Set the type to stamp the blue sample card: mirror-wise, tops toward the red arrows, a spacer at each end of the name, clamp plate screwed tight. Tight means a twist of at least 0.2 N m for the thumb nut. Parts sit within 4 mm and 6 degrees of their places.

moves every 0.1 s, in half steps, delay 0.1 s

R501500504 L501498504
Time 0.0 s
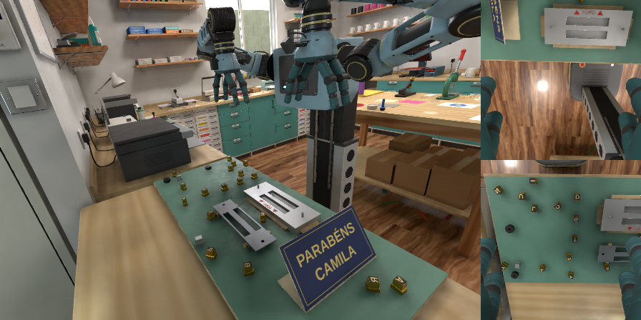C523 R490525440500600500554500416112t519434631i519566631m481566631r481434631e471481514 L540522382500600500446500584112t519566631i519434631m481434631r481566631e614484374

B501503500
B503511500
L502500500 B505523500
B507534500
B510543500
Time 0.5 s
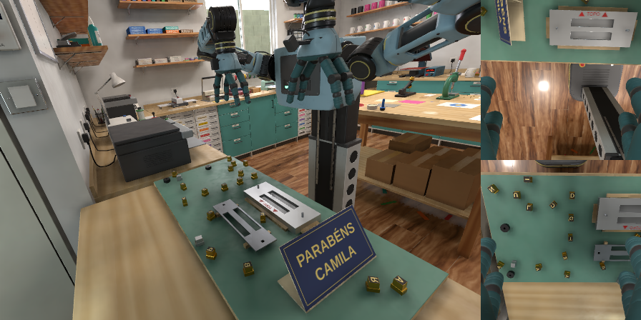C523 R491525436501600500554499416112t519434631i519566631m481566631r481434631e472481509 L541521377500600500446500584112t519566631i519434631m481434631r481566631e615484369

B512549500
B512553500
B513555500
B513555500
B512552500
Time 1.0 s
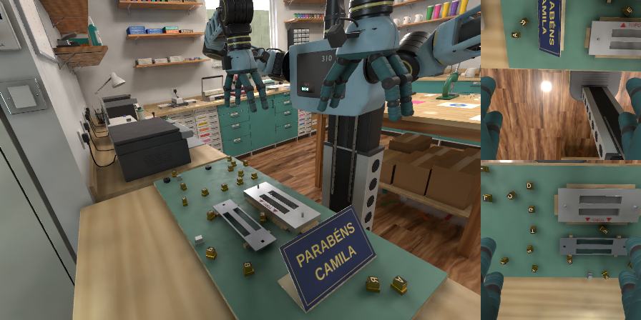C523 R503525404500600500554500416112t519434631i519566631m481566631r481434631e483481477 L553522346500600500446500584112t519566631i519434631m481434631r481566631e626484337

R501498504 B510546500
B509538500
B507529500
B504518500
hold
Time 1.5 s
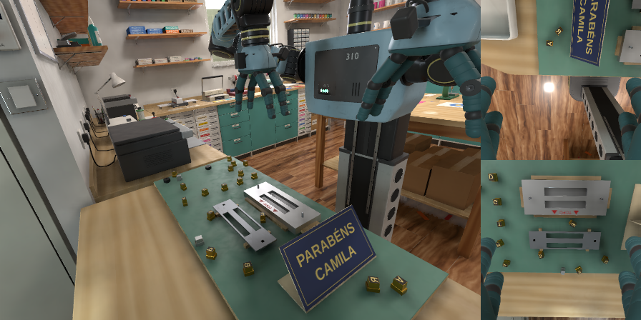C523 R509525386500600501554500416112t519434631i519566631m481566631r481434631e489481461 L559522327500600501446499584112t519566631i519434631m481434631r481566631e632484321

hold
hold
hold
hold
hold
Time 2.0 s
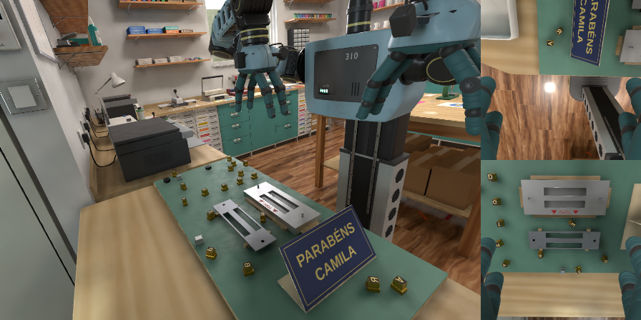C523 R509525387500600500554500416112t519434631i519566631m481566631r481434631e490481460 L559522328500600500446500584112t519566631i519434631m481434631r481566631e633484319

hold
hold
hold
hold
hold
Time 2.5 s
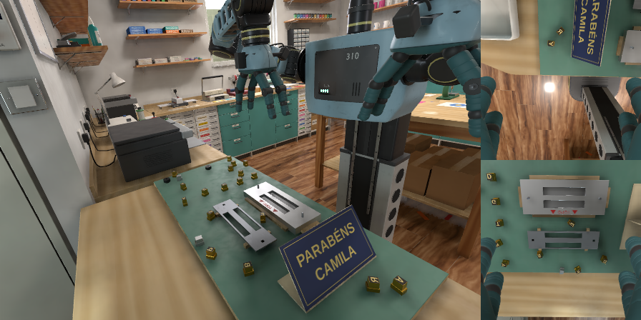C523 R509525386500600500554500416112t519434631i519566631m481566631r481434631e490481459 L559522328500600500446500584112t519566631i519434631m481434631r481566631e633484319

hold
R500504502 L500504502
R501518504e500520500 L501516504e498516500
R501536504e500538500 L501536504e498536500
R501554504e500554500 L501552504e498552500
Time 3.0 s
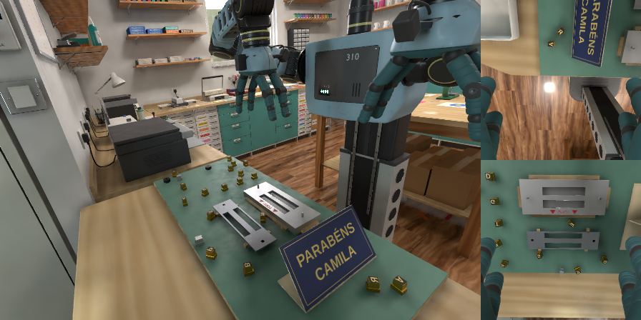C523 R509526386500600500554500416112t519434631i519566631m481566631r481434631e490482459 L559524328500600500446500584112t519566631i519434631m481434631r481566631e633485319

R501564504e498562498 L501564504e500560498
R501564504e498560498 L501564504e500558498
R501558504e498556500 L503558504e500554498
R501550504e500552498 L503548504e498550500
R501536504e504546497 L501536504e496544503
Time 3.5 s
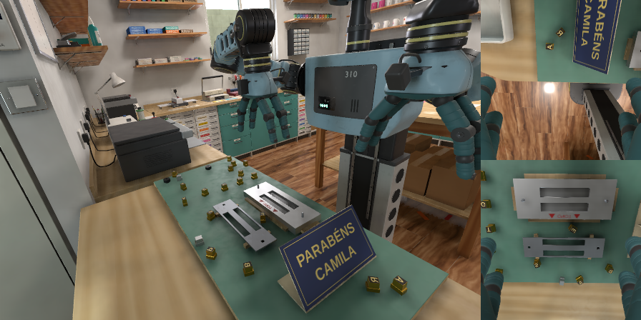C523 R509539386500600500554500416112t519434631i519566631m481566631r481434631e489493459 L559536328500600500446500584112t519566631i519434631m481434631r481566631e633497319

R500520502
hold
hold
hold
R501502504500502500500t500502500i500498500m500498500r500502500
R498506502500508500500t500512500i500488500m500488500r500512500
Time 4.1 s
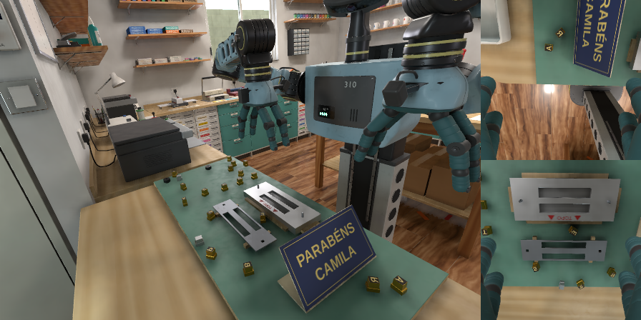C523 R509542386500600500554500416112t519434631i519566631m481566631r481434631e490499459 L559540328500600500446500584112t519566631i519434631m481434631r481566631e633502319

R494514499502522498500
R487522496501536496500t500511500i500489500m500489500r500511500
R479530493503554492500t500511499i500490499m500490499r500510499
R473536492502570490500t500511500i500489500m500489500r500511500
R466540489502580488500t500511500i500489500m500489500r500511500
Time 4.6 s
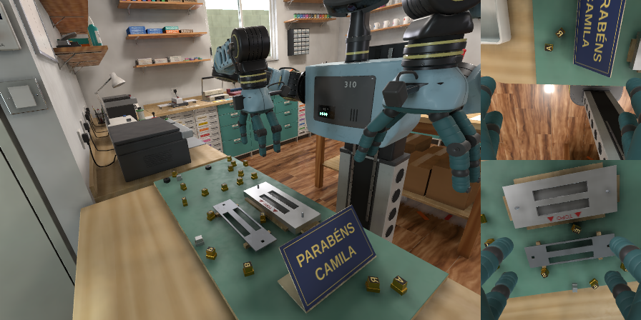C523 R507546385504600501533500406081t519452631i519550631m481550631r481450631e490500459 L559540328500600500446500584112t519566631i519434631m481434631r481566631e633502319

R462540489500586488500t500512500i500488500m500488500r500512500e493516505
R460540490498588488500t500512500i500489500m500489500r500511500e491516509
R460540490496588488500t500512500i500489500m500489500r500511500e490516514
R458540490494588487500t500512500i500488500m500488500r500512500e487520518
R456540490494588487500t500511500i500488500m500488500r500512500e487520522
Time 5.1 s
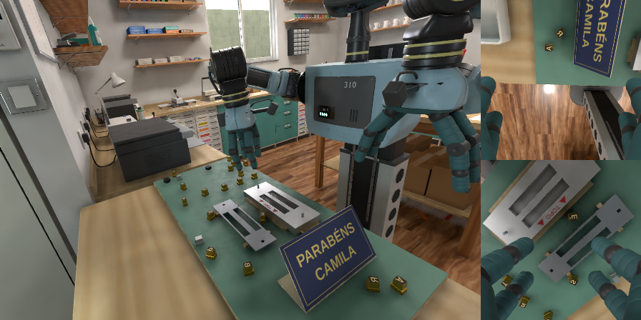C523 R499555382512599497472500404047t519470631i519534631m481534631r481466631e488504460 L559540328500600500446500584112t519566631i519434631m481434631r481566631e633502319

R454542493492588489500t500506500i500488500m500488500r500512500
R452540493490588489500t500504500i500494500m500494500r500506500
R453540495489588492500t500503499i500496499m500496499r500504499
R453540497489588492500t500510497i500487496m500487496r500513496
R453540499487586494500t500501500i500498500m500498500r500502500e491508532
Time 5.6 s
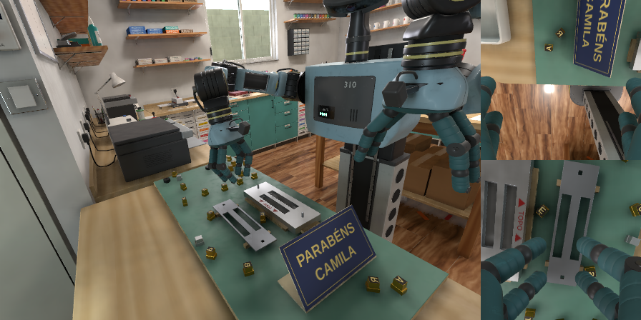C523 R489564379514597482421500439024t519480631i519521631m481521631r481479631e485508465 L559540328500600500446500584112t519566631i519434631m481434631r481566631e633502319

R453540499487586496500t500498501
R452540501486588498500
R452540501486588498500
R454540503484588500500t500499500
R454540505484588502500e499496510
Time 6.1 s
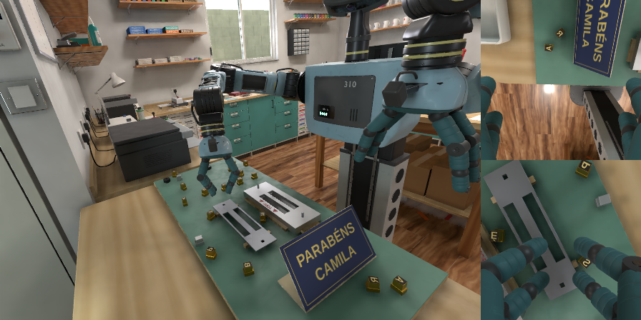C523 R479572378501595469400500498022t519481631i519519631m481519631r481481631e483510471 L559540328500600500446500584112t519566631i519434631m481434631r481566631e633502319

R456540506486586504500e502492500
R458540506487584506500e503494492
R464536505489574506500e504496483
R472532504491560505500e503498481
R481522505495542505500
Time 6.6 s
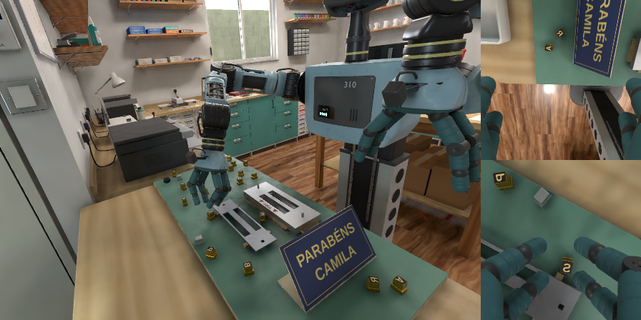C523 R469581379479592466416500554023t519480631i519520631m481520631r481480631e484509472 L559540328500600500446500584112t519566631i519434631m481434631r481566631e633502319

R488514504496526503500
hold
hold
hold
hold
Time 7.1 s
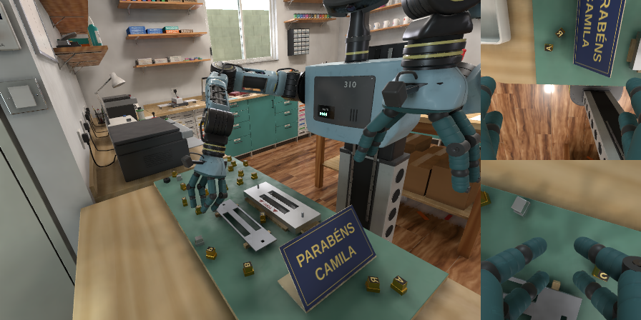C523 R467583379472591468425500566023t519480631i519520631m481520631r481480631e484509470 L559540328500600500446500584112t519566631i519434631m481434631r481566631e633502319

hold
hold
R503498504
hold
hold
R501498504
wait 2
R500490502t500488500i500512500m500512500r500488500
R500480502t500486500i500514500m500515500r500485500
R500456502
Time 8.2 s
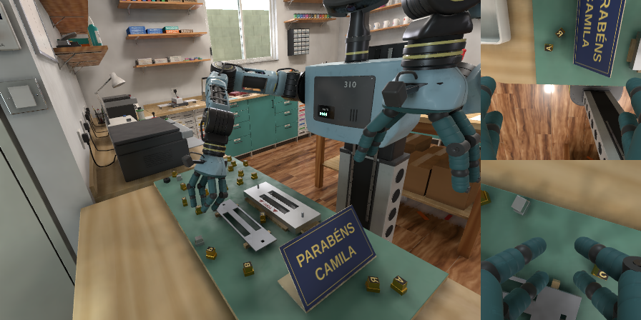C523 R467583379472591468425500566028t519477631i519522631m481522631r481478631e484509470 L559540328500600500446500584112t519566631i519434631m481434631r481566631e633502319

R502434502502500498500
R502416502505500495500
R500410502507500495500m500501500r500499500e512464496
R500424502509500493500i500501500
R500444500509500493500
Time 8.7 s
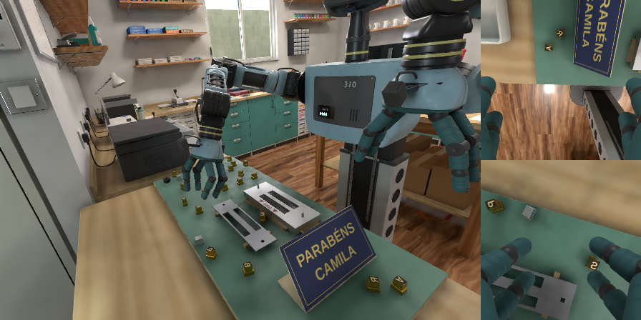C523 R467570379474592470425500566051t519466631i519533631m481534631r481466631e485505471 L559540328500600500446500584112t519566631i519434631m481434631r481566631e633502319

R500470502
R500484502
hold
hold
hold
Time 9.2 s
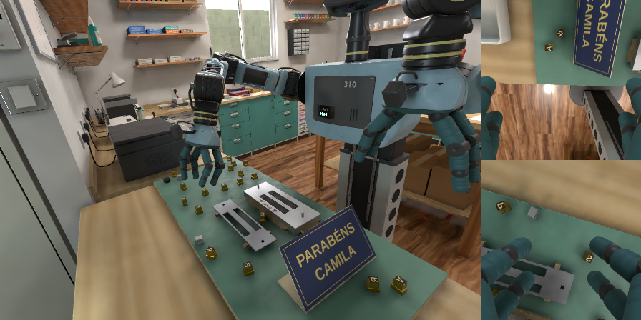C523 R467563379477594474425500566051t519466631i519534631m481534631r481466631e486502470 L559540328500600500446500584112t519566631i519434631m481434631r481566631e633502319

hold
L501500504
L496502511505502503500
L486508526509504507500
L471512547518508512500
L458516571529512516500
L445518593540514522500
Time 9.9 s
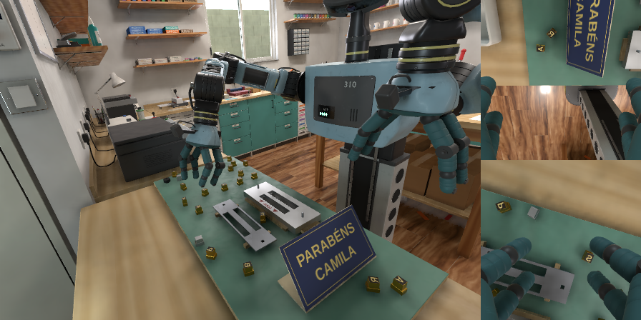C523 R467563379477594474425500566051t519466631i519534631m481534631r481466631e486502470 L557541331497600505448494585112t519566631i519434631m481434631r481566631e632502319

L434516617551512529500e481500495
L427510638562510533500e477500495
L422496655572504536500e475502494
L417482664580496537500e470508490
L413464663588484535500e468512489
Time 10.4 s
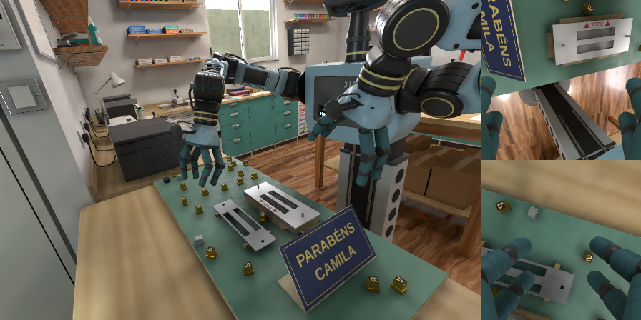C523 R467563379477594474425500566051t519466631i519534631m481534631r481466631e486502470 L541543359479587544461451578112t519566631i519434631m481434631r481566631e626502318

L409450653596472532500e468518487
L404440629599456526500e464522487
L399442598598440518500e464528487
L393454556594426506500e462530487
L386472511583412498500e460534488
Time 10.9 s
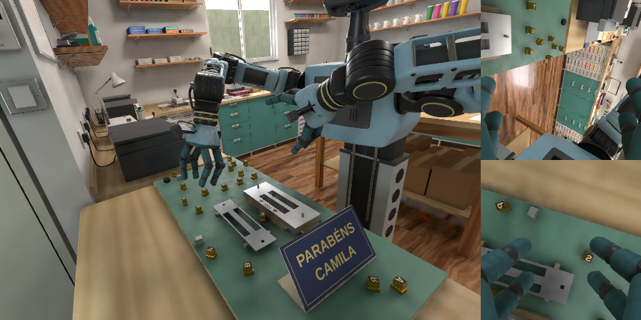C523 R467563379477594474425500566051t519466631i519534631m481534631r481466631e486502470 L523533386454544577462412528112t519566631i519434631m481434631r481566631e619504316

L377488460564402497500e454534491
L371498406538392496500e450532493
L378508360509388493500e449528495
L403526334482390476500e447526498
L441550331467400454500e445526500
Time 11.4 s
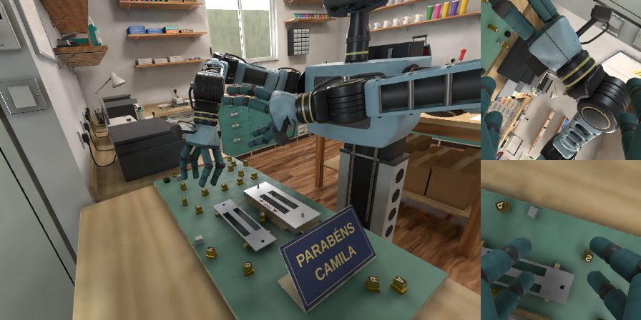C523 R467563379477594474425500566051t519466631i519534631m481534631r481466631e486502470 L496529377411517542467413465112t519566631i519434631m481434631r481566631e610509315

L486574348461418431500e448526502
L529592380464438410500e448522504
L565596418472462395500e446524506
L593588456482484390500e449522508
L606572490492500390500e445524510
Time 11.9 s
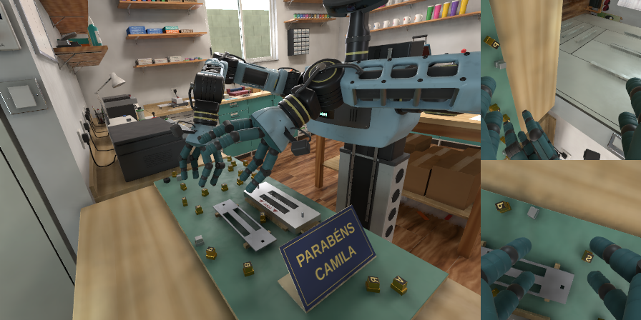C523 R467563379477594474425500566051t519466631i519534631m481534631r481466631e486502470 L492544345422560484448423463112t519566631i519434631m481434631r481566631e600514315

L610552516499512399500e445526512
L603532529503516411500e445524514
L594516533505516422500e451526513
L579504531505514437500e454524515
L566498525502512447500e458528514
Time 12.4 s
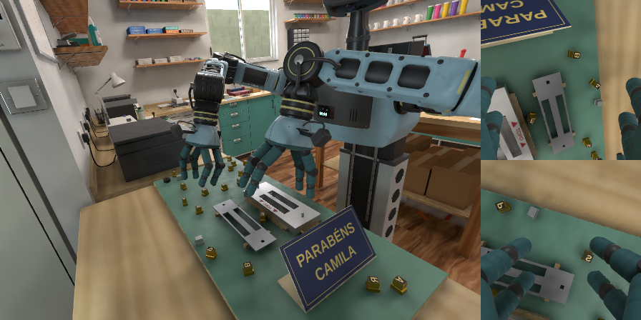C523 R467563379477594474425500566051t519466631i519534631m481534631r481466631e486502470 L514556346475596484409472469112t519566631i519434631m481434631r481566631e591519316

L552496521502510459500e466520513
L539494515502506469500e475514510
L525496508501504482500e485510506
hold
L507498503
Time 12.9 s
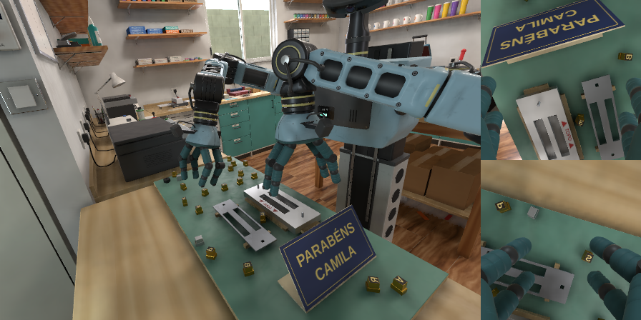C523 R467563379477594474425500566051t519466631i519534631m481534631r481466631e486502470 L525555350502599487403498475112t519566631i519434631m481434631r481566631e586523319

R502500502
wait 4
L502498502
hold
L503498504
hold
hold
hold
R500504502500494500500t500507500i500493500m500493500r500507500
R499510504500482500500t500512500i500488500m500488500r500512500
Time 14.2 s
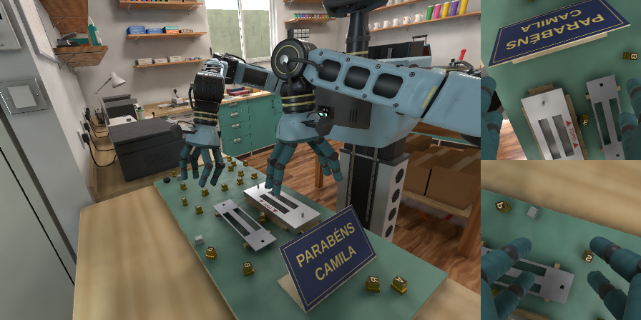C523 R467563379477594474425500566051t519466631i519534631m481534631r481466631e486502470 L526555351503599487403500475112t519566631i519434631m481434631r481566631e585523319

R493528509498454500500t500512500i500488500m500488500r500512500
R486546516496424503500t500504500i500494499m500494499r500506499
R479564525492394503500t500512496i500481493m500481493r500519493e477566550
R474574532490376501500t500505499i500492498m500492498r500508498e481576547
R473576534488376500500t500512496i500483494m500483494r500517494
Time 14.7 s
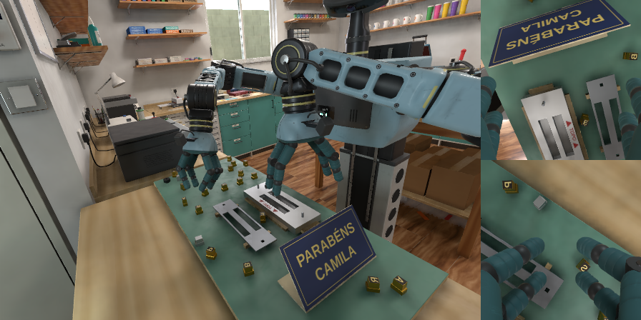C523 R465570381488593466406500534023t519480630i519519630m481519630r481481630e483509475 L526555350503599487403500475112t519566631i519434631m481434631r481566631e585523319

R476568532490386499500t500496502i500507503m500507503r500493503
R485550522492416499500
R492532515494446499500
hold
R501504504498488500500
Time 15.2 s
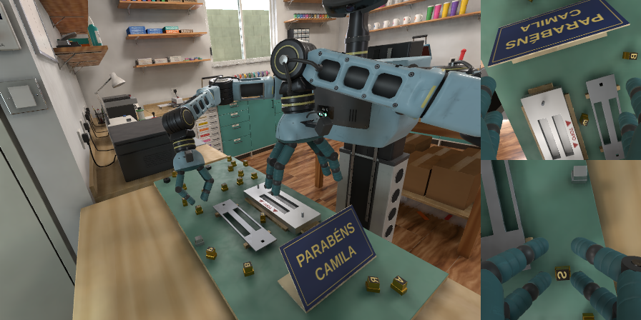C523 R462582386516591461407501464021t519481631i519518630m481518630r481482630e481522478 L525555351503599487403500475112t519566631i519434631m481434631r481566631e585523319

R502500502
hold
hold
hold
R502504502500502502500
R502510502500504502500
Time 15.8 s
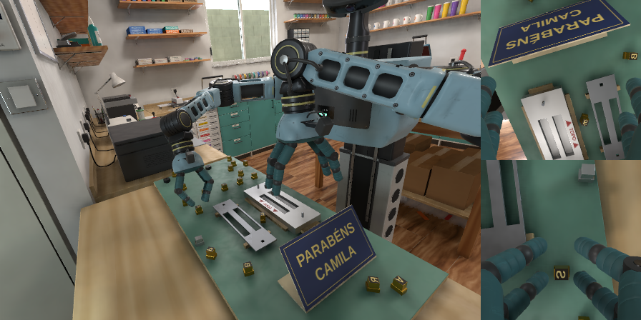C523 R461583387518591462409501459023t519480631i519520631m481520631r481480631e481523478 L526555351503599487403500475112t519566631i519434631m481434631r481566631e585523319

R500518500
R500524500t500505500i500495500m500495500r500505500
R502524500500502500500
R502522502t500505500i500495500
Rt500505500i500495500m500495500r500505500
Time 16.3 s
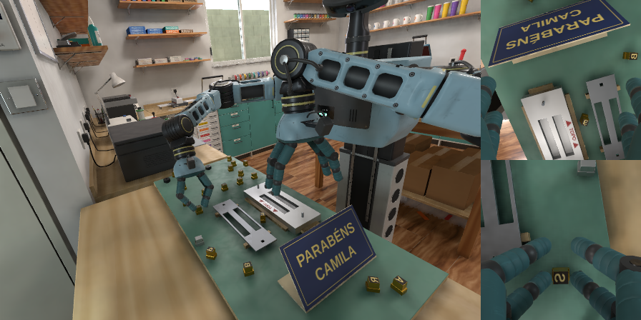C523 R461588387517591461408500461015t519485631i519516631m481516631r481484631e481525478 L526555351503599487403500475112t519566631i519434631m481434631r481566631e585523319

Rt500505500i500495500m500495500r500505500
Rt500505500i500495500m500501500r500499500
Rt500505500i500495500m500501500r500499500
Rt500505500i500495500
Rt500505500i500495500
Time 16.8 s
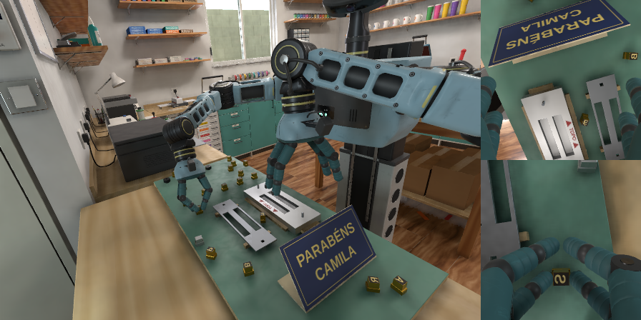C523 R461589387516591461408500461001t519492631i519509631m481516631r481484631e481525478 L526555351503599487403500475112t519566631i519434631m481434631r481566631e585523319

Rt500501499i500499499m500498499r500502499
Rt500504498i500493497m500491497r500509497
Rt500503498i500494497m500492498r500508498
Rt500503499i500495498
Rm500494498r500506498
Rm500494498r500506498
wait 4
R504498499i500496498
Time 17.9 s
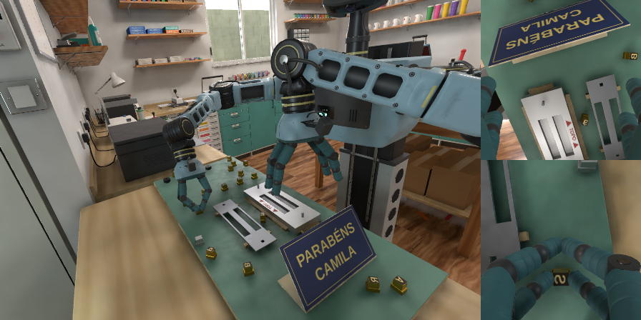C523 R461589387516591461408500461000t519494631i519507631m481514631r481486631e481525478 L526555351503599487403500475112t519566631i519434631m481434631r481566631e585523319

hold
Rt500502499
hold
hold
R502492502
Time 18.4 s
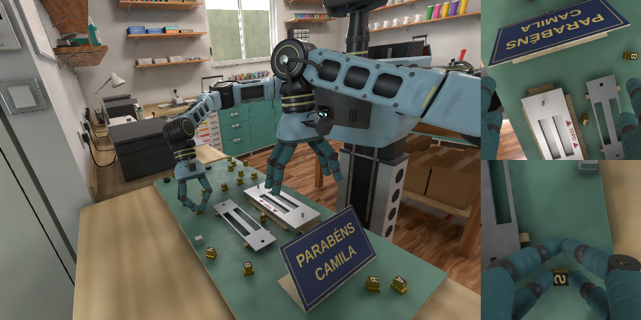C523 R461589386516591461408500461000t519494631i519507631m481514631r481486631e481525478 L526555351503599487403500475112t519566631i519434631m481434631r481566631e585523319

R504480499
R516456498e500478500
R534436495500498500500e500466502
R563434489500496500500
R594444482500494500500
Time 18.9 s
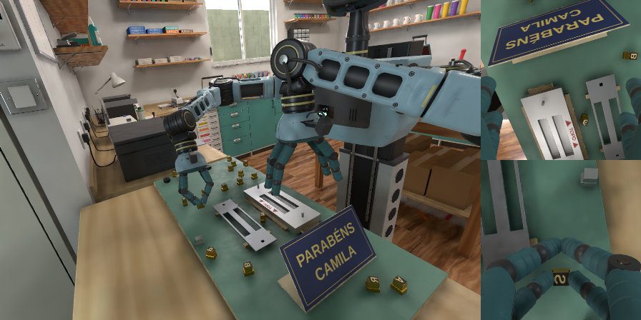C523 R464582386517591461408500460000t519494631i519507630m481514631r481486631e481522479 L525555351503599487403500475112t519566631i519434631m481434631r481566631e585523319

R624464476500492500500
R644482473500490500500
R653492471500488498500i500497499e504480471
R657498469500488498500
R657500469500488498500
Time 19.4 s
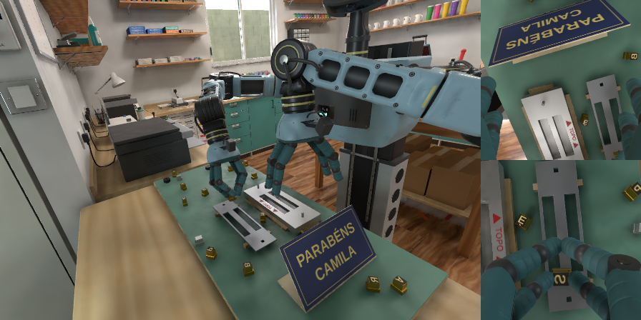C523 R490576380518591462411499455000t519494631i519507631m481514631r481486631e482517478 L526555351503599487403500475112t519566631i519434631m481434631r481566631e585523319

R653502471500488498500
R634508476500490498500
R610514482500492498500
R577516487e510496458
R547516493
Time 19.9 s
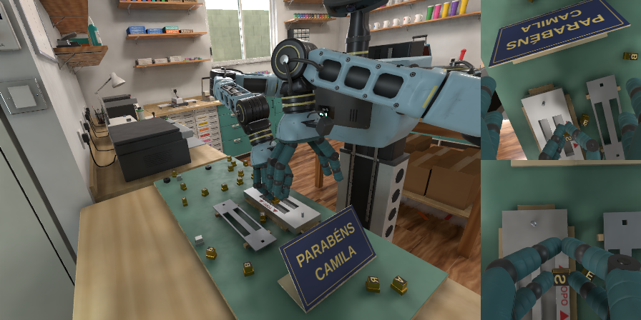C523 R518577374521591464414500449000t519494631i519507631m481514631r481486631e483514467 L526555350503599487403500475112t519566631i519434631m481434631r481566631e585523319

R522510499500498500500
R508504501
hold
hold
R500504502503500492500
R498510502508500485500
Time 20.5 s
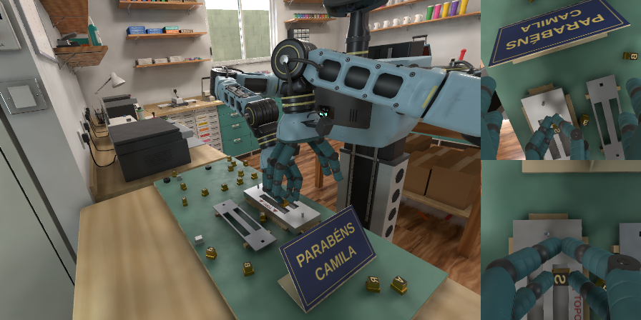C523 R522579373522591464414500448000t519494631i519507631m481514631r481486631e484513463 L526555350503599487403500475112t519566631i519434631m481434631r481566631e585523319

R496516501511500480500
R494520499513500480500
R498520500510500484500
R498516500
R498510500
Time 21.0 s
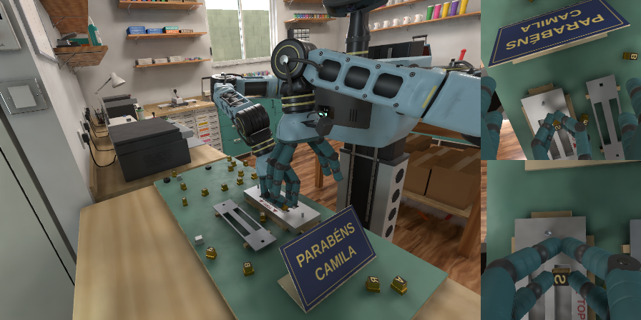C523 R521583373533590471415514449000t519494631i519507631m481514631r481486631e484519462 L526555350503599487403500475112t519566631i519434631m481434631r481566631e585523319

R496506501
R500504502495500509500
R505504503490500516500
R509506505487500520500
R511506504487500520500
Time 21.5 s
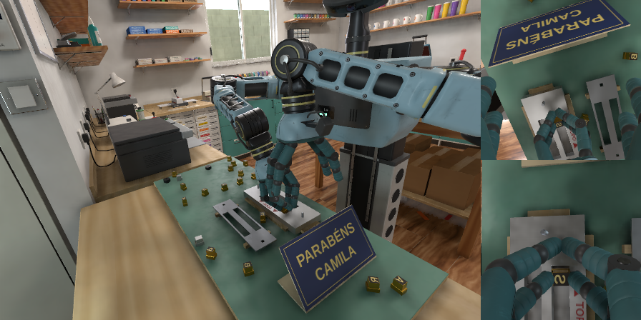C523 R521584373531590470415512448000t519494631i519507631m481514631r481486631e484519462 L526555350503599487403500475112t519566631i519434631m481434631r481566631e585523319

R510506502490500516500
R508506501
R506502499
R504500499
hold
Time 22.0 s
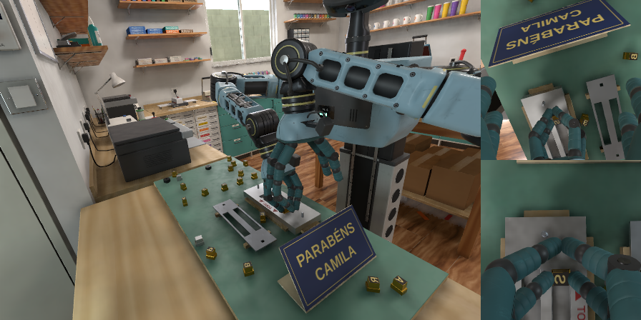C523 R522586373522591464414500448000t519494631i519507631m481514631r481486631e484517462 L526555350503599487403500475112t519566631i519434631m481434631r481566631e585523319

hold
Rt500501499
Rt500498500i500500499m500496499r500504499
Rt500492500i500506500m500500499r500500499
Rt500489501i500510501m500503500r500498500
Ri500510501r500497500
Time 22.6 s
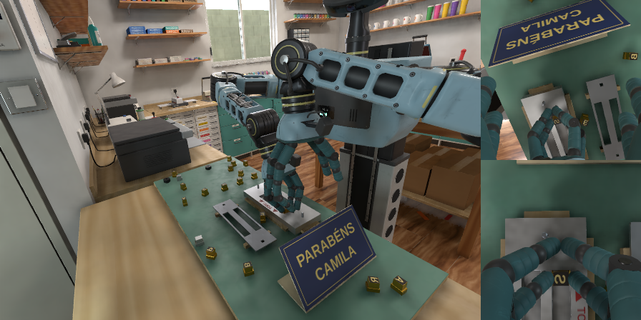C523 R523586373522591464414500448001t519491631i519508630m481515631r481485631e484517462 L526555350503599487403500475112t519566631i519434631m481434631r481566631e585523319

Rt500495500i500506500m500502500
Rr500499500
hold
R502498502t500501500
R502492502t500501500i500499500
R500482502t500498500i500502500m500503500r500497500e502486500
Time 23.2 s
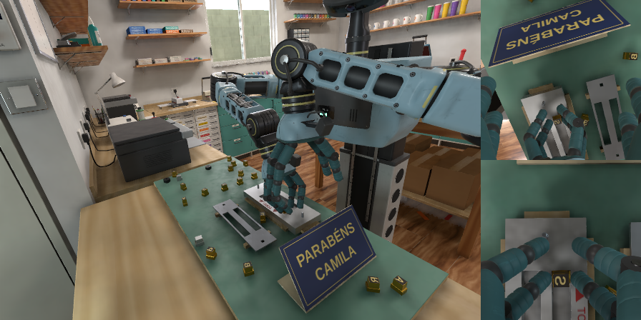C523 R523586373522591464414500448019t519483631i519518631m481517631r481483631e484517462 L526555350503599487403500475112t519566631i519434631m481434631r481566631e585523319

R491466505t500497500
R475456510m500502500
R442462519500502500500
R409476526500504500500i500501500
R373488527500508500500
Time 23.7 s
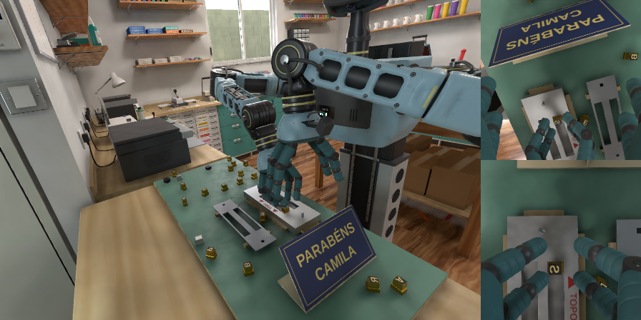C523 R519580374522591464414500448023t519480631i519519631m481520631r481480631e484514465 L526555350503599487403500475112t519566631i519434631m481434631r481566631e585523319

R351496518500510500500
R346498495500510500500e496522513
R350500468500510500500e502522473
R360500432500510502500e513520425
R373504408500510502500e526528389
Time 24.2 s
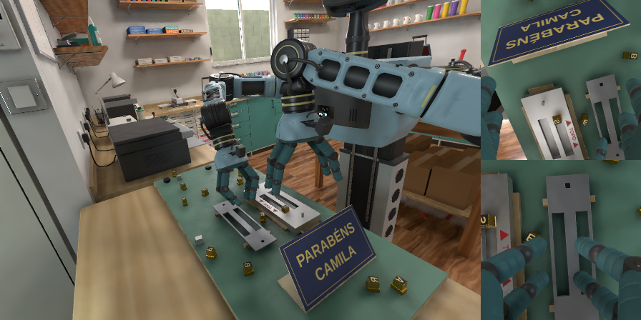C523 R487578374520590463411501454024t519480631i519520631m481520631r481480631e483519468 L525555351503599487403500475112t519566631i519434631m481434631r481566631e585523319

R396516398e541536367
R419526405498508502500e553538367
R449530431
R473524457
R489512479
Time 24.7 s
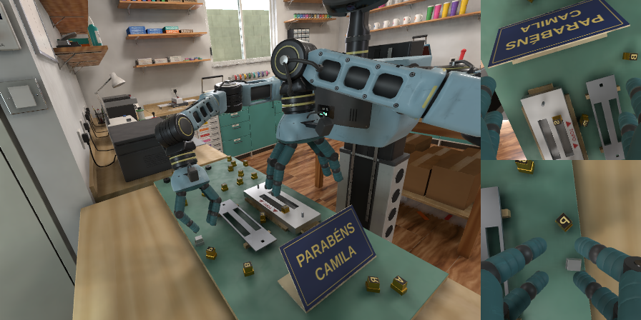C523 R468582357519591462409502458024t519480631i519520631m481520631r481480631e490525448 L526555350503599487403500475112t519566631i519434631m481434631r481566631e585523319

L503498504
hold
hold
hold
R503504504500508502500
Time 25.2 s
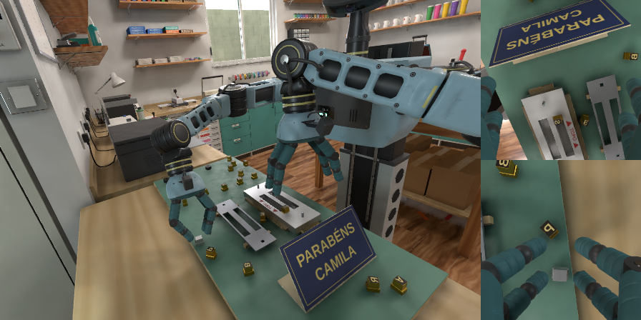C523 R466584354518591462409500459024t519480631i519520631m481520631r481480631e492526443 L526555350503599487403500475112t519566631i519434631m481434631r481566631e585523319

R503510504500512500500
R503520504500512500500
R503526506500510500500t500505500i500495500m500495500r500506500
R503526506
R503520506t500505500m500495500r500506500
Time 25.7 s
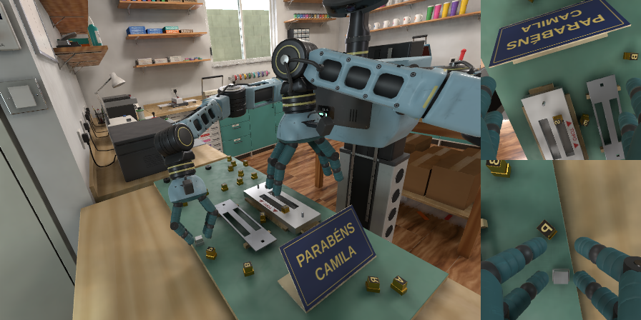C523 R466587354515591461406500465019t519482631i519518631m481518631r481482631e491528445 L526555350503599487403500475112t519566631i519434631m481434631r481566631e585523319

R503512504t500505500i500495500m500495500r500506500
Rt500505500i500495500m500497500r500503500
Rt500505500i500495500m500500499r500501499
Rt500505500i500495500m500500499
Rt500505500i500495500
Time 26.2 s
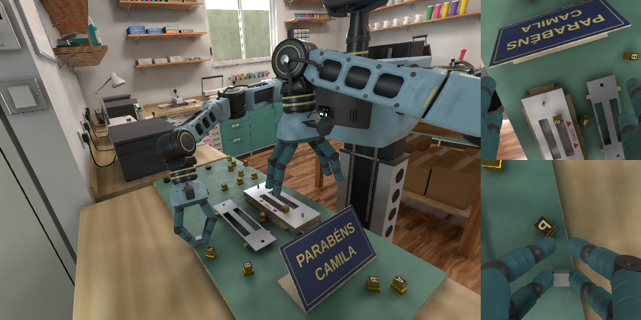C523 R466589354514591461406500466006t519489631i519512631m481515632r481486632e491528445 L526555350503599487403500475112t519566631i519434631m481434631r481566631e585523319

Rt500505500i500495500
Ri500495500r500501500
Rt500502498i500496498m500495498r500505498
Rt500502498r500506498
hold
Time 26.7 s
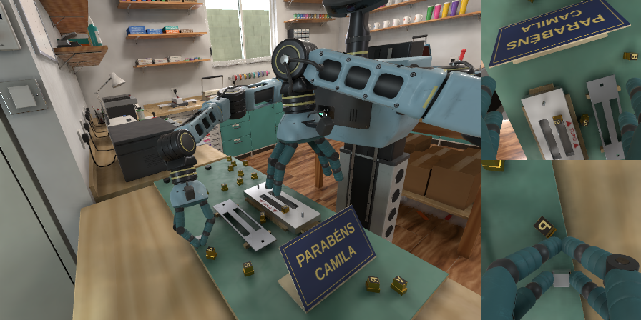C523 R467590354514591461406500466000t519494631i519507632m481515631r481486631e491529445 L526555350503599487403500475112t519566631i519434631m481434631r481566631e585523319

Rm500495499
hold
hold
hold
hold
R503498504
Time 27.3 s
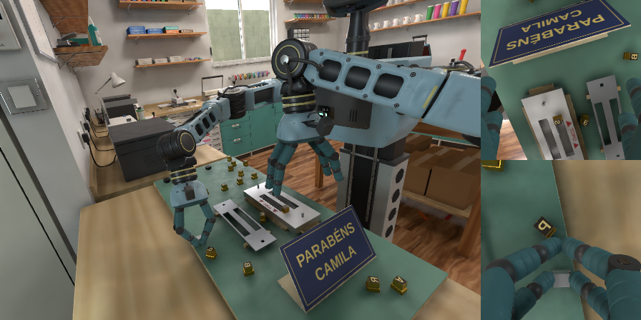C523 R467590354514591461406500466000t519494630i519507631m481515631r481486631e491529445 L526555350503599487403500475112t519566631i519434631m481434631r481566631e585523319

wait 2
R503490504
R505480505
R514456514500498500500
R526438526
R551434547500494500500
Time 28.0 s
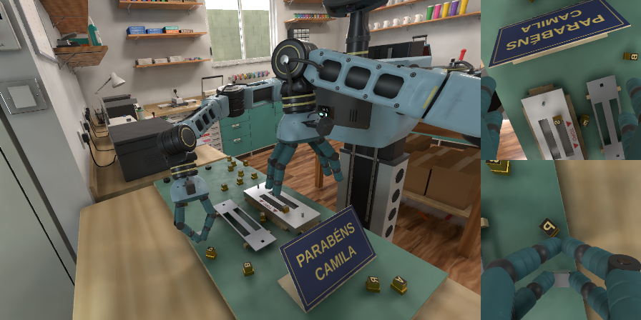C523 R468586355515591461406500465000t519494630i519507631m481515631r481486631e490527447 L526555350503599487403500475112t519566631i519434631m481434631r481566631e585523319

R577444569500492500500e463452594
R603462592500488500500e465452608
R619480608500486498500e472462613
R630492614502484498500e482470608
R634498616501484496500e489482603
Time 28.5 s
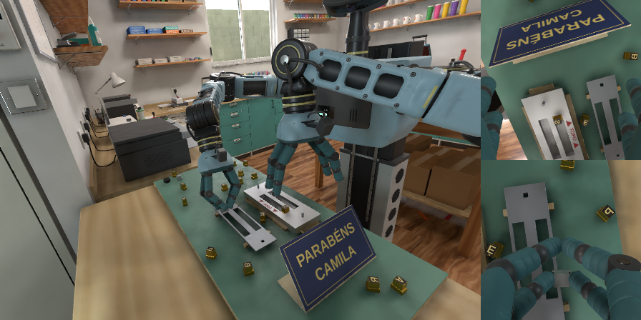C523 R488576373516591461409498459000t519494630i519507631m481515631r481486631e483516471 L526555351503599487403500475112t519566631i519434631m481434631r481566631e585523319

R634500614501484496500e496484594
R630502610502484498500
R614510598502486498500
R593516581504488497500
R565518557
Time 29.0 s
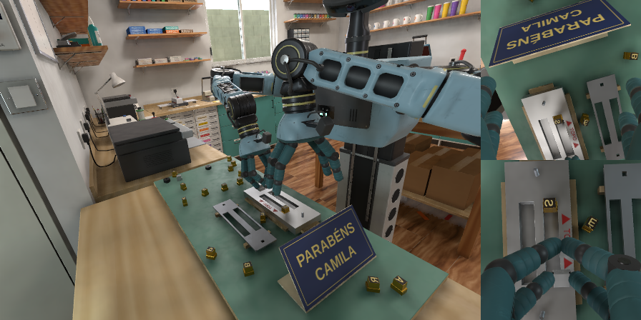C523 R511577392520590462413498451000t519494630i519507631m481515631r481486631e482513485 L526555351503599487403500475112t519566631i519434631m481434631r481566631e585523319

R539516535
R521512517502496498500
hold
hold
R502500502500500500500
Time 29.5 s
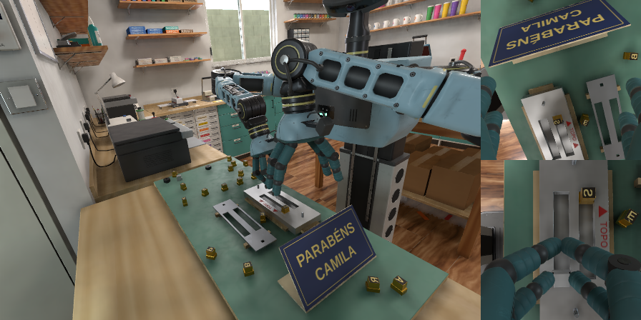C523 R517580398522591464415500448000t519494630i519507631m481515631r481486631e482515490 L526555351503599487403500475112t519566631i519434631m481434631r481566631e585523319

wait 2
R502498502
R504502501499500504500
R504508501494500511500
R506514501488500518500
R506518501487500522500e501492496
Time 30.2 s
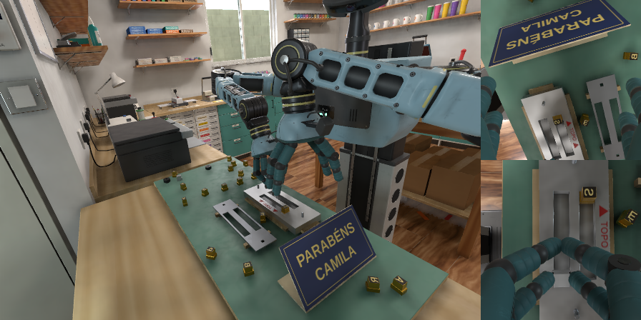C523 R517581398519591462415496448000t519494630i519507631m481515631r481486631e483515489 L526555351503599487403500475112t519566631i519434631m481434631r481566631e585523319

R507520503488500518500
R505516503
R505512503497500505500
R507508505498500502500
R507506503502500498500
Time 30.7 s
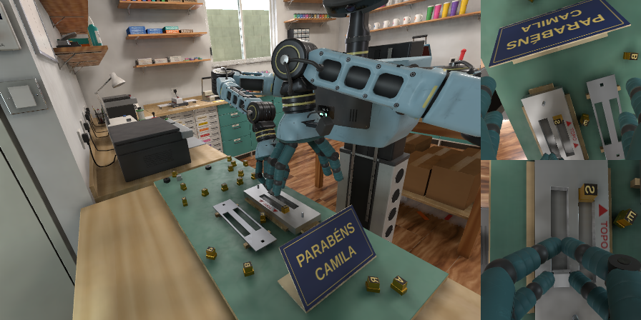C523 R518584398510590457416485449000t519494630i519507631m481515631r481486631e483514489 L526555351503599487403500475112t519566631i519434631m481434631r481566631e585523319

R502506500506500489500
R496506499512500482500
R492506497513500480500
R492504499510500482500
R494502503506500489500
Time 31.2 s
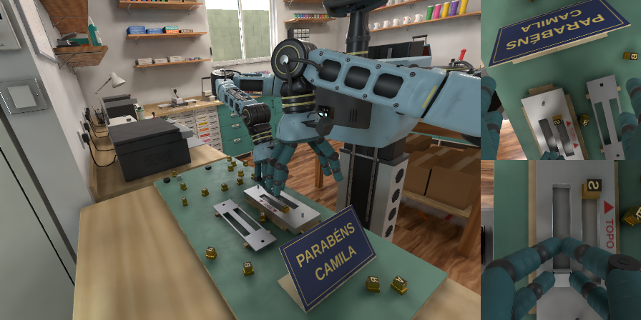C523 R517586398518591462415496448000t519494630i519507631m481515631r481487631e482515489 L526555350503599487403500475112t519566631i519434631m481434631r481566631e585523319

hold
R499500504502500498500
hold
hold
hold
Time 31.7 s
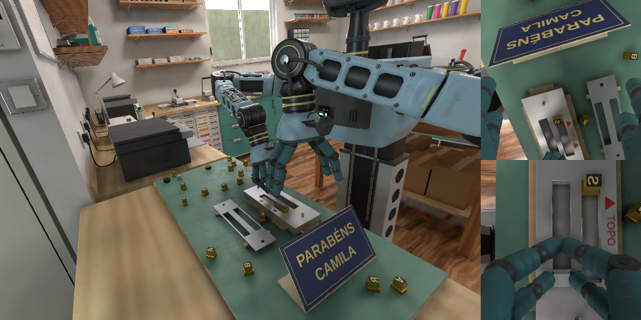C523 R517586399522591464415500448000t519494630i519507631m481515631r481487631e482516489 L526555351503599487403500475112t519566631i519434631m481434631r481566631e585523319

hold
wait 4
Rt500501500i500498499m500496499r500504499
Rt500496500i500503499m500498499r500501499
Rt500491500i500508500m500501499r500498500
Rt500490500i500509501m500502500r500497500
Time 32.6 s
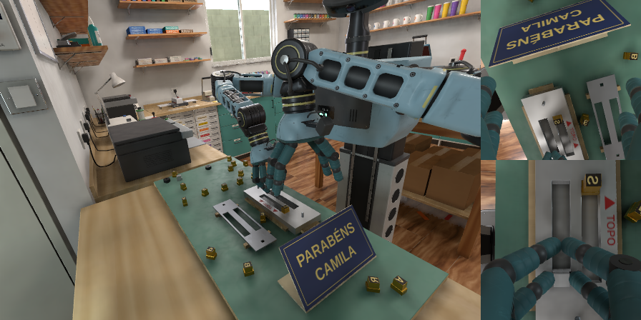C523 R517586399522591464415500448003t519490631i519510630m481516631r481485631e482516489 L526555351503599487403500475112t519566631i519434631m481434631r481566631e585523319

Rr500497500
hold
R502496500r500499500
R502488500
R499474506500498500500t500497500i500504500m500503500r500497500
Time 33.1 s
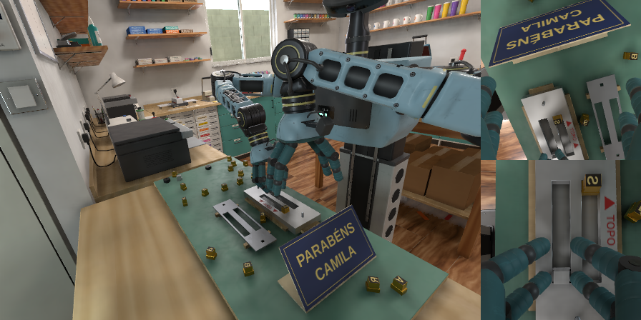C523 R517586399522591464415500448017t519483631i519516631m481517631r481483631e482516489 L526555351503599487403500475112t519566631i519434631m481434631r481566631e585523319

R496460515500496500500
R487458536500492500500
R475468564500486500500e517494572
R462482597500480500500
R452492624500472500500
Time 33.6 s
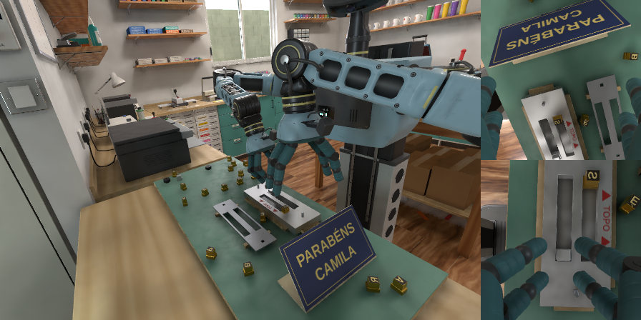C523 R514579405524591465417500444023t519480631i519520631m481520631r481480631e484515496 L526555350503599487403500475112t519566631i519434631m481434631r481566631e585523319

R444496642502468500500
R441498650502466500500
R440500654502464500500
R440500654502464500500
R440502654504464499500
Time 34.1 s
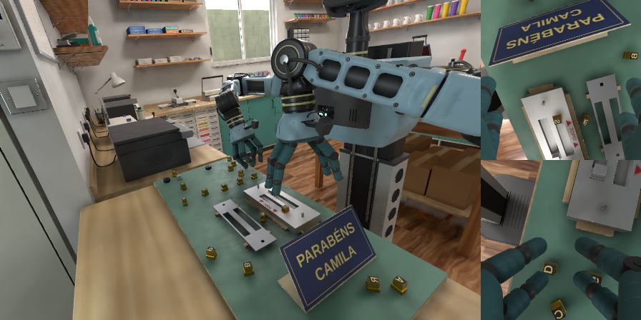C523 R502578435530590470432499427024t519480631i519520631m481520631r481480631e496521524 L526555351503599487403500475112t519566631i519434631m481434631r481566631e585523319

R438502655504464499500
R438502655504464499500
R440502654504466499500
R446508641504468499500e549518527
R453518622504472499500
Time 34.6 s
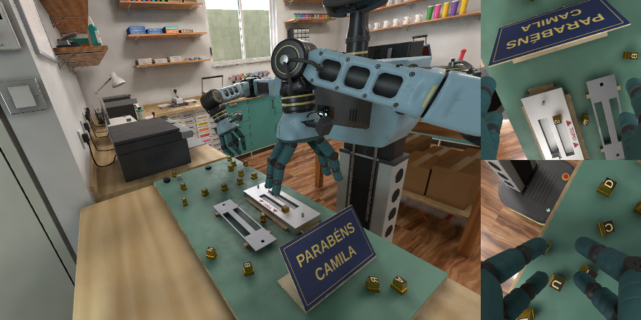C523 R489579466537590478452499412024t519480631i519520631m481520631r481480631e513527539 L526555351503599487403500475112t519566631i519434631m481434631r481566631e585523319

R465524592504478499500
R479524560
R489518532504492501500
hold
R501504504
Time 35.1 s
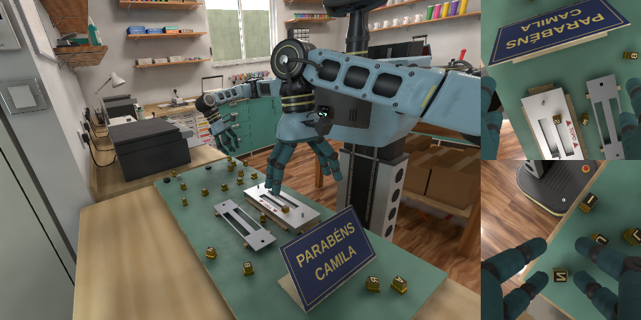C523 R483583482540590484462500407024t519480631i519520631m481520631r481480631e518529542 L526555351503599487403500475112t519566631i519434631m481434631r481566631e585523319

hold
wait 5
R504498497
hold
hold
hold
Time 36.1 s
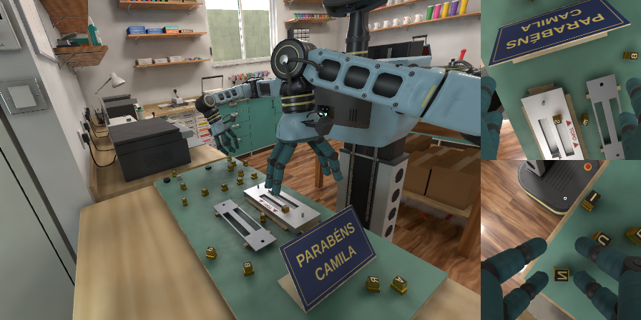C523 R483583482539591485463500407024t519480631i519520631m481520631r481480631e518529542 L526555351503599487403500475112t519566631i519434631m481434631r481566631e585523319

R502504500
R502510500
R502518500
R502524502t500504500i500495500m500495500r500505500
R502524502
R500520500t500504500i500495500m500495500r500505500
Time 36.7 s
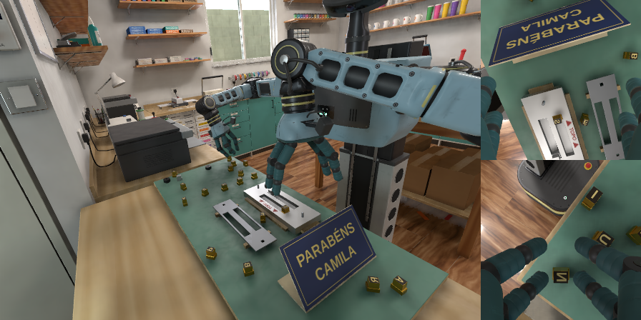C523 R483586482539591485463500407022t519481631i519519631m481519631r481481631e518529541 L526555351503599487403500475112t519566631i519434631m481434631r481566631e585523319

R500512500t500504500i500495500m500495500r500505500
R502506500t500504500i500495500m500495500r500505500
Rt500504500i500495500m500500499r500499500
Rt500504501i500495500m500500499r500499500
Rt500504501i500495500
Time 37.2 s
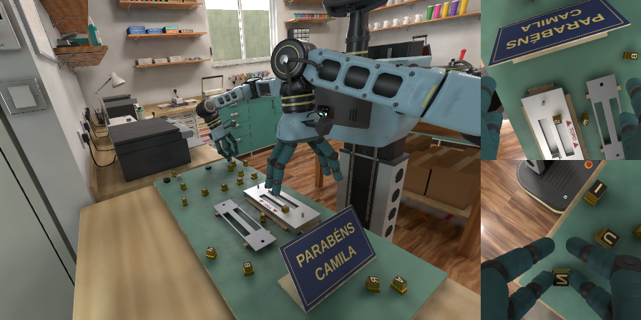C523 R482589482539591485463500407008t519488631i519512631m481515632r481485632e517529541 L526555351503599487403500475112t519566631i519434631m481434631r481566631e585523319

Rt500505500i500495500
Ri500497500r500502500
Rt500503498i500495497m500495498r500507497
Rt500503498i500495497m500493498r500508497
Rt500504498i500494497m500492498r500509497
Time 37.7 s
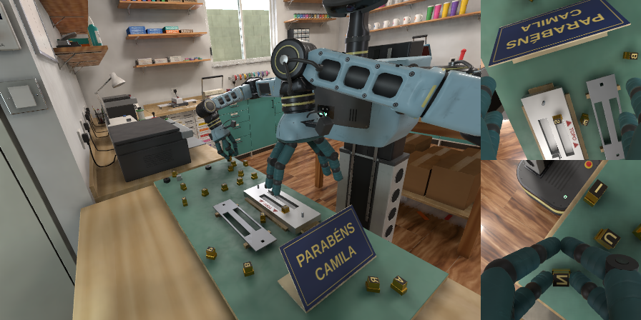C523 R482589482539591485463500407000t519493631i519507631m481515631r481485631e517529541 L526555351503599487403500475112t519566631i519434631m481434631r481566631e585523319

Rt500503499i500496498m500494498r500506498
hold
Rm500494498
hold
R502494500 Lt500488500i500512500m500512500r500488500
R502486500 L502500498
R505468493500496500500 L501500496t500489500i500511500m500511500r500489500e502490500
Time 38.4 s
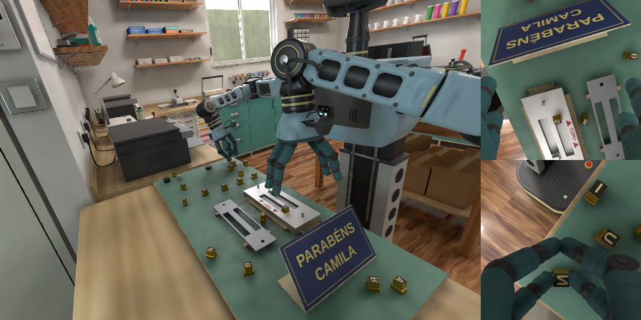C523 R482589482539591485463500407000t519493631i519506630m481514631r481486631e517529541 L526555351503599487403500475103t519559632i519440632m481440632r481560632e585523319

R510446484500488500500t500502499 L501500490t500489499i500510499m500510499r500490499e504484499
R517434467500476500500 L498498486t500489500i500511500m500511500r500489500e504482499
R526436446500460500500 L497498480500500500500t500489500i500511500m500511500r500489500e506480499
R533452424500444500500 L495498477t500488500i500512500m500512500r500488500e506480499
R541472407500432500500 L494500475t500488500i500511500m500511500r500489500e506482499
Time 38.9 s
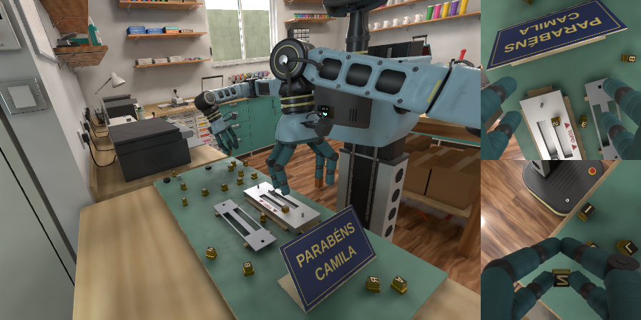C523 R484579478540591489474500403000t519493630i519506630m481514631r481486631e514527540 L525555349503599487403500475073t519544631i519455631m481454631r481546631e586520318

R546488398500424498500 L494500475t500488500i500511500m500511500r500489500e506484499
R547496394500422498500i500497498 L494500475t500488500i500512500m500512500r500488500e506486499
R547498392500420498500t500502499 L494498475t500488500i500512500m500512500r500488500e508484499
R546498390498420500500 L494498475t500494500i500512500m500512500r500488500e506488499
R546498388498418500500i500497499 L494498475498500500500t500496500i500506500m500506500r500494500e502484502
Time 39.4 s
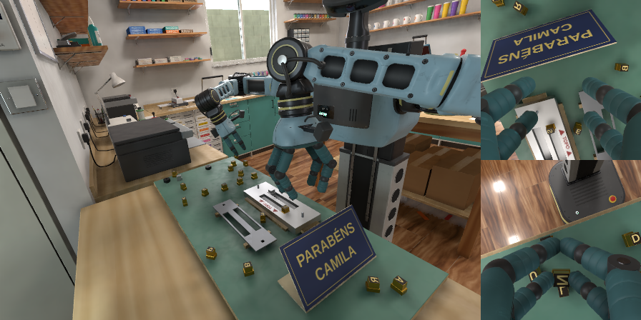C523 R492576458541591512526501403000t519493630i519506630m481514631r481486631e496521523 L523555344504599487403501475037t519525631i519471632m481471632r481529631e588517318

R546500388498418500500e438468352 L494498475t500499500e502486502
R544500388498420500500 L495498477t500493498i500508497m500508497r500492497e502484502
R542500389498420500500i500496499 L495498477t500499499i500502499m500502499r500498499e502484502
R542500389498420498500 L495500477t500495499i500508498m500508498r500492498e500486502
R542500387498418498500 L495498477t500502501i500499501m500499501r500501501e502496500
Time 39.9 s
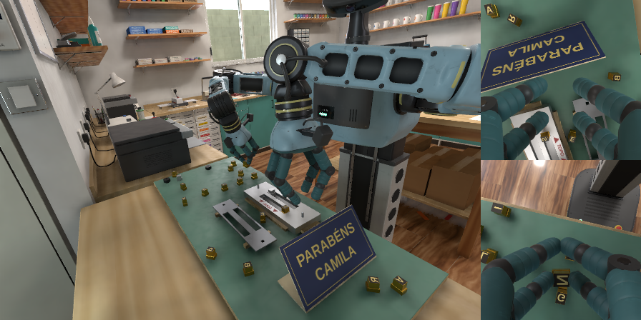C523 R501576435527591533575501434000t519493630i519507630m481514631r481486631e483514493 L521555338504599486403501475021t519518630i519481630m481481630r481519630e589514318

R542500387498418500500 L493498477t500502501
R542500385498420500500 L493498477
R542500385498420500500 L493500477
R542500385498420500500e552490361 L493500477
R540500385498418500500e564480371 L493500477
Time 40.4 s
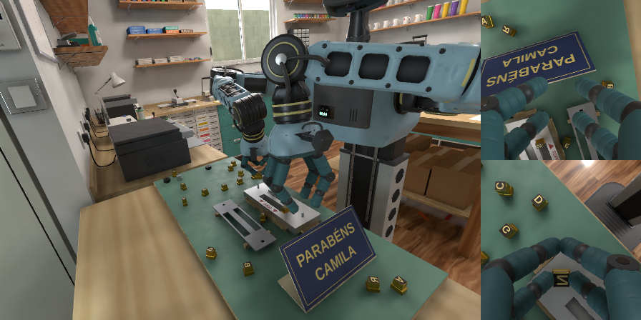C523 R508576411506590543599500486000t519493630i519506631m481514631r481486631e485513461 L519555333504599486403501475023t519520631i519481631m481481631r481519631e589513318

R540500385498420500500e572482382 L493500479
R535504394496426501500e568494401 L495508481
R531512408496436501500 L496520484
R522518432496452501500 L496526488
R514518458498470500500 L497524494
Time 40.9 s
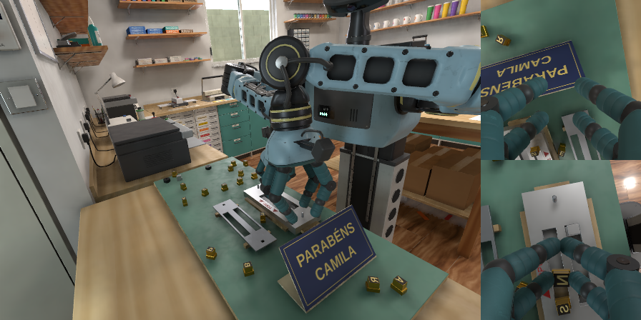C523 R515576388483590540592500539000t519493630i519506631m481514631r481486631e498511437 L518557328504599486403500475023t519520631i519480631m481480631r481520631e589514318

R507514479498484500500 L498516498
hold
R500502500
R500500502498498500500
hold
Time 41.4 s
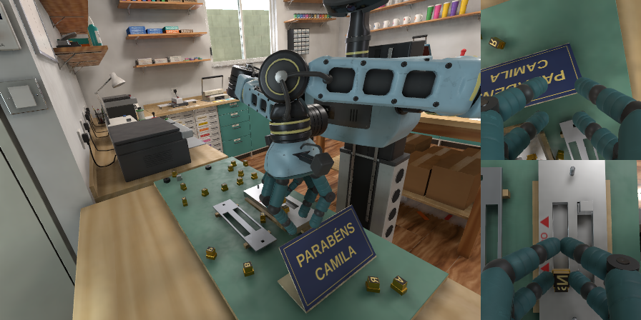C523 R517579383478590537586500552000t519493630i519506631m481514631r481486631e502513432 L517560327504599486403500475023t519520631i519480631m481480631r481520631e589516318

hold
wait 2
R499498504
R497498507 L501498504
hold
hold
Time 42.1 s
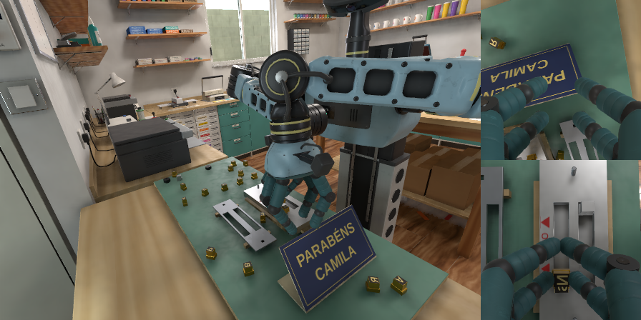C523 R516579383478591536585500552000t519493630i519506631m481514631r481486631e502513433 L517560327504599486403500475023t519520631i519480631m481480631r481520631e589516318

hold
hold
R500506502505502493500
R498512502508502485500
R496518501511502480500t500501499
R496520501513500478500
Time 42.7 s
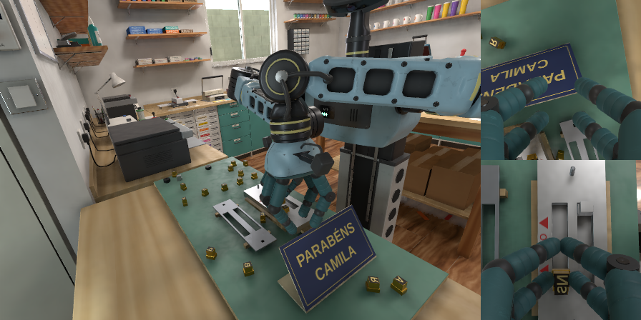C523 R516580383482590539586494552000t519493630i519506631m481514631r481486631e502514433 L517560327504599486403500475023t519520631i519480631m481480631r481520631e589516318

R498520500
R498516500
R498510500 L501498504
R496506501t500502500
R500504502495500507500
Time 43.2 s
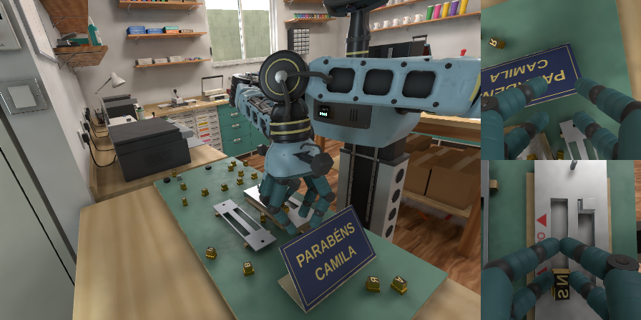C523 R516584382490589544585485551000t519492630i519506630m481514631r481486631e503519431 L517560327504599486403500475023t519520631i519480631m481480631r481520631e589516318

R505506505490500516500
R509506507487500520500
R511506506487500520500e500482502
R508506503490500514500
R508506501
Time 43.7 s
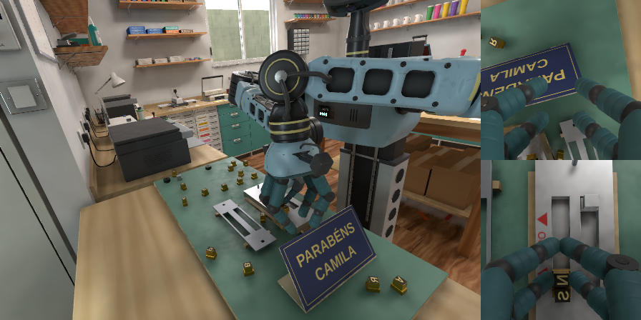C523 R516586383480590538585497552000t519493631i519506630m481514631r481486631e502517432 L517560327504599486403500475023t519520631i519480631m481480631r481520631e589516318

R504504499
R504500499
hold
R502498502
hold
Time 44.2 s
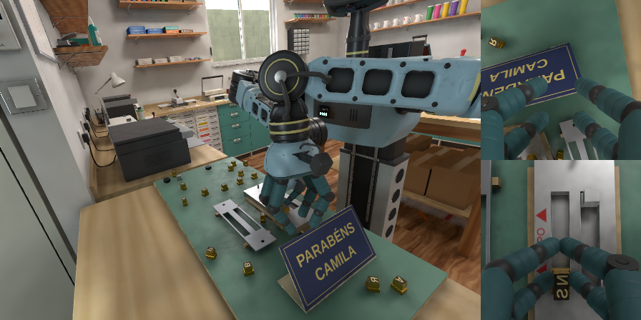C523 R517586382478591536586500552000t519493631i519506630m481514631r481486631e503517432 L517560327504599486403500475023t519520631i519480631m481480631r481520631e589516318

R500500502500500502500t500503499
hold
hold
Rt500502499
Rt500501500i500498499m500495499r500505499
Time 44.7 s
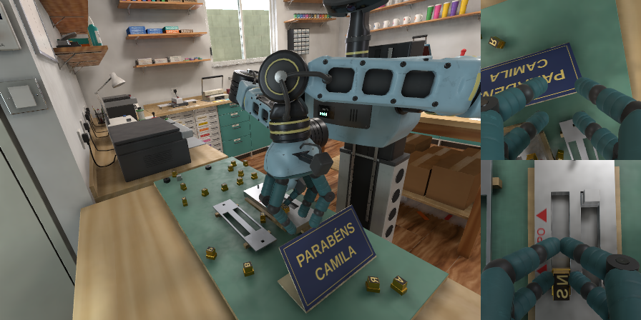C523 R517586382478590537586500552000t519493631i519506631m481514631r481486631e503517431 L517560327504599486403500475023t519520631i519480631m481480631r481520631e589516318

Rt500496500i500504500m500498499r500502499
Rt500491500i500510500m500501500r500498500
Rt500490500i500511500m500502500r500497500
Rm500502500
Rt500498500i500504500
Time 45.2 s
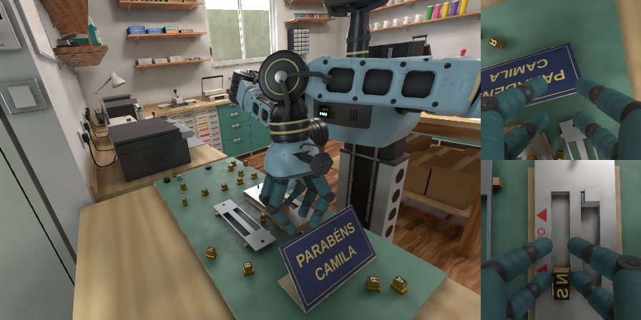C523 R517586382478590537586500552015t519484631i519515631m481516631r481484631e503517431 L517560327504599486403500475023t519520631i519480631m481480631r481520631e589516318

R501494504
R501486504
R499474510500502500500t500497500i500503500m500503500r500497500
R495460519500506500500
R484458545500514500500
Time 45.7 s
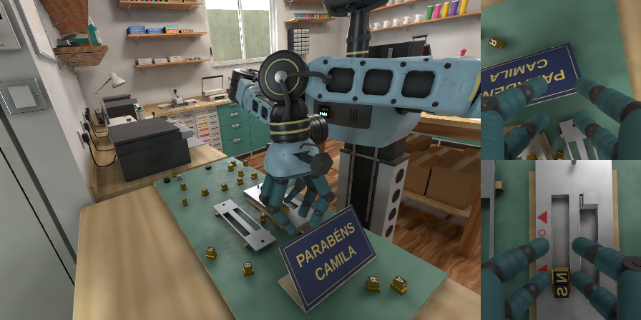C523 R517584383478590537586500551021t519481631i519519631m481518631r481482631e503516432 L517560327504599486403500475023t519520631i519480631m481480631r481520631e589516318

R471466575500524500500e451474564
R456480612500538500500e433476595
R444492644500548498500e424478627
R437496665500556498500
R435498675502560498500
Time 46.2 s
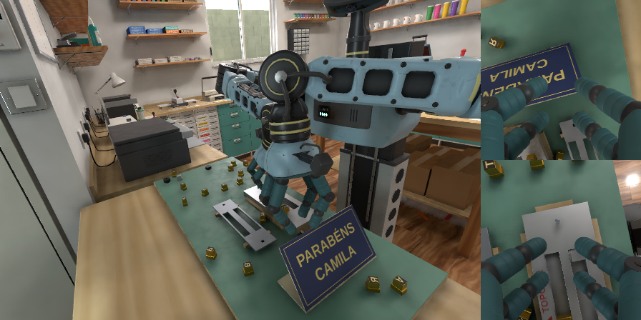C523 R509579402486591539595501531024t519480631i519520631m481520631r481480631e492510447 L517560327504599486403500475023t519520631i519480631m481480631r481520631e589516318

R433500678502560500500
R435502675504560499500e473504688
R441508662504556499500e493510673
R452518639504548499500e506516649
R465524604504536499500e511520603
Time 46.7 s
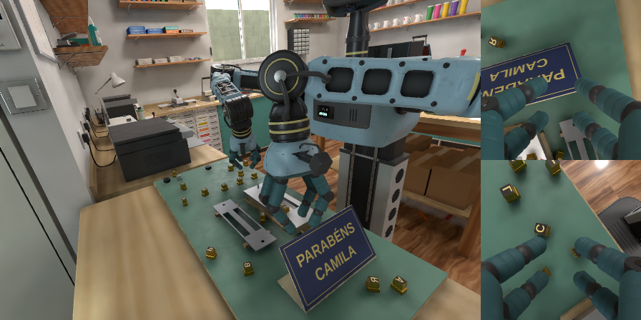C523 R496579436504591541600500490024t519480631i519520631m481520631r481480631e483510484 L517560327504599486403500475023t519520631i519480631m481480631r481520631e589516318

R477524566504522499500
R487518536502512500500
hold
hold
hold
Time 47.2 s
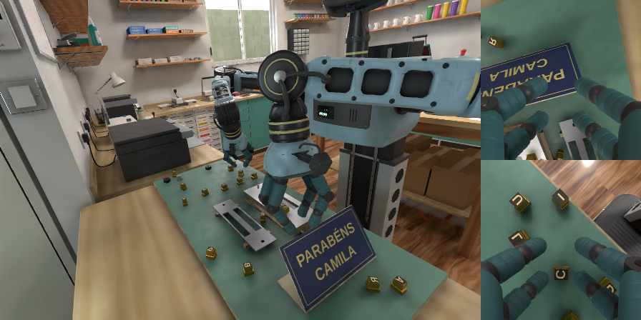C523 R492583447510591541597500477024t519480631i519520631m481520631r481480631e485513499 L517560327504599486403500475023t519520631i519480631m481480631r481520631e589516318

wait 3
R502500500
hold
hold
R504504499500502500500
R504512499
R504520499
R502526500500502500500t500504500i500496500m500495500r500505500
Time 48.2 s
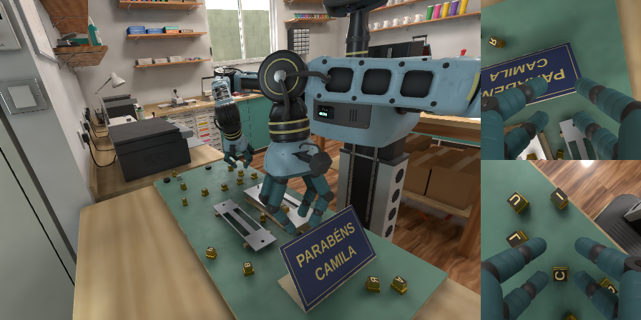C523 R492584447510591541597500476024t519480631i519520631m481520631r481480631e485514499 L517560327504599486403500475023t519520631i519480631m481480631r481520631e589516318

R502526500
R502522500t500504500i500496500m500495500r500505500
Rt500504500i500496500m500495500r500505500
Rt500504500i500496500m500495500r500501500
Rt500504501i500496501m500499500
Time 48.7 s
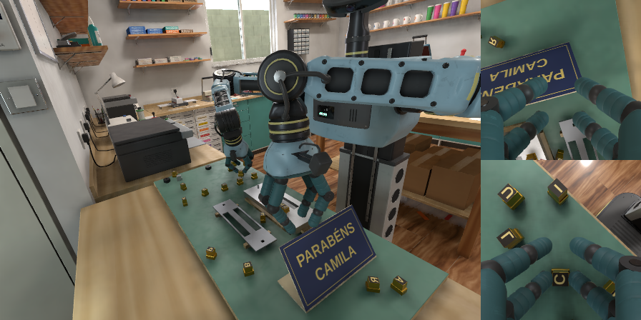C523 R492589447511591541597500476013t519486631i519515631m481514631r481485632e484516498 L517560327504599486403500475023t519520631i519480631m481480631r481520631e589516318

Rt500504500i500496500m500500499r500500499
Rt500505500i500495500
Rt500506500i500495500
Rt500505500i500495500
Rt500504500i500495500m500501500
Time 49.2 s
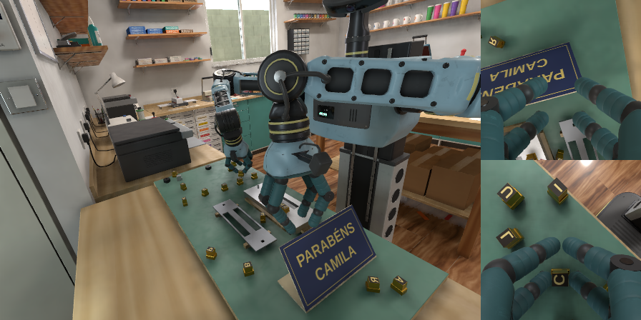C523 R492589447511591541597500476000t519493631i519509631m481515631r481484631e484516498 L517560327504599486403500475023t519520631i519480631m481480631r481520631e589516318

Rt500502499i500497499m500497499r500504499
Rt500504498i500494497m500493498r500507498
Rt500503498i500496497m500495498r500505498
Rt500504499i500495498m500494499r500506499
Rt500503499m500495499
hold
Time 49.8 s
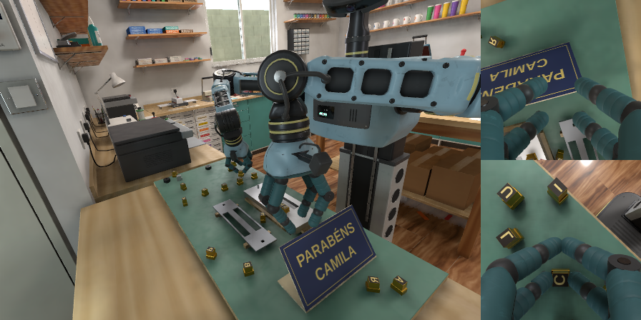C523 R492589447511591541597500476000t519495631i519507631m481514631r481485631e484516498 L517560327504599486403500475023t519520631i519480631m481480631r481520631e589516318

R500496502
R502488502r500505498
R505470495500514500500
R514446484500536502500
R527434464500568500500i500496498e503474492
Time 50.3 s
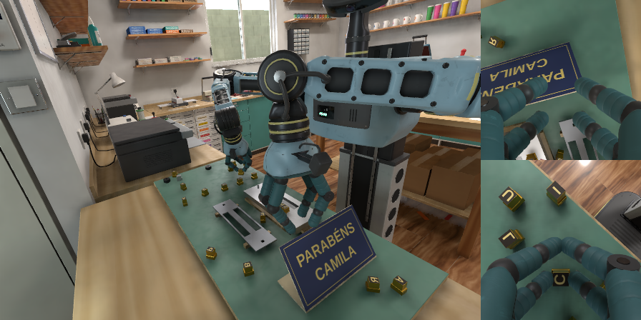C523 R493586447512591540596500472000t519495631i519507631m481514631r481485631e484515498 L517560327504599486403500475023t519520631i519480631m481480631r481520631e589516318

R542438439500602500500
R556452411500626500500
R565472391500640498500
R571486378500644498500e496492470
R572496372498648498500t500502498e496492476
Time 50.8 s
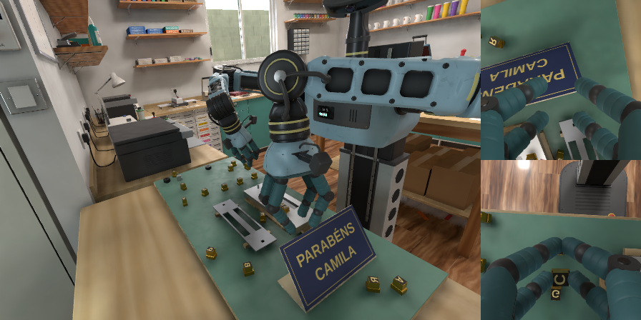C523 R503576431535591521549501413000t519495631i519508631m481514631r481485631e484512495 L517560327504599486403500475023t519520631i519480631m481480631r481520631e589516318

R570498370498648498500e498484476
R566498373496648499500t500502499e502476471
R558502384496646499500e505466469
R548510400496640499500e509456462
R535514424493618497500e513454462
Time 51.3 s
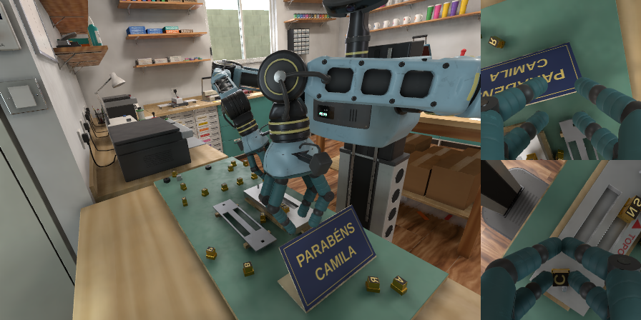C523 R515577404535592481450501414000t519494631i519507631m481514631r481485631e484507488 L517560327504599486403500475023t519520631i519480631m481480631r481520631e589516318

R523514452493584497500
R515512476494552499500
hold
hold
hold
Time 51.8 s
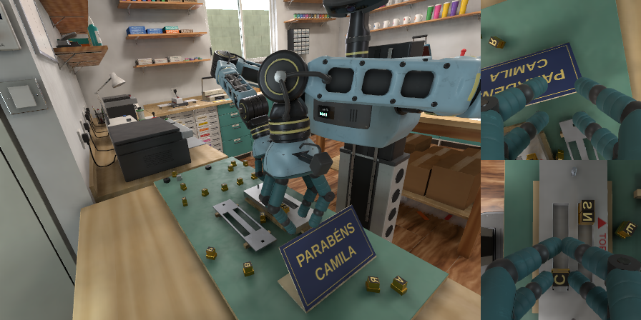C523 R519579395522591464415500447000t519494631i519507631m481514631r481485631e486500482 L517560327504599486403500475023t519520631i519480631m481480631r481520631e589516318

Rt500502499
Ri500497498
hold
R503504504495500507500
R505510505492500513500
R507518505489500520500
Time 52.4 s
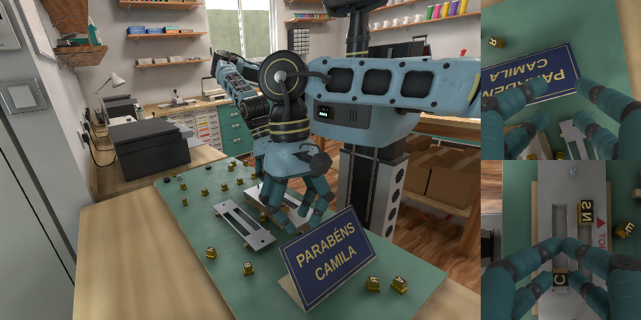C523 R519580395520591463415497448000t519494631i519508630m481514631r481485631e486499482 L517560327504599486403500475023t519520631i519480631m481480631r481520631e589516318

R509520505487500522500
R507518505490500516500
R505514503
R505510505
R507508505500500500500
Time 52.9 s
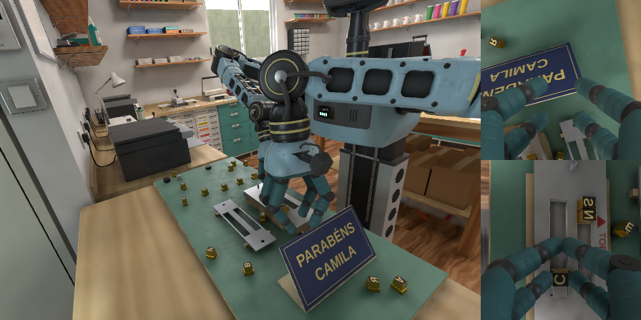C523 R520584395510590457416485449000t519494631i519508630m481514631r481485631e487496480 L517560327504599486403500475023t519520631i519480631m481480631r481520631e589516318

R503506504505500493500
R498506500510500484500e495512495
R492506497511500480500
R492506499511500480500
R494506501508500487500
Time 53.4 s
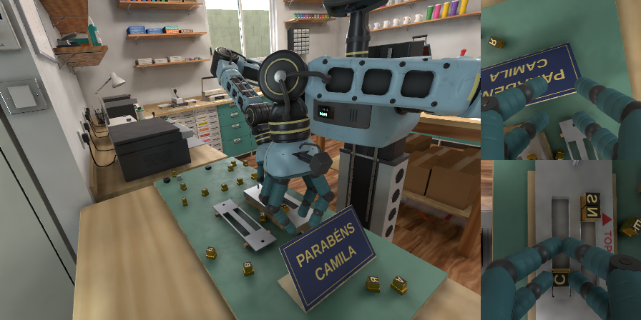C523 R519585395517591461415494448000t519494631i519508630m481514631r481485631e487498480 L517560327504599486403500475023t519520631i519480631m481480631r481520631e589516318

R497506505505500491500
R497504505
hold
hold
hold
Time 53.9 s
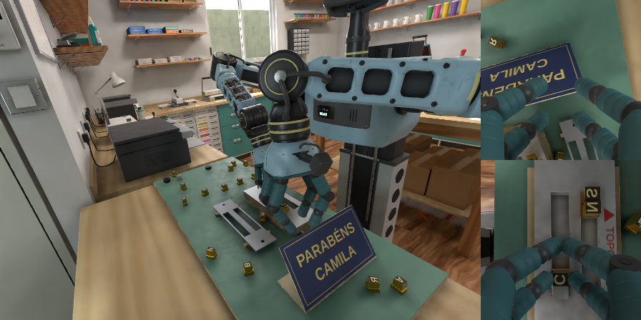C523 R518586396522591464415500448000t519494631i519508630m481514631r481485631e485501480 L517560327504599486403500475023t519520631i519480631m481480631r481520631e589516318

L503500504500498500500
Rt500498500i500500499m500497499r500503499 L501502506498496500500
Rt500492500i500506500m500500499r500500499 L500506514498490500500
Rt500488501i500510501m500503500r500498500 L499512522496484499500
Rr500498500 L497516533494476499500
R503498504t500495500m500502500 L496520541493470497500
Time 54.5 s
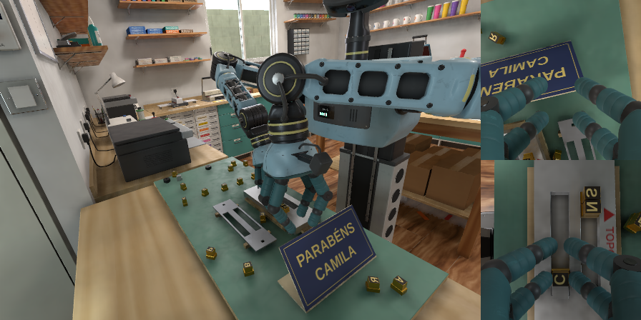C523 R518586396522591464415500448009t519487631i519512630m481515631r481484631e485501480 L517561329505599485404500470023t519520631i519480631m481480631r481520631e588516318

R503490504 L495522547492466497500e468500515
R501482504500502500500t500497500i500504500m500503500r500497500 L493522550492464497500e461496520
R493466507500506500500i500503500m500503500r500497500 L493522552491462495500e457500523
R480456513500514500500t500498500 L493522552493462495500
R452460529500532500500 L493522552493460495500
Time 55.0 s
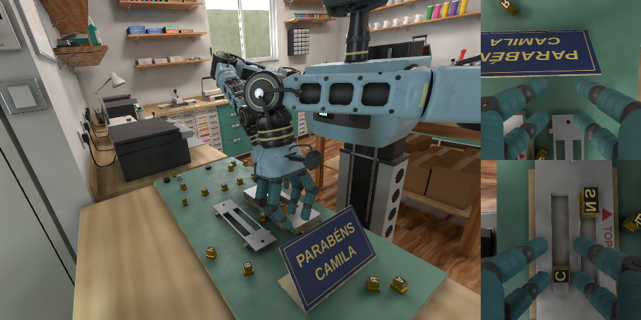C523 R517583396521591464414500450023t519480631i519520631m481519631r481481631e486500484 L515566339512597481416500446023t519520631i519480631m481480631r481520631e579516322

R422474546500552500500e507510586 L493522552493462495500e457498527
R390488565500572500500e507546614 L493524552493462495500e456490529
R366496578500588500500e513564626 L494522553493462495500e456492531
R351500589500598500500e520572622 L491522552495462495500e459500534
R344500594500604502500e530560605 L491522552495462493500
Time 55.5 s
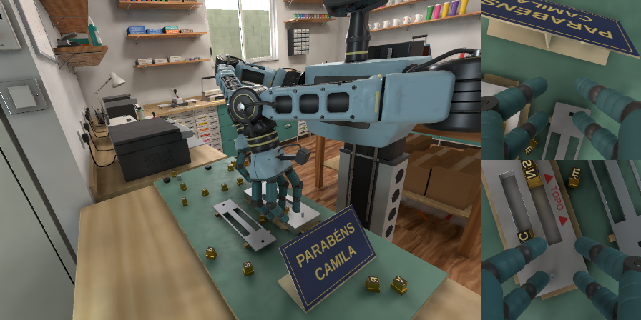C523 R501578406507590458401501484024t519480631i519520631m481520631r481480631e487504501 L514571348520596481432500427023t519520631i519480631m481480631r481520631e572516327

R342500596502604502500 L493522550495460493500
R345500598502604502500 L493524550495460493500e457506539
R345500598502604502500e523534547 L493524550497462492500e463498538
R345500600502606502500 L491524550497462492500e463502540
R345500602502606502500 L491522550497462492500e467512537
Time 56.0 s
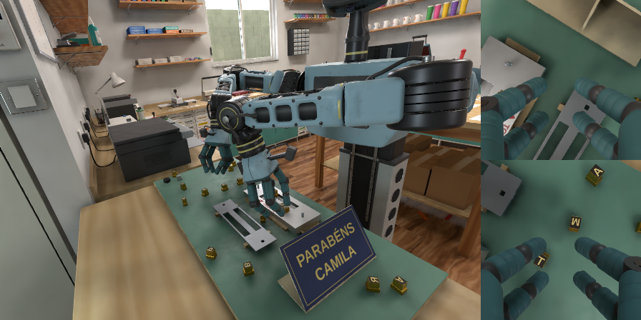C523 R468578425478591463416501554024t519480631i519520631m481520631r481480631e494514519 L512576359531594484455500411023t519520631i519480631m481480631r481520631e564516334

R348498603502606502500 L491522550497462492500e465516539
R351498601503604504500 L491524548497462492500
R359502598503600504500 L493524546499464494500
R375510587503588504500 L494520539499468494500
R399520572503572504500 L495518533499474496500
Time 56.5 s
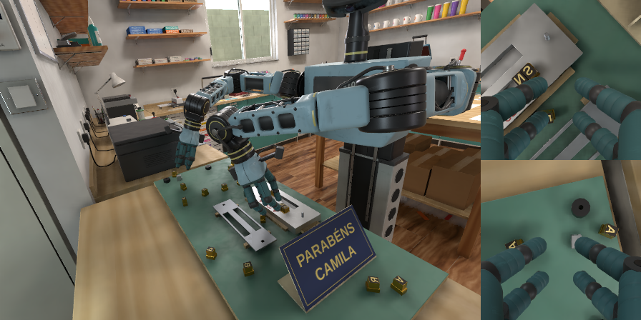C523 R436579446460591488473501596024t519480631i519520631m481520631r481480631e494516520 L510581369539592492480500402023t519520631i519480631m481480631r481520631e557519342

R432522548503550504500 L497512523500482498500
R462520528502530502500 L500508514500488498500
R482512513502516502500
R495504505
hold
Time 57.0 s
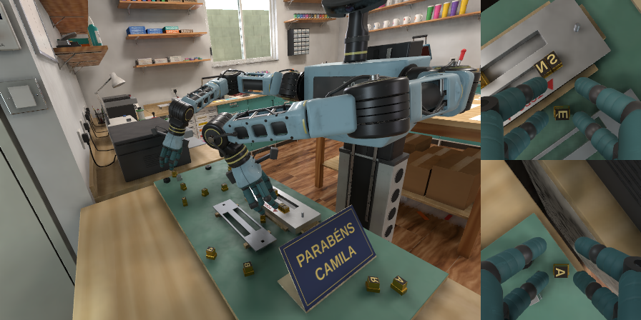C523 R421583457459591503508500600024t519480631i519520631m481520631r481480631e490517514 L509583374543590497493499400023t519520631i519480631m481480631r481520631e555522346

hold
hold
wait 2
L503500495
R504496499
hold
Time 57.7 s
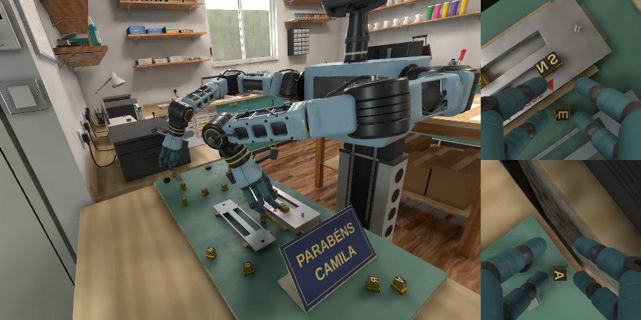C523 R421583457458591504510500600024t519480631i519520631m481520631r481480631e490517514 L509583374543590497494499400023t519520631i519480631m481480631r481520631e555522346

hold
L504498499
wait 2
L504504499
L504510497500498502500
L504520497
L504524497t500495500i500505500m500505500r500495500
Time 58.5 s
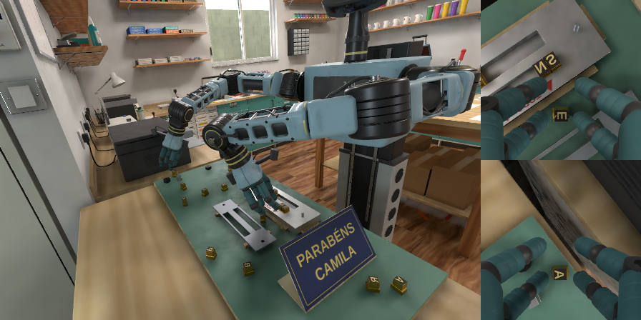C523 R421583457458591504510500600024t519480631i519520631m481520631r481480631e490517514 L509584374543590497494500400023t519520631i519480631m481480631r481520631e555522345

L502524500500498500500
L502520500t500495500i500505500m500505500r500495500
Lt500495500i500505500m500505500r500495500
L504506499t500495500i500505500m500500501r500495500
L504502499t500495500i500505500m500499500r500501500
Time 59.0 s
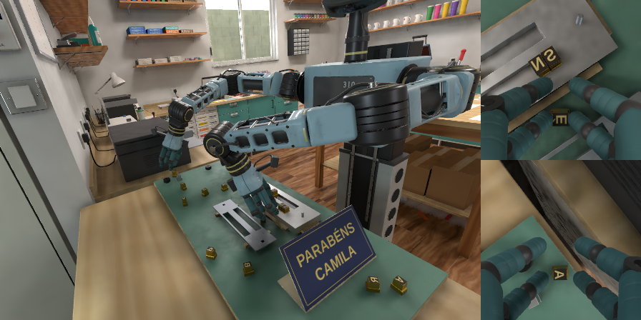C523 R421583457458591504510500600024t519480631i519520631m481520631r481480631e490517514 L509588374543590498495500400012t519514631i519486631m481485631r481515631e555525345

Lt500495500i500505500m500500499r500501499
Lt500495500i500505500
Lt500495500i500505500
Lt500499499i500501499m500503499r500498499
Lt500497498i500505497m500507498r500493498
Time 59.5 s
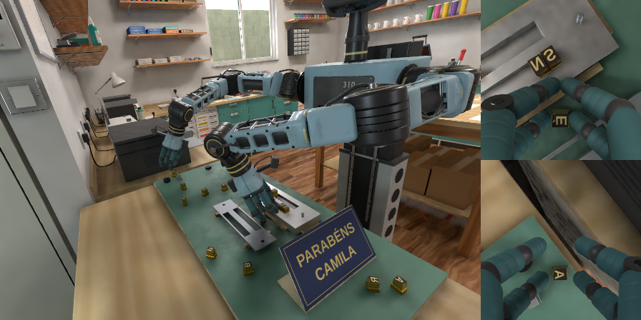C523 R421583457458591504510500600024t519480631i519520631m481520631r481480631e490517514 L509589374543590497495499400000t519506631i519492631m481484631r481515631e555525345

Lt500498499i500504498m500506499r500495499
Lt500498499m500505499
hold
hold
L502490500
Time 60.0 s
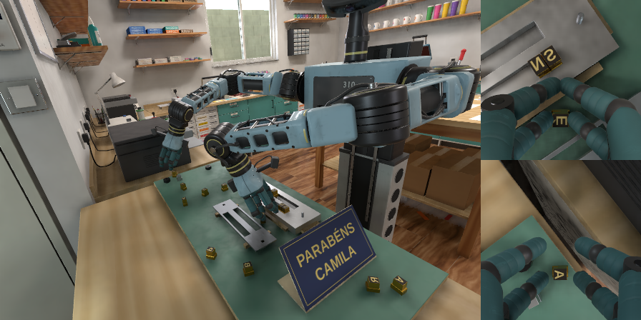C523 R421583457458591504510500600024t519480631i519520631m481520631r481480631e490517514 L509589374543590497495499400000t519506631i519493631m481485631r481514631e555525345

L504480499502496502500
L507456503502482502500
L509438507500462500500e512474484
L512434514500428500500e522472470
L517444522500398500500e534478455
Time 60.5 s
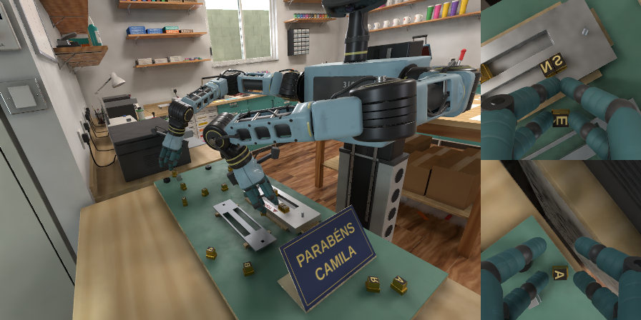C523 R421583457458591504510500600024t519480631i519520631m481520631r481480631e490517514 L510582375542591503508500400000t519506631i519493631m481486631r481514631e556523343

L520464527502374500500e555488435
L522480529502362500500e566494428
L522490529502356498500e578494426
L522496529504354497500e586488429
L520498527504352499500
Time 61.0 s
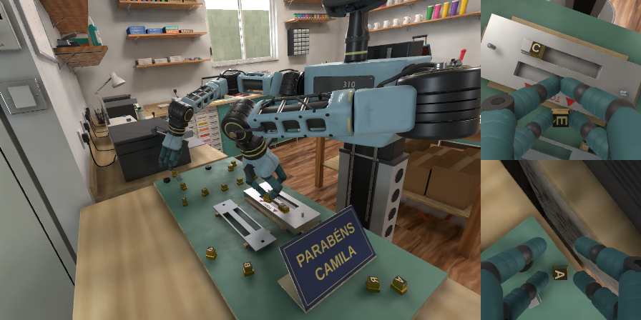C523 R421583457458591504510500600024t519480631i519520631m481520631r481480631e490517514 L513576381523591534583500445000t519506631i519493631m481486631r481515631e567519331

L520500523504354499500
L517506520504364501500
L515512516504382501500e555470476
L510516511504414501500
L507514507504446501500
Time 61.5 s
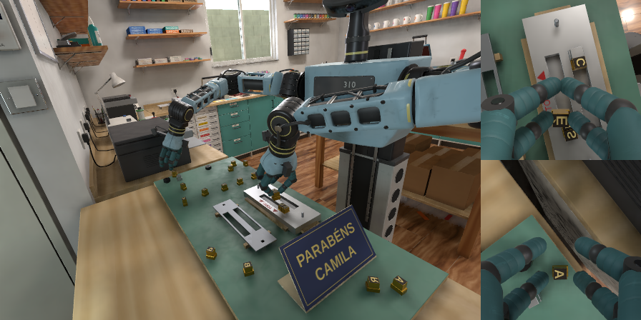C523 R421583457458591504510500600024t519480631i519520631m481520631r481480631e490517514 L514578385484591538593501537000t519506631i519493631m481486631r481515631e583514321

hold
hold
L504502499500496500500
L504500499
hold
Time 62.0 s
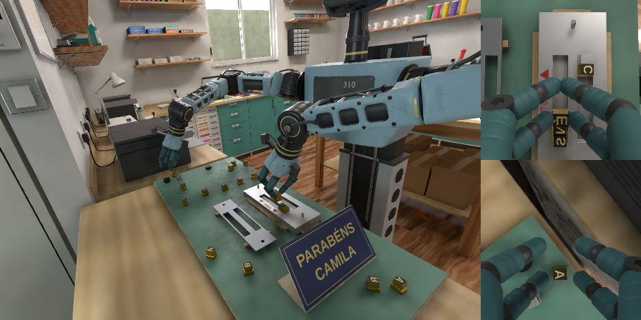C523 R421583457458591504510500600024t519480631i519520631m481520631r481480631e490517514 L515579386478590536585500552000t519506631i519493631m481486631r481515631e586512320

hold
R502504498500498500500 L500504498505502491500
R502510498498494500500 L497512494510502484500
R502520498 L497518494513500480500
R504526497t500505500i500495500m500495500r500505500 L497520494513500480500
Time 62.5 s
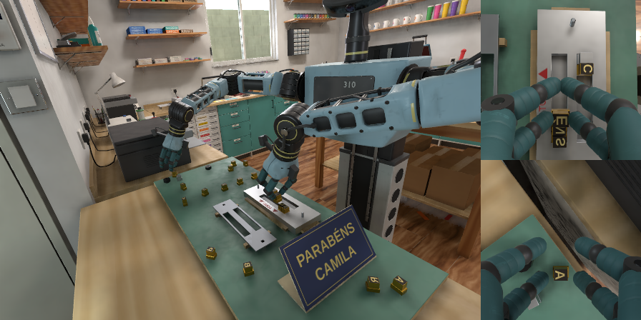C523 R421584457458591503508500600024t519480631i519520631m481520631r481480631e490517514 L514580386483590539585494552000t519506631i519493631m481486631r481515631e585513320

R504526499500498500500 L499518496510500484500
R504520499t500505500i500495500m500495500r500505500 L500516498
R504512499t500505500i500495500m500495500r500505500 L500512498
Rt500505500i500495500m500497500r500505500 L497508496498500500500
Rt500505500i500495500m500500499r500501500 L502506498493500509500
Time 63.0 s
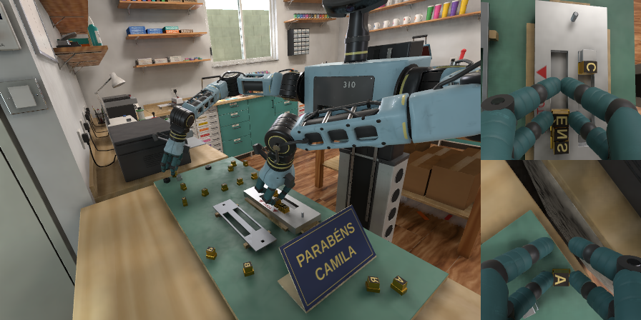C523 R421589457458591503507500600011t519487631i519514631m481515632r481485631e490518514 L514584385491589544584484551000t519506631i519493631m481486631r481515631e582518321

Rt500505500i500495500m500500499r500500499 L506504501490500518500
Rt500505500i500495500 L510506502487500520500
Rt500505500i500495500 L512506502489500520500
R502498500t500501500i500499500r500502500 L512506500492500515500
Rt500503498i500495497m500494498r500507498 L510504499495500509500
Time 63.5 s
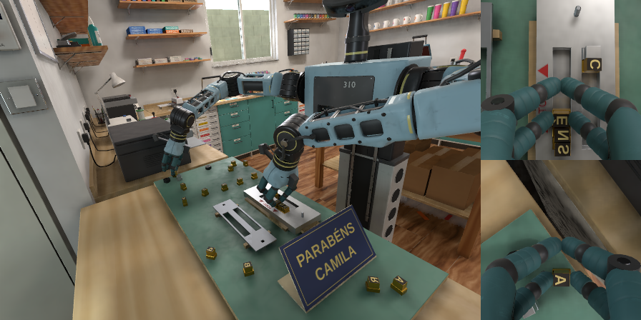C523 R421589457458591503507500600000t519494632i519508631m481516631r481485631e490519514 L514586385481591537586497552000t519506631i519493631m481486631r481515631e584516320

Ri500494497m500493498r500508498 L508502497
Rt500504498i500493497m500492498r500508497 L506502497
Rt500503499i500496498m500494498r500506498
hold
hold
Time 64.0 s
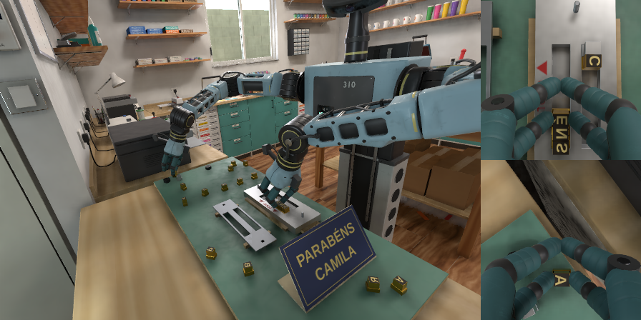C523 R421589457458591502507500600000t519494631i519507630m481515631r481487631e490518514 L515586385478591536586500552000t519506631i519493631m481486631r481515631e585516319

R504490499 Lt500499500i500502499m500503499
R506478497500498502500 Lt500504500i500497499m500501499r500499499
R515456490500492502500 Lt500509500i500492500m500498500r500501500
R531436479500482500500 Lt500510500i500491501m500497500r500502500
R561434459500462500500 Lr500502500
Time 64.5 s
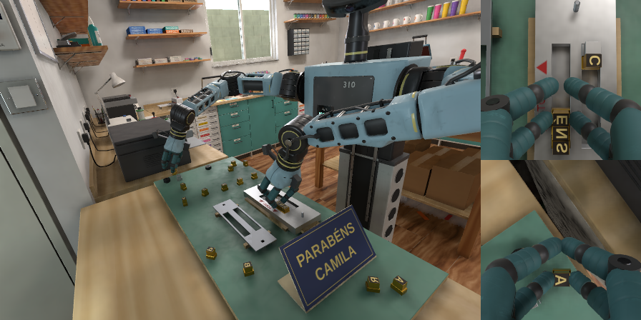C523 R422585456458591501504500600000t519494631i519507630m481515631r481487631e490518514 L515586385478591536586500552007t519512631i519489630m481485631r481516631e585516319

R590442440500442500500t500502499 L504496499
R620462420502424500500 L504490499i500498500
R640480407502410500500 L502480500500498500500t500503500i500496500m500497500r500503500e500486502
R651492399500404500500 L495468493500484500500
R656498396500400498500 L484458484498466498500
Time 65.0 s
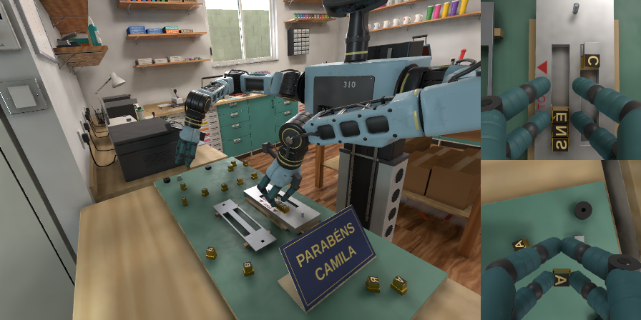C523 R443576441461590483459499591000t519494631i519507630m481515631r481487631e494518520 L515584384478591536585500552020t519518631i519482631m481482631r481518631e586515319

R659500398500400498500e489492481 L461464465495432497500
R661500397500398498500e481486466 L436474447493400493500
R663500399500398498500t500502499e475478455 L410488424492374489500
R663500399500398498500 L391496409492360485500
R661500401499400496500i500497498 L384498398493356483500e413480566
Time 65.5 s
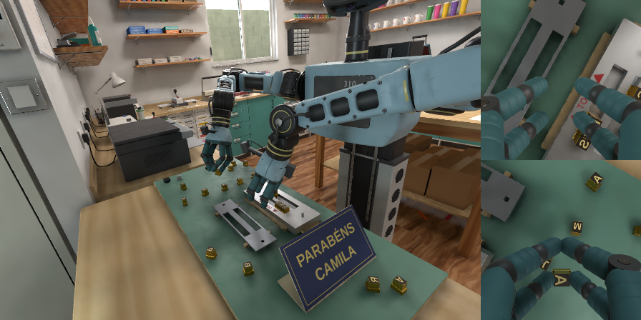C523 R475576419481591462409498542000t519494631i519507630m481515631r481487631e492516516 L503579374468593516541498591023t519520631i519480631m481480631r481520631e582507322

R662500403499400496500 L381498392497354482500e404494575
R662500405499400496500i500497499 L387500389501352482500e401512583
R658500410498402498500 L395502394504354483500
R640508421498414498500 L411512406504360487500
R616514436497430496500 L432522425505372493500
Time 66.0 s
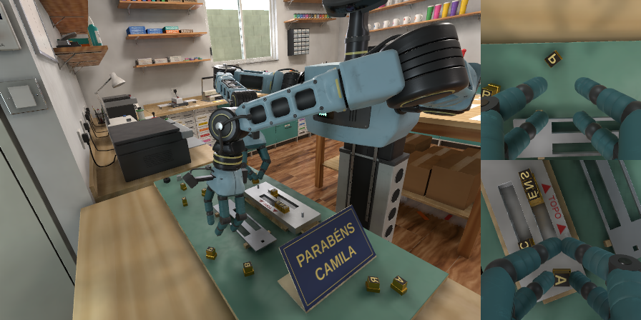C523 R507576399510591460403499474000t519494630i519507630m481515631r481487631e484511497 L480580351483598488442500581023t519520631i519480631m481480631r481520631e564507337

R583518457497452496500 L458524452504402497500
R551514474498470498500 L478520473502436500500
R527508488 L492512487500466500500
R514504496
hold
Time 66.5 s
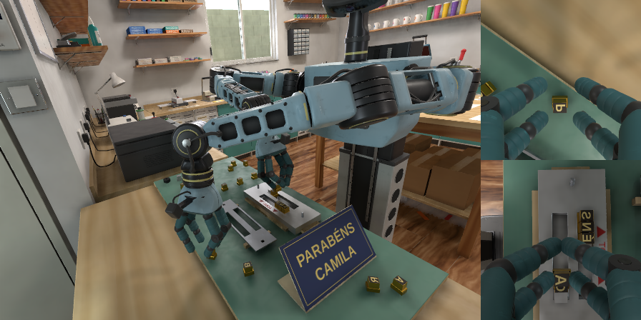C523 R521579392521591464414500448000t519494630i519507630m481515631r481487631e482513482 L472584343494599484407500538023t519520631i519480631m481480631r481520631e552518352

hold
hold
R504504501495500507500e502492500 L504506499
R505512503492500513500 L506512499
R507518503489500520500 L506520499500498502500
R509520505487500522500 L506526499t500495500i500506500m500505500r500495500
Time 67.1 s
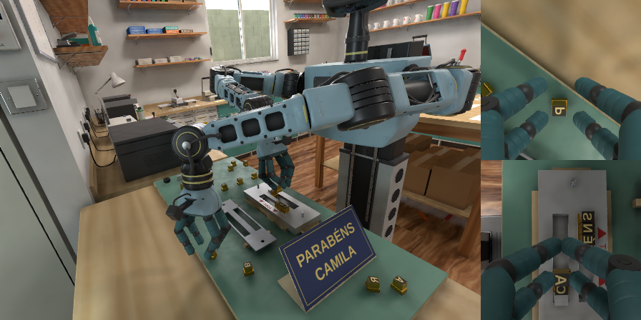C523 R521580392519591462415496448000t519494630i519507630m481515631r481487631e482512482 L472585342494599484407500537023t519520631i519480631m481480631r481520631e551520352

R508518503 L506526499
R507514503 L504522499i500506500m500505500r500495500
R507510503 Lt500495500i500506500m500505500r500495500
R507508503 L502506502i500506500m500505500r500495500
R504506501505500493500 Lt500495500i500506500m500501500r500501500
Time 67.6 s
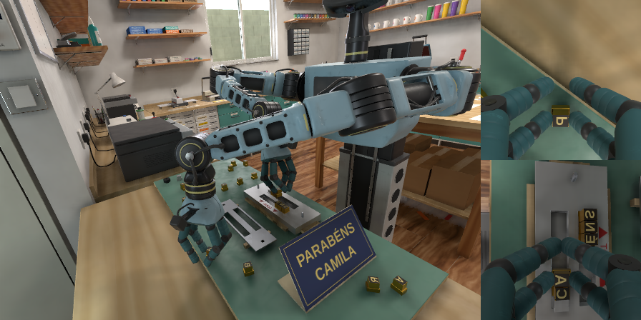C523 R522584393510590457416485449000t519494630i519507630m481515631r481487631e482512481 L472590342494599484407500536011t519514631i519487631m481485631r481515631e551522352

R498506498510498484500 L504500501t500495500i500506499m500500499
R493506497511500480500 Lt500495500i500505499m500500499r500501499
R492508497511500480500 Lt500495500i500504500
R494506501508500487500 Lt500499499i500502499m500504499r500497499
R496504503505500491500 Lt500498498i500504498m500507498r500494498
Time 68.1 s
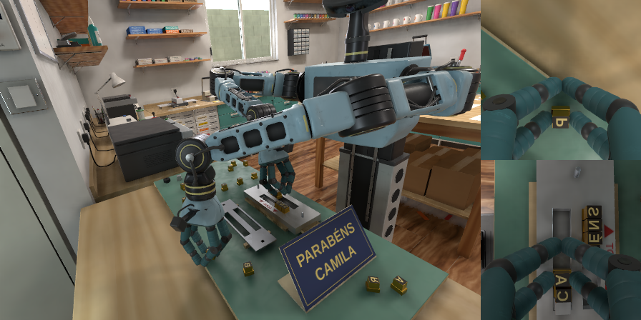C523 R521585392519591462415496448000t519494630i519507630m481515631r481487631e482514481 L472590342494599484407500536000t519507631i519494631m481484631r481516631e551522352

Lm500506498
R498500502 Lt500497499i500505498m500506498r500494498
R500500502
hold
hold
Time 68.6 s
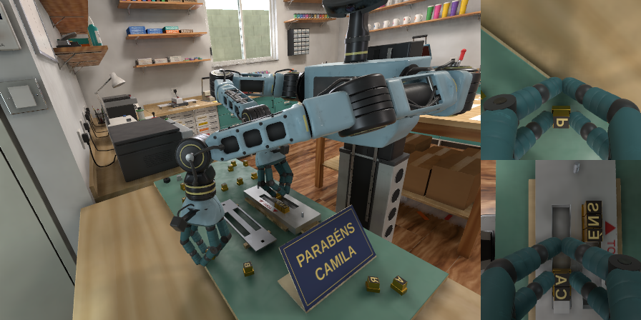C523 R520586393522591464415500448000t519494630i519507630m481515631r481487631e482515481 L472590342494599484407500536000t519507631i519495631m481486631r481515631e551522352

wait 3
L504498501
hold
hold
Rt500501500i500497499m500495499r500505499 Lt500498499i500504498
Rt500496500i500503500m500498499r500501499 L504498501
Rt500490501i500508501m500501500r500498500
Rt500490501i500509501m500502500r500497500
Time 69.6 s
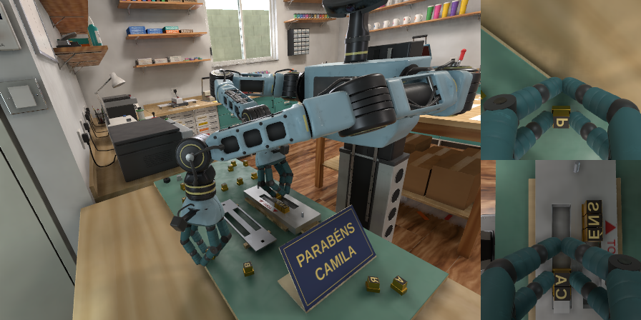C523 R520586393522591464415500448000t519492631i519508630m481516631r481486631e482515481 L472590342494599484407500536000t519507631i519495631m481486631r481515631e552522352

Rt500493500r500497500
Ri500504500
hold
Lt500498499
Li500503498
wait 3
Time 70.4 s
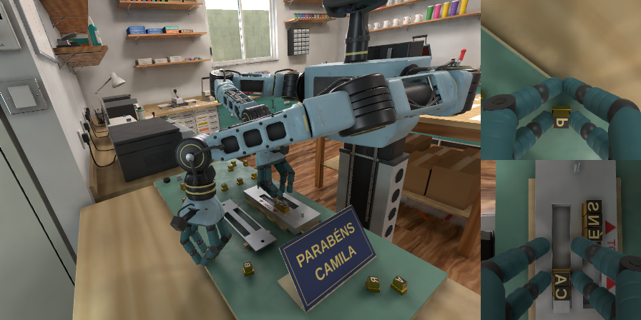C523 R520586393522591464415500448018t519483631i519517631m481517631r481483631e482515481 L472590342494599484407500536000t519507630i519494630m481486631r481515631e552522352

R502494500 Lr500494499
R502488500
R496474503500496500500t500497500i500503500m500503500r500497500e503488504 L504494501
R489460508500490500500e502486516 L504486501
R464458519500474500500e502496530 L507468507500512500500r500494498
R434466532500454500500e501514544 L513444518500530500500
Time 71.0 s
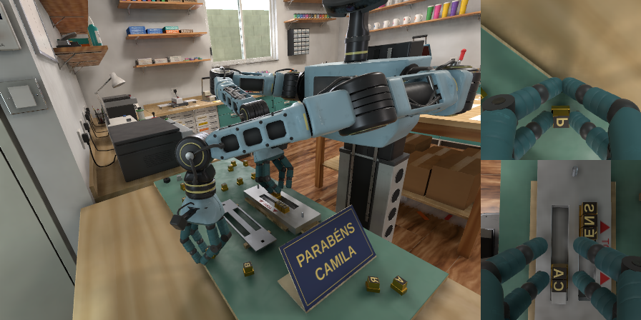C523 R518581394524591465418500443023t519480631i519520631m481520631r481480631e482513484 L472588343493599484407500537000t519507630i519494630m481486631r481515631e552521351

R400482547502430502500e500526542 L523434543500558500500e527438466
R372492561500410500500e499534533 L537436571500590500500
R351496571502396500500e497532508 L553452601500618498500
R340498578502390498500e495524481 L569470625500636498500
R334500579502386500500e496512458 L579486640500644498500
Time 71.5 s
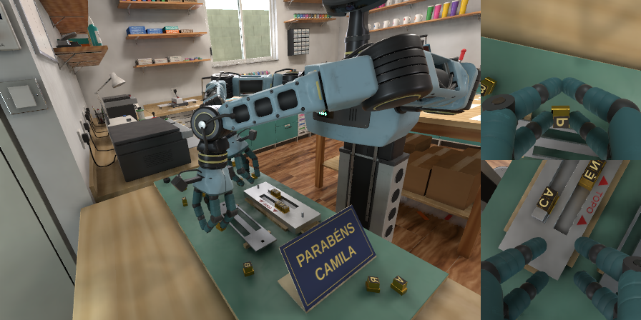C523 R495579405538591482458500409024t519480631i519520631m481520631r481480631e482518491 L478578355486598489439500579000t519507630i519494630m481486631r481515631e558509344

R332500579502386500500 L586494647502646498500
R332500579502386500500 L591498648502646498500
R334500577502388502500 L595500648502646498500
R347506573502398502500 L591504638502642498500e499516494
R370516564502412502500 L582512617504634497500e492520501
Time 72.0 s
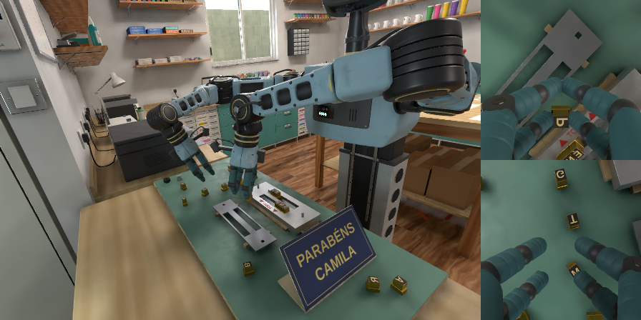C523 R460579422540591514536498407024t519480631i519520631m481520631r481480631e481521479 L495577385483598505537502593000t519507630i519494630m481486631r481515631e564506338

R402522549505432503500 L566516589504610497500
R438522531505456503500 L545518558504576497500
R468516517503474506500 L527512532502544500500
R487508506 L514508514
hold
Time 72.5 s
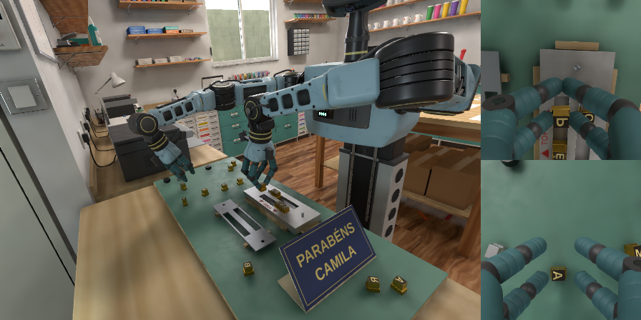C523 R443583430532590528568499427024t519480631i519520631m481520631r481480631e483524465 L505580400490599514584501554000t519507630i519494630m481486631r481515631e562509338

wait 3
L502498500
hold
L502498500
hold
hold
R504504501 L497506496505502491500
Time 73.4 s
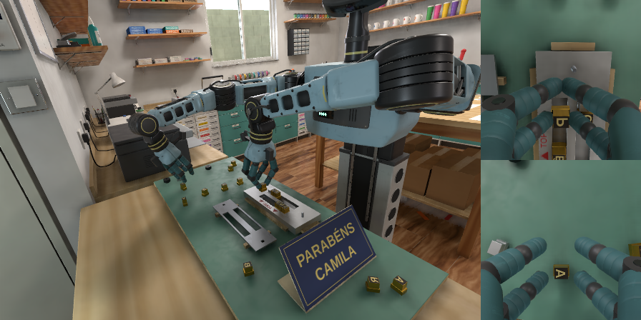C523 R442583430530591529569500428024t519480631i519520631m481520631r481480631e483524465 L506580401491598515585500552000t519507630i519494630m481486631r481515631e562510338

R504512501 L495512495510502484500
R504520501 L495518495513502480500
R504526501t500505500i500494500m500495500r500505500 L495522495513500480500
R506524501 L497520496510500484500
R506520501t500505500m500495500r500505500 L500516498
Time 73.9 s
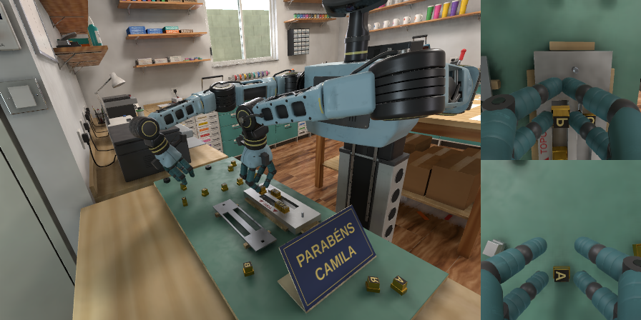C523 R442586430530591529569500428022t519481631i519519631m481519631r481481631e483526465 L505583400501598521585489551000t519507630i519494630m481486631r481515631e560514339

R506512501t500505500i500494500m500495500r500505500 L500510498
Rt500505500i500495500m500495500r500505500 L499506496498500502500
Rt500505500i500494500m500499500r500501500 L502504498495500509500
Rt500505500i500494499m500500499 L504506501490500518500
Rt500505500i500494500m500500499 L507508505489500520500
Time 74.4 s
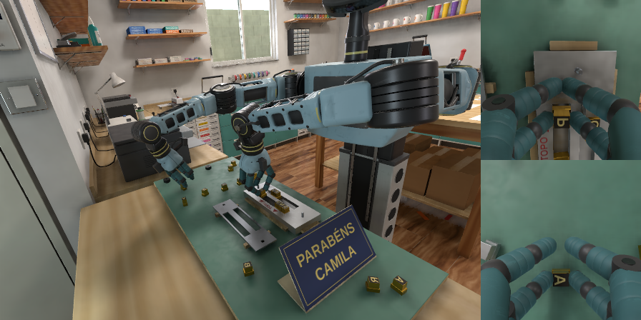C523 R443589430530591529569500428005t519489631i519510631m481515632r481485632e483527464 L504586400503598522585486551000t519507630i519494630m481487631r481515631e560516339

Rt500505500 L507508507489500520500
Rt500501499i500498499m500495499r500506498 L507506507492500513500
Rt500501498i500496497m500493498r500507497 L503504506495500509500
Rm500494498 L503502504
Rt500502499 L501502504
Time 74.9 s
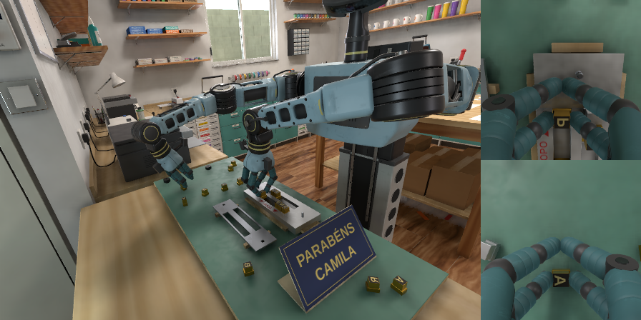C523 R443589430530591529569500428000t519493631i519506631m481514631r481486631e483527464 L505587401492599515586499552000t519507630i519494630m481487631r481515631e560514339

Ri500497499r500506498
L502500502
hold
hold
hold
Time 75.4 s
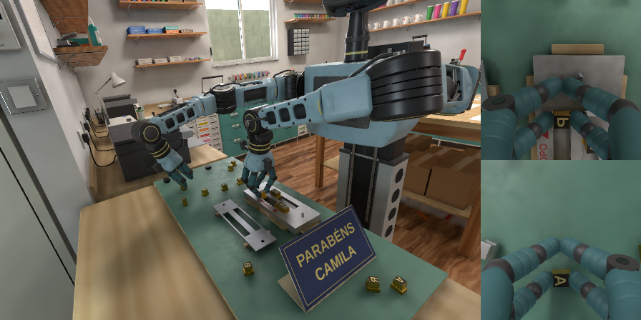C523 R443589430530591529569500428000t519493630i519506630m481514631r481486631e483527464 L505588401491599515586500552000t519507630i519494630m481487631r481515631e560514339

hold
R505498503
hold
hold
hold
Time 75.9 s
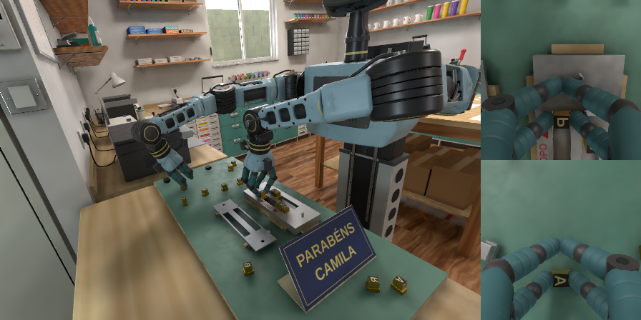C523 R443589430530591529569500428000t519493630i519506630m481514631r481486631e483527465 L505588401491598515586500552000t519507630i519494630m481487631r481515631e560514339

hold
Li500503499
Lt500501500i500499500m500503499r500496498
Lt500507501i500493501m500499500r500499499
Lt500510501i500489501m500497500r500502500
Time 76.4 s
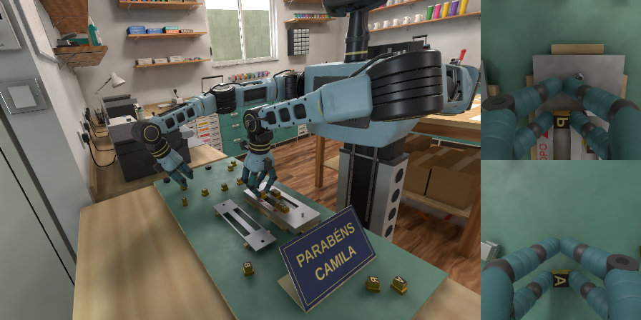C523 R443589431530591529569500428000t519493630i519506630m481514631r481486631e483527465 L505588401491598515586500552000t519508630i519493630m481486631r481515631e560514339

Li500490501m500497500
Lt500508501
Li500498500
Lt500507501
Lt500508501
Lt500508502r500500499
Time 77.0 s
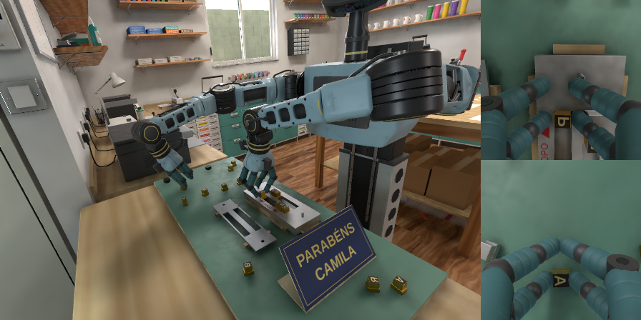C523 R443589430530591529569500428000t519493630i519506630m481514631r481486631e483527465 L504587401491598515586500552014t519514630i519483631m481483631r481517631e560514339

R504496501 Lt500508503
R506490501 Lt500509503
R508478501500502500500 L505500503t500512503i500497500m500497500r500502500
R519456495500510500500 L507494503t500513502e499492504
R534436487500520500500e496466517 L506482501t500514502
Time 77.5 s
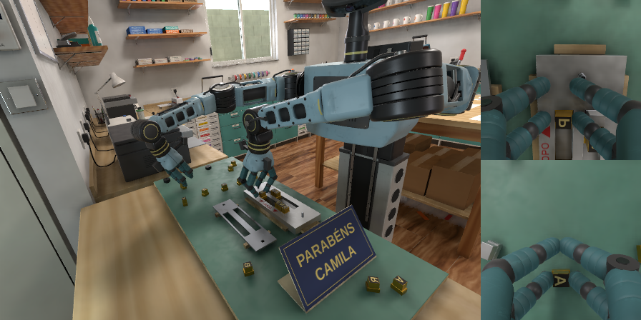C523 R443587430530591529569500427000t519493630i519506630m481514631r481486631e483526466 L504587401491598515585500552017t519516630i519482631m481482631r481519631e560514339

R564432470500542500500e495462533 L511464494500498502500t500513502
R595442456500564500500e493468548 L515446478503496504500t500505501
R624462437500584498500e495482563 L523448448507488505500t500495500
R641478427500598498500e496492569 L532460418511484506500t500492499
R652488419499608496500e498498567 L546478386516476510500
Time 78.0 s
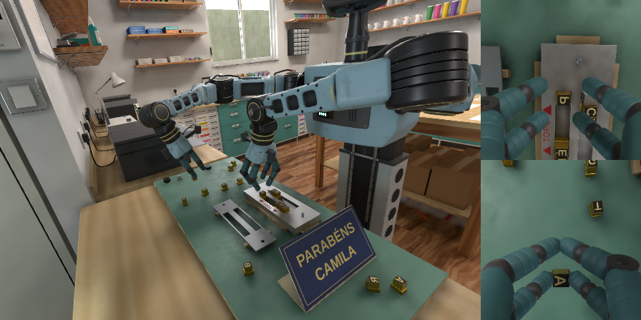C523 R459577422538591516537501407000t519493630i519506630m481514631r481486631e482520475 L506579396488598517583500555028t519525632i519480631m481480631r481520631e564509336

R656494418499612496500e502496566 L555488366518472513500
R656496418497612496500e502496552 L561494355518470515500
R654496419497612496500e504488540 L562496357516470516500
R650496421495610497500 L556498374514472512500
R644498424495608495500 L545500396512476510500
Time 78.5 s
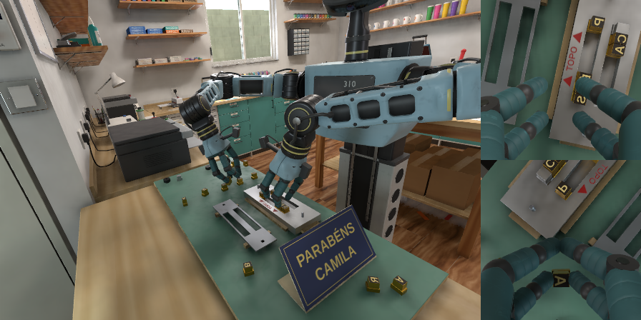C523 R492576402535592482454500411000t519493630i519506630m481514631r481486631e482517488 L518577367473593526570501572024t519520631i519480631m481480631r481520631e598513315

R626506435495594495500 L532500429507484507500
R604512448495578495500 L518500457505490503500
R572516465495552497500 L509500480
R544514481495532497500e501486482 L503500493500498500500
R521510493498516498500
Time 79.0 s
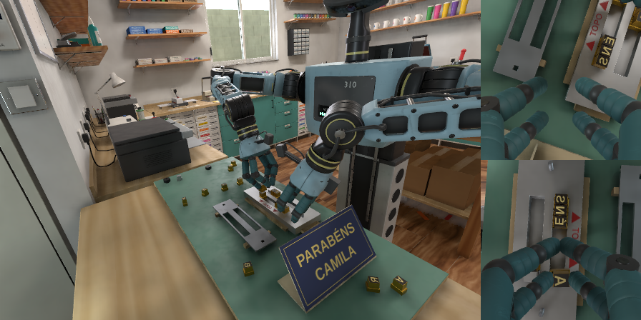C523 R511578391523591466417500444000t519493630i519506630m481514631r481486631e482513484 L522577357468591527564500577024t519520631i519480631m481480631r481520631e609516313

R510504499
hold
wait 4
R500500502
R498500502 L501498504
hold
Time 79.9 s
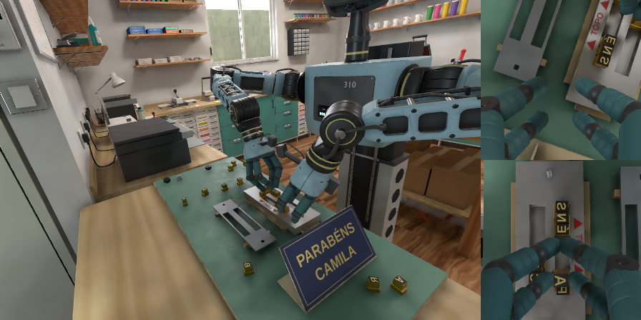C523 R512579391522591464415500448000t519493630i519506630m481514631r481486631e482512483 L522577357468591527564500577024t519520631i519480631m481480631r481520631e610516313

hold
hold
hold
R498504500503500493500
R496510499508500485500
R495518497513502480500
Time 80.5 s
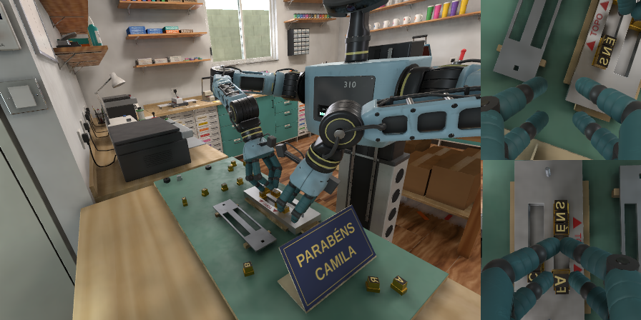C523 R512580391523591465415501448000t519493630i519506630m481514631r481486631e482512483 L522576357468591527564500577024t519520631i519480631m481480631r481520631e609516313

R495522497513502478500
R498520498510500484500
R498514500
R498510500
R496506501498500502500
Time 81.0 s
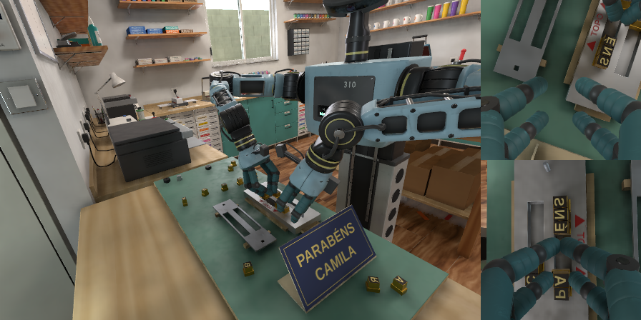C523 R511584390534590471416516449000t519493630i519506630m481514631r481486631e482517480 L522577357468591527564500577024t519520631i519480631m481480631r481520631e609516313

R500506502495500509500
R505506505490500516500
R507506507489500520500
R507506509487500520500
R505506509
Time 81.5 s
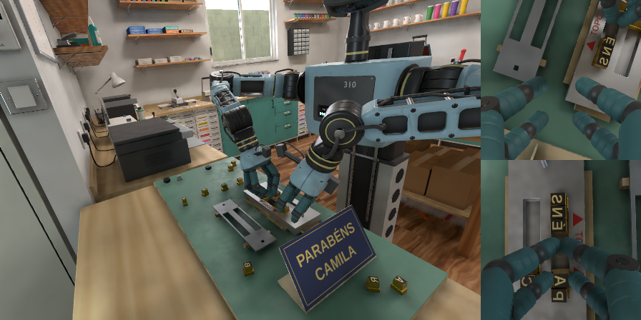C523 R511585390527591467415506448000t519493630i519506630m481514631r481486631e482516481 L522576357468591527564500577024t519520631i519480631m481480631r481520631e609516313

R503504510495500509500
R501502508
hold
R501500504
hold
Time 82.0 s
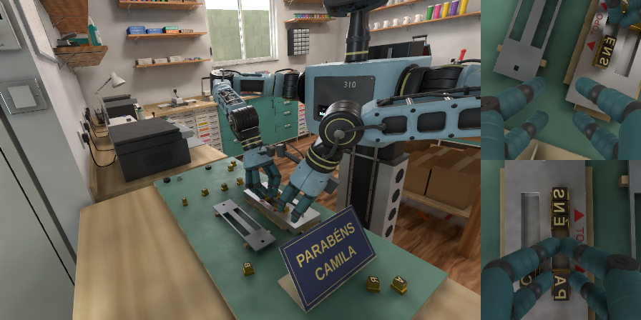C523 R511586391522591464414500448000t519493630i519506630m481514631r481486631e482515483 L522577357468591527564500577024t519520631i519480631m481480631r481520631e609516313

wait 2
Rt500501500i500498499 L500500502
Rt500497500i500503500m500498499r500502499
Rt500492501i500509501m500501500r500499500
Rt500491501i500510501m500502500r500497500
Rm500502500r500497500
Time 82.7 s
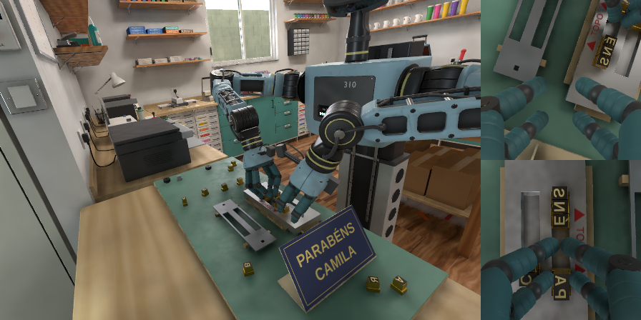C523 R511586391522591464414500448003t519489631i519509631m481515631r481486631e482515483 L522577357468591527564500577024t519520631i519480631m481480631r481520631e609516313

Rt500497500r500497500
Rr500496501
Rr500496501
hold
Rr500496501
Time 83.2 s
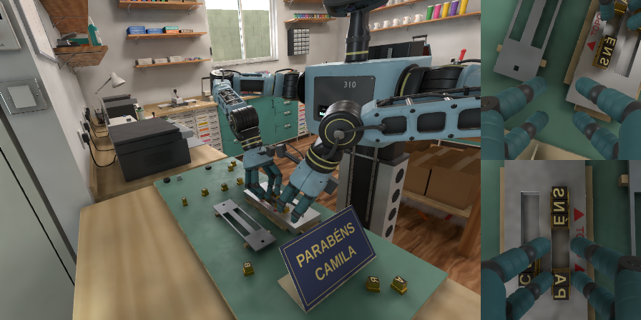C523 R511586391522591464415500448017t519483631i519517632m481517631r481485631e482515483 L522577357468591527564500577024t519520631i519480631m481480631r481520631e609516313

Rr500495501
hold
R502496502
R502488502r500495501
R499476504t500497500i500503500m500503500r500491501 L501498504
R489460510498502500500r500491501e503484520 L497498507
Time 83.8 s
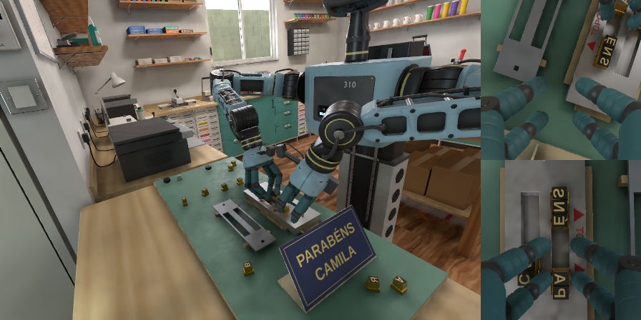C523 R511585391522591465415500448017t519483631i519517632m481517631r481482631e482515483 L522577357468591527564500577024t519520631i519480631m481480631r481520631e609516313

R471458522r500496501e505484534 L485498518
R443466541500504500500r500501500e507492558 L465500536
R414480559500506500500r500504500e509506577 L438500560
R386490578500510500500e515514589 L413500584
R368496590500510500500 L396498602
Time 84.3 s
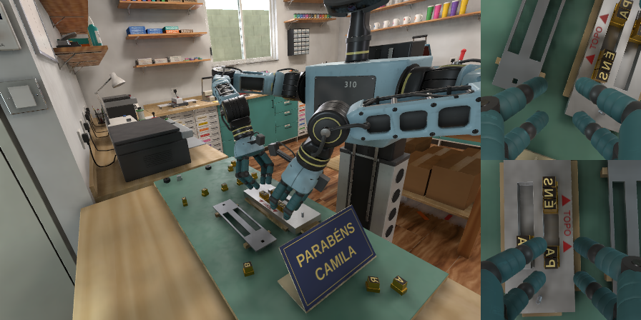C523 R503579397521591463413500450023t519480631i519519632m481520631r481478632e483513492 L517577362468591527564500577024t519520631i519480631m481480631r481520631e602515314

R359500598500512500500 L385498614e354488562
R357500600500512500500 L382498619e356490578
R357500600502512500500 L380498619
R357500598502510502500 L382498619
R355500598502510502500 L380496619
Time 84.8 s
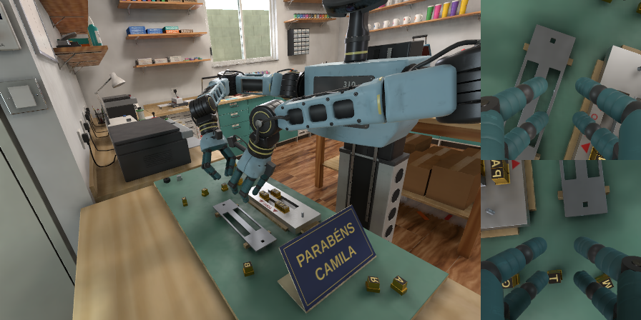C523 R475578416519590461410500457023t519480631i519519632m481520631r481480632e488518509 L493577384469591527564499577024t519520631i519480631m481480631r481520631e573513327

R357500598502512502500e506508513 L382498617e393522627
R359502598502512502500e500504498 L384502616e402530642
R370508590500512502500e492504487 L393512607e421536647
R388520577500510502500 L407526593e439546645
R414528559 L430532571
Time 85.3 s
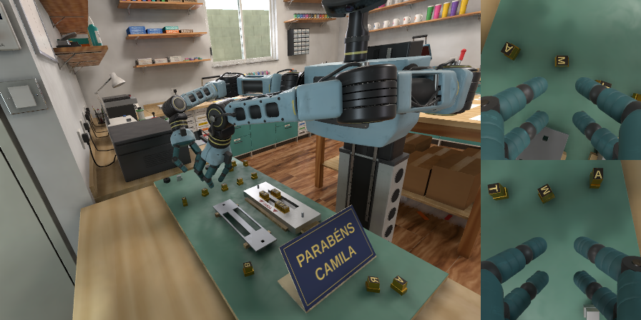C523 R445579436516590460407501464023t519480631i519519632m481520631r481480632e489520513 L468578407470591527564499577024t519520631i519480631m481480631r481520631e551518354

R445528536 L458530545
R470520519 L479522523
R489510508502502502500
hold
hold
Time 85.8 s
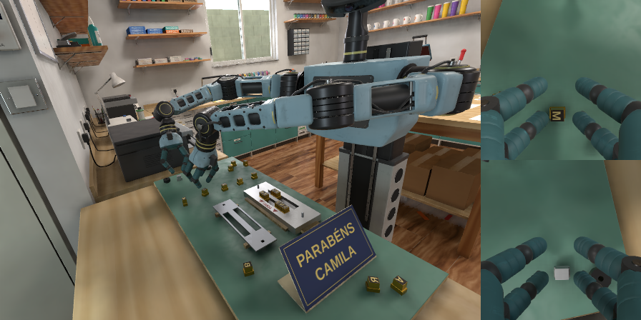C523 R433584444515590460406501466023t519480631i519519632m481520631r481480632e487522509 L458583417469591527564499577024t519520631i519480631m481480631r481520631e546525371

hold
hold
hold
R504498497
R506496497 L506498497
hold
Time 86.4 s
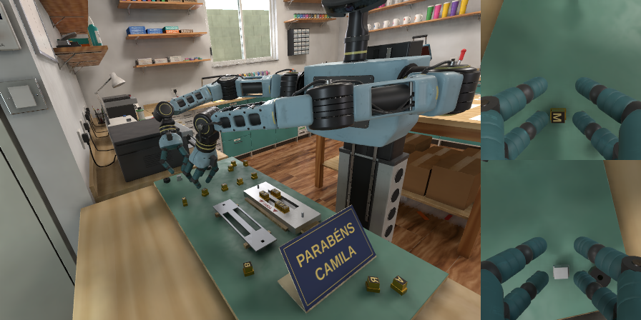C523 R432584444514591460406500467023t519480631i519519632m481520631r481480632e487522509 L458583417468591527564500577024t519520631i519480631m481480631r481520631e546525371

L506498497
hold
hold
L501504496
L501510496
L503518495
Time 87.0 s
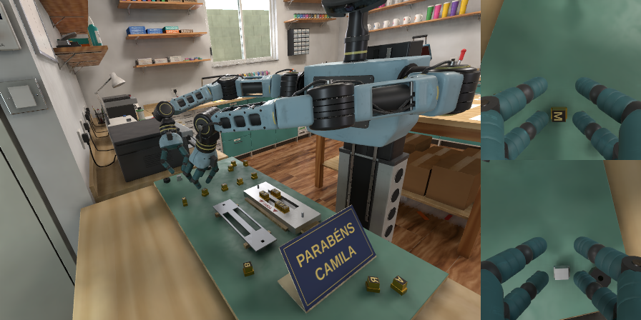C523 R433584444514591460406500467023t519480631i519519632m481520631r481480632e487521509 L458584417468591527564500577024t519520631i519480631m481480631r481520631e546525370

L503524495500498502500t500495500i500506500m500505500r500495500
L506524497
L504520497t500495500i500506500m500505500
L506512497500500500500t500495500i500506500m500505500r500495500
Lt500495500i500506500m500505500r500498500
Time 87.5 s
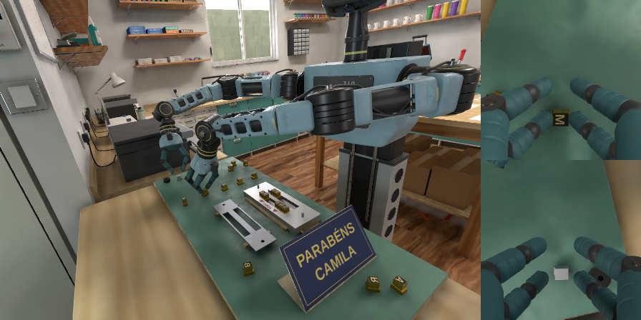C523 R433584444514591460406500467023t519480631i519519632m481520631r481480632e487521509 L458588416467591527563500577013t519515631i519486631m481485631r481516631e546527370

L504500499t500495500i500506500m500499500r500501500
Lt500495500i500506500m500499500r500501500
Lt500495500i500505500
Lt500495500r500499500
Lt500498499i500505498m500506498r500494498
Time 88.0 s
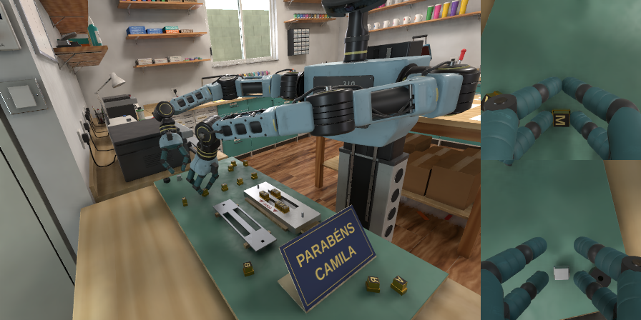C523 R433584444514591460406500467023t519480631i519519632m481520631r481480632e487521509 L458589416467591527563500577000t519508631i519494632m481485631r481516631e546528370

Lt500498498i500505497
Lt500497498i500507497m500508498r500492498
hold
Lt500496499
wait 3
L504492499
L506480499500504500500t500497499
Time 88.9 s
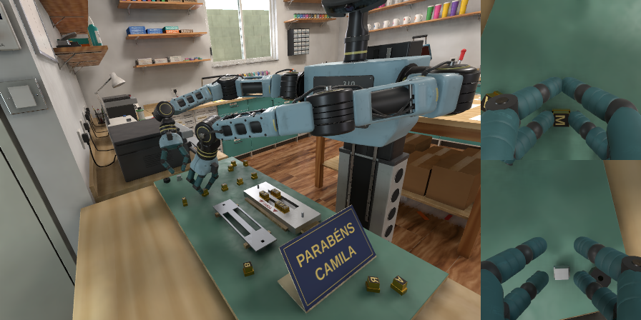C523 R433584444514591460406500467023t519480631i519519632m481520631r481480632e487521509 L458589416467591527564500577000t519507631i519495631m481486632r481515632e546528370

L514456498500520500500i500505498
L525438494500542500500
L547434489500576500500
L568442484500606500500e506490471
L588462477500628500500t500498498e506500475
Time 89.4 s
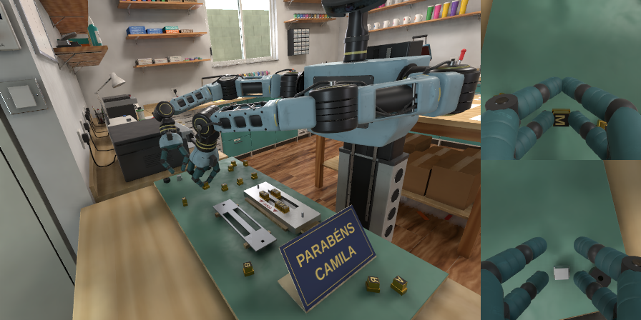C523 R433584444514591460406500467023t519480631i519519632m481520631r481480632e487521509 L461581416473591532578500563000t519507631i519495631m481486632r481515632e546525367

L601480471502640500500e502506486
L608492468502646498500e502512498
R502498500 L612496463502648498500e497506505
L612496461502650498500e497500508
L611496457499650496500
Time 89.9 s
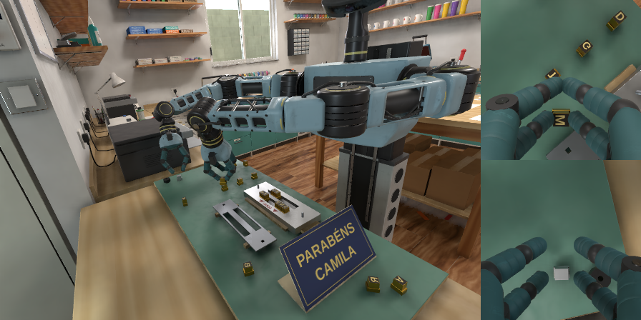C523 R433584444514591460406500467023t519480631i519519632m481520631r481480632e487522509 L481576410510591540596501473000t519508630i519495631m481486632r481515632e548525362

L609498456499648496500
R504498499 L608498454499648496500i500504497
L604498452499648496500e509476478
L600498451497648496500i500503498e512450474
L596498451497648496500e518430471
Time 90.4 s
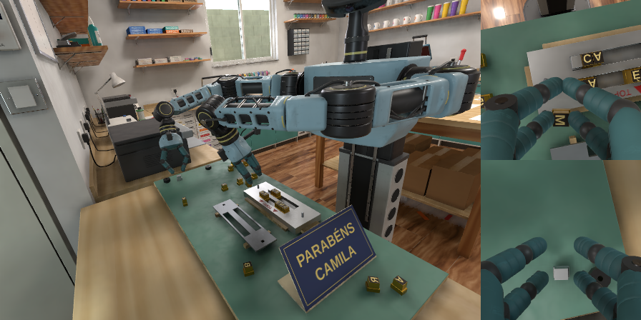C523 R433584444514591460406501467023t519480631i519519632m481520631r481480632e487522509 L503576401539591511524501403000t519508630i519495631m481486632r481515632e549524358

L592502452497646496500e522426470
L579508458497638496500t500498499e522442472
L565514464497622496500e520464473
L545516475499592496500e513482482
L526516486500560498500
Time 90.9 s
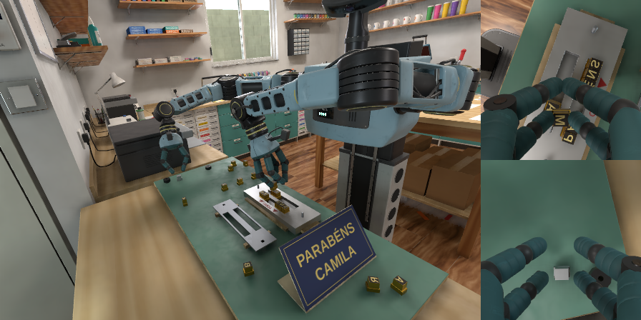C523 R433584444514590460406501467023t519480631i519519632m481520631r481480632e487522509 L520577391529591471431499427000t519508630i519495631m481486632r481515632e553511351

L513510492500530498500
hold
hold
L504500499
hold
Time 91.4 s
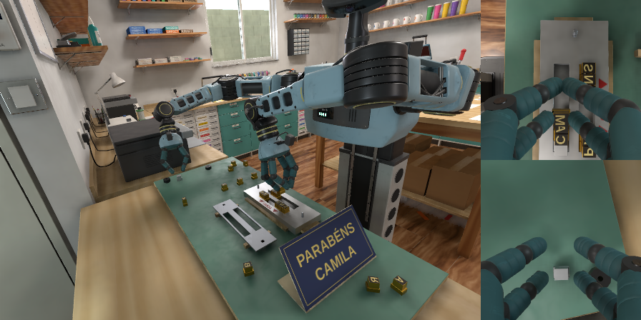C523 R433584444514591460406500467023t519480631i519519632m481520631r481480632e487522509 L523579389522591464415500448000t519508630i519495631m481486632r481515632e555510349

hold
R504504499 L504504501495500509500
R504510499 L506510501490500516500
R504520499500498502500 L508516503487500520500
R502524500t500506500i500494500m500495500r500506500 L508520503487500522500
R502524500 L506518501
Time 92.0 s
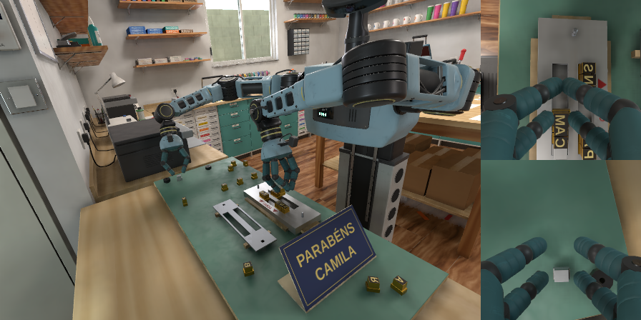C523 R433586444514591460406500467023t519480631i519519632m481520631r481480632e487522509 L523581389515590459415490448000t519508630i519495631m481486632r481515632e554510350

R502520500t500506500i500494500m500495500r500507500 L504516501495500509500
R504512499t500506500i500494500m500495500r500507500 L506510501
R504506499t500506500i500494500m500495500r500502500 L508506503500500500500
Rt500506500i500494500m500499500r500501499 L504506501505500493500
Rt500506499i500494499m500500499 L500506498510500484500
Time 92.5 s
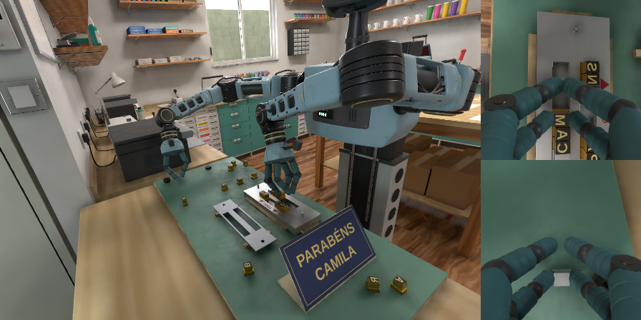C523 R433590444514591460406500466001t519491631i519509632m481515632r481486632e487524508 L524584390511590457416486448000t519508630i519495631m481487632r481515632e554510351

Rt500502499i500496498m500494498r500507498 L493506497513500480500
Rt500502498i500494497m500490497r500511497 L493506497513500482500
Rt500501499i500496498m500492498r500509498 L494506499510500486500
Rr500508497 L496506501
L498504502t500499499
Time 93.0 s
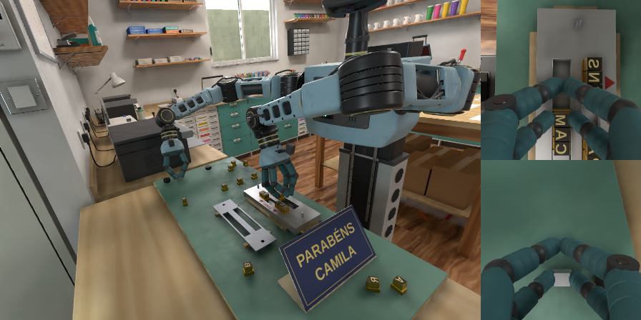C523 R433590444514591460406500466000t519493630i519506631m481515632r481487632e487524509 L522586389521591464415499448000t519508630i519495631m481487632r481515632e554513350

hold
L502500502500500500500
hold
Lt500498500
hold
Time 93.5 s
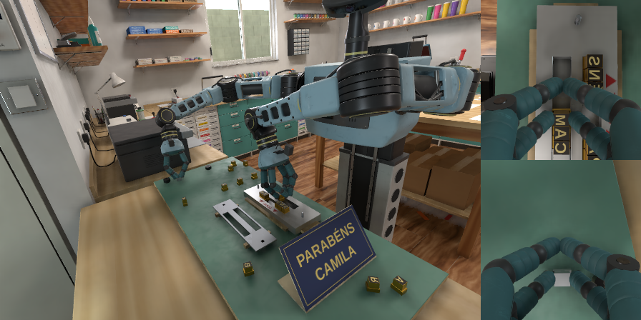C523 R433590444514591460406500466000t519493631i519506631m481515632r481487632e487524508 L522586390522591464415500448000t519508630i519495630m481487632r481515632e553514350

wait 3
R502490500
R504480499 Lt500501499i500499499m500504498r500495498
R513456494 Lt500507500i500491500m500500499r500499499
R524436484 Lt500510501i500487501m500497500r500502500
R546432469500498500500 Lm500497500
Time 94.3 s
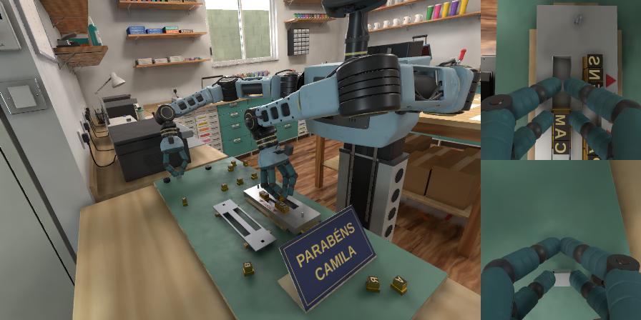C523 R433586443514591460406500466000t519493631i519506631m481515632r481487632e487523509 L522586390522591464415500448005t519512630i519491630m481486631r481515632e553514350

R568442456500496500500e508478515 L502498500m500497500
R589462442500494500500e508478513 L502492500r500501499
R601480432500492498500 L502480500t500503500i500496500m500496500r500503500
R609492427500492498500 L504456497i500497500m500497500r500503500
R612496427500492498500 L505432495500496500500e511464494
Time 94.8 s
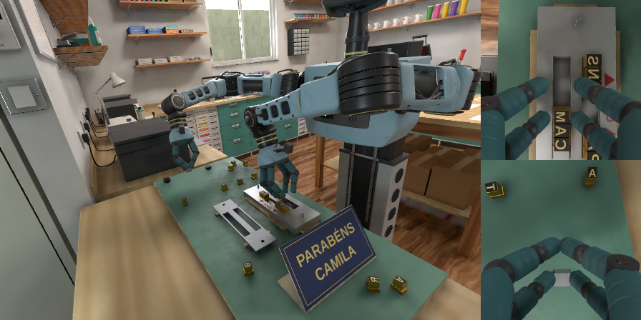C523 R448577433515591461407499463000t519493631i519506631m481515632r481487632e489519513 L522584390522591464415500448023t519520631i519480631m481481631r481518631e553514350

R614498426 L512414482500484500500t500500499i500500499e520452485
R614498426498494498500 L519404465500466500500t500499500i500501500e535434475
R614498424498492498500 L533404434500438500500e553436452
R616498424498492498500 L547412406500410500500e574448428
R614498424500492500500 L557436382500386498500e595468407
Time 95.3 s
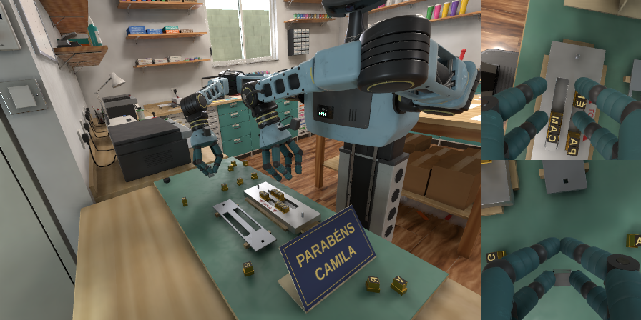C523 R471577418517591462409500459000t519493631i519506631m481515632r481487632e488517511 L525567383529591470429499430023t519520631i519480631m481480631r481520631e559503346

R616500424500492500500 L563460367500370498500e610488399
R614500424500492498500 L566480361500362498500e624506399
R614500424 L566492359500360498500e636516407
R614500426498494498500 L564498359500358498500e642524420
R614498426498492500500 L560506360500358498500e646532434
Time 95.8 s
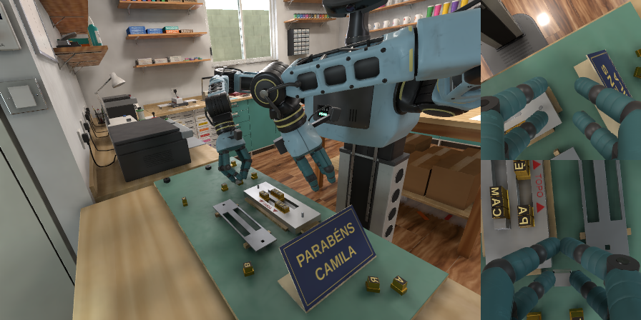C523 R494577402519591463411500455000t519493631i519506631m481515632r481487632e485514500 L538560357541591506513500401023t519520631i519480631m481480631r481520631e582500325

R614498426 L556526360500360498500e640548447
R612498427500492498500 L553548365502368498500e634554462
R612500427 L545574382500386498500
R607502430498492498500 L537590406500408498500
R594508440 L525594438498438498500
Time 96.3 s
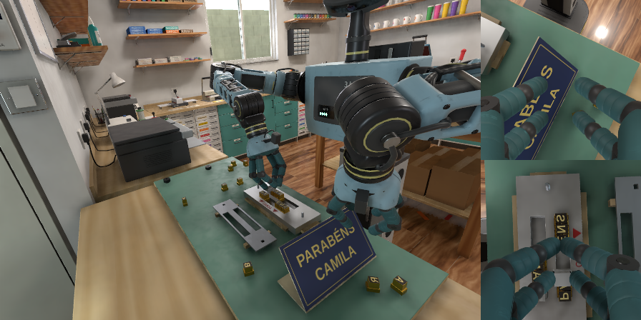C523 R519577385521591464413500450000t519493631i519506631m481515632r481487632e483509476 L548570328518590539590501457023t519520631i519480631m481480631r481520631e614511314

R578516452498494500500 L513586466498464500500
R554518468 L506564487
R534516481e507502465 L502540498
Re505500481
hold
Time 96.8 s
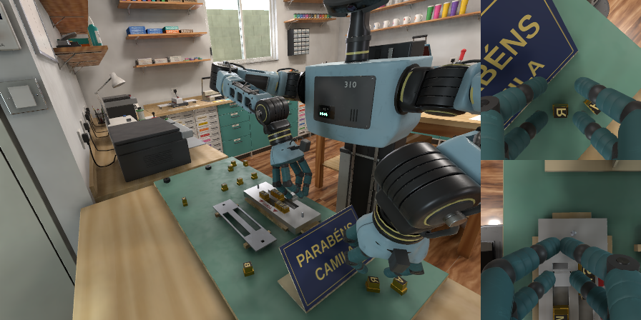C523 R529580378521591464415500448000t519493631i519506631m481515632r481487632e485509464 L550583324512590541596500472023t519520631i519480631m481480631r481520631e617516313

hold
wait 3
R499500504 L501498504
R499502506 L499498506
hold
hold
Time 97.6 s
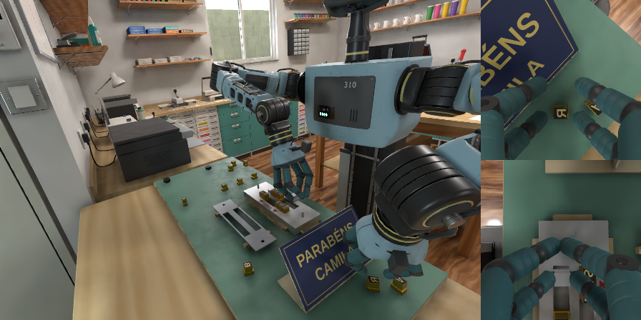C523 R530580378522591464415500448000t519493631i519506631m481515632r481487632e485509464 L550583324512591541596500472023t519520631i519480631m481480631r481520631e617516313

hold
hold
R503504506495500507500 L502504502500498500500
R503510510490500514500 L503510504500496500500
R505516509487500520500 L503520504
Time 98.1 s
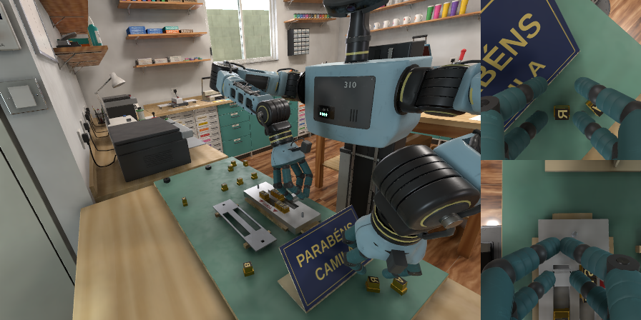C523 R530581378519591462415496448000t519493631i519506631m481515632r481487632e485508464 L550584324511591541596500473023t519520631i519480631m481480631r481520631e617517313

R505518507487500520500 L503526504t500495500i500506500m500506500r500494500
R505518505490502516500 L502526502
R505514503 L500520502t500495500i500506500m500506500r500494500
R505510505 L500512502t500495500i500506500m500506500r500494500
R507506507500500500500 Lt500495500i500506500m500501500r500499500
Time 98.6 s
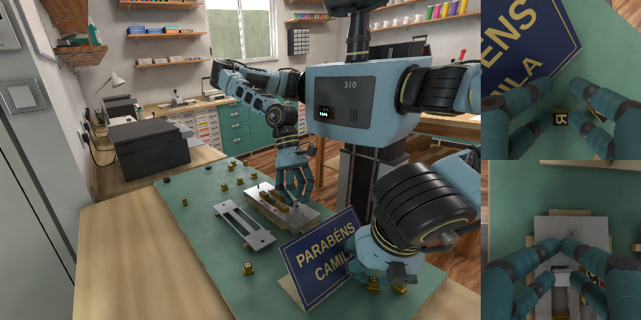C523 R530584379510590456415485449000t519493631i519506631m481515632r481487632e486507463 L550589324511591541596500473012t519514631i519486631m481485632r481515632e617518313

R503506506505500491500e500502498 Lt500495500i500506500r500499499
R498506500510498484500 Lt500495500i500506500
R495506497511500480500m500492497 Lt500495500i500505500m500501499
R495504495511500480500 Lt500498499i500503498m500506498r500495498
R497502494508500487500 Lt500497498i500506497m500509497r500491497
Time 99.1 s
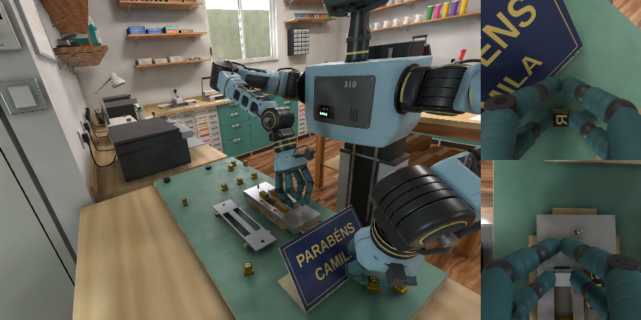C523 R530586378518591462414495449000t519493631i519506631m481516632r481488632e486509462 L550589324511591541596500473000t519507631i519493632m481485632r481515631e616518313

R499502496505500491500 Lt500498498i500504497m500507498r500493498
R502502498
R502500500
hold
hold
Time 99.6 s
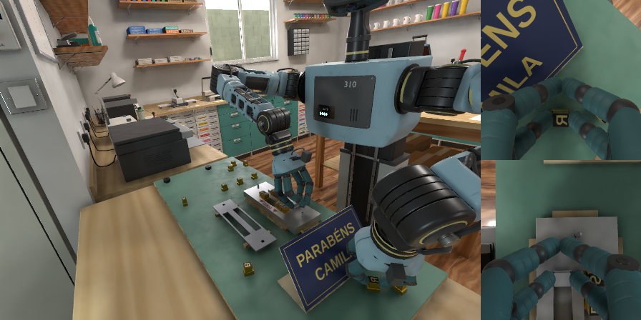C523 R530586377522591464414500449000t519493631i519506631m481515632r481487632e485510462 L550589324511591541596500473000t519507630i519494630m481486632r481514631e616518313

hold
Rt500501500i500498499m500493498r500506498 L501490504
Rt500496500i500503500m500496499r500502499 L501480504
Rt500492500i500509500m500500499r500497499 L501456504
Rt500491500i500510500m500502499r500496499 L499432506500498500500e507478503
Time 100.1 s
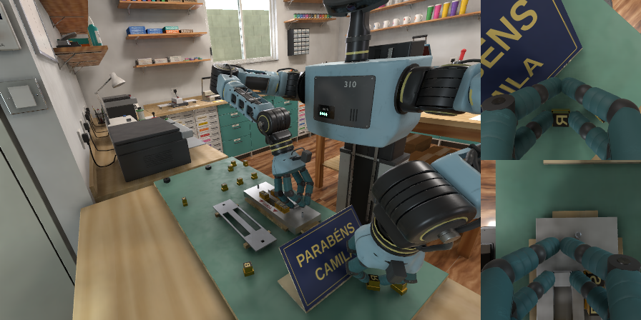C523 R530586377522591464414500449001t519491631i519508631m481515632r481486632e485510462 L550587324511591541596500473000t519507630i519494630m481486632r481514631e617518313

Rr500496499 L494412517500494500500
Rr500498500 L485402533500490498500
R500492502 L468398559500482498500
R498482502t500497500i500504500m500504500r500497500 L456398583500474498500
R489466506500506500500 L443410606500466500500e473458508
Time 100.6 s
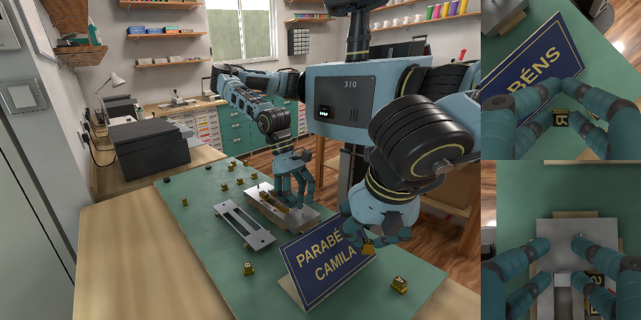C523 R530586377522591464414500449018t519483631i519517631m481517631r481483631e485510462 L546569330508591541598500481000t519507630i519494630m481486632r481514631e618513314

R473454510500516500500 L437426619500462500500e463456510
R440460517500536500500m500501500 L434452627502460500500e453460511
R403474527500556500500 L432472629502458502500e445464512
R366488534500578500500 L432490629502458502500e440466515
R338494542500594500500 L430496628502456502500e432466520
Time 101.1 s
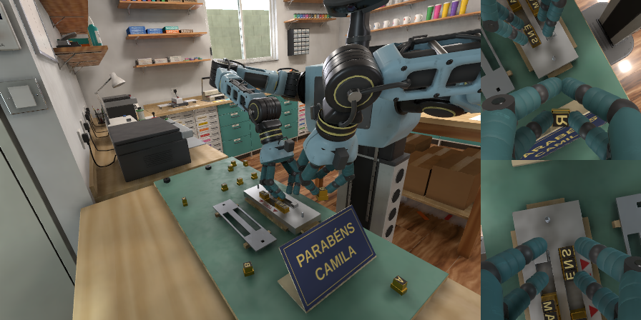C523 R519579380513591460405500469023t519480631i519520631m481520631r481480631e485507469 L533557354497591541600500508000t519507630i519494630m481486632r481514631e610505316

R321498549500604500500 L430500628502458502500e423462528
R314498552500610502500 L432504627502458502500
R312498554500612502500e502492542 L434520625502458502500
R312498556500612502500e502496524 L435538621503458504500
R314500556500610502500e501498508 L443564606503464504500
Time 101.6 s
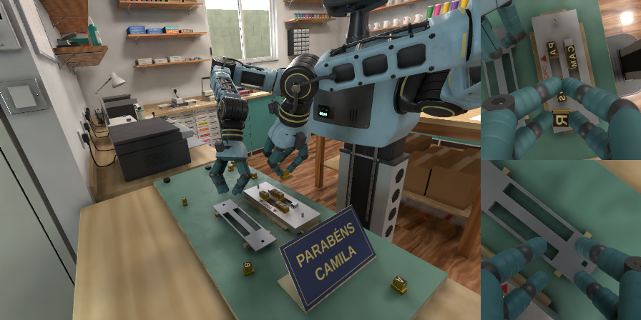C523 R481579390484591461409501541024t519480631i519520631m481520631r481480631e484504483 L518559380486591538593499537000t519507630i519494630m481486632r481514631e594496322

R320502555500608502500e499502490 L454584586503470504500
R344512549501594504500e495514479 L470594557
R373520541501578504500e491530477 L485588533500488502500
R413524529503554504500e491534479 L494566515
R450520518503534504500 L501540506
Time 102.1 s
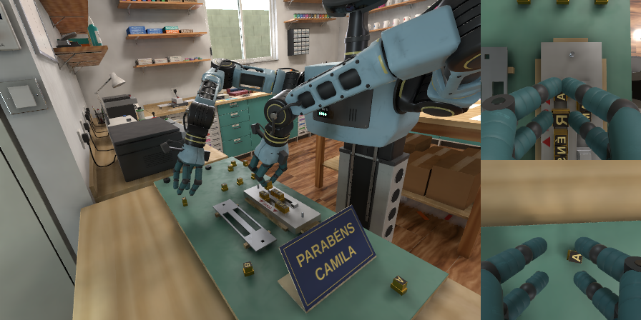C523 R446582401463591481457501590024t519480631i519520631m481520631r481480631e483508482 L509577394479591536585499552000t519507630i519494630m481486632r481514631e576496331

R477512509 L502520502
hold
hold
hold
hold
hold
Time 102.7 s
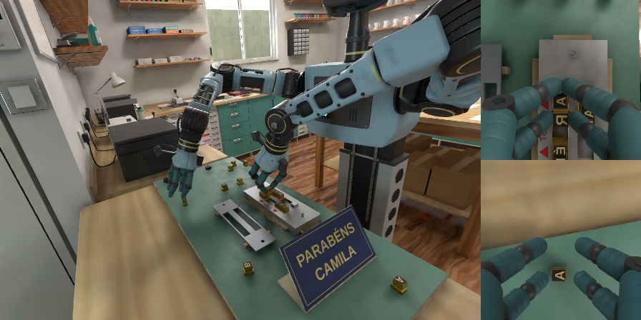C523 R443583402461591485464500593024t519480631i519520631m481520631r481480631e483509481 L509579394478591536585500552000t519507630i519494630m481486632r481514631e575496332

R504498499
R506498497 L504498497
hold
hold
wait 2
R502504500500504500500 L502506500505500493500
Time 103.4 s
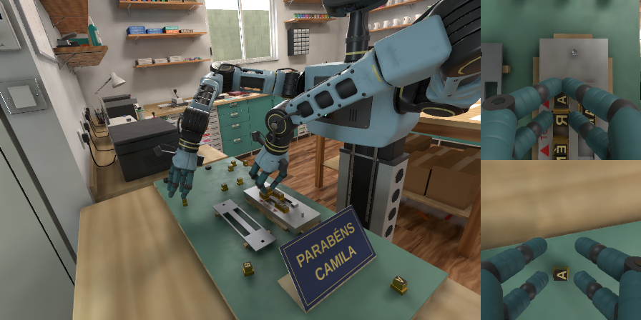C523 R443583402460591485464500593024t519480631i519520631m481520631r481480631e483509481 L509579394478591536585500552000t519507630i519494630m481486632r481514631e576496331

R502510500498506500500 L500512498510500486500
R502520500500506500500 L497518496513500480500
R504526501500504500500t500504500i500496500m500496500r500505500 L497520496513500480500
R504526501 L498520498510500484500
R504520501t500504500i500496500m500496500 L500516500
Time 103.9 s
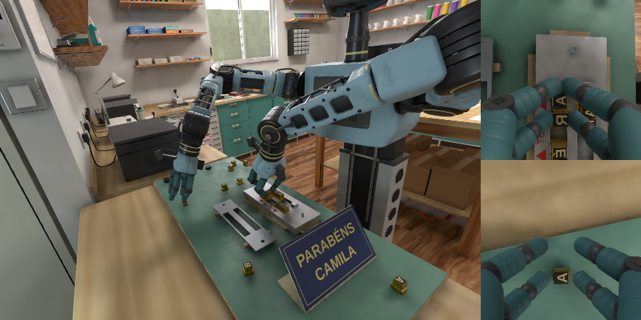C523 R443587402460591486467500594020t519482631i519519631m481519631r481482631e483511480 L509582393488590542585487552000t519507630i519494630m481486632r481514631e574502330

Rt500504500i500496500m500496500r500505500 L500510500
Rt500504500i500496500m500496500r500505500 L500506498500500502500
Rt500504500i500496500m500496500r500502500 L502506500495500509500
Rt500504500i500496500m500501500r500499500 L506506501490500516500
Rt500504501i500496501m500501500 L509506507487500520500
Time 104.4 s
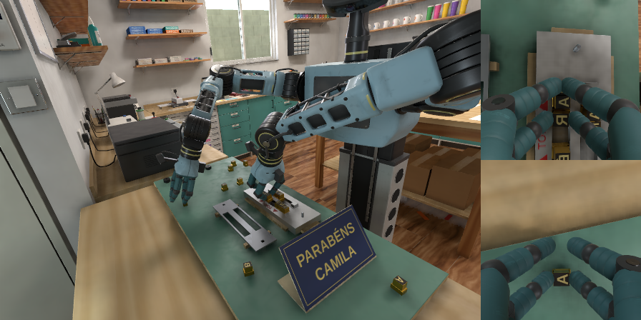C523 R443589402460591486467500594008t519488631i519513631m481515631r481485631e482512479 L509585393488590542585487552000t519507630i519494630m481486632r481514631e573505330

Rt500504500i500496500 L509506509487500520500e500462516
Rt500505500i500495500 L505506509e496472517
Rt500504500i500495500 L503506508495500509500
Rt500501500i500497500m500499500r500501500
Rt500504498i500495498m500493498r500508498
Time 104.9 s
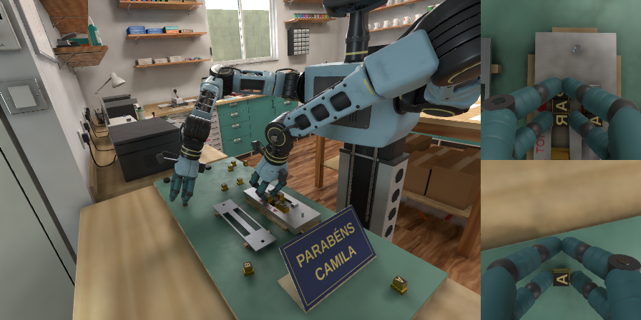C523 R443589402460591486467500594000t519494632i519508632m481516631r481484631e482512479 L509586394478591536585499552000t519507630i519494630m481486632r481514631e573499332

Ri500495497
Rm500493498
hold
Ri500495498
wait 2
R502492500t500503499i500496498 Lt500499500i500502499m500506498r500495498
R504480499500494500500 Lt500504500i500497500m500502499r500498499
R510456497500472500500 Lt500508501i500491501m500498500r500502500
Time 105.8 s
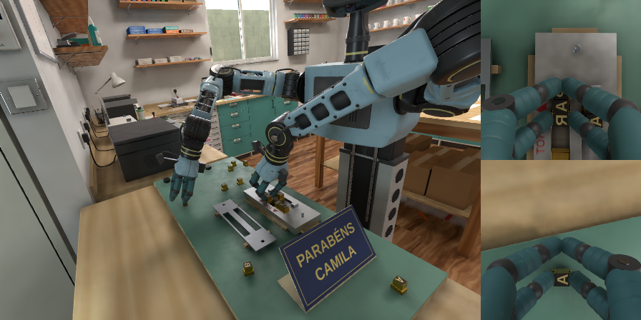C523 R443589402460591486467500594000t519495631i519507631m481515631r481486631e482512479 L509586394478591536585500552000t519507630i519494630m481486632r481514631e573499333

R519438495500444500500t500502499e506476540 Lt500509501i500490501m500497500r500503500
R535434489500408500500 Lm500498499r500503500
R554442484500382500500 L502498502t500503500r500504500
R570462480500364500500 L502492502i500498500
R580480480498356500500 L502482502t500503500i500496500m500497500r500508501
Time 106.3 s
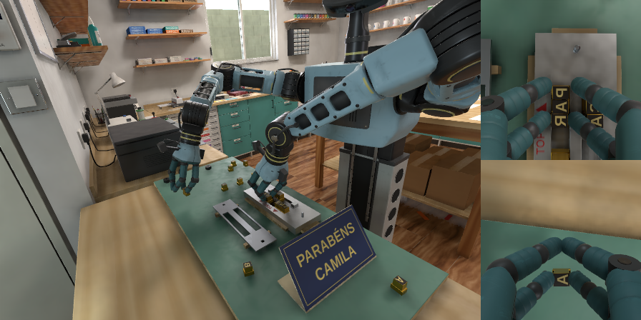C523 R448578399470591471430500571000t519495631i519507631m481515631r481486631e483509487 L509586395478591536585500552017t519517631i519484631m481483631r481514630e573499333

R586492481498354498500e496530515 L502458502r500508501
R588496483498352498500 L506432497500502500500r500507501
R590496483498352498500 L514412484500512500500r500502500
R593498484498352498500 L527404464500524500500r500499500
R591498489498352498500e492528432 L551404434500544500500r500498500e577510448
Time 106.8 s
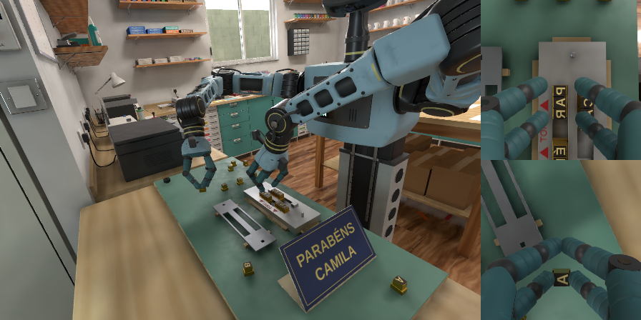C523 R466576395509591460403499477000t519495631i519507631m481515631r481486631e483515490 L510577394478591536586500551023t519520631i519480631m481480631r481523631e577496331

R592498490500352498500e496520416 L573412404500564500500r500498500e592524442
R588498493500352498500e500514405 L593434377500582498500e598538441
R586498493500352498500e507512396 L607458361502592498500e594546450
R582500496502352498500e514508391 L614478352502598498500e585548459
R580498496502352498500e520504390 L615492348500602498500e573542471
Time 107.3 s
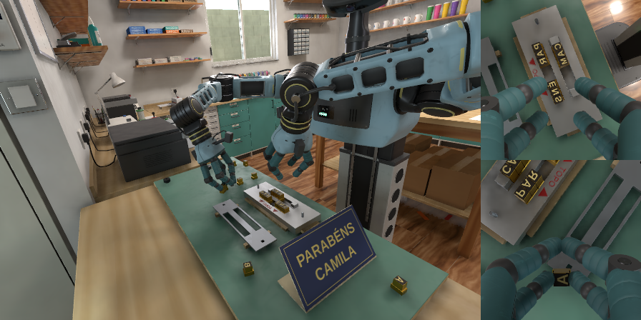C523 R486576394541591492482499402000t519495631i519507631m481515631r481486631e482519471 L526560371498591542600501502024t519520631i519480631m481480631r481520631e600503318

R576498497502352500500t500502499e529502393 L615500346499602496500e562536479
R574498497502352500500i500497498e533498398 L613508346497602496500e555530486
R570500496502352500500e537496406 L611524348497600496500e549528491
R568500494502354500500e540488415 L606546353497596496500
R565498490502354500500e543474425 L592572371497584494500
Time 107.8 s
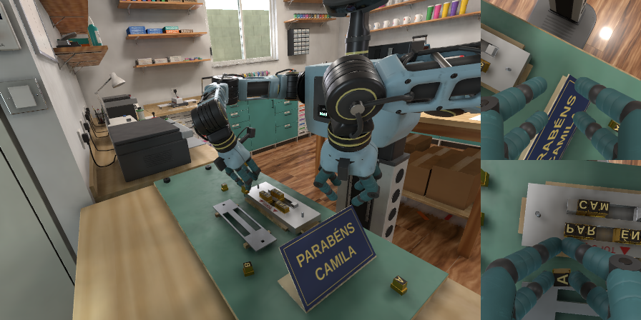C523 R499576394530591529569499428000t519495631i519508630m481515631r481486631e487519455 L547561342522591535582502442024t519520631i519480631m481480631r481520631e611508315

R561500491502356500500i500496499e543466435 L576590396497568494500
R551508490500358502500e537474448 L551594432497546496500
R539514492500366502500e529484461 L531586461498528498500
R525516494500394500500e519492475 L514564484
R516514496500428500500e512496484 L505540495
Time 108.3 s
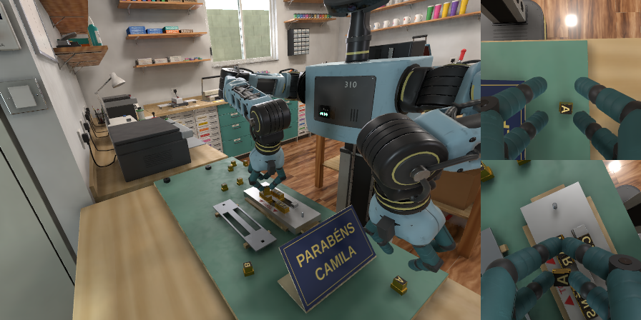C523 R511577391487591540595500530000t519495631i519508631m481515631r481486631e495513441 L562580321537590522548501412024t519520631i519480631m481480631r481520631e617516313

R508510499500462500500 L502520502
L502508502498502500500
hold
hold
hold
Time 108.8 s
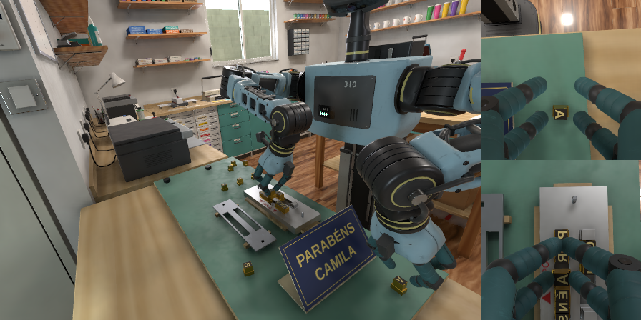C523 R512579390478591536585500552000t519495631i519508631m481515631r481486631e496513440 L563583321537591520546501411024t519520631i519480631m481480631r481520631e616516313

hold
hold
R499500504 L499498504
R499500506 L499498506
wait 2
R501498504
Rt500501499
hold
R500500502500500498500
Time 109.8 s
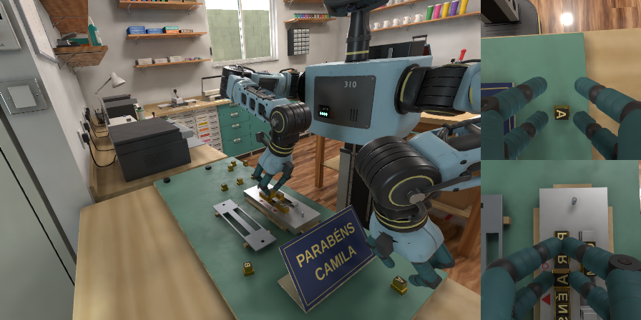C523 R511579391478591536586500552000t519494631i519507630m481515631r481486631e495513441 L562583321537591520546500411024t519520631i519480631m481480631r481520631e616516313

R500504502505500491500t500502499 L502504502
R498510500510498484500 L502510500
R496516499513498480500 L502520500
R496520499513500480500 L502526502t500494500i500506500m500505500r500495500
R498520500508500485500 L502524502
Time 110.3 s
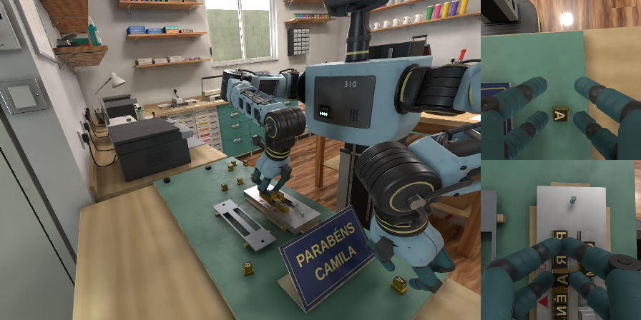C523 R511582390487590542585488552000t519494630i519507630m481515631r481486631e496517439 L563586321537591520546500411021t519518631i519481631m481481631r481519631e616517313

R498514502 L503520504t500494500i500506500m500505500r500495500
R498510502 Lt500494500i500506500m500505500r500495500
R496506501 Lt500494500i500506500m500501500r500495500
R500504502495500509500 Lt500494500i500506500r500499500
R505504503490500516500 Lt500494500i500506500
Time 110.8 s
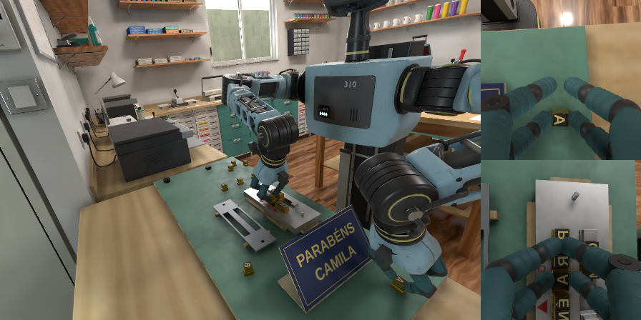C523 R510584390490590543584484552000t519494630i519507630m481515631r481486631e496519439 L563589321537591520546500411004t519509632i519489631m481485632r481514632e616518313

R507506509487500520500 L500500502i500506500
R508506511487500518500 Lt500497498i500504498m500507498r500493498
R504506512490500514500 Li500504497
R501506510495500509500 Lr500493498
hold
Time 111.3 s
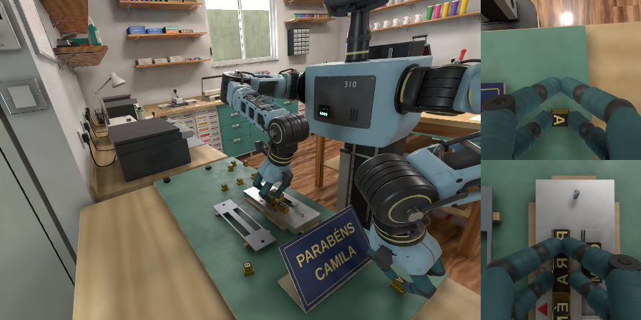C523 R511585391479591536585499552000t519494630i519507630m481515631r481486631e495517440 L563589321537591520546500411000t519506631i519493631m481485631r481514631e616518313

hold
R501500504
hold
hold
hold
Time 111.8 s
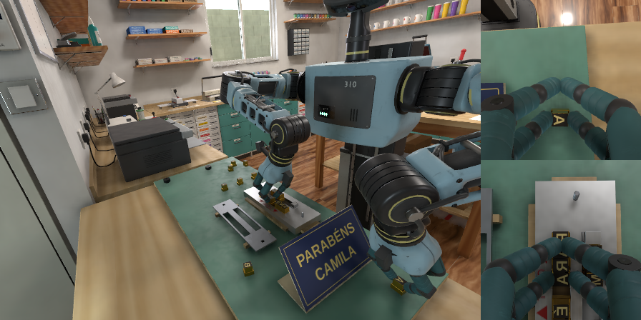C523 R511586392478591536585500552000t519494630i519507630m481515631r481486631e495517441 L563589321537591520546500411000t519506631i519493630m481485631r481514631e616518313

hold
Rt500501499i500498499m500495498r500505498
Rt500496500i500503500m500497499r500502499
Rt500490501i500509501m500501500r500498500
Rt500489501i500511501m500502500r500497500
Rm500503500
Ri500504500
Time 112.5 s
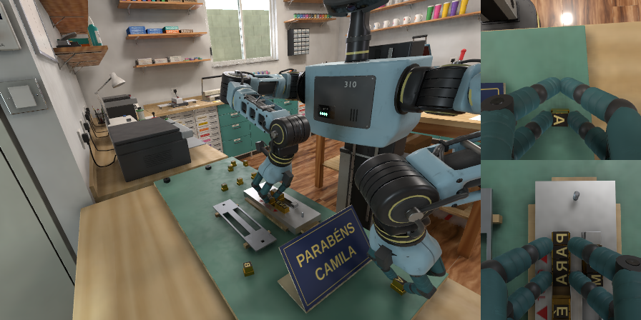C523 R511586392478591536585500552015t519484631i519516631m481515631r481484632e495517441 L563589321537591520546500411000t519506631i519493630m481485631r481514631e616518313

Rt500499500m500503500
hold
Rt500501500i500499500
Rm500503501
L501496504
L501488504
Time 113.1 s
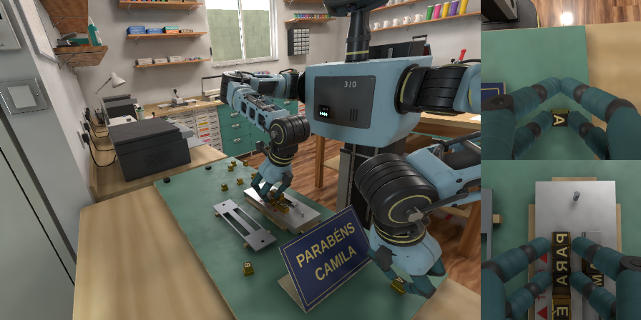C523 R511586392478591536585500552018t519483631i519517631m481516631r481483631e495517441 L563589321537591520546500411000t519506631i519493630m481485631r481514631e616518313

R501496504m500504501e502492500 L501472504
R501488504 L501446504498502500500
R501476508498502500500t500497500i500503500m500507501r500497500 L498422510498508500500
R499462518498508500500m500507501 L490406526500518500500
R494458539500522500500m500502500 L473400552500534498500
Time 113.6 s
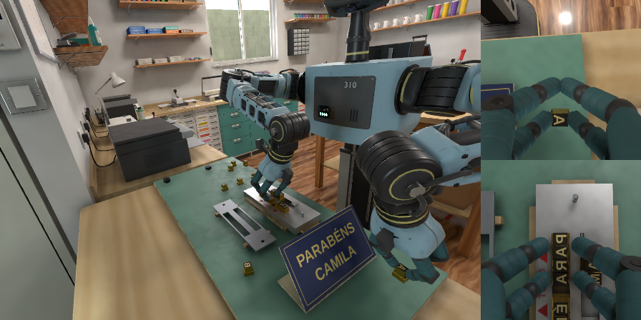C523 R511583392478591536586500551022t519481631i519519631m481521632r481481631e494515442 L562578322537591518543500410000t519506631i519493630m481485631r481514631e617515313

R488466570500540500500m500499500 L456398585500558498500e431448510
R483480606500560500500 L440404616500578498500t500499499i500503499e400440519
R478492637500578500500 L427416638500594498500e376428535
R475496659502592500500 L419436651500602498500e359422555
R475498670502600498500 L416462658500608498500t500498500e349432573
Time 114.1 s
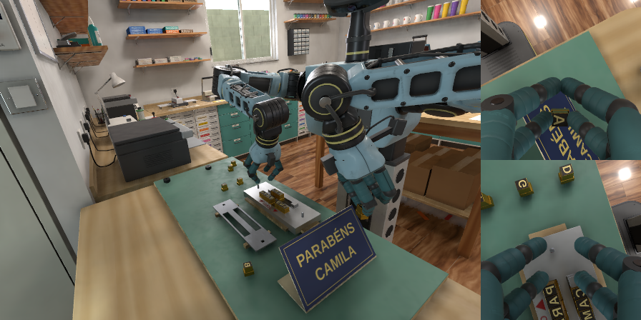C523 R508579410492591540598501518024t519480631i519520631m481521631r481480631e487512455 L551561340542591498498499400000t519506630i519493630m481485631r481513632e603506316

R477500671504604497500 L414492658502608498500e352438593
R477500671502604498500 L414522656502608500500t500497499e356462604
R477500669504604497500 L420550645502600500500e368490604
R478500665502602498500 L432576627502586500500t500498499e385520594
R480508651504594497500 L448590597502566502500e410536574
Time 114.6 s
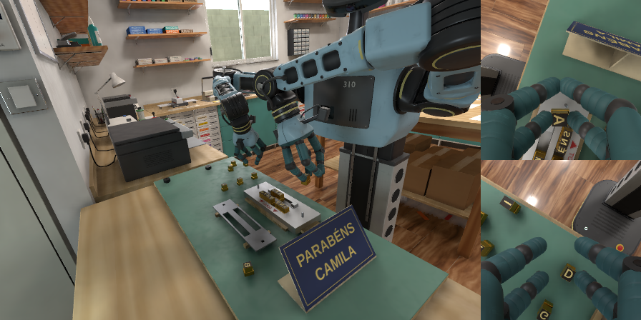C523 R503579445522591535586499448024t519480631i519520631m481520631r481480631e484514496 L533562371531590469431499428000t519506631i519493631m481485631r481513631e573495334

R485518628504580497500 L467594564504544501500e437542550
R490524597504562499500 L485580533
R493524562504542499500 L496558513
R497518535 L498534502503504504500
L500516500
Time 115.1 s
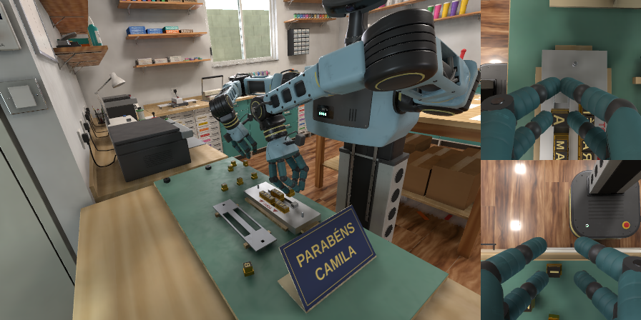C523 R500583467537591521551499414024t519480631i519520631m481520631r481480631e501523529 L527579381523590464415500447000t519506631i519493631m481485631r481513631e560503345

R501504506502504502500 L502506502500502502500
hold
hold
R504500499500500500500
hold
L502498498
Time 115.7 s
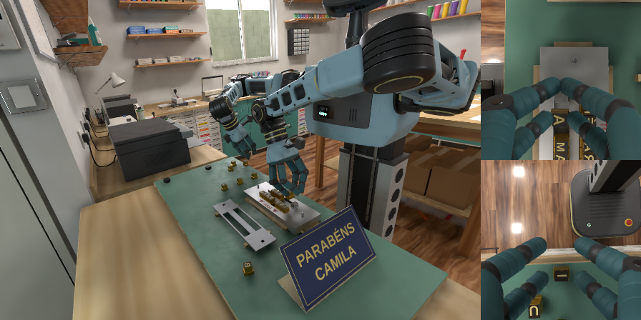C523 R500583468537591521549500413024t519480631i519520631m481520631r481480631e501523529 L527579381522591464415500448000t519506631i519493631m481485631r481513631e559503345

hold
R504498497
R503498495
hold
R504500497
hold
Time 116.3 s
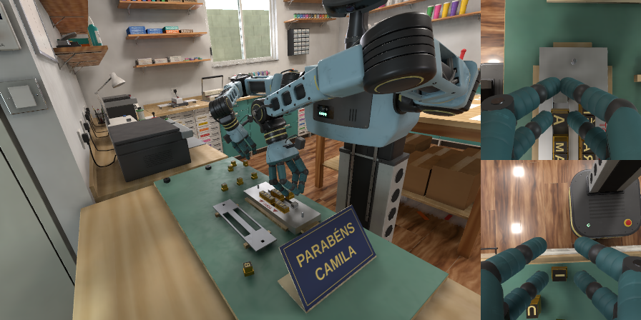C523 R500583467537591521549500413024t519480631i519520631m481520631r481480631e501523529 L527579381522591464415500448000t519506631i519493631m481485631r481513631e559503345

hold
L506506499495498507500
L508512499490498516500
L510518501487498520500
L510520501487498522500
L506518501
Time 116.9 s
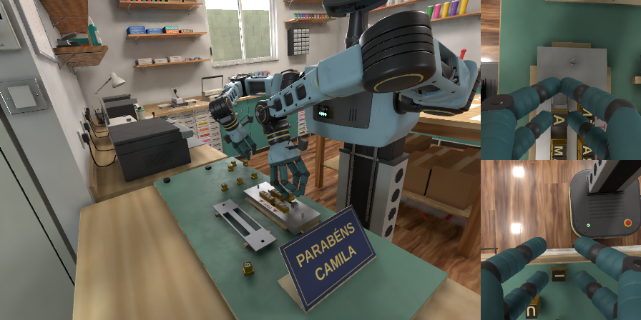C523 R500584467537591521549500413024t519480631i519520631m481520631r481480631e501523529 L528581381517590460415492447000t519506631i519493631m481485631r481513631e559502346

L504514501495500509500
R502498500 L507510503
L508508503500500500500
L506506501505500493500
L500506498510500484500
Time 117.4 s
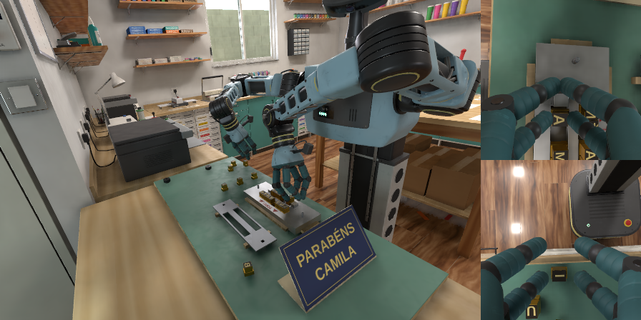C523 R500584467537591521549500413024t519480631i519520631m481520631r481480631e501523529 L528584381511589456416484448000t519506631i519493631m481485631r481513631e559502347

L497506494513500480500
L495508491513500482500
L499506490510500486500
L503506492
hold
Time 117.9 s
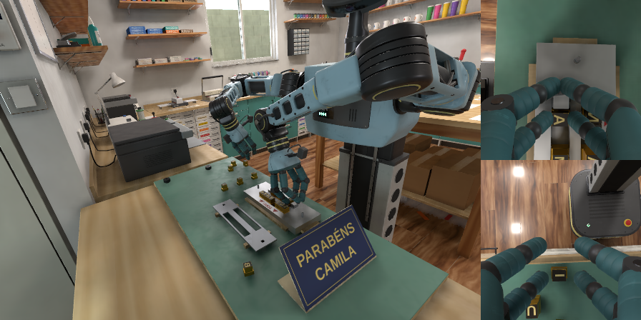C523 R500583467537591521549500413024t519480631i519520631m481520631r481480631e501523529 L528586381521591463415498447000t519506631i519493631m481485631r481514632e558506345

L503500495
hold
hold
hold
L504500499
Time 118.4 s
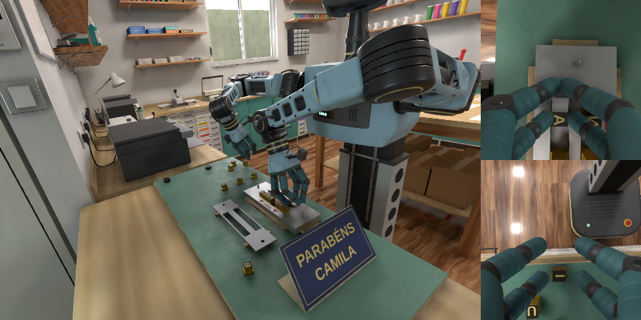C523 R500583468537591521549500413024t519480631i519520631m481520631r481480631e501523529 L528586380522591464415500447000t519506631i519493631m481485631r481514632e559507344

hold
R504494499 Lt500499499i500502499m500505498r500495498
R504488499 Lt500504500i500497500m500502499r500498499
R502480500500502500500 Lt500509500i500492500m500499499r500502499
R500472498500508500500 Lt500510501i500491501m500498500r500503500
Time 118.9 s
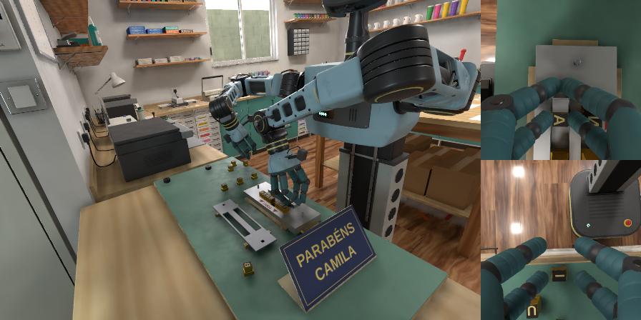C523 R500583468537591521549500413024t519480631i519520631m481520631r481480631e501523529 L528586380522591464415500447000t519507630i519492631m481485631r481514632e559507344

R497474494500518500500 Lm500498500r500503500
R493482491500534500500 Li500496500r500503500
R488490486500548500500 L502496498r500503500
R483496482500562500500 L502488498r500503500e502490502
R481498481500570500500 L499474494500502500500t500503500i500497500m500497500r500507501e506482501
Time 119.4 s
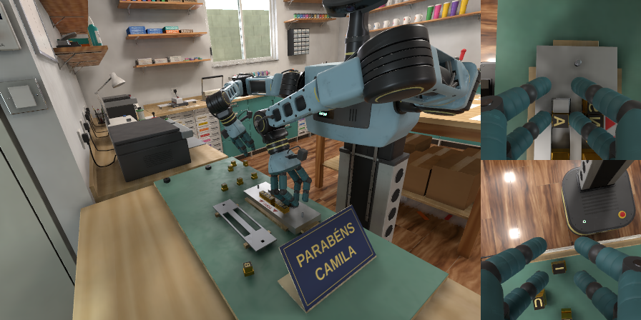C523 R499579466540591514534500406024t519480631i519520631m481520631r481480631e502523530 L528586380522591464415500447017t519517631i519483631m481483631r481516631e559507344

R479498479500574500500 L494460489i500497500r500507500
R477498479500576500500 L483458470500506500500r500504500
R477498479500576500500 L466466446500508500500r500501500
R475498479500578500500 L447482417500514500500r500498500
R475498479500578500500 L432492395500518500500e515504478
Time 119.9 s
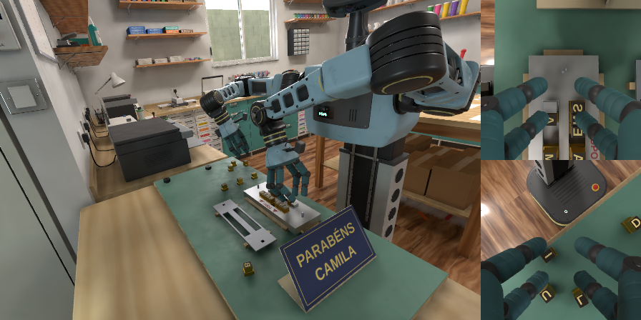C523 R494579462542590493483500401024t519480631i519520631m481520631r481480631e506525533 L525579376521591464414500449023t519520631i519480631m481480631r481522631e561503342

R475498479500578502500 L421496378500522500500e511510480
R475498479500576502500 L416498371498522500500e508512485
R475500479500576502500 L416500369498524502500e502518490
R473500482498574500500 L416500371498524502500e495520497
R475506483498568500500 L424506380498522502500
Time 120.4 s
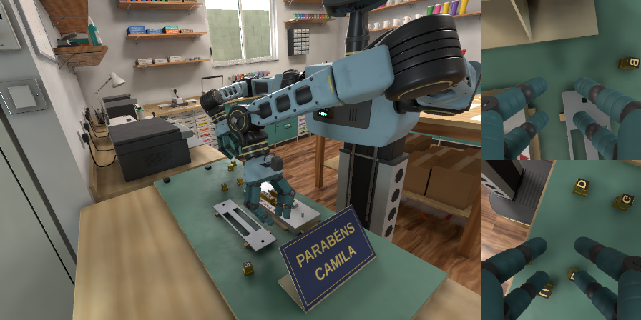C523 R487579456530591471430501429024t519480631i519520631m481520631r481480631e512527538 L507579349516591461407501463023t519520631i519480631m481480631r481520631e563506338

R478518487498560500500 L434518397498518502500
R484524490500544500500 L452524422498514502500
R491524493500528500500 L470524450496510503500
R497516496500516502500 L484518472
hold
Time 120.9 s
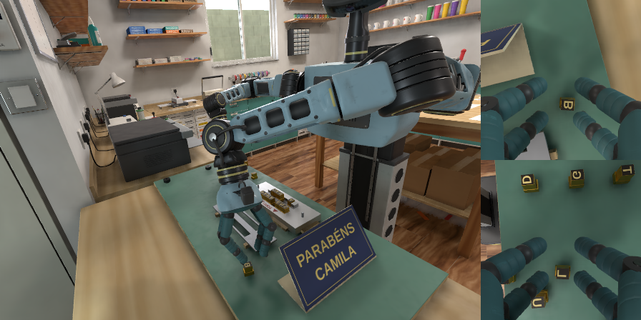C523 R483582454519591462410501456024t519480631i519520631m481520631r481480631e514527539 L496582332513591460404502473023t519520631i519480631m481480631r481520631e561511339

hold
L502500500500502502500
hold
hold
R502504500
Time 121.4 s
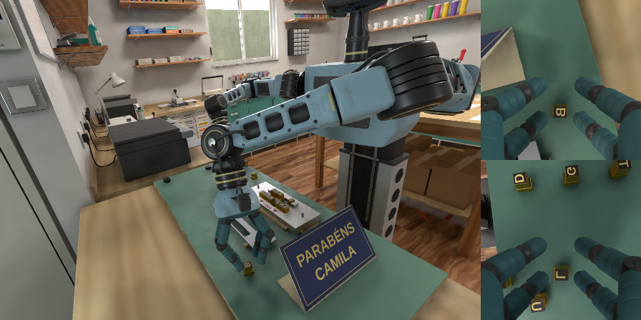C523 R483583454517591462409500460024t519480631i519520631m481520631r481480631e514528539 L495583331511590459403500474023t519520631i519480631m481480631r481520631e561512339

R502510500
R502520500
R502524500t500505500i500495500m500494500r500506500
R502524500
R502520500t500505500i500495500m500494500r500506500
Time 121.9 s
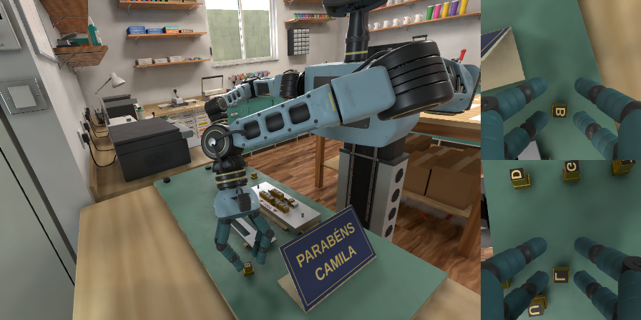C523 R483586454517591462409500459022t519481631i519519631m481519632r481481631e514528539 L494583331511591459403500474023t519520631i519480631m481480631r481520631e561512339

R502512500t500505500i500494500m500494500r500506500
Rt500505500i500495500m500497500r500501500
Rt500505500i500494500m500499499r500501499
Rt500505500i500494500
Rt500505500i500494500
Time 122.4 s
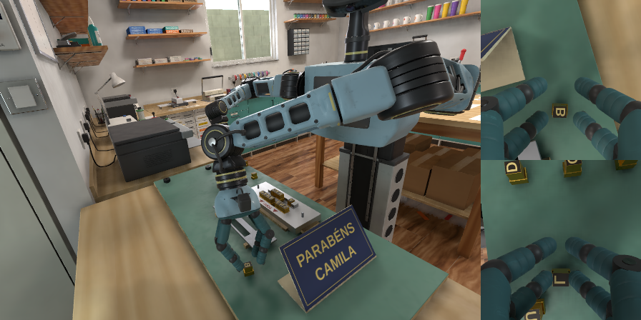C523 R482589454517591462409500459005t519489631i519511631m481515632r481485632e514528539 L495583331511591459403500474023t519520631i519480631m481480631r481520631e561512339

Rt500502499i500499499m500497499r500503499
Rt500503498i500495497m500492497r500508497
Rr500509497
Rm500492497
Rt500501499i500497499m500494498r500506498
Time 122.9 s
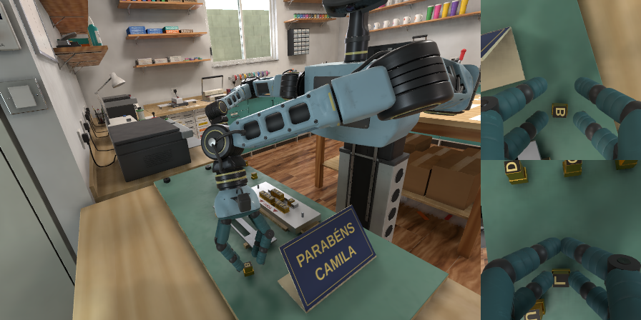C523 R482589454517591462409500459000t519493630i519507630m481514631r481486631e514528539 L494583331511591459403500474023t519520631i519480631m481480631r481520631e561512339

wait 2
R502490500
R504480497
R510456486
R520438471
R540434440500496500500
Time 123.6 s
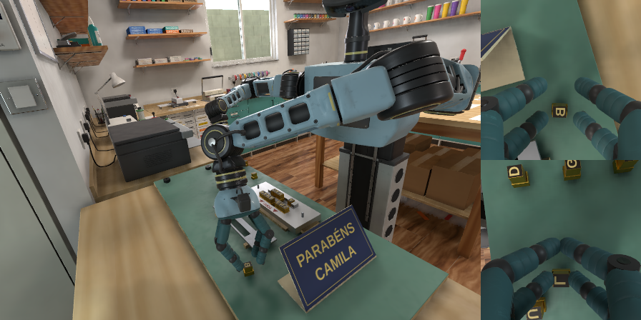C523 R483586453517591462409500460000t519493630i519506630m481514631r481486631e514527539 L494583331511591459403500474023t519520631i519480631m481480631r481520631e561512339

R558444411
R574462384498492500500e424468434
R585480366498492500500e408454411
R592492357498492500500e402444385
R598498354498492498500e405444360
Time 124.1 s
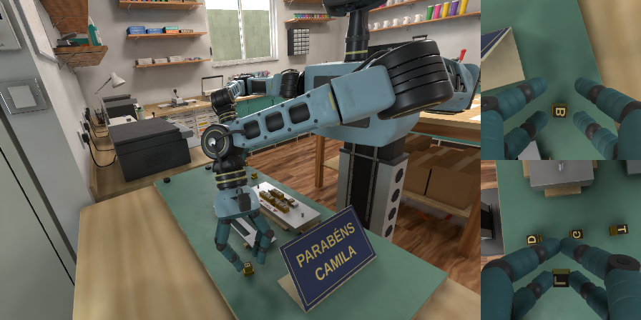C523 R493576435518591462410500456000t519493630i519506630m481514631r481486631e502522530 L494583331511591459403500474023t519520631i519480631m481480631r481520631e561512339

R595498352498492500500e416448341
R597498352498492498500e432452326
R597498352498492498500 L504500499
R594500359496492499500
R584506374496494501500
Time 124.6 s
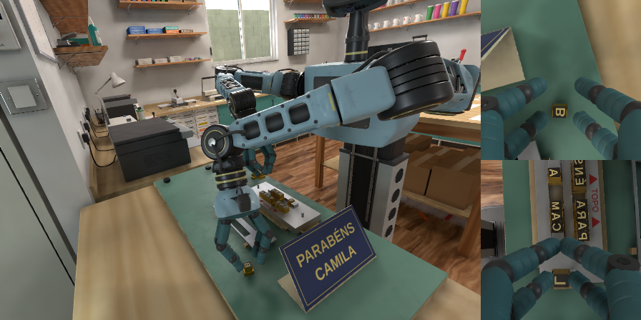C523 R512576404521591464413501451000t519493630i519506630m481514631r481486631e485511497 L494583331511591459403500474023t519520631i519480631m481480631r481520631e561512339

R572514396496494501500
R550516430e505500408
R530516457
hold
hold
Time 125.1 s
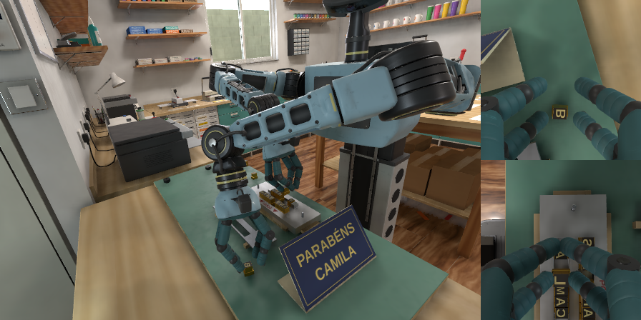C523 R526579384522591465415500448000t519493630i519506630m481514631r481486631e484510471 L495583331511591459403500474023t519520631i519480631m481480631r481520631e561512339

hold
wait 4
R500498502
hold
hold
hold
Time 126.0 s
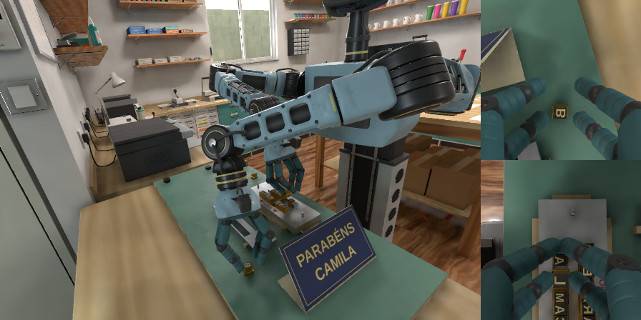C523 R526579384522591464415500448000t519493630i519506630m481514631r481486631e484510471 L495583331511591459403500474023t519520631i519480631m481480631r481520631e561512339

R505506503495500507500 L502504502500502500500
R507512507490498514500 L504510499500504500500
R507518507487498520500 L504520499500506500500
R509520507487500522500 L504524499t500494500i500505500m500505500r500496500
R507518505 L504526499
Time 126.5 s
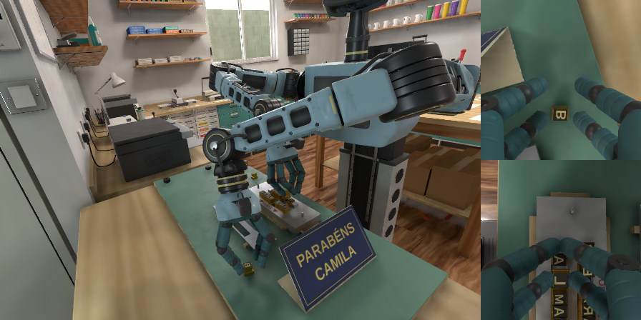C523 R526581384515590459415490448000t519493630i519506630m481514631r481486631e484509471 L495585331510591459403500477023t519520631i519480631m481480631r481520631e561513339

R507516503495500509500 L502520500t500494500i500505500m500505500r500496500
R507510503 L502512500t500494500i500505500m500505500r500496500
R507508505500500500500 Lt500494500i500505500m500505500r500496500
R502506502505500491500 Lt500494500i500505500m500501500r500495500
R498506498510500484500 Lt500494500i500505500r500501500
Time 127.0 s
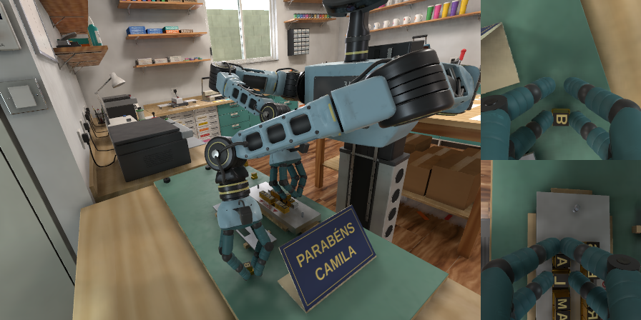C523 R527584385511590457416485448000t519493630i519506630m481514631r481486631e484509470 L495589330510591459403500477005t519509631i519488631m481486632r481515631e561515338

R495506495513500480500 Li500505500m500500499
R495508493511500480500e497514496 Li500505500
R499506492508500487500 Lt500498499i500502499m500504499r500497499
R503504493505500491500 Lt500496498i500505498m500507498r500493498
R503502495 Li500504497
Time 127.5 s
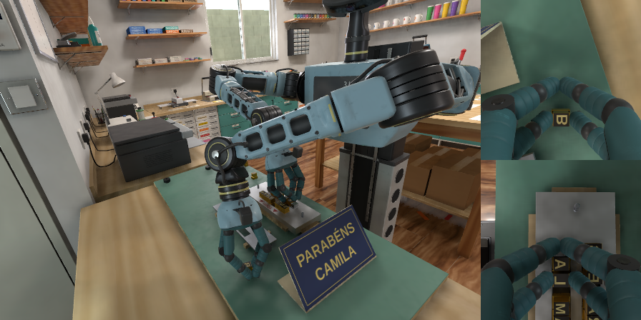C523 R526586384521591463415499447000t519493630i519506630m481514631r481486631e483511470 L495589330510591459403500477000t519505632i519492631m481486631r481515631e561515338

R504500497 Lt500496498i500505498m500506498
Lm500506498
hold
hold
Li500505498
R502500500
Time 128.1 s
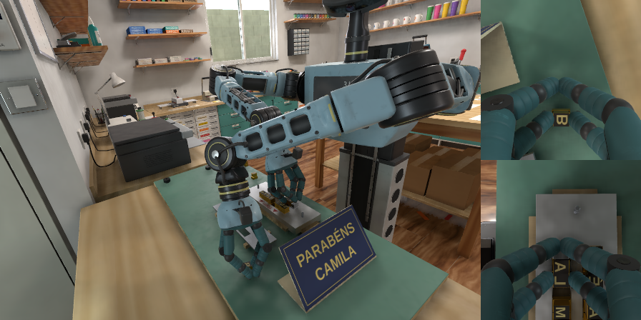C523 R526586383523591464415500447000t519493630i519506630m481514631r481486631e484512469 L495589330510591459403500477000t519504631i519492631m481486631r481515631e561515338

L504500499
Lt500497499i500504498
hold
L504498499
hold
hold
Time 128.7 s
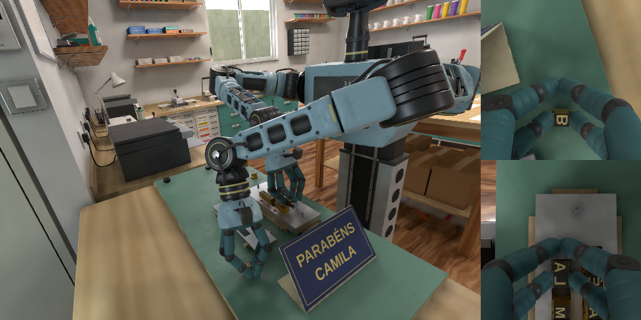C523 R526586383523591464415500447000t519493630i519506630m481514631r481486631e484512469 L495589330510591459403500477000t519504631i519492631m481486631r481515631e561515338

Lt500498498
hold
Rt500501500i500499499m500495498r500505498 L502494500i500504498
Rt500496501i500503500m500498499r500502499 L502488502
Rt500492501i500509501m500502500r500498500 L505470503500494502500
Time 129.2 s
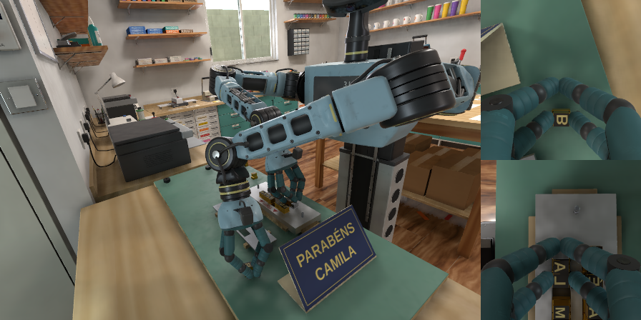C523 R526586383523591464415500447000t519493630i519506630m481514631r481486631e484512469 L495589330510591459403500477000t519505630i519492631m481486631r481515631e561515338

Rt500491501i500510501m500503500r500497500 L508446511500482500500e499474510
L513434522500460500500
Rm500503500 L522436539500432500500
R502494502 L528454554500406500500
R502488502m500503501 L535474570500384500500t500498499e469510537
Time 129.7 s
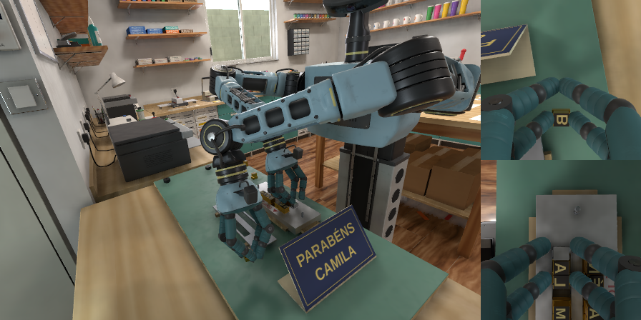C523 R526586383523591464415500447017t519483631i519516631m481516631r481483631e484512469 L497579333517591461409500459000t519505630i519492630m481486631r481515631e561511340

R499474506500496500500t500497500i500503500m500506501r500497500 L538488577502370498500e474520530
R496460517500492500500m500504501 L539494583502362498500i500503499e482522517
R490458542500478500500m500502500 L535498586502360498500e496520501
R481468574500460500500 L535498586500360498500e510512482
R468482612500440500500 L531498584502360498500e525502466
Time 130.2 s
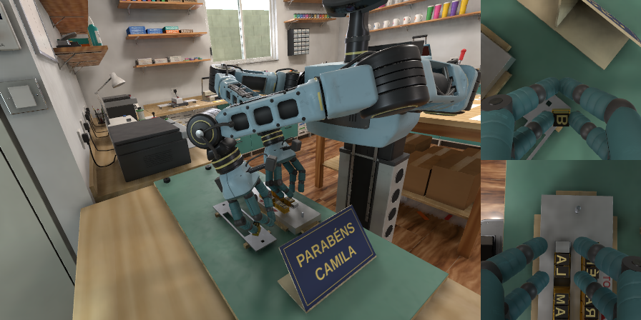C523 R525580387525591465419500442023t519480631i519519631m481521631r481480631e483510476 L505576351541591493484500401000t519505630i519492630m481486631r481515631e558513343

R457492646500424500500 L529498585502358498500e539496452
R450498669502412500500 L527498585502358500500e550490442
R448500680502404500500 L524498583504358499500e562484438
R447500686504400499500 L524496581504358499500e572478439
R445500686504400499500 L522496578504358499500e573472447
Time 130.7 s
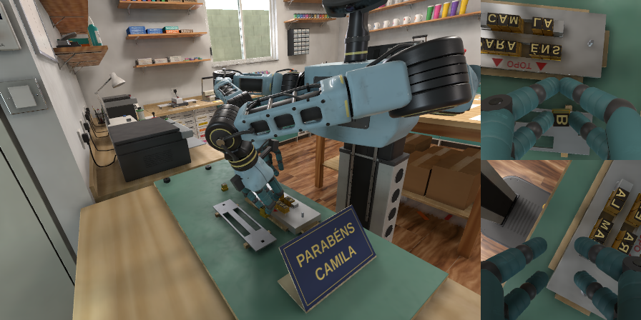C523 R517578414537591480456499410023t519480631i519520631m481521631r481480631e484516500 L509576367530592526567499426000t519505630i519492630m481486631r481515631e566511334

R443500686504400499500 L521496576504358499500e574462457
R442502684504402499500 L521498572504360501500e567450472
R446508670504408499500m500499500 L520502566506372501500e551440490
R455518646506422499500 L518510556506390501500
R466524610506440501500 L514516540506418501500
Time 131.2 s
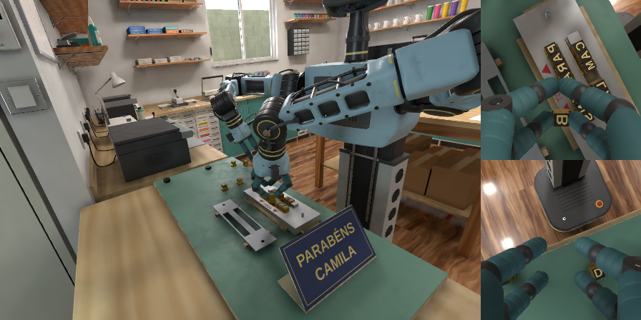C523 R505579453541591507523498403023t519480631i519520631m481521631r481480631e496521523 L512576382494592540599500515000t519505630i519492630m481486631r481515631e579502326

R478524570506460501500 L510516525504448501500
R487518538504478501500 L508512513502472502500
hold
L504502501
hold
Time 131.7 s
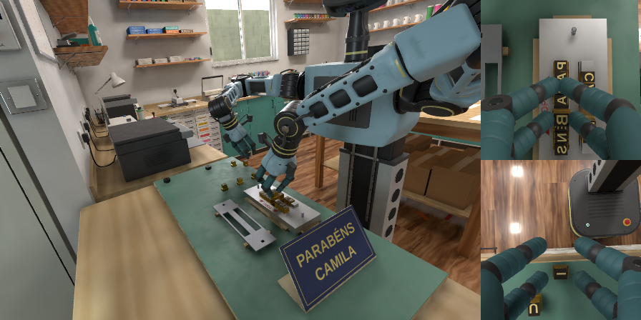C523 R499583468537591520549499413023t519480631i519520631m481520631r481480631e501524529 L513579388478591536586500552000t519505630i519492630m481486631r481515631e581494329

hold
R504504499500498500500 L500500500502498498500
R504512499500496500500 L500502498503498493500
R504520497 L498506498507498491500
R502526500t500506500i500495500m500495500r500505500 L498510498508500487500
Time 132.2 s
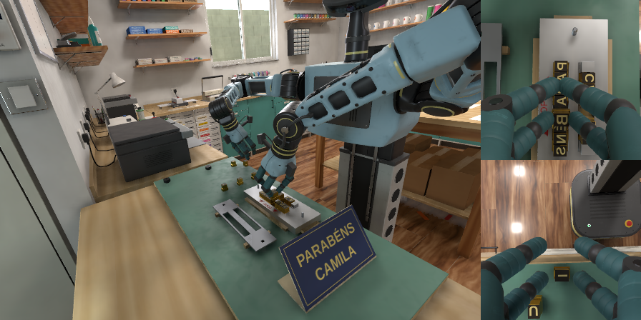C523 R500585468537591521551500414023t519480631i519520631m481520631r481480631e501524529 L513580388480591537585497553000t519505630i519492630m481486631r481515631e580495329

R504526499 L497514496510500484500
R502520500t500506500i500495500m500495500r500505500 L497518496512500482500
R502512500t500506500i500494500m500495500r500505500 L500518498510500486500
Rt500506500i500495500m500495500r500505500 L502516498
Rt500506500i500494500m500500499r500501500 L500510498
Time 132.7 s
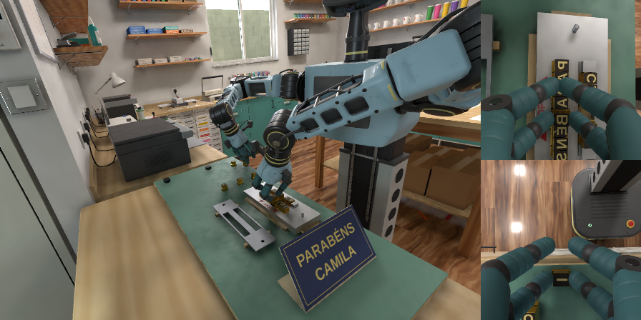C523 R500589468537591521551500414008t519489632i519513631m481515632r481485631e500525528 L512583388489590543584485552000t519505630i519492630m481486631r481515631e578501328

Rt500506500i500494500 L497506496498500500500
Ri500494499m500500499r500500499 L500504500495500509500
Rt500502499i500498499m500497499r500503499 L507506503490500516500e505472509
Rt500504497i500494497m500492498r500509497 L511506504487500520500
Rt500503498i500496498m500493498r500507498 L513508504487500520500
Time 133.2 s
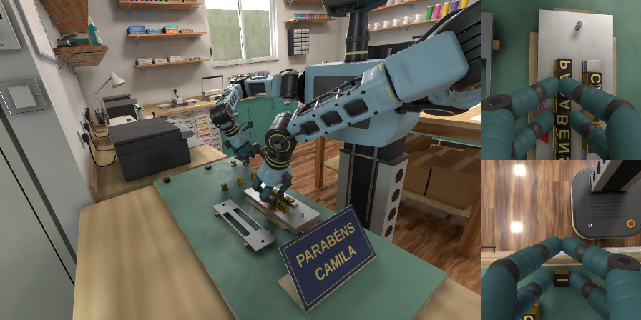C523 R500589468537591521551500414000t519495631i519508631m481515631r481486631e500525529 L512585388484590540585492553000t519505630i519492630m481486631r481515631e577499329

Ri500496498 L508506503
L506506501495500509500
hold
hold
hold
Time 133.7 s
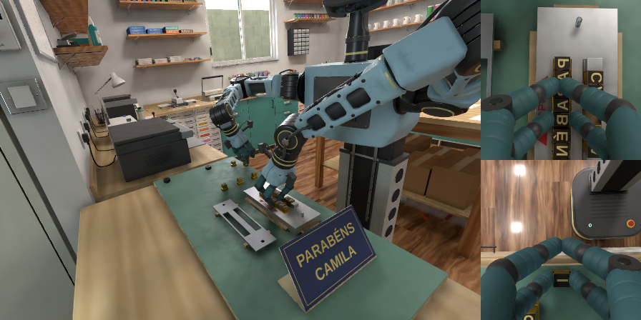C523 R500589468537591521551500414000t519495631i519508631m481515631r481486631e500525529 L513586388478591536585500553000t519505630i519492630m481486631r481515631e578496330

hold
hold
hold
R504498497
Rt500502499
hold
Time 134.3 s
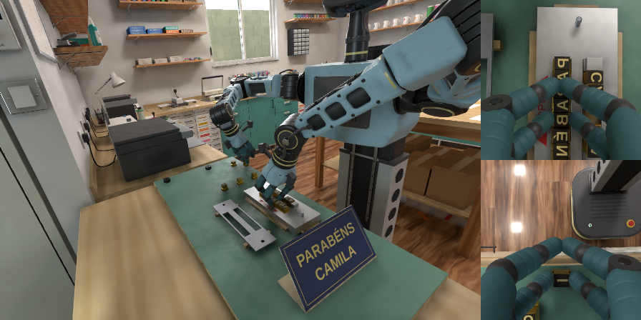C523 R500589468537591521551500414000t519495631i519508631m481515631r481486631e500525529 L513586388478591536585500553000t519505630i519492630m481486631r481515631e578496330

Ri500497498
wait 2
Lt500499500i500502499
Lt500505500i500497500m500502499r500498499
Lt500511501i500492501m500498500r500501500
Lt500512501i500490501m500497500r500502500
Lm500497500r500502500
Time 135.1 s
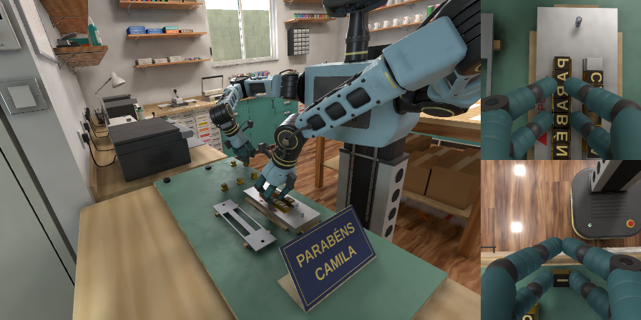C523 R500589468537591521551500414000t519495631i519508630m481515631r481486631e500525528 L513586388478591536585500553009t519512631i519487631m481485631r481516631e578496330

Li500496500
Li500499500m500499500
hold
R504494499 Lt500499500i500501500
R504488499
R505470491500494502500
R509446480500488502500
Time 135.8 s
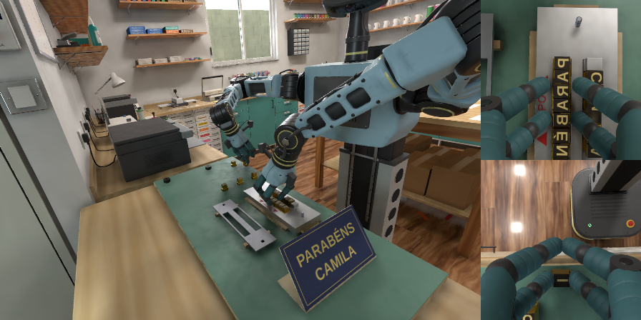C523 R500588468537591521551500414000t519495631i519508630m481515631r481486631e500525528 L513586388478591536585500553018t519517632i519483631m481483631r481517631e578496330

R518434455500472500500 L504494499t500511500i500489500m500489500r500511500
R527436423500452500500e436462412 L504486499t500523500i500477500m500477500r500523500
R535452392502434500500e417452363 L503472493498500500500t500524500i500476500m500476500r500524500
R543472366502418500500 L500454486498500498500t500516499r500521499
R549488351500410500500 L497450466493500497500i500491499
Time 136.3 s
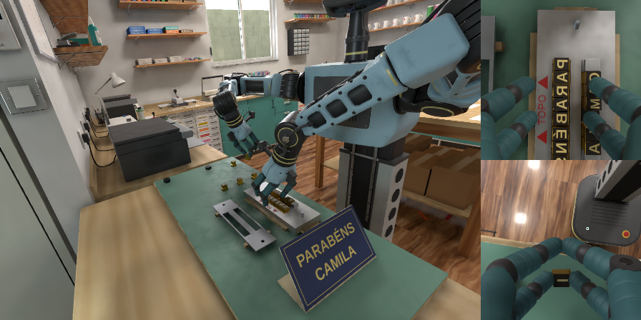C523 R503577457530591529570500428000t519495631i519508630m481515631r481486631e492519517 L513584388478591536585500553056t519537632i519465632m481465632r481535632e579495330

R552496343500406498500 L491458441491500493500r500504499
R553500340498404498500 L485474415484500490500e513498490
R553500339498402498500e513486286 L480488392480500487500r500499501
R553502339498402498500e541472300 L478496378478500487500e502520486
R551502339498404498500e562474315 L477502372476500485500
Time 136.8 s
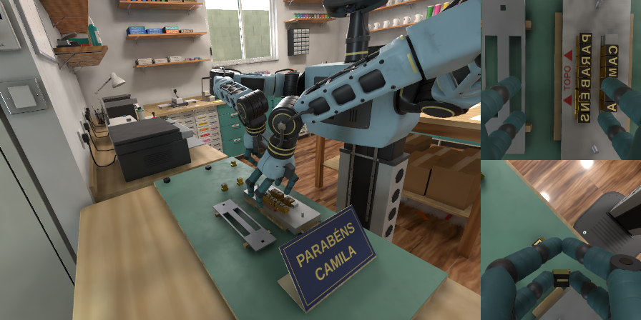C523 R511576426506590543599500487000t519495631i519508630m481515631r481486631e483514473 L510577375482594529585500553071t519544631i519456631m481457631r481545631e583494328

R549506351496412501500 L480502378476500487500r500499500
R542512373496424501500 L482502395478500489500e487526494
R531518407496442501500 L487502423482500490500e489528494
R519518441496462501500 L491500453
R509514468 L494500475493500497500
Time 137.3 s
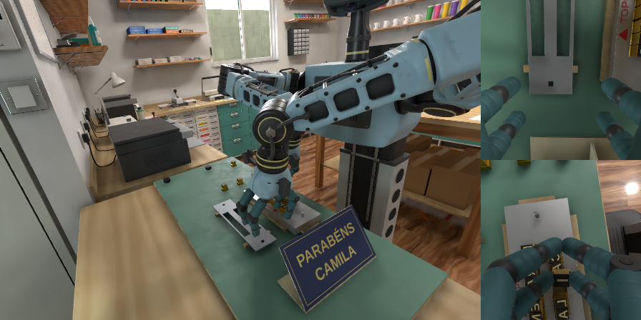C523 R519577397481590539590499544000t519495631i519508630m481515631r481486631e495512442 L506578351491598515585500552071t519544631i519456631m481457631r481543631e582499326

R502508488496490501500
hold
hold
hold
hold
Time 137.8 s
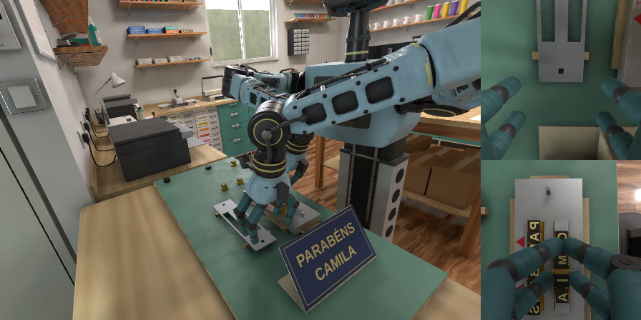C523 R520579392478591536585500552000t519495631i519508630m481515631r481486631e497513438 L506578347493599512585500552071t519544631i519456631m481457631r481543631e581501326

hold
R501500504 L501498504
hold
hold
R501498504 L501500504
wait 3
R501500504498502502500
R501504506497502505500
R503506506495502509500
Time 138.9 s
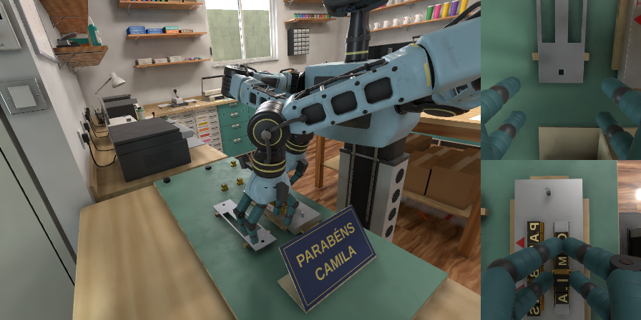C523 R520579393477591536585501552000t519495631i519508630m481515631r481486631e497513439 L506578348493599512585500552071t519544631i519456631m481457631r481543631e581501326

R505510505492500513500
R507514505490500518500
R507518505488500518500
R505518505490500514500
R503514504
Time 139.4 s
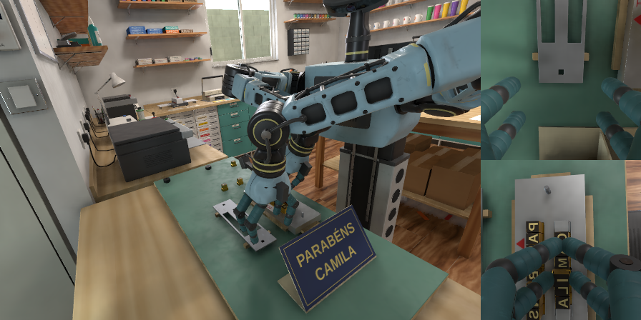C523 R521582393468590530585513551000t519495631i519508630m481515631r481486631e498512438 L506578348493599512585500552071t519544631i519456631m481457631r481543631e581501326

R503510506
R505506505500500500500
R503506504505500493500
R498506500510500484500
R494506499513500480500
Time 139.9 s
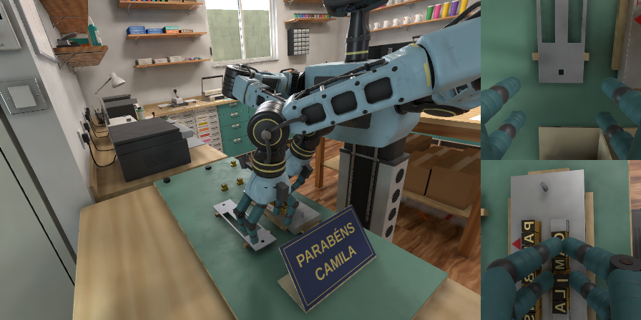C523 R521585394468590530585513551000t519495631i519508630m481515631r481486631e498513438 L506578348493599512585500552071t519544631i519456631m481457631r481543631e581501326

R492508497511500480500
R494506499508500485500
R498506500
hold
hold
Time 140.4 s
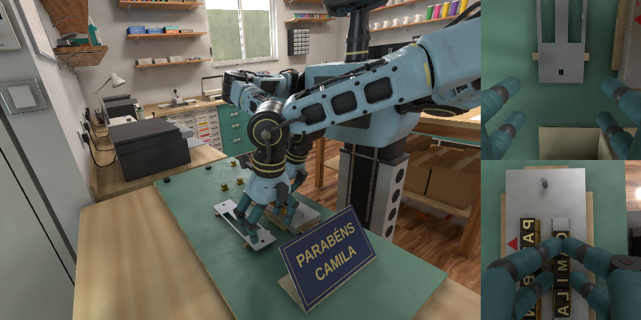C523 R520586393478591536586500551000t519495631i519508630m481515631r481486631e497516438 L506578348493599512585500552071t519544631i519456631m481457631r481543631e581501326

hold
R500498502
Rm500495498
Rt500498500i500500499m500496499r500504499
Rt500492500i500505500m500500499r500500499
Rt500489501i500508501m500502500r500497500
Ri500508502m500502500r500497500
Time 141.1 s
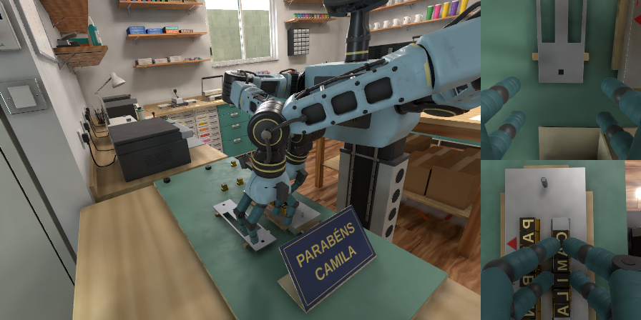C523 R520586393478591536586500552004t519490631i519510630m481516631r481486631e497516438 L506578348493599512585500552071t519544631i519456631m481457631r481543631e581501326

Rt500495500i500505501r500497500
Rr500496500 L500498502
hold
Ri500501500
Rr500496501
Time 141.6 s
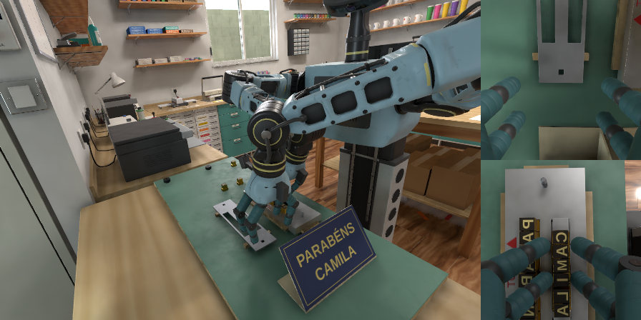C523 R520586393478591536586500552017t519483631i519517631m481517631r481484630e497516438 L506578348493599512585500552071t519544631i519456631m481457631r481543631e581501326

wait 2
Rr500496502
R500492502r500495502
R498482502500504500500t500494500i500506500m500506500r500488501e500488502
R491468507500518500500t500491500i500509500m500509500r500484501e496480511
R480458517500540500500r500485500
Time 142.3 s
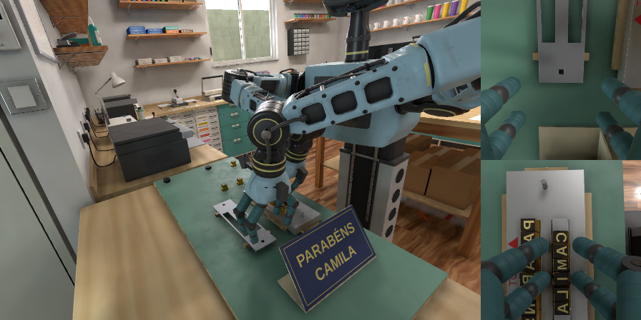C523 R520584393479591537587500549027t519478631i519521631m481521631r481479631e497515439 L506578348492599512585500552071t519544631i519456631m481457631r481543631e581501326

R452462533498576498500r500486500
R425474552496608499500r500496500
R393488568494630499500r500504500e437502619
R372496580492640501500r500506500e440504638
R359498586492644503500r500505500e451502647
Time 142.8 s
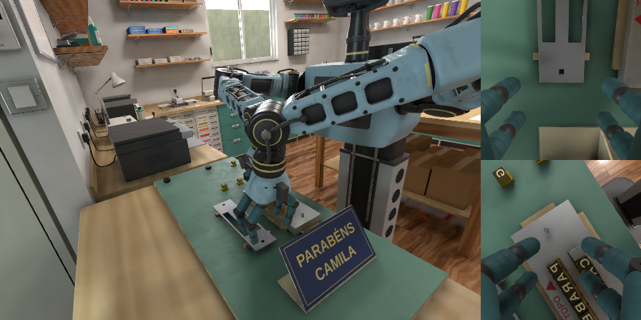C523 R504579403508592538598500478036t519474631i519526631m481526631r481471631e487514457 L505578348492599512585500552071t519544631i519456631m481457631r481543631e581501326

R353500586493644505500e465506647
R351500583493646507500e480508638
R348500579495644509500e492508624
R346500577497644508500 L499498506
R343500576498644510500 L492500517498500498500
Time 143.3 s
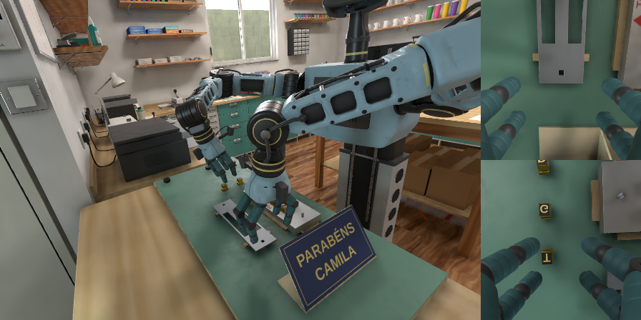C523 R477579418530594513540500408036t519474631i519526631m481526631r481473631e482515481 L505578348492599512585500552071t519544631i519456631m481457631r481543631e581501326

R339500574499644510500 L478500542495500497500
R335500575502644512500e508508551 L460502569491500495500
R333502573505644509500e506502525 L442508600489500494500
R337508571507644509500e501502504 L431518619487500492500
R354520562507640509500 L431534621487500492500
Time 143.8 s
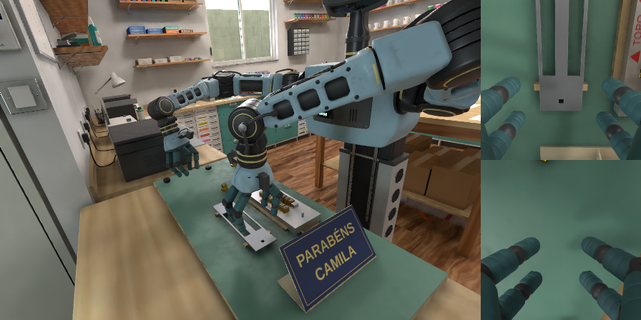C523 R442580432523596484441501419036t519474631i519526631m481526631r481474631e483517495 L498579360496600507585499552071t519544631i519456631m481457631r481543631e572500332

R376530551507630507500 L439546608487500494500
R414532535505602507500 L457542579
R450524518503568506500 L477532548494500501500e461522552
R479512505503536504500 L491518522
hold
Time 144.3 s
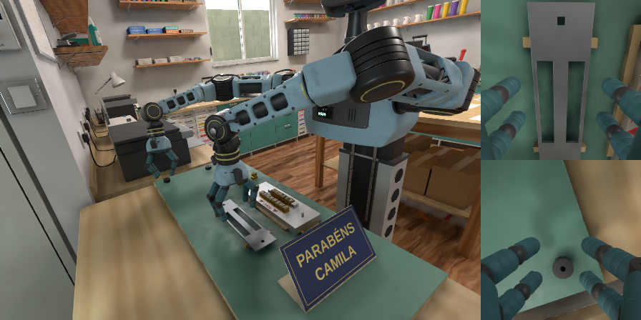C523 R420585441504597477401501485036t519474631i519526631m481526631r481474631e483520494 L487587378501600500585500552071t519544631i519456631m481457631r481543631e555506351

hold
hold
R504500499500500502500
hold
R504498499
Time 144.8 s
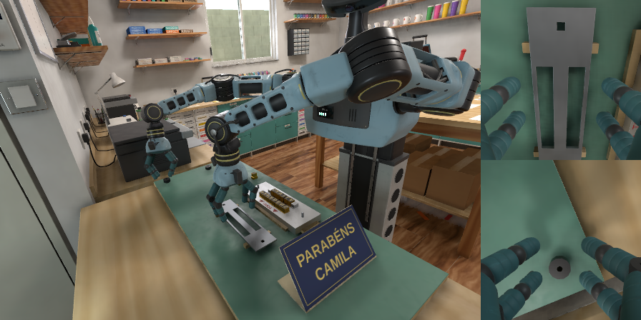C523 R420586441503597478401500487036t519474631i519526631m481526631r481474631e483520494 L487587378500600500585500552071t519544631i519456631m481457631r481543631e555506351

hold
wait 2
R506498497 L504498497
R508496497 L505498495
hold
hold
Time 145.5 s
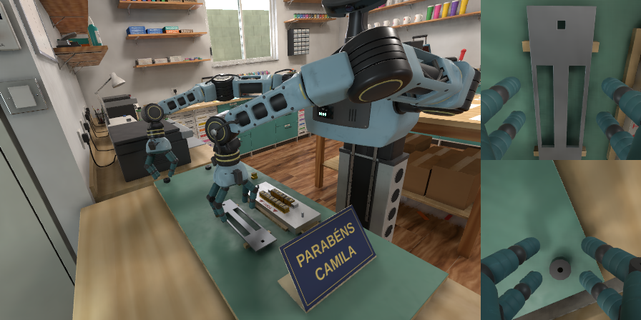C523 R420586441503597478401500487036t519474631i519526631m481526631r481474631e483519495 L487587377500600500585500552071t519544631i519456631m481457631r481543631e555506351

hold
hold
L505506495
L509512491
L513522482
L517528477t500495500i500505500m500504500r500495500
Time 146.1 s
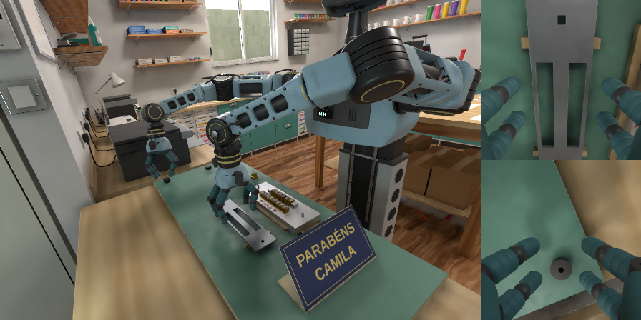C523 R420586441503597478401500487036t519474631i519526631m481526631r481474631e483519495 L488588377500600500585500552071t519544631i519456631m481457631r481543631e555506350

L517528477
L515524482t500495500i500505500m500504500
L510514488t500495500i500505500m500505500r500495500
Lt500495500i500505500m500505500r500495500
Lt500495500i500505500m500505500r500495500
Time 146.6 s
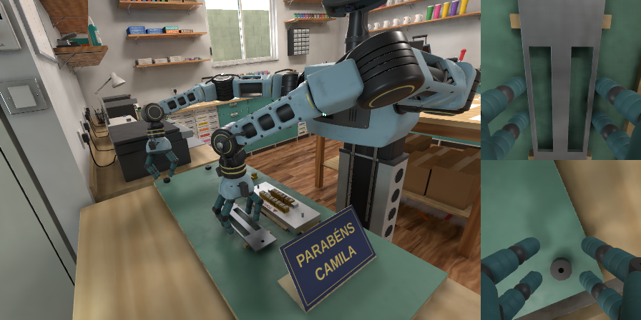C523 R421586441503597478401500487036t519474631i519526631m481526631r481474631e483519495 L490593373500600500585500552059t519537631i519462631m481462631r481538631e556508347

Lt500499500i500501500m500501500r500499500
Lt500495499i500508499m500508499r500492499
Lt500490498i500516497m500516497r500484497
Lt500486498i500522496m500522496r500478496
hold
Lr500480496
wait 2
L504490499
L504480499
R504498499 L508458503
R504498499 L518442510
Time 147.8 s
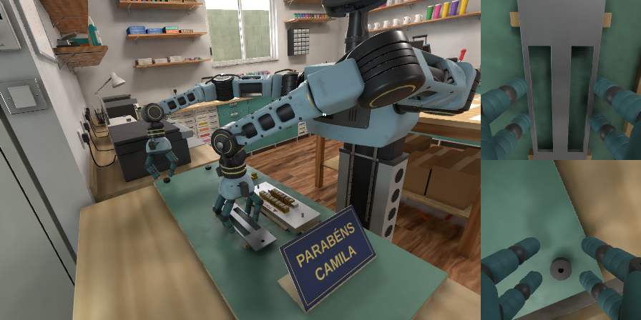C523 R420586441503597478401500487036t519474631i519526631m481526631r481474631e483519495 L490592373500600500585500552054t519535631i519465631m481465631r481535631e557508347

L542442524e521454493
L571456540e529448490
L600474558e535444489
L619486569e535448491
L615494568e530456496
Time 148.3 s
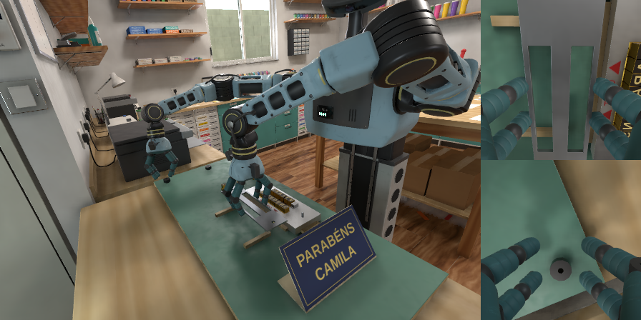C523 R420586441503597478401500487036t519474631i519526631m481526631r481474631e483520494 L499583378499600500585501552054t519535631i519465631m481465631r481535631e562498345

L597498556e520468501
L566506537e508484503
L537514521e498498502
L517518508e492506503
L508516503502500498500
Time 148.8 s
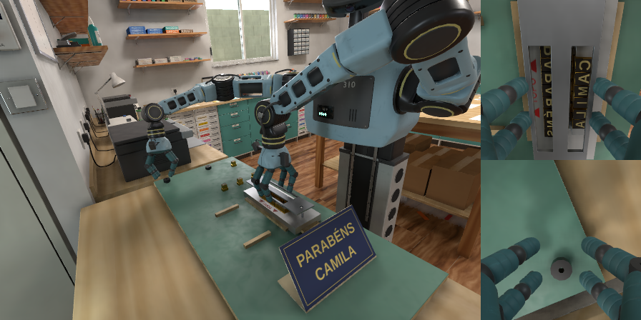C523 R421586441503597478401500487036t519474631i519526631m481526631r481474631e483520494 L517584389499600499585501552054t519535631i519465631m481465631r481535631e566491344

hold
hold
hold
hold
R504504499 L502500500
R504512499 L502504500
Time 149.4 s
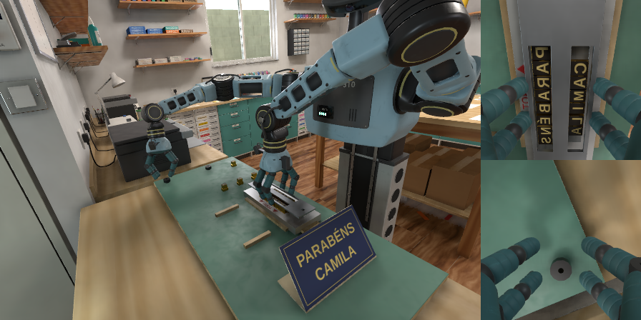C523 R420586441503597478401500487036t519474631i519526631m481526631r481474631e483520494 L517586389500600500585500552054t519535631i519465631m481465631r481535631e566492344

R504522499 L504506499
R504528499t500505500i500494500m500495500r500506500 L504506499
R504528501 L504504499
R504524501t500505500i500494500m500495500r500506500 L504504499
Rt500505500i500494500m500495500r500506500
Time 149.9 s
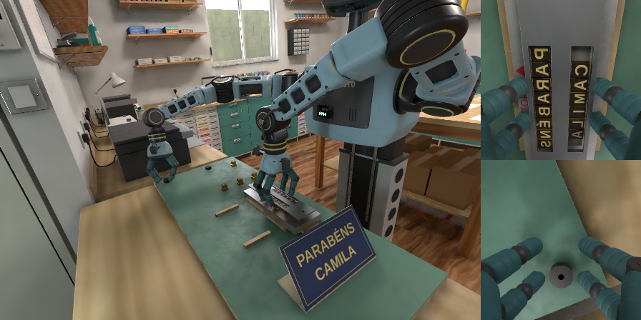C523 R421590441503597478401500487028t519478631i519522631m481523631r481477631e483522494 L517587389500600500585500552054t519535631i519465631m481465631r481535631e565493345

Rt500505500i500494500m500495500r500506500
Rt500505500i500494500m500495500r500506500
Rt500505500i500494500m500500499r500501500
Rt500505500i500494499m500500499r500500499
Rt500505500i500494500
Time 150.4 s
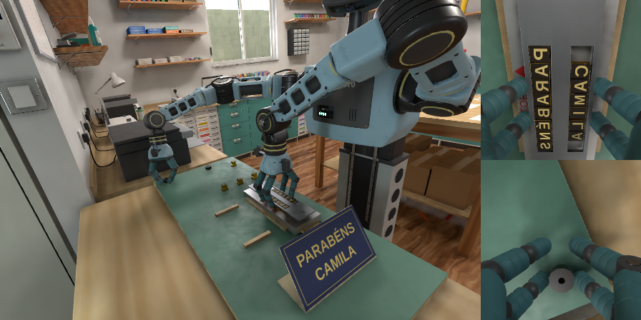C523 R421592441503597478401500487013t519485631i519514631m481519632r481482632e482522494 L517588389500600500585500552054t519535631i519465631m481465631r481535631e565493345

Rt500505500i500495500
Rt500505500i500495500m500500501
Rt500505500i500495500m500501500
Rt500505500
Rt500502498i500495497m500494498r500506498
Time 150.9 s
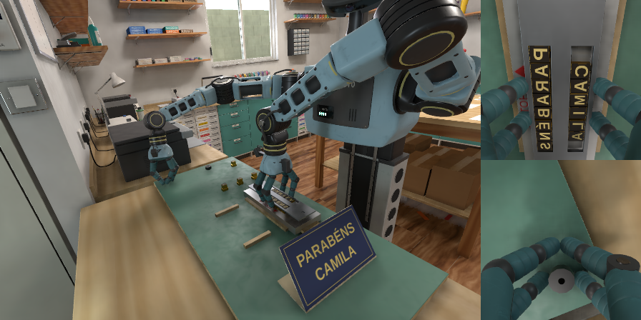C523 R421592441503597478401500487000t519493631i519507632m481521631r481481631e482522494 L517588389500600500585500552054t519535631i519465631m481465631r481535631e565493345

Rt500501498i500496497
Rr500505499 L502500500
L502504500
L502506500t500493500i500510499m500510499r500490499
Lt500499500i500499500m500499500r500499500
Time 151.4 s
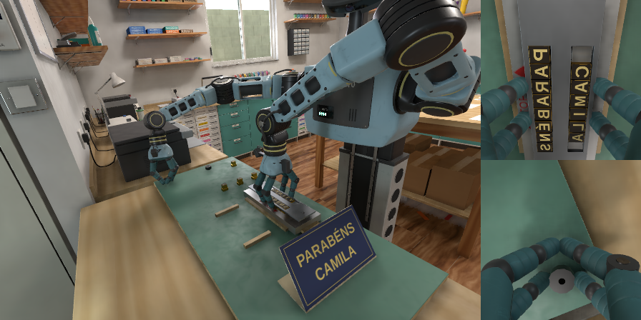C523 R421592441503597478401500487000t519493630i519506630m481519631r481482631e482522494 L517589389500600500585500552054t519535631i519464631m481465631r481535631e565493345

Lt500502500i500498500m500498500r500502500
Lt500504500i500496500m500496500r500504500
Lt500506500i500495500m500495500r500506500
Li500496500m500494500
Lr500505500
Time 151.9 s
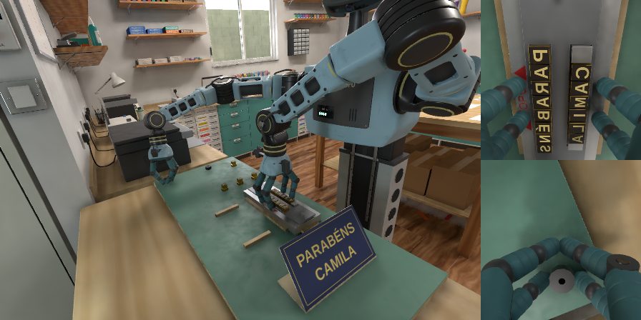C523 R421592441503597478401500487000t519493630i519506630m481519631r481482631e482522494 L517589389500600500585500552066t519541631i519459631m481460631r481540631e564493345

Lm500496500
R504494499 Lm500498500r500501500
R504486499 Lm500501500
R511468494 Lr500499500
R522444487e503470508
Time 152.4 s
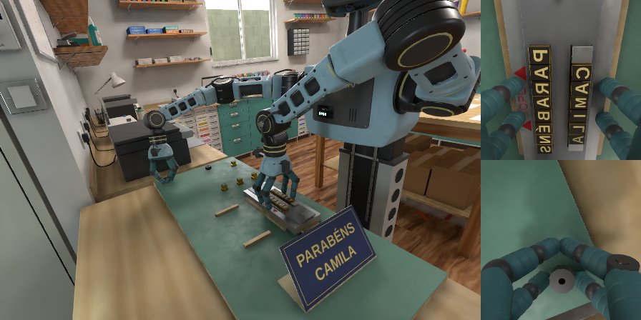C523 R421591441503597478401500487000t519493630i519506630m481519631r481482631e483522494 L517589389500600500585500552067t519542631i519458631m481457631r481543631e564493345

R548432469
R579436448
R611452427 L504496499t500488500i500512500m500512500r500488500
R632474412e508470513 L504488499
R647488401 L503470495500498500500t500488500i500499500m500499500r500501500
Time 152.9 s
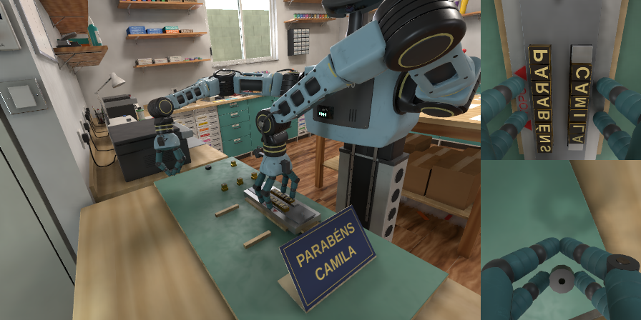C523 R434580431502598478401499487000t519493630i519506630m481519631r481482631e484515499 L517589389500600500585500552057t519536631i519463631m481462631r481537631e565494345

R656496396 L502444486500492500500t500499500i500503500m500503500r500498500
R660498393 L496422460502474502500t500494499i500511498m500511498r500489498e543468477
R660498393 L491406425505446503500i500514498m500514498r500486498e563462464
R660498393 L486402381505416507500t500493499i500513498m500513498r500487498e582462453
R660498393 L484400339505388509500t500499501i500500501m500501501r500499501e595476444
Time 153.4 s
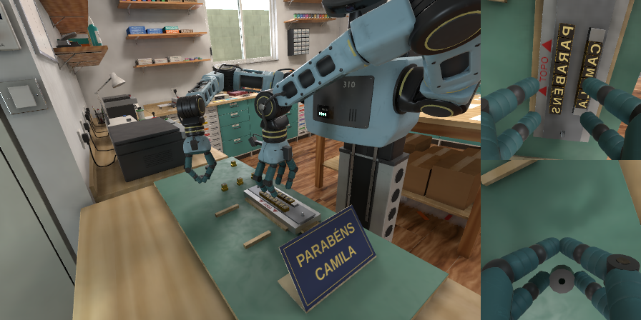C523 R465579410502598478401499487000t519493630i519506630m481519631r481482631e484510495 L516575382499600502574500567034t519526630i519475630m481475630r481525630e571488341

R660498393 L484412310506372511500t500495499i500506499m500506499r500494499e595504431
R660500393 L486434296504362512500t500502500i500496501m500497501r500503501e586536425
R660500393 L491460305502368512500t500502500i500497501m500497501r500503501e567546435
R660500393 L495482329498382510500t500503501e547546451
R658500396 L499492371495410509500e528532470
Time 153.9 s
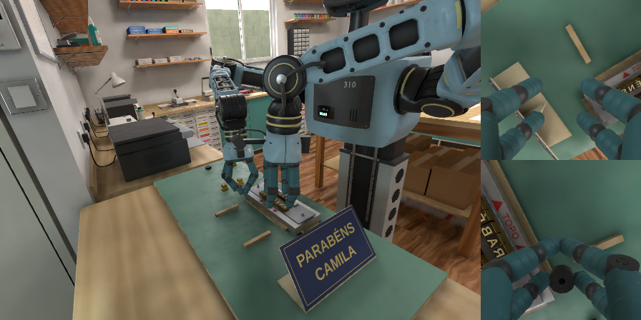C523 R500579385502598479401499487000t519493630i519506630m481519631r481482631e485504470 L512561340489599500486499599034t519525631i519475631m481475631r481525631e592492325

R657500398 L500498419495440505500
R646504408e554496373 L502500457496468503500
R626510421e555504391
R594514442e547508418
R561514463 L500498500498498500500
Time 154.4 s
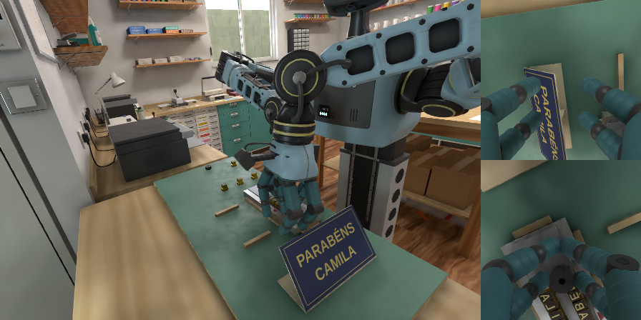C523 R525580368502598479401500487000t519493630i519506630m481519631r481482631e493502448 L512560329487599495460499592035t519526631i519474631m481474631r481525631e594494323

R534510481
hold
R508502499
L501498504
hold
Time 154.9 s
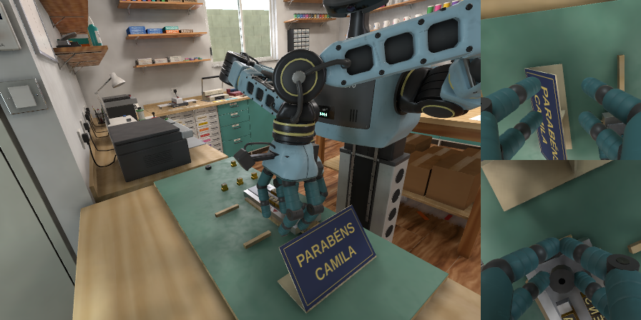C523 R531582364503598478401500487000t519493630i519506630m481519631r481482631e498504442 L512560329487599495460500592035t519526631i519474631m481474631r481525631e594494323

hold
R500500502
hold
R499500504 L499498504
R497500507 L499498506
R497500507 L499498508
hold
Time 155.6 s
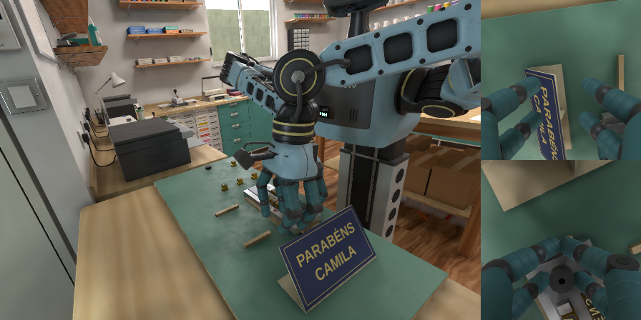C523 R531582364503597478401500487000t519493630i519506630m481519631r481482631e497504442 L512560329487599495460500592035t519526631i519474631m481474631r481525631e594494323

hold
hold
hold
L500500502
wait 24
R502500502
R502502502
R502504502
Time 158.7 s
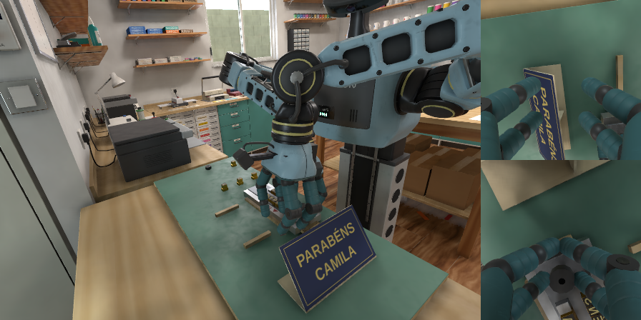C523 R531583364503597478401500487000t519493630i519506630m481519631r481482631e497504442 L512560330487599495460500592035t519526631i519474631m481474631r481525631e594494323

R502504502
R500504502
R501506504
R501506504
R501506504
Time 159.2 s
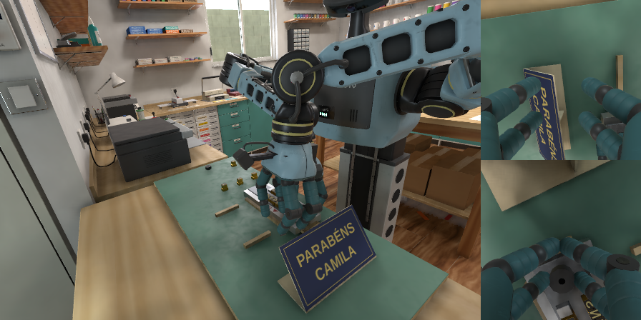C523 R531584364503597478401500487000t519493630i519506630m481519631r481482631e497504441 L512560330487599495460500592035t519526631i519474631m481474631r481525631e594494323

R500506502
R500506502
R500506502
R501504504
hold
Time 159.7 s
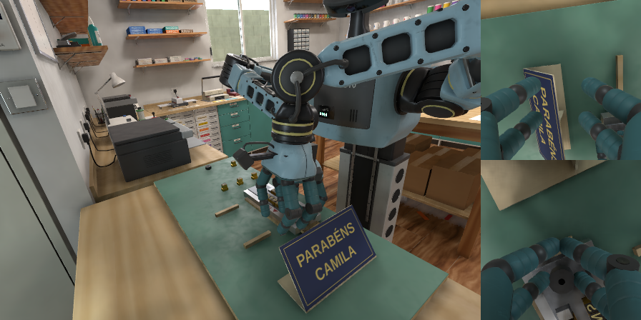C523 R531585365503597478401500487000t519493630i519506630m481519631r481482631e497505441 L512560330487599495460500592035t519526631i519474631m481474631r481525631e594494323

R500502502
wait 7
Rm500496499
Rt500498500i500501499m500498499r500502499
Rt500490501i500510501m500502500r500497500
Rt500484501i500517501m500505500r500494500
Rt500486501i500517501m500506501r500493500
hold
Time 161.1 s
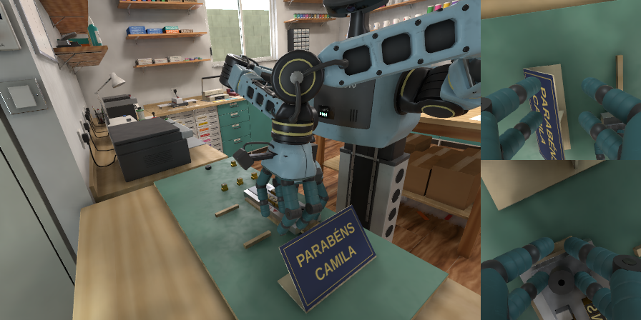C523 R531586364503598478401500487014t519483631i519514631m481521631r481480631e497505441 L512560330487599495460500592035t519526631i519474631m481474631r481525631e594494323

hold
Rm500501500r500499500
hold
R500492502
R501484504t500498500i500501500m500501500r500499500
R497472508500494500500
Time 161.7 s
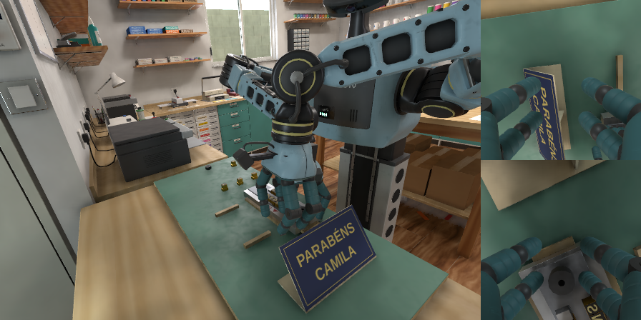C523 R531585364503597478401500487033t519475631i519525631m481525631r481475631e497505441 L512560330487599495460500592035t519526631i519474631m481474631r481525631e594494323

R492464517500488500500t500499500
R478468540500472500500
R459478567500452500500e458496571
R440490598500430500500 L501498504
R423496623500412500500
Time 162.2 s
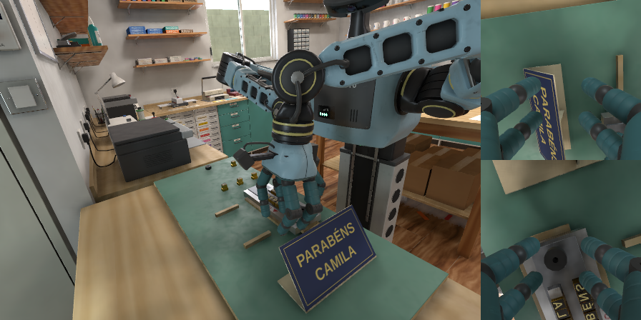C523 R528580369506597478404500474035t519474631i519526631m481526631r481474631e493504448 L512560329487599495460500592035t519526631i519474631m481474631r481525631e594494323

R414500640500400500500
R409502649502394500500e457538650
R405502654502392500500e475536645
R405502654502390500500e490532637
R403502654504390499500e502528625
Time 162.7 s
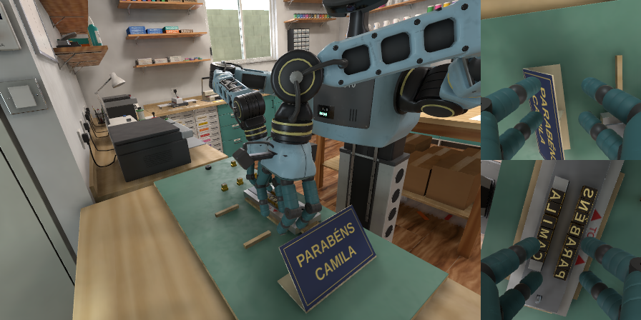C523 R510579397518597486442499419035t519474631i519526631m481526631r481474631e483509477 L512560330487599495460500592035t519526631i519474631m481474631r481526631e594494323

R402502656504390499500e513524613
R398500657504392501500
R396500657504392501500
R394500655504390501500
R392500656504390501500
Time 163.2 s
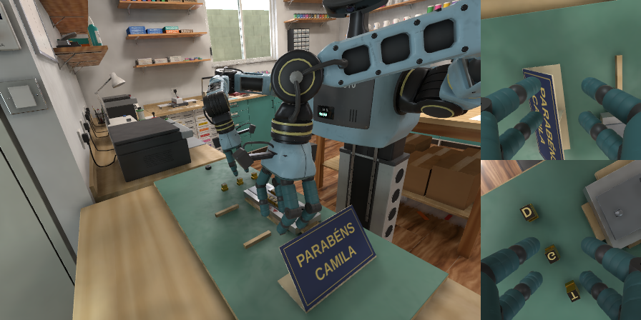C523 R490579429522598502515498401036t519474631i519526631m481526631r481474631e486515503 L512560330487599495460500592035t519526631i519474631m481474631r481526631e594494323

R391502654504392501500e532514568
R393506649504394501500e533512562
R402518632504406501500
R417530609504420501500
R443532577504442501500
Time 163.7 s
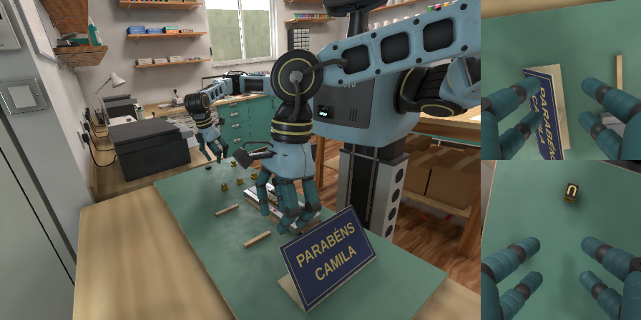C523 R465581462514598517582498443036t519474631i519526631m481526631r481474631e494520521 L512560330487599494460500592035t519526631i519474631m481474631r481526631e594494323

R465528550505464503500
R483518525
R494508511502492502500
hold
hold
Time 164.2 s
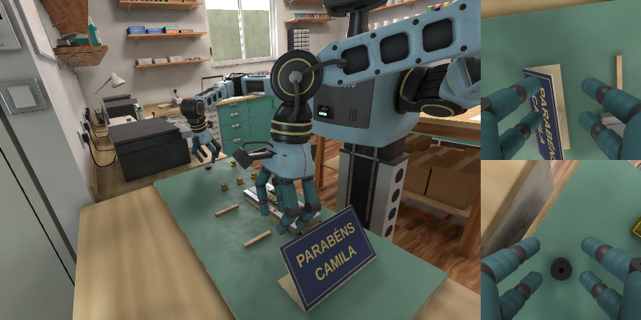C523 R459586470509597520592499461036t519474631i519526631m481526631r481474631e495521522 L511560330487599494460500592035t519526631i519474631m481474631r481526631e594494323

R502500502500500502500
hold
hold
R504504499
R504512497
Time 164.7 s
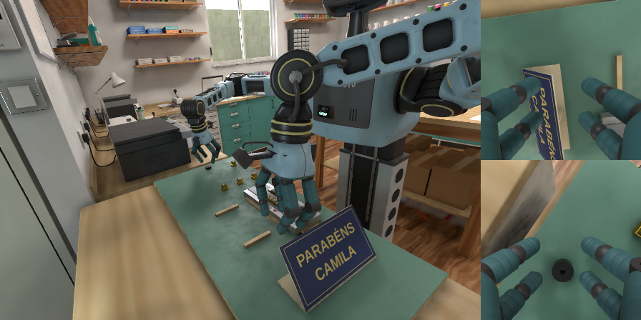C523 R459586470508597521592500462036t519474631i519526631m481526631r481474631e496521523 L511560330487599494460500592035t519526631i519474631m481474631r481526631e594494323

R504522497
R504530497t500506500i500495500m500495500r500505500
R504528497
R504522499t500506500i500495500m500495500r500505500
R502514500t500506500i500495500m500495500r500505500
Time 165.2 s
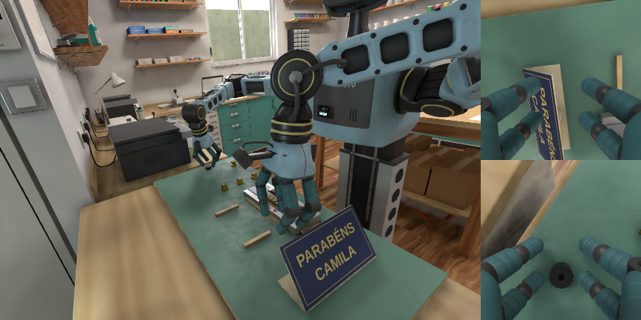C523 R459590470509597521592500462028t519478631i519523631m481523631r481477631e495522522 L511560330487599494460500592035t519526631i519474631m481474631r481526631e594494323

Rt500506500i500495500m500495500r500505500
Rt500506500i500495500m500495500r500505500
Rt500506500i500495500m500500499r500499500
Rt500506500i500495500m500500499r500499500
Rt500506500i500495500
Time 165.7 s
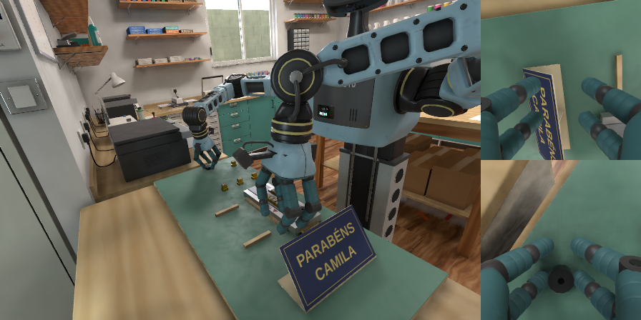C523 R459592470508597521592500462012t519487631i519516631m481519632r481481631e495522522 L512560330487599494460500592035t519526631i519474631m481474631r481526631e594494323

Rt500506500i500495500
Rt500505500i500495500m500501500
Ri500495500
Ri500495500
Rt500502499i500498499m500499500r500502499
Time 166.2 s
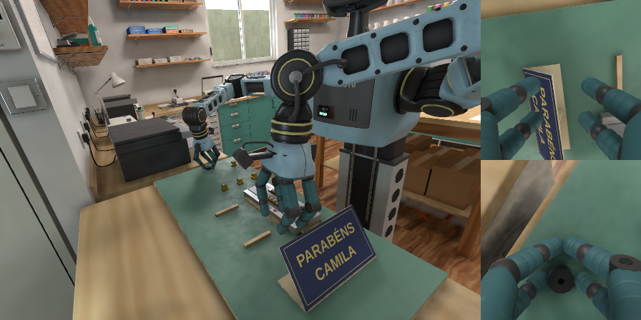C523 R459592470508597521592500462000t519495632i519509631m481521631r481480631e495522522 L511560330487599494460500592035t519526631i519474631m481474631r481526631e594494323

Rt500505498i500495498m500494499r500507499
Rr500506499
Ri500495498m500495499r500505499
R506498499t500504498
hold
hold
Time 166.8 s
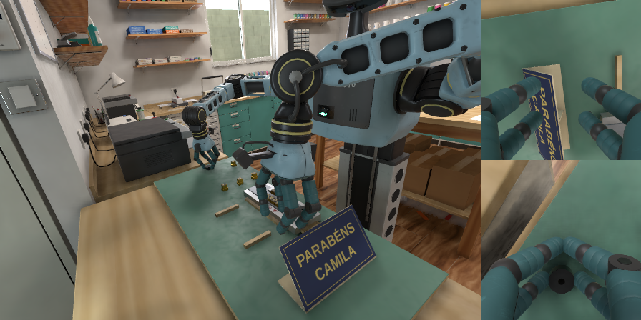C523 R459592470508597521592500462000t519496631i519509631m481519631r481482631e495522522 L511560330487599494460500592035t519526631i519474631m481474631r481526631e594494323

hold
R502490500t500503498 L505500503
R504478497500496500500 L505504507
R510456486500478500500i500496498 L511512521500500502500
R522438472500456500500 L517520536
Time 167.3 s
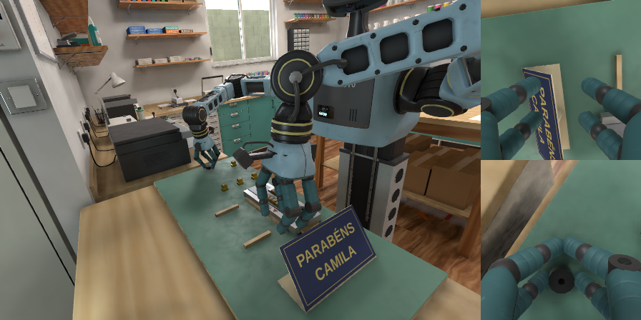C523 R459591470508597521593500462000t519496631i519509631m481519631r481482631e495522522 L512560330487599494460500592035t519526631i519474631m481474631r481526631e594494323

R540434444500420500500e489478483 L524526553499500504500
R560442414500390500500t500503499i500496498e479470465 L530532568499500504500
R582462385502370500500e465470439 L534536578499500506500
R597482364502360500500e457466417 L534538582499500504500
R607494351500356500500 L537538584499500504500
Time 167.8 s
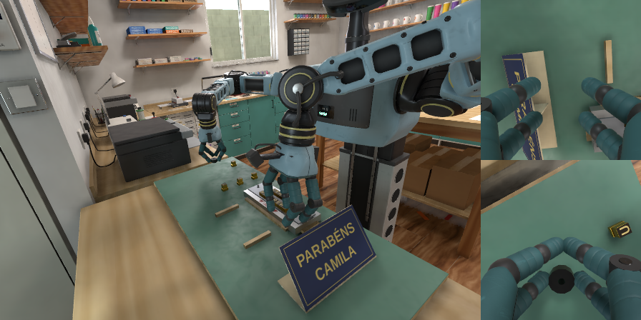C523 R469580454493597522596500528000t519496631i519509631m481519631r481482631e490516514 L517567343484599493460500592035t519526631i519474631m481474631r481526631e595493323

R613498346500354498500 L537538586499500504500e486486512
R614500344500354498500 L537536586499500506500
R615502346500356498500 L534536582499502506500
R605508361498362498500t500502498i500496498 L531534572
R590514384497376496500 L525530559
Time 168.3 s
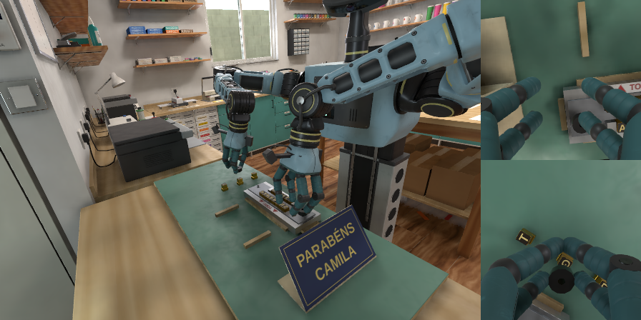C523 R489579425478597509534499594000t519496631i519509631m481519631r481482631e483512493 L523574359481598491460500592035t519526631i519474631m481474631r481526631e592490326

R563516420497406496500t500502499i500497498e497502438 L518522542500500502500
R539514452498438498500 L512512527
R519510477496468499500 L506506513
R509504491498486498500
hold
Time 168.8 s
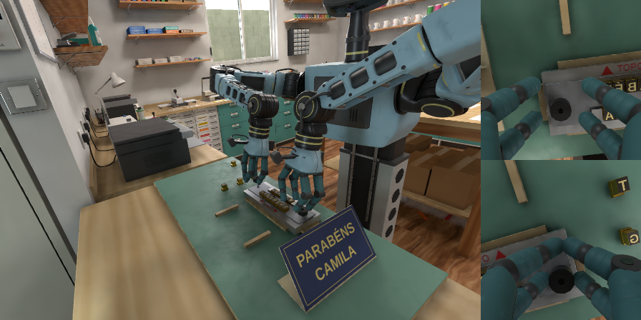C523 R501582408478597495472499596000t519496631i519509630m481519631r481482631e482512479 L526578367480597491460500592035t519526631i519474631m481474631r481526631e589490328

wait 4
R502500502
L502498500
R500500502
hold
L502500500
hold
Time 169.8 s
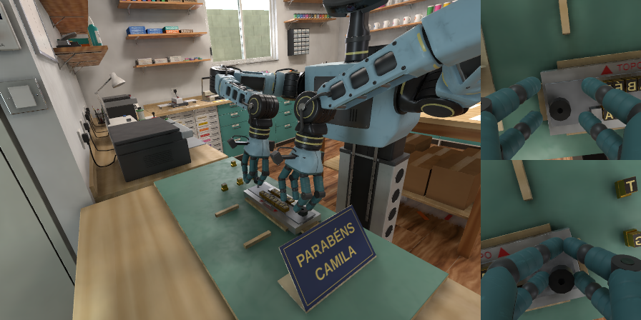C523 R501582408479597494470500595000t519496631i519509630m481519631r481482631e482512479 L526579367480598491460500592035t519526631i519474631m481474631r481526631e589490328

hold
R502502502
R503506504
R503508504
R503508504
R502508502
R502508502
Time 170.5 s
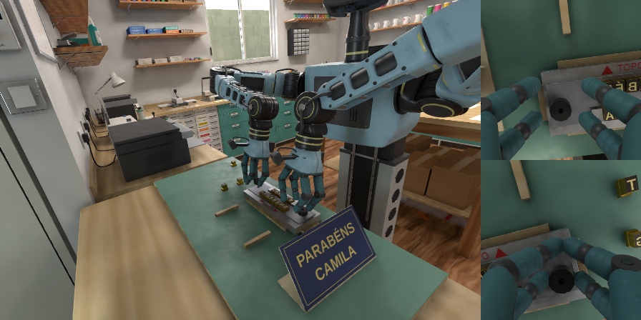C523 R501583408479597494470500595000t519496631i519509630m481519631r481482631e482513479 L526579367480598491460500592035t519526631i519474631m481474631r481526631e589490328

R502506502
R502506502
R502506500
R500506500
hold
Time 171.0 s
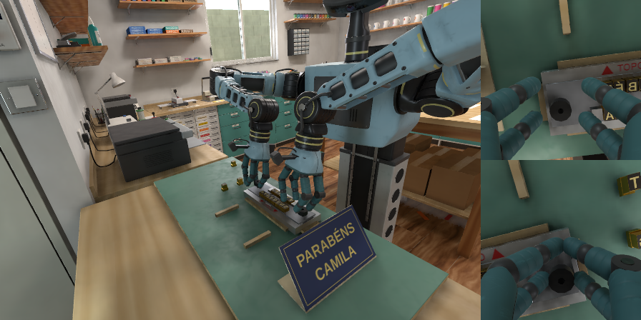C523 R501585408479597494470500595000t519496631i519509630m481519631r481482631e482513479 L526579367480598491460500592035t519526631i519474631m481474631r481526631e589490328

hold
L502506502
L502514502
L502522502
L502528502
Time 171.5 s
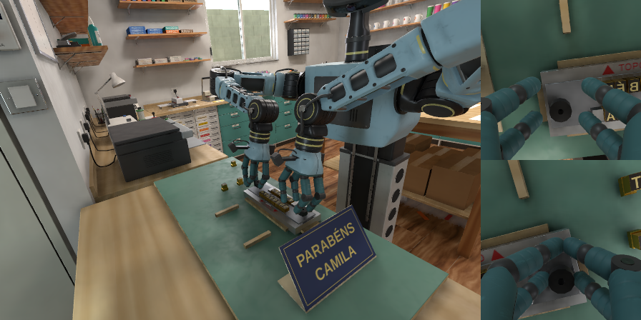C523 R501585408479598494470500595000t519496631i519509630m481519631r481482631e482514479 L526580367480597491460500592035t519526631i519474631m481474631r481526631e588490328

L502530502
L502526500
L502516500
hold
L502502502
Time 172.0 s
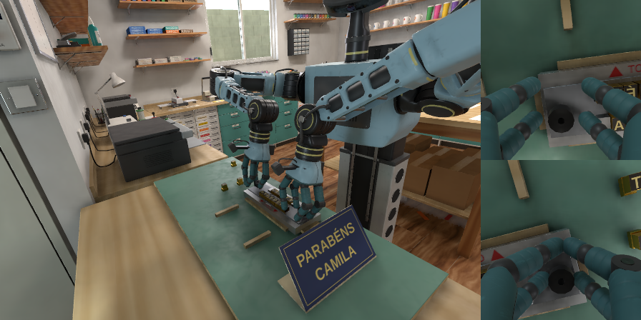C523 R501585408479598494470500595000t519496631i519509630m481519631r481482631e482514479 L526585367480598491460500592035t519526631i519474631m481474631r481526631e586492327

Lt500495500i500505500m500505500r500495500
L500500502
Lt500495500m500505500r500495500
Lt500495500i500504500m500505500r500495500
Lt500495500i500504500m500505500r500495500
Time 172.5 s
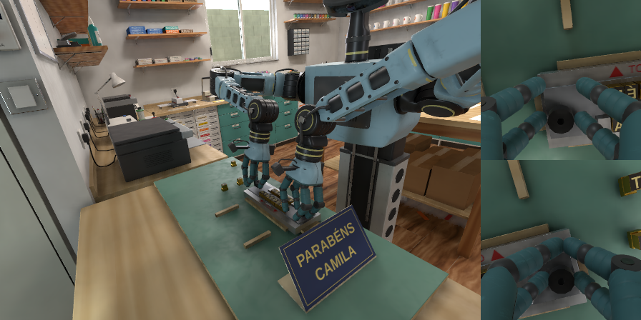C523 R501585408479598494470500595000t519496631i519509630m481519631r481482631e482514479 L526585367480598491460500592024t519520631i519479631m481480631r481520631e586493327

Lt500499500i500502500m500502500r500499500
Lt500498499i500504499m500506498r500494498
Lt500494497i500510496m500513495r500487495
Lt500489496i500517493m500519492r500480492
Lm500519492
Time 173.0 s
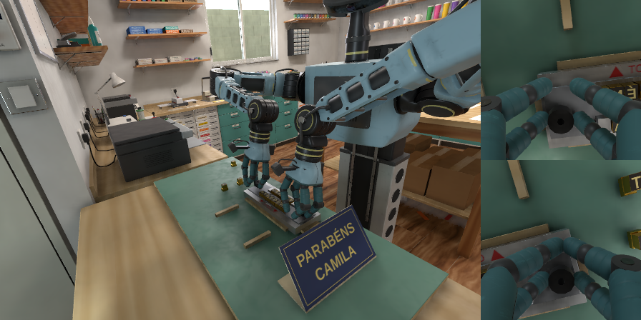C523 R501585408479598494470500595000t519496631i519509630m481519631r481482631e482514479 L526585367480598491460500592010t519513629i519487629m481481631r481519631e586493327

hold
Lt500508503i500489505m500502500r500498500
Lt500508504m500502501
Lm500503501r500497500
Li500495502r500496500
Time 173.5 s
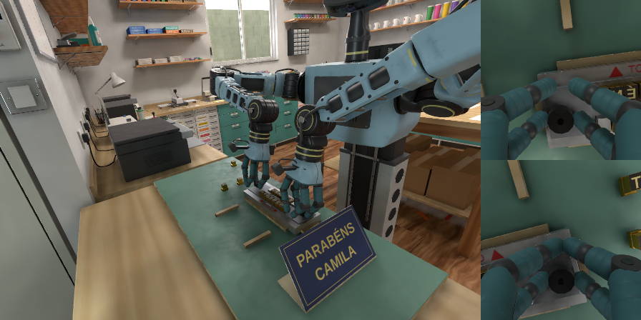C523 R501585408479598494470500595000t519496631i519509630m481519631r481482631e482514479 L526585367480597491460500592012t519515631i519487630m481481632r481519631e586493327

Lm500505499r500495499
Lm500506499r500494499
hold
Lm500506498r500493498
Lm500507497
L502500502500502500500r500492498
R500500502498510500500t500498500i500500499r500504499 L500500502500510500500e504518487
R501500504498526500500t500491501i500505501m500497500r500503500 L501500504500526500500m500508497e511532478
R501500510500560500500t500487500i500509501r500502500 L499500508500560502500r500491497
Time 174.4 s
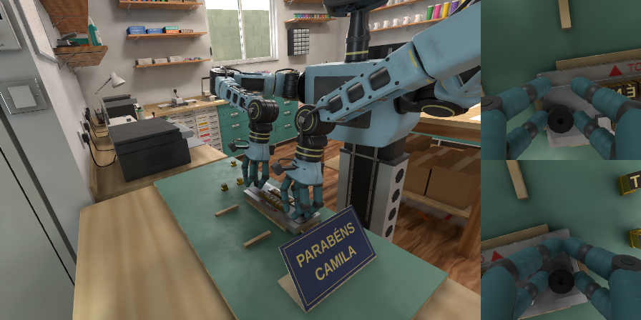C523 R501585408479597494473500596000t519494631i519510630m481519631r481482631e482514479 L526585367480598492463500593016t519516631i519484631m481481632r481519632e586493327

R502500514500596500500t500489500i500508501 L500500512500596502500m500509497
R505500518500626500500t500494500e503502465 L502500516500624500500m500509497r500491497
R507500517500642502500t500498500i500501500m500496499r500503499e501502467 L505500518500642500500m500510497r500491497
R511498517502650502500r500504499e502504469 L509500519500650500500r500490497
R513498516502654500500t500501500m500495499e501506480 L511498519502654502500m500510497
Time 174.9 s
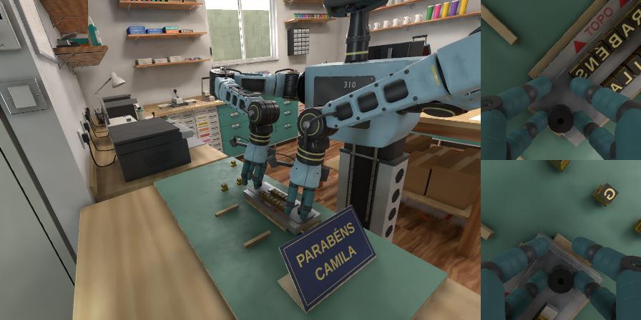C523 R502586411482598512556500583019t519482631i519517631m481519631r481481632e482514473 L526585370481598510546500589016t519516631i519484631m481482631r481518632e591501321

R516498514500654500500r500505499 L515498516502656502500m500511497r500490496
R520498511500654500500i500499500m500494499 L518498512502656502500r500490496
R521498505500654500500r500506498e499510504 L520498509500656500500r500489496e478530499
R520498501500654500500m500494499e498508512 L521498505500656500500m500512496e470522504
R520498497500654500500r500507498e497506521 L520498501500656500500e465518509
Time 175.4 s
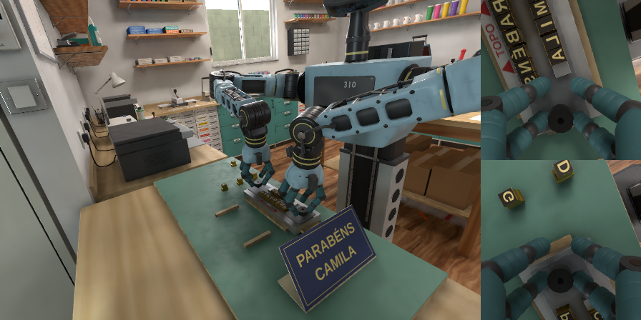C523 R506585413500598522600500499017t519483631i519516631m481518632r481481632e482516472 L530585373498598522600500509016t519516631i519484631m481482632r481518632e591507319

R519498495500656500500m500494498e496506529 L520498497502654500500r500488496e463516512
R517498491500656498500m500493498r500508498e497504535 L519498493502656500500e462512514
R514498488500656498500e498502539 L517498489500656500500m500513496e462508516
R510498486500654498500m500493497r500509497e498500541 L512498486500656500500e462508518
R506498485500654498500e500496542 L510498484498654500500r500487495e464502519
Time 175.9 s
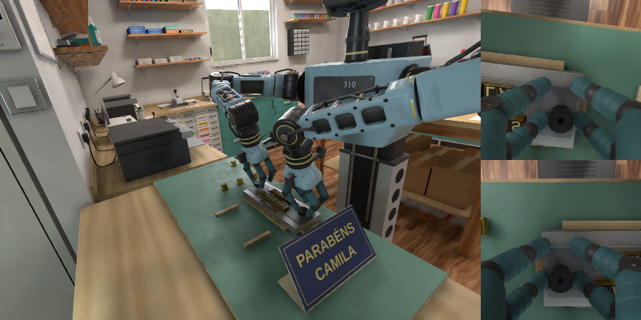C523 R509585411520598510543500410017t519483631i519516631m481518632r481481632e482517478 L534585371518598512553501415016t519516631i519484631m481482632r481518632e584510321

R502498484498654498500m500492497r500509497e502494542 L506498483498654500500m500513495e470500517
R499498482498654500500r500509497e504490538 L501498482498656500500m500513495r500486495e474496516
R496498484498654500500m500491497e503488532 L495498482498656500500e482496513
R492496485498656500500r500510497e504484524 L492498485498656500500m500513495e489494508
R488496488498656498500m500490497e505482518 L488498488498656500500m500514495r500485494e496494503
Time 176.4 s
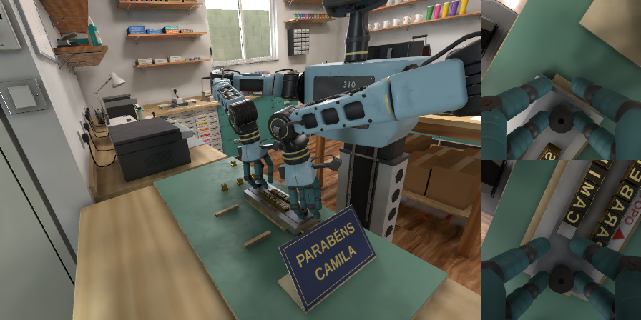C523 R508586407517598487439500421017t519483631i519516631m481518632r481482631e482515486 L534585366519598489448501415016t519516631i519484631m481483631r481518632e579510324

R485496492498656498500e503482506 L486498490498656500500e506494499
R483496496498654500500m500490496r500510496e503482495 L485498494498656502500r500484494e513494494
R484496500498654500500m500489496r500511496e501482482 L484498498498654502500e521496491
R484496502500648500500e502484473 L484498502498648502500r500484494e524496486
R487496506498638500500m500489496e501486467 L484498504500636502500e532498483
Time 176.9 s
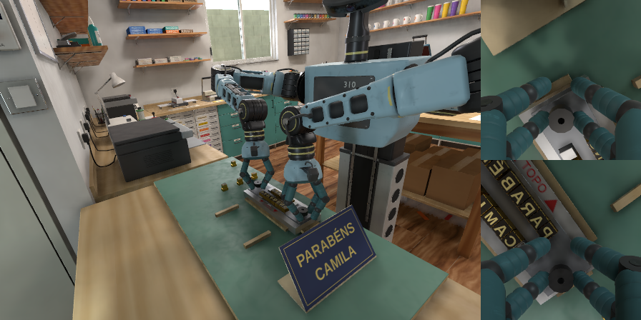C523 R505585405496598478402500519017t519483631i519516631m481518632r481482632e483511487 L530586364498598478400500509016t519516631i519484631m481483631r481518632e580509324

R489496506500606500500r500512496e500490472 L489498506500606500500m500515494r500483493
R495496505500570502500m500488496 L493496505500570500500
R498496502500538502500 L496498503500536500500
R500496502r500513495 L500498502500516502500r500483493
R500496502500506500500m500487495 Lm500516494r500482493
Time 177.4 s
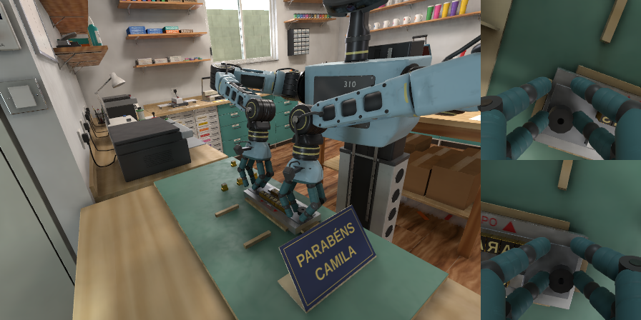C523 R502585406484597484430500572017t519483631i519516631m481518632r481482632e483509482 L527585365486597483423500564016t519516631i519484631m481482632r481518631e584508321

hold
Rr500513495 L502498500500500500500
Rm500486495 Lm500516493
R502498502r500514495 Lm500517493
Lr500481492
hold
Rm500485494r500515494
Lm500517493r500480492
hold
R502498500
Rr500516494 Lm500518493
Rt500493500i500507500m500492495r500508495 Lt500507500i500493500m500511494r500486493
R502498500500498500500m500493495r500507495 L502498502500498500500m500509494r500488493
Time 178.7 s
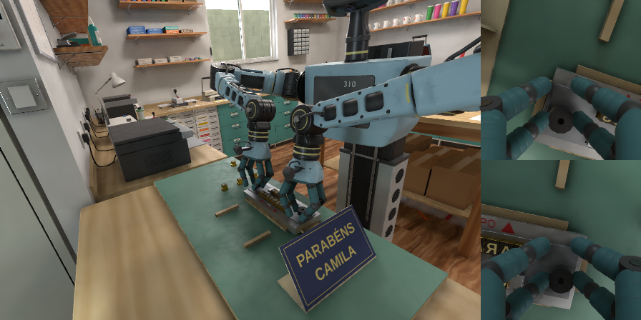C523 R502586406484597484431500572019t519482631i519517631m481518631r481482631e483510482 L527586365485597483424500565019t519518632i519482631m481483631r481518631e585509321

R502496500500496500500i500506500m500494495r500506495 L502498500500496500500i500494500m500508494r500489493
R502494500500494500500m500494496r500505496 L502496500500494500500m500508495r500490494
R502494500500490500500m500495497r500504497 L504494499500490500500m500507496r500491495
R504494499502480500500m500496498r500504498 L504494501502478500500m500506497r500492496
R508496501502462498500m500497499r500503499 L508494501504460499500m500505498r500493497
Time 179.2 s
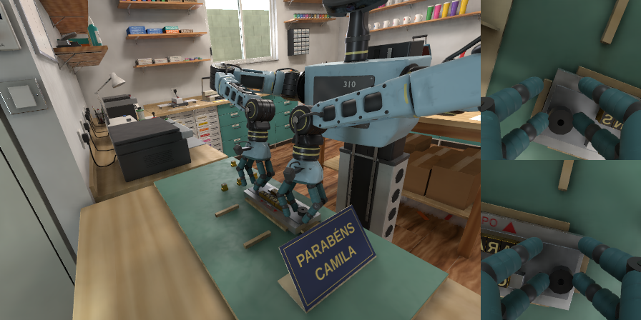C523 R502585406484597484428500569031t519476631i519523631m481518629r481481629e483510483 L527586365486597482421500561030t519523631i519477631m481482629r481518629e584509321

R512496500506426497500m500498500r500502500 L512494500506422497500m500504499r500494498
R516498502510392497500m500499501r500501501e500506516 L516494502508388497500r500495499e479502509
R517498504512366496500m500500501r500500501e499506510 L517496506510364499500m500503500r500496499e483502509
R515498506512352498500m500501501r500500501e499506504 L518496510512352500500m500503500r500496500e489504506
R513498508512346500500r500499501e497508496 L514498510512348502500m500502501r500498500e496506501
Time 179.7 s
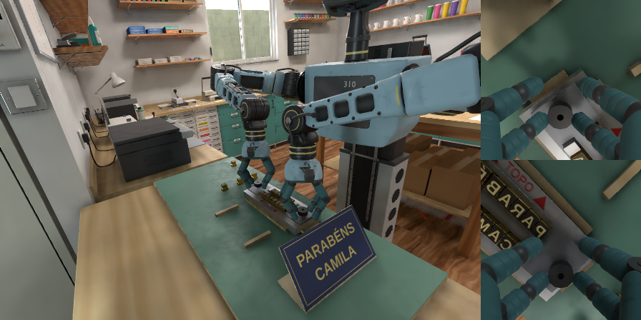C523 R505585406497599484401499512031t519476631i519523631m481519630r481481630e483511485 L530585365499598483400499499030t519523631i519476631m481481629r481518629e582509322

R511498508512346502500m500503501r500497501e498508486 L510498511511346504500m500500501r500499500e501510496
R509498509511346506500m500504501r500497501e497508480 L507498509509346507500m500499501e507506495
R505498509509346509500e499506478 L506498511507344509500m500497501r500502501e513504492
R501498510508344511500r500498500e499504478 L501498510505344509500m500495501r500505502e515500492
R498498510506344511500e499502480 L497498508504346512500r500505501e515498494
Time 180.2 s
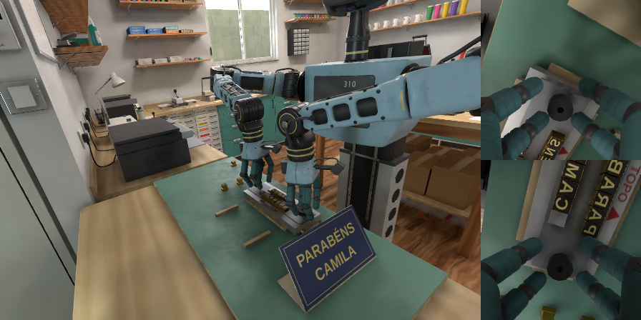C523 R507585408506600495445499417031t519476631i519523631m481523631r481478631e482512483 L532585368507600495456499410030t519523631i519476631m481480631r481518630e582510322

R497498507504344512500r500499500e500500484 L495498507502346512500r500504501e515496494
R497500505500346512500 L495500505500346512500
R496500501498346512500 L496500501498346510500e506490501
R496500499494346513500 L498498498493346509500
R497498494492346511500e499502508 L497498496491346507500
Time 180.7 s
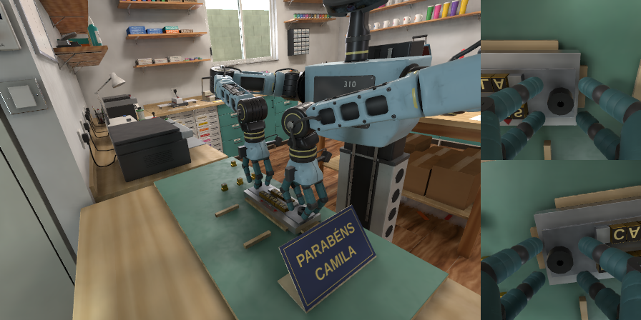C523 R505585409500600499550499413031t519476631i519523631m481523631r481477631e482512480 L530585368501600500561500420030t519523631i519476631m481477631r481523631e585509321

R499498494489346508500 L501498496489346506500
R503498493489344506500 L503500493488344504500e486482512
R507500495488344504500 L505500495488344502500
R512500496486344500500e499514522 L508500497488344500500
R512500498488346498500e499514518 L510498499490346498500
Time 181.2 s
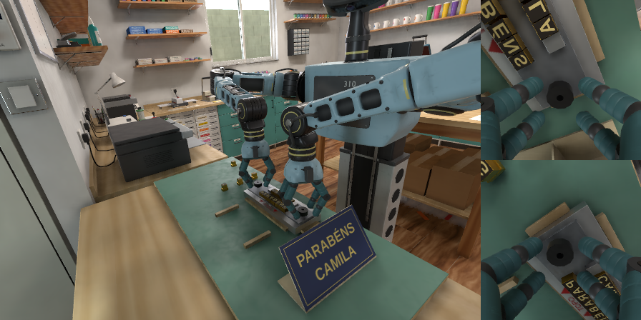C523 R506585407502599490598499518031t519476631i519523631m481523631r481477631e482515484 L531585367503600492595499530030t519523631i519476631m481477631r481523631e583505323

R514500500487346494500e499518508 L512500500489346494500
R515500504489346492500e498516502 L515500504491346491500
R515500508492348489500 L513500508494346489500e489492510
R512500510494360489500t500505500i500495500m500495500r500505500 L512500512496346488500
R512500510497390490500 L508498515498348488500
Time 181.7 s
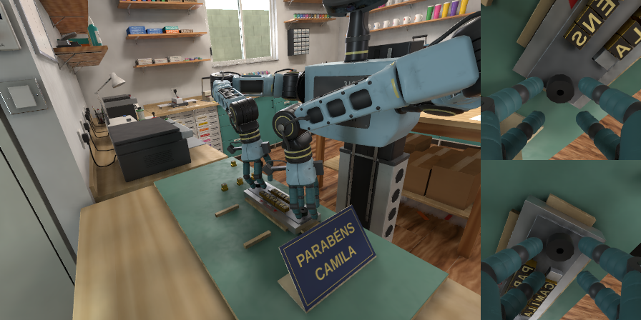C523 R508585408518598493540499592030t519476631i519523631m481523631r481477631e482517485 L533585368515599496527499596030t519523631i519476631m481477631r481523631e580504325

R507500507497430494500t500505500i500495500m500495500r500505500 L504498516501356490500t500494500i500505500m500505500r500494500
R504500501497486496500t500501500i500499500m500499500r500501500 L502500514501386492500e511498494
R501500496498538500500t500505498i500492497m500493497r500507497 L501502510501426494500t500494500i500505500m500505500r500494500
R499500492500588500500t500509496i500485494m500486494r500514494e501496522 L503500504501484496500t500498500i500501500m500501500r500498500
R496500488500622500500t500512496i500480492m500482493r500517493e502492528 L506500497502536498500t500494498i500506498m500506498r500494498
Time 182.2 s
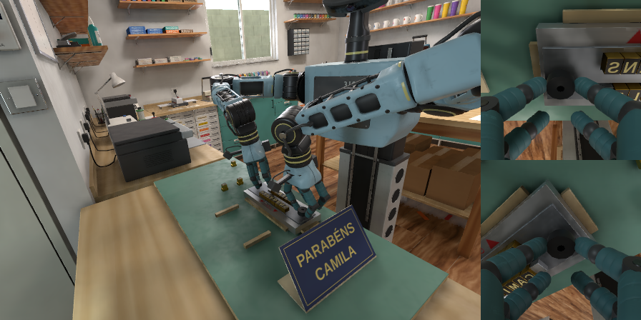C523 R509585408522598495524500597020t519482630i519518630m481513629r481487629e482519485 L533585371519598512448500585022t519518632i519480631m481482631r481517631e582503324

R494500487500644500500t500511496i500482493m500488495e504484526 L507500491500588500500t500490496i500514495m500513495r500487495
R490498487498652500500t500512496i500481493m500493498 L506500485500624500500t500487495i500518493m500517493r500484493
R486498490498654500500m500494498r500506498 L504500483500644500500t500489496m500512495e478502513
R485498494498654500500 L499500482500652500500t500488496i500517494m500506498
R484498498500654498500t500512496 L495500482500654500500t500489496i500515495m500503499r500497499
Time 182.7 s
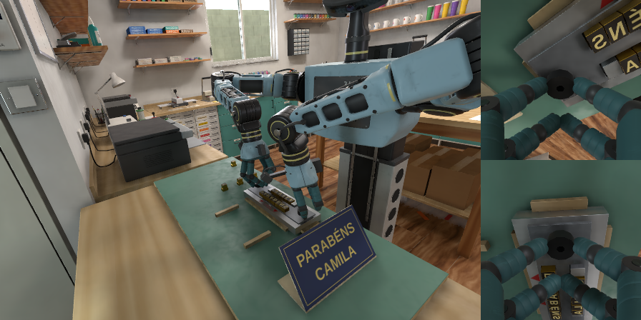C523 R507585405508598479593501538019t518482630i519518631m481506627r481494626e482517489 L534585368522598497515500599019t519517631i519482631m481493627r481506627e579504326

R484498502500656498500 L492500485500654500500t500490497i500514496m500502500r500498500e493498505
R485498506500656500500 L488500488500654500500t500491497i500512496m500501500r500499500e500496502
R485498510500656500500 L484498490498654500500t500492497i500511496m500500501r500499500e508496497
R490498512498656502500 L483500494498654500500t500493498i500510497m500499501r500501501e513500492
R492498515498656502500 L484500498498654500500t500494498i500508497m500498500r500502500e520502487
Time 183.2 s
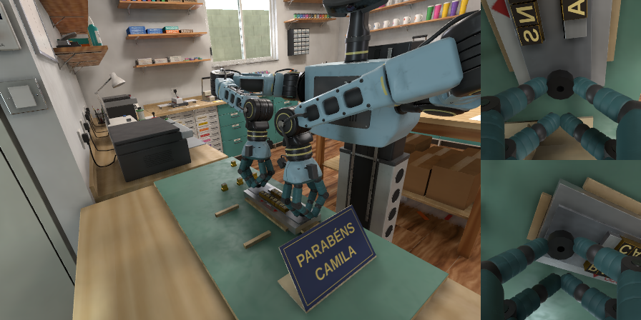C523 R503585406486598484575500434019t518482630i519518631m481506627r481494627e482515485 L531585365507598479595500531019t519517631i519482631m481492628r481507628e578503327

R494498517498656502500 L482500505500654500500i500507498m500497501r500503501e528500484
R499500518500654500500e501500453 L485500508500654500500t499494499r500503501e534502481
R503500520500654500500e502502457 L486500512500654500500m500499500r500501500e539506478
R507498519500654500500e503504463 L488500516500654500500t500492498i500510497m500502499r500498499e541510476
R511498517500656500500e502508471 L492500517500656500500t500493497i500509497m500501499r500499499e543514475
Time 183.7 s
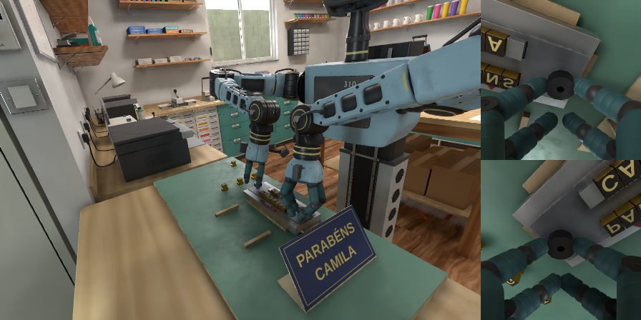C523 R502585411479598508464500407019t518482630i519518631m481506627r481494627e482515474 L527585366483598487562500421020t518517632i519482631m481490629r481509628e585504322

R515498516500656500500e501510480 L495500519500656502500t500494498i500507498m500499501r500501501e541516478
R516500512500656500500e500510488 L499500520500656502500t500495498i500506498m500498501r500502501e536518481
R520500509500654502500 L505498519500654502500t500493498i500508497m500499500r500500501e530522483
R521498505500654502500 L509498519500654502500i500509497m500501499r500499499e522520487
R520498501500654500500 L511500519500654502500t500492498i500510497m500502499r500498499
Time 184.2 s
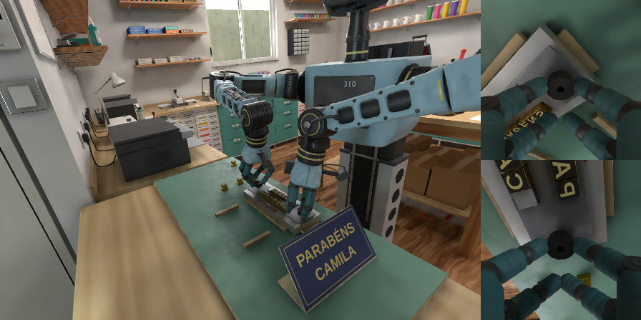C523 R505585413496597522402500480019t518482630i519518631m481506627r481494627e482516472 L526585370479598508467500406020t519518631i519482631m481489629r481509629e592506319

R520498497500654500500 L515500516500654502500m500502499r500498499
R517500493500650500500 L518500512500656502500
R515500492500628500500e498502527 L520500509500656502500e476524504
R511498494500600500500 L521500505500650500500i500509497r500501500e473514506
R508498497500560500500 L518500501500628500500t500493498i500508498m500498501r500502501e471510508
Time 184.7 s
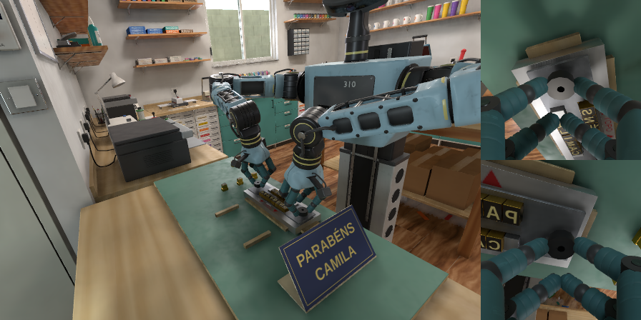C523 R508585412516597515432500574019t518483630i519518631m481506627r481494627e482518476 L530586372497598522401500487019t519517631i519482631m481491628r481507628e592512317

L514498500502598500500t500494498i500507498r500503501e477506507
L510498501502560500500i500506498m500497501e484508504
L506500501500530500500t500495499e490502503
hold
Ri499480492 Lt500494498i501508497m500501500r500499500
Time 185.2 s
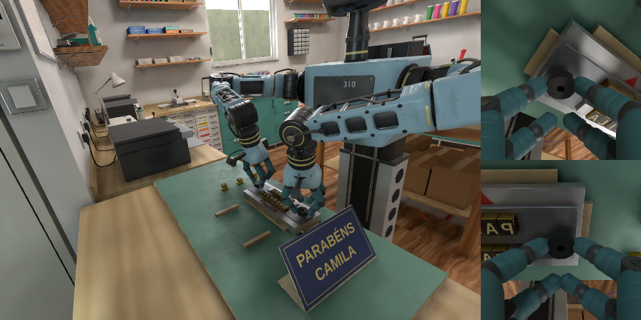C523 R509585411519597512448500585019t518483630i519518631m481506627r481494627e482518478 L532586372509597521409500541020t519518632i519482631m481489629r481510629e588513319

hold
Rt500511496i499481492 Lm500501500
Rt500505499i500491497m500497499r500503499 Lt500497499i500504499r500501500
Rt500499500i500501500m500501500r500499500 Lt500501500i500499500m500499500
Rt500498500i500502500m500502500r500498500 Lt500503500i500498500m500497500r500503500
Rt500496500i500504500m500504500r500496500 Lt500504500i500496500m500494500r500505500
Rt500496500i500504500m500504500r500496500 Lt500506500i500494500m500491501r500509501
Rt500498500 Lt500504500i500497500m500491502r500510502
R500500500m500509502r500492502 Lm500493502r500508502
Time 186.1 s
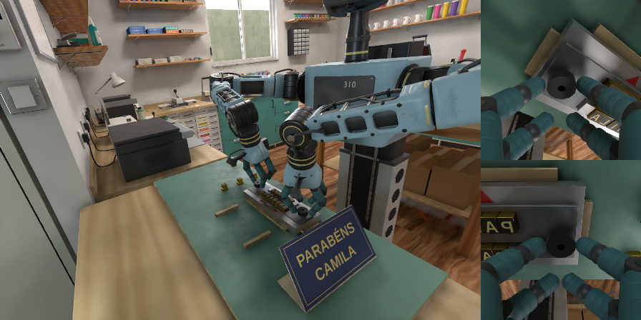C523 R509585411519597512447500585027t518478631i519522631m481510627r481490627e482518478 L532586372509597520409500541028t519522631i519478631m481484629r481514629e587513319

Rt500499500m500510503r500490503 Lt499500500r500505501
Rm500510503r500490503 L502498502m500497501r500503501
Rm500507502 L502498502500498500500
R502500502500498500500r500496501
Lr500501500
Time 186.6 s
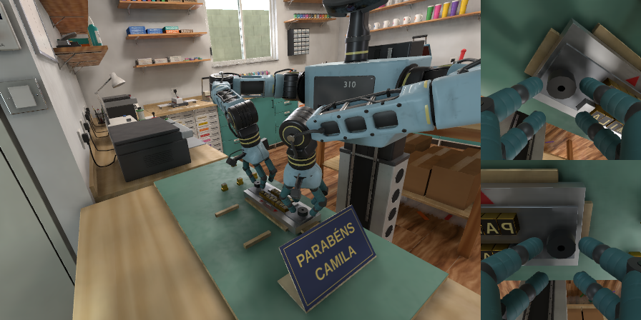C523 R509585411519597512447500585031t518477631i519523631m481521630r481479630e482518478 L532586372509597520409500541032t518524631i519476631m481477631r481523631e587513319

R502500502500496500500 L500500502500496500500
R500498502500494500500 L500500502500494500500
R501498504500480500500 L500500502500480500500
R499498504500460500500 L498498502500460500500
R495500507500426500500 L494498501500426500500
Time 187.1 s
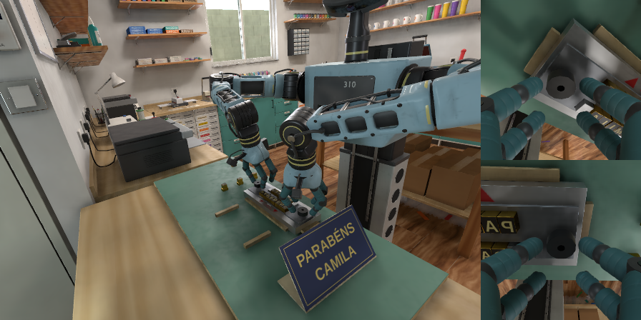C523 R509585412519597513443500582031t518477631i519523631m481523631r481477631e482518478 L532586372508597521407500537032t518524631i519476631m481477631r481523631e588513319

R491500509500392500500m500501500 L488498500500392502500e523486495
R487500508500366500500 L486500498500366500500
R485498506500352500500e504488473 L485498496500352500500
R484498504500348500500 L485498494500348500500
R484498500500346500500 L486498490500346500500
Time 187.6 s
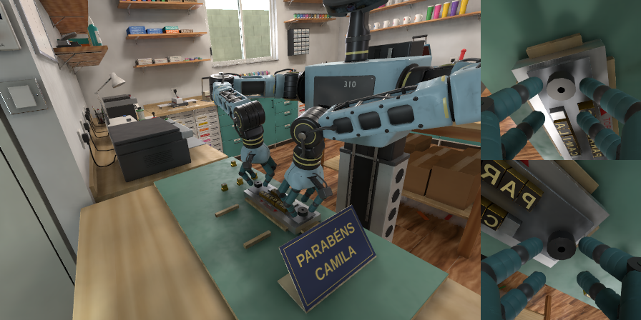C523 R506585413503597522401500511031t518477631i519523631m481523631r481477631e482517472 L528586372490598519411500454032t518524631i519476631m481477631r481524631e593510318

R483498496500346500500 L490498487500346500500e495474507
R485498492500346502500 L494498485500344502500e484474513
R488500490500346502500 L498498484500344502500e474474516
R492500485500346502500 L500498484500344502500e466480519
R496498484500346500500 L506500485500346500500e459484522
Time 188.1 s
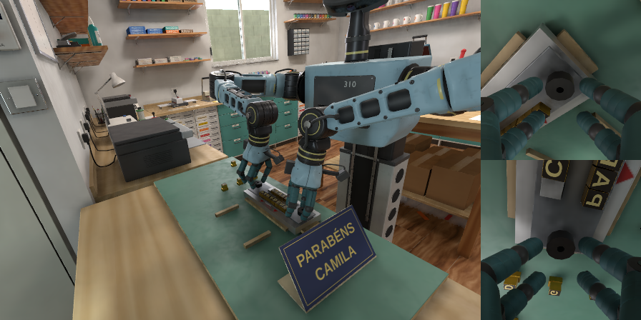C523 R502585412483598514436500423031t518477631i519524631m481524631r481477631e482516473 L526585369478598502490500400032t518524631i519476631m481477631r481524631e591506319

R497498482500346500500 L510500484500346500500e455488525
R502498484500344500500 L512498486498344500500e453492525
R508500483500344502500 L515498490498344500500e455494525
R512498486500346502500 L517498493498344500500e461496522
R514498488500346502500 L520500497500346502500e467498521
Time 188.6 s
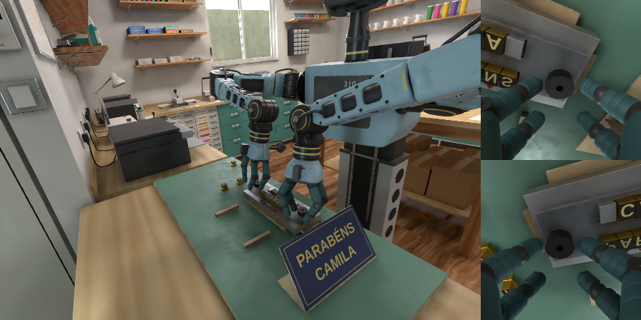C523 R502585407480598491541500409031t518477631i519524631m481524631r481477631e482515480 L528585365489598481585500447032t518524631i519476631m481477631r481524631e583503324

R517498491500346500500 L520500501500346502500
R519500493500344500500e501506534 L521500505500346500500
R520500497500344500500e501506522 L520498509500346500500
R520500501498344500500 L516498512498346500500
R519498505498346500500 L514498514498346500500e498504500
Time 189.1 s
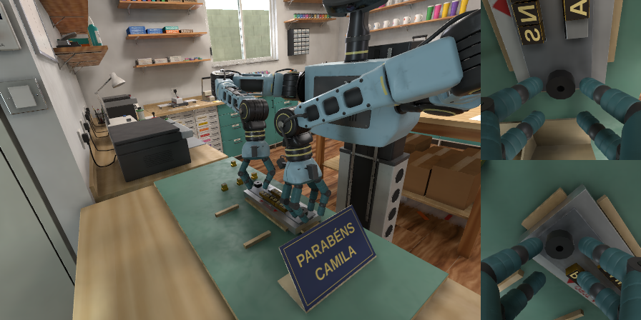C523 R505585405499598478600500496031t518477631i519524631m481524631r481477631e482516488 L532586365512598482585500552032t518524631i519476631m481477631r481524631e578503327

R518498510498346500500 L511498517500344500500e507502495
R516498514500346500500 L507500519500344500500e513500492
R515498516500346500500i500499500 L503498520500346500500t500498500i500501500m500501500r500499500e519498489
R510498515500362500500t500504500i500495500m500496500r500504500 L500498516500364500500t500494500i500505500m500505500r500495500e521498489
R506498511500388498500 L498498512502390500500e521498489
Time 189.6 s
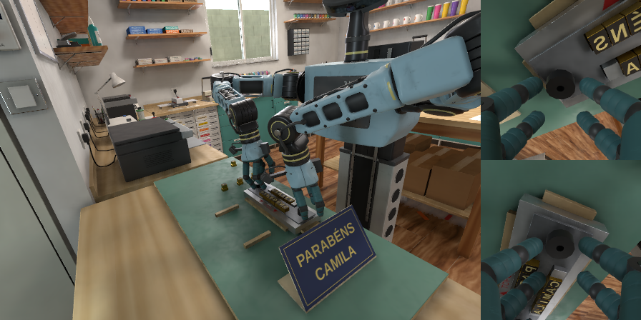C523 R509585408520598491539500592030t518477631i519523631m481524631r481477631e482519485 L534585369522598504481500598030t518523631i519477631m481477631r481523631e580503325

R503500508500440500500t500504500i500495500m500496500 L499500508502440500500t500494500i500505500m500505500r500495500
R502500502500498500500t500504500i500496500m500496500r500504500 L502500502500498500500t500498500i500501500m500501500r500499500
R499500494500558500500i500500499m500496501 L505500493500558500500t500495498i500506498m500506498r500494498
R496500488500606500500t500504498i500492497m500494498r500506498 L504500487500606500500t500490496i500514495m500513495r500487495
R494500487500634500500t500508497i500484494m500488495r500512496e502490530 L504500483500636500500t500486494i500519492m500518492r500482492e476504514
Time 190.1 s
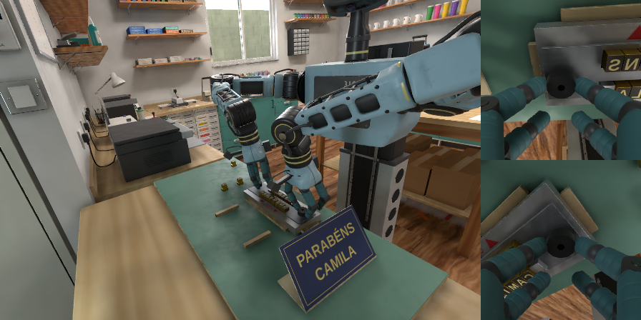C523 R509585408522597497516500599022t518482631i519519631m481518631r481482631e482519484 L534585370520598509458500591021t518519632i519481631m481482631r481518631e581503325

R492498487498648500500t500511495i500479492m500484492r500516493e504484526 L501498482500650500500t500487495m500514494r500487494e476498516
R488498490498654500500m500488495r500512495e503482518 L497498482498654500500t500486495i500519493r500492497e484494513
R487498492498656500500t500513496i500480492m500492497r500508497e503484508 L494498485498654500500e489498508
R485498494500656500500e501486496 L490498487498654500500e496498503
R484498498500654500500e500488484 L486498490500654500500i500518493e506496497
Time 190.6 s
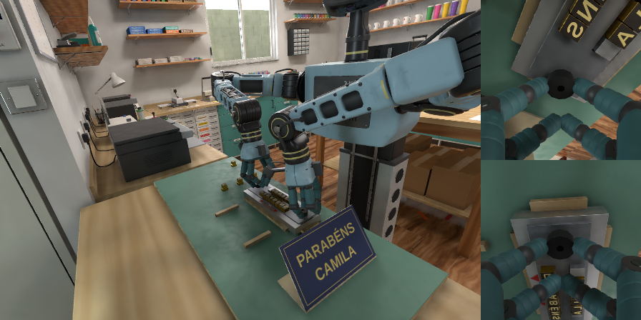C523 R507586405508598479593500537019t518482630i519517630m481506626r481494626e482517489 L534586366518598488556500583018t518517631i519482631m481494626r481506627e577503327

R484498504500654500500e500488474 L485498492500654500500t500488496i500517493m500505498r500495498e511498494
R485498508498656500500e499490466 L483498496500654500500t500489497i500516494m500504499r500496499e519498489
R488498512498656500500e500492458 L484498500500654500500i500515494m500503499r500497499e526500484
R490498514498656500500t501512496i500482493m500495498r500505498e499496454 L485498506498654500500t500490497i500514495m500502499r500498499e532502481
R494498517500656500500e501498451 L485500510498654500500t500492497i500512496m500501500r500501500e537506476
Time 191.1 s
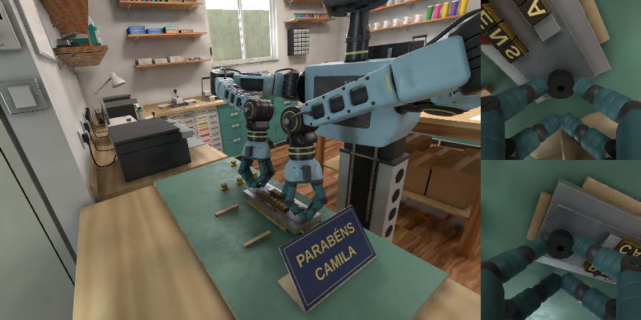C523 R502586406484598485567500426018t518482631i519517631m481506627r481494627e482514482 L529585364495598479597500476019t518517631i519482631m481493627r481506627e581503324

R499498518500656500500t500511496i500483493m500496498r500504498e501500451 L488500514500654500500t500494498i500509497m500498501r500503501e541510476
R503498520500656500500i500483494e501504453 L490500516500656500500t500495499i500507498m500496502r500504502e545512475
R507498519500654502500i500484494m500497499r500503498e502506459 L494500517500656500500r500504501e541514478
R511498519500654502500t500510496e503508465 L499498518500656500500e539518478
R513498516500656500500e502510475 L503500520500654502500t500495498i500507498e532520483
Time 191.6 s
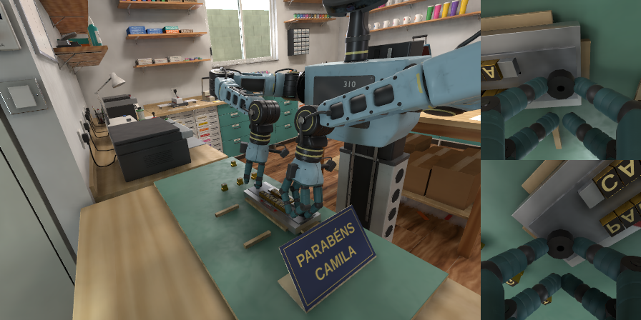C523 R501586410479598506474500403019t518482631i519517631m481506627r481494627e482514475 L526586367479598493532500405020t518518632i519482631m481490629r481510629e588504321

R516498514500656500500e500512484 L507500519500654502500t500496498i500506498m500498500r500502501e524522486
R520498509500656500500t501511496i500482493m500496498r500505498e499512492 L511500519500654502500e515522490
R521498505500654500500t501512495i500480492m500494497r500506497e498510500 L515498516500656502500t500494498i500508497m500501499r500499500e507526491
R523498503500654500500e498510510 L516498514500656500500t500491497i500513495m500507497r500493497e493526495
R522498497500654500500r500506497e497510519 L520498509500656500500t500487495i500517493m500511495r500489495e482524501
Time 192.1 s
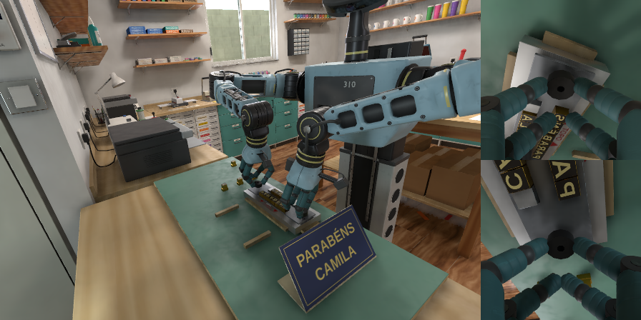C523 R505586413498597522400500491018t519483630i519518631m481506627r481494627e482517472 L528586372486598517423500437020t519518631i519482631m481489629r481512629e593510318

R519498493500654500500t500512496e496508527 L521498505500654500500i501518493r500490496e476520504
R517498491500640500500e496506529 L521498503502640502500t500488496m500506498r500494498e475518506
R513498492500616500500e498502527 L516498500502616502500i501516493m500504498r500496498e473514508
R509498493500580500500 L512498498502580500500t500489496i501515494m500503499e482506505
L508498499500544500500t500490497i501514495m500502499r500497499
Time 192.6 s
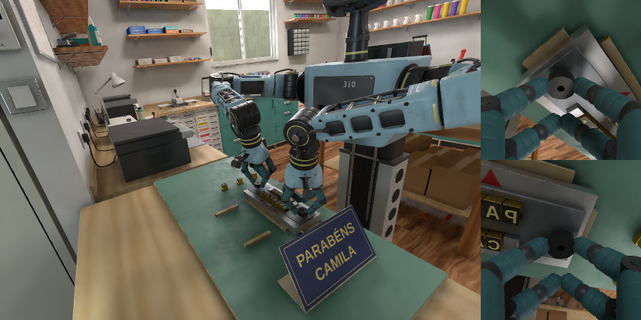C523 R508586412516597515432500574018t519483630i519518631m481506627r481494627e482518476 L531586372505597522403500523019t519517631i519483631m481494627r481507627e589513318

Li501513495r500498499
Lt500491497i501513495m500501499r500499499
Li501512496m500501500r500499500
Li501511496m500501500
Rt500508497i500486495m500497498r500503498 Lt500494498i501508497m500501500r500499500
Rt500502500i500496499m500499500r500501500 Lt500498500i500502500m500500499r500500499
Rt500499500i500501500m500501500r500499500 Lt500501500i500499500m500499500r500501500
Rt500497500i500503500m500503500r500497500 Lt500503500i500497500m500497500r500503500
Rt500495500i500505500m500507501r500493501 Lt500505500i500495500m500493501r500507501
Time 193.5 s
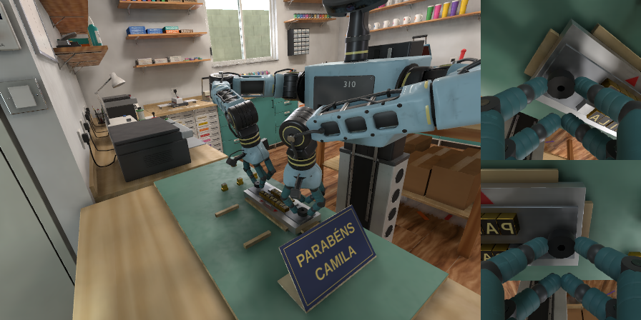C523 R509585411519597512447500585021t519482631i519519631m481507627r481493627e482517478 L532586372509597521409500541021t519519631i519481631m481493627r481508627e588513319

Rt500494500m500511502r500489502 Lt500506500i500494500m500489502r500511502
Rt500497500m500512503r500489503 Lt500503500i500498500m500489503r500511503
Rm500509503r500491503 Lm500491503r500509503
Rm500506502r500494502 Lt500499500m500494502
Rm500504501r500496501 Lm500496501
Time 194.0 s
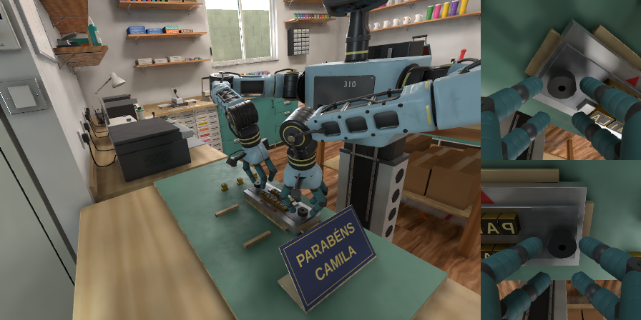C523 R509585411519597512447500585031t519476631i519524632m481519630r481481630e482517478 L532586372509597521409500541032t519524631i519476631m481481630r481520630e588513319

Ri500499500 L502500502500498500500r500502500
R502500502500498500500
R502500502500496500500 L502500502500496500500
R502500502500494500500 L500498502500494500500
R500498502500488500500 L500498502500488500500
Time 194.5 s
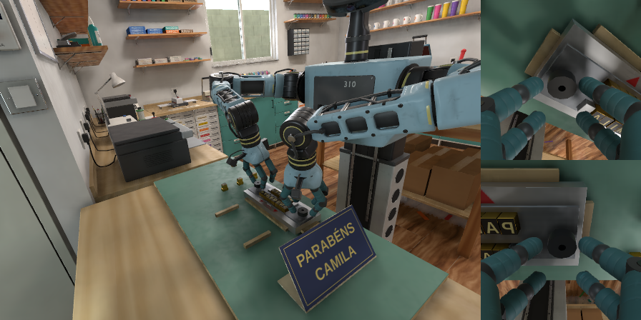C523 R509586411519597512446500584031t519476631i519523631m481523631r481477631e482518478 L532586372509597521408500540031t519523631i519477631m481477631r481523631e588513319

R499498504500470500500 L498498502500470500500
R497498507498446500500 L494500503500446500500
R493500509498410500500 L490500501500410500500e518492495
R489500510500378500500 L486500500500378500500e523484495
R487500508500358500500 L486498498500358500500e524478496
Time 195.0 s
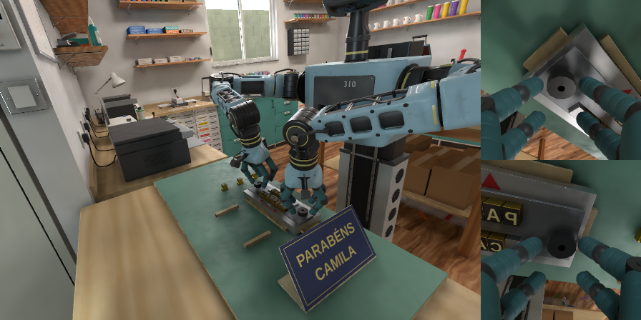C523 R508585412515598516425500566031t519476631i519523631m481523631r481477631e482518476 L531586372503597522401500513030t519523631i519477631m481477631r481523631e590513318

R484498504502350500500 L485498494500348500500e518476499
R484498500500346502500 L487498492500346500500e508476503
R482498499500346502500 L488498490500346500500e499476506
R485498494500346500500 L492498487500346502500e489476510
R486498490502346500500 L496498484500346502500e480478513
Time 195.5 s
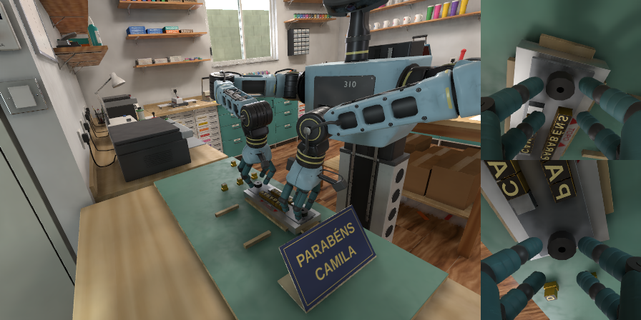C523 R504586413493598521405500468031t519476631i519523631m481523631r481477631e482517472 L527586371483598513439500420030t519523631i519477631m481477631r481523631e593508318

R490498487502346500500 L500498484500344502500e470480517
R492500485500346502500 L504500483500344500500e462482520
R496500484500346502500 L508500483500344500500e457486525
R500498484500346500500e498494541 L510498486500344500500e455488525
R506498483500344500500e499496545 L515498490498344500500e455492525
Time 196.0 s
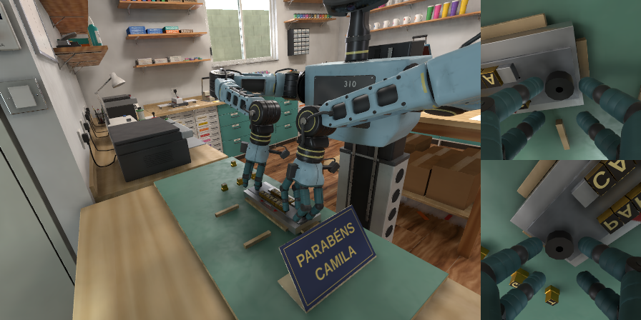C523 R501586409478597503486500401031t519476631i519523631m481523631r481477631e482515475 L527586366480598490544500410030t519523631i519477631m481477631r481523631e587504321

R510498484500344500500e499498547 L517498491498346500500e459494524
R514500488500344500500e501502546 L519500495498346500500e463498522
R517498489500346500500e501506544 L520498499498346500500e470502517
R519498493500346500500e502508538 L521498503500346500500e476504514
R519498495498346500500e500512530 L519498507500346500500e483504509
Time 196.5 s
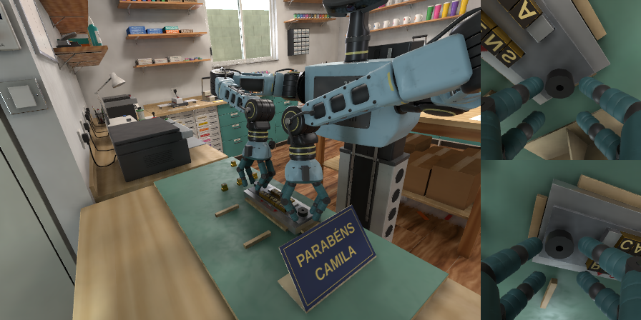C523 R504585406490598481588500453031t519476631i519523631m481523631r481477631e482515486 L531586364503597478599500511030t519523631i519477631m481477631r481523631e578503327

R520498499498346500500e501512520 L518500510500346500500e489504506
R519498503498344500500e499512510 L514500514498344500500
R517500508500344500500e498512498 L511498517498344500500
R516500512500344500500e496514488 L509498517498346500500
R514500514500346500500e496512476 L505498518500346500500
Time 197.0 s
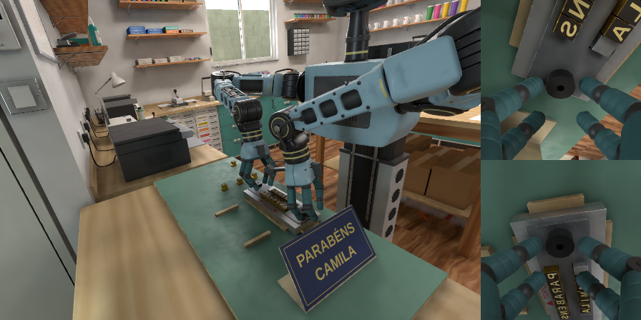C523 R507585406511598481587500549031t519476631i519523631m481523631r481477631e482517488 L534586367520597490545500589030t519523631i519477631m481477631r481523631e577503327

R512498514500352498500t500504500i500494499m500496500r500504500e496512472 L502500516500352500500t500494500i500505500m500505500r500495500
R510498513500374498500e497510468 L498498514500376500500
R505498509500410498500t500504500m500496500r500504500 L499498510500412500500t500494500i500505500m500505500r500495500
R503500504498470500500t500504500i500500501m500496500r500504500 L501498504500470500500t500498500i500501500m500501500r500499500
R500500498498528500500t500499500i500499500m500500501r500501500 L504500497500528500500t500495498i500505498m500505498r500495498
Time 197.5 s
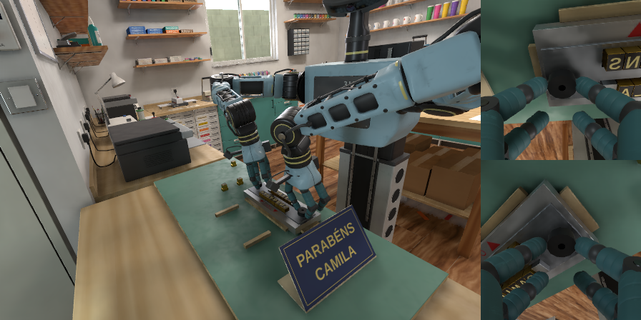C523 R510585409523597498510499600023t519480631i519520631m481520631r481480631e481519483 L534585370520597511453500588022t519519632i519481631m481481631r481519631e581502325

R499500490500584502500t500503499i500492497m500495498r500506498e501494520 L504500489500584500500t500490496i500513495m500512495r500488495
R496500486500622500500t500507497i500485494m500488495r500512495e502490528 L504500485500622500500t500486494i500519492m500518493r500482493
R494498487500644500500t500511496i500480492m500482493r500517493e504486526 L502498484500644500500m500514494r500486494
R490498487498652500500m500487494e504486524 L499498482500652500500t500486495i500518493
R488498490500654500500t500512496i500480493m500491497r500508497e502486514 L495498482500654500500i500519493m500506498r500494498
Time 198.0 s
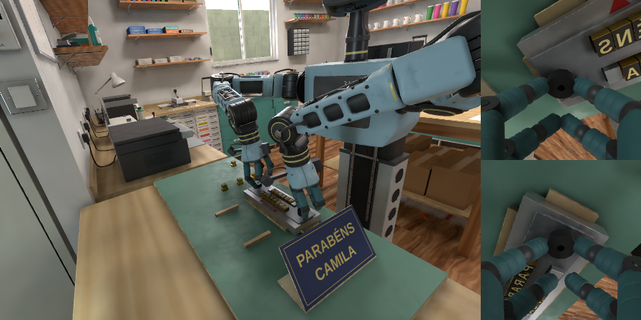C523 R509586407518598487559500580019t519482630i519518630m481508627r481492627e482518487 L534586368522598499504500600018t519517631i519483630m481494626r481506626e579503326

R485498492500654500500e500488502 L492498485500654500500
R483498496500654500500e500486488 L488498488500654500500
R484498500498656500500e501484478 L486498490500654500500
R485498506498656500500 L485498494500654500500t500489496i500517493m500504498r500496498e517496491
R487498508498656500500 L484498498500654500500t500490497i500515495m500502499r500498499e523496489
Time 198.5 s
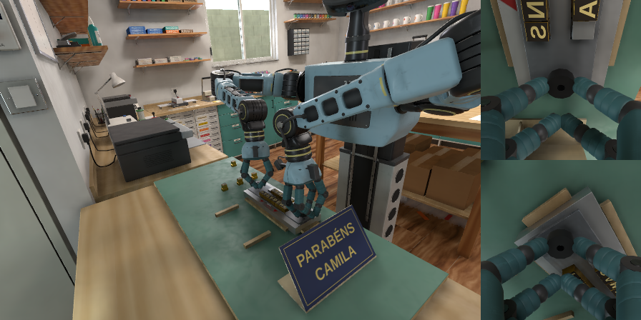C523 R505586405496598479599500484018t519482630i519517631m481506627r481494627e482515487 L532586365509598480591500541018t519517631i519483631m481494627r481506627e578503327

R490498512500656500500 L484498504498656500500t499491497i500514495m500501499r500499499e528498484
R492498515500656500500 L485498508498656500500i500513495e534502481
R496498517500656502500 L488500512500656500500t499491497i500512495m500501500r500499500e537508478
R501498518500656502500 L490500514500654500500m500501500e543510475
R505498519500654502500 L494498515500654500500t500491497i500513495e545512475
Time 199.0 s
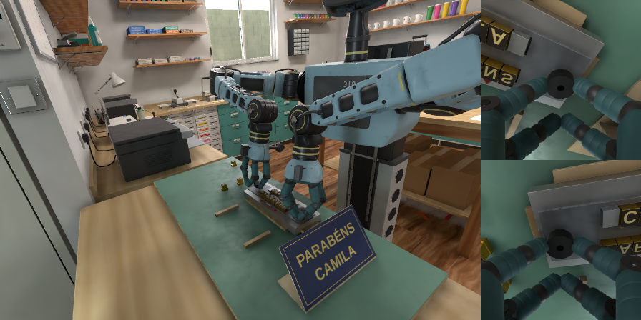C523 R501586408479598494529500404018t519482630i519517631m481506627r481494627e482513479 L527586365486597483577500436019t518517631i519482631m481493627r481507627e584503323

R509498519500654500500 L497498519500654500500e543514475
R513498516500656500500 L501498520500654500500e537518478
R516498514500656500500 L505498519500654502500e530520483
R518498512500656500500 L511498519500656502500e522522487
R521498507500654500500 L513498516500656502500t500492498i500512496m500500499r500500499e511524490
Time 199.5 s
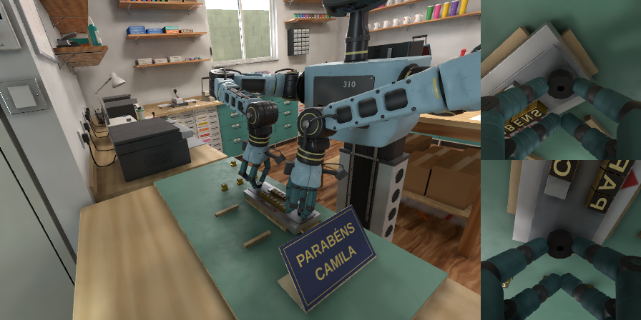C523 R502586412485597516427500431018t519482630i519517631m481506627r481494627e483515472 L526586369479598505478500402019t518517631i519482631m481493627r481507628e592506319

R523498503500654500500 L516498514500656500500e497526494
R522498499500656500500 L520498509500654500500m500499500r500501500e490522498
R521498495500656500500 L521498507500654500500e480522501
R519498493500650500500 L521500503502650500500e471520506
R517498491500628500500 L518498499502628500500e471514508
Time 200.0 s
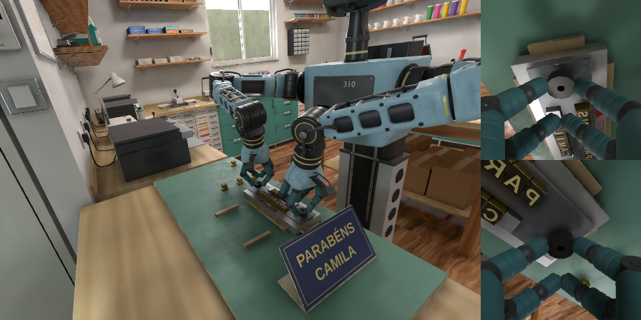C523 R507586413507597521406500534018t519483630i519517631m481506627r481494627e482517473 L529586372495598521403500476019t518518631i519482631m481492627r481508627e592511318

R513498492500598500500 L516498498502600500500
R509498493500560498500 L510498499500560500500
L508498499500530500500t500492497i500510496
hold
R504498499t500510497i500481492m500495498r500506498 Li499510497
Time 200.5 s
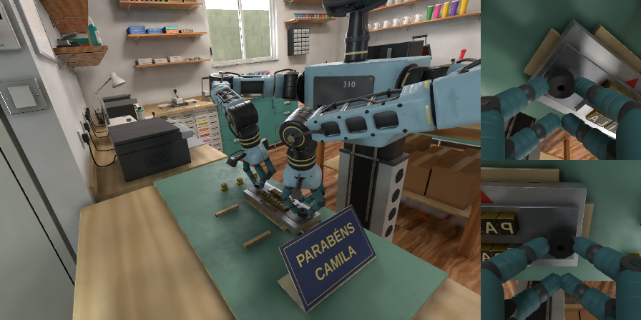C523 R509586411519597512447500585018t519483630i519518631m481506627r481494627e482517478 L532586372509597521409500541019t518518631i519482631m481492627r481508627e588513319

Li499511496
Rt500509497i500482493m500496498r500505498 Lt500491497i499512496m500502500r500498500
Rt500505499i500491497m500498499r500502499 Lt500496499i500506499m500501500r500499500
Rt500500499i500501500m500500499r500499500 Lt500501500i500499500m500499500r500501500
Rt500498500i500502500m500502500r500497500 Lt500502500i500497500m500497500r500503500
Rt500496500i500504500m500504500r500496500 Lt500504499i500495499m500495500r500505500
Rt500494501i500504500m500510502r500490502 Lt500505500i500495500m500491502r500509502
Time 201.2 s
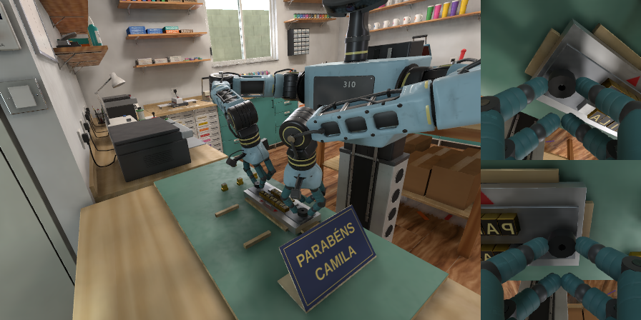C523 R509586411520597512448500585022t519482630i519520632m481507627r481492627e482517478 L532586372510597521409500541023t518520632i519481631m481491627r481509628e588513319

Rt500496501m500512503r500489503 Lt500504500i500497501m500490503r500510503
Rm500511503r500489503 L500500502t500501500i500499501m500490503r500509503
Ri500500499m500508502 Lr500507502
Rr500495501 Lm500495501
L502500502500498500500
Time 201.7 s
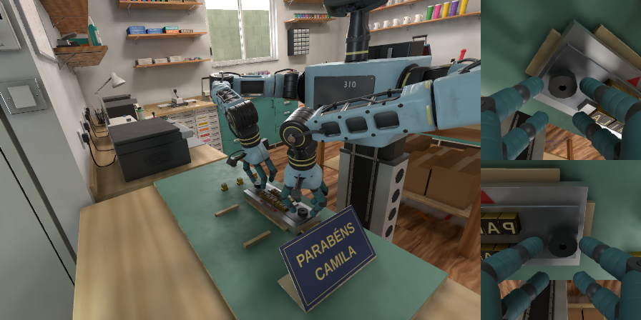C523 R509586411520597512447500585031t519477631i519524632m481521630r481480630e482517478 L532586372510597521409500541031t518524631i519477631m481479630r481520631e588513319

R500500502500498502500 Lr500502500
hold
R500500502500496500500m500501500 L500498500500496502500
R502498502500494500500 L500498500500494502500
R501498504500480500500 L498498502500480500500
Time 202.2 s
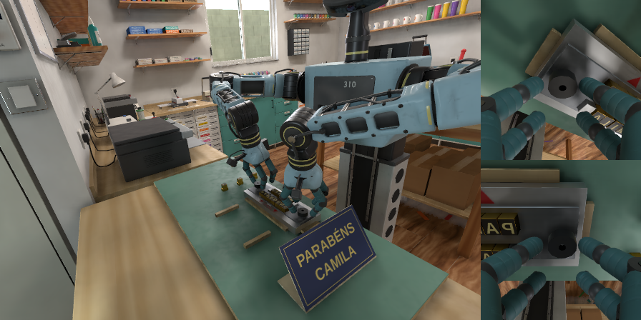C523 R509586411519597513446500584030t519477631i519523631m481523631r481477631e482517477 L532586372509597521408500540031t518524631i519477631m481477631r481523631e588513319

R499498504498460500500 L496498503500460500500
R495500507498428500500 L492500503500426500500e516492496
R491500509500392500500 L488500502500392500500e521486495
R487498508500366500500 L486500498500366500500e525482494
R485498506500352500500 L485498496500352500500e522478497
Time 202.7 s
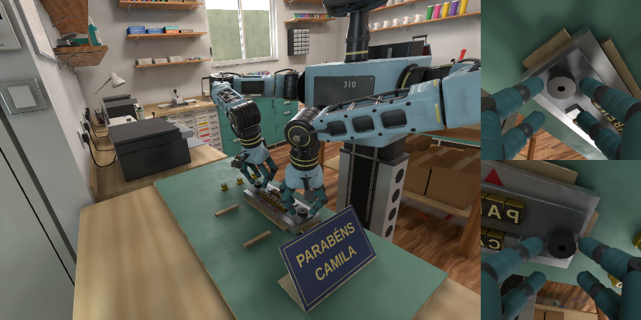C523 R508586412513598518420500560030t519477631i519523631m481523631r481477631e482518475 L530586372501597522400500504031t518524631i519477631m481477631r481523631e590512318

R484498502500348500500 L487498492500348500500e516474500
R484498500500346502500 L488498490500346500500
R483498496500346502500e503486493 L490498487500346500500
R485500492500346502500 L494498487500344500500
R488500490502346500500 L498498484500344500500
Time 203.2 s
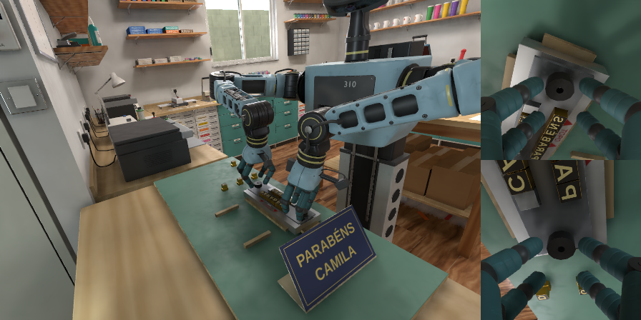C523 R503585412488598519415500448030t519477631i519523631m481524631r481477631e482515472 L527586370480598509458500409031t518524631i519477631m481477631r481523631e592506319

R492500487502344500500 L500498484500344502500e464482519
R496498484502344502500 L506500485500346502500e461480522
R500498484500346502500 L510500484500346502500e457482525
R504498483500346500500 L512498486500344500500e457486525
R506498483500346500500 L515498490500344500500e457494525
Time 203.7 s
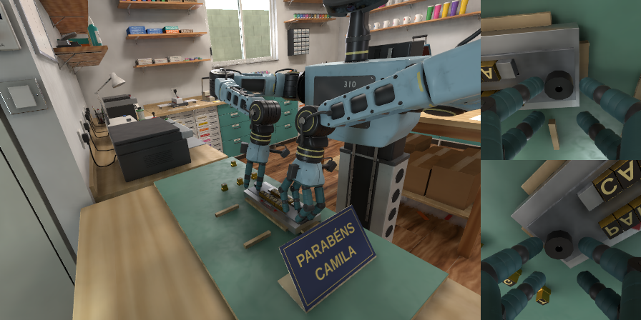C523 R502586409478597501498500400030t519477631i519523631m481524631r481477631e482515476 L527586366481598488553500416031t518524631i519477631m481477631r481523631e587503322

R510500484500346500500e499500549 L517498493498344500500e457498525
R514500488500346500500e501502546 L520498497498346500500e464500519
R517498491500346500500e502504542 L520498501498346500500e470502517
R519498495500344500500e501508534 L521500505500346500500e479504511
R520498497498344500500e500512526 L520500509500346500500e485506508
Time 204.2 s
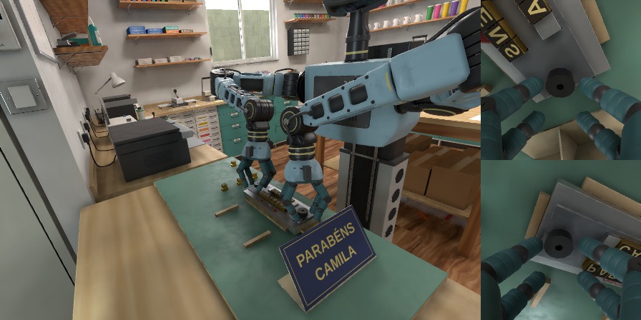C523 R504586405490598481588500453030t519477631i519523631m481524631r481477631e482515485 L531586364502598478599500511031t518524631i519477631m481477631r481523631e579502326

R520498501498344500500e500512514 L516500512500346500500e492506503
R519498505498346500500e499514504 L512498514500346500500e500506498
R518498510500346500500e497514492 L511498517500344500500e509504493
R516500512500346500500e497514480 L507498519500344500500e515502490
R514498514500344498500e496512470 L503498518500346500500e521500489
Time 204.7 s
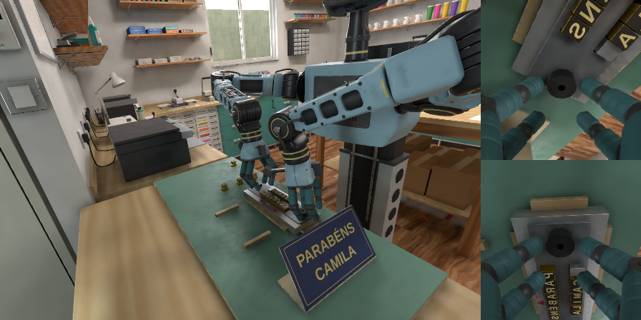C523 R508586406513598482582500558030t519477631i519523631m481524631r481477631e482517488 L534586367521598493535500594031t518524631i519477631m481477631r481523631e578503327

R510500515500362498500e497510468 L500498516500364500500e521498489
R506498513500388498500 L498498512500390500500e521498489
R503498510498426500500 L499500510500426500500e511498494
R503500506500458500500 L499500506500460500500
R503500504
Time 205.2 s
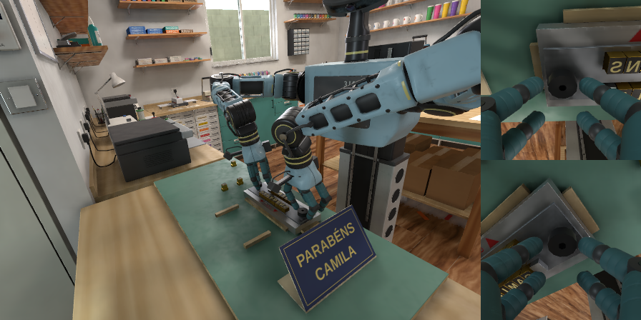C523 R510585409523597499505500600030t519477631i519523631m481524631r481477631e481519483 L534586370519598512448500585031t518524631i519477631m481477631r481523631e582502325

hold
hold
L502498502500500500500
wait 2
R500500502498502500500 L502500502
Rt500505500i500496500m500496500r500504500 Lt500495500i500506500m500505500r500495500
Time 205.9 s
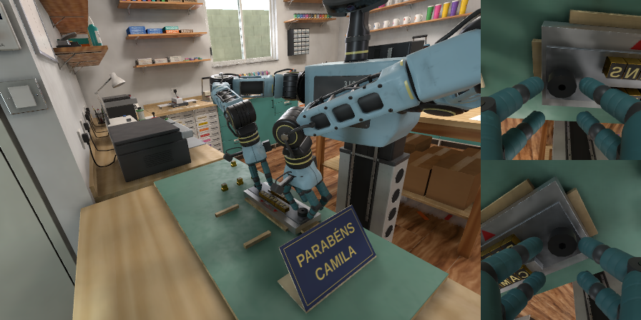C523 R510586409523597501497500600030t519477631i519523631m481524631r481477631e481519482 L534586371518597513442500581031t518524631i519477631m481477631r481523631e582502324

hold
R502500502500502500500t500506500i500496500m500496500r500504500 L502500502500504500500t500495500i500506500
R502500500500510500500i500496500m500496500r500504500 L502500500500510500500t500499500i500501500
R502500498500522500500t500505498i500493498m500493498r500507498 L504500497500522500500t500490496i500516494m500514495r500486495
R501500496500546500500t500514494i500479492m500480492r500520492 L505500495500544500500t500481491i500529485m500527487r500473487
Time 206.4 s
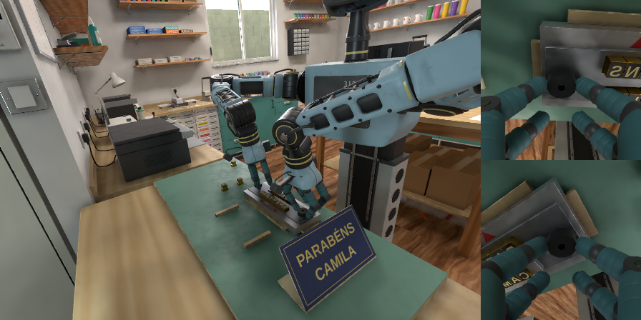C523 R510586409523597500500500600021t519482632i519520631m481518631r481482631e481519483 L534586371519597512445500583023t518520631i519481632m481482631r481518631e582502324

R499500492500568500500t500522489i500468483m500471484r500529484 L505500493500568500500t500476488i500535479m500531482r500469482
R499498492500586500500t500519491i500470485m500478488r500522488e501496522 L505498491500586500500t500479490i500533481m500519488r500481488
R497498490500596500500t500518493i500473488m500487494r500512494e503490518 L504498489500596500500t500479491i500531483m500516491r500484491
R495498491500602500500t500516493i500476489m500490495r500510495e503490518 L502498490500602500500t500480492i500531484m500515492r500485492
R495498493500604500500t500517493i500474488m500488494r500512494e503488518 L500498488500604500500t500478491i500533482m500518490r500482490
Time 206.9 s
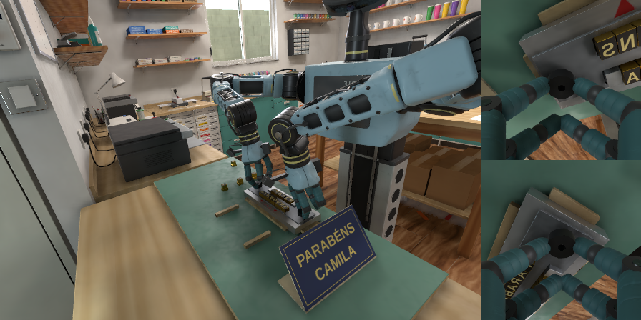C523 R509586407519597489551500586018t519484630i519518630m481506626r481495626e482519486 L534586369522597502494500600018t519517630i519483631m481495626r481505626e579503325

R493498493500604500500t500524489i500466481m500480488r500520488 L498498488500604500500t500476489i500536479m500520487r500480487e487496510
R491498495500604500500t500525488i500464479m500478486r500522486 L499498490500604500500i500536478m500521487r500479487e491494507
R492498497500604500500 L497498490500604500500e495496505
R492498497498604500500 L495498491500604500500e498498502
R492498499498604500500 L493498493500602500500e502496500
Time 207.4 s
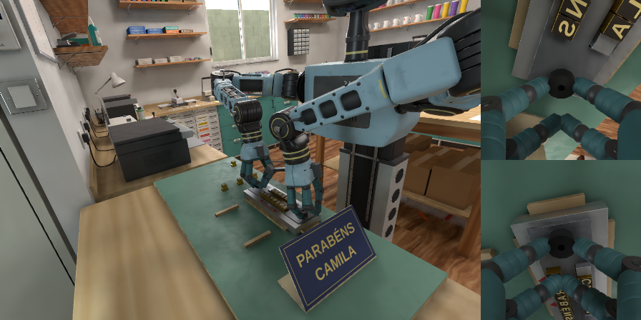C523 R506586405505597478598500522017t518484630i519517630m481505626r481495626e482516489 L533586365516597485569500572018t519517630i519483631m481495626r481505626e577503327

R492498501500604500500 L493498495500602500500
R492498503500604500500 L491498495500604500500
R493498505500604500500 L492498497500604500500
R493498507500604500500 L490498499500604500500e513500492
R493498507500604500500 L490498501500604500500e515500492
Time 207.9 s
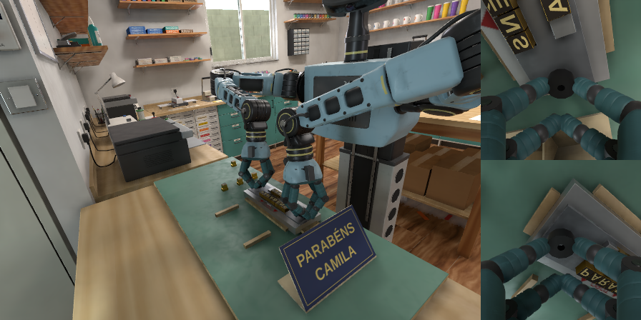C523 R503586405490597480590500456017t518484630i519517630m481505626r481495626e482514486 L531586364503597478599500514017t519517630i519483631m481495626r481505626e578503326

R495498509500606500500 L490498503500604500500e521498489
R498498510500606500500 L491498505500604500500e522500487
R498498510500602500500 L493498507500602500500e526502484
R499498510500598500500 L493498507500598500500e526504484
R501498510500586502500 L495498507500584500500e522506487
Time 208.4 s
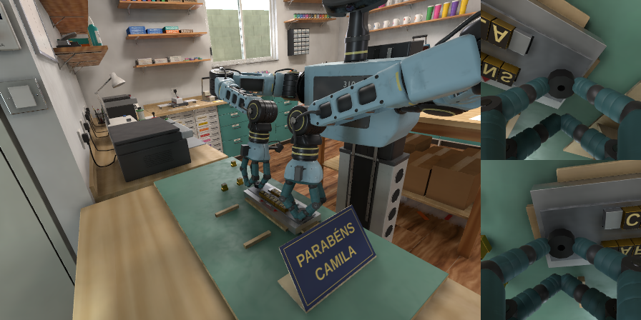C523 R501586408479597493530500405017t518484630i519517630m481505626r481495626e482514479 L527586365486597482578500438017t519517630i519483631m481495626r481505626e583503324

R503498508500564502500 L499498506500562500500
R505498503500538500500 L501498504500538500500
R504498501500520500500
hold
hold
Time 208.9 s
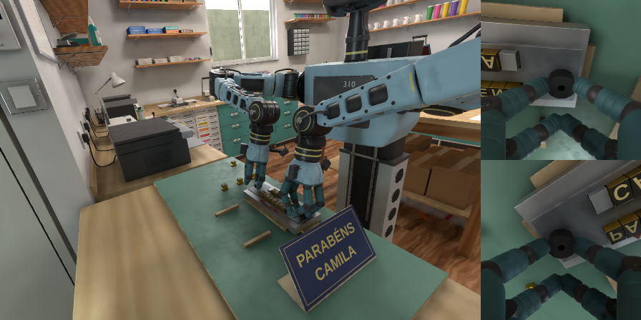C523 R501586409477597499501500400017t518484630i519517630m481505626r481495626e482514477 L527586366481597487557500418017t519517630i519483631m481495626r481505626e586503322

hold
Li501537477m500521486
L504498499500502500500
R504498499500504500500 L504498501500506500500
R504498499500512500500 L502498502500514500500
R504498501500524500500 L502498502500524500500
R504498501500532500500 L503498504500534500500
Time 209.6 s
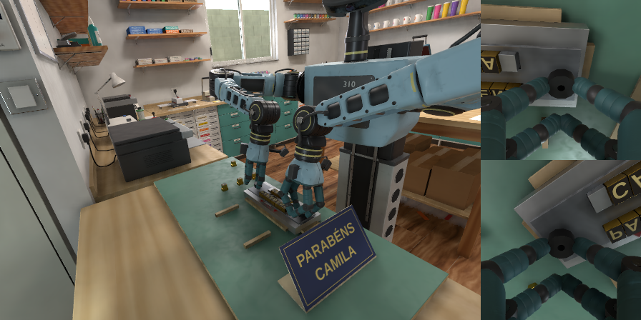C523 R501586409477597500498500400017t518484630i519517630m481505626r481495626e482514476 L527586366481597487555500416017t519517630i519483631m481495626r481505626e586504322

R505498503500540500500 L501498504500540500500
R505498503500542500500 L501498506500544500500i501537477
R505498503500544500500 L503498506500544500500t499477489i501537477e513498494
R505498503500544500500 L503498506500546500500i501537477
R505498503500546500500i499465479e501498490 L503498506500544500500i501537477
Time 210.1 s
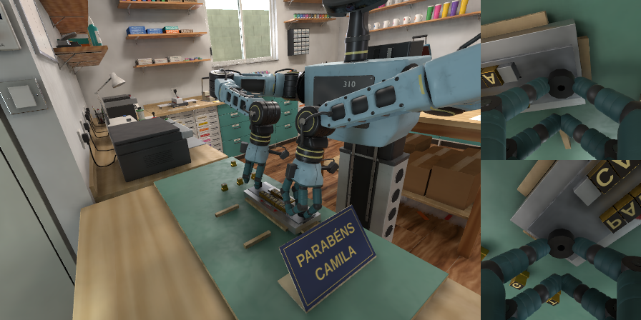C523 R501586411478597507469500405017t518484630i519517630m481505626r481495626e482515474 L526586367478597494528500404017t519517630i519483631m481495626r481505626e589504321

R505498503500546500500i499465479 L503498506500544500500i502537477
R507498503500546500500i499465479 L503498504500544500500i502537477
R507498503500544500500i498465479 L503498506500546500500i502537477
R507498503500544500500i498465479 L503498506500546500500i502537477
R507498503500546500500i498465479 L503498506500546500500i502537477
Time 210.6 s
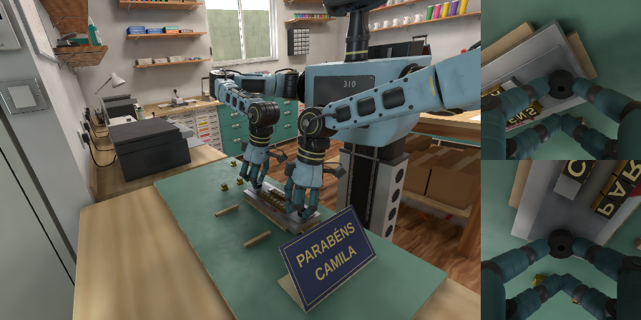C523 R502586412481597513441500419017t517484630i519517630m481505626r481495626e482515472 L526586369477597501496500400017t519517630i519483631m481495626r481505626e591505319

R507498503500546500500i498465479 L503498506500544500500i502537477
R507498503500546500500i498465479 L503498506500544500500i502537477
R504498501500540498500i498465479e501496496 L503498504500540500500i502537477
R504498501500532500500i498465479 L503498504500532500500i502537477e502500500
R504498501500522500500i498465479 L502498502500522500500i502537477
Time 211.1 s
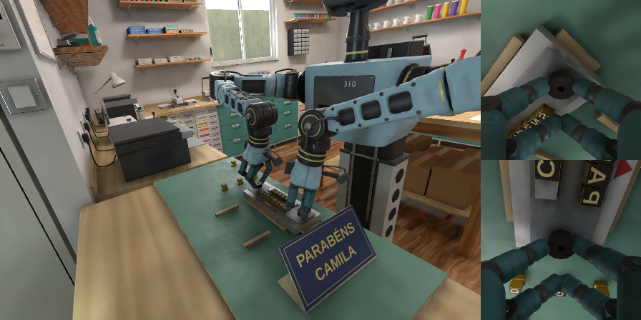C523 R503586413486597518420500440017t517484631i519517630m481505626r481495626e482516471 L526586370479597508467500406017t519517630i519483631m481495626r481505626e592507318

Ri498465479 Li502537477
Ri497465479 Li502537477
Ri497465479 Li502537477
Rt502525488i497465479 Li502537477
Ri497465479 Li502537477
Rt501515494i498477490m500487493r500513493 Lt499486495i502524489m500513493r500487493
Rt500503499i500496499m500498499r500502499 Lt500498499i500504499m500502499r500498499
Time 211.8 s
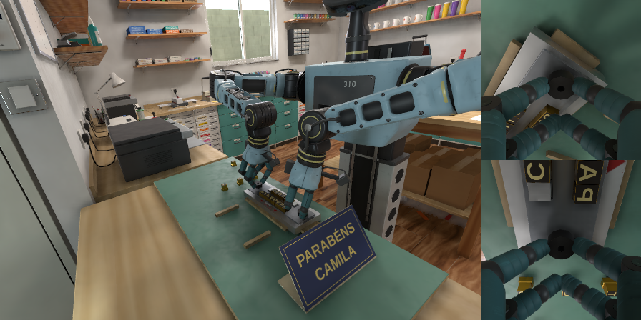C523 R503586413487597519416500445018t517483631i519517630m481506626r481495626e482515471 L526586370479597509461500408018t519517630i519483631m481495626r481506626e593507318

Rt500498500i500502500m500502500r500498500 Lt500502500i500498500m500498500r500502500
Rt500497500i500504500m500503500r500497500 Lt500504500i500497500m500497500r500503500
Rt501495500i500506500m500508501r500491501 L502500502t500505500i500497499m500496500r500504500
Rt501495500i500506500m500511503r500489503 Lt500503500
Rt501497500i500502500m500512503r500488503 Lt500499500
Rm500509503r500491503 Lt500500501i500498500m500492502r500508502
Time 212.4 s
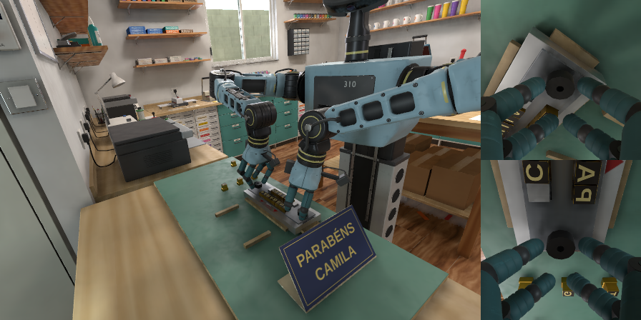C523 R503586412488597519416500446031t518477631i519524631m481515628r481485628e482515471 L526586370479597509460500408027t519522630i519478631m481490627r481510627e593507318

R500496502t501496500i500504500m500511502r500489502 L502496502t499506501i500494500m500485503r500514503
R500490502 L502490502m500485503r500515503
R500474502 L502474502m500489502r500511502
R502450502 L502448502t500502500
R501426506498500498500t500499500 L504424497498500498500m500497501r500503501
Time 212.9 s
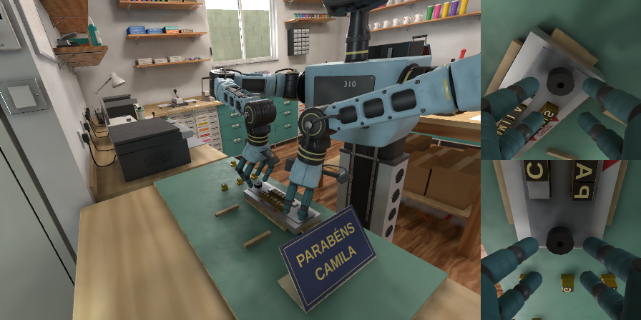C523 R503583412488597519416500446039t519473631i519528631m481527631r481473631e483515472 L527584370479597509460500408038t518527631i519473631m481475630r481525630e593506318

R496408513493500497500r500499500 L509408491497500494500m500498501r500502501
R486400526489500494500 L513400480494500489500e523462507
R476396540484500488500 L521396467491500481500e522458511
R469400553480500485500 L528398457490500475500
R468412555478500485500 L530410455490500473500
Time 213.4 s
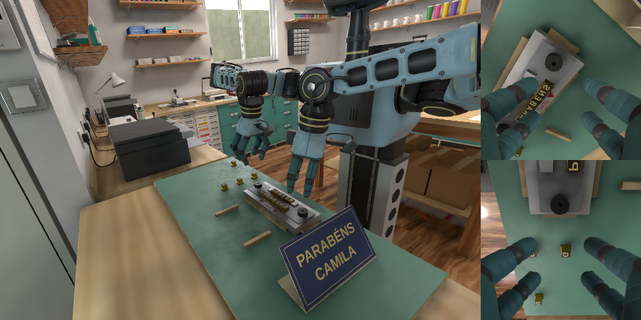C523 R500562418493599510416500446040t519472631i519528631m481527631r481472631e483508486 L530563364487599505460500408039t519528631i519472631m481472631r481528631e599498319

R471430549480500487500 L526430460490500475500
R479456535486500490500 L520456471491500481500
R489478520 L513478482
R496492511
hold
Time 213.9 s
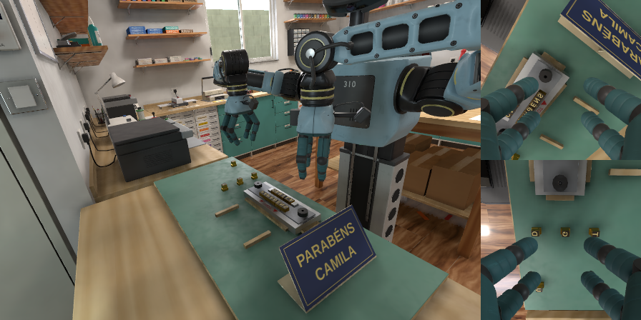C523 R496553424500600500416500446040t519472631i519528631m481527631r481472631e485509499 L533553359499600500460500408039t519528631i519472631m481472631r481528631e600495320

R502498502500500500500 L502498500500500498500
hold
hold
hold
hold
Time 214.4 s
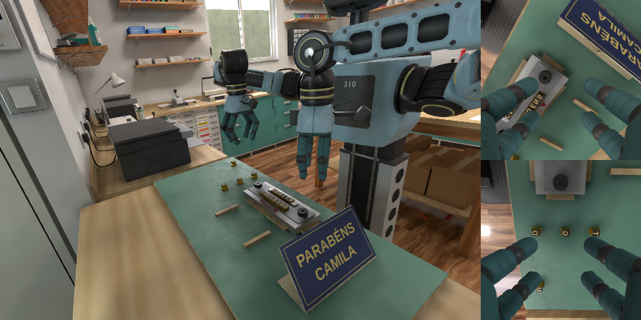C523 R496553424500600500416500446040t519472631i519528631m481527631r481472631e486509499 L533553358500600500460500408039t519528631i519472631m481472631r481528631e600495321

hold
hold
hold
hold
hold
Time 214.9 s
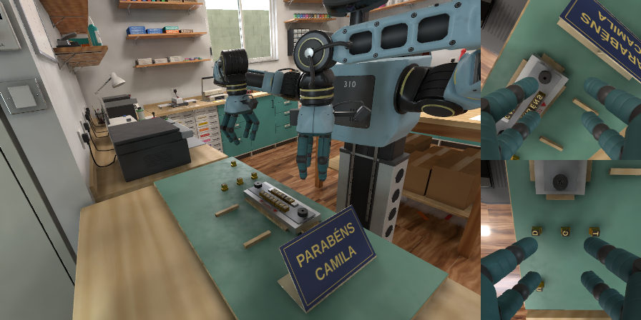C523 R496553424500600500416500446040t519472631i519528631m481527631r481472631e486509499 L533553358500600500460500408039t519528631i519472631m481472631r481528631e600495321

hold
hold
hold
hold
hold
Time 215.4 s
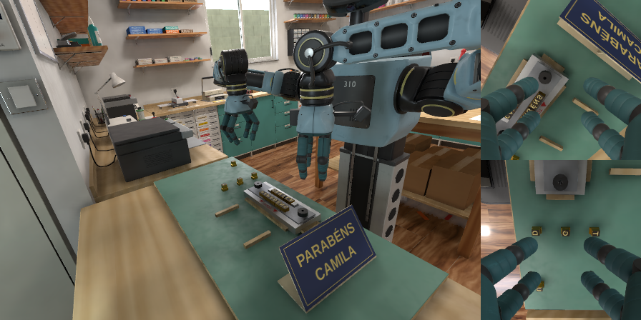C523 R496553424500600500416500446040t519472631i519528631m481527631r481472631e486509499 L533553358500600500460500408039t519528631i519472631m481472631r481528631e600495321

done
